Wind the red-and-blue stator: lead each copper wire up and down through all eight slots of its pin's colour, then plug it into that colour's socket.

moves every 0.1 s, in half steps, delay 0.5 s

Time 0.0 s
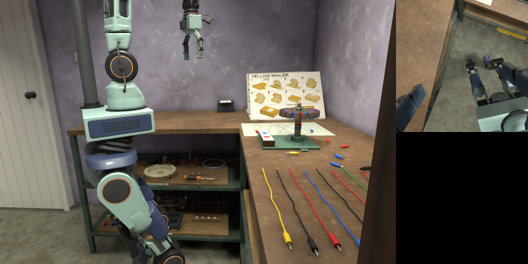C515 R495488543500600501544500410138e440405475

hold
B503501496
B511504484
B521507468
B531510454
B540512443
B545513435
B548514430
B548514429
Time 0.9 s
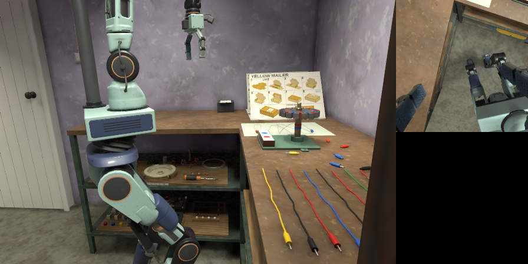C515 R502488543501600501539501408138e443405478

B545513434
B540511441
B533510451
B523507465
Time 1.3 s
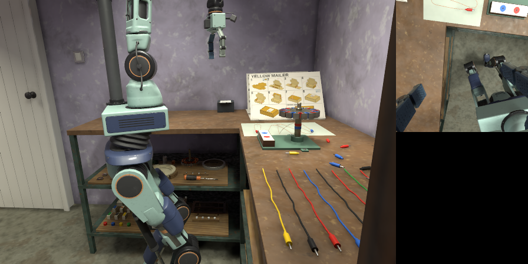C515 R531488540500600501521501402138e461405488

B513504481
hold
hold
hold
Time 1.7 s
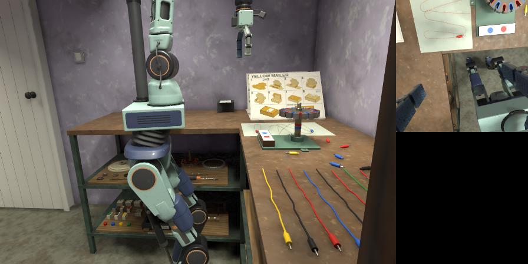C515 R557488532500600501503501400138e479405493

hold
hold
hold
R504536501499478502460
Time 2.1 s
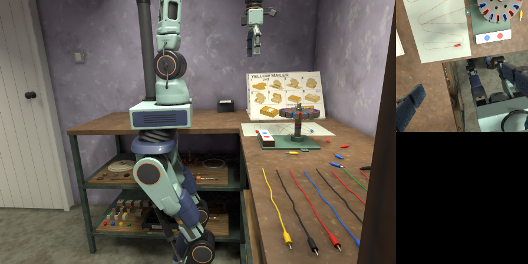C515 R561488530500600501499501400138e482405494

R509572504499454504460
R513590505499442502460
R511592505501440498460
R509590504501440496460
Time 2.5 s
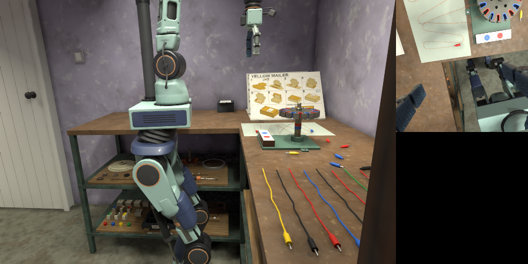C515 R561488530500600501500501400138e482405494

R511592505501438498460
R511594505500438500460
R511594505502440501460
R511592505502440499468
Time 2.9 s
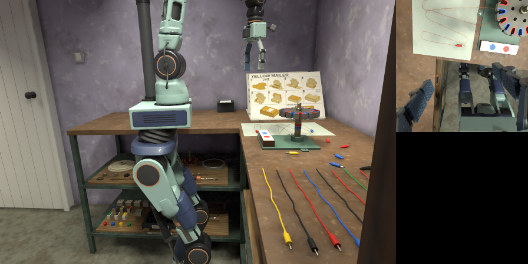C515 R564506531499600500538500408098e491406492

R511592505501440498500
R511592505500438500500
R511594505500442500500
R513600505501454498500
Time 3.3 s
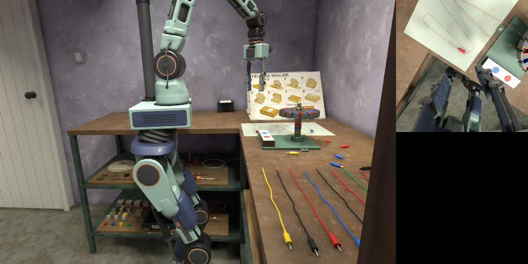C515 R566527532499600500576501435040e504410491

R511598505501468498500e573550505
R505562503501482498500
R502520501
hold
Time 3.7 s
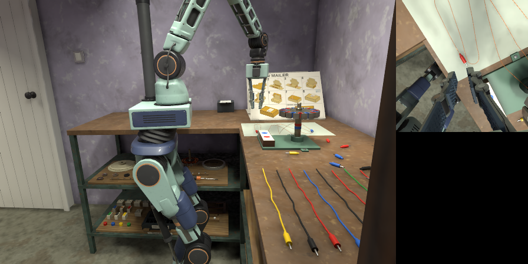C515 R569548533499600500597501475022e521418490

hold
R501520496500498500500
R497540495500494500500
R497542497
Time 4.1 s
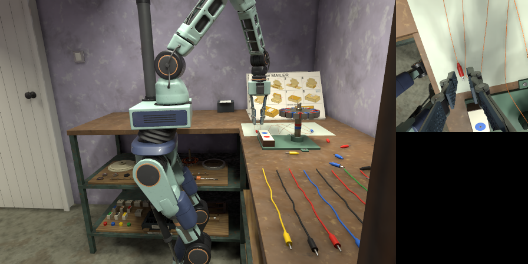C515 R570561534500600500600500491022e531425490

R498532499
R499518498
hold
hold
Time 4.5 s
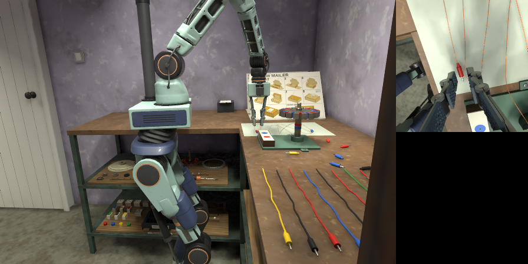C515 R570566533500600500600500493022e534427491

hold
hold
R500504500
R500508500
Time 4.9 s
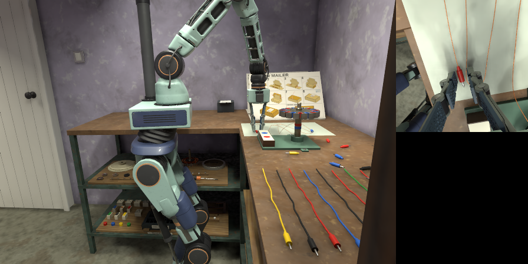C515 R569570533500600500600500494022e536429492

R502510501
R502510501
R500512500
R500500500
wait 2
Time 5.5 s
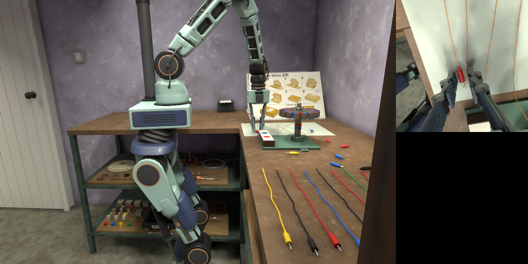C515 R569571533500600500600500493022e537430493

hold
hold
hold
R498500499
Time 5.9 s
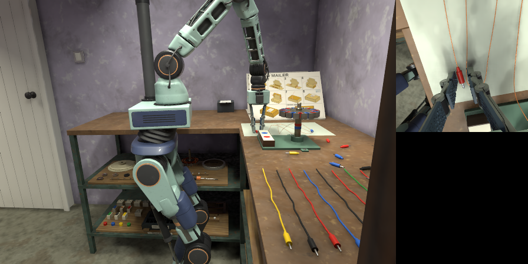C515 R570571533500600500600500493022e537430493

hold
R500500500
hold
hold
R500500500500500500478
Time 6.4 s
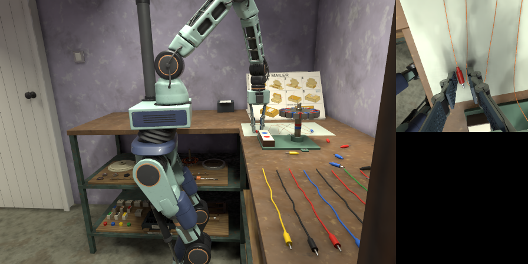C515 R569571533500600500600500493022e537430493

hold
hold
hold
hold
hold
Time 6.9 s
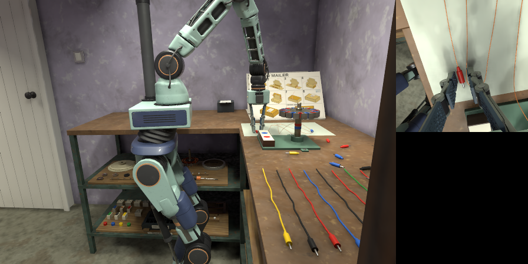C515 R569571533500600500600500493019e537430493

hold
hold
R499470502
R498438506
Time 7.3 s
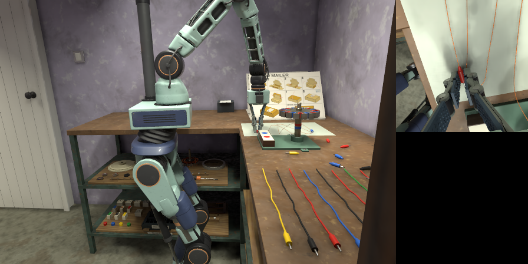C515 R569571533500600500600500493009e537430493

R495414513
R494412521499500502500
R496444515
R498482506
hold
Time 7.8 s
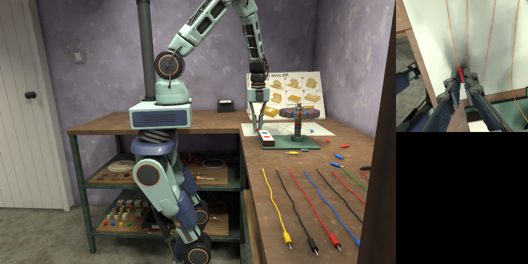C515 R569565534501600500600499493009e533426491

hold
hold
hold
hold
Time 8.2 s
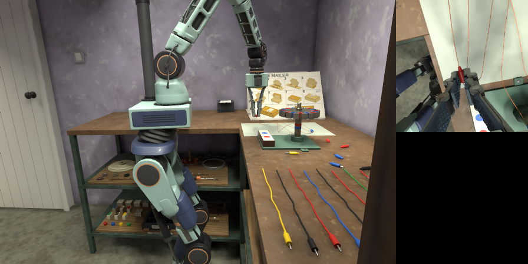C515 R568552537500600500600500494009e526421490

R489464526500502500500
R476432554500508500500
R453434568500520500500
R434456570499530502500
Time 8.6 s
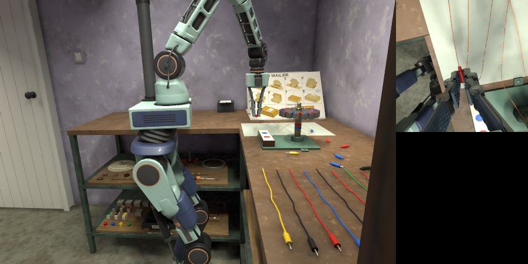C515 R568552537500600500600500494009e526421490

R423472567501534504500
R415482565501536504500
R413488564501538504500
R414490562499536504500
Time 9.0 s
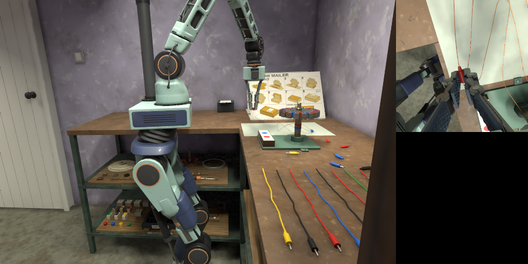C515 R563542546500600500599500486009e519417494

R414492560497536505500
R415492558494536507500
R415492558494536507500
R412494560495536505500
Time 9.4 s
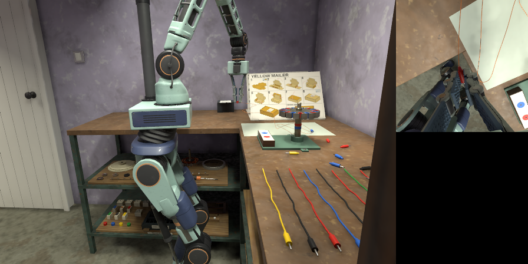C515 R545537560498600500591502460009e510413501

R413494558498536501500
R409492555500536500500
R406492552500536500500
R404492549502536501500
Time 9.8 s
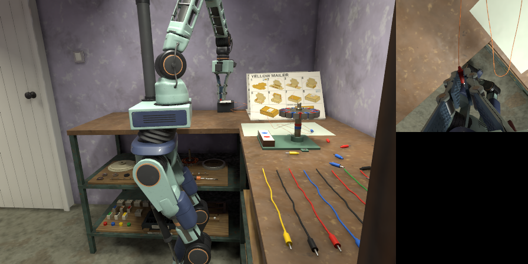C515 R526535573494600497577503436009e507413509

R404494545502538501500
R403492541504538501500
R400492536504536501500
R397492531503536503500
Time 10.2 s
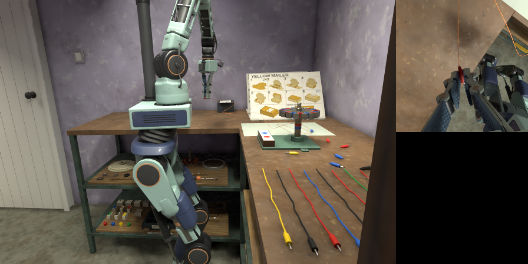C515 R505534586493600497557502418009e502413516

R395494529503536505500
R396494527501536504500
R396492525499536504500
R395492522499538504500
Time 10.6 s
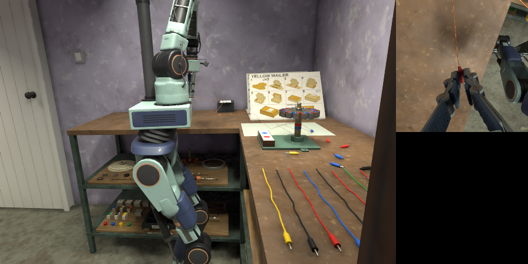C515 R484532595492600501532503405009e494413522

R395494522498538506500
R393494522498536506500e471512532
R395494522498536506500e469514531
R395494522499534504500e464516534
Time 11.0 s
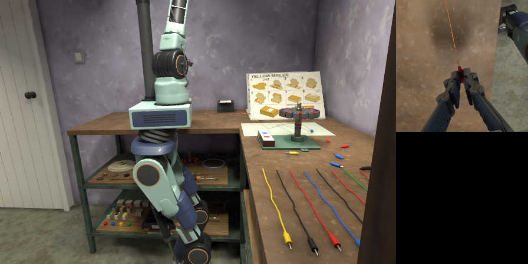C515 R460531600490599503505504400009e487413527

R394494524499528504500e465522538
R396494527499520504500
R397498531499510502500
R400500536
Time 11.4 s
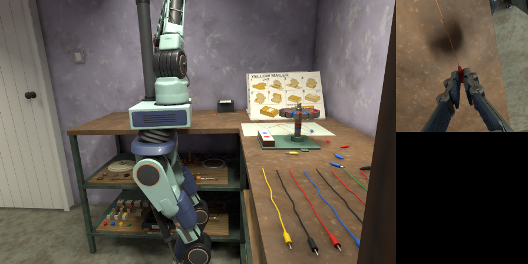C515 R437529605488599504477501403009e480416534

R404504545
R413508550
R446508531
R483502510
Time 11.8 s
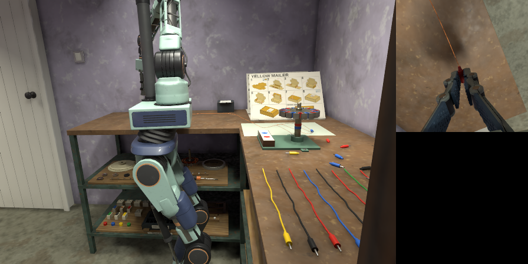C515 R414528611487599504463499407009e470422543

hold
hold
hold
R498500501
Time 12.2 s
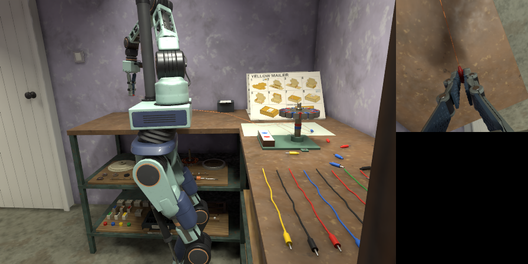C515 R396530619488599504463499407009e459432553

R495500505
R492500506
R490498506
R490498506
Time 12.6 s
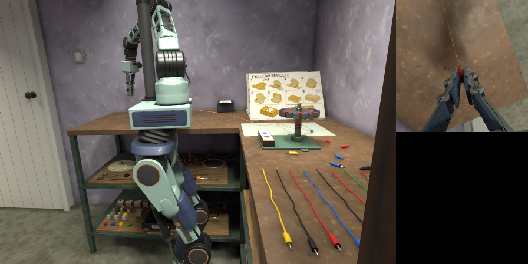C515 R396529620487599505463500407009e460432553

R490498508
R490498508
R490500506
R490500506
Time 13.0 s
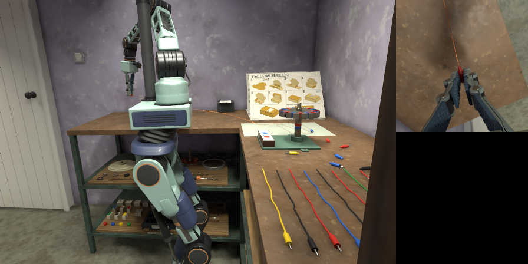C515 R395529621487599505463499407009e459433554

R490498508e502508509
R490498508e503510511
R490498508e498510508
R488500505e497508505
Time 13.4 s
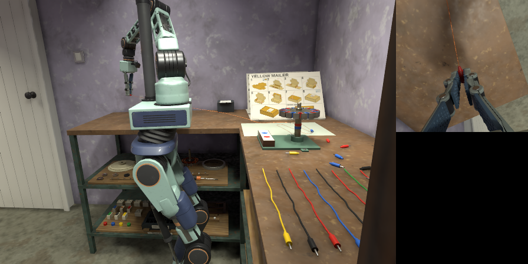C515 R393529622487599505463499407009e457434555

R486498507e498508506
R500500500500500500500
R502500499501500502500
hold
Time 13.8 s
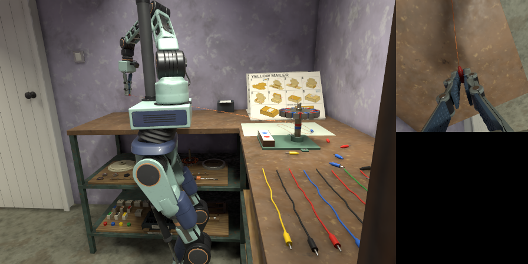C515 R391529623487599504463499407009e457437557

hold
hold
hold
R538506481499500502500
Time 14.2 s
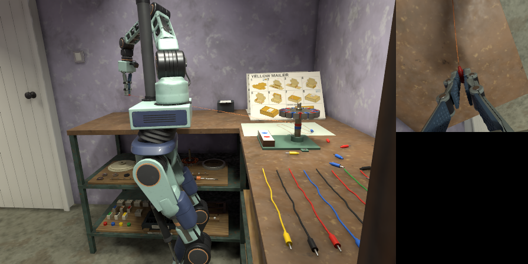C515 R391529623488599504462499407009e457437557

R578514462498500501500
R602514456496498501500
R600516456492498500500
R596518455492500500500
R596516455492500500500
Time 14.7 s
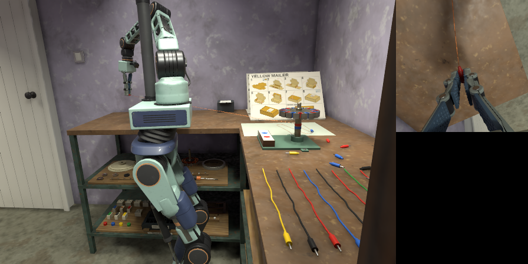C515 R394529622487599505462499407009e460435556

R598516455
R598516457494500498500
R595516454492500498500
R593516452492498500500
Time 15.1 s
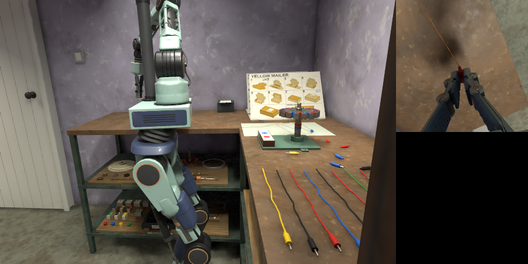C515 R415533612486599501463496407009e473425548

R592518448492498500500
R591516445494500498500
R587516442494500498500
R586516438494500500500e530488462
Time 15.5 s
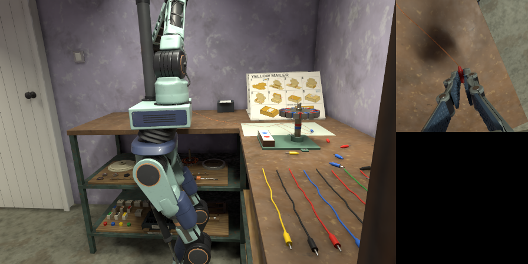C515 R437536603486599498463492407009e483420540

R585516435494500500500e529488462
R580516432492500498500e520488462
R576516429490500499500
R575516427490498499500
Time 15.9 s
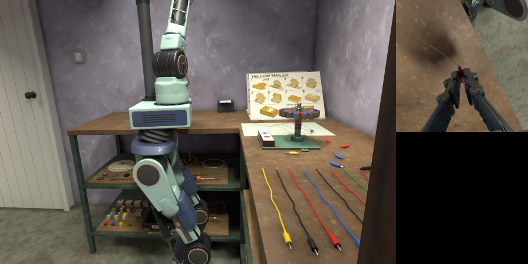C515 R457540591486599493464488408009e490416531

R575516425487498501500
R574516424485500500500
R572520424489500501500
R569524425493500502500
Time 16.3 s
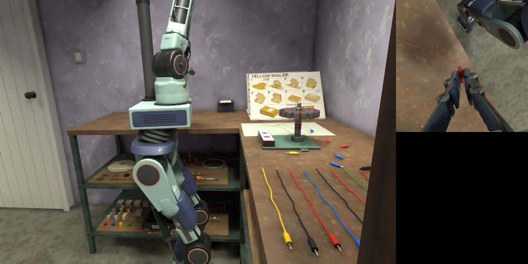C515 R475544576485598488464484408009e495413522

R569534427502500501500
R567546433507500496500
R561560439508500494500
R552572450505500495500
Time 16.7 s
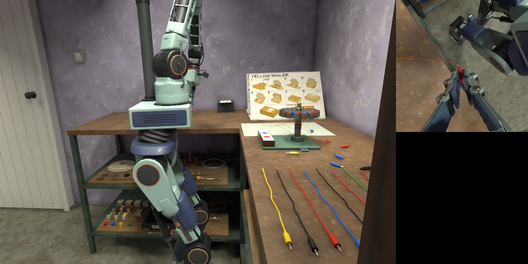C515 R491548560484597480465476410009e499412517

R543586464
R533594476
R524602486
R519604492
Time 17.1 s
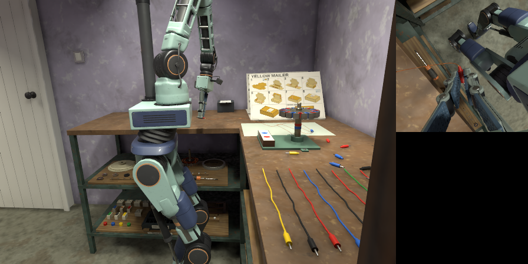C515 R506558544484597484464479409009e506414513

R513606497
R510606501
R510604501501498498500
R510596501
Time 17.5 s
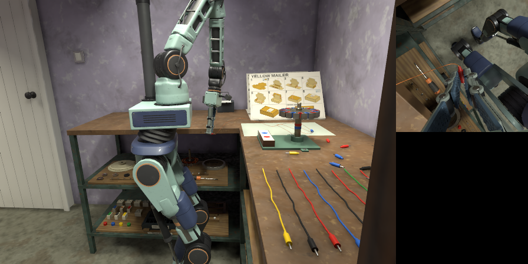C515 R513578538485598485464480409009e521426524

R506558500
R502520501
hold
hold
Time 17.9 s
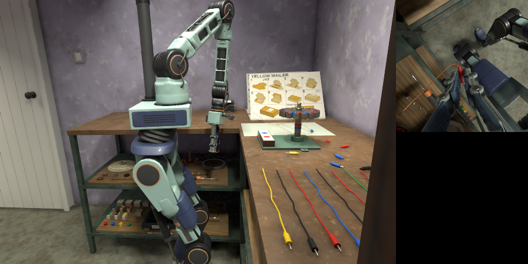C515 R516602538485598485464480409009e530446541

hold
hold
R498500499500500500520
hold
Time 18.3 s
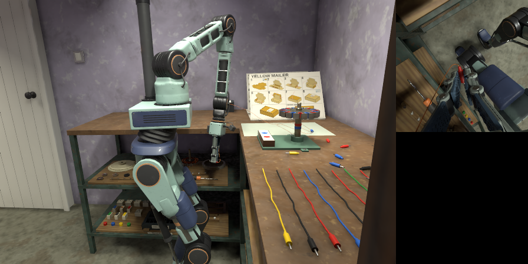C515 R517610538486598485465481409009e531453546

R500500500
hold
hold
hold
hold
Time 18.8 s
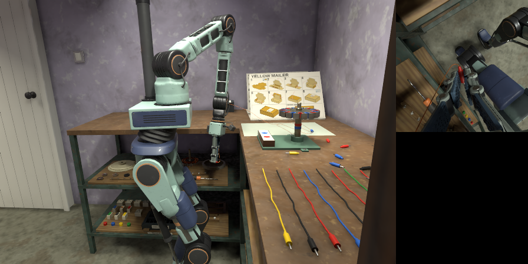C515 R516610538486598485465481409017e531453547

hold
hold
hold
R500456500500500500492
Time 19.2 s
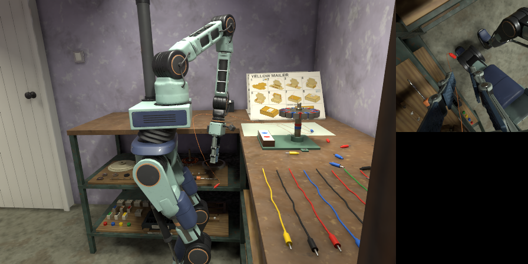C515 R516610538486598485465481409030e531453547

R500410500
R500392500e482400417
R498396499
R501396498
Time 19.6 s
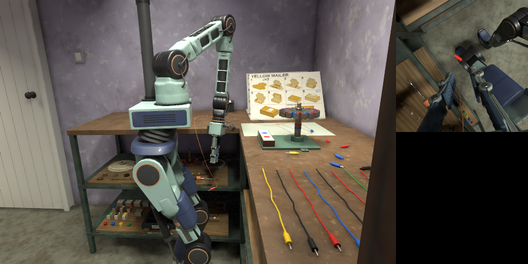C515 R516610538486598485465481409030e531453547

R502394499
R509396498500504500500
R518398496501506496500
R533406492502508492500
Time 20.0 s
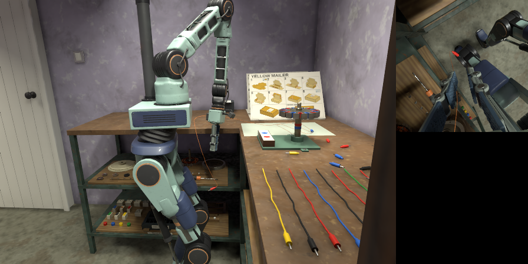C515 R516589538486598485465481408022e526434531

R553416489505510489500
R576436487505510489500
R591458482505510487500
R602478481505510487500
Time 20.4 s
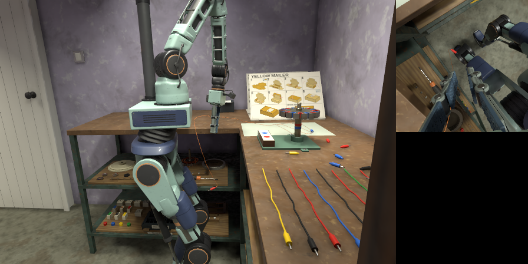C515 R519566537488598486462483409022e514417513

R603488479505510487500
R604494480506510485500
R596496482506510485500
R561496489
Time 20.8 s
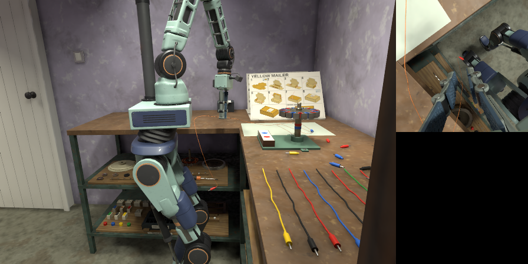C515 R534551534496600491455490411022e503410502

hold
hold
hold
R507502514497514495500
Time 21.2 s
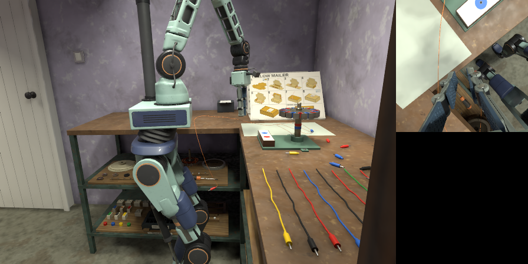C515 R556549530505600496447499415022e507411500

R513506530494530492500
R514514535490534491500
R511522530490534491500e524520541
R510528525492534490500e524522541
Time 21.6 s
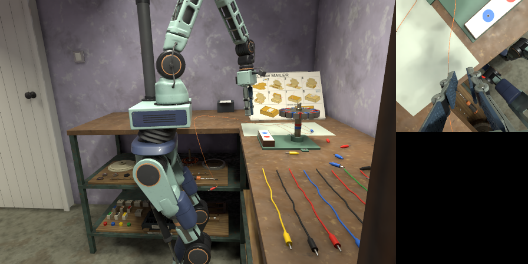C515 R558549529507600496447500415022e508412500

R509528521494532490500e518520544
R505516512497518495500
R503504505499506498500
hold
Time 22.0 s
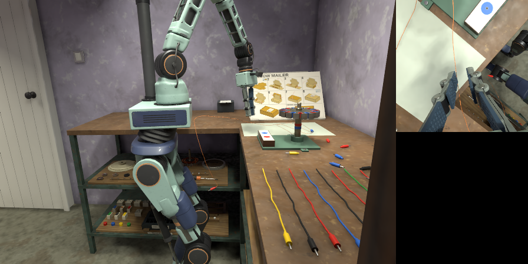C515 R561552536510599488428499430022e512415508

hold
hold
R500508492512496509500
R502514486524490519500
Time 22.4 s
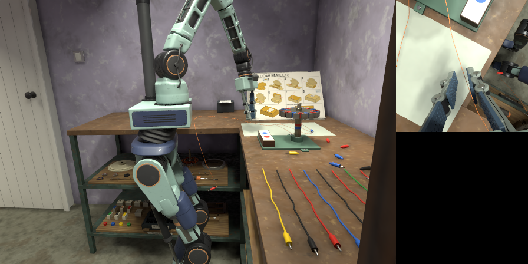C515 R562556539512598483419500442022e515418514

R507514481527488522500
R506516485525488521500
R504528493517492513500
R501538498
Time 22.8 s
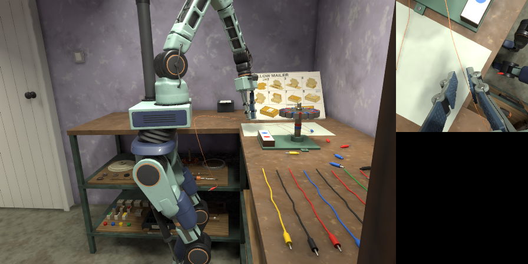C515 R562557539510598486419500441022e516418512

R498528501
R498510501
hold
hold
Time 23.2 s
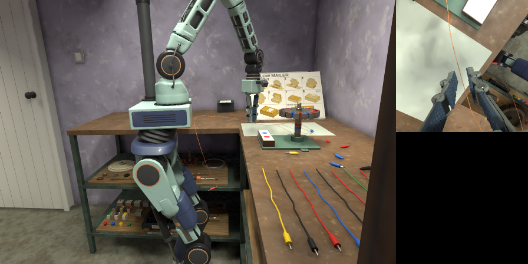C515 R564561535497600504424500435022e525421500

R500500500500500500478
hold
hold
hold
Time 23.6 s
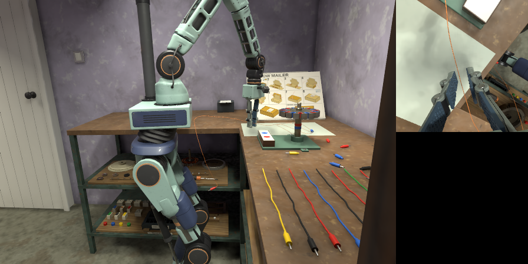C515 R563564535497600504424500434022e527422500

hold
hold
hold
hold
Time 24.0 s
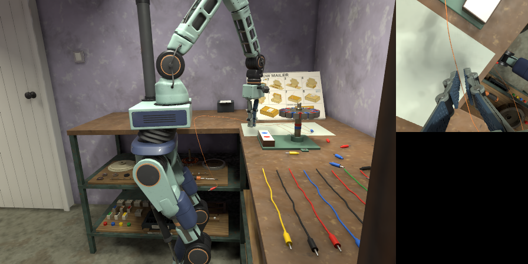C515 R563564535497600504425500434000e527422500

R528484520498512501500
R558468540498522501500
R573464546496524501500
R573466538496524501500
R577468530498524501500
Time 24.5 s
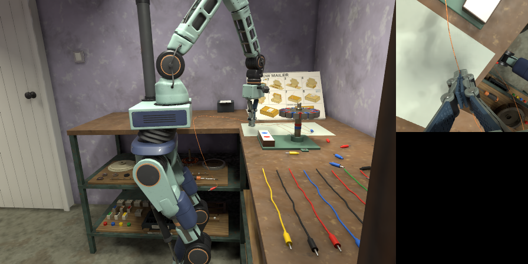C515 R563564535497600504424500434000e527422500

R581470523498524499500
R583472515496526499500
R584472510496526499500e532534511
R584476501496524499500
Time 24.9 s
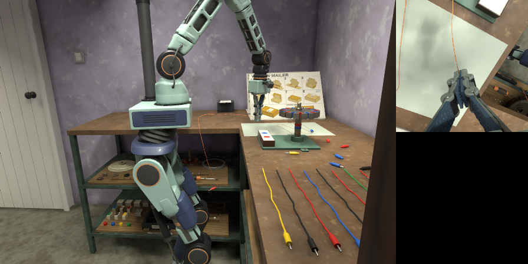C515 R575558543496600502416498446000e530425505

R586478496498524499500
R586478487497526497500
R586480479497526497500
R584482472497526497500
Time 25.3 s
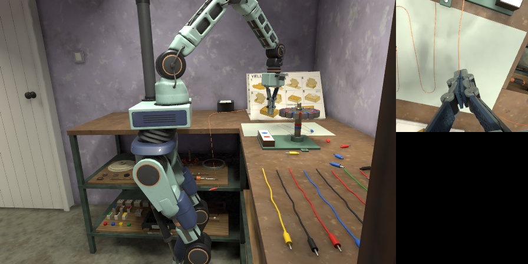C515 R593551547495600500407496464000e536432508

R581484465497528497500
R575486458497528497500
R573486451497526497500
R568488443497526497500
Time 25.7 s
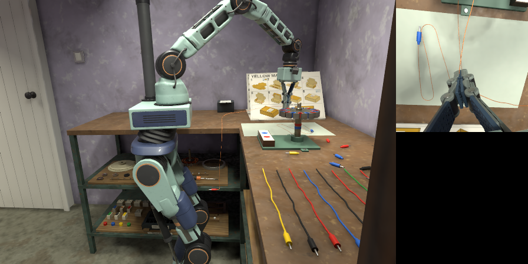C515 R611547544495600498402495483000e544442510

R564490438497528495500
R556492430499528489500
R549492424498528485500
R541492416497528487500
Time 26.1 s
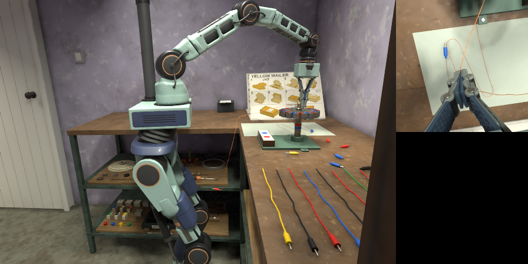C515 R628544535494600496400495504000e552454509

R533496413497528489500
R525498413496528493500
R514496413495530495500
R505498410495530497500
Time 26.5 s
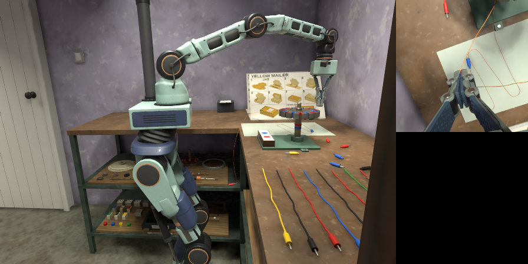C515 R640542520498600495403499525000e557461504

R497498408494530498500
R486500412495530503500
R479502414497530505500
R470502416497528510500e500504459
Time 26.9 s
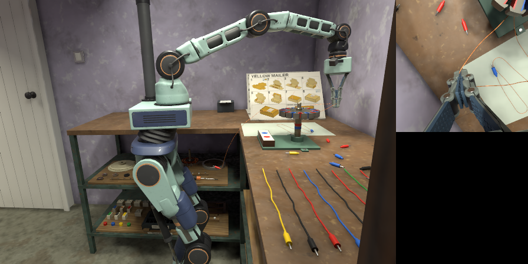C515 R647540502503600492411506545000e558461497

R466500425497526510500
R477502455498516508500
R491500485
hold
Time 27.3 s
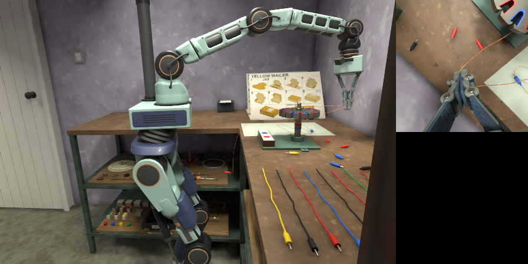C515 R645540482500599489424508564000e558460490

R500500500498500499500
R500500500
hold
hold
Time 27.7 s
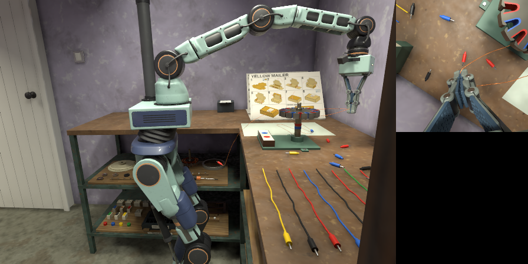C515 R640541469493599488434504575000e558461485

R502500499
R505498497
R507498496501500498500
R510496494
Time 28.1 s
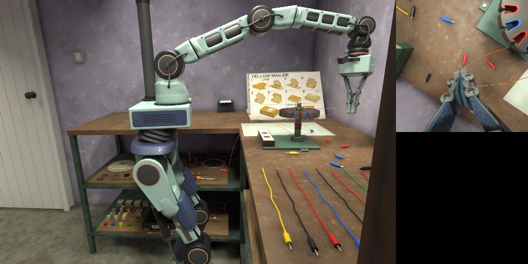C515 R640541469493599487434505575000e558461485

R510494492499500498500
R510496492499500498500
R512496493499500496500
R498500499501500498500
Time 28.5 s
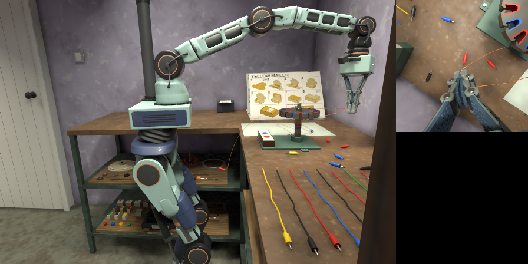C515 R640540469493599488434505575000e558462485

hold
hold
hold
hold
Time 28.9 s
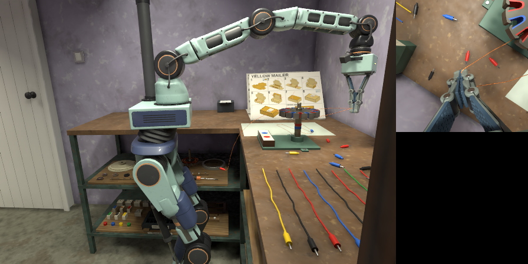C515 R642540468494599487434506575000e559463484

R500500500
hold
R502498499
R505498497
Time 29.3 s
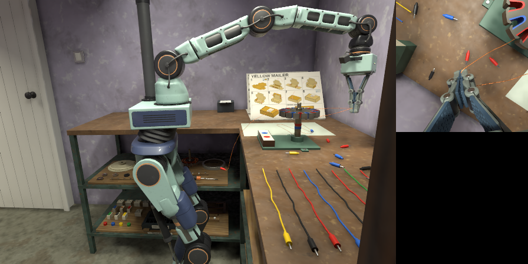C515 R642540468495599488434506575000e558461484

hold
hold
hold
R490464506502498499500
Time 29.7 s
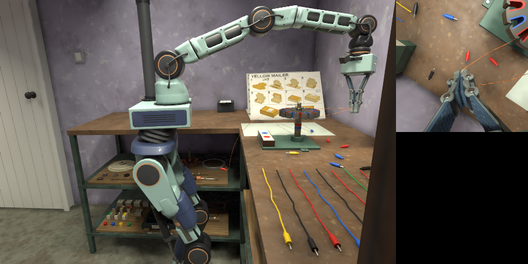C515 R642540468495599488434506575000e558462484

R477432517504498501500
R462420525503500505500
R455432530502500509500
R446442533502500509500
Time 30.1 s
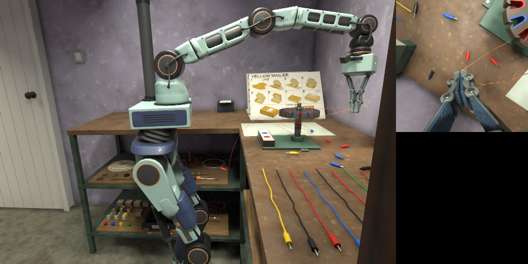C515 R642540468495599488434506575000e558463484

R441452536
R460472525
R485494509
hold
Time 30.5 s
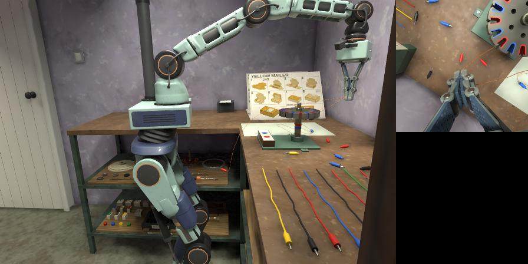C515 R635526473492599490434502575000e553450486

hold
hold
R500498500
R502494499
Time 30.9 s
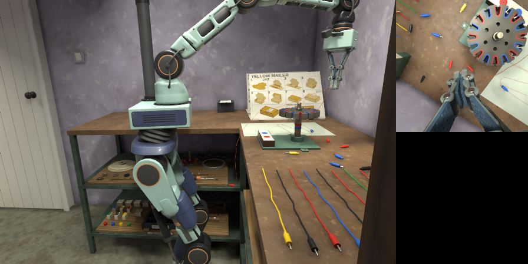C515 R627519478491599490433501575000e546440489

R504492499
R505490497
R505490497
R500500500
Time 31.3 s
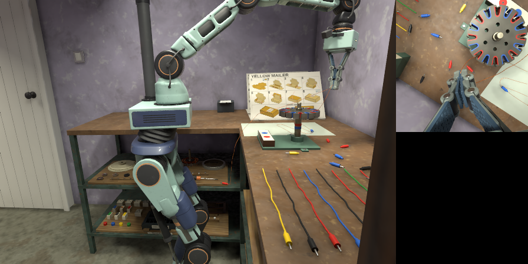C515 R627519478490599490433501575000e546440489

hold
hold
hold
hold
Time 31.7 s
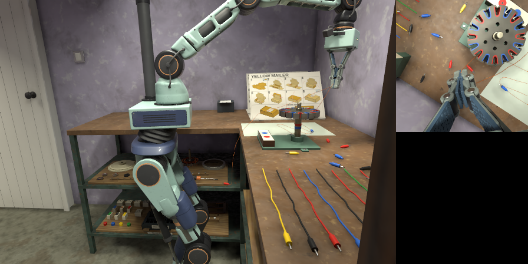C515 R627518477490599491434500575000e547441488

hold
R500496500
R501496498
R501496498
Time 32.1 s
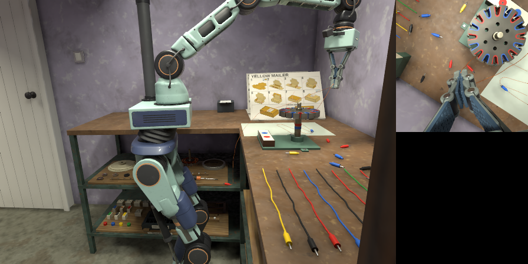C515 R627518477490599490434500575000e547441489

hold
hold
R487488536
R473482572
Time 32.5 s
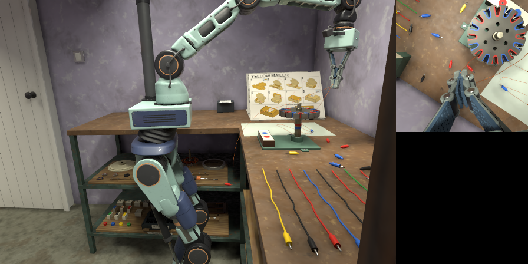C515 R627518477490599490434500575000e547441489

R471492594
R480514592
R488536586497502503500
R489554580494502507500
R489570567493502511500
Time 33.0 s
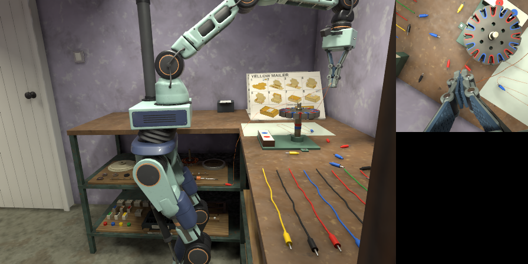C515 R624516485490599491433501575000e544437492

R490580553493504511500
R496588532493506511500
R499588518494506509500
R502558507
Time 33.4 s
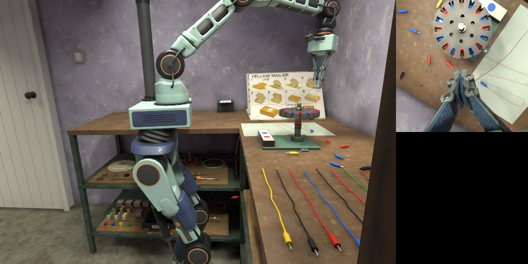C515 R621523504488599488434501575000e544438502

R501520502500502500500
hold
hold
hold
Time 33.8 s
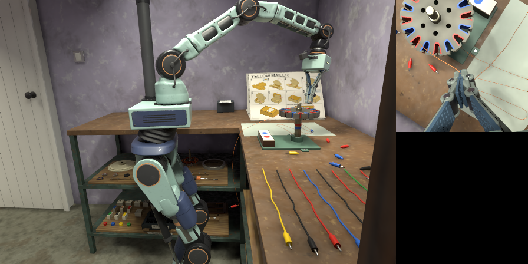C515 R620541512479596483437500578000e551450508

hold
R499500502
R500500506
R501500511
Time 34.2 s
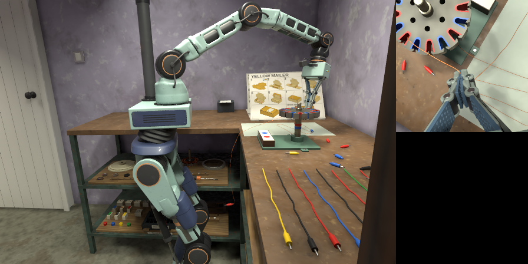C515 R620544512479596483438500578000e552452509

R501500513
R503500513
R500500500
hold
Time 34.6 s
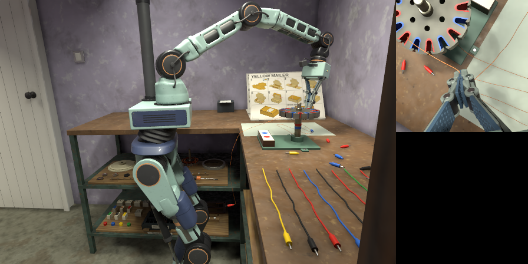C515 R620544513479596483438500578000e552452509

hold
hold
hold
hold
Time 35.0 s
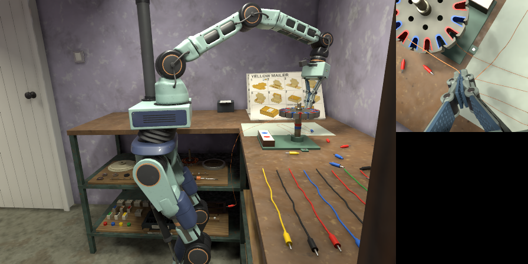C515 R620544513479596483438500578000e552452509

R502500501
R501500502
hold
hold
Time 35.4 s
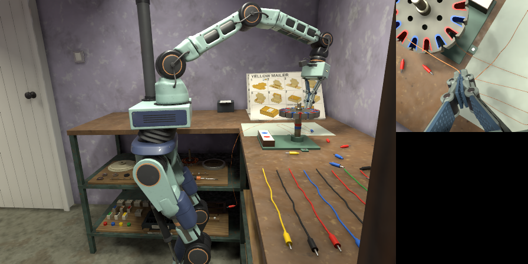C515 R620544514479596483438500578000e552452509

hold
hold
R501500504
R502500509
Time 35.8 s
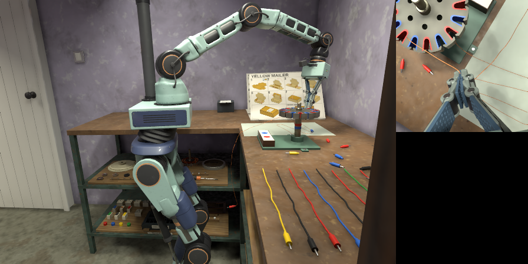C515 R620544514479596483438500578000e552452509

R501500513
R500500500
hold
R500500500
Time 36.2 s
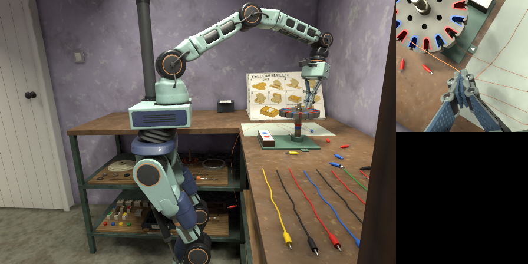C515 R620544514479596483438500578000e552453510

hold
hold
hold
R499500502
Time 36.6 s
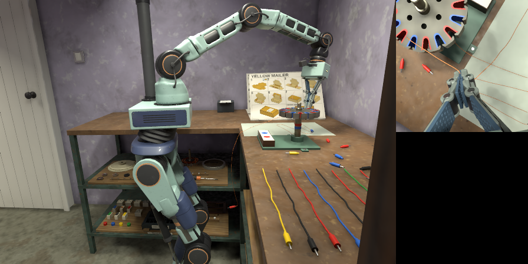C515 R620544514479596483438500578000e552453510

R501500504
hold
hold
hold
R496520499495488505500
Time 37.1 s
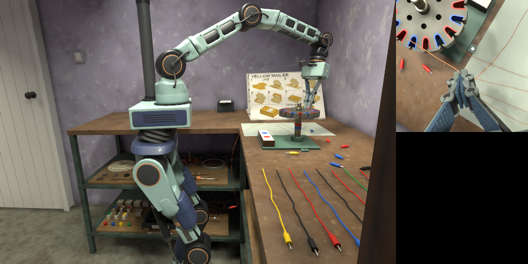C515 R620544514479596483438500578000e552453510

R493540496492476508500
R491550487491476510500
R489546479491484510500
R490540468489496510500
R490534460489508510500
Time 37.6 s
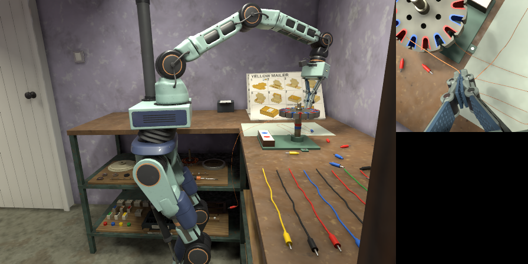C515 R620544514479596482437500577000e552454511

R489528456492520508500
R489522454492528506500
R493514457494534507500
R494510459497534505500
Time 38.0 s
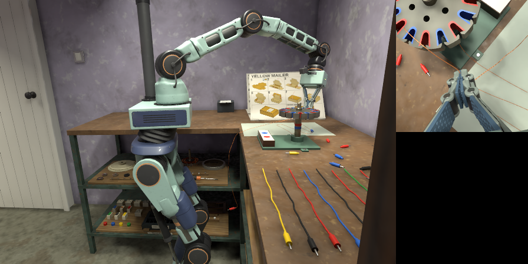C515 R618554511475593472426500567000e555461513

R495506455497524505500
R499500456498512506500
R501500471499506504500
hold
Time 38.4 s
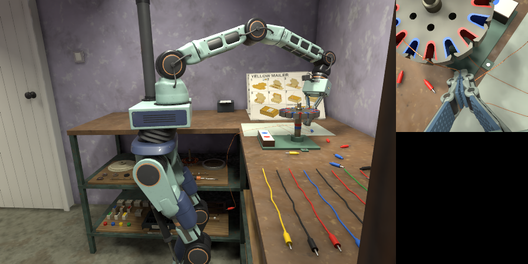C515 R616560502464589472438500579000e559470508

hold
hold
hold
R501508498499500502500
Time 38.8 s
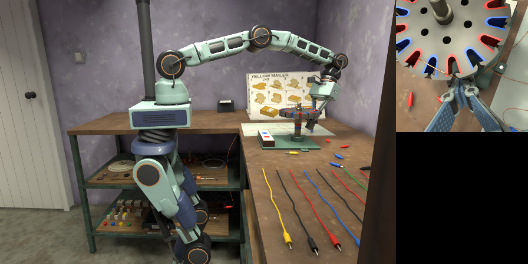C515 R615561493457587476451499587000e562475503

R499514498498498501500
R497516512498496499500
R493510527501492496500
R486506529503482495500
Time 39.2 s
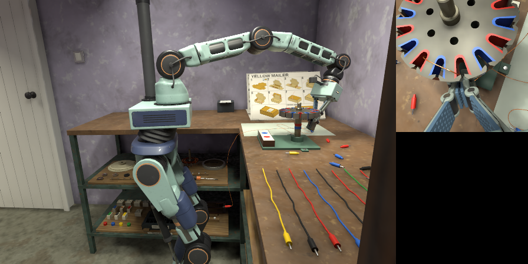C515 R615561492456587476452500587000e561475503

R482500528503472495500
R481496532503466497500
R486488540505464497500
R491482543505470495500
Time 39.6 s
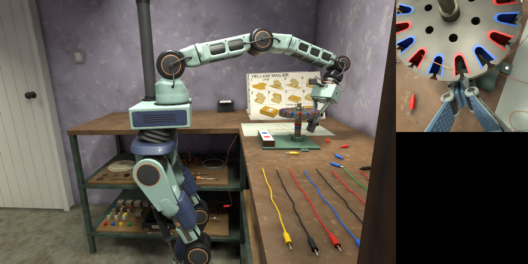C515 R615563494457587475450500586000e561475505

R495474542508478494500
R500466539513488491500
R504464532515496489500
R503478519510500492500e485468486
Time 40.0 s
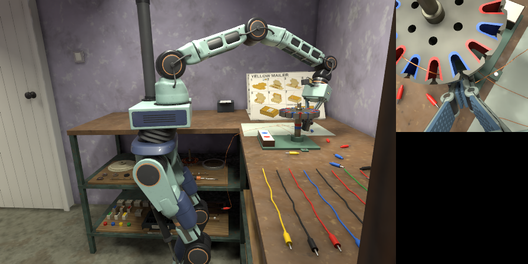C515 R611562500466588468432500574000e555462512

hold
hold
hold
hold
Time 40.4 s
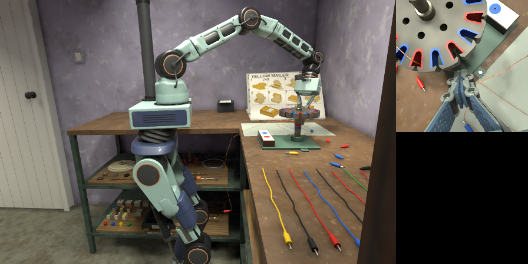C515 R611556509476593471423500563000e550451513

hold
hold
hold
hold
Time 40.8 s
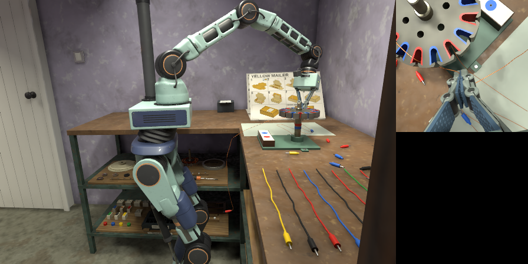C515 R611554510478594473423500563000e549449512

hold
hold
hold
hold
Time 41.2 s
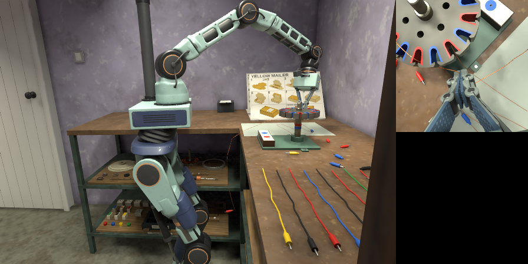C515 R611554510478594473423500563000e549449512

hold
hold
hold
hold
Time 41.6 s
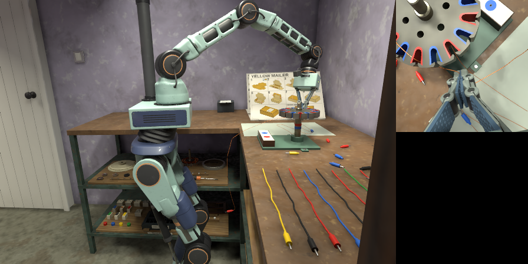C515 R611554510478594473423500563000e549449512

hold
hold
hold
hold
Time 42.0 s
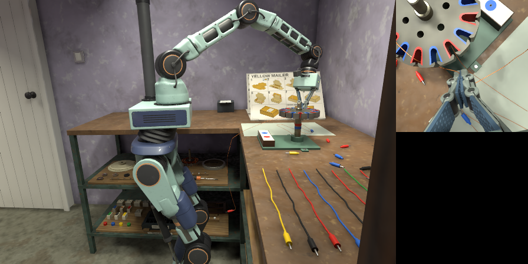C515 R611554510478594473423500563000e549449512

hold
hold
hold
R499500502500500500522
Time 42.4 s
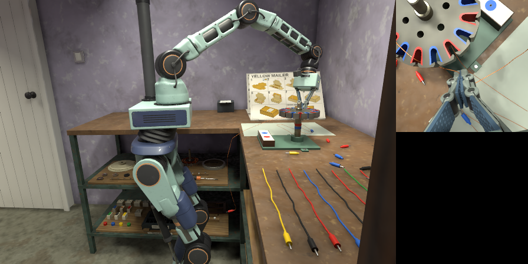C515 R611554510478594473423500563000e549449512

hold
hold
hold
hold
hold
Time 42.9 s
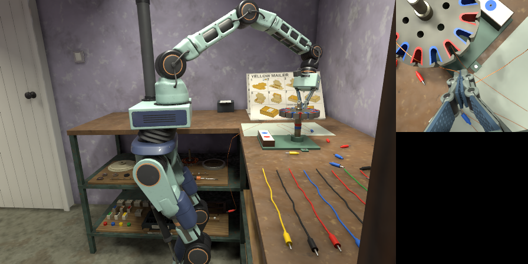C515 R611554510478594473423500563000e549449512

hold
hold
R503492505500498500500
R507472512502492501500
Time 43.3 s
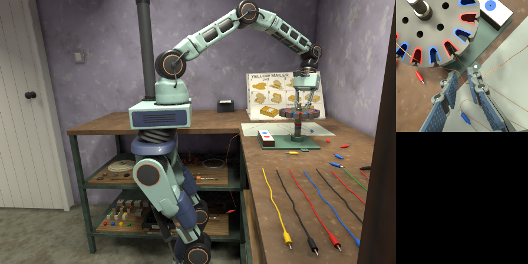C515 R611554510478594473423500563022e549449512

R509462515504482499500
R507470514506474500500
R505484512508470500500
R504490509508466500500
R502492509508466500500
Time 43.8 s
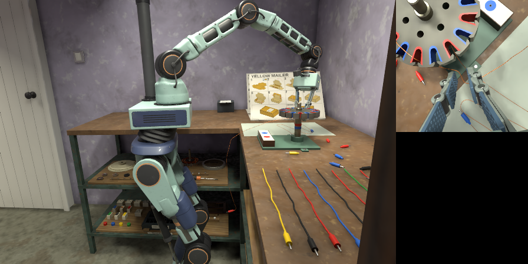C515 R611553511479594473422500562022e549449512

R503494513508468500500
R503496513506466500500
R503496513507466498500
R500498515507468498500
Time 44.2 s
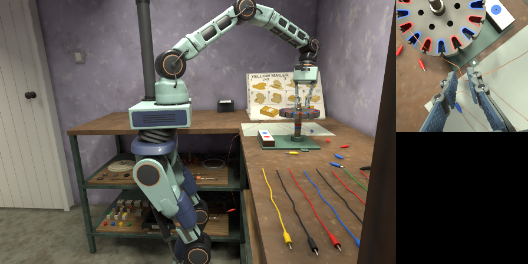C515 R613547514484595474411498545022e546444511

R500498516504468499500
R501500519504466499500
R503500521504466499500
R501498521504466499500
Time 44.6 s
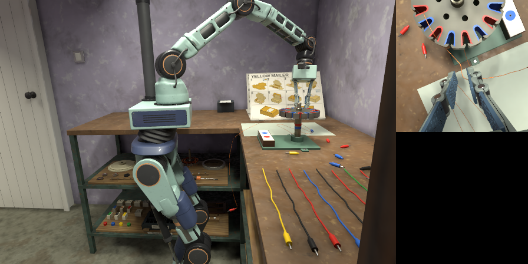C515 R613546516491597476402496520022e543439510

R500500523504466499500
R499500520504466499500
R501498511502466499500e492486483
R503498505501474498500
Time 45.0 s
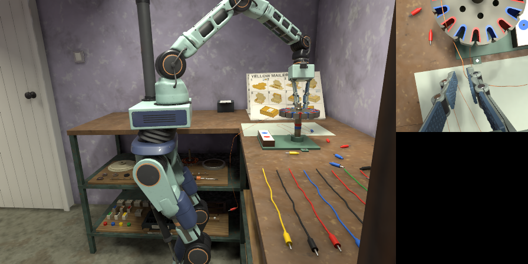C515 R614545518499597477400497495022e541436509

R501500504501486498500
hold
hold
hold
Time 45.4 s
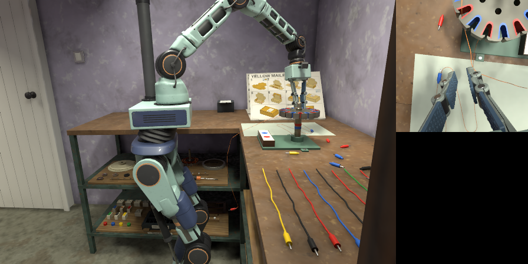C515 R614545522505598480405499469022e538433507

hold
hold
hold
hold
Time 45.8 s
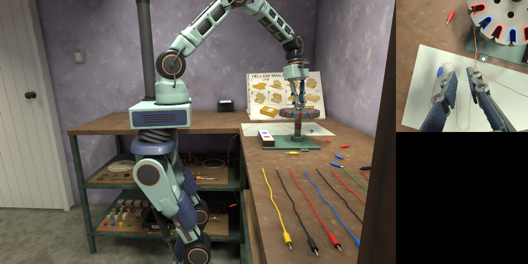C515 R614545523509598480408500460022e538433507

hold
hold
R483496502500486500500
R464492505501470498500
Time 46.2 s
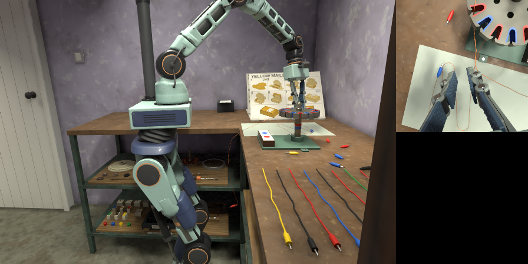C515 R614545523509598480408500460022e538433506

R457490505499464496500
R459492506499464496500
R459494508499462498500
R459494506497464497500
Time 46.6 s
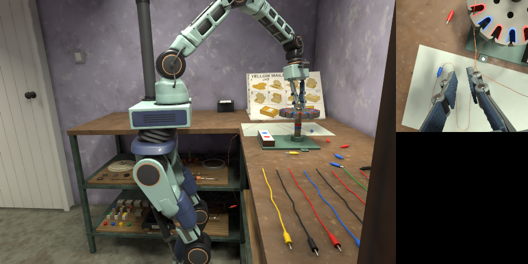C515 R614545523509598481409500459022e537431506

R459494506497464497500
R457498507497464497500
R457500507495464497500
R457502507493464496500
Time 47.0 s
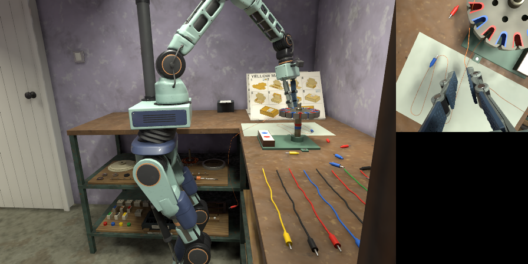C515 R605543524517597484423502436022e527423504

R457502507493464494500
R459502506495468495500
R476500504496480499500
R494500500
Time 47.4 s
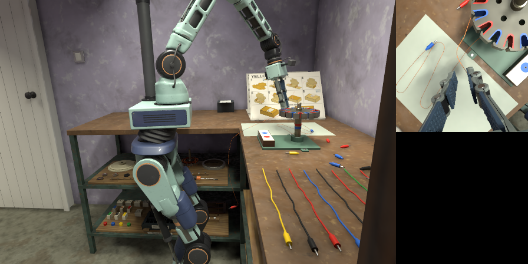C515 R595542525524596486444502417022e519417502

hold
hold
R507526498
R516550494
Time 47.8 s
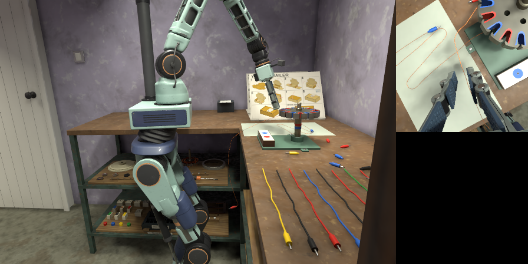C515 R586542527531594489466500406022e512413502

R520556493
R516544496
R509524498
R502506499
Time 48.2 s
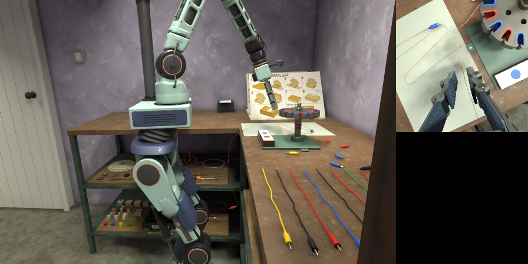C515 R586543527531594489468500405022e514414503

hold
hold
R500500500500500500478
hold
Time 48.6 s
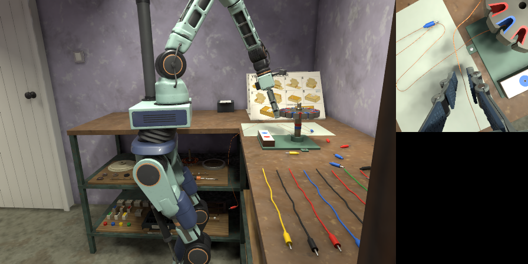C515 R590554526530595489467499405022e521419506

hold
hold
hold
hold
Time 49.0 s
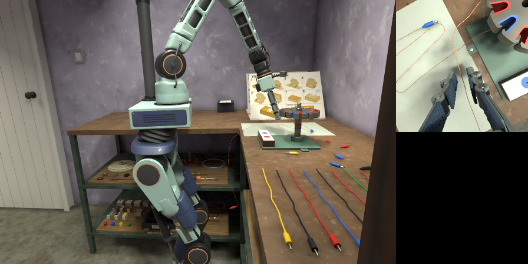C515 R590554525531595489467500405022e521419506

hold
hold
R498496501504514501500
R495492503508528502500
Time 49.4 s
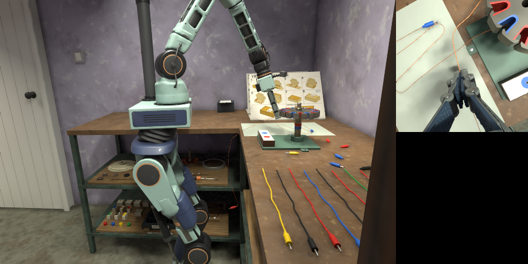C515 R590554525531595489467499405000e521419506

R495492505509534504500
R493494502509536504500
R495494503507536504500
R495494503507534504500e505504495
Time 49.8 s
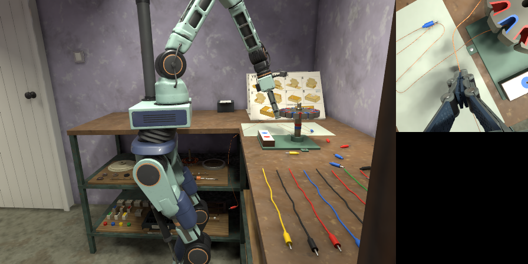C515 R590554525530595489463500407000e521419506

R494496500507534506500
R494496500505536505500
R495496503505534503500
R497496503503534503500
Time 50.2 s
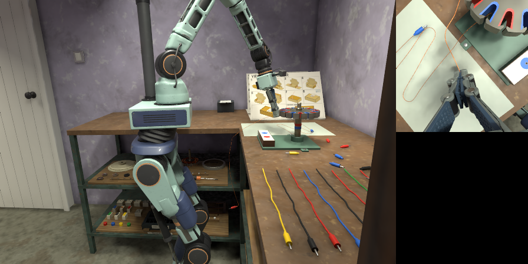C515 R589552526524596488440505420000e521419506

R496496499503536503500
R496498499503536503500
R496498499503536505500
R496498501503536505500
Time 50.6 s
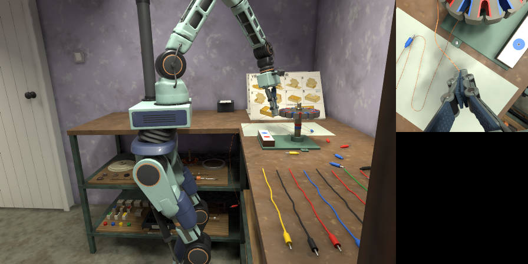C515 R587551527517598487421505438000e522420506

R496500499501536502500
R497500497499534502500
R496500499499534502500
R496500499499536502500
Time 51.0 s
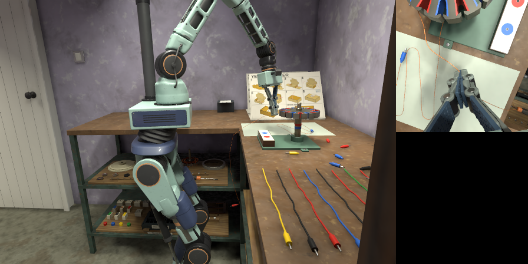C515 R587550527510598485407504462000e523421507

R497500497499536504500
R497500497499532504500
R500500500499520502500
hold
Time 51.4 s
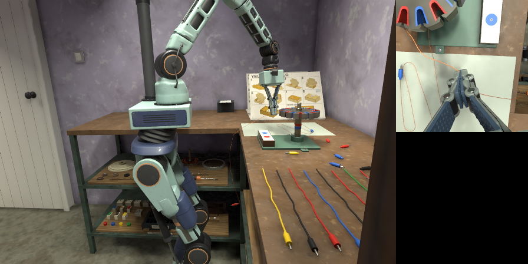C515 R586550526504599484401502488000e524422509

hold
hold
R498500499
R495500503
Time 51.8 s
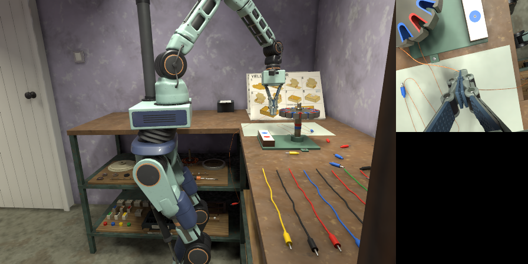C515 R585550526498599483401500511000e526424510

R494500507
R492500508
R489502510
R500500500
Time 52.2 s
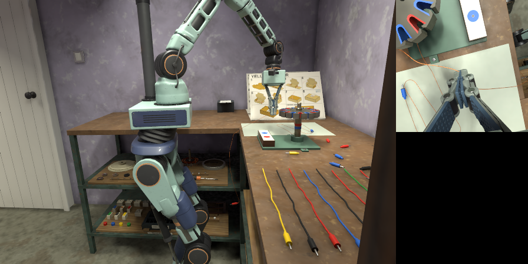C515 R585550526498599483401500511000e526424511

hold
hold
hold
hold
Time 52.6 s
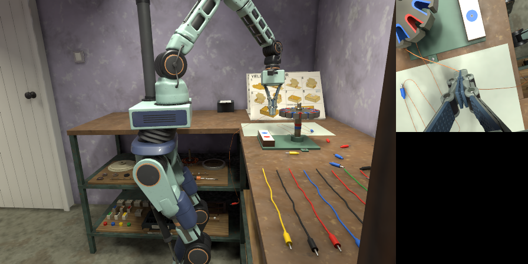C515 R584550526498598483401500511000e525423511

hold
R497500503
hold
R497500503
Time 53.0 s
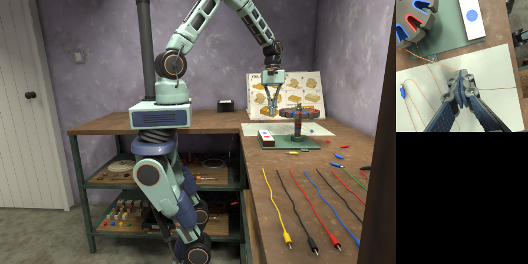C515 R585550526498599483401500511000e526424511

hold
hold
hold
R500472506504502499500
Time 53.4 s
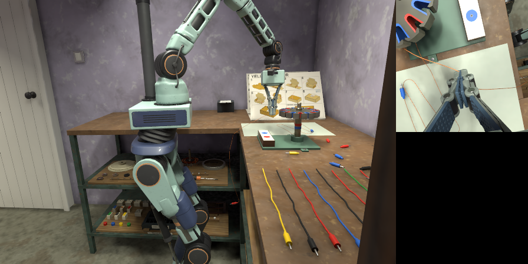C515 R585550526498598483401500511000e526423511

R502446509506502500500
R500458506506500500500
hold
hold
R497498505
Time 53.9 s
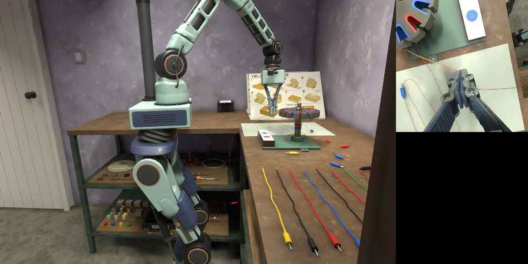C515 R585550526498599483401500511000e524422510

hold
hold
R497494503
R503466497
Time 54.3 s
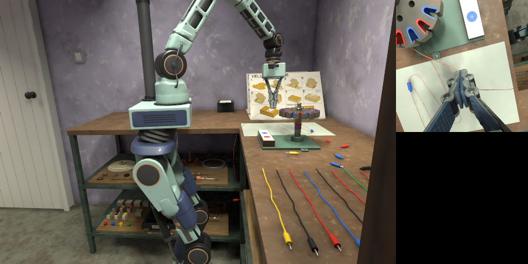C515 R586543527499599486401500511000e522420508

R511438490
R522428479
R530432473
R540440467
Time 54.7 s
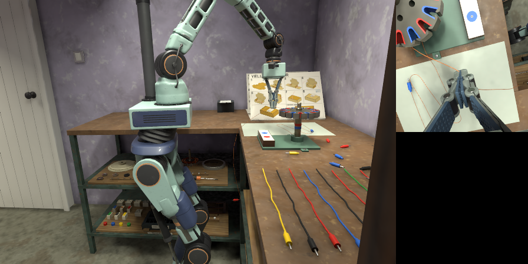C515 R586543527499599486401500511000e522420508

R550450459
R552462452
R546474444
R528486433500504500500
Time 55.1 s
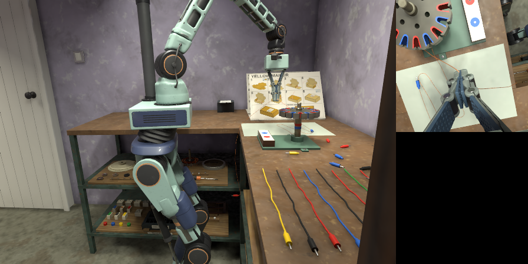C515 R589531523499599487401500511000e518417505

R507498425500506500500
R487512424498504499500
R479520430498504499500
R484514459
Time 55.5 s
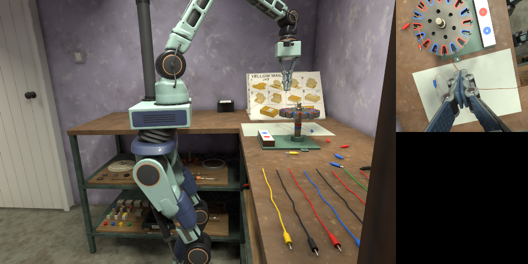C515 R599521514498599487401500511000e522419501

hold
R500500500
R500500500
hold
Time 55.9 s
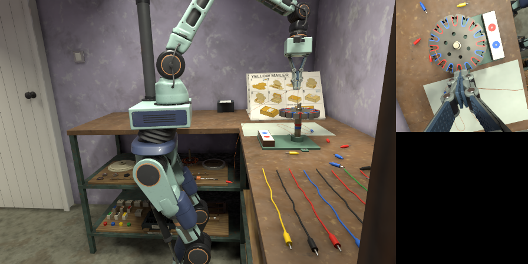C515 R600521498498599487401500514000e521418496

R498498499
R499494498
R499492496
R498492493
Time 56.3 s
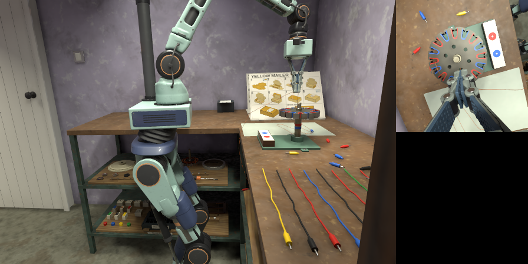C515 R599522495498599486401500515000e520417496

R497492495
R497490495
R497490495
R498490493
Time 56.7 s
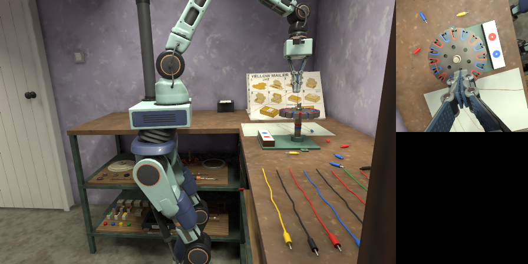C515 R598522494498599486401500515000e520417496

R496490493
R495488495
R500500500
R502502501
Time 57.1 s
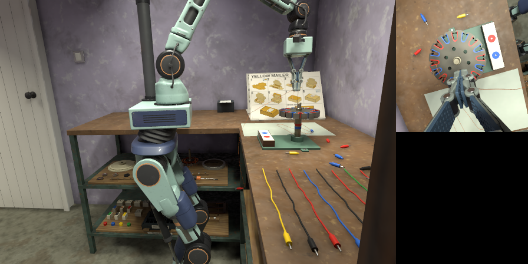C515 R598520493498599486401500515000e518416495

hold
hold
hold
hold
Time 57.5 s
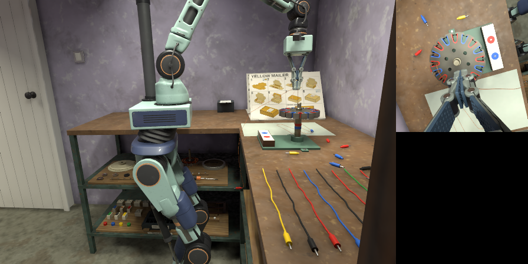C515 R597519493498599487401500515000e518416495

R498498499
R499494498
hold
hold
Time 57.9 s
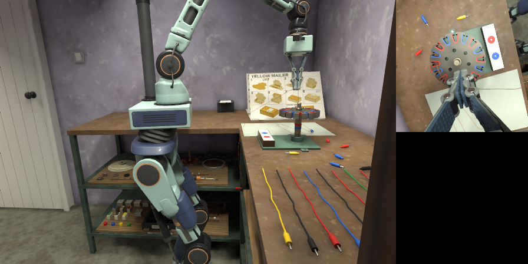C515 R598519493498599486401500515000e518416495

hold
R480502507500486500500
R461508517500472500500
R455510523498468499500
R458512526496468501500
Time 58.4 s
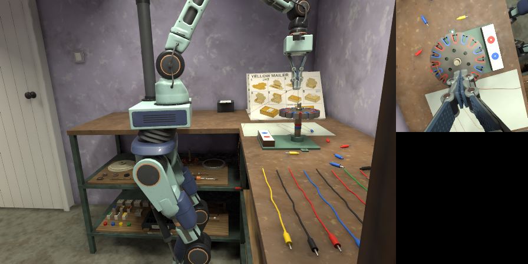C515 R598519493498599486401500515000e518416495

R464512528496468501500
R465516530496468501500
R468522529494468498500
R468528527494468498500
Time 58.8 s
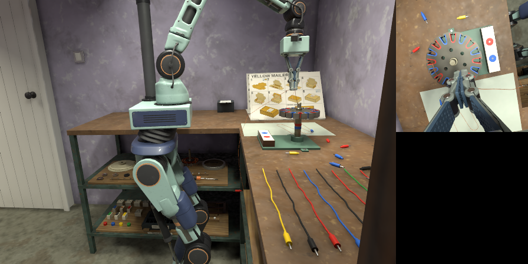C515 R592520495500599486400500502000e512413495

R470532527494468498500
R474536528494468498500
R477540523494468498500
R479548515494470498500
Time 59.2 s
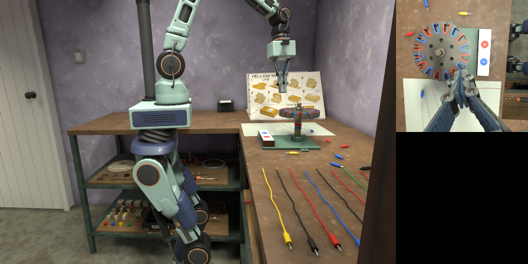C515 R584524501504598483403500477000e506411496

R483560508495472497500
R487564503495476497500
R491542502497486497500
R496514501
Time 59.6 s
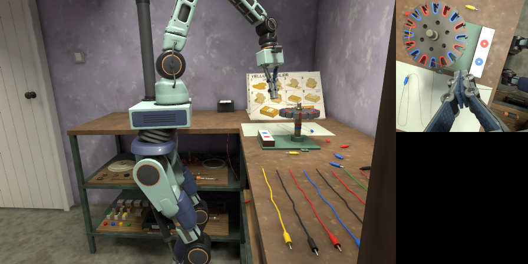C515 R578531507511597480411500454000e504410498

hold
hold
hold
hold
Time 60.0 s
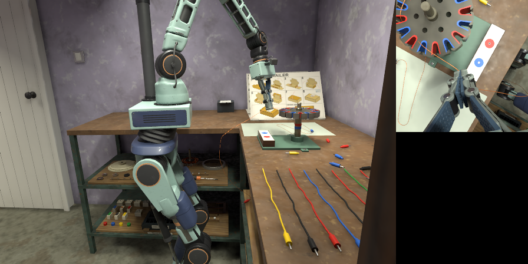C515 R575543509517596478422500438000e508412501

R496492499
R496486499
R497484497
R498492493
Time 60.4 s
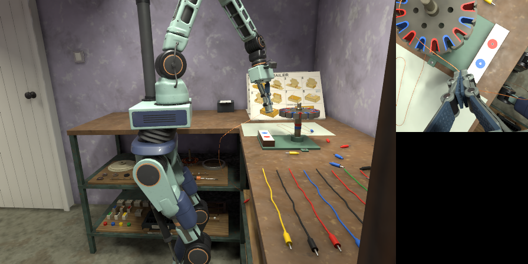C515 R575544509518596478422500437000e508412501

R498510493500498500500
R500526492499492498500
R503534490493482494500
R508538492491476494500
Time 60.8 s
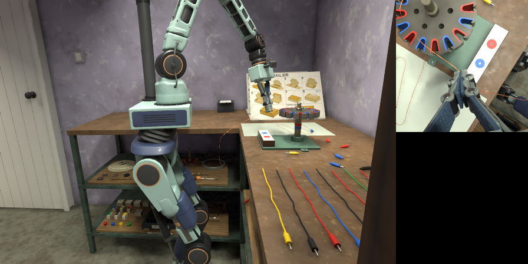C515 R575542509518596478422500437000e506411501

R517538492490482491500
R525538490488494489500
R534530490488510489500
R537524491490524489500
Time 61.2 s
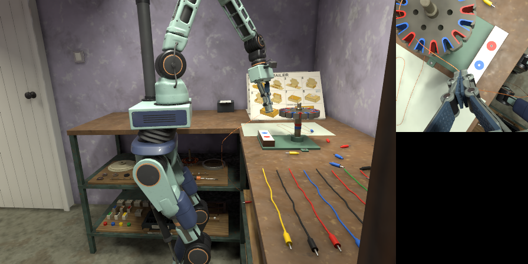C515 R575546507520595478425500433000e508412502

R539518494492532490500
R534512495492534492500
R531508494490532491500
R528506495486528490500
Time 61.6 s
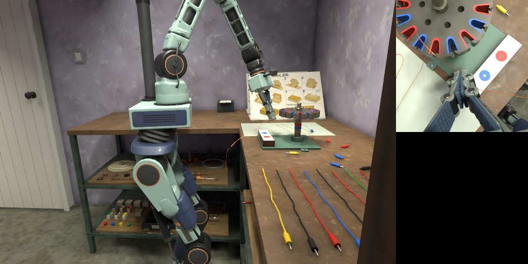C515 R579554505529592473432499426000e515416510

R530504497484526492500
R531502500484526492500e531540531
R520502501e520526518
R508502500497504497500e507508506
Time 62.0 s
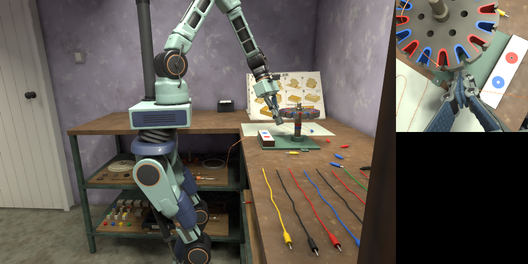C515 R587557504527588460417500444000e522423518

Re502500501
R500500500500500500500
hold
hold
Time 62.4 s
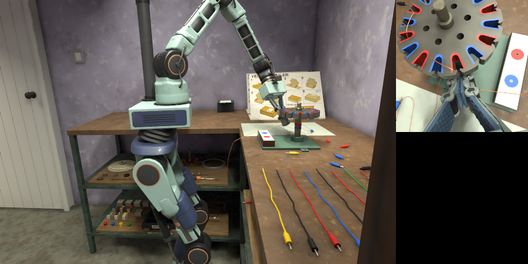C515 R593558504522581446408500461000e527431525

R502506499506498502500
R503514497511494505500
R493514494511486505500
R482510491509476504500
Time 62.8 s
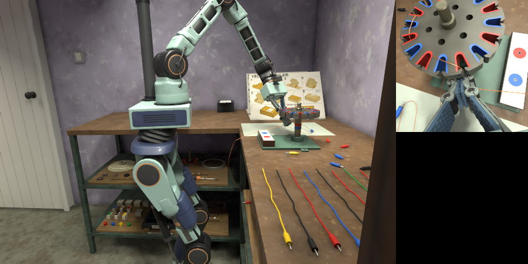C515 R593558504522581445408500462000e528431525

R476504490507470504500
R476502488507468504500
R476500488507466506500
R472496489506468508500
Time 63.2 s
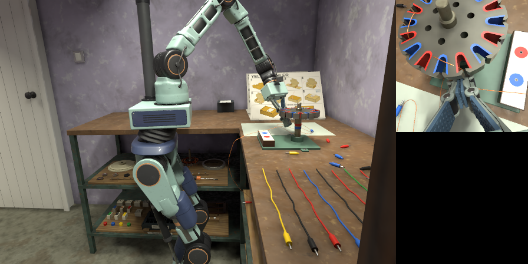C515 R593560503522584450409500459000e528429521

R468490489508470508500
R463484492510474511500
R464476497511484513500
R468470502512492516500
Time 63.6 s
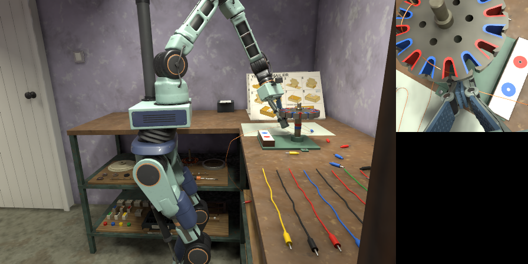C515 R589560501530587461420500439000e522423517

R481478503509498513500
hold
hold
hold
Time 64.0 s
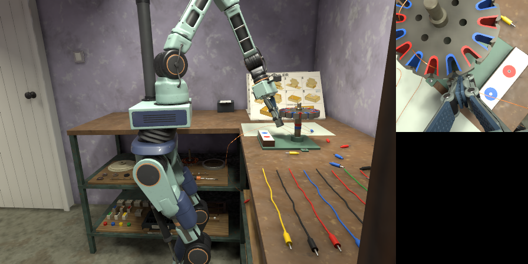C515 R581556499532591473435500424000e515416507

R501500498500500500500
hold
hold
hold
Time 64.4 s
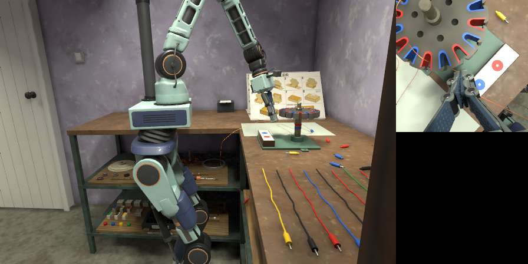C515 R578553500526594478436500423000e513414501

R500500500500500500522
hold
hold
hold
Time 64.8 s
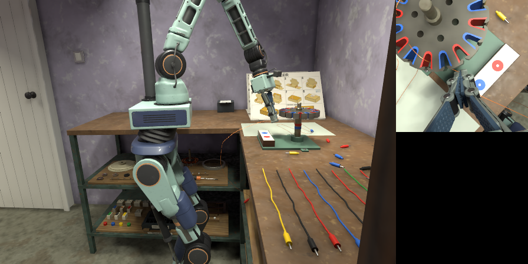C515 R578553500526594478436500423000e513414501

hold
hold
hold
hold
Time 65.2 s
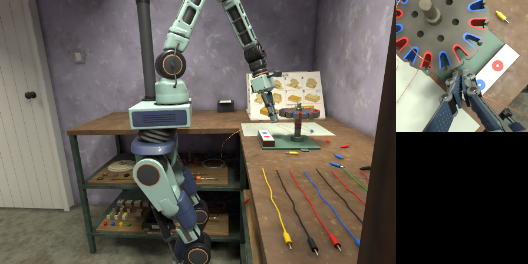C515 R578553500526594478436500423011e513414501

R494486507500498500500
R485458517501496502500
R480452536504490507500
R481468557507482512500
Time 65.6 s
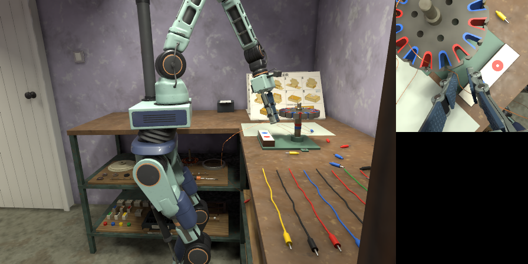C515 R578553500526594478436500423022e513414501

R484490570509476513500
R485498575509474513500
R487500559508480510500
R495502528505490505500
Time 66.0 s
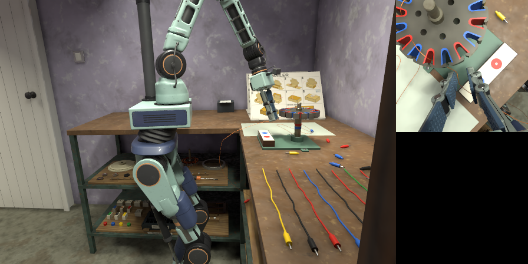C515 R576547502526595480438500421022e507411499

hold
R500500500
R500500500500500500500
hold
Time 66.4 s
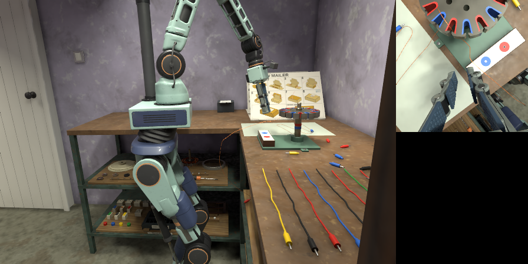C515 R573544517520597489453500412022e506411498

hold
hold
hold
R481500487500488506500
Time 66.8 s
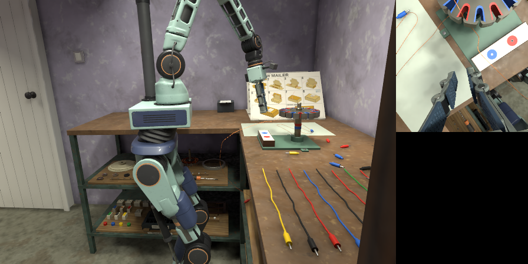C515 R572544519519598491455500411022e507411498

R461500473499476510500
R453500467501470513500
R452502469501470513500
R454506469501470513500
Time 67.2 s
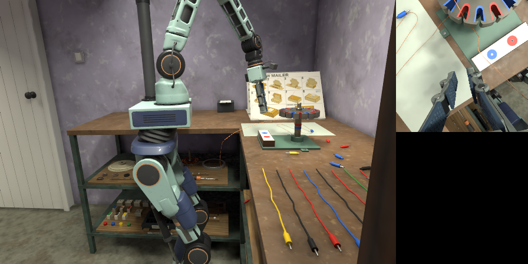C515 R572544519519598491455500411022e507411498

R454510469503470513500
R454512471503470513500
R456514472503470513500
R458516470503470511500
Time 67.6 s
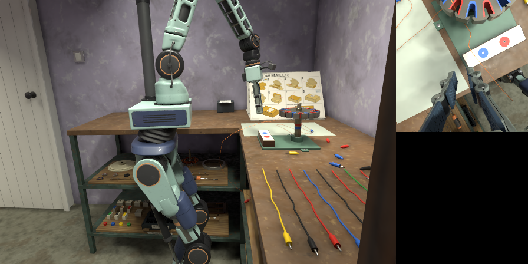C515 R564544514513599494472498404022e502409493

R460516471503472511500
R475508483502484507500
R491502496
hold
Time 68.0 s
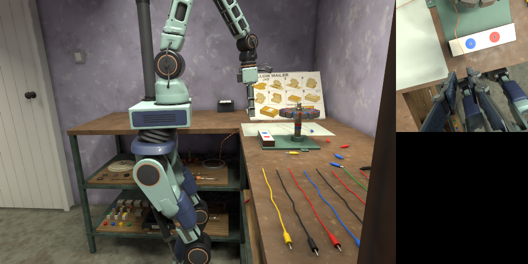C515 R554547507505600498494498400022e499408490

hold
R500516500486502496500
R499530502475506492500
R498536506474508489500
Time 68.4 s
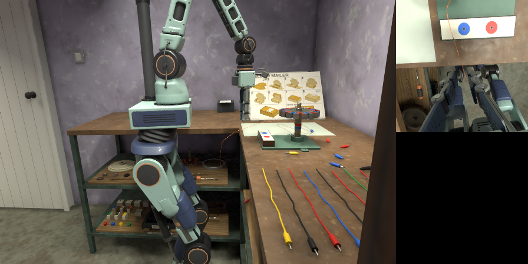C515 R548549502500600500510500401022e498408488

R499536504478506488500
R501536498487504493500
R501536496
R501524496
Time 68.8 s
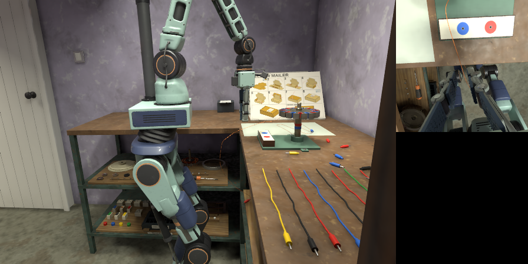C515 R547552502501600494509494401022e502409491

hold
hold
hold
R500500500500500500478
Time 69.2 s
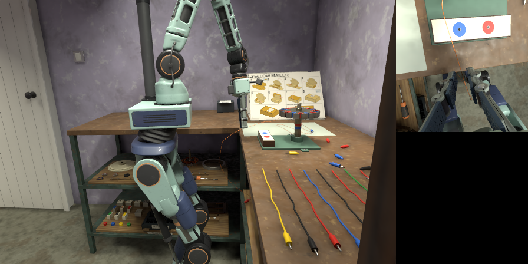C515 R547560503506598481504480402022e510412498

hold
hold
hold
hold
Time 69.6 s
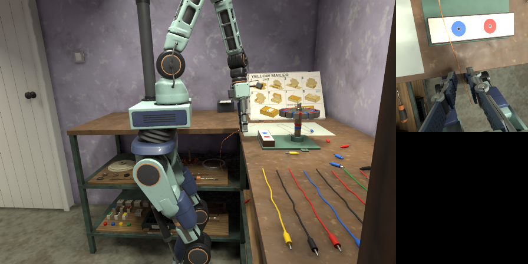C515 R547562502507598481504481402022e511413498

hold
hold
R497478470504502499500
R496458443508504500500
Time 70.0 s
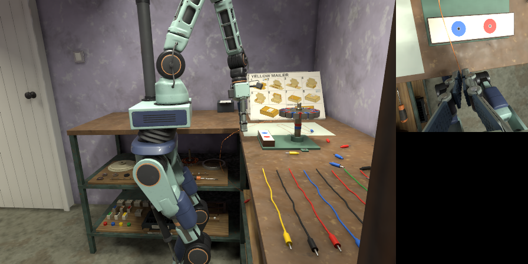C515 R547562502507598481504481402000e511413498

R504456429511508499500
R515468427513510497500
R528478431513510491500
R537486429512510485500
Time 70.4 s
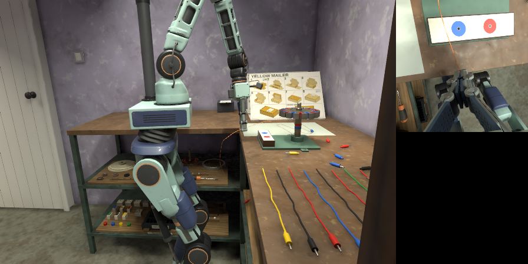C515 R547561502506598481504481402000e509412496

R549492432512510485500
R551496441511510488500
R534498465508506494500
hold
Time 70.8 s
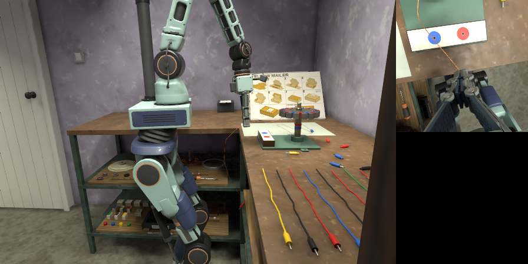C515 R549553486508599490497490401000e498408487

hold
R500500500498500499500
hold
hold
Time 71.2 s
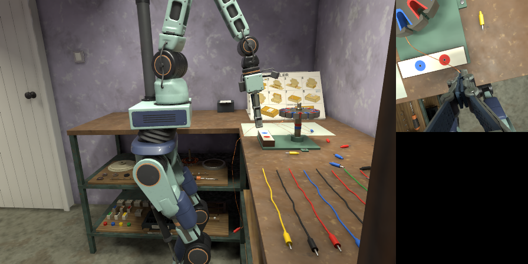C515 R559551473517599498489500401000e499409479

hold
R498500499
R495500497
R493500494
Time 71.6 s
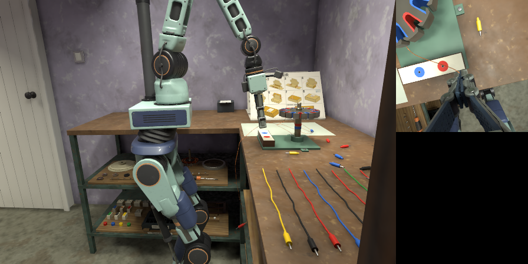C515 R560551472518598498489500401000e499409479

R492500492
R492502492
R492502492
R492502492
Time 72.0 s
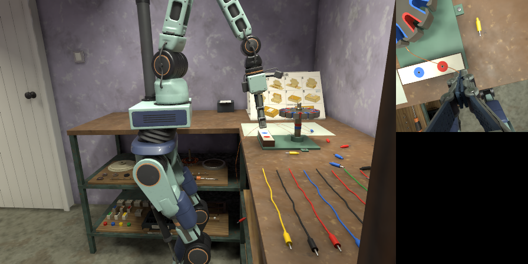C515 R559551472518598498489500401000e499409479

R492500492
R492500492
R492500492
R492502492
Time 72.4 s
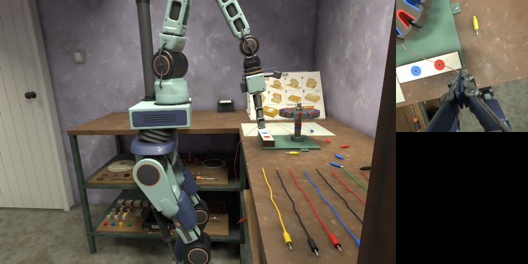C515 R558551470518598498489500401000e498409479

R490502491
R490502491
R490500491
R501500502
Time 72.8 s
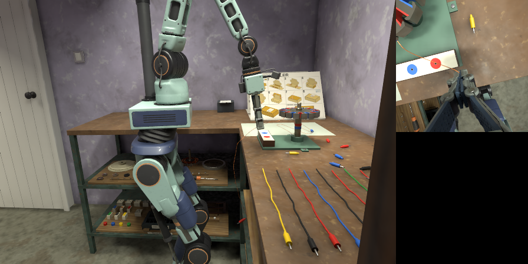C515 R556552469518598498489500401000e497408478

hold
hold
hold
R500498500
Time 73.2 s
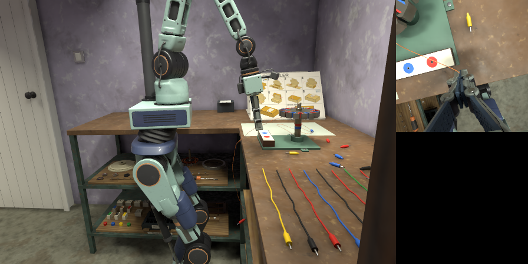C515 R555552467518598498489500401000e496408478

hold
hold
R499500498
R497500495
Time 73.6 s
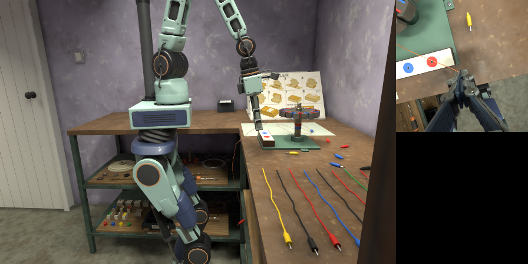C515 R555552468518598498489500401000e497408478

hold
hold
hold
R496502499
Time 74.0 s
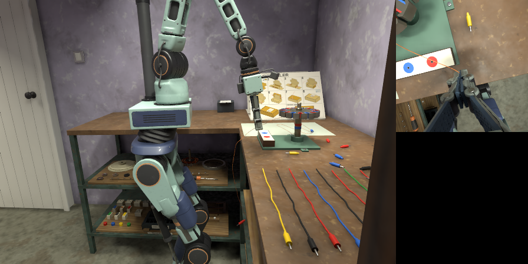C515 R555552468518598498489500401000e497408478

R495502497
R492500492
R500500500
R499500502
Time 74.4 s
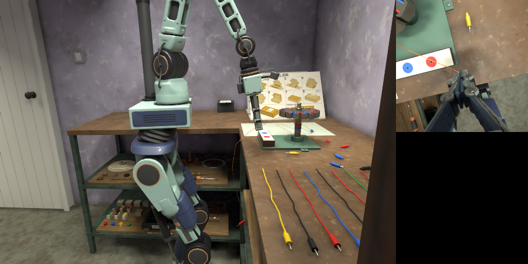C515 R555552467518598498489500401000e497408478

hold
hold
hold
hold
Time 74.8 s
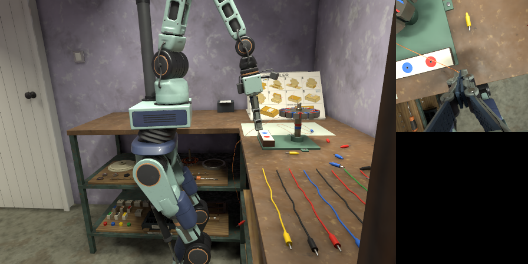C515 R555552467518598498489500401000e497408478

R497500497
R495500497
hold
hold
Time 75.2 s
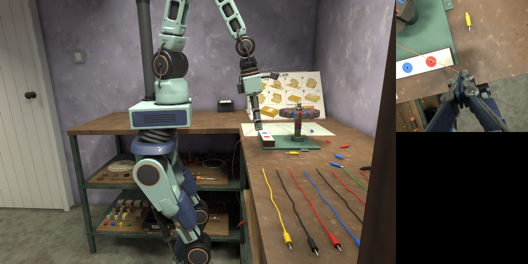C515 R555552467518598498489500401000e497408478

hold
R479494517502502509500
R464482536503502513500
R472460530
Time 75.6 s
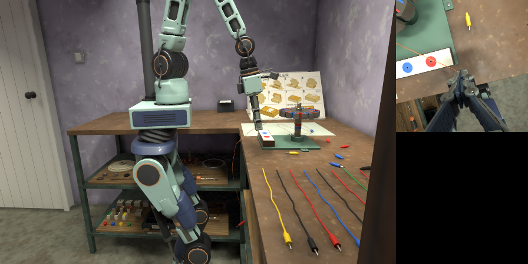C515 R555552467518598498489500401000e496408478

R489446512500502500500
R496462501
R496486499
hold
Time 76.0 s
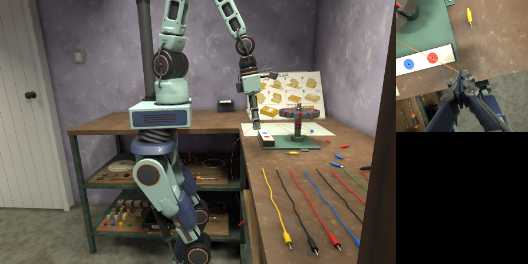C515 R551550471513599499489500401000e494407480

hold
hold
hold
R494500498
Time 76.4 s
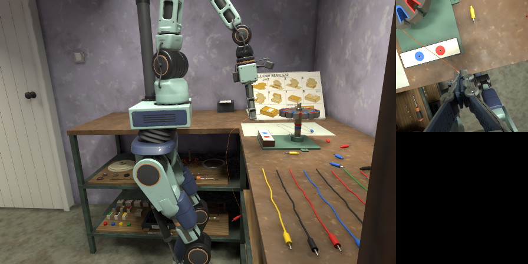C515 R550542473514599498488500401000e486405486

hold
R500476500501500504500
R509440504502500509500
R519422513503500513500
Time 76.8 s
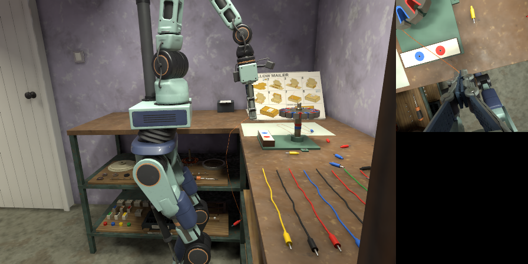C515 R551542473514599499488500401000e486405486

R528422520503500513500
R539426525500500508500
R545432532
R552442540499500498500
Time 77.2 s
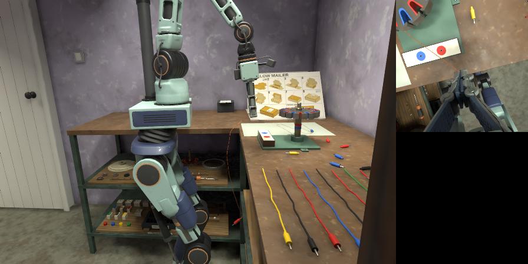C515 R552537473511599499488501401000e483405488

R558450546498502491500
R566464546499502487500
R577474539499500487500
R584488518500502492500
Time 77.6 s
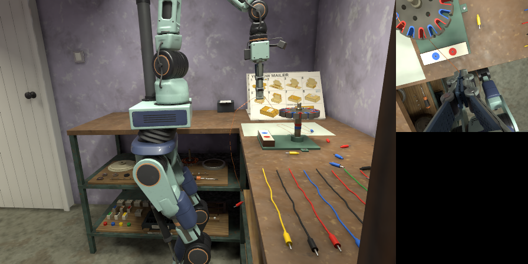C515 R560522479505600500489500401000e483405489

R587500498499504496500
R583514482501504498500
R579526473
R554522477501502498500
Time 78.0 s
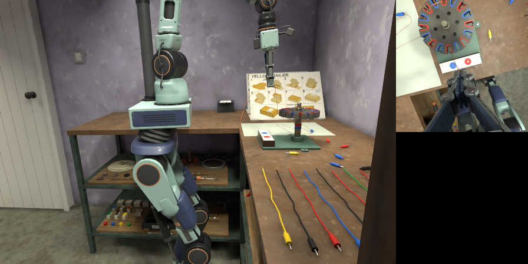C515 R574513488511599499488500401000e487405488

R521510491
hold
R498500501499500498500
hold
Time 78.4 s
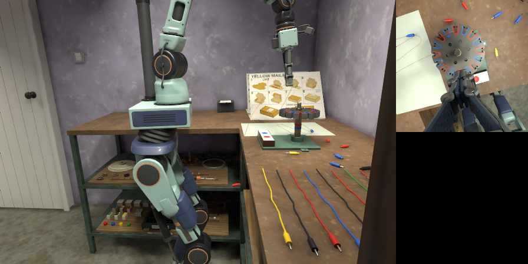C515 R593516486512599498485500401000e504410481

hold
hold
R502496499
R505494497
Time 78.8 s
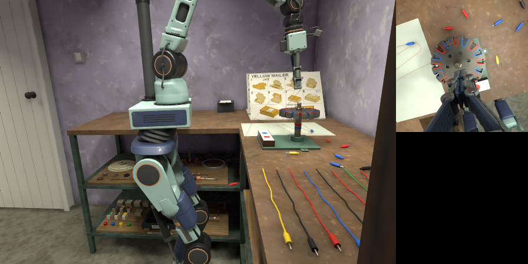C515 R595517485513599498485500401000e507411480

R505492497
R505490497
R505490497
R505490495
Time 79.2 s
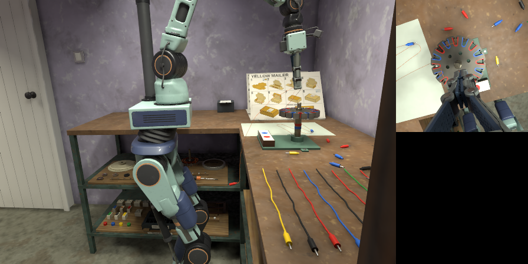C515 R595517485513599498485500401000e507411480

R507490496
R507490498
R505490497
R505488497
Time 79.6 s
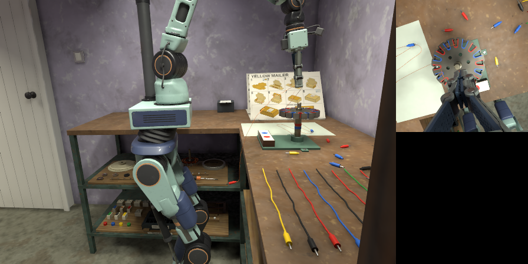C515 R596515484513599498485500401000e507411480

R505490497
R507490496
R500500500
hold
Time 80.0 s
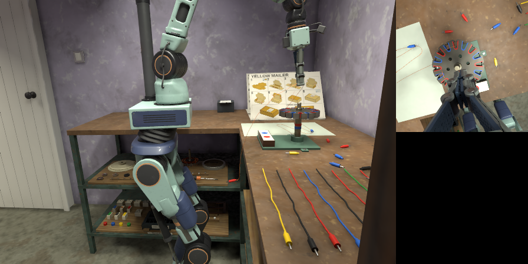C515 R598514483513599498485500401000e507411480

hold
hold
hold
hold
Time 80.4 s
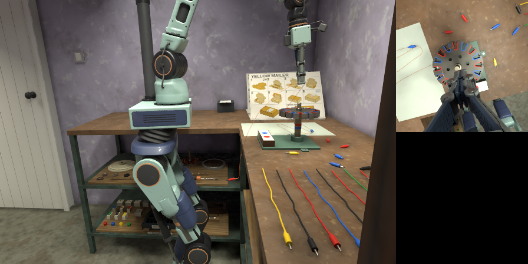C515 R598513483512599498485500401000e507411480

R502498499
R502496499
R502496499
hold
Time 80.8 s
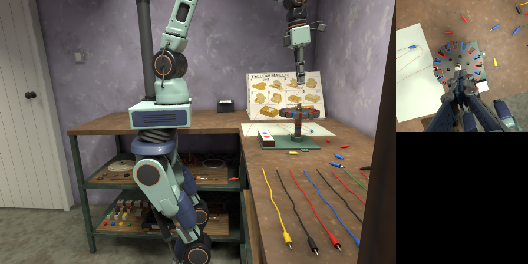C515 R598513483513599498485500401000e507411480

hold
hold
hold
hold
hold
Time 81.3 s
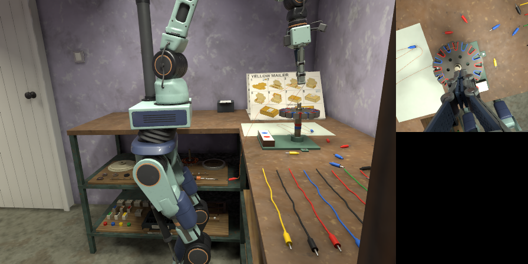C515 R598513483513599498485500401000e507411480

R488502476501486496500
R471506451499472496500
R461510444499466496500
R461514451501466496500
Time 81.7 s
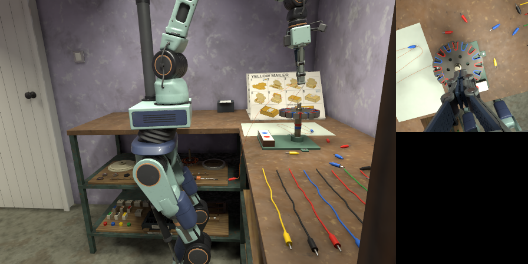C515 R598513483512599498485500401000e507411480

R460518454501466496500
R458524456501466496500
R459532458501468496500
R463540459502468494500
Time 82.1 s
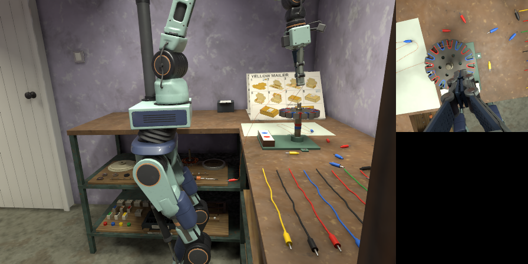C515 R593514475515599500502500400000e502410478

R462548463502466494500
R463552468502466494500
R472558472503466495500
R484566475504468493500
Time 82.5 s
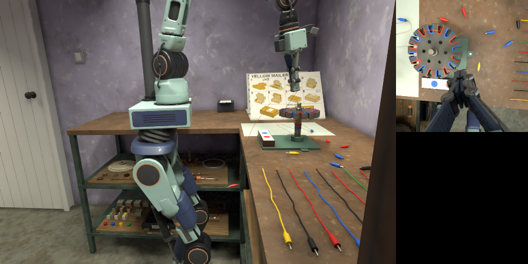C515 R584520465518598505526500404000e496408477

R492576481503474495500
R497576489501480496500
R499548496501490498500
R499516498
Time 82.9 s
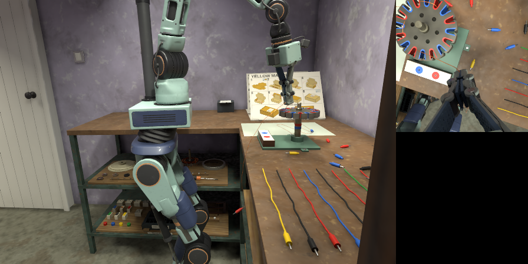C515 R577531458521597512550500413000e496409470

hold
R499498498498500499500
hold
hold
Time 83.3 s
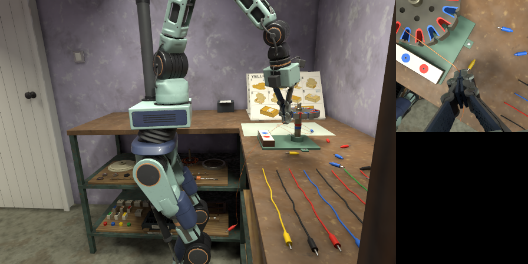C515 R576546455522596518562500422000e502415459

R506518500503490497500
R512536503506480493500
R517544506506478493500
R518540511505482495500
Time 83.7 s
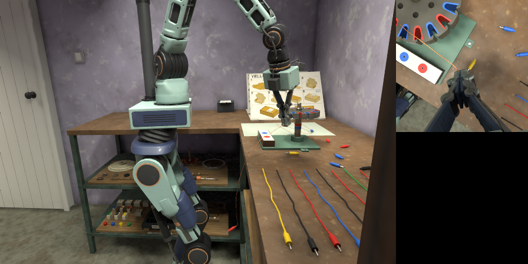C515 R576546455522596517563500422000e502415459

R517540515505488495500
R515538521506496493500
R512536526506504491500
R511534530506510493500
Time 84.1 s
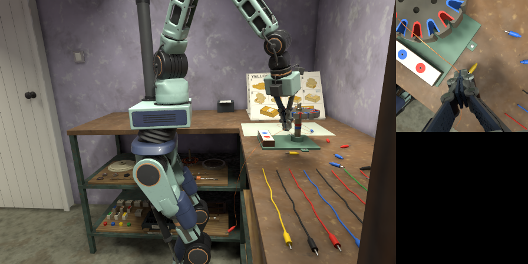C515 R578552456523594523571500430000e505419451

R512530534506516493500
R509528536506522493500
R507524537505528495500
R508522539503532495500
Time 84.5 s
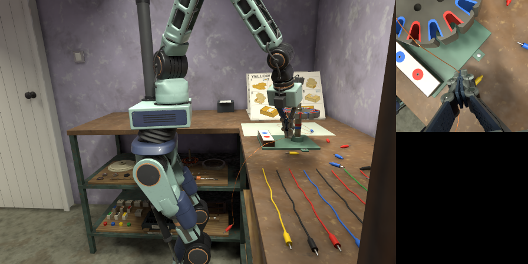C515 R581560462526592529575500433000e509426443

R512520542502532499500
R510516542502534501500
R508514548499532502500
R502504546499524502500
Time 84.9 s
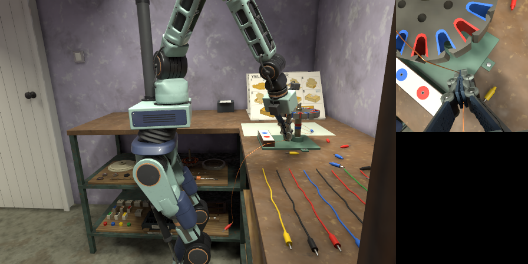C515 R583564470536589529564500423000e510429440

R499498529500514500500
R500498508500506500500
hold
hold
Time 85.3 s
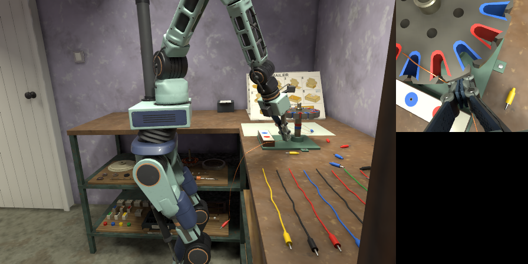C515 R585566479543588521544500410000e515429444

hold
R504504493500492500500
R508506484500482500500
R511506474500472500500
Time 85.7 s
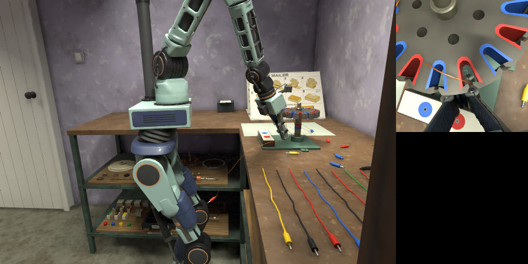C515 R585566483544588518538500408000e517428447

R512504468500466500500
R516502463499466502500
R517500457499466502500
R514496454498466501500
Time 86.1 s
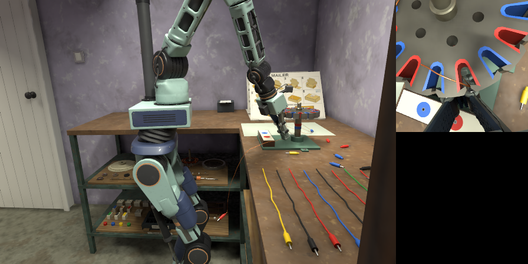C515 R585566481543588521544500410000e517429445

R511490449497470503500
R506480454494480507500
R503470457490490508500
R499464463487496509500
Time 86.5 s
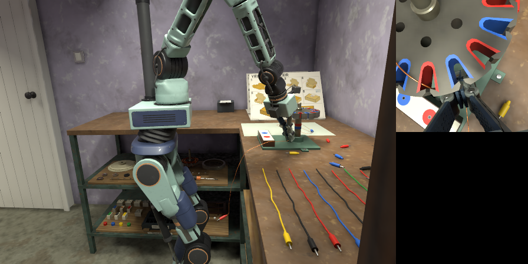C515 R588566474535588531566500424000e515432440

R496464468487498509500
R496476482492500506500
hold
R501500498
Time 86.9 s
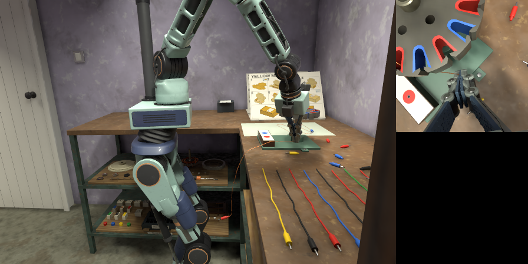C515 R590562464526591532577500436000e515431441

hold
hold
hold
hold
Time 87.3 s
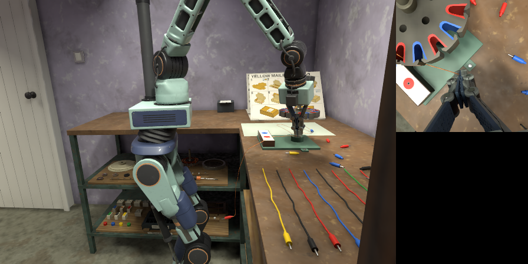C515 R589557459522594527577500437000e514427446

hold
hold
hold
hold
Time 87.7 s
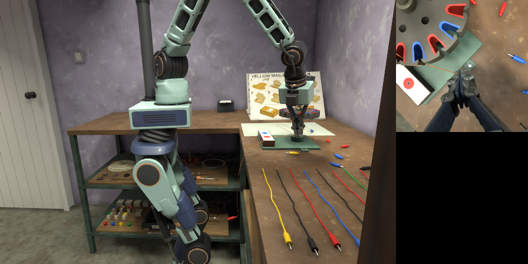C515 R589557459522594527577500437000e514427446

hold
hold
hold
hold
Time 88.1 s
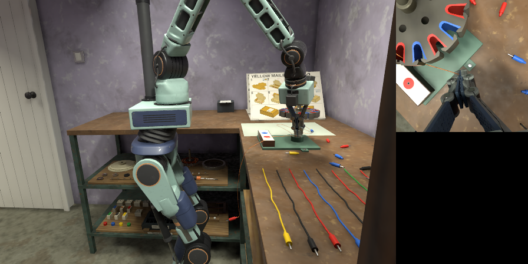C515 R589557459522594527577500437000e514427446

hold
hold
hold
hold
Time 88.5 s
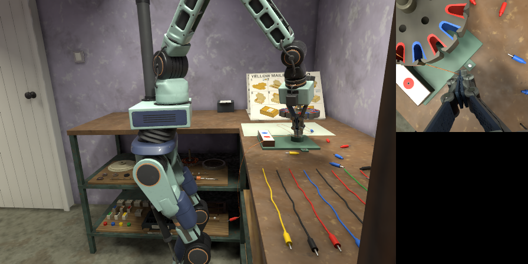C515 R589557459522594527577500437000e514427446

hold
hold
hold
hold
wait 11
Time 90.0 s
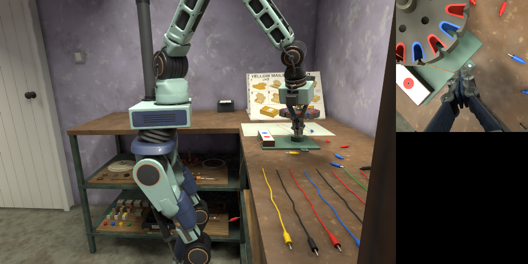C515 R589557459522594527577500437000e514427446

hold
hold
hold
R500500500500500500522
hold
hold
hold
R500500500
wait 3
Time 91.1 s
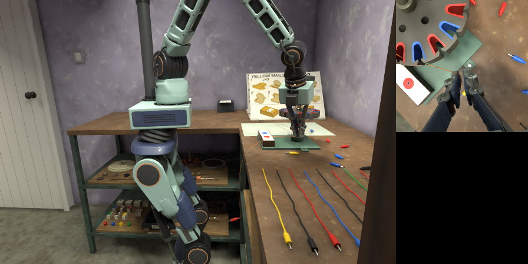C515 R589557459522594527577500437020e514427446

R500498500
R495476488497502503500
R488450474495504505500
R485456455487506509500
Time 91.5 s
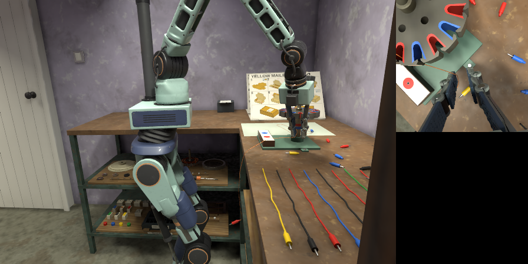C515 R589557459522594527577500437022e514427446

R485478438481510516500
R495492457486508513500
R498498485
R499500498
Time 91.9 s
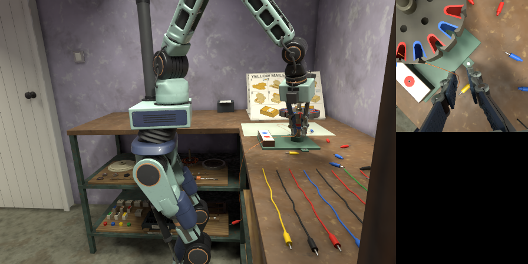C515 R588552457521595524577500436022e511423449

hold
hold
hold
R488498507498514506500
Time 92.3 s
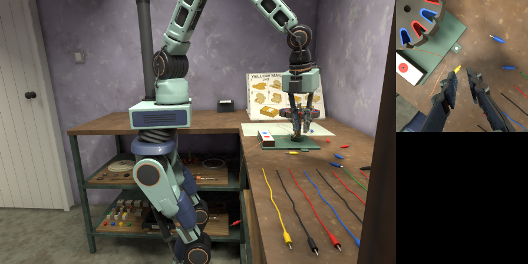C515 R586549448515598515573500432022e512421454

R478498515496526514500
R473496518496530515500
R473498518496532515500
R473500518494532515500
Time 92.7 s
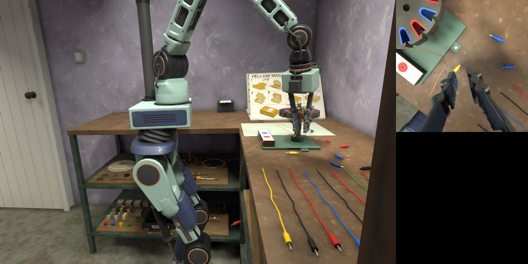C515 R586549448514598515573500432022e512421454

R473500518494532515500
R473502518495532513500
R473504516493530513500
R475506516491530512500
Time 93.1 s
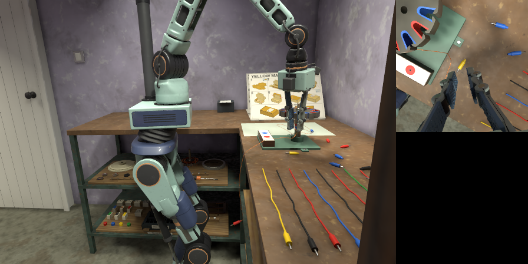C515 R580548451507599510556505418022e513419461

R475508516491532512500
R473508516491532512500
R476508514491528512500
R485504511494518507500
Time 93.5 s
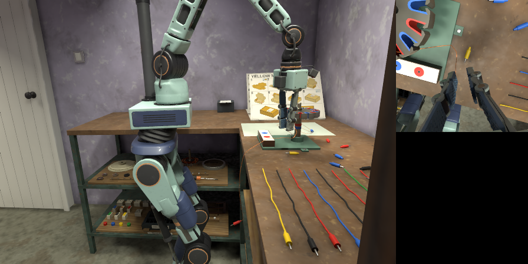C515 R574549455499600505535505406022e515417468

hold
R500500500
hold
hold
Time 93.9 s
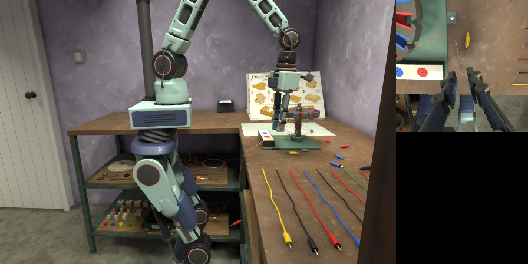C515 R569550459490600499512500401022e517417473

hold
R494512498501506488500
R488522497502514476500
R485524496501516471500
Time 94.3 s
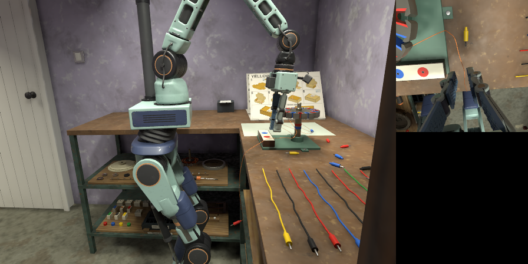C515 R568551459490599499509500400022e517417474

R489526495501514473500
R495534497500508484500
R501538498
R502526499
R502508501
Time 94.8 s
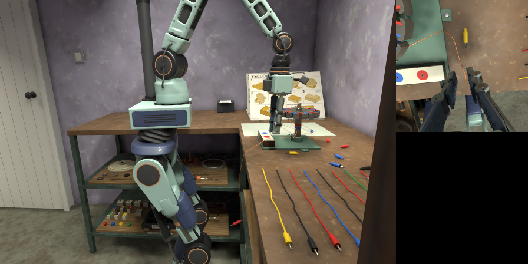C515 R567554459501600500502500400022e512415473

R500500500
hold
hold
hold
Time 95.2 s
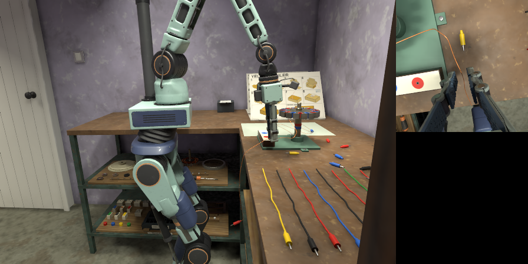C515 R566561458511599500497500400022e514416471

R499500502500500500478
hold
R500500500
hold
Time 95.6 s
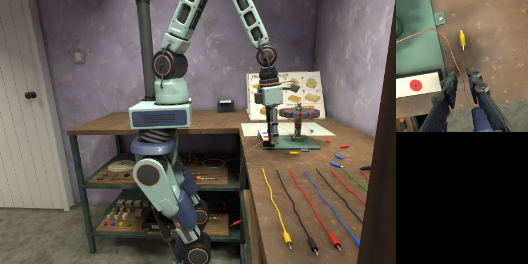C515 R566561458511599499497500400022e515416471

hold
hold
hold
hold
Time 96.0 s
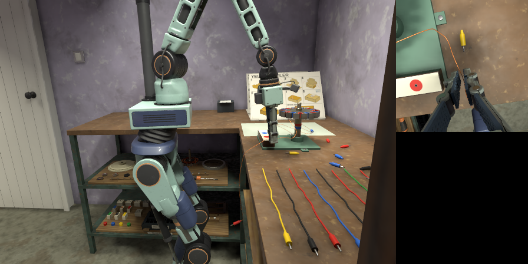C515 R566561458511599499497500400000e515416471

hold
hold
R510486478502484501500
R522474456503468503500
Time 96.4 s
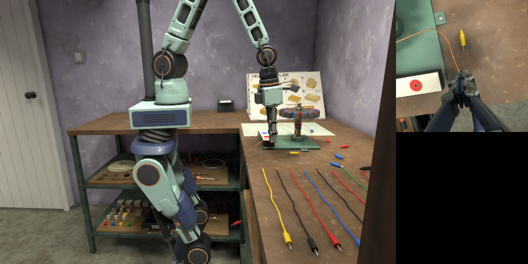C515 R566561458511599499497500400000e515416471

R532472450503464503500
R538474456502462501500
R545476464502462501500
R548480467504464501500
R555484473504464501500
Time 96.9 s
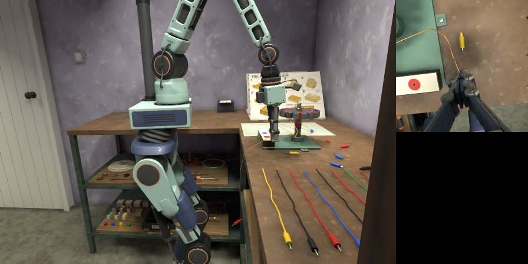C515 R568558454510599502509501400000e513417467

R557488480502462501500
R561490487502464499500
R562492493502464499500
R562494500505464497500
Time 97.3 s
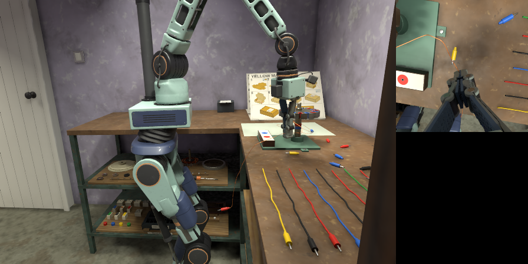C515 R577553445508600506536503407000e514420459

R564498506505464497500
R565500511503464497500
R563500519503464497500
R560500524505464497500
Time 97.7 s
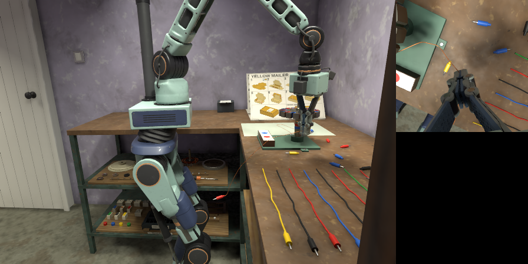C515 R590551442505599510561505421000e520427453

R553500526505466497500
R533502517503480497500
hold
hold
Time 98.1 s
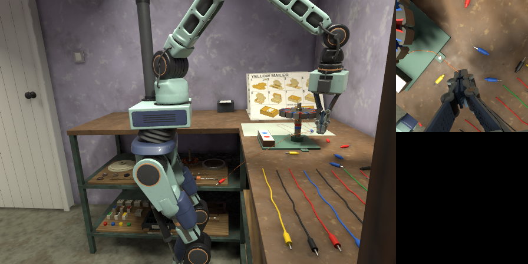C515 R604550444503599515580507441000e529435449

hold
hold
R502500499
R505500495
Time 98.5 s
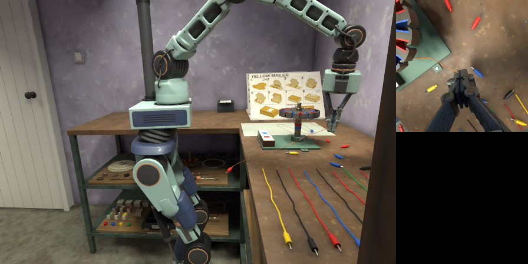C515 R612551448502598518589507455000e533441448

R508500494
R508502492
R508502492
R508502492
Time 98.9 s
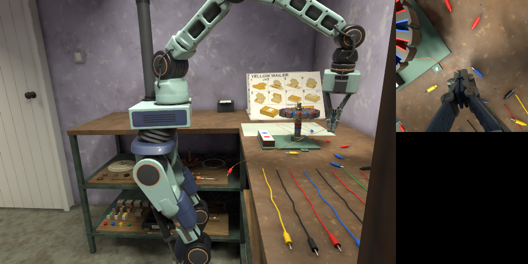C515 R612550448502598518589506454000e533441448

R508500492
R511500490
R511502490
R498500499
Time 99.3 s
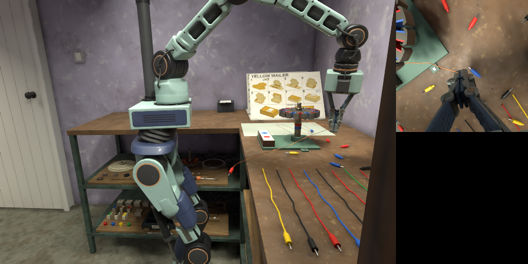C515 R613551446502598518589506454000e534443448

hold
hold
R500500500500500500500
hold
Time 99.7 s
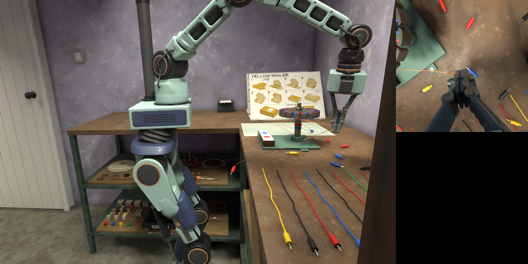C515 R615551446501598518589507455000e536444447

hold
R503500497
R505500495
hold
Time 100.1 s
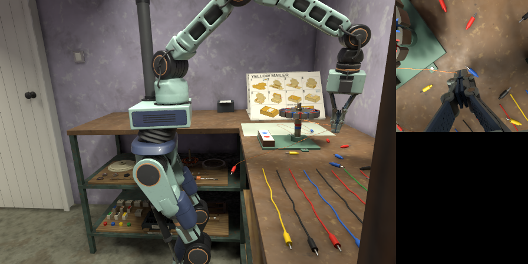C515 R614551446502598518589506455000e535443447

hold
hold
R493488488494500498500
R485474479490500499500
R488460484
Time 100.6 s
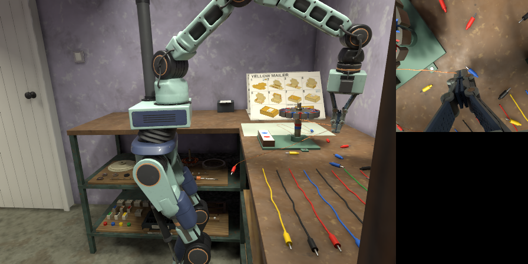C515 R614551446502598518589507455000e535444447

R497458495
R501472498
hold
hold
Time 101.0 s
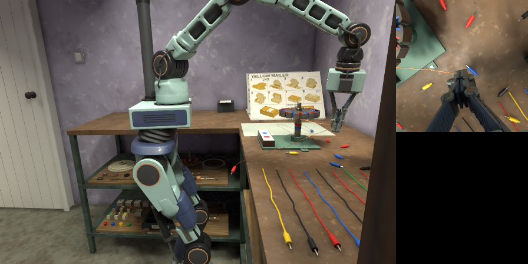C515 R613548444502599514589505455000e533441448

hold
R497464505
R488428513
R475416526
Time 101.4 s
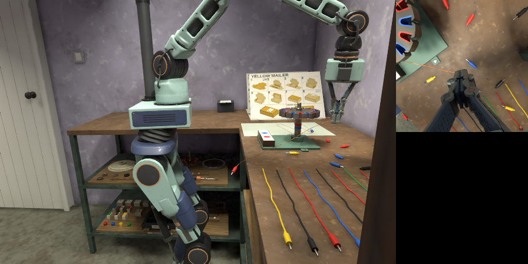C515 R612542444502599514589505455000e531438450

R468424535500498500500
R460434541501490498500
R453444546501482498500
R449454555501486498500
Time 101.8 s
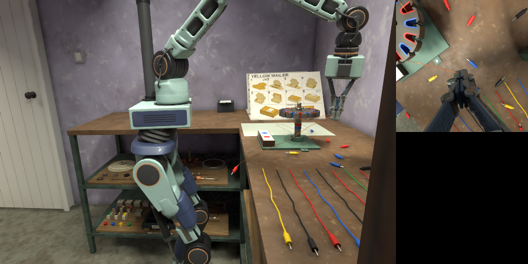C515 R610535445502599514589505455000e529434452

R454466566
R472480577
R492496585501504502500
R515512586
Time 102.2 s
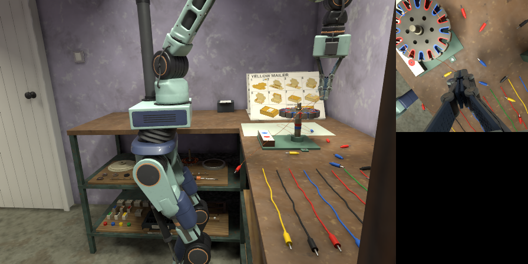C515 R602521454502599513592503461000e518423458

R523520576500504500500
R517520546
R506508516
R498500499502500501500
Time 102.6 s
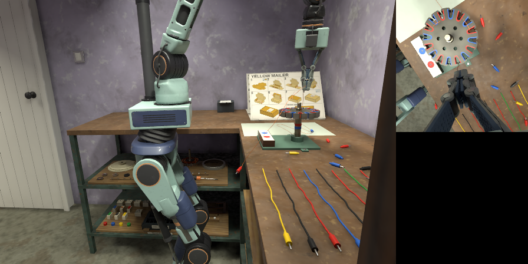C515 R596517470503599513593503462000e512416466

R498500499
hold
R501498502
R501494502
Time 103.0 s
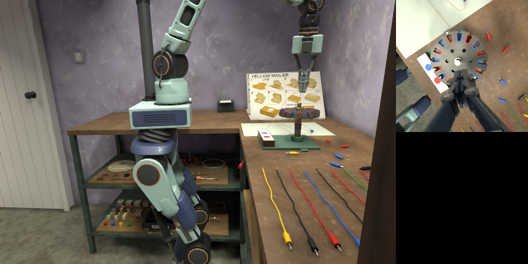C515 R599520481503599513592503461000e516418469

R503492505
R503490505
R503490505
R505490505
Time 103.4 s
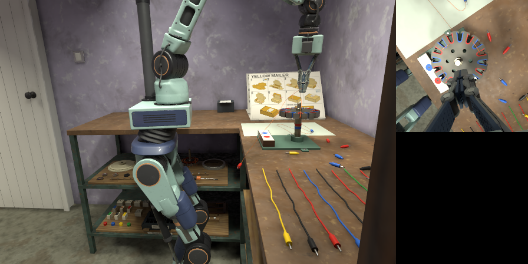C515 R599520481502599513592503461000e516418469

R504488507
R500500500500500500500
R498502499
hold
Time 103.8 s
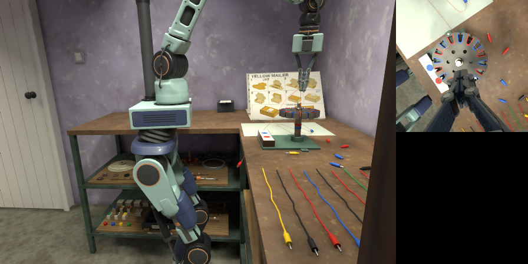C515 R599519481502599513592503461000e516417469

hold
hold
hold
R502498501
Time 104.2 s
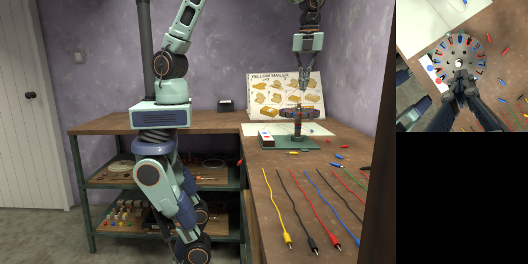C515 R599518482502599513592503461000e516417469

R501496502
hold
hold
hold
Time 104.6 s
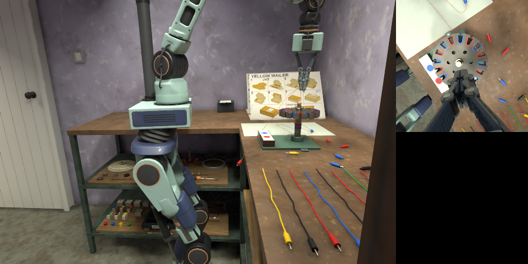C515 R599518482502599513592503461000e516417469

hold
hold
hold
R521502491502486501500
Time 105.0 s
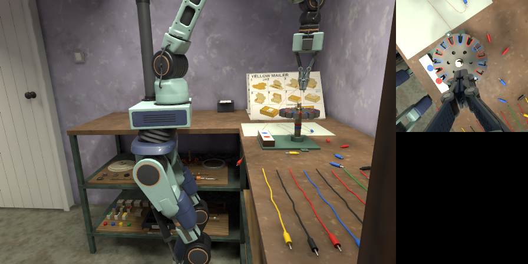C515 R600518482502599513592503461000e516417469

R542508480504472499500
R548512473504468499500
R543512470504468501500
R537514468504468501500
R537518468504468499500
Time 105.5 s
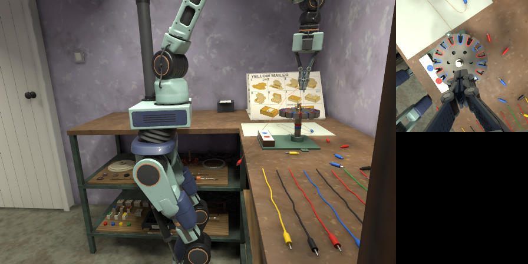C515 R600518482502599513592503462000e518419468

R535522470506468500500
R534528472506468502500
R532536471506468502500
R528540472506468502500
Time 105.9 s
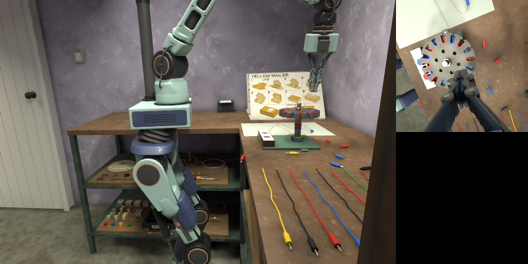C515 R610520476498599516599505486000e528428462

R523544477506468502500
R521552485508470502500
R519564492505474503500
R514568495503478503500
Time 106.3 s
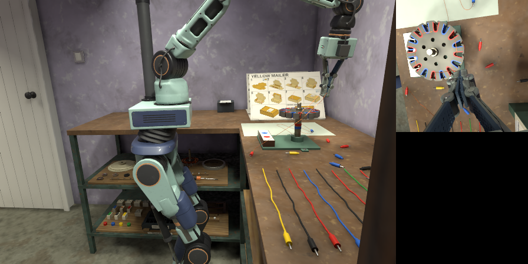C515 R617526469493598519599506510000e538440456

R506542500502486501500
R500514500
hold
R502500499500502500500
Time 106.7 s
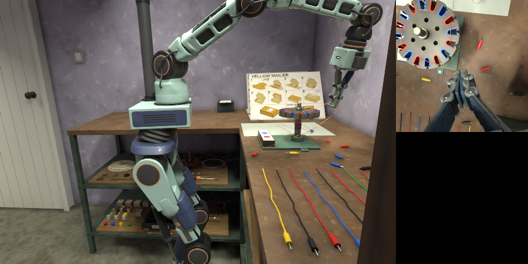C515 R622536465486596522594506533000e547455454

R502500501
hold
hold
hold
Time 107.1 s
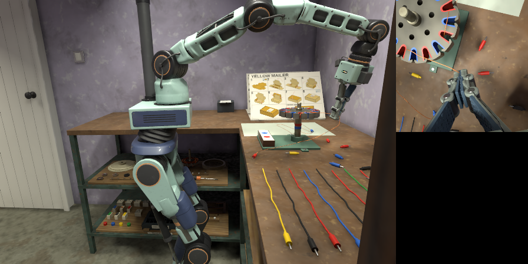C515 R623544465483596522591506541000e549459454

hold
R501516504503488503500
R499530510507476506500
R492542514510474509500
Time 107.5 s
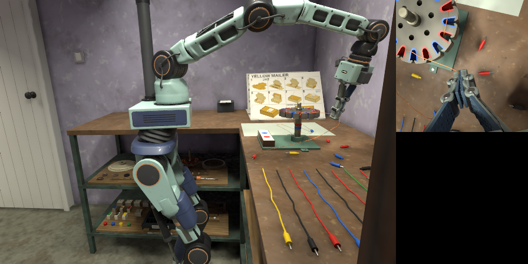C515 R623544465483596522591507541000e549459454

R483544516510478509500
R472540513512488509500
R466534512513502507500
R459528508513514505500
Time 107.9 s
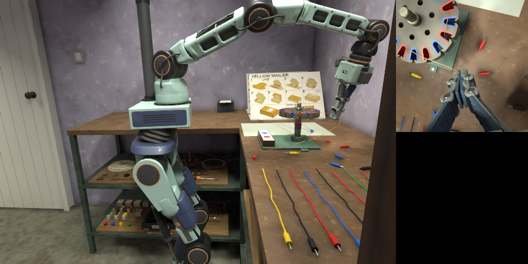C515 R623546465480595523588507546000e552464455

R456520509514524504500
R459514508514530504500
R463508507511530505500
R462506504513530507500
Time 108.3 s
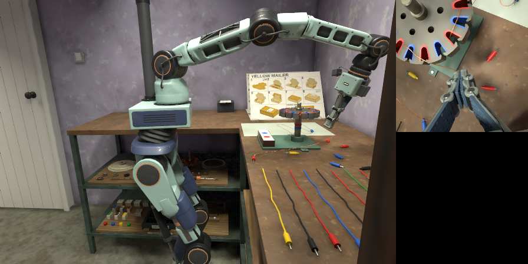C515 R619555468471592528581508558000e553470454

R465504501514528508500
R478502498509516504500
hold
R501500502500500500500
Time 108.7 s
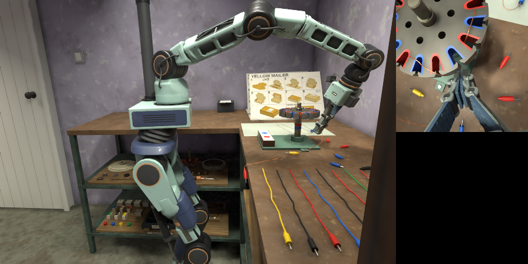C515 R610559470475587542590506542000e545464443

R500500500
hold
hold
R500504500500494500500
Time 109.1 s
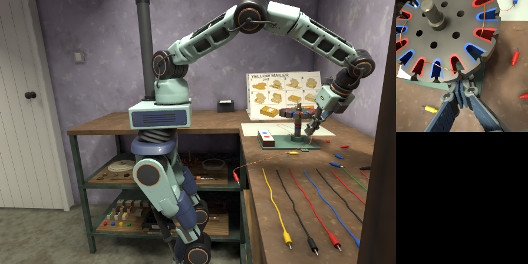C515 R604559470479583552596507528000e540462438

R499510502498488499500
R504512501494490498500
R509512498491494496500
R496506493489498493500
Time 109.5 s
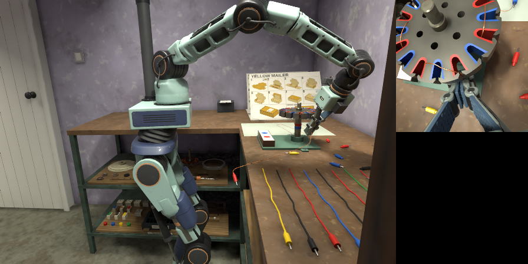C515 R604559470479583552596507528000e540462438

R475496485487500495500
R465486474487502495500
R470478472487504495500
R477472471485506496500
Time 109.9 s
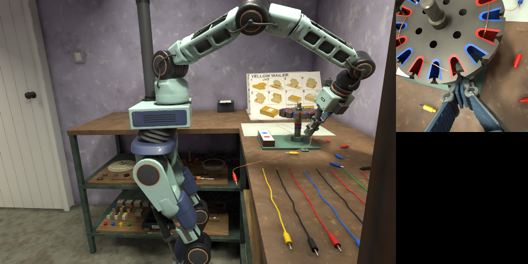C515 R605561470476584548594507534000e542463440

R483466471481508495500
R490474481486506496500
R498488493494502498500
hold
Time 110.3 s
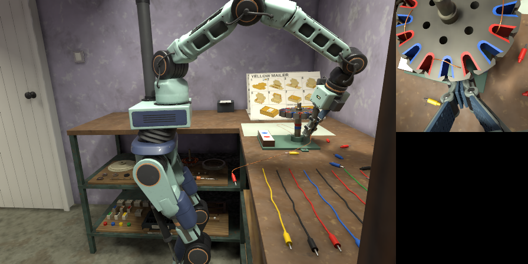C515 R600559467480589540594506533000e536452440

hold
R500498500
R500500500500500500526
hold
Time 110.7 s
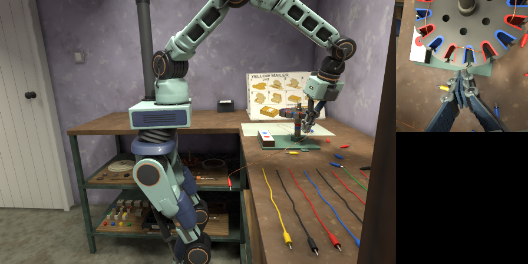C515 R597553462485594531596506528000e531444442

hold
hold
hold
hold
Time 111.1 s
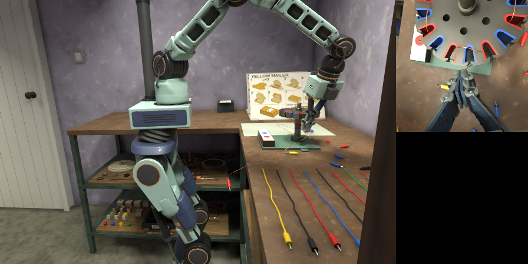C515 R597553462485594531596506528000e531444442

hold
hold
R501492498
R505464489
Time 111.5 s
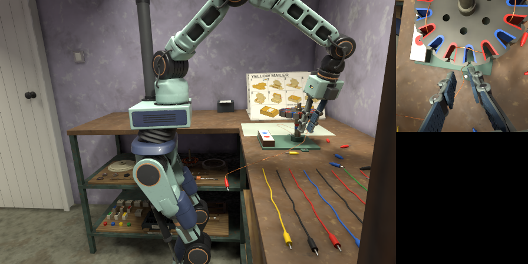C515 R597553462485594531596506528026e531444442

R509434482
R507422481
R504422485
R501420488e481480503
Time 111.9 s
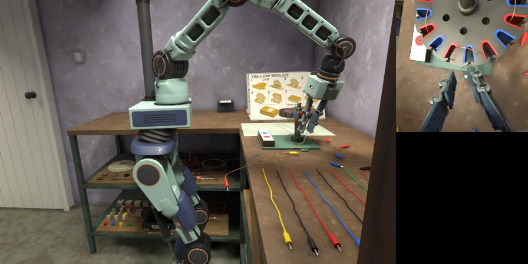C515 R597553462485594531596506528026e531443442

R499428489
R500458494
hold
hold
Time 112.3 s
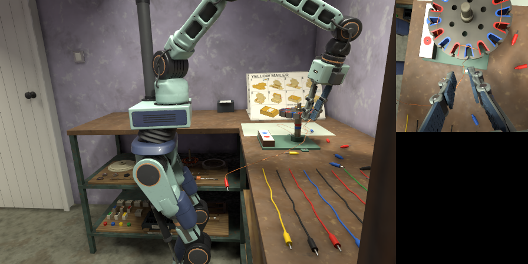C515 R598537458485594531596506528026e527438444

hold
R509502521494524507496
R520504540488550513500
R526504550485560517500
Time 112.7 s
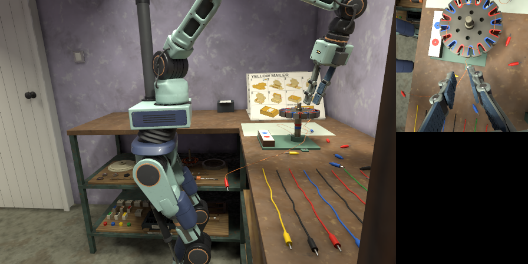C515 R598527457485594531596506528026e525436444

R524504550484560514500
R523504547484558512500
R524504550486560513500
R525504548486560513500
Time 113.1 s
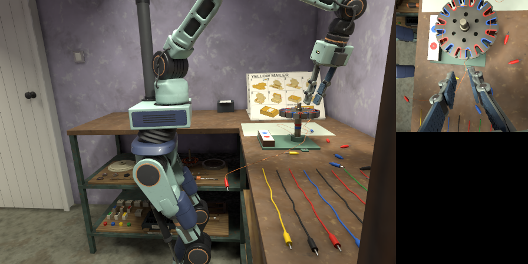C515 R600528461486594530599512510022e527435448

R525504548487560511500
R523504547487560511500
R523504547487562511500
R525504546487562509500
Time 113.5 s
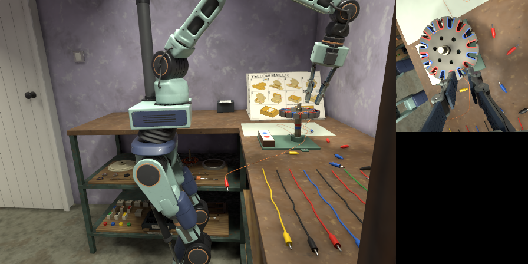C515 R606529472487596525591521464022e531433457

R523504545488562507500
R523504545490562508500
R523504545490560508500
R522504543490560508500
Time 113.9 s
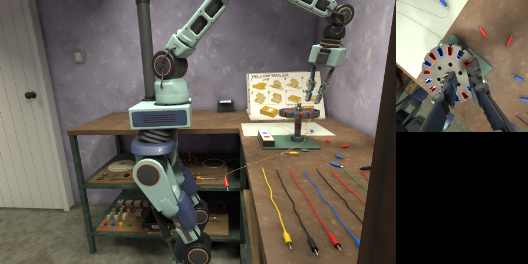C515 R611530482489597521563523426022e535433467

R521504545490562508500
R521504545490562508500
R523504545488562505500
R523504545489562503500
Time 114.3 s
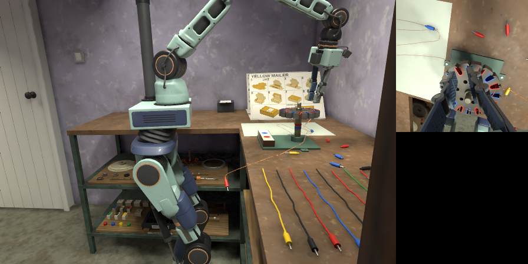C515 R616531492491598517521519404022e539433476

R521504545491562504500
R522506543493562504500
R522508543491562502500
R521510545491562502500
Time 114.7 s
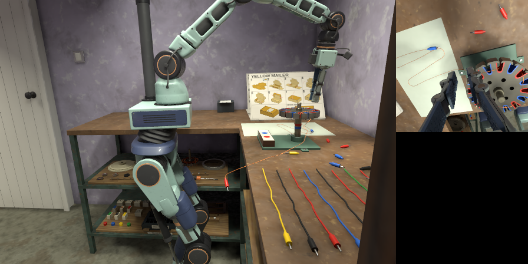C515 R621532502493599513474511404022e542436486

R521514545491562502500
R522520543492562500500
R520524540492564500500
R518530536494564498500
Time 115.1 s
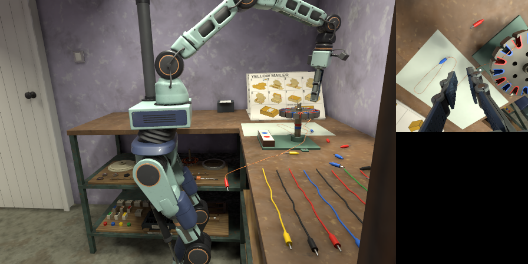C515 R626533512495599509433504426022e545439495

R515540529494562498500
R510546519494562498500
R507554512494560498500
R503574505495546497500
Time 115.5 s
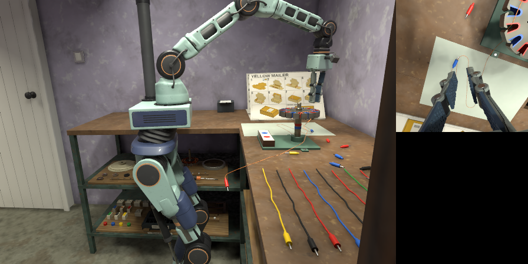C515 R630537521497600505407499464022e548445504

R501588502497528497500
R498560499498512499500
hold
R501498498501500498500
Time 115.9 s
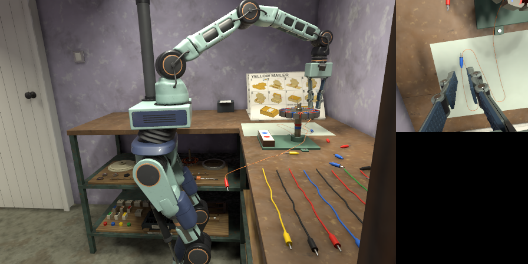C515 R633547526499600501401498511022e551451511

hold
hold
R498526501
R498550501
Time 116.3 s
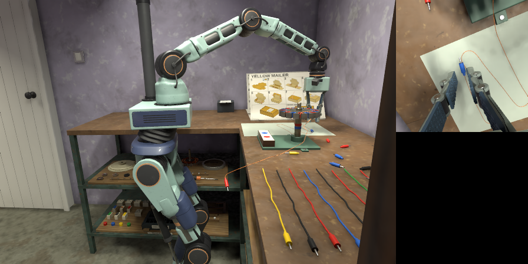C515 R632560526499600500403499524022e552456514

R498554501
R500540500
R500522500
hold
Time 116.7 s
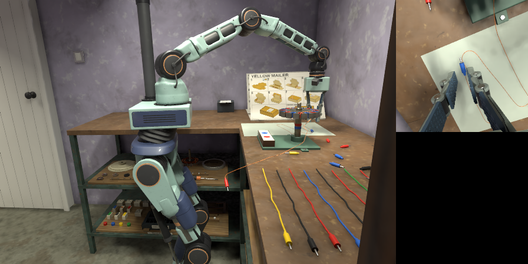C515 R632561526500600500403500524022e553457514

hold
hold
hold
hold
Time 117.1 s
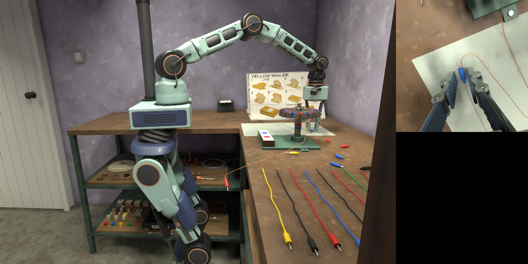C515 R632570526500600500403500524022e554461514

R500504500
R500508500
R500510500
R500510500
R500500500
hold
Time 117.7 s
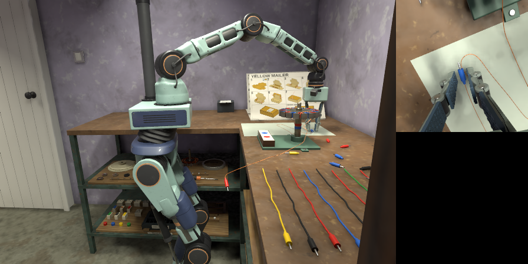C515 R632571526500600500403500523022e554461514

hold
hold
hold
hold
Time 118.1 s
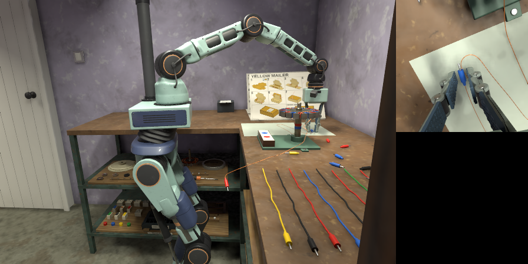C515 R632572526500600500403500524022e555462515

hold
hold
R500498500
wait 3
R500500500500500500478
hold
hold
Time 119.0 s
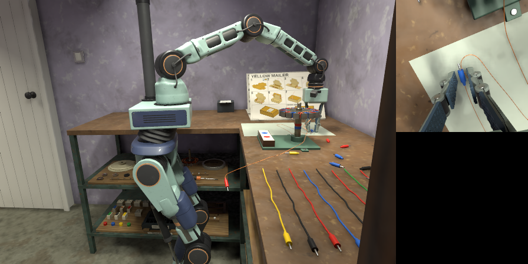C515 R632572526500600500403500523022e555462515

hold
hold
hold
hold
hold
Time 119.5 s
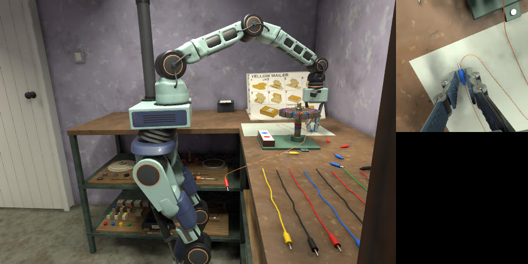C515 R632571526500600500403500523010e555462515

R496456514
R493414525500498500500
R489402528500486500500
R485420527501474502500
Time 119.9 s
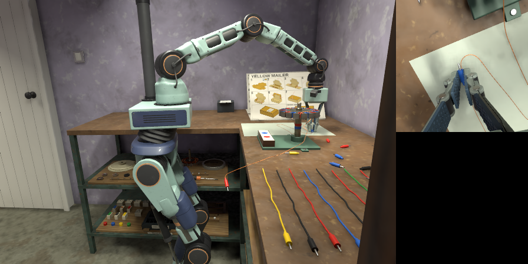C515 R632572526500600500403500523009e555462515

R480434528501468502500
R472444528501464502500
R461454531501462502500
R455462532499462502500
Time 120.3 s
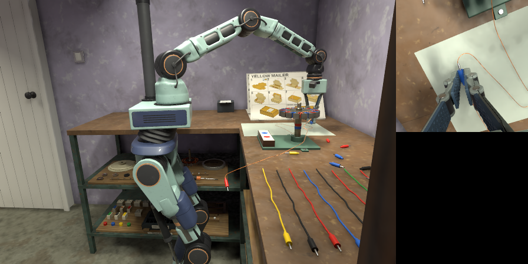C515 R631557530500600500402500519009e551454516

R450470534501462502500
R445476535501462502500
R441484534501462502500
R440488534502462501500
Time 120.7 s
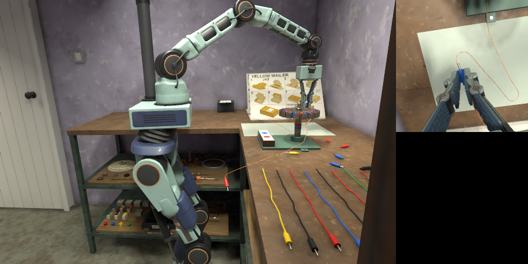C515 R625544536499600501400499493009e545445516

R440490534502464501500
R440492532501464502500
R438494533501462502500
R440496534501462502500
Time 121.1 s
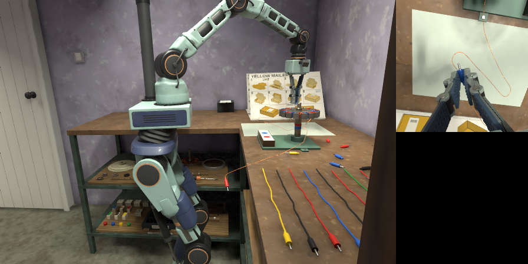C515 R613539544498600501407499464009e537435517

R440496532501464502500
R440496532502462501500
R438496531502462501500
R438496533502462501500
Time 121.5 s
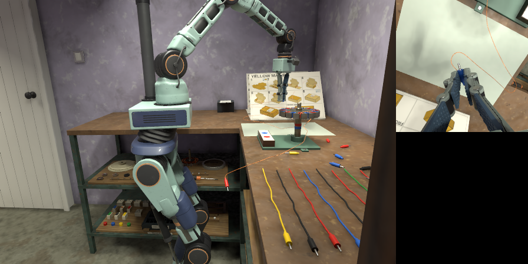C515 R599537552498600502421500439009e529428516

R440496534501464502500
R438496533501464502500
R438496533502462501500
R440496532504462501500
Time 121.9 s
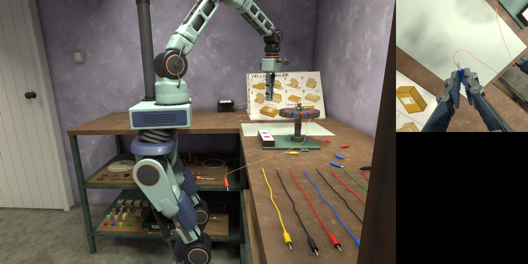C515 R586536559497600502441500419009e523423516

R440496532503462503500
R440496532501462502500
R438496533502462501500
R438496533502462501500
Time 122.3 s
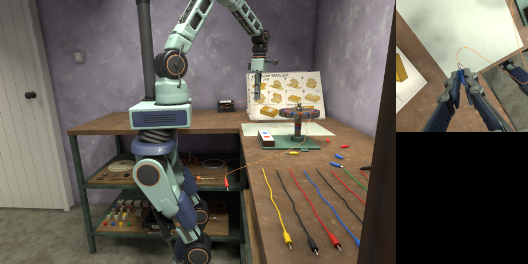C515 R572535566497600503467501406009e517420516

R440496532504464501500
R440496532504464501500
R438496531504462501500
R436496531502462501500
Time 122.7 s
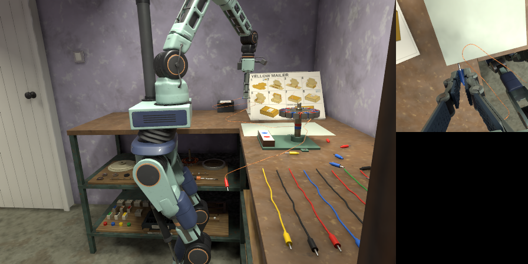C515 R559535573495600503495503400009e512417516

R439496529502464501500
R439498528504464501500
R437498529504462501500
R435496527504462501500
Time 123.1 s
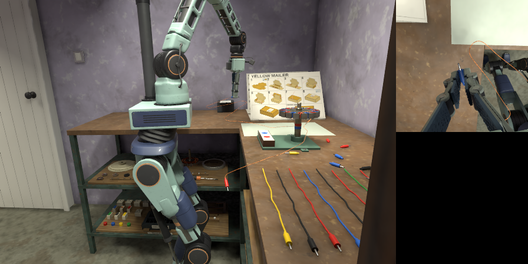C515 R545534580494600504524505403009e508415516

R436496525502462499500
R436496523502462499500
R434496524504462501500
R434496522504464501500
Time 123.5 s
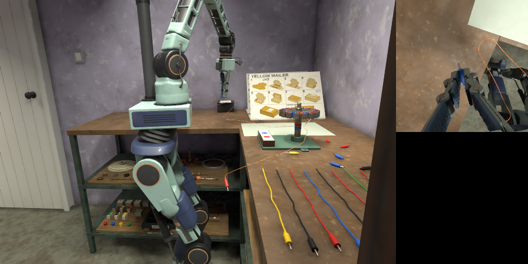C515 R531533587493600505550507414009e505414517

R435496520504464501500
R433496520504462501500
R433496520504462499500
R433496518504462499500
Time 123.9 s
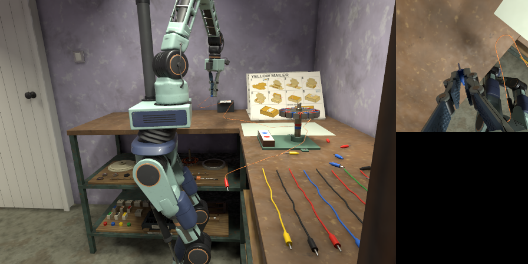C515 R517532592493600505573508432009e502414518

R432496515504462499500
R432498515504464501500
R432498515504464501500
R434498516502464499500
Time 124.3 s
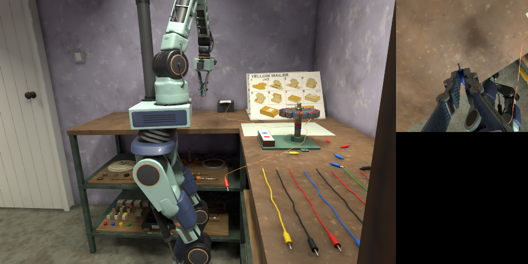C515 R502531596492600506589510456009e499413519

R432496515504462499500
R432496515504462499500
R432496513504464499500
R432496515504464499500
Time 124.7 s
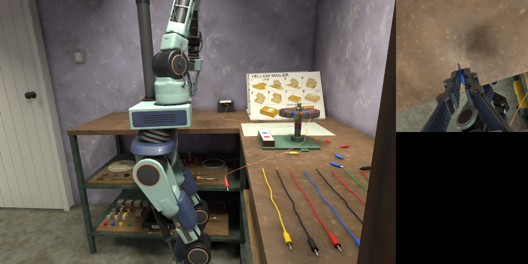C515 R487531600491599506598510483009e497413521

R432496515504462499500e500510523
R430496515504462499500
R432498515504464499500
R432498515504462499500
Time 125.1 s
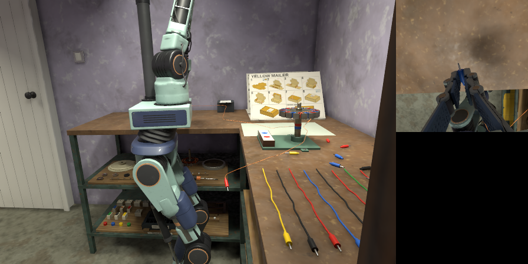C515 R472530603491599506599508512009e495414525

R432496515506462500500
R432496515506462500500
R430496515504464499500
R436498514504466499500
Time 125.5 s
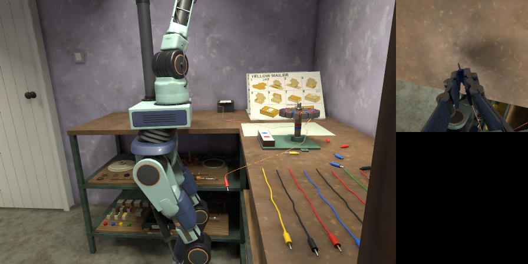C515 R457529606490599507592506539009e494416531

R461498508504478501500
R487498503
hold
hold
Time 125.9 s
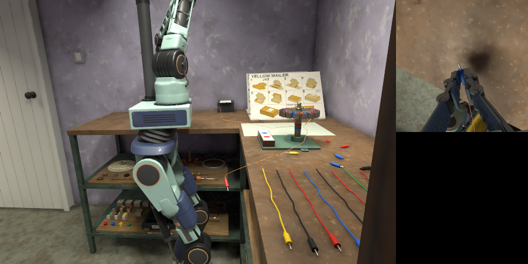C515 R442528609489599507577503564009e491420537

hold
R471500507501484498500
R441498513503470497500
R418498520503472497500
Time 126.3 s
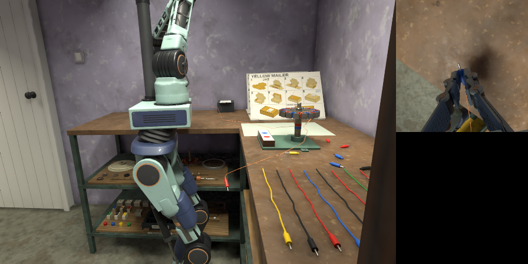C515 R437528610488599508570502571009e490421539

R408498521502482499500
R400498526502492501500
R397498529
R397498531
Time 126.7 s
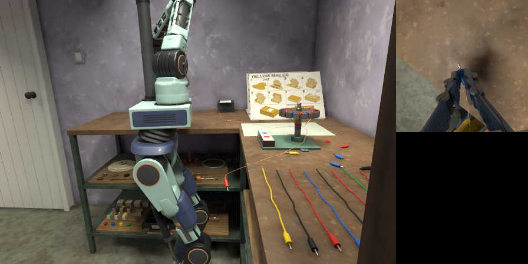C515 R431528612489599508562501579009e488423543

R397500537502500501500
R402504545
R411508549
R446506533
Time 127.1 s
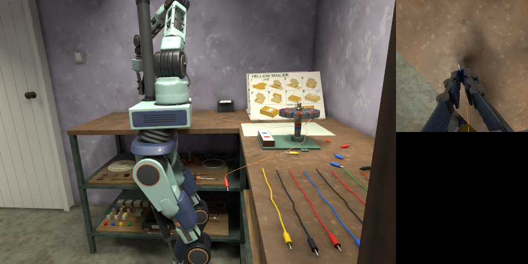C515 R409527617489599507555501584009e476430553

R482502512
R499496502
hold
hold
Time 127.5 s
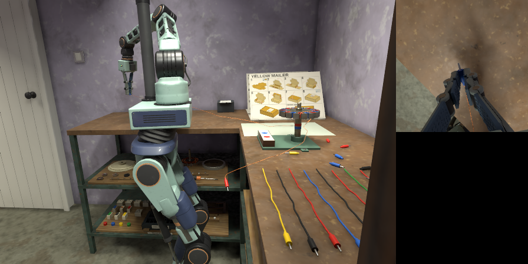C515 R388528626489599506555501584009e459443563

Re509508506
Re519518515
R500502500e524526521
Re523530523
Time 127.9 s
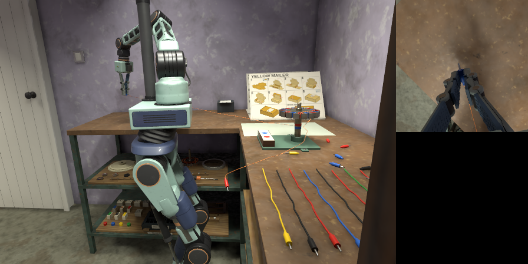C515 R386528628488599508555500583009e457445563

Re523532524
Re521536524
Re519536522
R498500501e513536520
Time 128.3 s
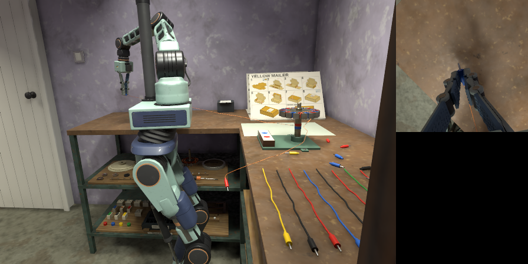C515 R386528628489599507555500583009e461448566

R493500502e501526513
R492500506
R490498508
R488498507
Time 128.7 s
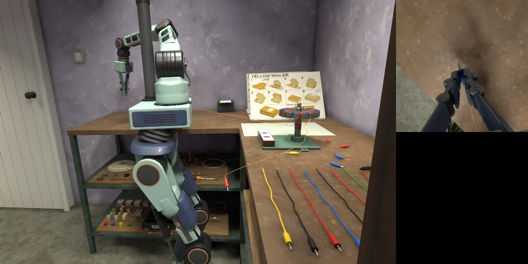C515 R386528628488599507555500583009e465455571

R486500507
R486498507
R501500498
hold
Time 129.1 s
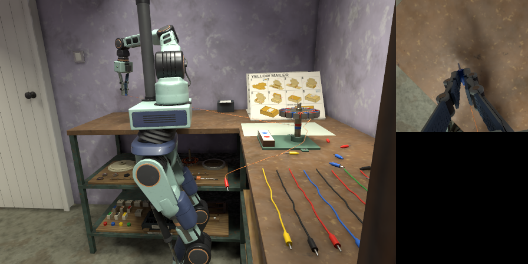C515 R385528629489599507555500583009e464459573

hold
hold
hold
hold
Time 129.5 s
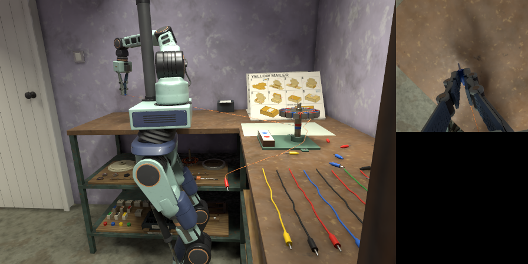C515 R384528629489599507555500583009e463460573

R538506483499498502500
R579514465498498501500
R602514456494500500500e606476488
R600514456492500500500e601484485
R596518455492498500500
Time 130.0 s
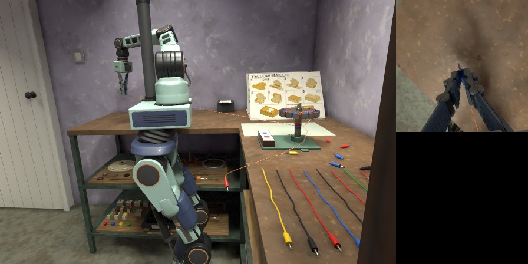C515 R384528629489599507555500583009e464459573

R599518453492498500500
R599516453492500500500e587490469
R596516457492500500500e583494468
R596516457492500500500e578494462
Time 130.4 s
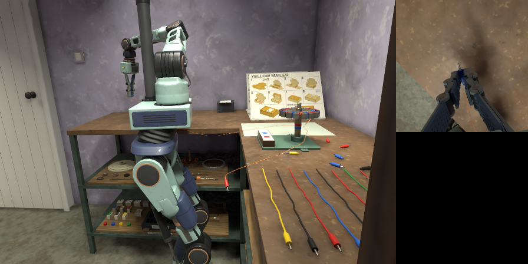C515 R400531622488599506555502584009e486453570

R595516452492500500500e575494458
R594516450492498500500e574496453
R590516447492498500500e569498450
R589516445492500498500e568500445
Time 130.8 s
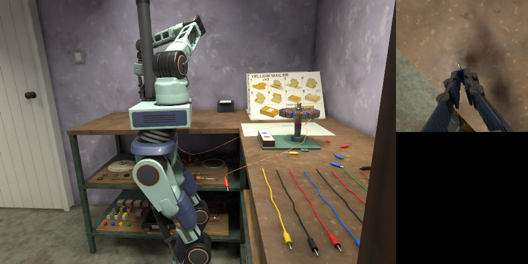C515 R422534612487599501554506584009e506450562

R587516442492500498500
R586516440492500500500
R583516437494498500500
R582516432494498500500e556504428
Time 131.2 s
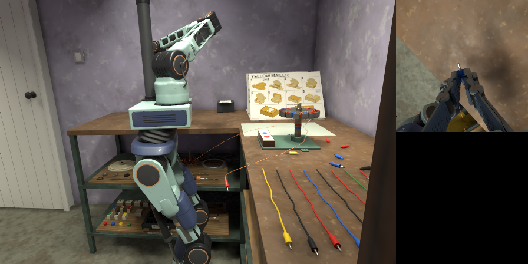C515 R442538602486599497553510584009e523449551

R578514431492500500500e552508427
R574514428490500499500e545510429
R575516427487500501500
R573516426485500500500
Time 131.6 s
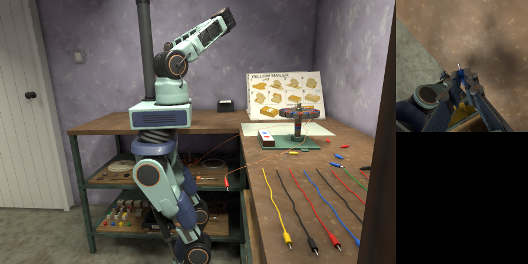C515 R461541589486599492554514583009e537448536

R574516424485500502500
R571518426489498501500e530516417
R571524426496498501500e526518408
R570536431504500499500e518514399
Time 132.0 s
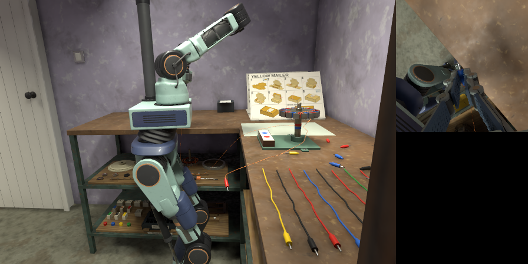C515 R478545573485598487553519583009e547450519

R567546435509500496500e510512397
R558560443507500496500e509520418
R552574452505500497500e509530442
R542586465e513540472
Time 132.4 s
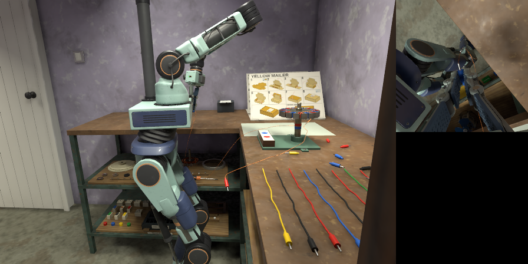C515 R494549557484597480552526581009e554454500

R533594476e518548494
R524598486e519554513
R517602492e521562522
R511604497e520568526
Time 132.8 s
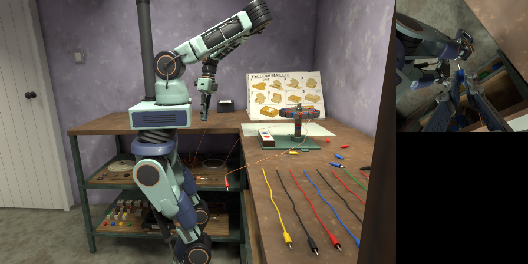C515 R508560543485598485553521582009e556459481

R511602499e516572527
R510602501e514572524
R508596500501500498500e511568521
R506558500e505540514
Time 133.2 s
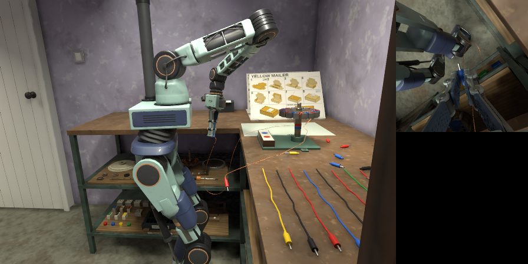C515 R515582538485598485553521582009e561472482

R502518499e501512502
Re501498498
hold
hold
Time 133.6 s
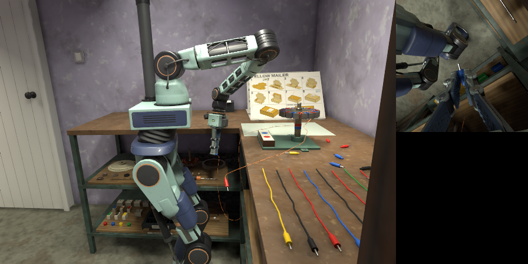C515 R517605538485598485553521582009e564487487

hold
R500500500500500500520
hold
hold
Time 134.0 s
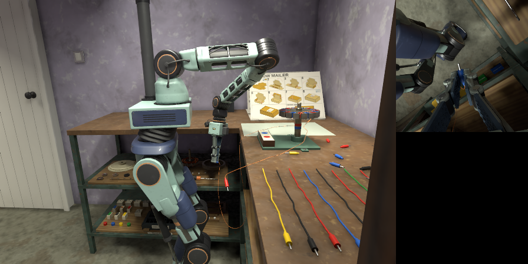C515 R518609538486598485553520582009e564489488

hold
hold
hold
hold
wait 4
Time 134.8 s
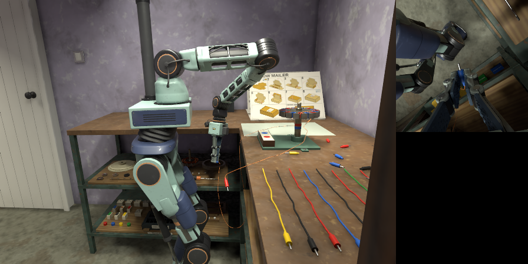C515 R518609538486598485553520582019e564489488

hold
hold
hold
hold
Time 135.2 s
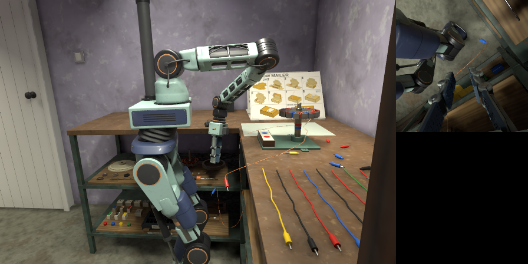C515 R518609538486598485553520582030e564489488

hold
hold
hold
hold
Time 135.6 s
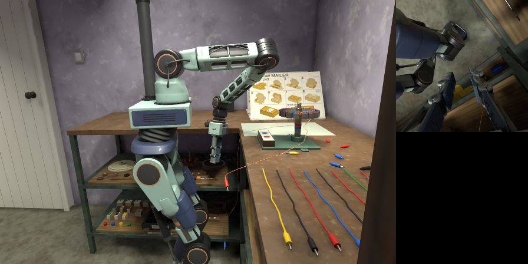C515 R518609538486598485553520582030e564489488

hold
hold
hold
hold
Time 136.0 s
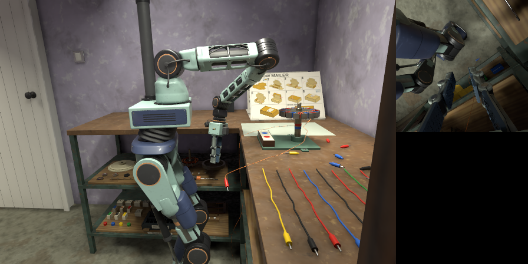C515 R518609538486598485553520582030e564489488

hold
hold
hold
hold
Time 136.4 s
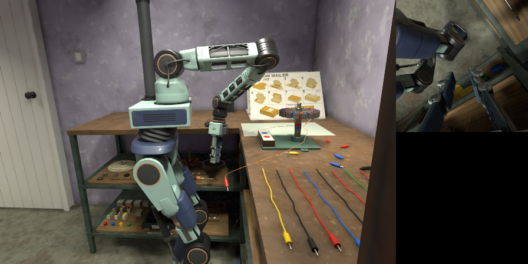C515 R518609538486598485553520582030e564489488

hold
hold
hold
hold
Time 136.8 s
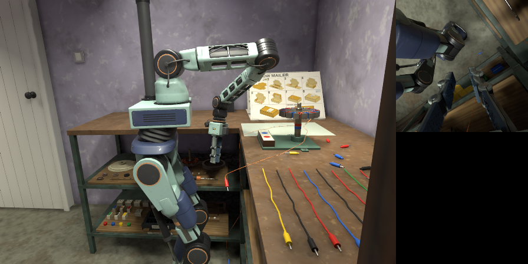C515 R518609538486598485553520582030e564489488

hold
hold
hold
hold
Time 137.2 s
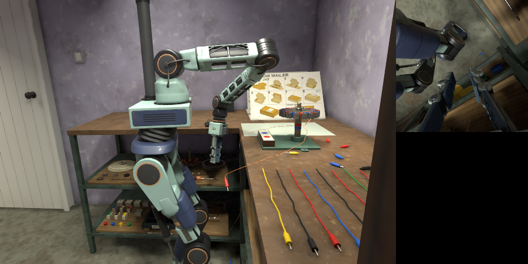C515 R518609538486598485553520582030e564489488

hold
hold
hold
hold
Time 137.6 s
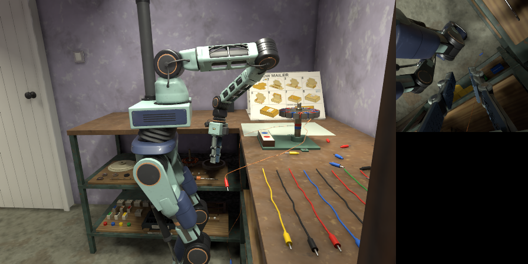C515 R518609538486598485553520582030e564489488

hold
R502446501500500500492e495460486
R501394502e489420472
R498374499e482408466
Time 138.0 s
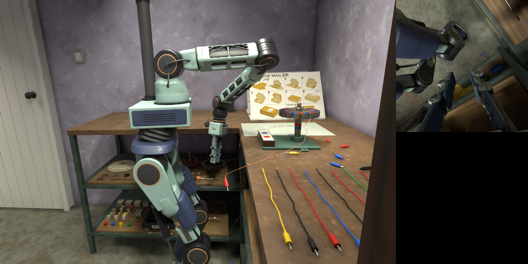C515 R518609538486598485553520582030e564489488

R498374499e477410463
R502374499500502500500e469412459
R505382497498508499500e465420458
R507412496495528495500e469436469
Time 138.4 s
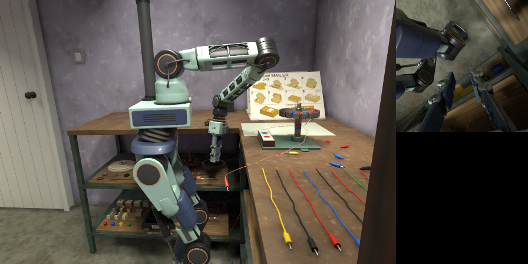C515 R518602538486598485553520582023e563481485

R509444498494548490500
R511462497495560488500
R513466497495562488500
R516470496495562488500e471458490
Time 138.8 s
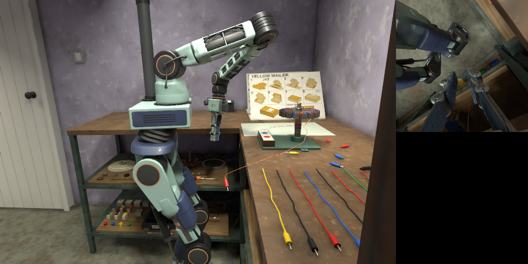C515 R518574538487598486554519582022e557461476

R519472497495562488500e471460490
R522474495495562488500e470458490
R524474496497562489500e467458491
R526478496497560487500e467460491
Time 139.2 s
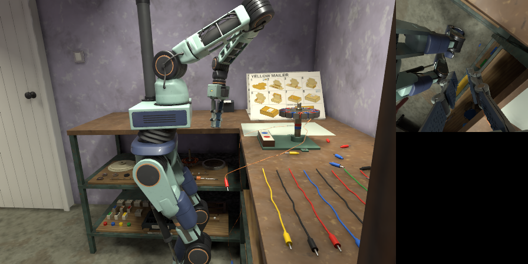C515 R520562537489599487581516556022e550450472

R529482493497562487500
R531486494499562489500
R533488494499562489500
R533490494499562489500e473472501
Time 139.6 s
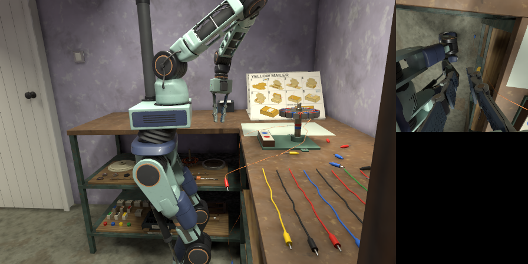C515 R525556537492599488599510512022e543440470

R533492494501562488500e473474501
R535496493501562488500e474474504
R535496493501562490500e473476507
R535496493501562490500e475478510
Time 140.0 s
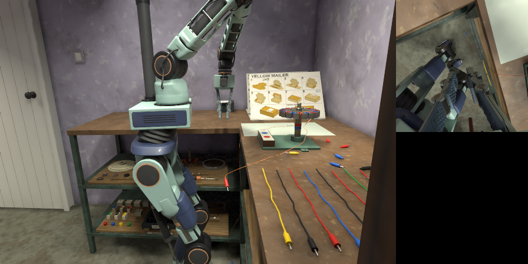C515 R531552535495599490594501466022e536432470

R533498492503562490500e477478510
R533498492503562490500e480480513
R535498493503562490500e480482513
R534498495503562490500e482484514
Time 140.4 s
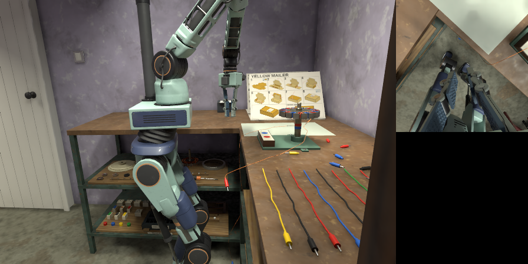C515 R539551534498600491567495426022e530427471

R535498493504560491500e484486514
R535498493504560491500e484486514
R535498493504562491500e486488515
R534498495504562491500e488490515
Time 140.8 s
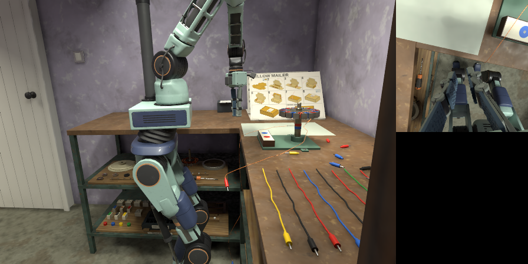C515 R546550532501600493525493403022e526423473

R533498494506558491500e488490513
R519498497503536495500e492494508
Re497498503
hold
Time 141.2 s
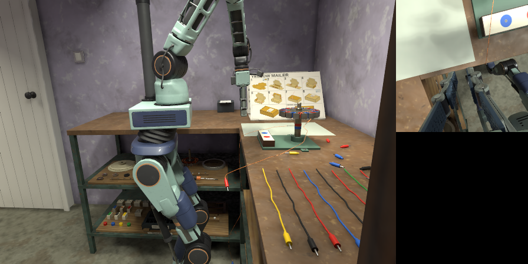C515 R554550531504600494479496402022e523420476

hold
R481508470488490499500
R461518442476482498500
R458536439469478498500
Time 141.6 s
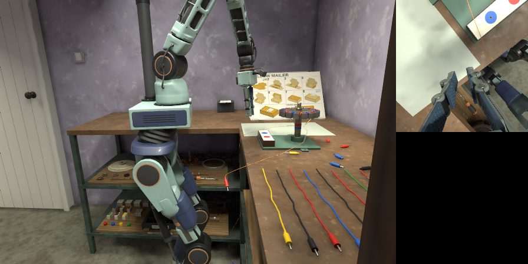C515 R559549530507600496447500415022e521419478

R467548452471480499500e537518534
R482536473482488499500
R494512490494496500500
hold
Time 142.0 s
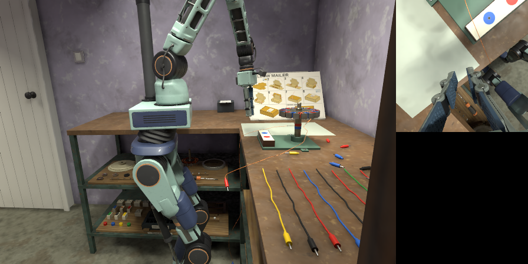C515 R557551525508599490451495413022e519418481

hold
R504524491498488491500
R506548483498478485500
R506552485501482490500
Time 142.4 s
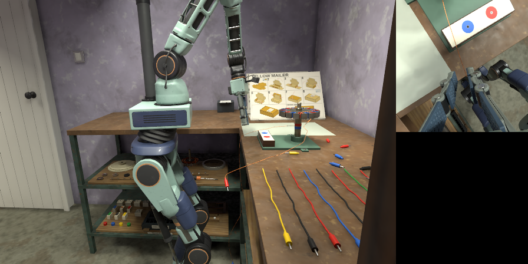C515 R551559517511596475461481410022e525420485

R507544489
R504526493
hold
hold
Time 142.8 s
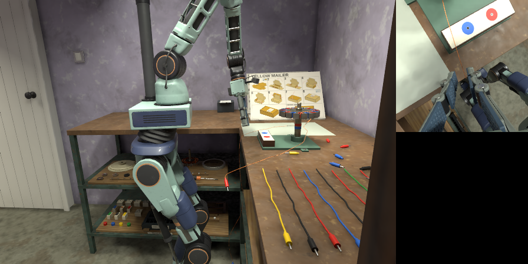C515 R551562515516595475466481408022e527422488

hold
hold
R500500500500500500478
hold
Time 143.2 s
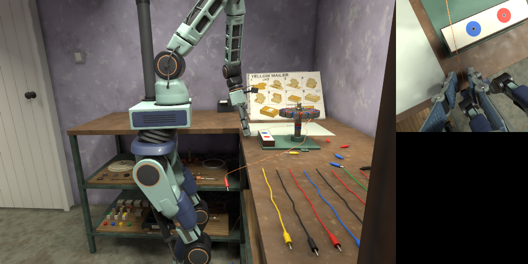C515 R553570513520595476470483406022e532425489

hold
hold
hold
hold
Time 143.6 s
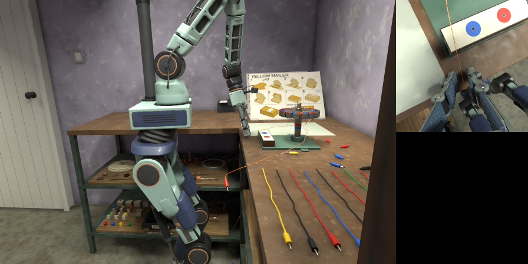C515 R552570513520595476470483406021e531425489

hold
hold
hold
hold
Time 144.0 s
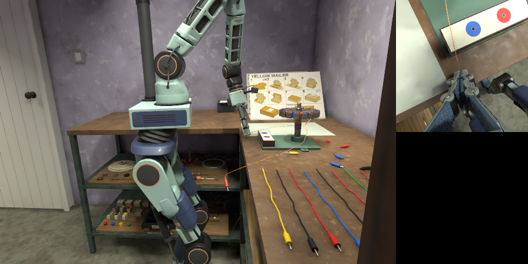C515 R552570513520595476470483406000e531425489

R513480530500506500500
R526458558502512501500e493494504
R538452570504518499500e495496503
R545454564507524498500e500500506
R552456561507526496500e506506508
R558460554505526495500
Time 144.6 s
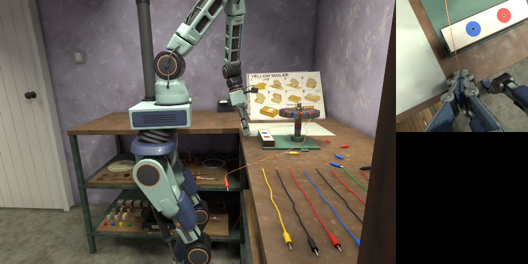C515 R553568515520595476468483407000e531425490

R566462548505526495500
R571464543507526496500
R575466536507528496500
R577468528505528495500e525524507
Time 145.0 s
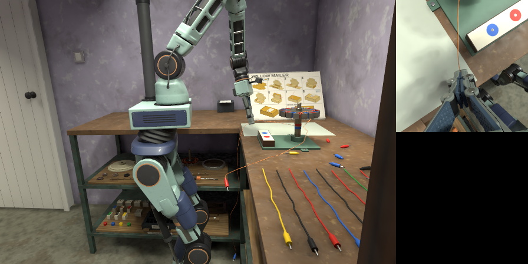C515 R563557530517596477453487413000e531425491

R581470521505528495500
R585472516505528495500
R585474508505530495500
R586476502505530495500
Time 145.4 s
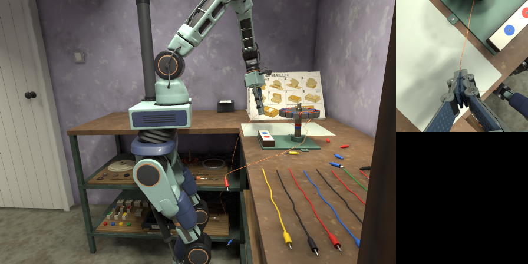C515 R578549539514596478436492424000e535428493

R587478492506530493500e529534501
R586480485506530493500
R585480477505530495500
R582482470505530495500
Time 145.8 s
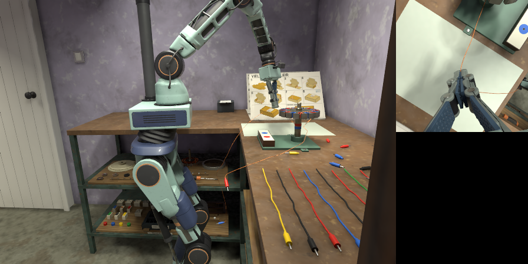C515 R596543542511597478420496440000e541435495

R578486461506532493500
R576486454504532493500
R570488444503532495500
R566490439503532495500
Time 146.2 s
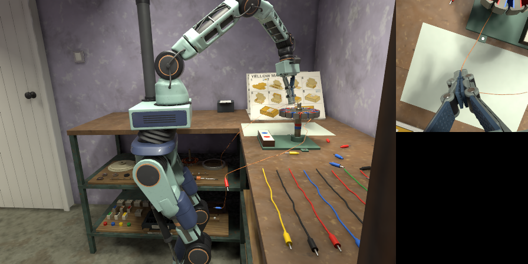C515 R615539537508598479408499461000e548443496

R559490431502534494500e518538486
R553492425502534494500e518538480
R544494418502534494500
R535494414502534494500
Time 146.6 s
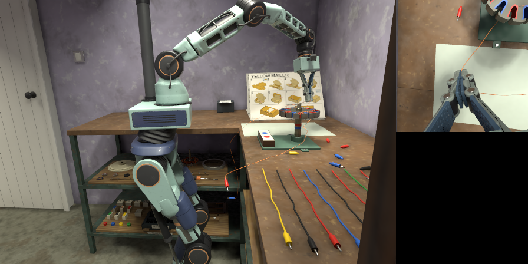C515 R631537527505598481401502485000e553451496

R523496411502534494500
R515496409502534494500
R504498406501534496500
R496500412501530498500
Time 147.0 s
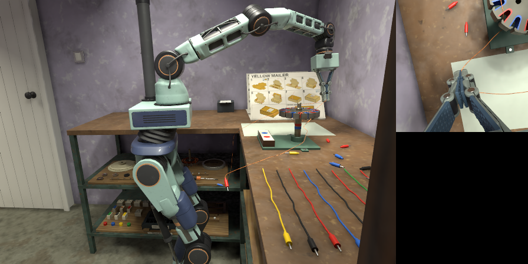C515 R641535511502598482401504511000e557460492

R496500445500518500500
hold
hold
R500498500498500499500
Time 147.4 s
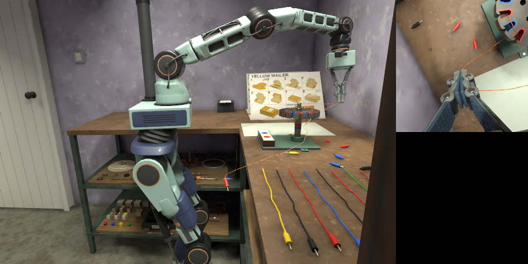C515 R644535491501599484407506536000e558461485

hold
hold
hold
R502500501
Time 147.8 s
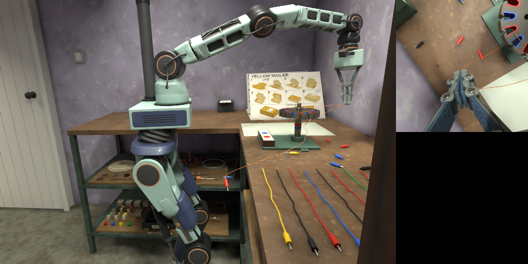C515 R644535485499599484410506543000e558461481

R506496500
R511494499
R514494495499500498500
R499500498501500498500
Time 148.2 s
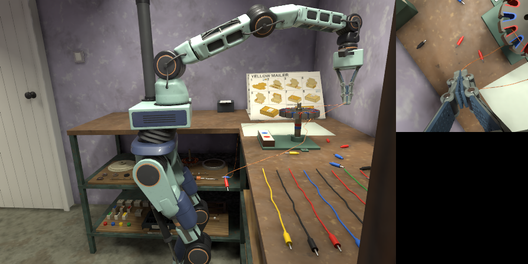C515 R644535484499599484410506544000e557461481

hold
hold
hold
hold
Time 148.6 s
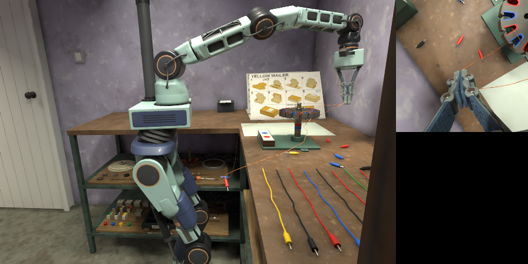C515 R644535484499599484410506544000e558463483

hold
R504498499498500499500
hold
R504498499
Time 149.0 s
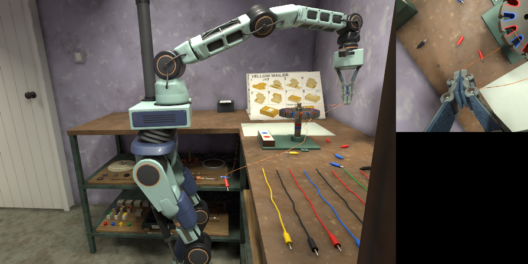C515 R644535484499599484410506544000e557461481

hold
hold
hold
hold
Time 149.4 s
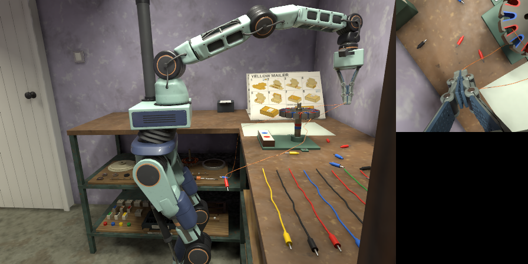C515 R644535484499599484410506544000e558462482

R488474499504498501500
R471450501507498504500
R457442505507500506500
R452446510502500507500
R447454513
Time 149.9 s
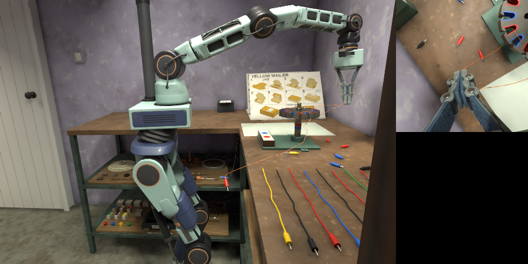C515 R644535484499599484410506544000e558462482

R446460515499500502500
R464474511
R488488505
hold
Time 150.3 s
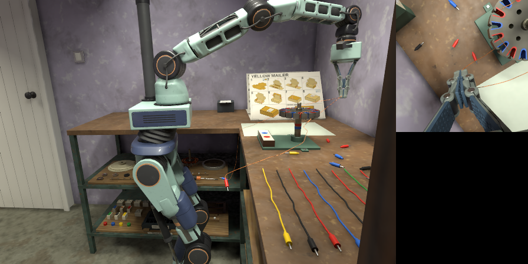C515 R637526485496599488410502544000e552451479

R500490500
hold
R502492499
R514500487
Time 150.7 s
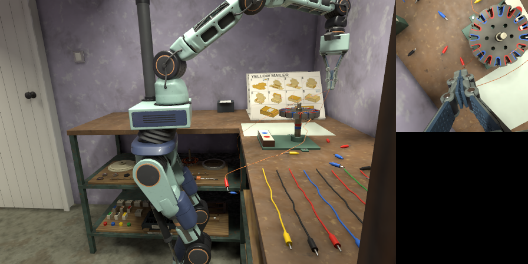C515 R628520488495599488410501544000e546442477

R528510472
R532520465
R526524463
R518528461
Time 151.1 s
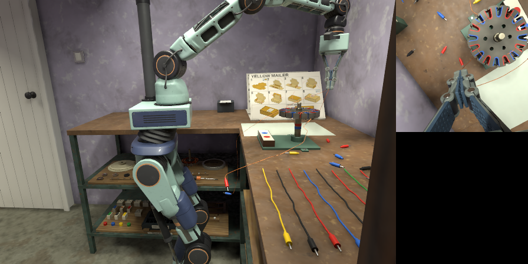C515 R628520488494599488410500544000e547443477

R513530464e511526480
R501508488e501506488
R486480513
R477464531
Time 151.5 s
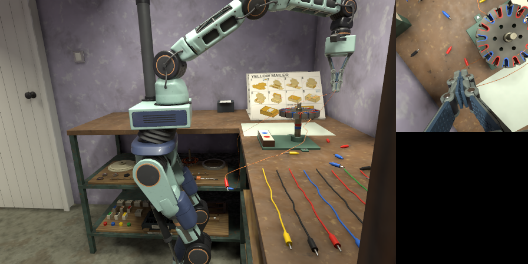C515 R633523482494599488410500544000e551450476

R476470537
R477478540
R477480541
R484484529
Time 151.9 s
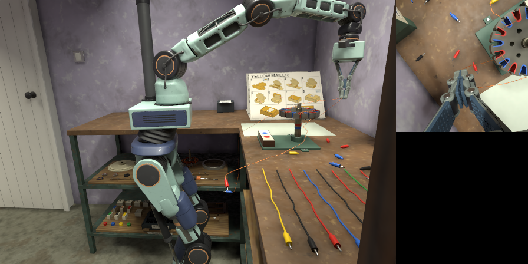C515 R635527477494599488410500544000e551451474

hold
hold
hold
hold
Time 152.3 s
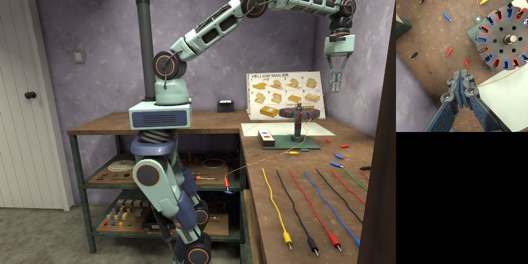C515 R630521486495599487410501544000e547444476

R500498500
R502494501
R504490499
R504490499
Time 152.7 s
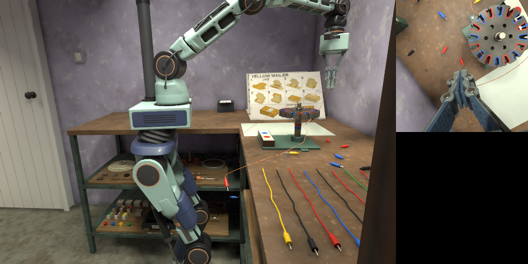C515 R629520488495599487410501544000e547443477

R504492499
R506490500
R506488500
R500498500
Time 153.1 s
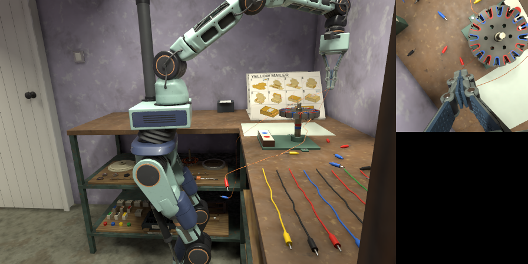C515 R629519488495599488410501544000e547443477

hold
hold
hold
hold
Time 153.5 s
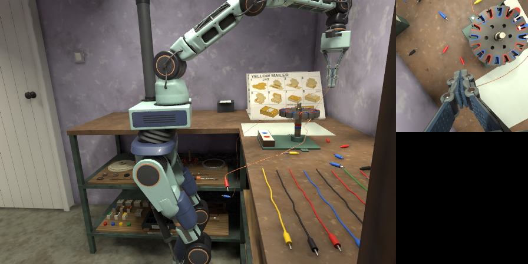C515 R630518488494599488410500544000e548444478

R500498500
hold
R502496501
hold
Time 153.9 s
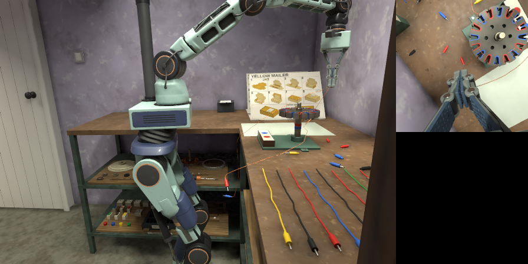C515 R629518488494599488410500544000e547444478

R502496499
hold
hold
hold
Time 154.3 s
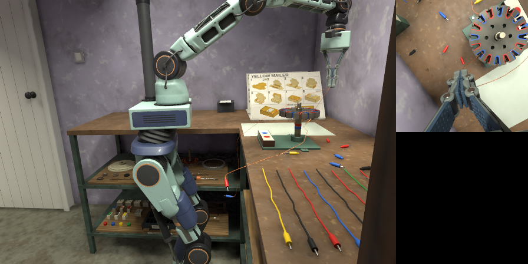C515 R629518488495599488410501544000e547444478

hold
hold
R478486527
R455480554499500502500
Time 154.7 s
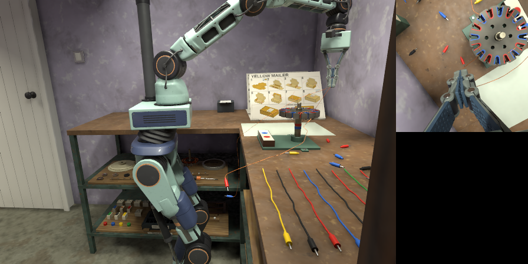C515 R630518488494599488410500544000e548444478

R444486566
R448502563
R455518563498500501500
R460532566
R463548563495502503500e503502521
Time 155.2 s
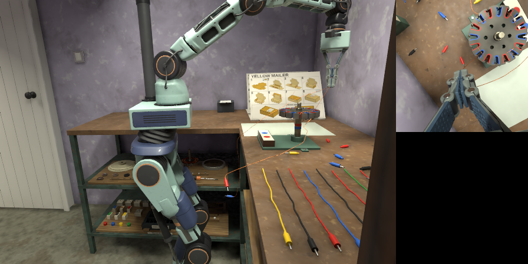C515 R627516492494599488410500544000e544439479

R464560553493504504500
R470568542490504506500
R479574534490504508500
R488582522490504506500
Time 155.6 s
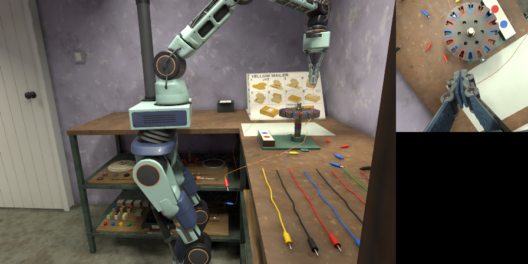C515 R616518506494599486410501543000e540433484

R496580514493504504500
R498548508496504501500e521528507
R499514502e507508496
Re501498496
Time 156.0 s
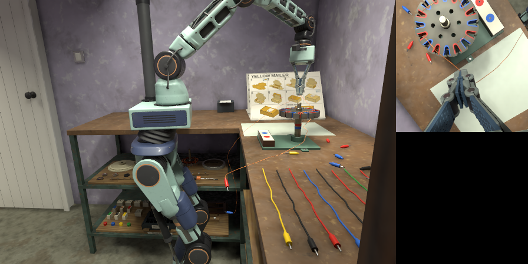C515 R609531517490597480411500546000e544438490

hold
R501500504502500501500
hold
hold
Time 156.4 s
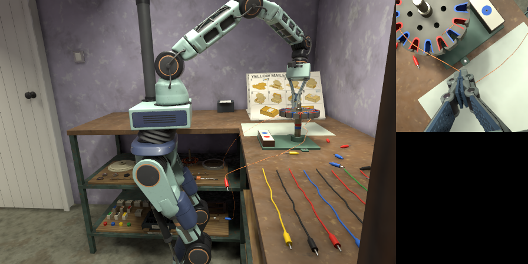C515 R608545518487596475413501548000e548444493

R499490502
R498482501
R496482501
R492490500
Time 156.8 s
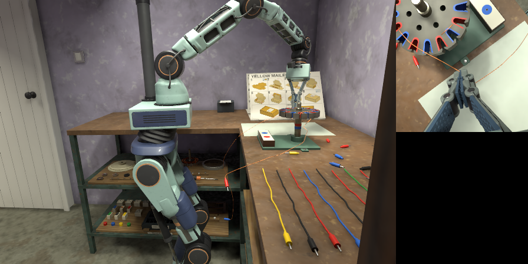C515 R608545519487596475413500548000e548444493

R492508498500496500500
R494528498498490501500
R501538498495482505500
R507542496490476506500
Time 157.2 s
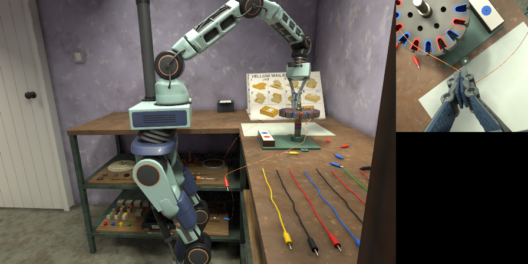C515 R607543519487596475412500548000e547442493

R507542487488480505500
R505542481488490505500
R506538470488504505500
R505534464488516505500
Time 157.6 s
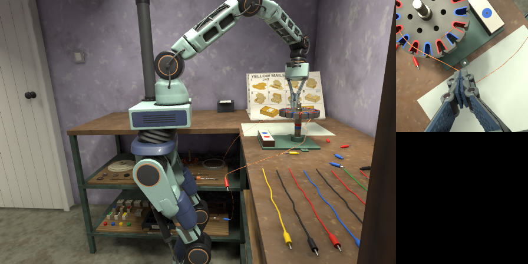C515 R606546518487595473410500544000e548444493

R506528462491526504500
R508520463493532504500e521542491
R506516462493534504500e520544487
R508514463493534504500
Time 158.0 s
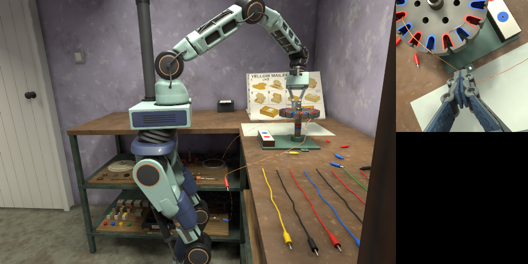C515 R608554514487592463406500534000e552450497

R512510462493534504500
R516506463492530506500
R510500476495518505500
hold
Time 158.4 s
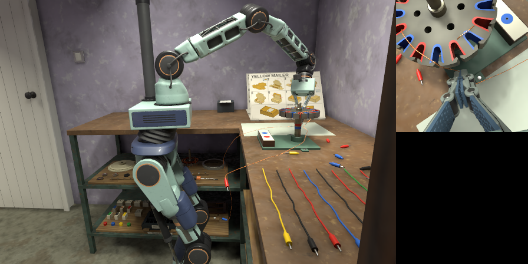C515 R609558506476588460414500552000e557459497

hold
hold
R501500498
hold
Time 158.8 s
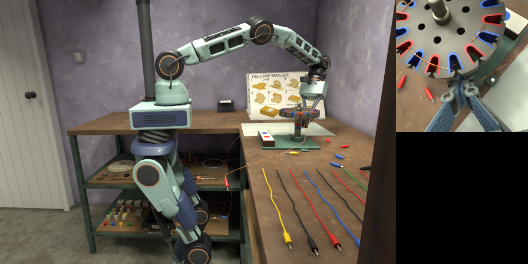C515 R612560498463585463428500570000e561470497

R501504498
R499512496500498500500
R496516501502490499500
R488514513505478495500
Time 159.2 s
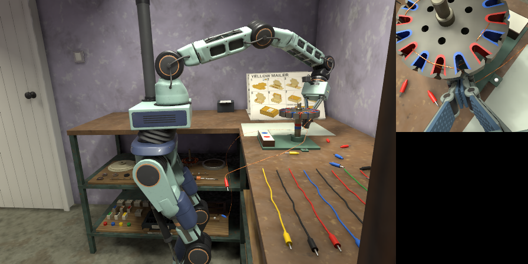C515 R612560498463585462429500570000e561470497

R480510522508470494500
R477506519508468494500
R475502518507466496500
R473500524506464500500
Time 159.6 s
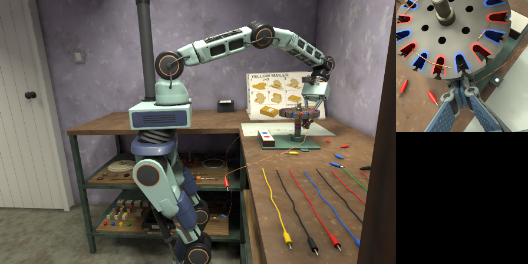C515 R612561498463585462428500569000e560469496

R474494530506468500500e479458494
R474486535509474498500
R480478536515482498500
R486468538520490495500
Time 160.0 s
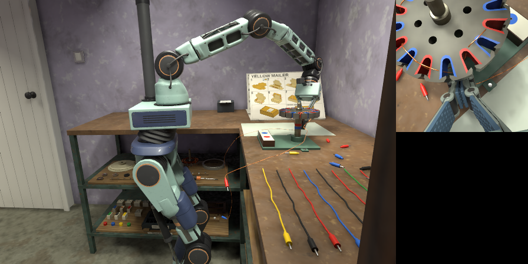C515 R608561501476588459415501552000e555456496

R493472527518496496500
hold
R501498504
hold
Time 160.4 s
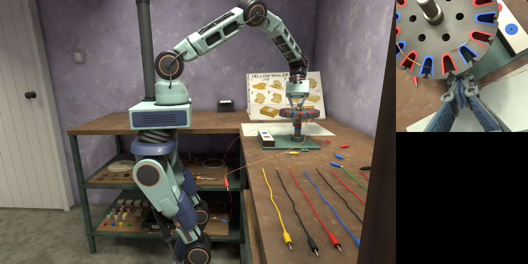C515 R603558508487590459405500532000e550446494

hold
hold
hold
hold
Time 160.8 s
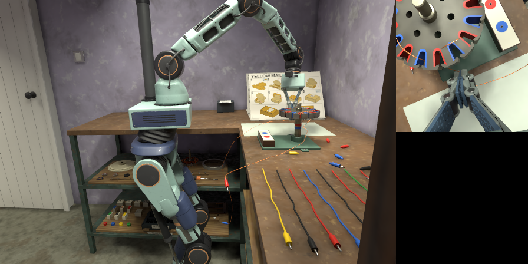C515 R602554512490594467404500529000e547442492

hold
hold
hold
hold
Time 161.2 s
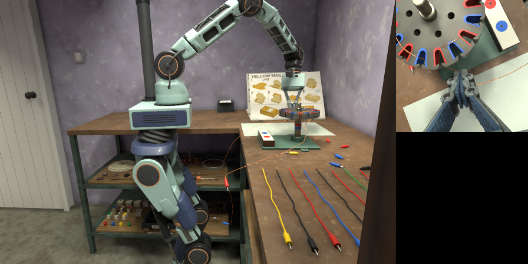C515 R602554512490594467404500529000e547442492

hold
hold
hold
hold
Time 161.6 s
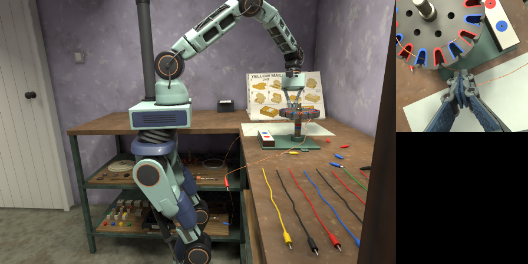C515 R602554512490594467404500529000e547442492

hold
hold
hold
hold
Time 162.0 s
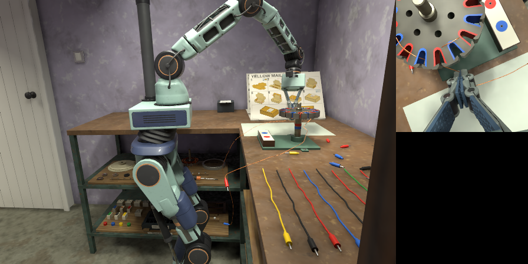C515 R602554512490594467404500529000e547442492

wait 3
R500500500501500498522
hold
R500500500
hold
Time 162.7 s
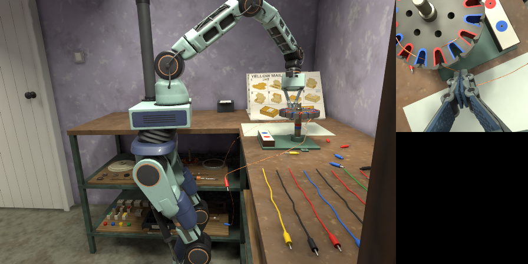C515 R602554512490594467404500529000e547442492

hold
hold
hold
hold
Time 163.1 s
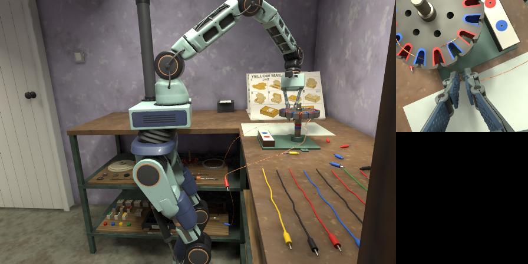C515 R602554512491594467404500529022e547442492

R500486506502496501500
R499460518504490501500
R495452526506480502500
R488468524506472502500
R482486520508468502500e481480485
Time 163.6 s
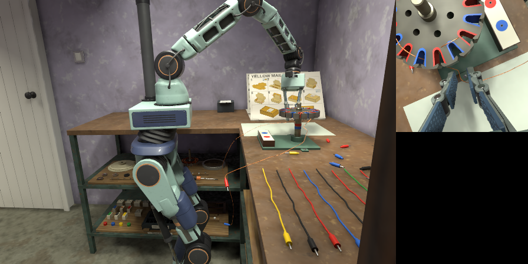C515 R602554512491594467404500529022e547442492

R480496522508466502500e484482481
R478500521508466502500
R476500523508464500500
R476500523508466500500
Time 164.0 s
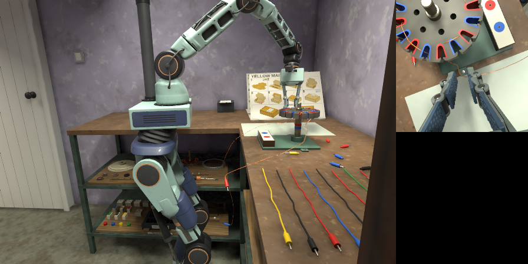C515 R601546516494595470402499518022e543437492

R476500521506466502500
R478502521504466501500
R478502521504464499500
R481500518504472499500
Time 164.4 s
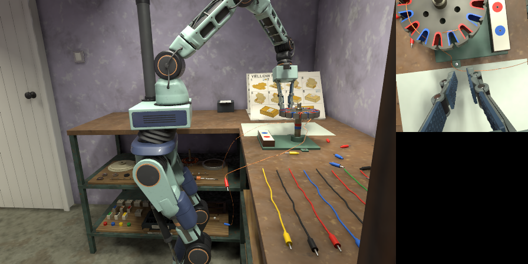C515 R597545521500597474400498492022e539432488

hold
hold
R500500500
hold
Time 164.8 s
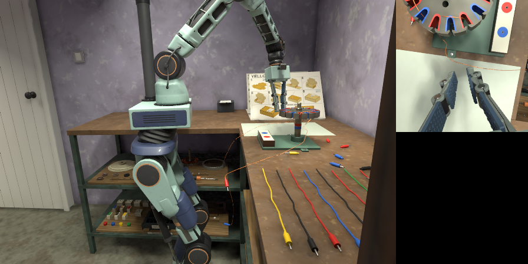C515 R591546526507598479406499466022e535428487

R490500497502486501500e493496486
R477500492502458499500e477484471
R464502487501440498500e465474468
R460504486501436498500
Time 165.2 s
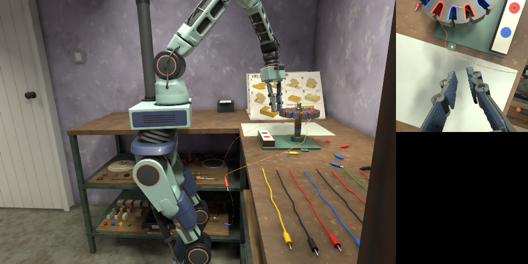C515 R590546527509598481409500458022e534427487

R462510488499436498500
R464514488497434495500
R466518489495434495500e470484480
R466520487495436495500e476488481
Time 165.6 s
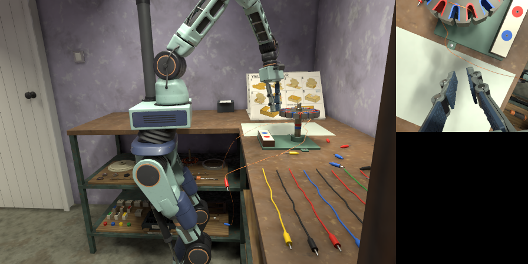C515 R586546526513598484420501440022e529424482

R473516491495452495500e482490491
R486508496497478497500e492496498
Re501500498
hold
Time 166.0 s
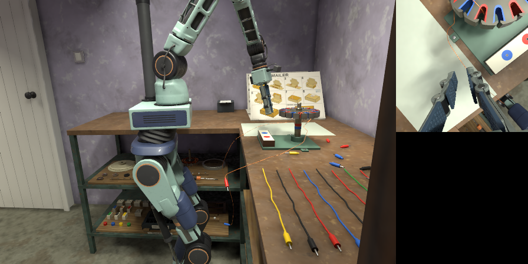C515 R578548523523597492459502409022e522419478

hold
hold
R509526498501496496500
R515550498500490494500
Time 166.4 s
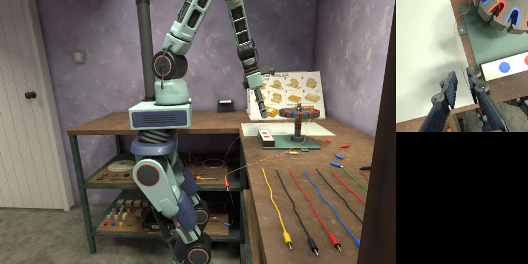C515 R573551522528596496487500401022e519418477

R515556500499492496500
R511546499
R506526500
hold
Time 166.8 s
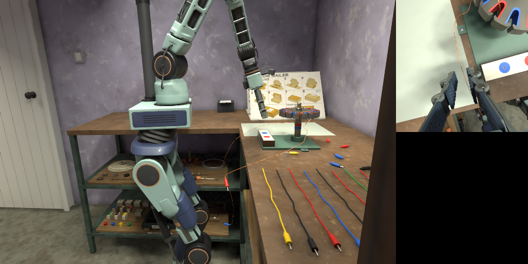C515 R574551522529596496487500401022e521419477

hold
hold
R500500500500500500478
hold
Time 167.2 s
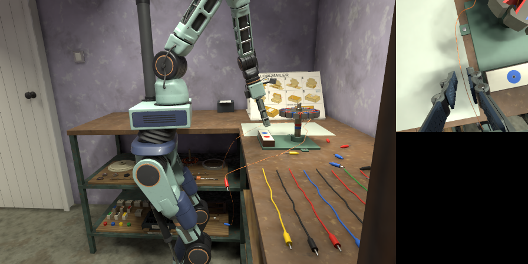C515 R576562521531595497491500400022e529424479

hold
hold
hold
hold
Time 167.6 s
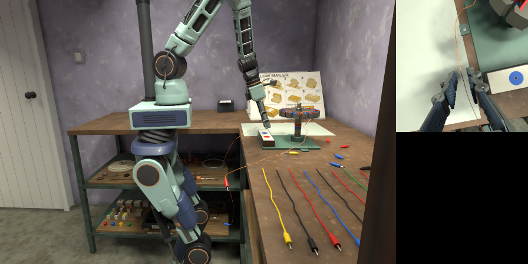C515 R576562521531595497491500400022e529424479

hold
hold
hold
hold
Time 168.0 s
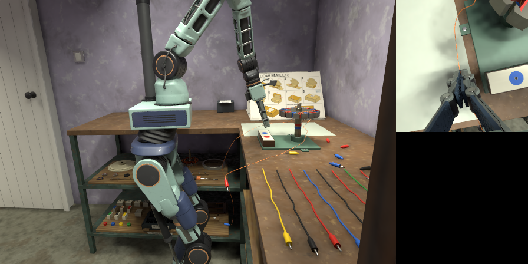C515 R576562522531595497491500400000e529424479

R496486501503514503500
R489474501505530505500
R485472502505534505500
R487474501505534505500
R490478499507536506500
R490480497505534505500e491496494
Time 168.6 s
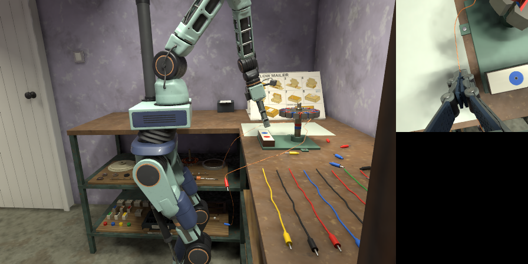C515 R576562521531595497490500401000e528423479

R493482496505534505500
R495486497505536505500
R495488497503534505500
R495490497501534504500
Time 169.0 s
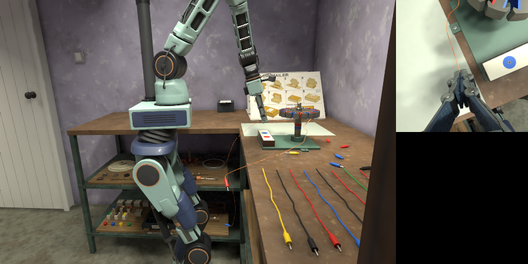C515 R574556522526596494465504407000e524420480

R495492495501534504500
R497494495501534504500
R498496493501536504500
R498498493501536504500e506504500
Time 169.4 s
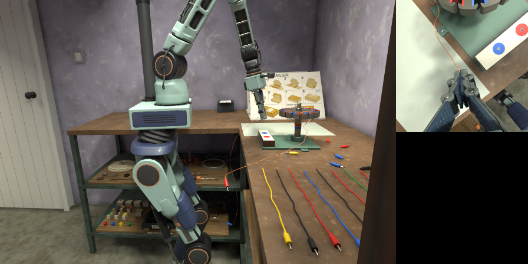C515 R572553521520598491441505420000e522419479

R498498493499534502500
R498498493499534502500
R498498493499536502500
R500500494499534502500
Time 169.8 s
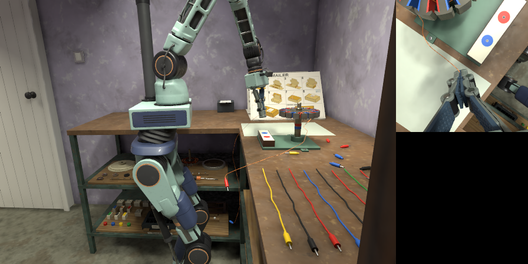C515 R571551520514598488422503438000e523420481

R499500496498520501500
R501500498
hold
hold
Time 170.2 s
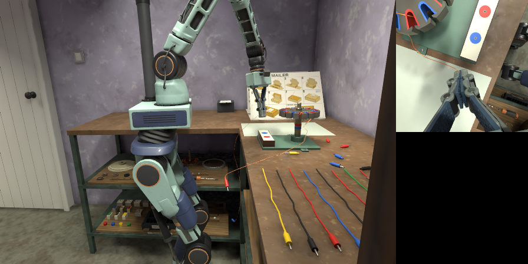C515 R571550518508599485408501461000e524420482

hold
R498500501
R493500502
R491500504
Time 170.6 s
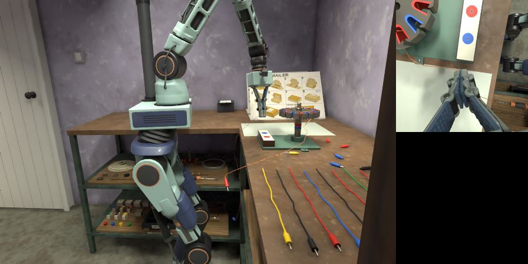C515 R571550518505598483404500472000e524421483

R491500504e499500496
R490502506
R489502503
R489502503
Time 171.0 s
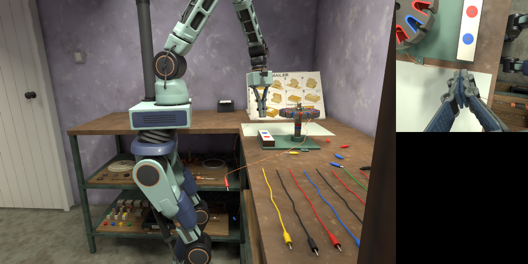C515 R570550518505598483404500472000e524420483

R488500505
R488500505
R488500505
R488502505
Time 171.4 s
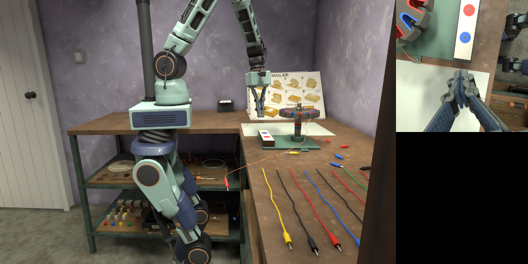C515 R568551519505598483404500472000e524420483

R488502505
R500500500
hold
hold
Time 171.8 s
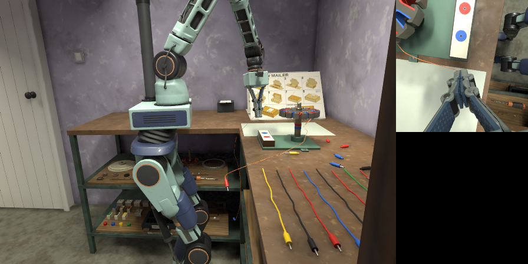C515 R566551519505598483404500472000e523419484

hold
hold
hold
R498500499
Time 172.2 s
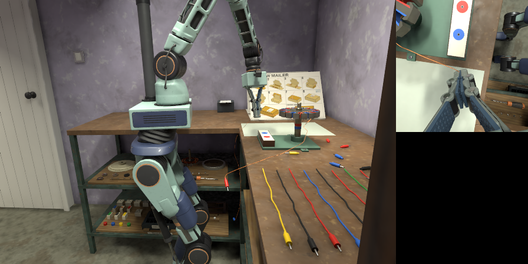C515 R565551520505598483404500472000e523419484

R496500501
hold
R498500501
hold
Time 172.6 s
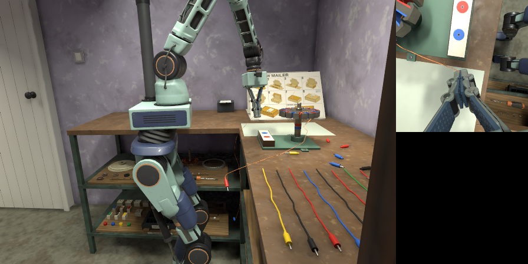C515 R565551520505598483404500472000e523419484

hold
R498500501
R493500502
R491502504
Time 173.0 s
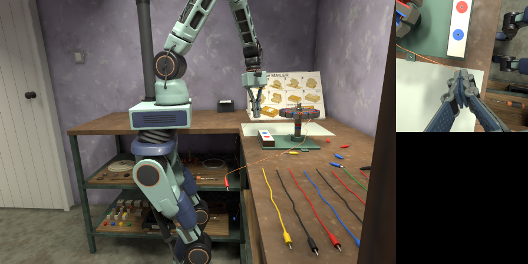C515 R565551520505598483404500472000e522419484

R486502505
R500500500
hold
hold
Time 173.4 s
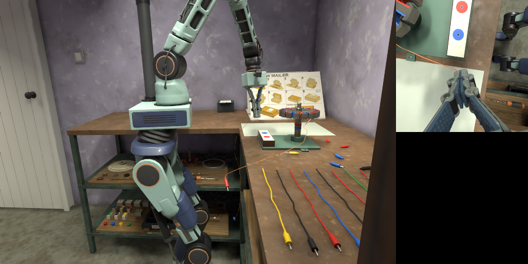C515 R565551520505598483404500472000e522419484

hold
hold
hold
R498500501
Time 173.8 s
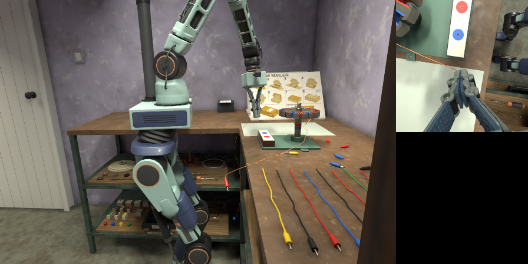C515 R565551520505598483404500472000e522419484

R495500503
R495500503
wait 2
R503490519505500503500
R512476534509502504500
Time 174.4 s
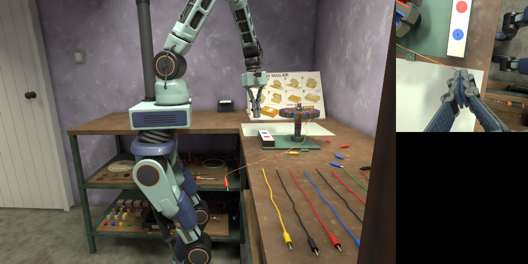C515 R565551520505598483404500472000e522419484

R510462525
R503452511
R499466504
hold
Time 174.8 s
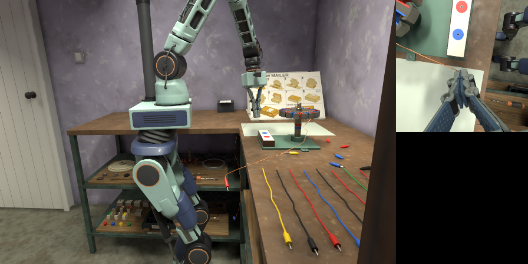C515 R565550521505599484404500472000e522419484

R495498503
hold
hold
hold
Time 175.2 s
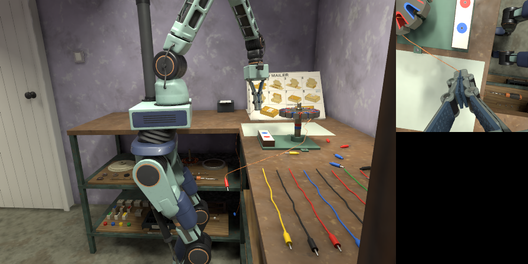C515 R567542524504599487404500473000e518417483

R504466499e486492490
R514432493e469484486
R524420486
R534426482501500502500
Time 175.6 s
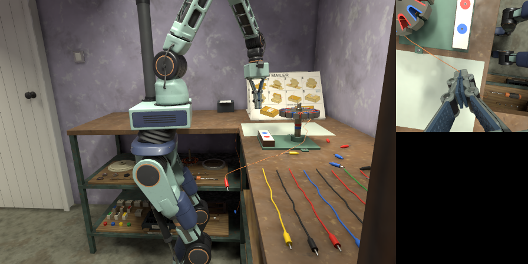C515 R567542524504599487404500473000e518417483

R543434478
R551440472
R561448471
R568458470
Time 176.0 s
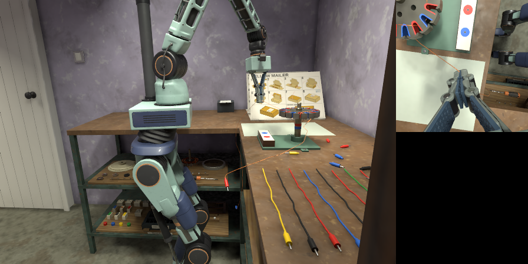C515 R571531522504599487404500473000e513414481

R566470459e532520479
R560482445e527520474
R543494431498502499500e511512474
R524506424498504499500e498504475
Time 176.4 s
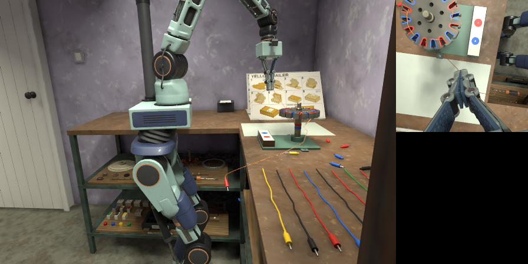C515 R582518516503599488404499473000e513415479

R511518420501506498500e491502473
R503526424e488500474
R500518452e493500486
R500504485498500499500e499500496
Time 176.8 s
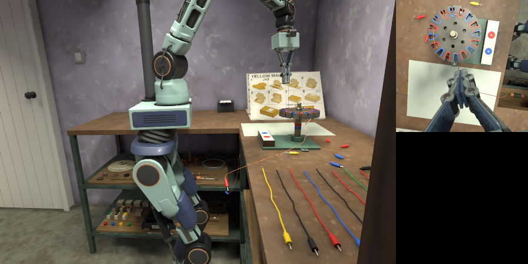C515 R594514505502599487404499473000e519418474

hold
hold
hold
R501498498
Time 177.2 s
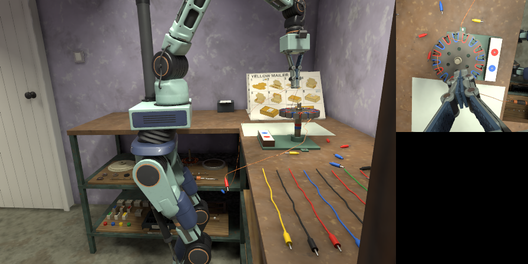C515 R596518490503599488403500476000e517419468

R501494496
R500492494
R499492496
R499490496
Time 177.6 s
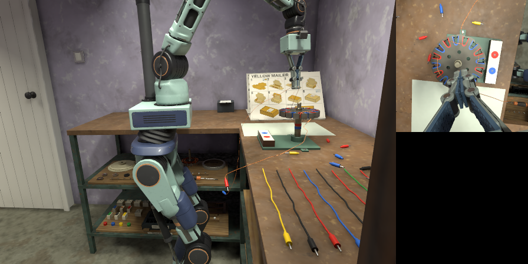C515 R596518490503599487403499476000e517419468

R500490494
R498490491
R498490491
R500490494
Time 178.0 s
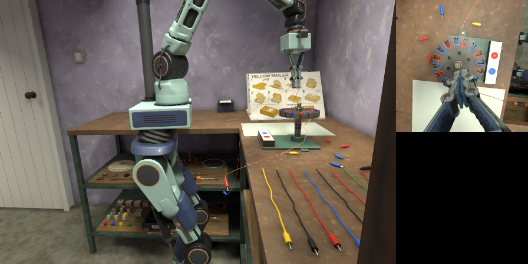C515 R596517490503599487403500475000e516418468

R500490494
R498488493
R500500500
hold
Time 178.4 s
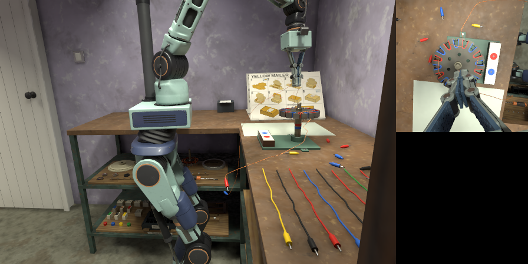C515 R596515488503599487403500476000e515418468

hold
hold
hold
hold
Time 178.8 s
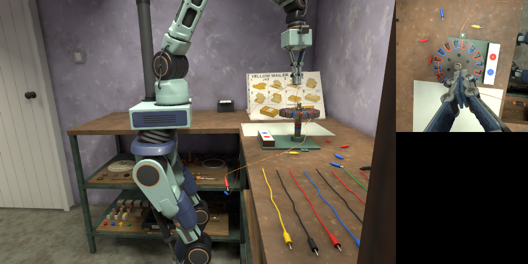C515 R596514488503599488403500475000e515418468

R499498498
R499496498
hold
R501496498
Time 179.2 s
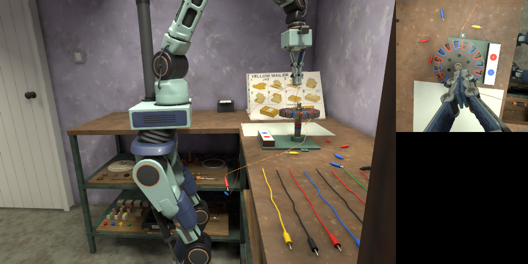C515 R596514488503599487403500476000e515418469

hold
hold
hold
hold
hold
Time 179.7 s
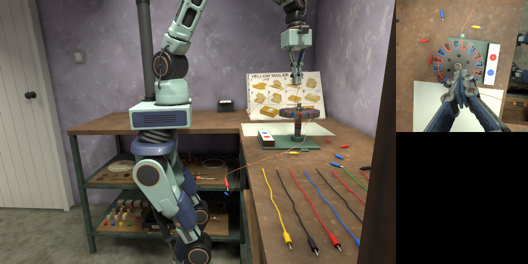C515 R596514488503599487403500475000e515417469

hold
R472502505496488499500
R444508510497474497500
R432512515497466497500
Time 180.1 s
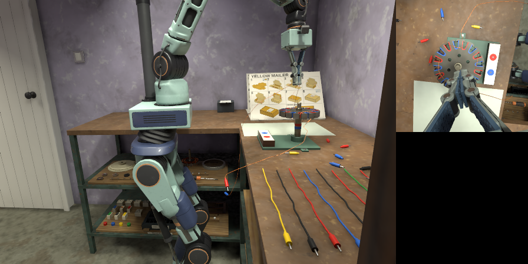C515 R596514488503599488403499475000e515418468

R438516517496466499500
R445518521496468501500
R446520523496468499500e454482525
R450528518497468497500
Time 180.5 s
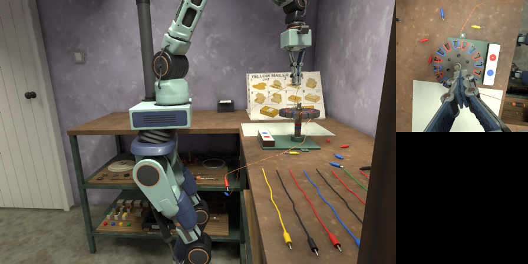C515 R592515488504599486405500469000e509414471

R452536508497468497500
R457542507497468497500
R461544508495468497500
R466552504495468497500
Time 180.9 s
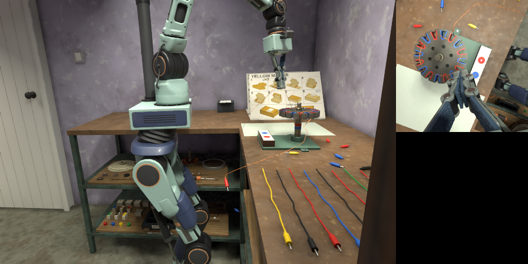C515 R579518492510598485416500446000e497409477

R471560499495468495500
R480572497497474495500
R488574499497480497500
R494550500499488498500
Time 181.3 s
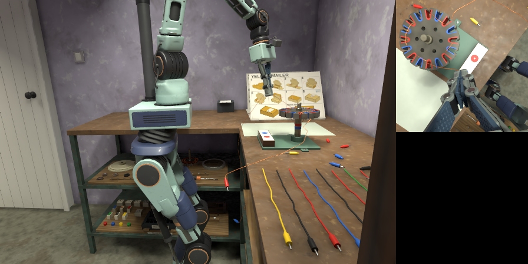C515 R569527495516597485431500427000e489406484

hold
hold
hold
hold
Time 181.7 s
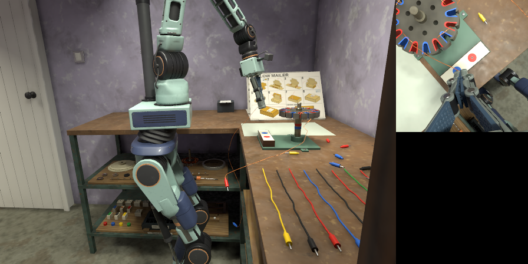C515 R563541495523596486449500414000e496408480

hold
R500500500500500500500
hold
hold
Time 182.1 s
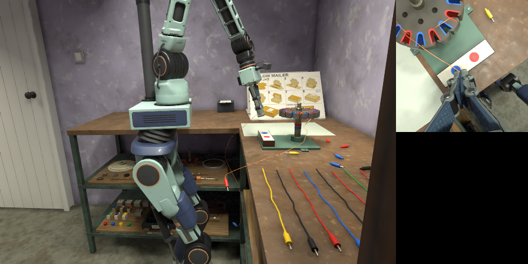C515 R563545495525596486452500412000e497409480

hold
R500500500500500500500
hold
hold
hold
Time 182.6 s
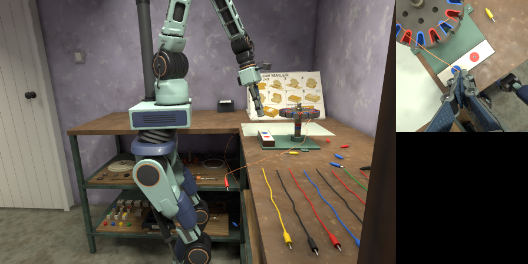C515 R563545495526596487453500412000e497409479

R500500500500500500522
hold
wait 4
R498494499
R492472498499496504500
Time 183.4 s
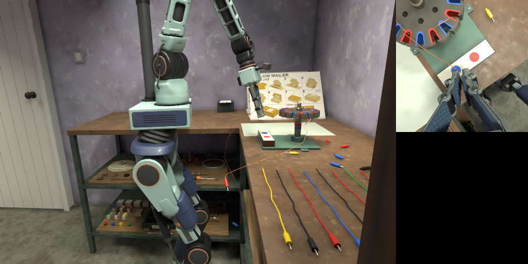C515 R563545495525596487453500412017e497409479

R486450496500486506500
R492456492500474506500
R500476485500466506500
R507488479500464506500
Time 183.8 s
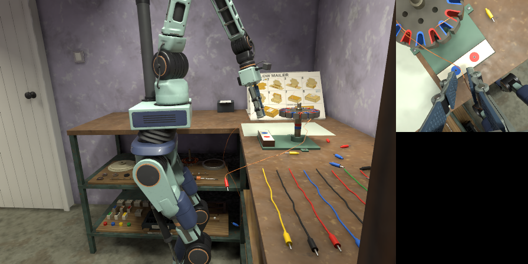C515 R563545495525596487453500412022e497408480

R508492475500464506500
R508494477501462504500
R508496475501462504500e502502469
R508496475499462504500e503504457
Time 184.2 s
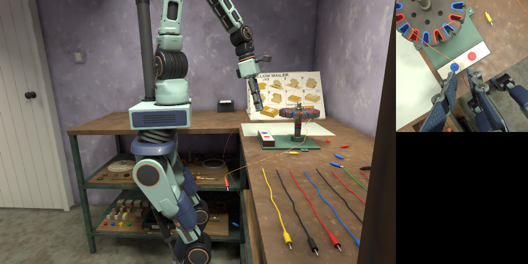C515 R561537494524597490465498406022e485406487

R509494473499464502500e504506452
R508494475501464502500e503506449
R507496475501464502500e502510445
R508496475500464500500e501514440
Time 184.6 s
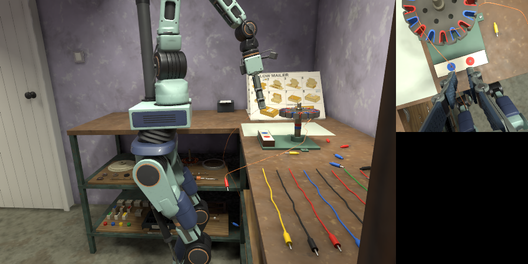C515 R563535489522597497492498400022e485406484

R508496475500464500500e502516438
R510496476502464501500e502518438
R508496477502466501500e501520442
R504498485500480500500e498512467
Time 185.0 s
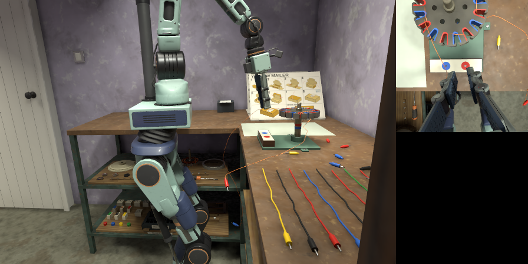C515 R565534483520598503520499402022e485407472

hold
hold
R501500502500500500500
R500500500
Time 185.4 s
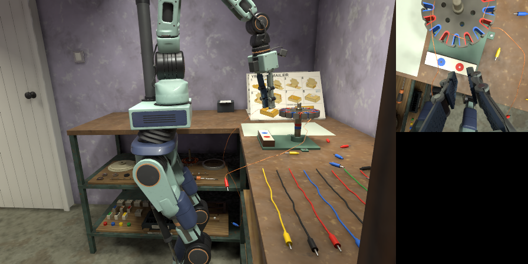C515 R567533478518598509546500411022e485411458

hold
R499498502500502500500
R499494510499514504500
R499492520500526508500
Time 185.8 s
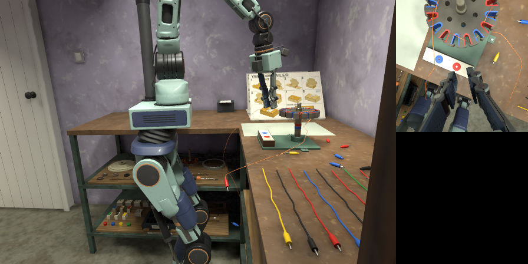C515 R568532477518598510551500414022e485412457

R497490526500532508500
R496488524500532508500
R496490524499532510500
R498492524499532510500
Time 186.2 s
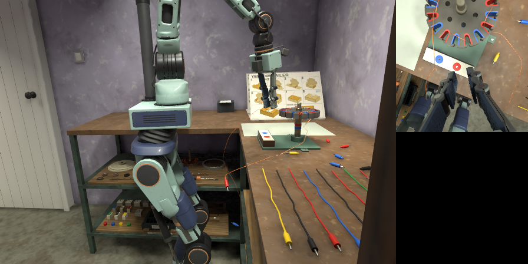C515 R567532477518598510549500413022e486411459

R498494524498532508500
R498494524498532508500
R497498526498532508500
R498500524498532508500
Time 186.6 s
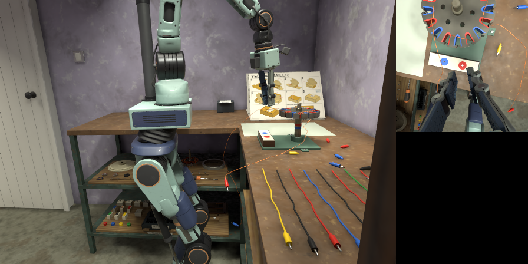C515 R567530482513599506528502404022e488409468

R497500526496532507500
R496500524496530507500
R498500514497520503500
hold
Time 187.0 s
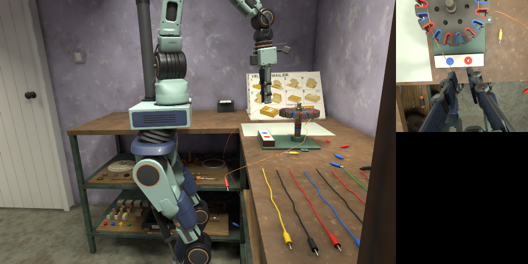C515 R566529488507600503503502400022e491408473

hold
R500500500
R500504500
R502524499501498502500
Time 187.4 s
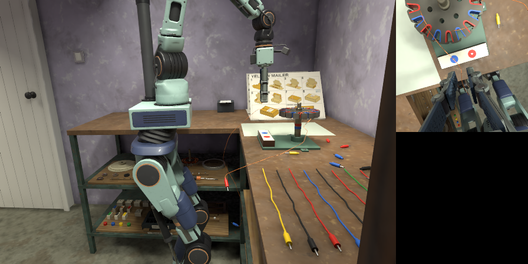C515 R565529493502600499480499402022e494409474

R504546499503498505500
R504552499
R500544500
R498524499
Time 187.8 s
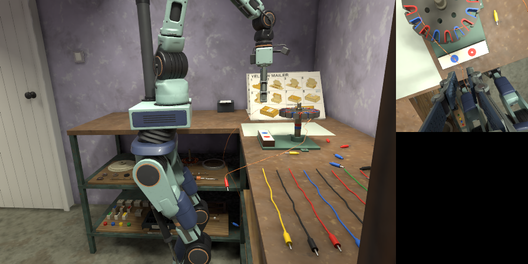C515 R565529493502600499479499402022e495409474

hold
R500500500
hold
R500500500500500500478
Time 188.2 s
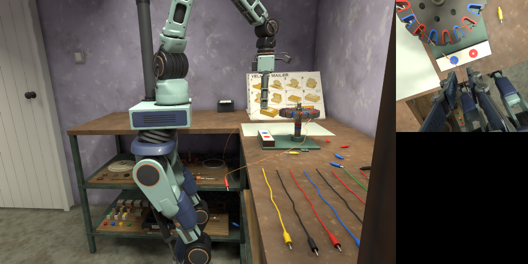C515 R566538493500600500480500402022e503413468

hold
hold
hold
hold
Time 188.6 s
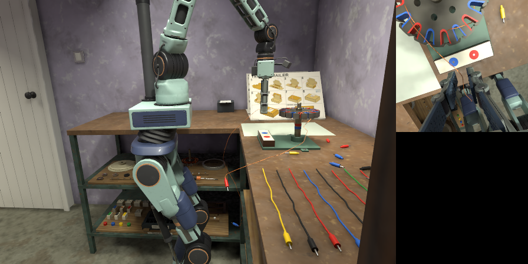C515 R566540493500600500480500402022e504413468

hold
hold
R504490501498512493500
R506480502495522488500
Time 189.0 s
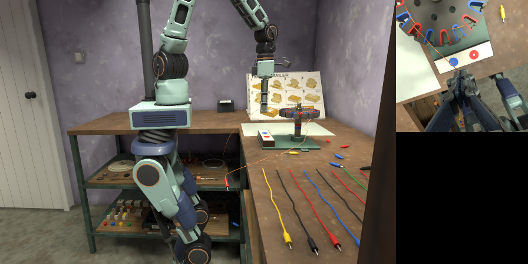C515 R566540493500600500480500402000e504413468

R508474502493526486500
R508476500496526484500
R508476500496526484500
R506476500495524486500
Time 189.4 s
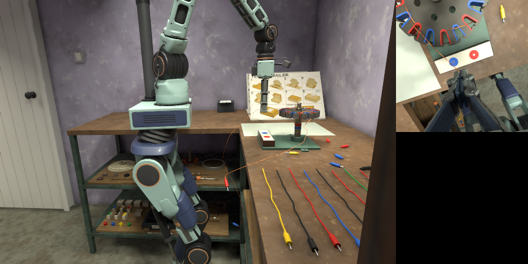C515 R566539493502600499476500403000e502412469

R504486501496516493500
R502496501499506498500
hold
hold
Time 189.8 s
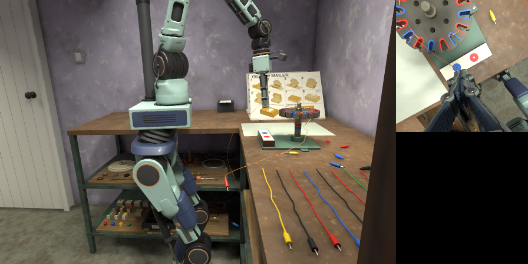C515 R568534493512599494458500409000e494408479

hold
R498500499
R495498497
R491496496
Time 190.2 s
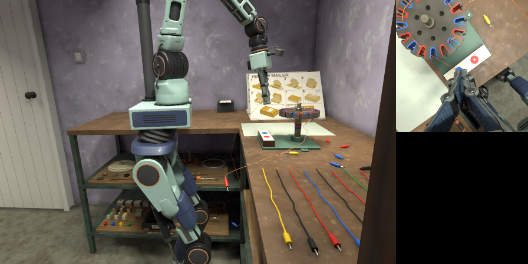C515 R568532493515598492451500413000e492407482

R488496497
R486496496
R500500500
hold
hold
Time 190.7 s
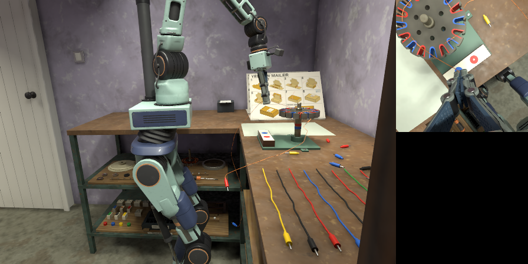C515 R568532493515598492452500413000e491407483

R498500499
hold
hold
R493516502497498495500
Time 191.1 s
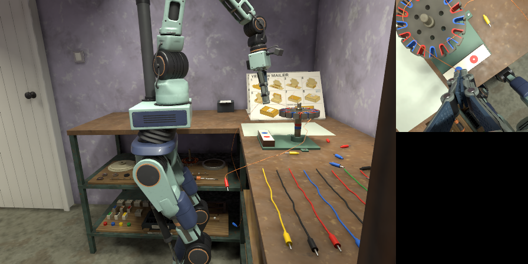C515 R568532493515598492452500412000e491407483

R486534507492498490500
R485554511493500488500
R489562512495502488500
R494544509
R497516505499500498500
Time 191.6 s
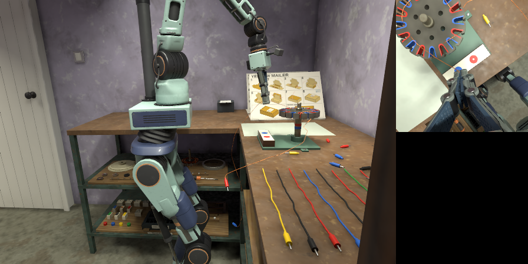C515 R568532493516598491452500413000e491407483

hold
hold
R501518496497488497500
R505534495496478493500
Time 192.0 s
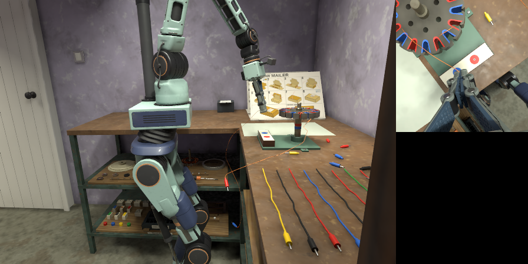C515 R565544495524596487452500412000e497408482

R513542497496476491500
R519544499497480489500
R525540500497490489500
R530536504497500489500
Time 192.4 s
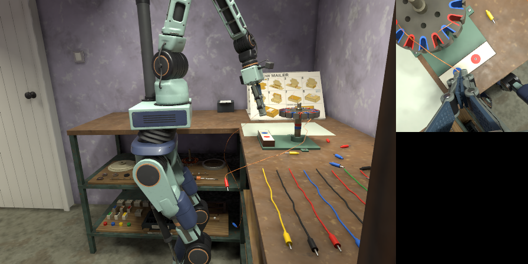C515 R565545495525596486453500412000e499409482

R534532505495512488500
R537530508494520490500
R539524508496528491500
R539520508496532493500
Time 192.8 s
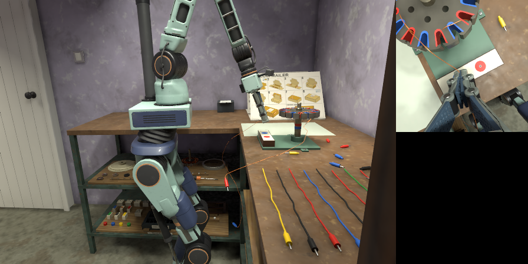C515 R569553495534593488467500406000e508412483

R538516506495532495500
R540508506496532493500
R539504510494532492500
R535502515494526492500
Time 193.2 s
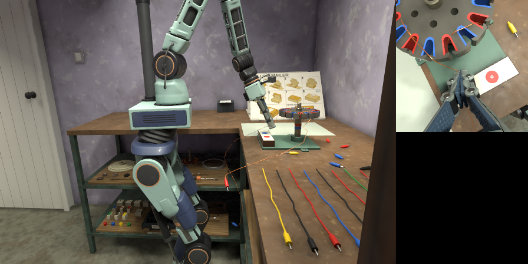C515 R576559496540590481458500409000e521418484

R522500512495516495500
R507500504
R502500501501500498500
hold
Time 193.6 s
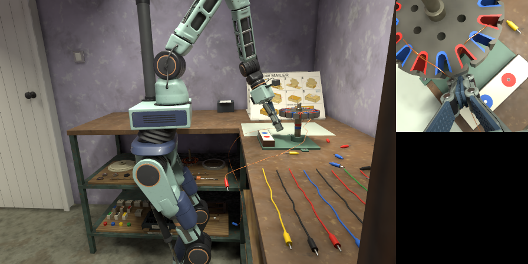C515 R585562498538587469437500423000e531425488

hold
R502508501501496502500
R503516497505492503500
R490514489505482505500
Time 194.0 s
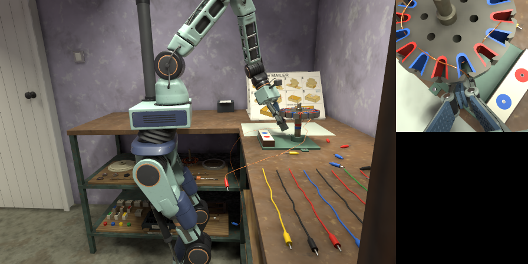C515 R589562500537585462429499430000e534427490

R474510481505472505500e479484468
R474502475505466505500
R477498471503464505500
R475492471501464504500
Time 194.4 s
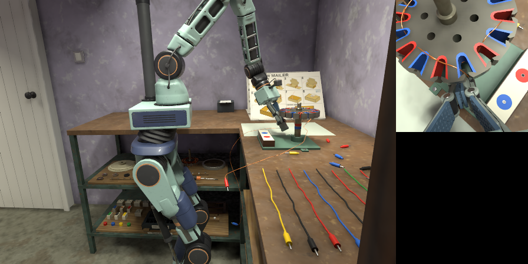C515 R589563500537586464431500428000e534428489

R468488471503466505500
R461482473504472509500
R460476477503482513500
R467474485503490513500
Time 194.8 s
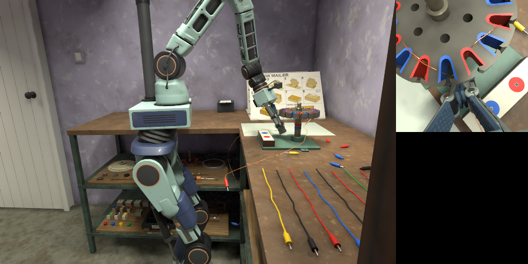C515 R585564495541588475447500415000e528423483

R473474491503498513500
R478476496505500514500
R489486501
hold
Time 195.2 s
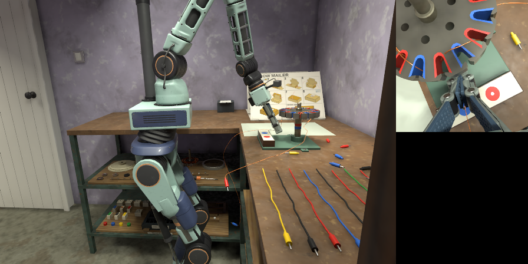C515 R577560489541590486468500405000e516416480

hold
hold
R498500499500500500522
hold
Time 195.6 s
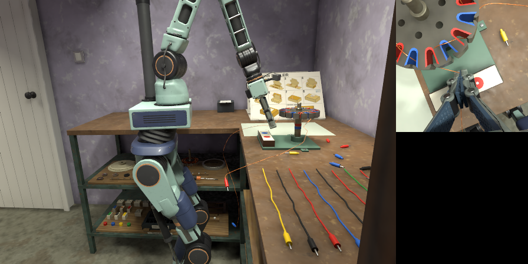C515 R572555488533594490471500404000e508412482

hold
hold
hold
hold
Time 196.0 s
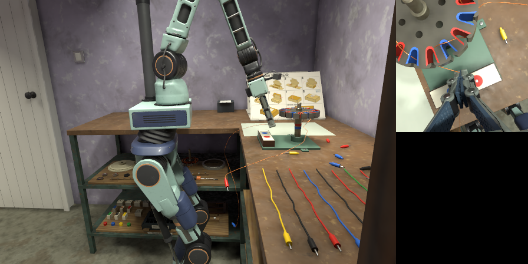C515 R572555488533594490471500404000e508412482

hold
hold
R498494501499498502500
R491474504499494504500
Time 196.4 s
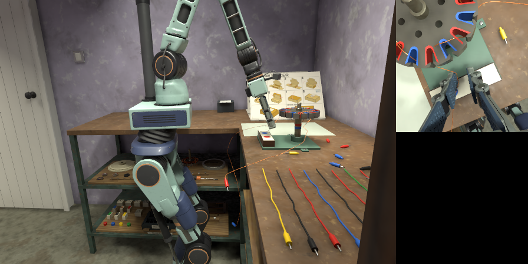C515 R572555488533594490471500404022e508412482

R484458504500488506500
R484466504500478508500
R491484504501470511500
R494494507501466513500
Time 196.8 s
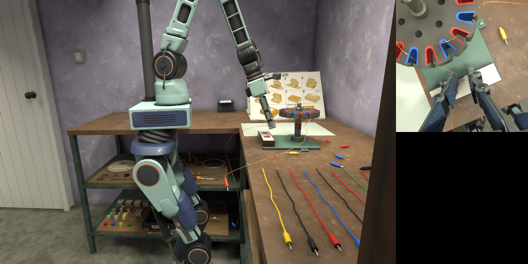C515 R572555488533594490471500404022e508412482

R494494507501466513500
R492496508501466511500e499508454
R492498508504468509500e501510455
R495500505503480505500e503506474
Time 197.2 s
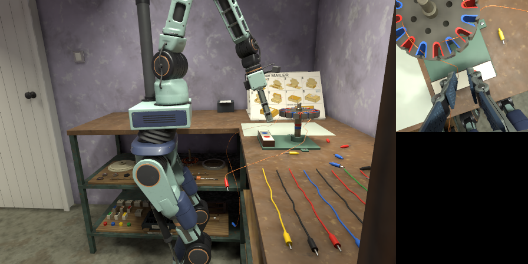C515 R569547489529595494484498401022e499409478

hold
hold
hold
R492500508501514502500
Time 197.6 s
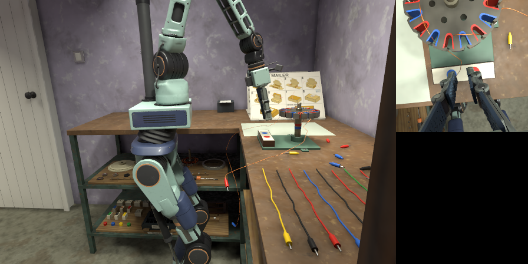C515 R568546491522598501509499400022e499411469

R483498518502528507500
R479498525500532506500
R481500524500532506500
R481502524502532507500
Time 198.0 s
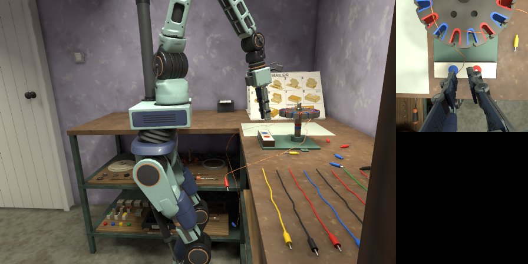C515 R567546491521598503514500401022e499411468

R480504522503532505500
R479506524501532504500
R481506524500532506500
R482508522500532506500
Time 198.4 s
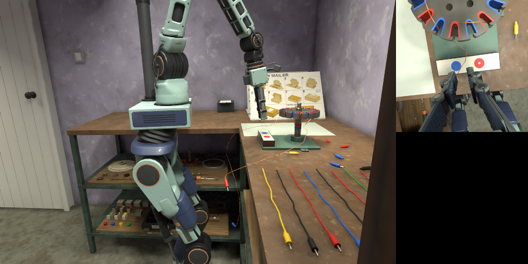C515 R564546495517599500495501400022e499410474

R480510522501532504500
R480510522501532504500
R482510520499530504500
R490508514499518504500
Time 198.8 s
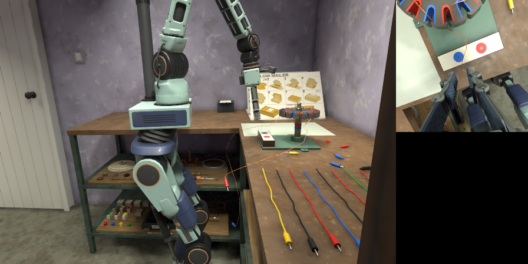C515 R559547500513599498471502404022e501409479

R497502505499506502500
R500500500
hold
R500504500
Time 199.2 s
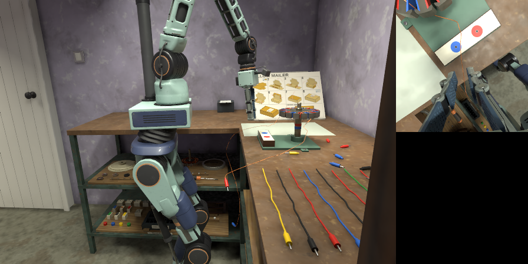C515 R555549505508600496448501414022e503410482

R499518498499502498500
R497536497499502496500
R496542499499502496500
R498540499499502498500
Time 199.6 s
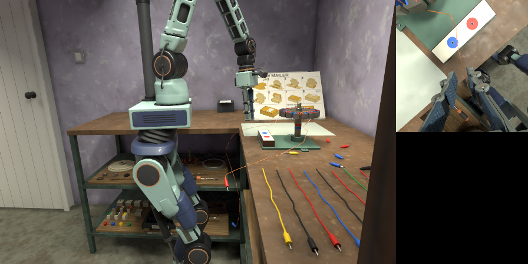C515 R554550506507600495444499417022e504410482

R501536498e536516503
R501532496e532516502
R501518498e518510503
R500504500
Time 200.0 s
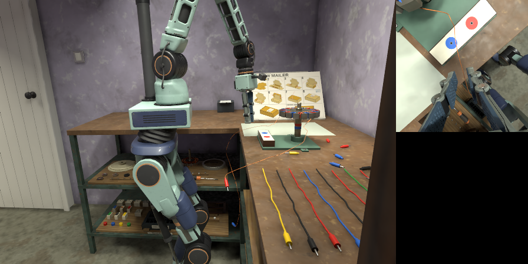C515 R554555506508599494443500418022e509412483

hold
hold
R500500500500500500478
hold
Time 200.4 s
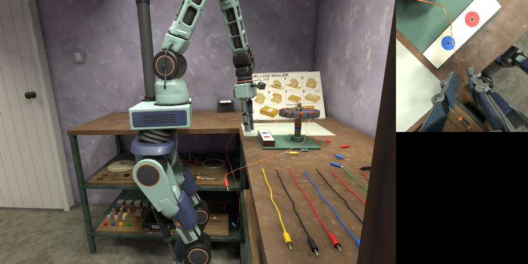C515 R554563505509599494442500418022e516415484

hold
hold
hold
hold
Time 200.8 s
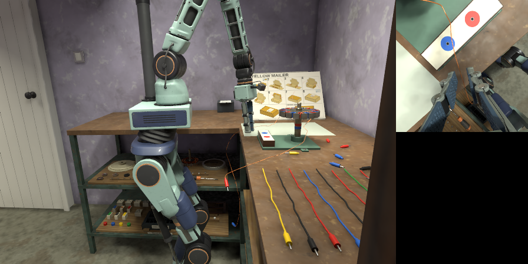C515 R554563505509599494442500418022e516415484

hold
hold
R486484476500486500500
R474468450500472500500
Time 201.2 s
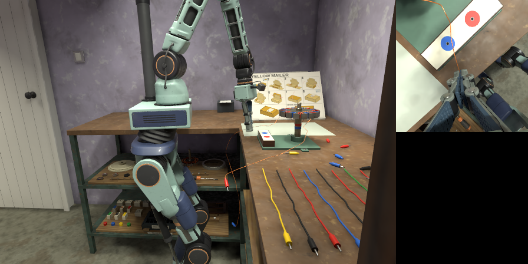C515 R554563505509599494442500418000e516415484

R475464436501466502500
R486468436502466507500
R496474435501466504500
R504478431502466499500e456494462
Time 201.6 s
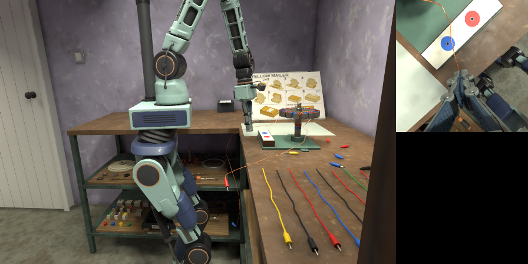C515 R553562504509599494446500416000e513414483

R509484432502466494500e464498462
R520488433500468492500e472502464
R529492435498466493500e483508454
R535494437499466496500
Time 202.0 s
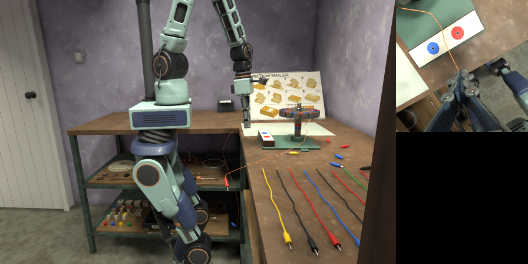C515 R549554490509600497468500405000e500410475

R543496439499466498500
R550496445499466498500
R556498453497466495500
R554500458497468495500
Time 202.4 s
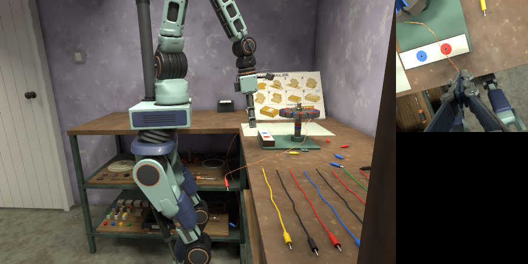C515 R553551475514599501493502400000e493411465

R533502476499482498500
R513500491
hold
R499500502499500498500
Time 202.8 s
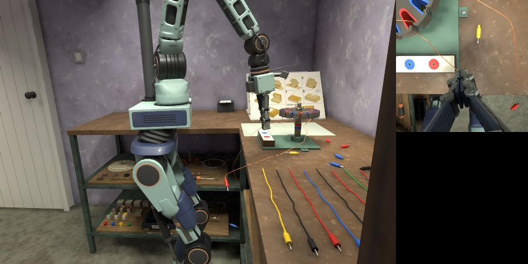C515 R564551463516599504520501402000e494417450

hold
hold
hold
R499500498
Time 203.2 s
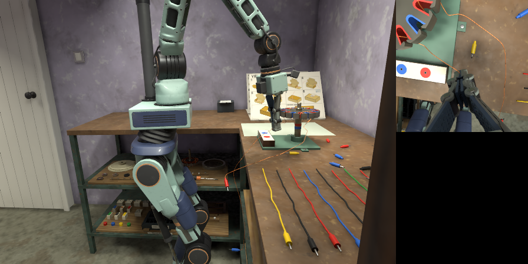C515 R569551460516599505527500404000e496419446

R498500493
R496500491
R496500491
R496500491
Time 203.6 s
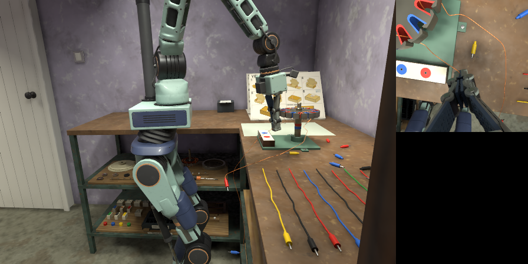C515 R569551460517598505528500404000e496419447

R495502488
R495502486
R495502486
R500500500
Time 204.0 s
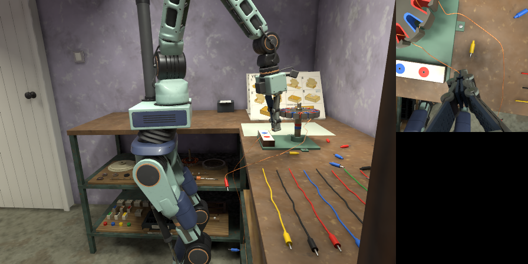C515 R568551458517598505528500404000e495419446

hold
hold
R500500500
hold
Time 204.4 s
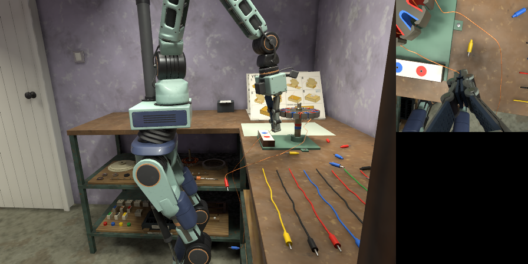C515 R568551457518598505528500404000e494420445

hold
R499500498
R497500495
R497500495
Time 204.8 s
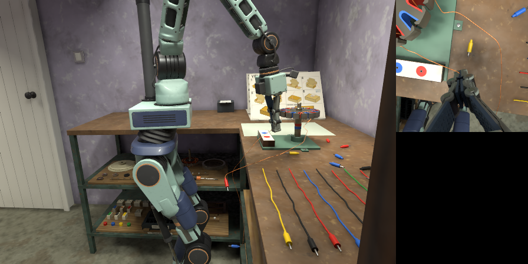C515 R568551457517598505528500404000e494419446

hold
hold
hold
hold
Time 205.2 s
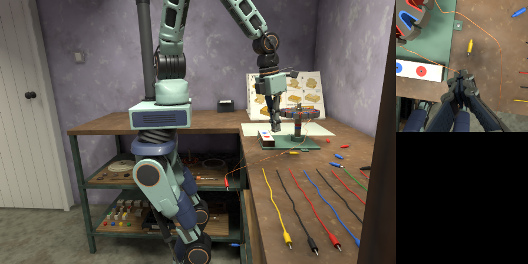C515 R568551457517598505528500404000e494419446

hold
R489468501498502506500
R480442505497502510500
R484456504
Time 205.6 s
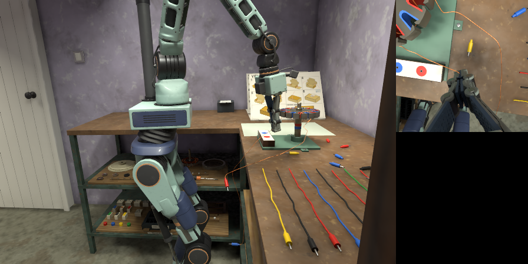C515 R568551457517598505528500404000e494419446

hold
R497498495501500502500
hold
hold
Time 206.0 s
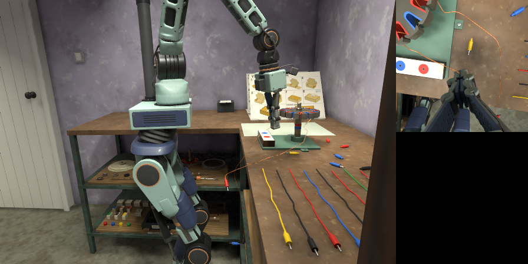C515 R566545458514599504527500404000e491416449

R497500495
R500484500
R504452507
R511428520e472480534
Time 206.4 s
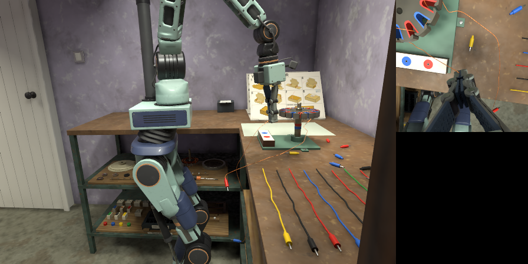C515 R565543459513599504528500404000e490416450

R517424531e478480536
R520432542e488482538
R521440553e496484540
R527450563e507490535
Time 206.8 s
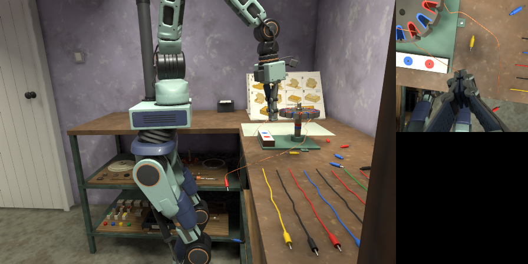C515 R566538460513599504528501404000e488414452

R534462567e521496522
R548474560e538506504
R565488546501502498500e560518483
R577504528501504498500
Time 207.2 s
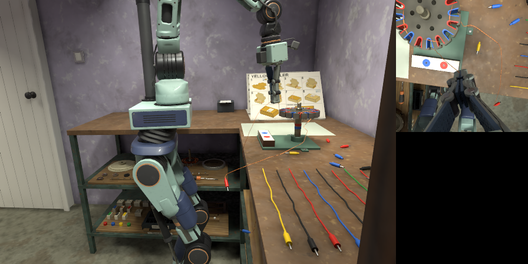C515 R570524469513599504527500404000e485411461

R579518514500506500500
R564522506
R535512501
hold
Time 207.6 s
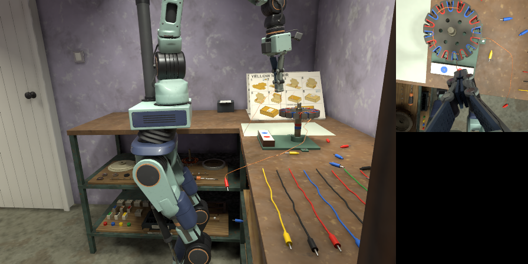C515 R580518482513599503527500404000e493412462

R498498499
hold
R502500501501500498500
R502496501
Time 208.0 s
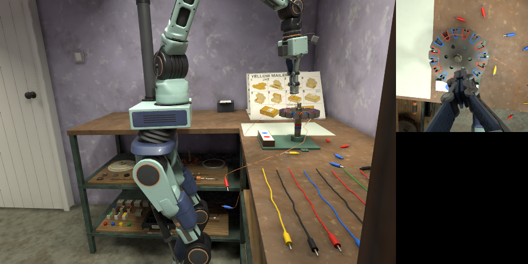C515 R593522484512599503524500403000e507418457

R504492501
R506492500
R506492500
R506490500
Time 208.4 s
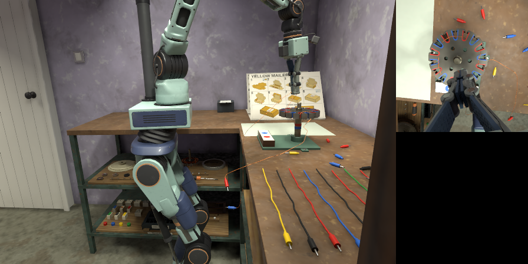C515 R593522484513599503524500403000e507418457

R506488500
R506488500
R508488500
R500502500
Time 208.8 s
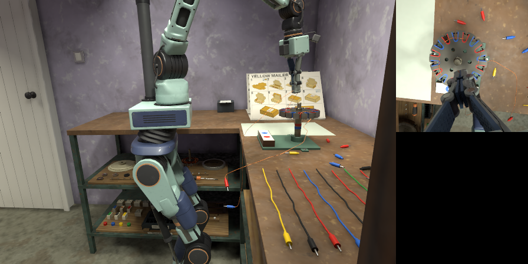C515 R594520483513599504524500403000e507418457

hold
hold
hold
hold
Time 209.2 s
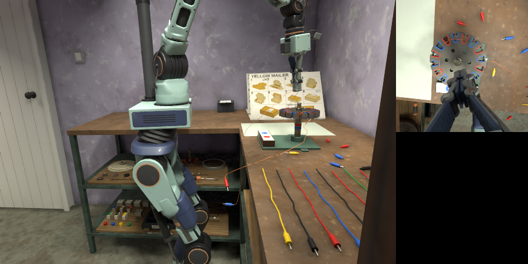C515 R595519483512599503524500403000e507418457

hold
R502498501
R504496501
R502496501
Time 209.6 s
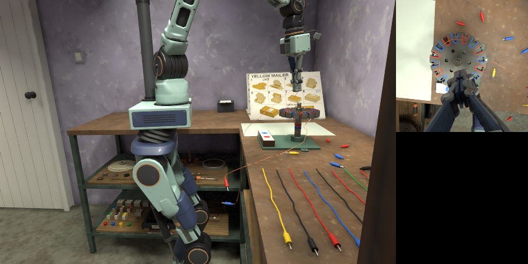C515 R594519483513599503524500403000e507418457

hold
hold
hold
hold
R504494499
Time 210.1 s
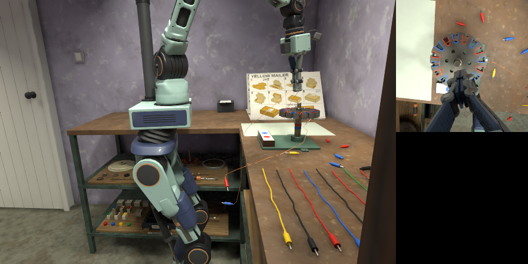C515 R595519483513599503524500403000e507418457

R506490500
R500500500
hold
hold
hold
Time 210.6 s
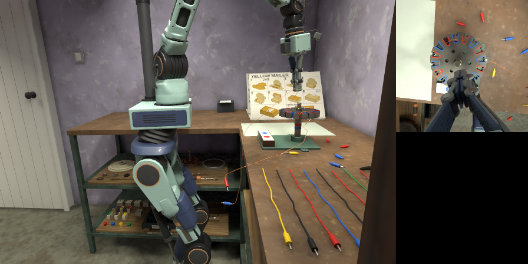C515 R595519483513599503524500403000e507418457

hold
hold
R502496501
R504494501
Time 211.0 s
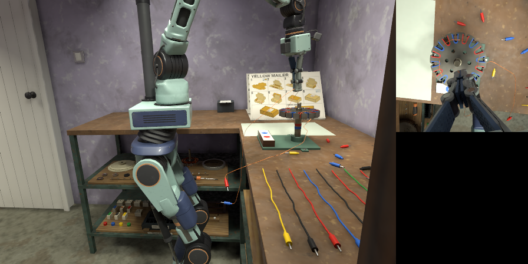C515 R595519483513599503524500403000e507418458

hold
hold
hold
R500500477501486498500
R498506454501474496500
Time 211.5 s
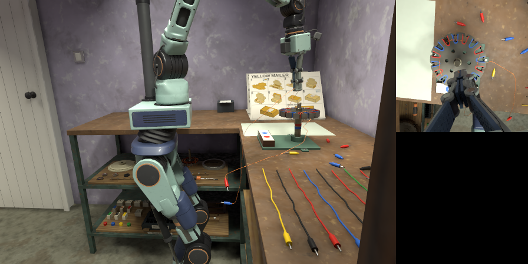C515 R595519483513599503524500403000e507418458

R493510447501468496500
R488514449501466496500
R483514452501468496500
R481516454503468497500e475518452
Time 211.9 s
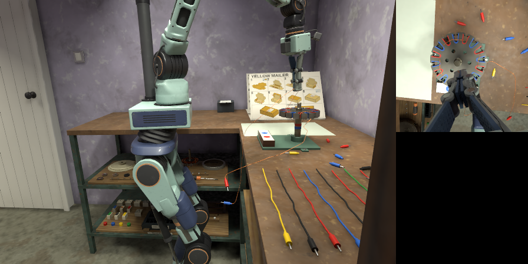C515 R595519482513599504528500404000e507418456

R486524459503468495500e483526446
R492530461503468495500e489532447
R493534463503468497500
R495536466505468497500
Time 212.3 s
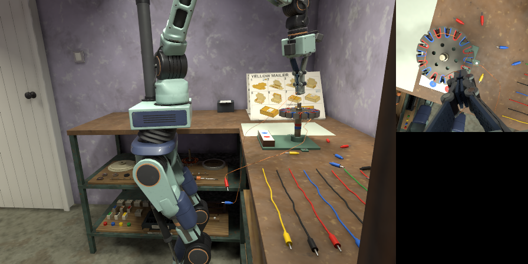C515 R592522471514599508551500414000e502420448

R495544470505468495500
R498550475505470495500
R501562482505472495500
R503566488505478497500
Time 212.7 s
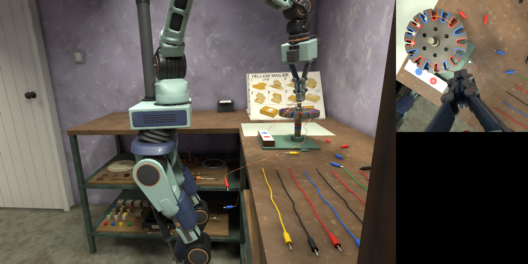C515 R590528462515598514570499429000e499427437

R502544494502486499500
R501514498
hold
hold
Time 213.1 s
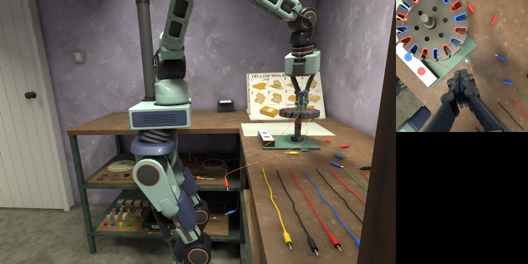C515 R590539456514597522585500447000e500437426

hold
R501500496
R502500492
R503500488
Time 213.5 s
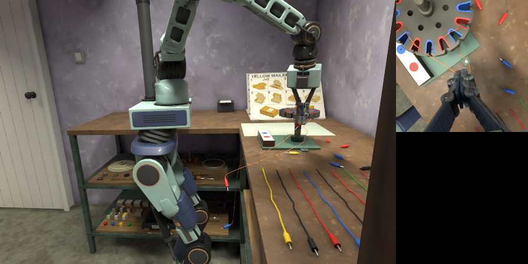C515 R590544456514596524588500452000e501442423

R500500500
hold
hold
hold
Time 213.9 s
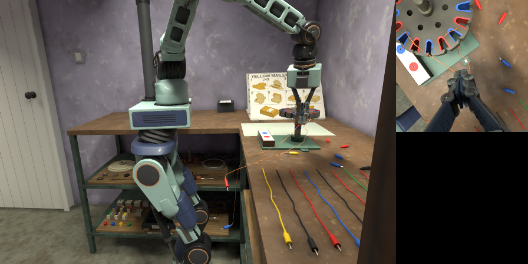C515 R590544455514596524588500452000e501442423

hold
hold
R501500498
R501500496
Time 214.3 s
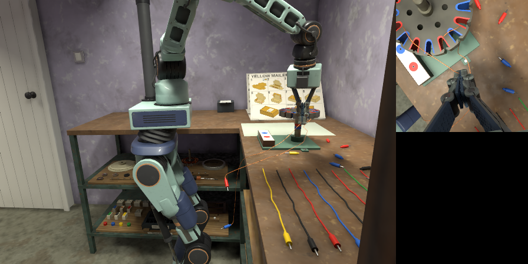C515 R590544455514596524588500452000e501441423

hold
hold
R501492498
R501484498502502501500
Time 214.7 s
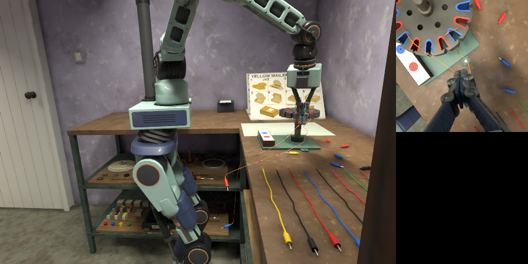C515 R590544455514596524588500452000e501441423

R506486500
R512496503
R509520504504496499500
R505540505508492500500
R496548509512494501500
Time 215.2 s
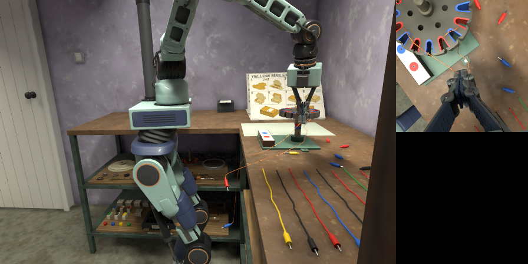C515 R590543455514596524587500451000e501441423

R489548518515498500500
R489542526514500495500
R491540535513502491500
R493532542509506488500
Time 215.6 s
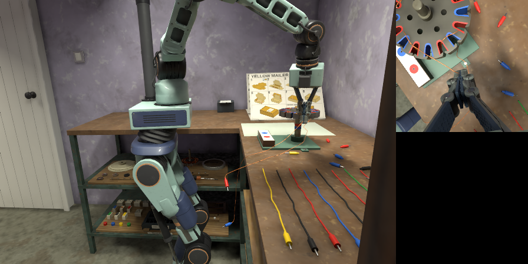C515 R592546456513595528589502454000e503445421

R493524544507514487500
R493514542507524489500
R492508539506532491500
R488506538508534494500
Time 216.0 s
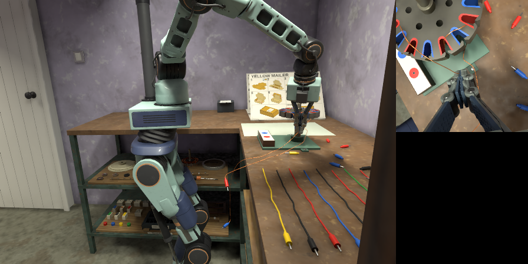C515 R590556462515591538589504455000e503452416

R486504538510532492500
R490500522507520496500
R496498507
R500500500500500500500
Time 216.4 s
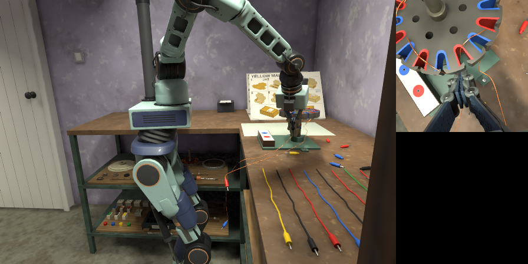C515 R588559471529588539580499440000e500448418

hold
R500500500
hold
hold
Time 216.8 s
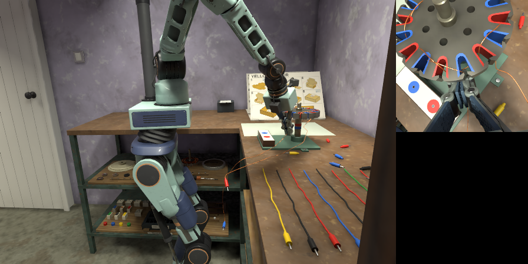C515 R586559476538585538570500429000e500442422

R499506502500498500500
R501514504500496500500
R507516498500488500500e504536476
R512514485497478503500e500556461
R516512479497472505500
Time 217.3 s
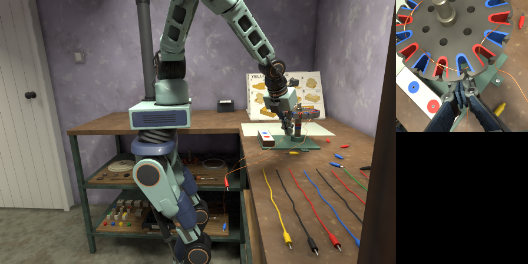C515 R586560476538585537570500429000e500442422

R519510482497468505500
R521506483494472507500
R525502476493476513500
R526494472492484516500
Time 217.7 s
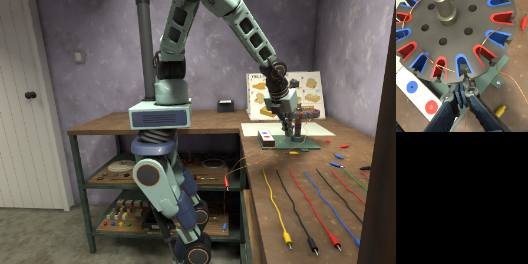C515 R587561475536585540575500434000e500448417

R523486467492492514500
R515474465487498511500
R511466468481500510500
R506474477484500506500
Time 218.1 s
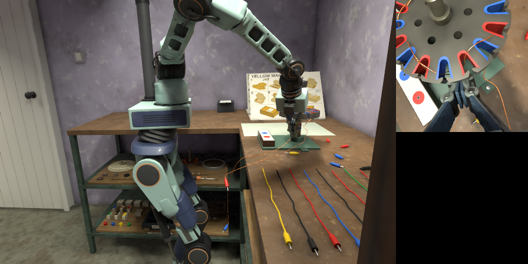C515 R591560471523587543587501451000e504458413

R503488490
hold
hold
hold
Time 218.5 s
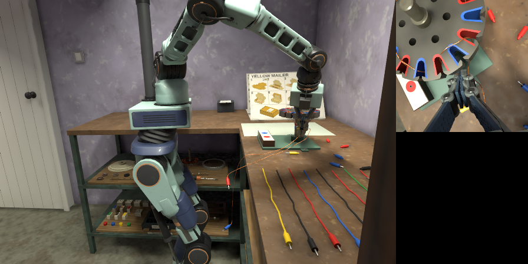C515 R595556464512592537589507456000e510454418

hold
hold
hold
hold
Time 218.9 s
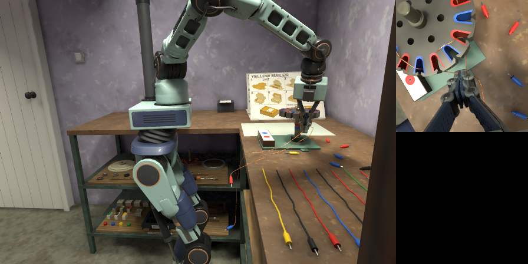C515 R595554462510594533589506456000e510452419

hold
hold
hold
hold
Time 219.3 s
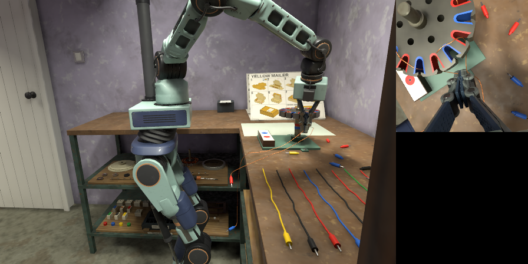C515 R595554462510594533589506456000e510452419

hold
hold
hold
hold
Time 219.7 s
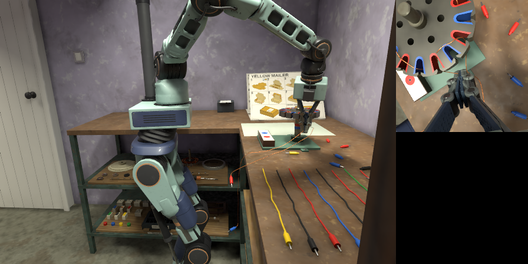C515 R595554462510594533589506456000e510452419

hold
hold
hold
R500500500500502500522
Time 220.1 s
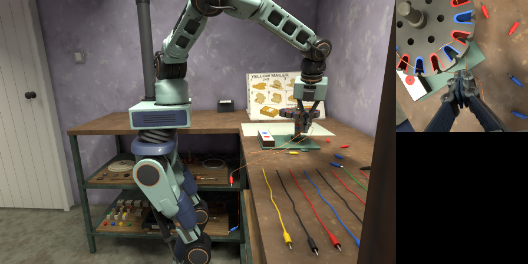C515 R595554462510594533589506456000e510452419

hold
hold
hold
hold
hold
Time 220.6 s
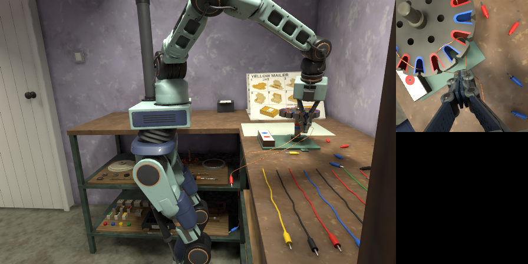C515 R595554462510594533589506455000e510452419

hold
hold
R498488493
R492464481498502499500
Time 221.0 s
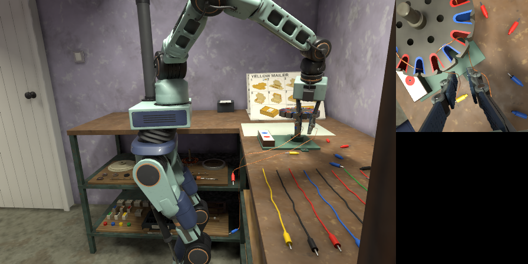C515 R595554462510594533589506455022e510452419

R484452467496510501500
R473466452493518504500e461464506
R465484443489524503500e459466508
R460496440489526503500e458464512
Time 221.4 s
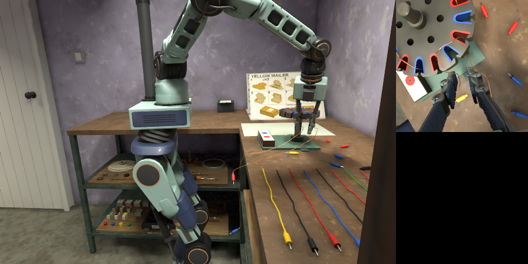C515 R595553462510594533589506455022e510452419

R460500440489526503500e461462515
R461500436487526503500e462464517
R468502448489522501500
R484500475
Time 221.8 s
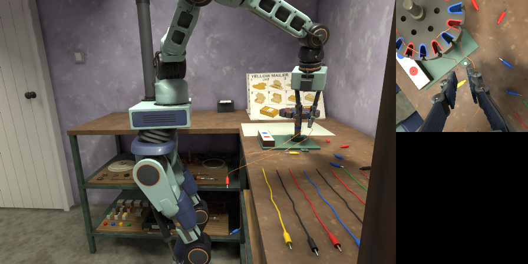C515 R590546452512596526583504444022e501444421

hold
hold
hold
R484500512501516498500
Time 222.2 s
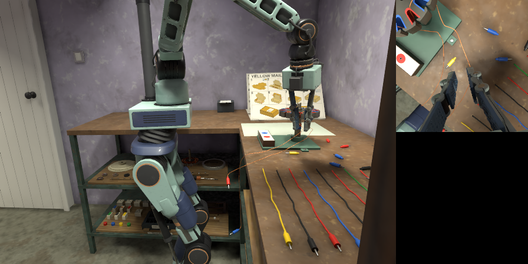C515 R582546439515598515571500429022e493437424

R471502525499532496500
R465502530499538496500
R468506529501536496500
R470514527503536495500
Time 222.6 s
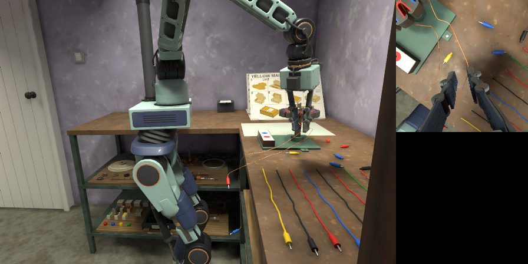C515 R581545439515598515570500429022e493436424

R473520526503536495500
R473526524502536494500
R476530523502536492500
R476530523504536493500
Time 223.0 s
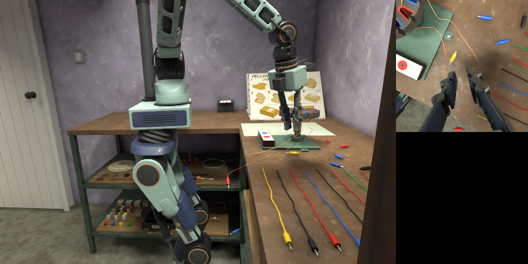C515 R575546444521597510549498413022e489426433

R478528521506532493500
R486518513503520497500
hold
hold
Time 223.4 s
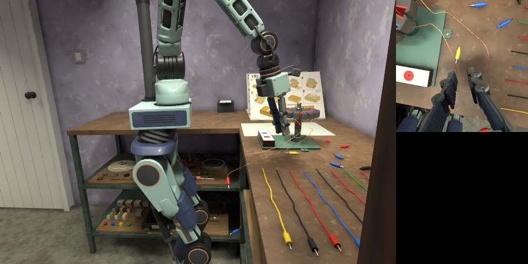C515 R569552450529596505523498403022e490419444

hold
R507518498500504494500
R513538497501508490500
R516542500500506492500
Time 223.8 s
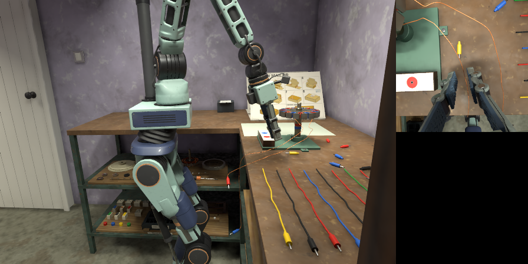C515 R566556453532595502508500400022e495416451

R516540500
R513530499
R504514499500502500500
hold
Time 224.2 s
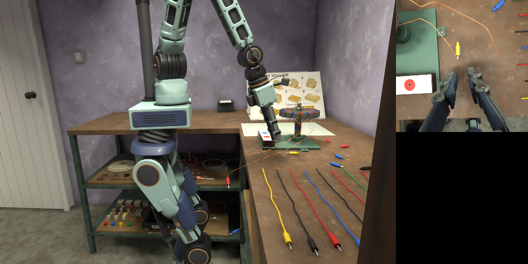C515 R567560452536593502505500400022e501417453

R500498500
hold
R500500500500500500478
hold
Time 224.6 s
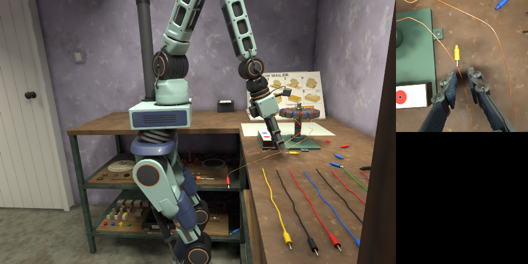C515 R570567452537593502503500400022e511420456

hold
hold
hold
hold
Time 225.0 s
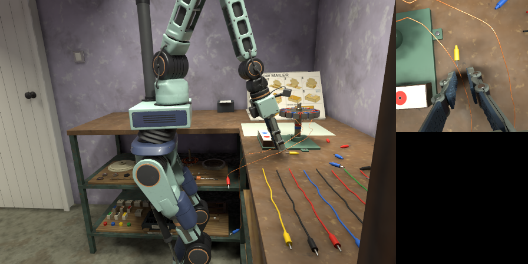C515 R570566452538593501503500400022e511420456

hold
hold
hold
hold
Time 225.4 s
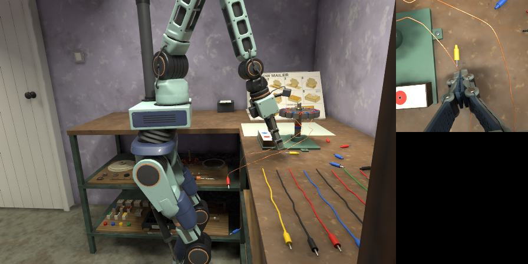C515 R569566452538593501503500400000e511420456

R510490484497490503500
R519478466496480507500
R526472455496476509500
R539468454495472511500e454534416
R554466458495468511500
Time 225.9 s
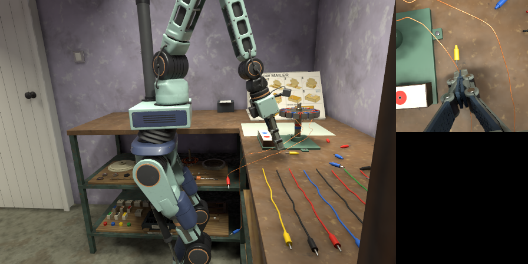C515 R569566452538593501503500400000e511420456

R565468465497466512500
R569472474497466512500
R574476486497464512500
R578480495497464512500
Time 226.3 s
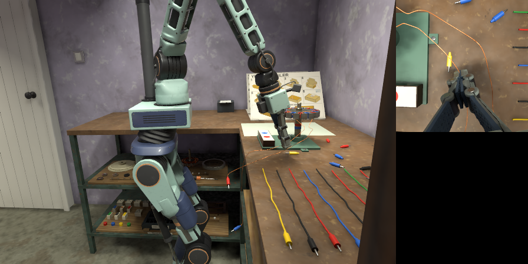C515 R575561444530595504520497402000e500425439

R579486506499466510500
R578488516499466510500
R576490526499464510500e575558505
R575492536500464508500
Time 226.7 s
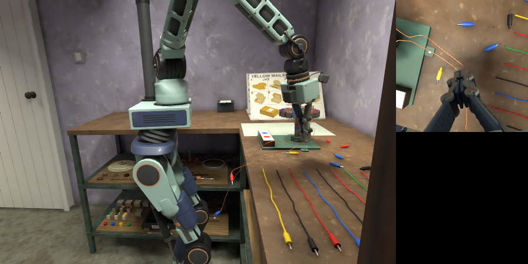C515 R590554438520598508546498411000e504436429

R569498543502466509500
R563498552504466507500
R555498558504464507500
R546500555503468505500
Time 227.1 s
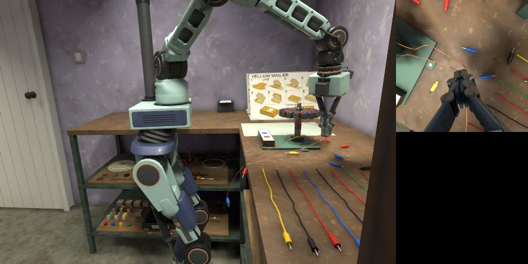C515 R607551441508599512568503427000e520449427

R526502536501480502500
hold
hold
hold
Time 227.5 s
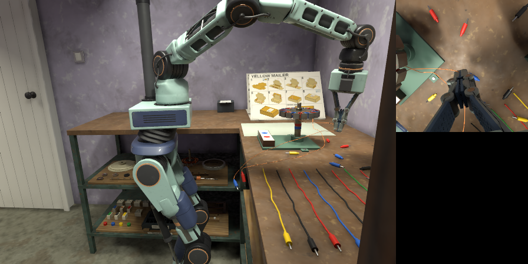C515 R621550452497599516585511448000e537461435

hold
R502500501
R507500498
R511500497
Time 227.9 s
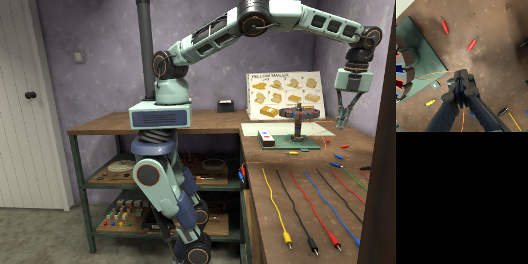C515 R624551456495599516589512456000e542464439

R511500497
R511502497
R512502495
R512502495
R514500495
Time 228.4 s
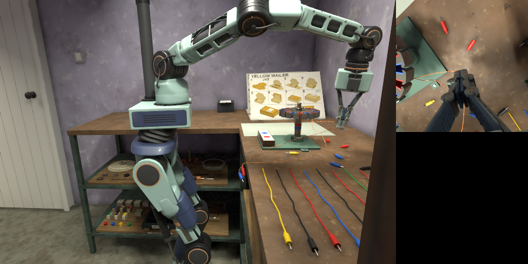C515 R625551456495599516589512456000e543465440

R498500499
hold
hold
hold
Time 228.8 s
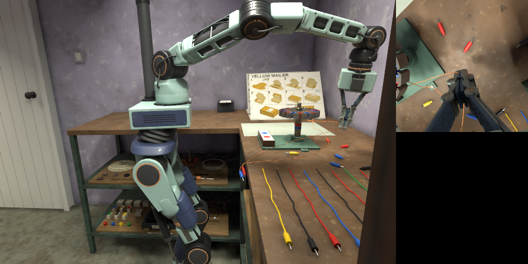C515 R627551456495598517589512456000e544467441

hold
hold
R504500499
hold
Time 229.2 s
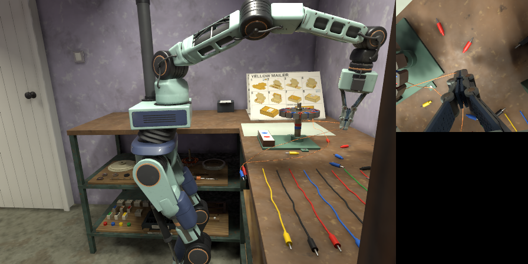C515 R627551455495599516589512456000e544466440

R504500499
hold
hold
R491494477497500497500
R482484458493502496500
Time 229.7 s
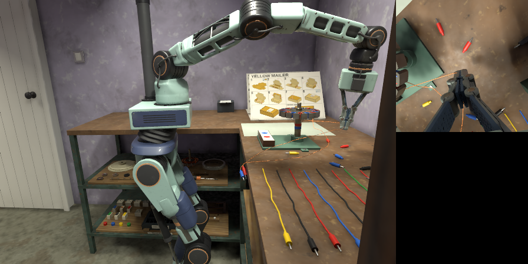C515 R627551455495599516589512455000e544466441

R484464467
R493452488
R498468499
R501488498
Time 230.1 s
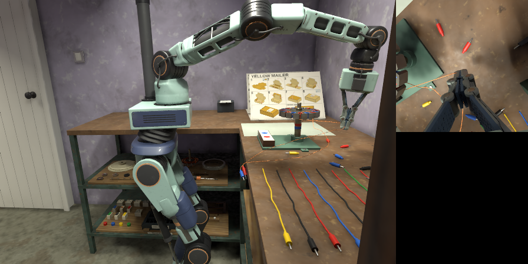C515 R627551455495599516589512456000e543465440

hold
hold
hold
hold
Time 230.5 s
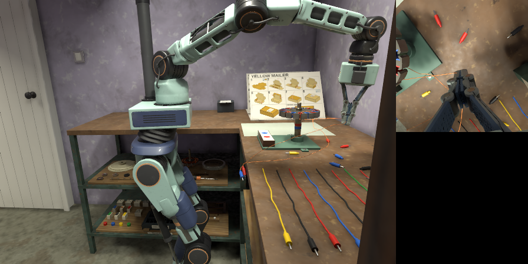C515 R625543450497599513589509455000e540460439

R502504501
R507518504
R511524507
R505488505500498500500
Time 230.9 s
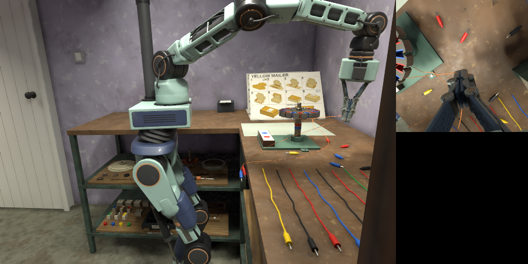C515 R624543450497599513589509455000e540460439

R495444505500494500500
R490434506501482498500
R490446508501472496500e481478495
R485454509502466494500
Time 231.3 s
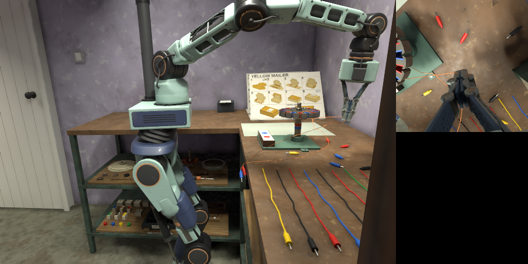C515 R625545451496599514589509455000e541462440

R481454510502466494500
R475454516501466496500
R468456521501466496500
R453456521503470497500
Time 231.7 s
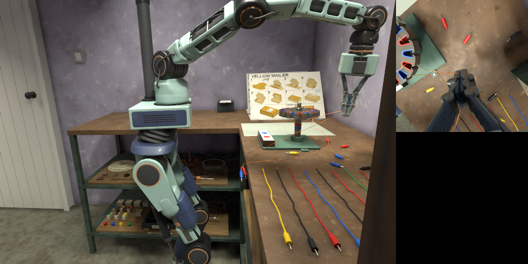C515 R624536452496599513593509463000e539456440

R440458524502478499500
R435466535502488501500e447458488
R440476546
R455490561500500500500
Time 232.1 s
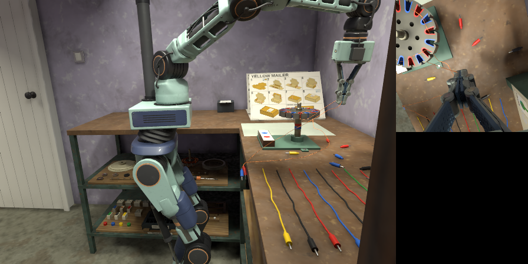C515 R619526455497599513599505488000e533450439

R471500573500504500500
R486514579501504502500
R496522571501504502500
R499518545
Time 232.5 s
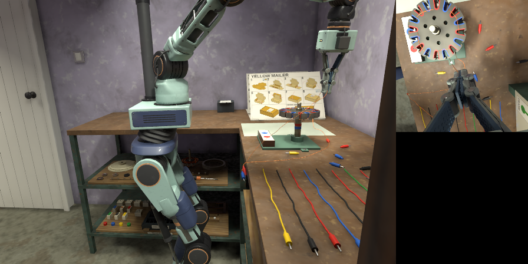C515 R607518462497599513600503502000e522440436

hold
hold
hold
hold
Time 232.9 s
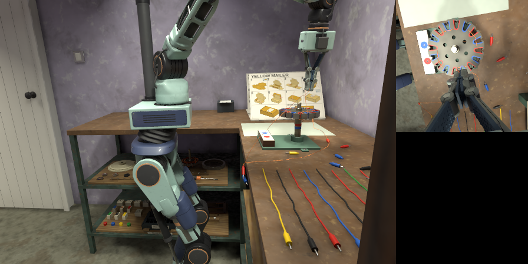C515 R601519477497599513600503499000e522436441

R501498502
R501496504
R501492504
R501490504
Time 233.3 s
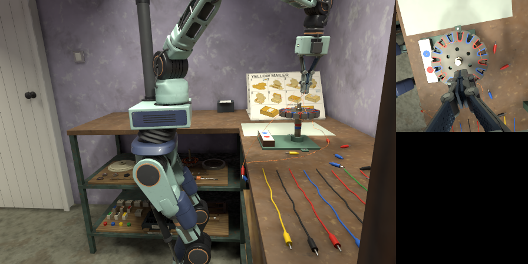C515 R601521481497599513600503499000e522436442

R500490506
R500490506
R502490507e502502499
R502490509e502502499
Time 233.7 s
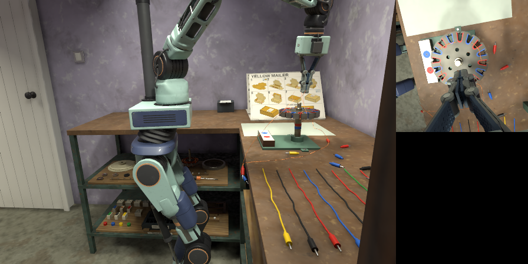C515 R601520481497599513600504499000e522435442

R502490509e499500502
R500488508e499498504
R498500499
hold
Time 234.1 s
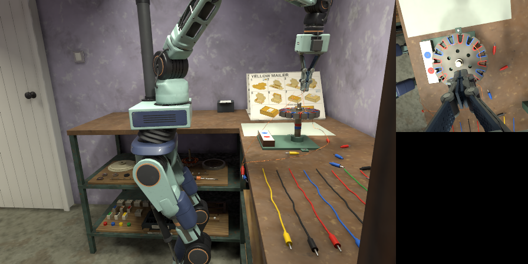C515 R601519482497599513600503498000e522435443

R500500500
hold
hold
hold
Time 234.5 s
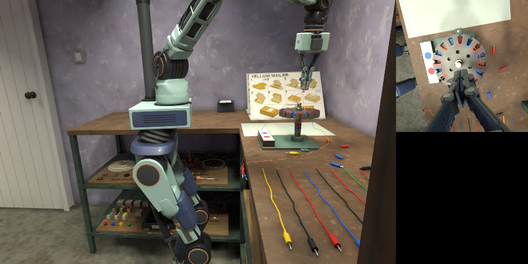C515 R602518483497599513600504498000e522435443

R499496502
R501494504
hold
hold
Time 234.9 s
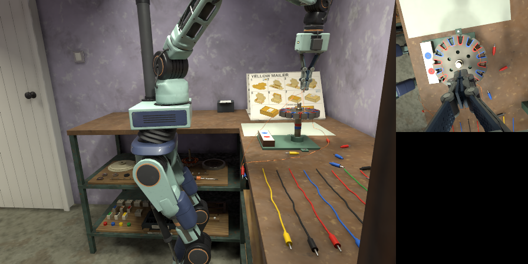C515 R602518483497599513600503499000e522435443

hold
hold
hold
hold
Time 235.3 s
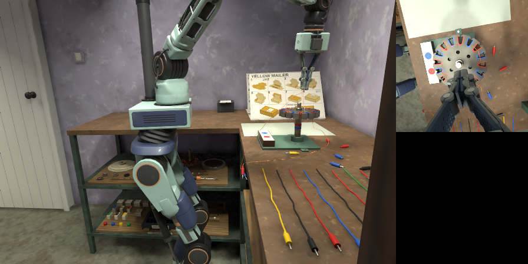C515 R602518483497599513600504498000e522435443

R523500500502486501500
R547506496502472501500
R555512494504468501500
R553514487504466501500
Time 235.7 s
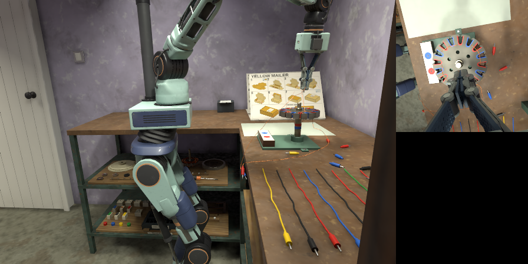C515 R602518483497599513600504498000e522435443

R548514482504468501500
R548518482504468501500
R545524487504468501500
R541530492503468503500
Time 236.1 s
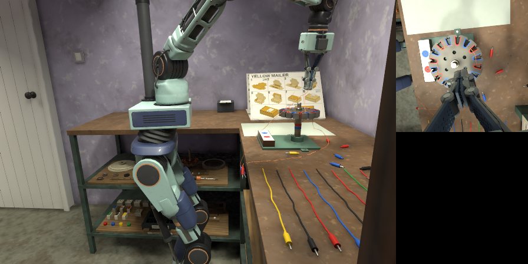C515 R608519482495599513599504512000e531442444

R539534494503468503500
R537540493505468503500
R532546496503468503500
R527552499502468501500
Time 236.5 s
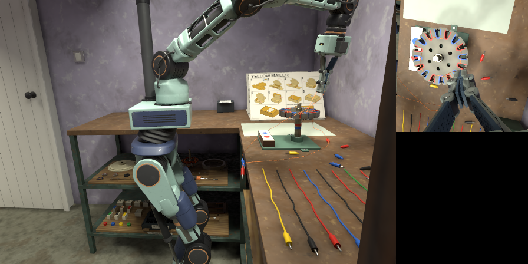C515 R619522479490598515593504536000e542453447

R520562501502472499500
R514566502502478499500
R508544500501488498500
R504514501
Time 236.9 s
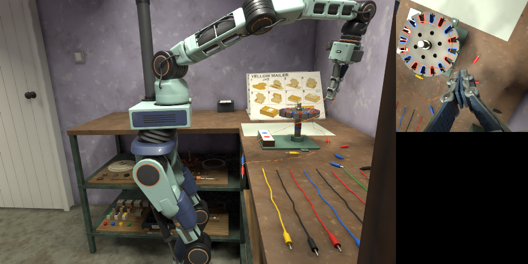C515 R627530477483597516582505558000e553466456

hold
hold
hold
R502492501
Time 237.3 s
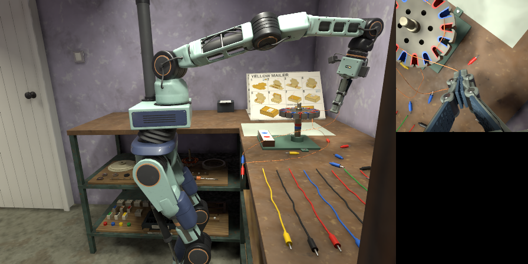C515 R630544477479597514569504572000e557475460

R502484501499500498500
R502484499499500496500
R502490494
R502508494501498498500
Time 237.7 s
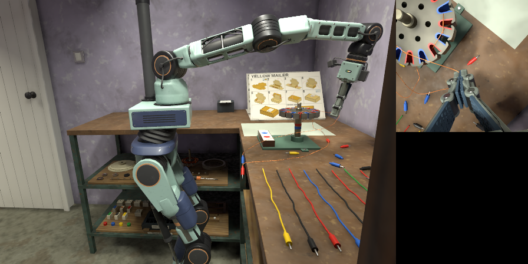C515 R630544477480597513568504573000e557475460

R501528498502492501500
R495538503501482502500e510528501
R490540508503476505500
R481542510504480509500
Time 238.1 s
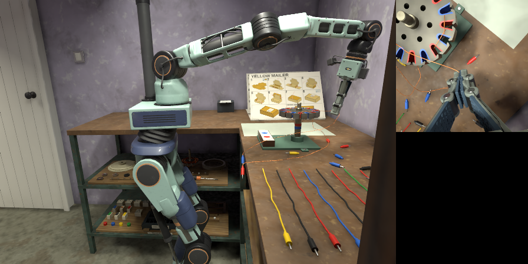C515 R630542477482598513568503573000e556472458

R474540504503488511500
R469536500507498514500
R464534497511506515500
R460528494510516517500
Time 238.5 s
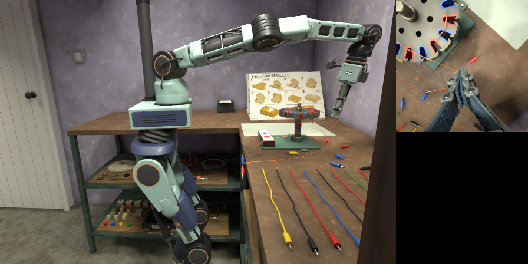C515 R629548477479597512561503579000e557477458

R463520492510524519500
R464514495510528517500
R464510495509530515500
R463508490507530512500
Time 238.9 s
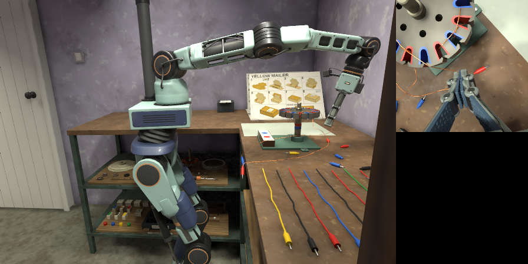C515 R623556477470594515555505583000e557482457

R464508487506528508500
R476506490503518505500
hold
hold
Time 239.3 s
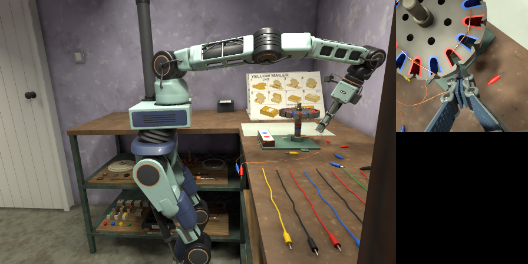C515 R615559476462588528569507572000e554485449

hold
hold
R498506501502494501500
R498510501502486501500
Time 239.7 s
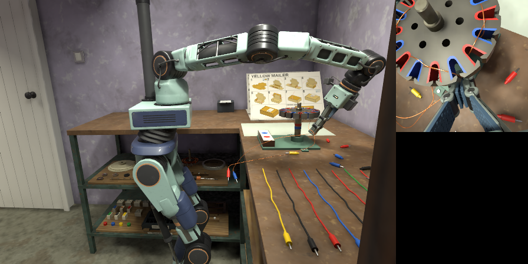C515 R610560473463585537579508561000e549484441

R503512503499490498500
R508512502493496494500
R495504486492500492500e484486475
R480494472494500492500
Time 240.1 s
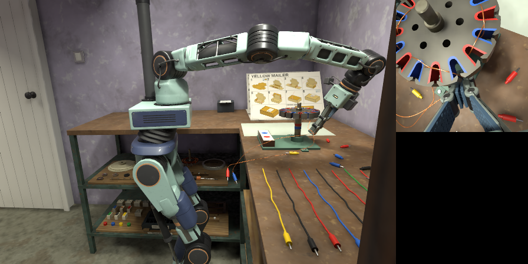C515 R610560474462585537579508561000e550485442

R477484461492502492500
R483476461490504491500
R491468463487506488500
R496466468487506488500
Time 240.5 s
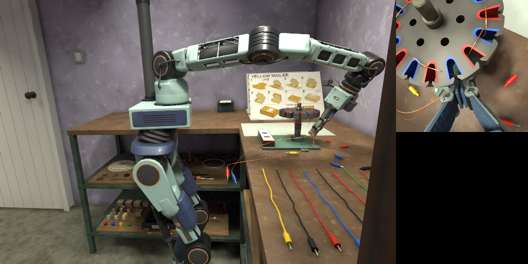C515 R610562474462587533575508566000e550484442

R499478481492504492500
R502492494
hold
hold
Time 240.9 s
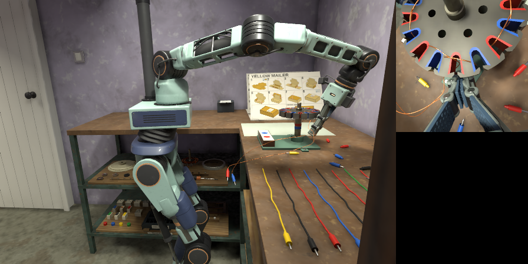C515 R606558466469591527577507564000e541475433

hold
R500500500500500500526
hold
hold
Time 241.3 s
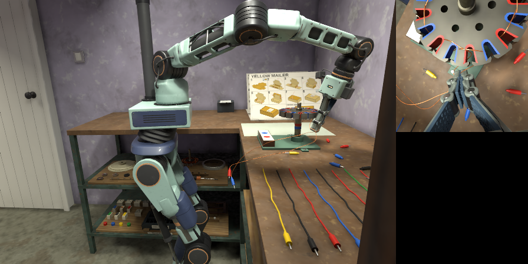C515 R606554463475594523579506561000e539471432

hold
R498502499
hold
hold
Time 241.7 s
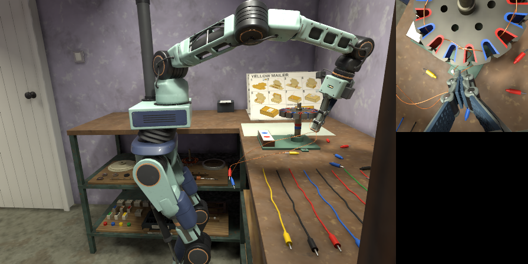C515 R606554463474594523579506561002e539471432

hold
R506476493
R515426483
R505402483496506501500e493456513
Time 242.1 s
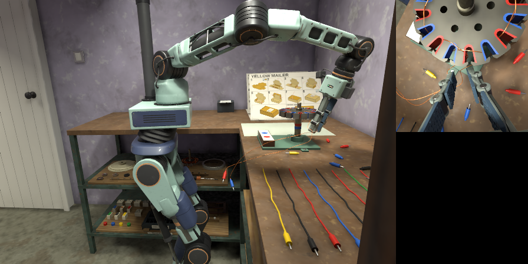C515 R606554463474594523579506561025e539471432

R472422495487516503500e471444499
R443460504476530504500e453432490
R429498512466542505500e452430496
R428522516462548504500e460432510
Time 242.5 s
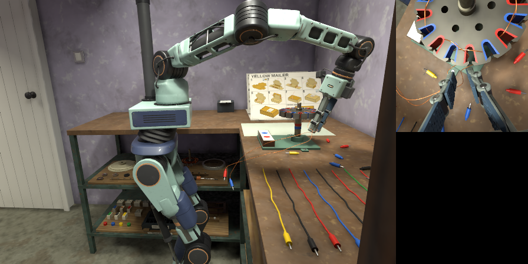C515 R607550461474594523579507561026e539468433

R429532517462552503500e469434523
R432530515461554500500e475438531
R432528515462554496500
R431530517463554492500
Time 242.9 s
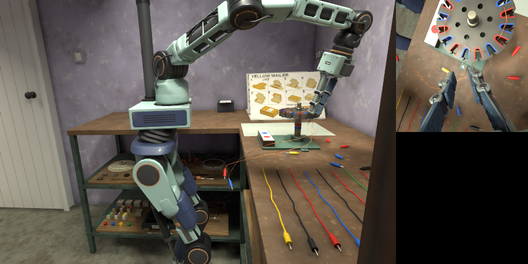C515 R599536461476596515588515546026e530454432

R431530517461552490500
R429530517462552488500
R427530518463550484500
R439524513469540486500
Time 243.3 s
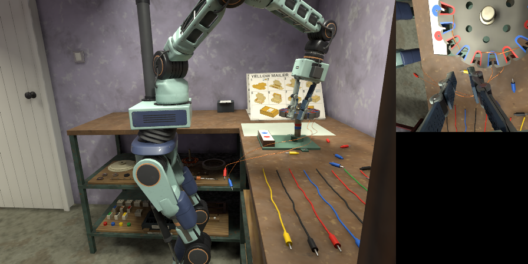C515 R584543464477597495597523502026e524439439

R469512508484522492500e504492524
hold
hold
hold
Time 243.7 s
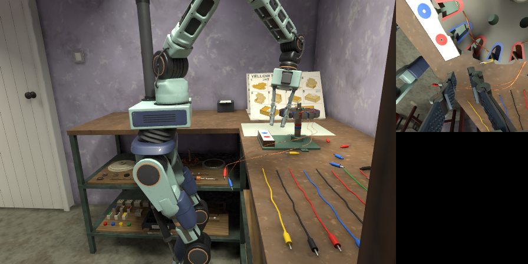C515 R568550468479595476591510460026e523428453

hold
hold
B492500500
B478500500
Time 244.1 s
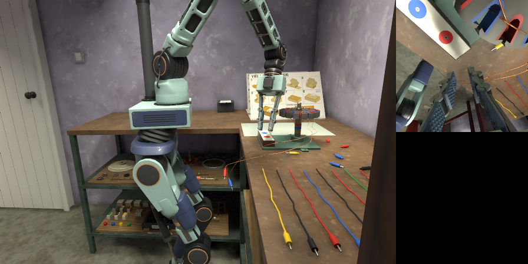C515 R562553470480593468585500447026e523427456

B463500500
B452500500
B447500499
B448500499
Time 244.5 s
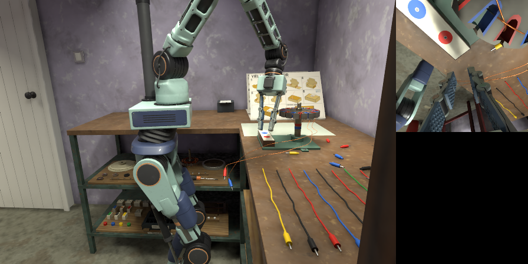C515 R562553470480593469585500447026e522427455

B455500500
B467500500
B483500500
hold
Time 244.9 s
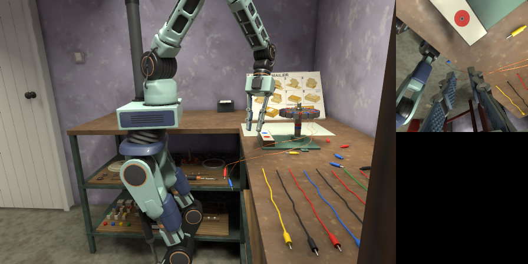C515 R545553470480593469585500447026e503427456

hold
hold
hold
hold
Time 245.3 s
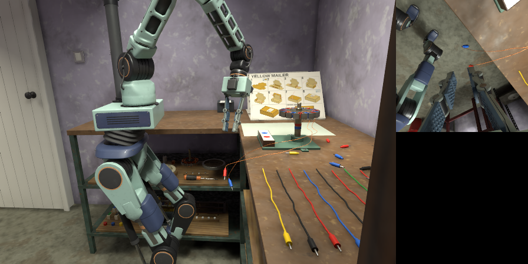C515 R527552470480593469585500447026e487427456

R499502496500498500500
R491508479505490495500
R484516459511482490500
R480518449514478487500
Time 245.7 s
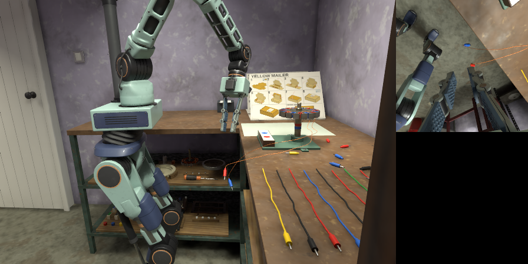C515 R527552470480593469585500447026e488427456

R482520450514476487500
R482522450513476489500
R483528452511478488500e455498468
R485544461506486491500e486514465
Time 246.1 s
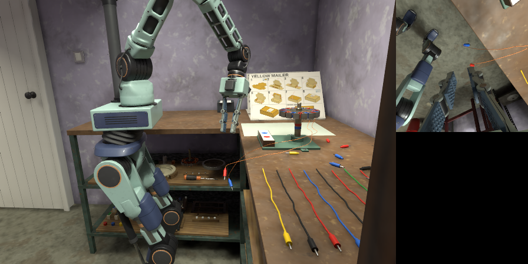C515 R526554467484594470587499451026e483425453

R489556472e516528469
R495540486
hold
R498498499
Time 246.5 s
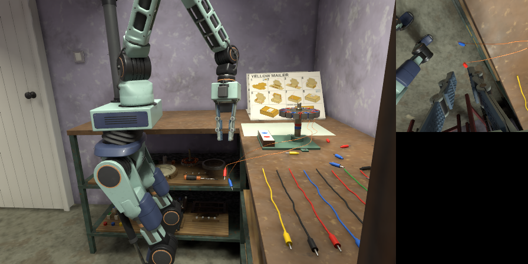C515 R522559455498597478594495467026e471423447

hold
hold
hold
R502500501
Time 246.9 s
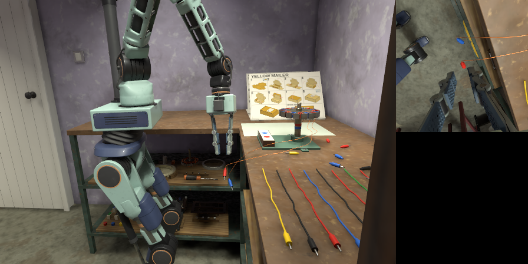C515 R520568450501598480595493471026e474427442

R502500499
hold
hold
hold
R499522496501498498500
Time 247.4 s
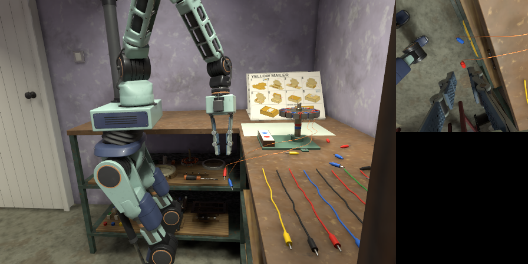C515 R520567450501598480595493471026e474427443

R501544490
R501550488501498498500
R501544488499498498500
R499540489
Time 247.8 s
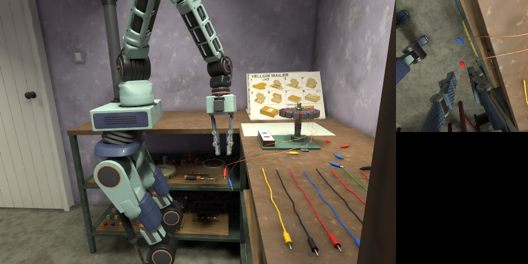C515 R520567450501598480595493471026e474427443

R500534492
R501518496
R501504498
hold
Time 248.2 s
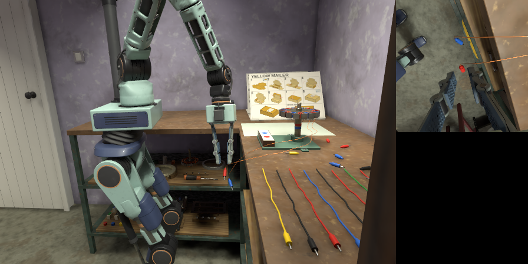C515 R520577448503598480596491472026e480433439

hold
R500500500500500500474
hold
hold
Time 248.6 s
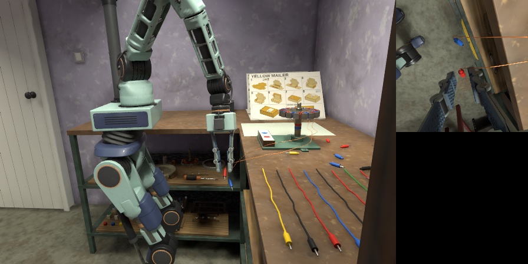C515 R521582447503598479596491472026e483436437

hold
hold
hold
hold
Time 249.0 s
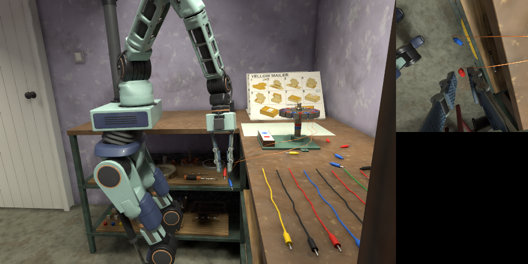C515 R521582447503598479596491472014e483436437

hold
R500452500e465464514
R500402500502502499500e426428530
R499384504516514488500e388418533
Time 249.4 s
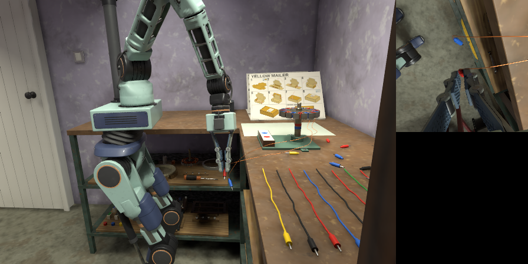C515 R521582447503598479596491472009e483436437

R506392510529528477500e373428535
R525406523536534474500e389452523
R550420538540534473500e417484495
R573448552544534474500e452516461
R583474563545532477500e485538438
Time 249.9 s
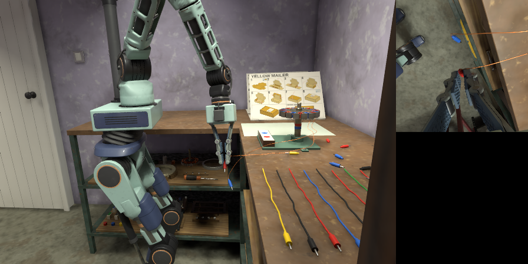C515 R521568447505598481595490471009e468424442

R591490569547530479500
R595496572546528481500
R595498572541522484500
R593500572532516488500
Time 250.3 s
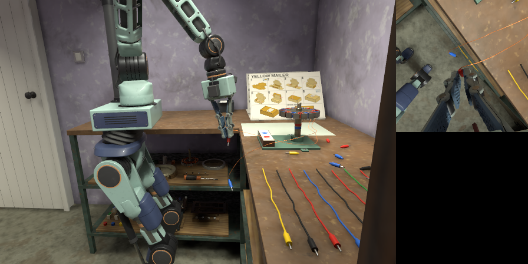C515 R528549453522598504582484445009e450419442

R584516565519510492500
R570530556
R543524534
hold
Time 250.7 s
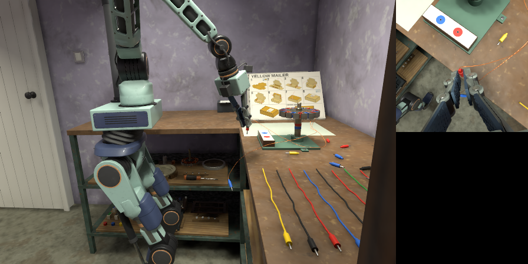C515 R547546468538588529566496425009e456431429

hold
hold
hold
hold
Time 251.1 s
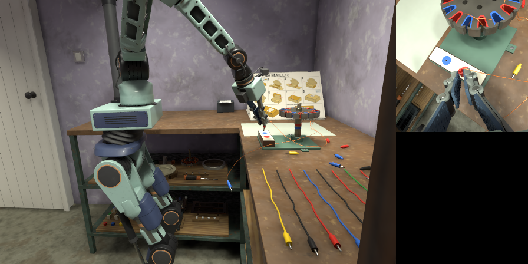C515 R564550481543582537562503421009e472436430

hold
R497512495504500493500
R496520493507500487500
R496520493507500489500
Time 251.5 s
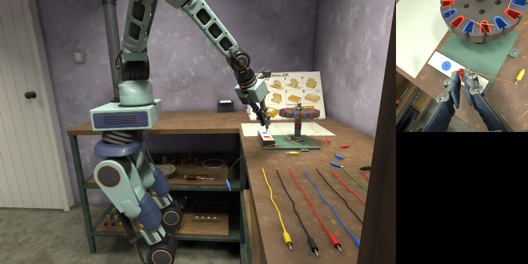C515 R564551481544582536561502421009e472436430

R499514498
R499508502
hold
hold
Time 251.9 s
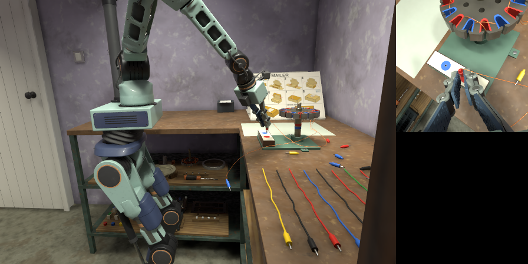C515 R564553480548579538561501421009e470439426

hold
R501504498
R501508498
R502510499
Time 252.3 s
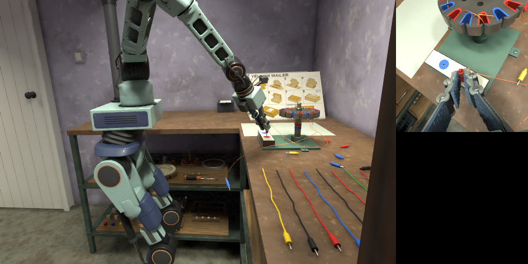C515 R564555480549578539561501421009e470441425

R502508501
R500508500
R498510499
R500512500
R500508500
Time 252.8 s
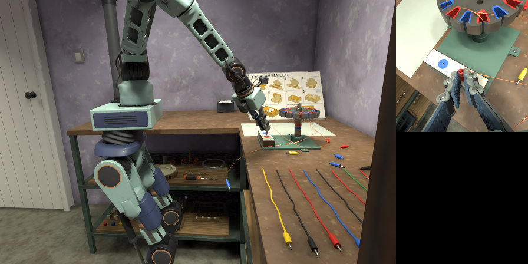C515 R564556479549578539561501421009e471442424

hold
hold
R500500500
R500502500
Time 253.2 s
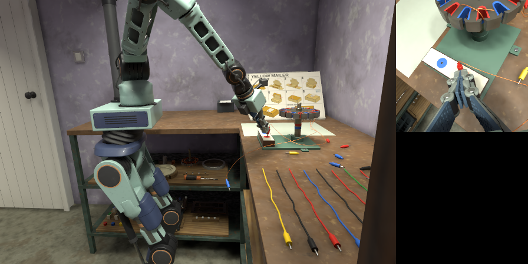C515 R564558479549578539561501421000e472443424

R500506500
R500510500
R500510500
R500510500
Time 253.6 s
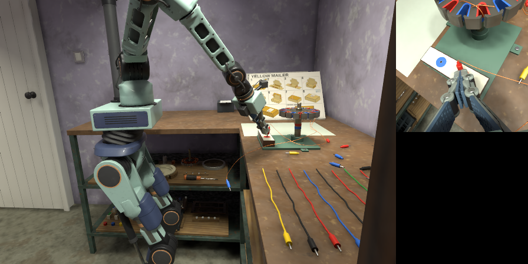C515 R564559479549578539561501421000e472443424

R500510500
R500512500
R502512501
R502510501
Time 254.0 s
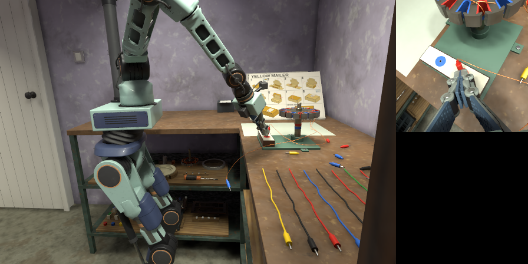C515 R564560479549578539561501421000e473444424

hold
hold
R497498497500500500526
R493488496499500502500
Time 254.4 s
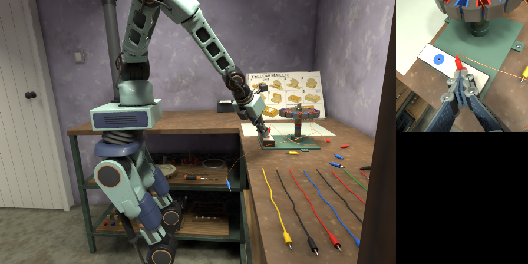C515 R564562479549578539561501421000e474445424

R495472497496504507500
R500462500492508514500
R505460503488510522500
R505460503487510526500
R503472503492508516500
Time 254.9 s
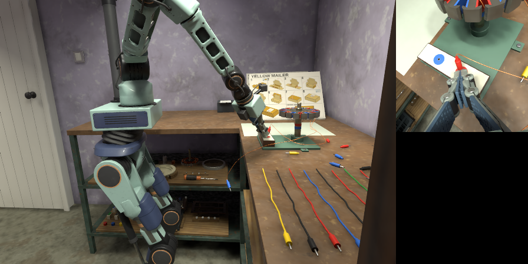C515 R563561479549578539561501421002e473444424

hold
R500500500
hold
hold
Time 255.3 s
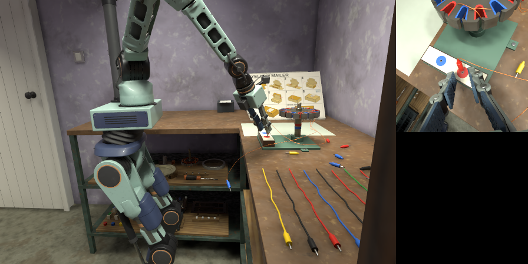C515 R563553479541586531556503417026e475431437

hold
hold
hold
hold
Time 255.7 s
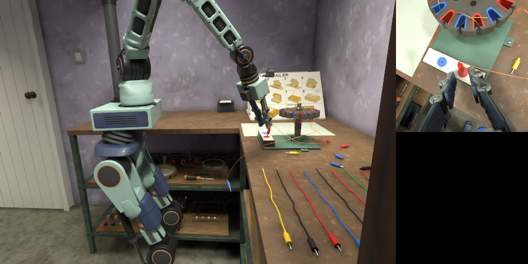C515 R563551479538588528554504416026e476430440

R506506508491500510500
R513512512483502518500
R519514515483504516500
R514516510489502512500
R509518504492500506500
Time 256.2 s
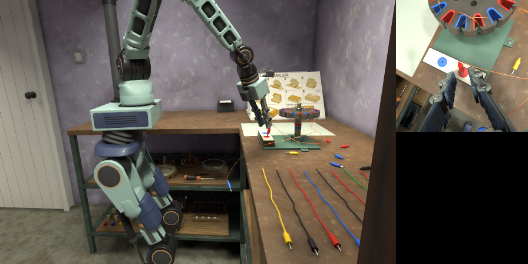C515 R563551480538588528554504416026e476430440

R505520503
R501512502
R500504500
hold
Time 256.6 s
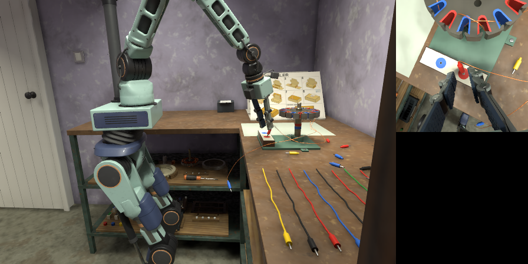C515 R566554482528594519553501415026e486428451

hold
R499498502497514497500
R499496504491526494500
R498494508489530493500
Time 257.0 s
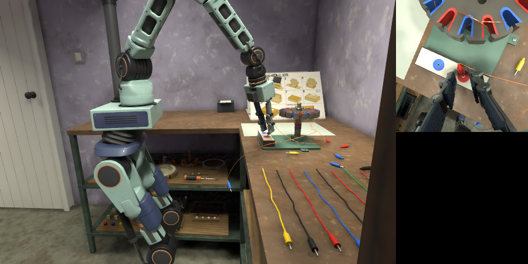C515 R567557483526595517553500415026e488429452

R498492506489532495500
R497494503489532495500
R498494506487530493500
R498494506487530493500
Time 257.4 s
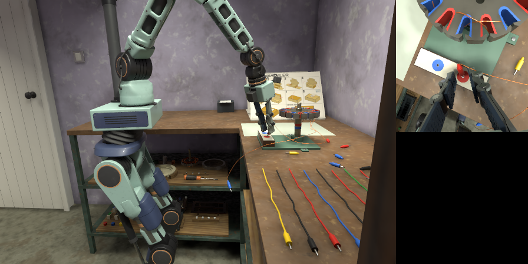C515 R567557483529595513547498412026e489426460

R498496506489532493500
R499498504489532493500
R499498504487530493500
R498496506487530495500
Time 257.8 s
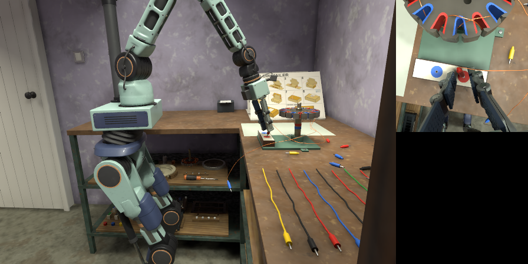C515 R566556484534594499525490404026e489420481

R500496506489530495500
R501498504493518496500
R499500502
hold
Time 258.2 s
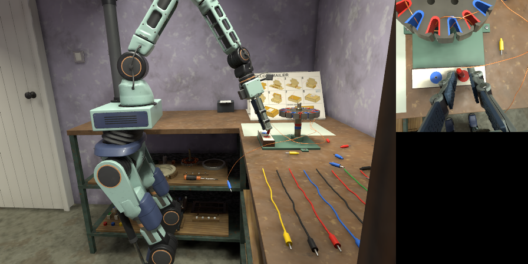C515 R566556485537591483502481402026e489420502

R500502500500500500500
hold
R499506502496500501500
R499510502491500502500
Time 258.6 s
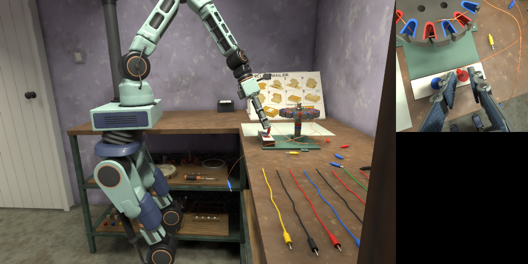C515 R566555487536589472485475404026e488422513

R503514505489500501500
R503512503489500501500
R502506501
R500502500
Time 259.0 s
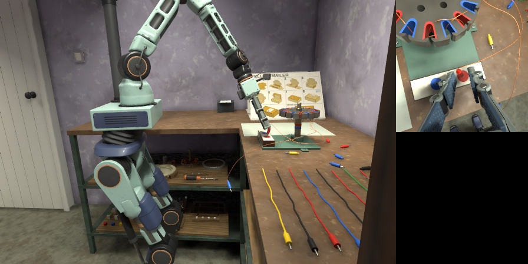C515 R566555486536589471485475404026e489423514

hold
hold
R502502501498500499500
R504504499
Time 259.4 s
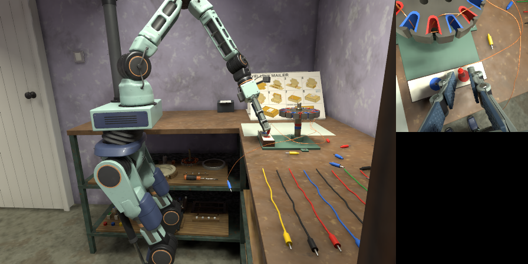C515 R566558487535587465485468407026e490426520

hold
hold
hold
hold
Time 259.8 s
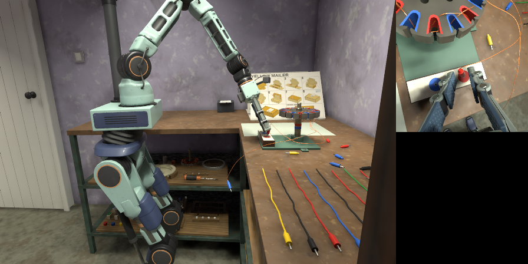C515 R566558487535587464485468407026e490427521

R500500500500500500474
hold
hold
hold
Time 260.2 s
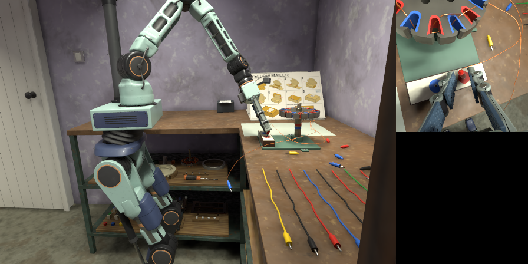C515 R567559487535586464485467407026e491427521

hold
hold
hold
hold
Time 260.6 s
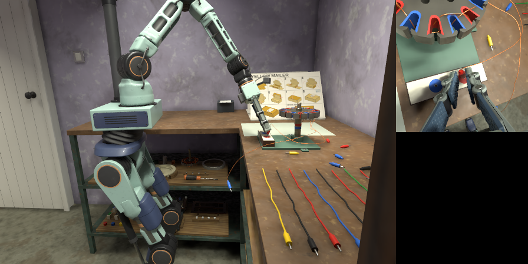C515 R567559487535586464485467407010e491427521

R497496497506500491500
R493494494515500481500
R491492496518500478500
R493494496518498478500
R493498494518498478500
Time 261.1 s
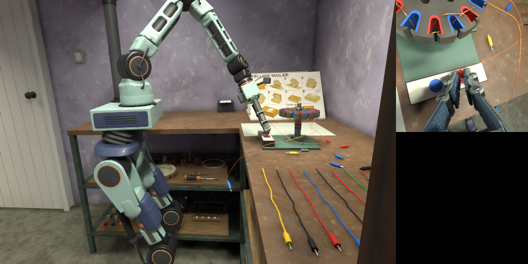C515 R567559487535586464485467407010e491427521

R493498494518500478500
R493500494518500478500
R493502494516500479500
R497500497510500486500
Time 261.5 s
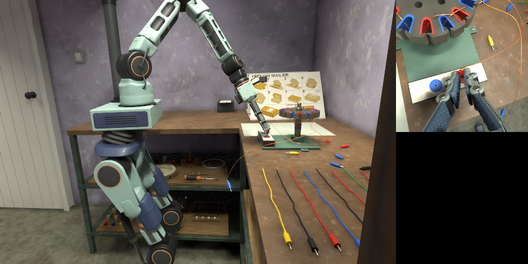C515 R565557486546585473482480404010e486428529

hold
hold
hold
hold
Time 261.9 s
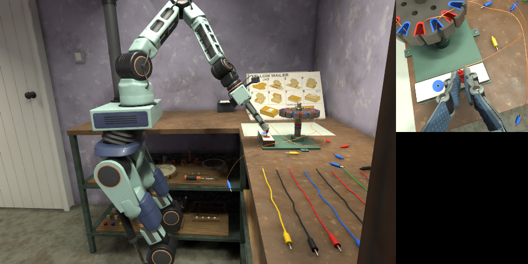C515 R564557484560579485480496402010e487434537

R501502498
R501506498e507510506
R501508498e506512508
R500508500e507512506
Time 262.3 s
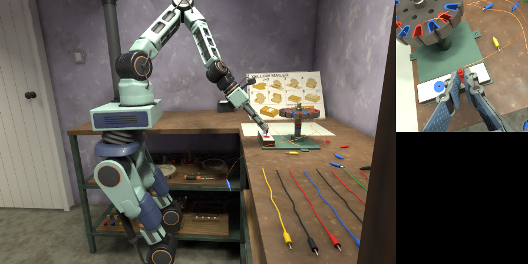C515 R563557484563577487480500402010e487435538

R498510499e507512506
R500510500e507512506
R500510500
R500512500
R500512500
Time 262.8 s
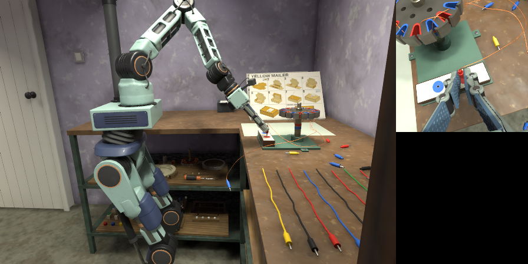C515 R563558484563577487480500402010e489437539

R500500500500500500500
hold
hold
hold
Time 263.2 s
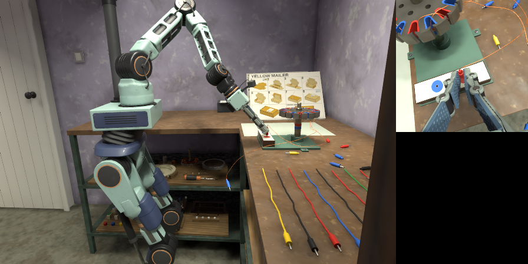C515 R563560484563576487480500402010e490438540

hold
hold
hold
R500502500
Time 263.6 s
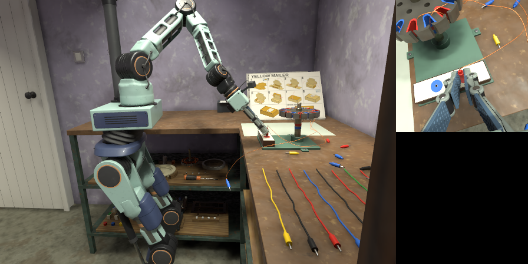C515 R563560484563576487480500402010e490438540

R500506500
R500510500
R500514500
R500518500
R500520500
R500520500
R500518500
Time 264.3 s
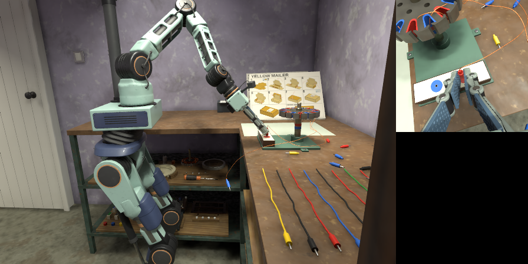C515 R563560484564576487480500402010e490439541

R500522500
R500526500
R500528500500498506500
hold
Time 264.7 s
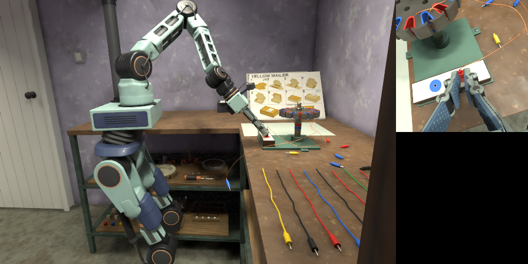C515 R563562484565575487480500402010e491441542

hold
hold
hold
R499520502
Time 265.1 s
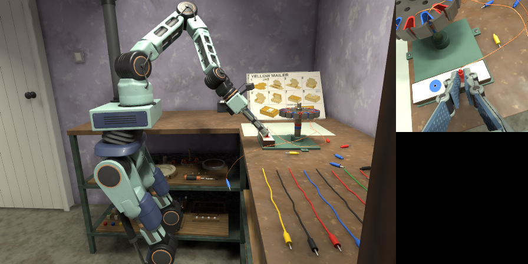C515 R563562484566574487480501402010e492442542

R499516502
R500510500
R500506500
R500502500
R499498502
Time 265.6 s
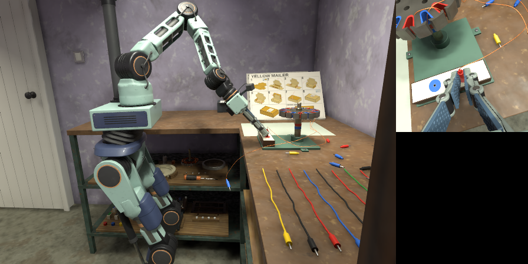C515 R563562484565575487480501402009e492442542

R499494502
R500500500500500500500
hold
hold
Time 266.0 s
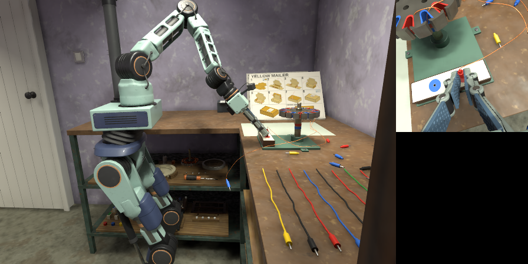C515 R563562484564576487481500402009e491440540

hold
hold
hold
R500500500500500500516
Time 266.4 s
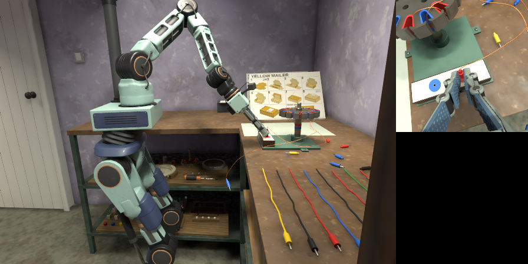C515 R563562484563576487480500402009e491440540

R499500502
hold
hold
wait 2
R459474508497496505500
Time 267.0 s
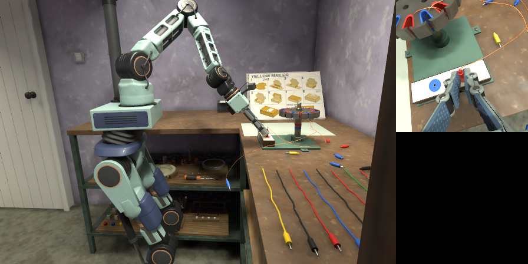C515 R563562484563576487480500402016e491440540

R420452512493488511500
R417452507486474521500
R434470493479462534500e441412408
R450490479478456536500e470432395
R454502469481456532500e490452396
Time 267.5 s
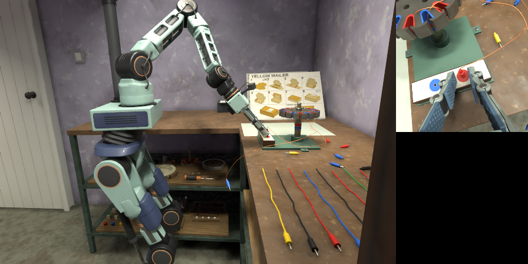C515 R562561484563577487481499402026e488436539

R461508467484456529500e500470413
R465508468487456528500e508492463
R462512470489456528500e517510505
R458516470488450530500
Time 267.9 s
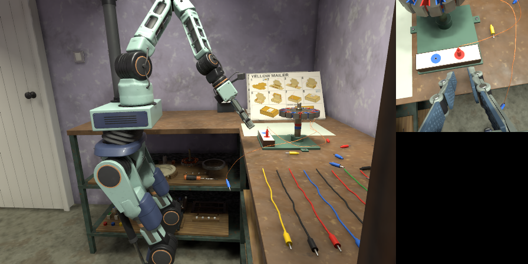C515 R546553485551586490504486401026e475419523

R455518468490446530500
R453516465492444531500
R455516466494442530500
R456516464499440529500
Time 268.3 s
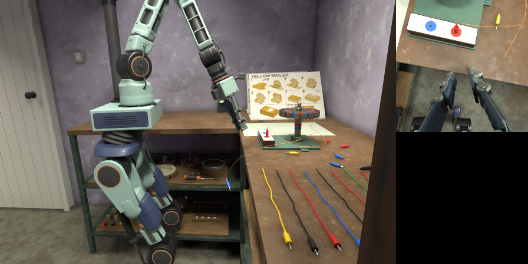C515 R537554478534594494539480410026e476416513

R457516466501446527500
R474508481500470515500
R493502496501490504500
hold
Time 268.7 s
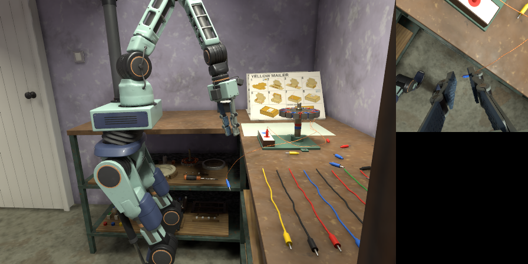C515 R528558470514599497576488436026e484420514

hold
R500500500
hold
R499514498500494494500
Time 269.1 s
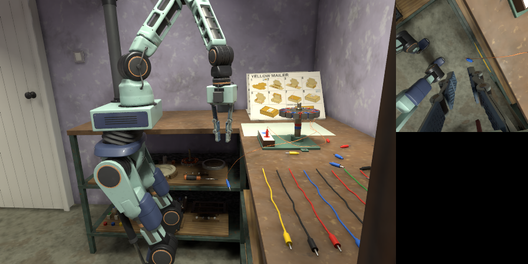C515 R521560465500600500593500462026e489423511

R500534494502484486500
R499544489501478480500
R497544487502478478500
R495540488501478480500
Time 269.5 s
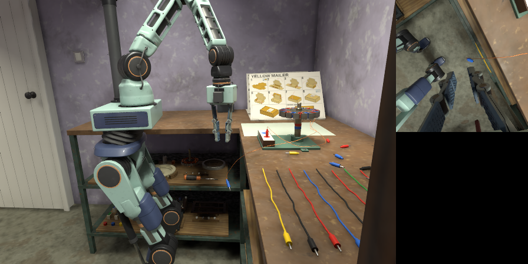C515 R521560465500600500593500462026e489423512

R494538490501480482500e520512433
R496538493498482483500e537528470
R498544491497480481500e556546484
R500550485497480479500e571564488
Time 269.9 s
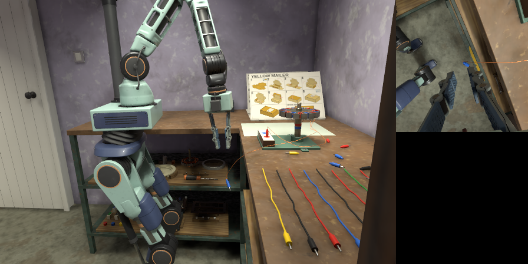C515 R521569463513599502596488475026e491421496

R500560477496486484500
R497564481
R497544487
R499516496
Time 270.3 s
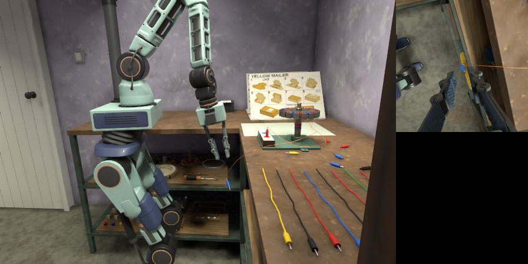C515 R520578462526596505596475490026e499427486

hold
hold
R510524501500496500500
R521550499500492500500
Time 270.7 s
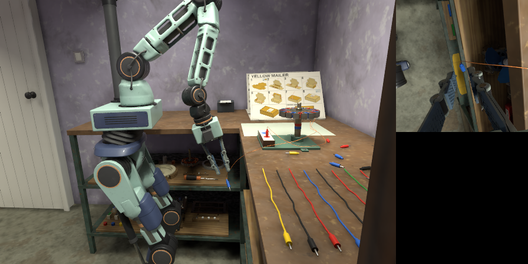C515 R519590457532594505595468496026e512442484

R523552500
R516540502
R508520502
R501506502
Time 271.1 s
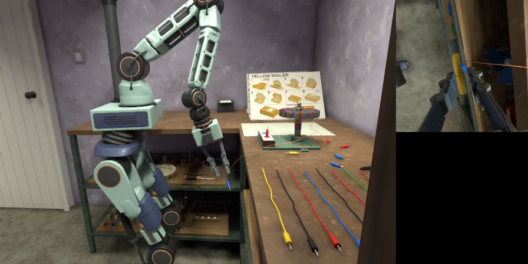C515 R520592458532594505595468497026e514445484

hold
hold
R500500500500500500474
hold
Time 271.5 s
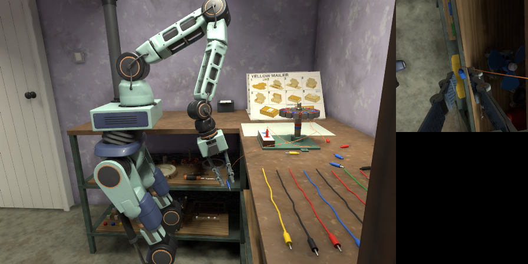C515 R523601458532595506595468499026e520454484

hold
hold
hold
hold
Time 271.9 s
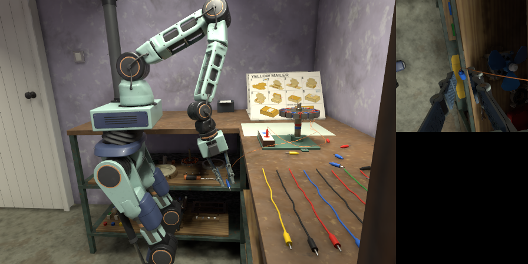C515 R523601458532594506595468499024e520454484

hold
hold
R498448508
R497400518502504501500
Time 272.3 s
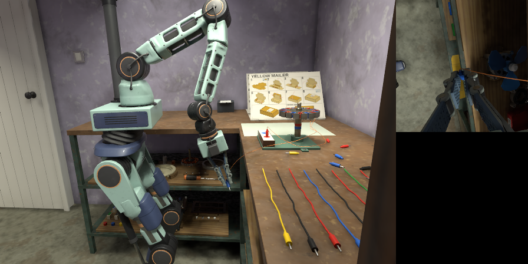C515 R523601458532594506595468499010e520454484

R495398519506524500500
R498420514508546500500
R499436512513558505500
R497440512516560510500
R499442510514560510500
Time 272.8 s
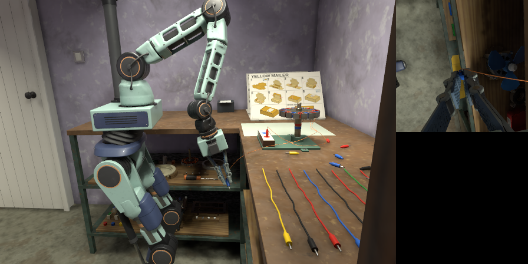C515 R523593459532594506595468499009e512442485

R501446511510560509500
R502460509507546506500
R503474505504528501500e460482479
R505482503502522499500e473490485
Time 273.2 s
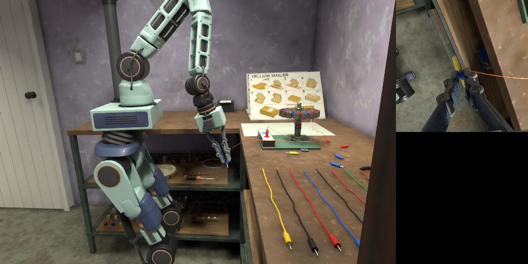C515 R522576463531595502589471464009e493423483

R504484507502520501500e468492463
R504482507502520501500e465494454
R505480505502522499500e468494471
R512470516503534495500e472488511
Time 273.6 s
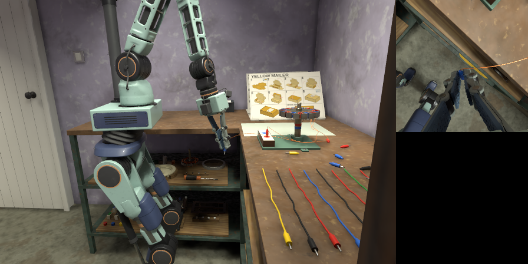C515 R523565464526597497570479432009e478414478

R520458526503550490500e474482545
R527460532502552486500e482484561
R533468531501550482500e490490562
R536476530499546479500
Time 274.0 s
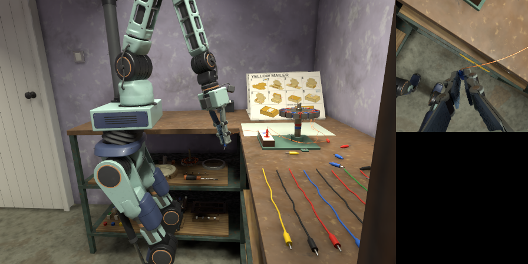C515 R524561465525597494559480422009e471413471

R535482526499540479500
R533486523502534478500
R535490526503534474500
R538492529504534470500
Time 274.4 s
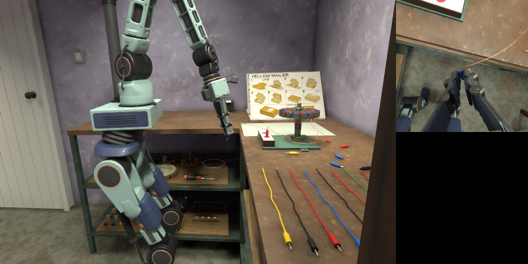C515 R528554471529595486527478406009e467409482

R541492531505534466500
R543492532506536460500e549520500
R549494535508538453500e566530501
R559494544512534455500e569536512
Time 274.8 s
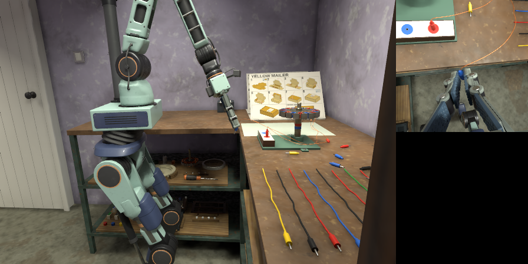C515 R535550477538589476495476403009e469410488

R571492560511528466500
R576504563507518481500
R579524562
R557526544
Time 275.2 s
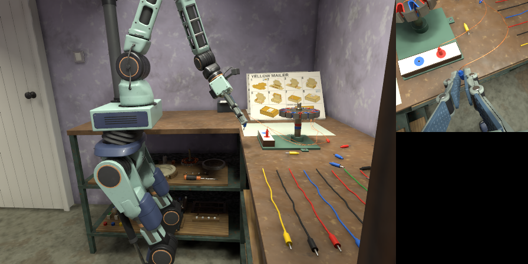C515 R544549483553578467464485408009e480414490

R524512519
hold
R499498498502500501500
hold
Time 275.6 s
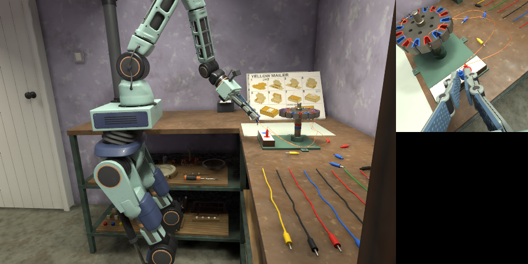C515 R560549496562568461447500415009e494423495

hold
R498510499
R499524498501500502500
R501528498503500505500
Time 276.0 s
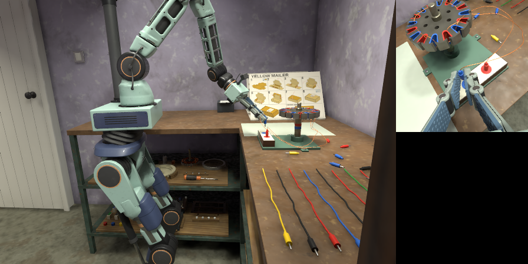C515 R565551500562568461447500415009e497425496

R502524499
R500514500
hold
hold
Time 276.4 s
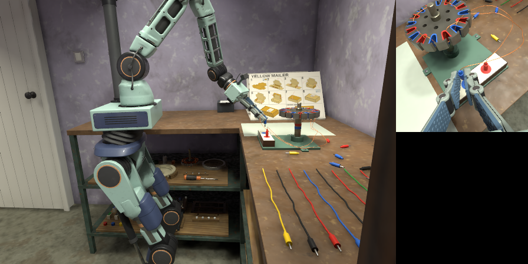C515 R565553500562569461447500415009e498427496

R500500500
hold
R500502500
R499506502
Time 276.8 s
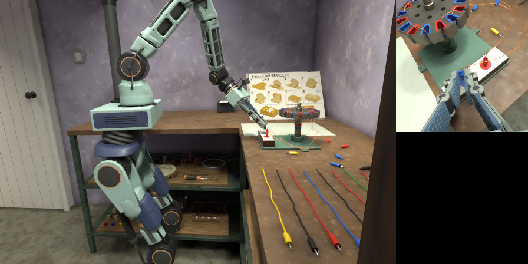C515 R565557500560570462447500415009e501429496

R501508502
R502510501
R500510500
R500510500
R500512500
R500514500
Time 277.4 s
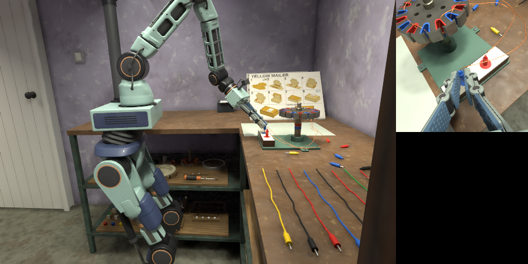C515 R565558500560570462447500415009e501430496

R500512500
R500500500
hold
hold
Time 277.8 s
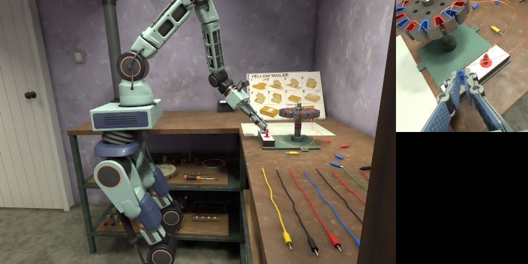C515 R565559500561570462447500415009e503431496

hold
hold
hold
R500502500
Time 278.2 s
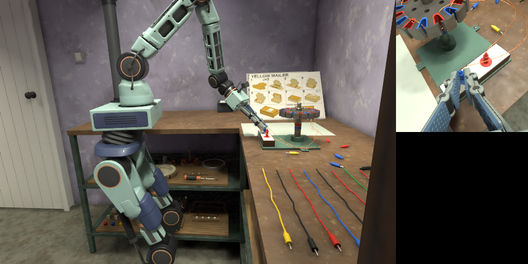C515 R565560500560570462447500415009e503431496

R500506500
R500510500
R500514500
R500518500
R500520500
R500524500
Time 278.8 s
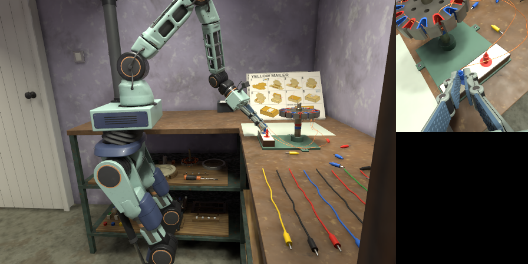C515 R565560500561570462447500415009e503431496

R500524500
R500524500
R500528500
R500530500
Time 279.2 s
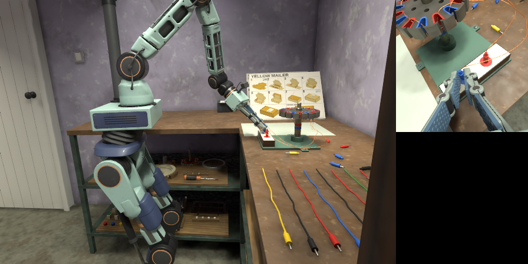C515 R565561500561569461446500416009e504432497

hold
hold
hold
hold
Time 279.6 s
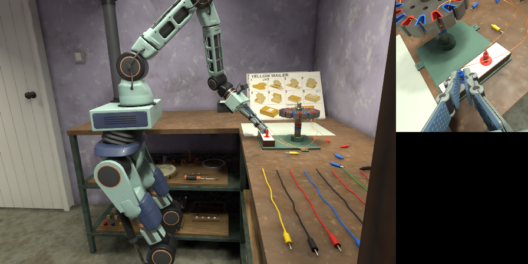C515 R565562500562568461446501416009e505434497

R500520500
R500516500
R499512502
R499508502
R499504502
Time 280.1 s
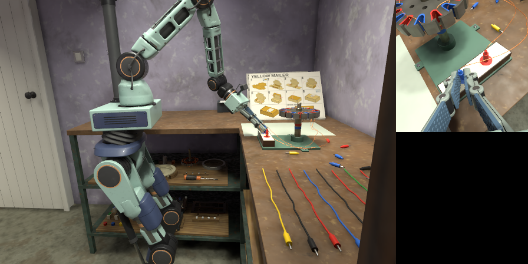C515 R565562500562568461446501416009e506434497

R500498500
R499494502
R499492502
R500500500
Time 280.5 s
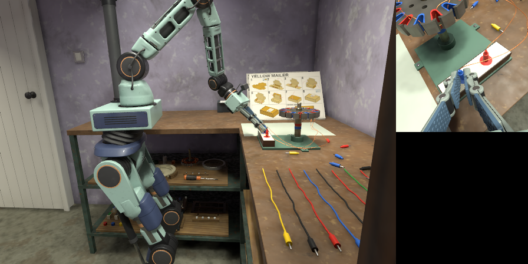C515 R565562500561569461446500416009e505433497

hold
hold
hold
hold
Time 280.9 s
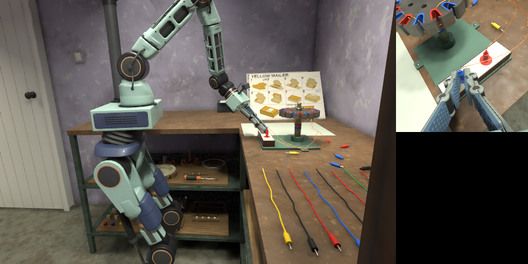C515 R565562500560571462447500416009e504432496

hold
R499500502500500500516
hold
hold
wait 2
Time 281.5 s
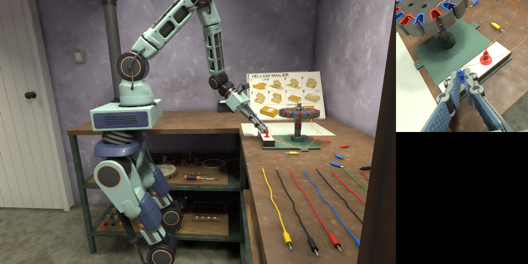C515 R565562500560570462447500415009e504432496

hold
hold
hold
R471476517
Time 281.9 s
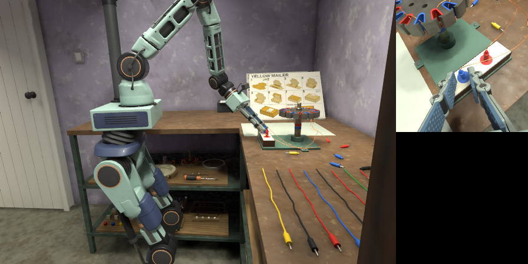C515 R565562500560570462447500415026e504432496

R446450533
R455424530
R478410513
R490404508
R486406515
R472420536
R460442550
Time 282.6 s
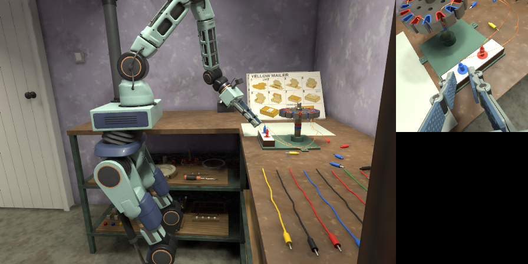C515 R557552505561570462447500415026e495424498

R470470536
hold
R502500501
R502500499
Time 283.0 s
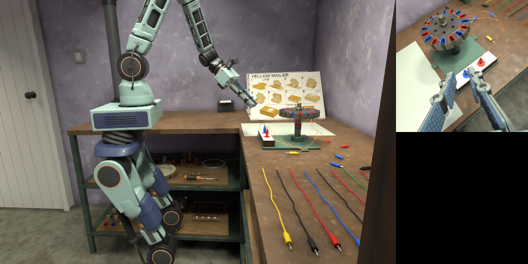C515 R553532509560570463447501415026e475412497

hold
hold
hold
hold
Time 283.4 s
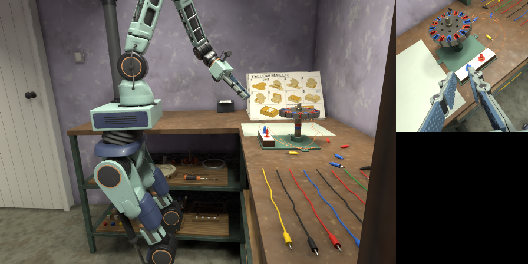C515 R550528514560570462447500415026e471411498

hold
hold
hold
hold
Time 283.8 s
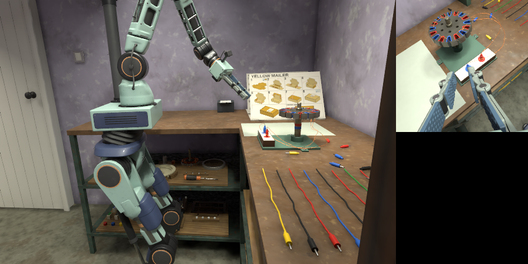C515 R550528514560570462447500415026e471411498

hold
hold
hold
hold
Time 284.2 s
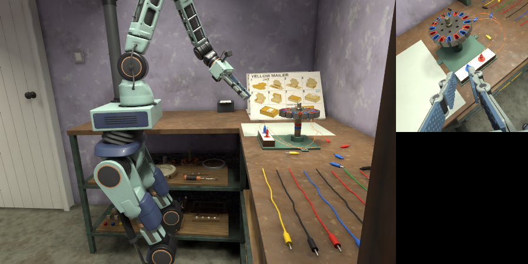C515 R550528514560570462447500415026e471411498

done
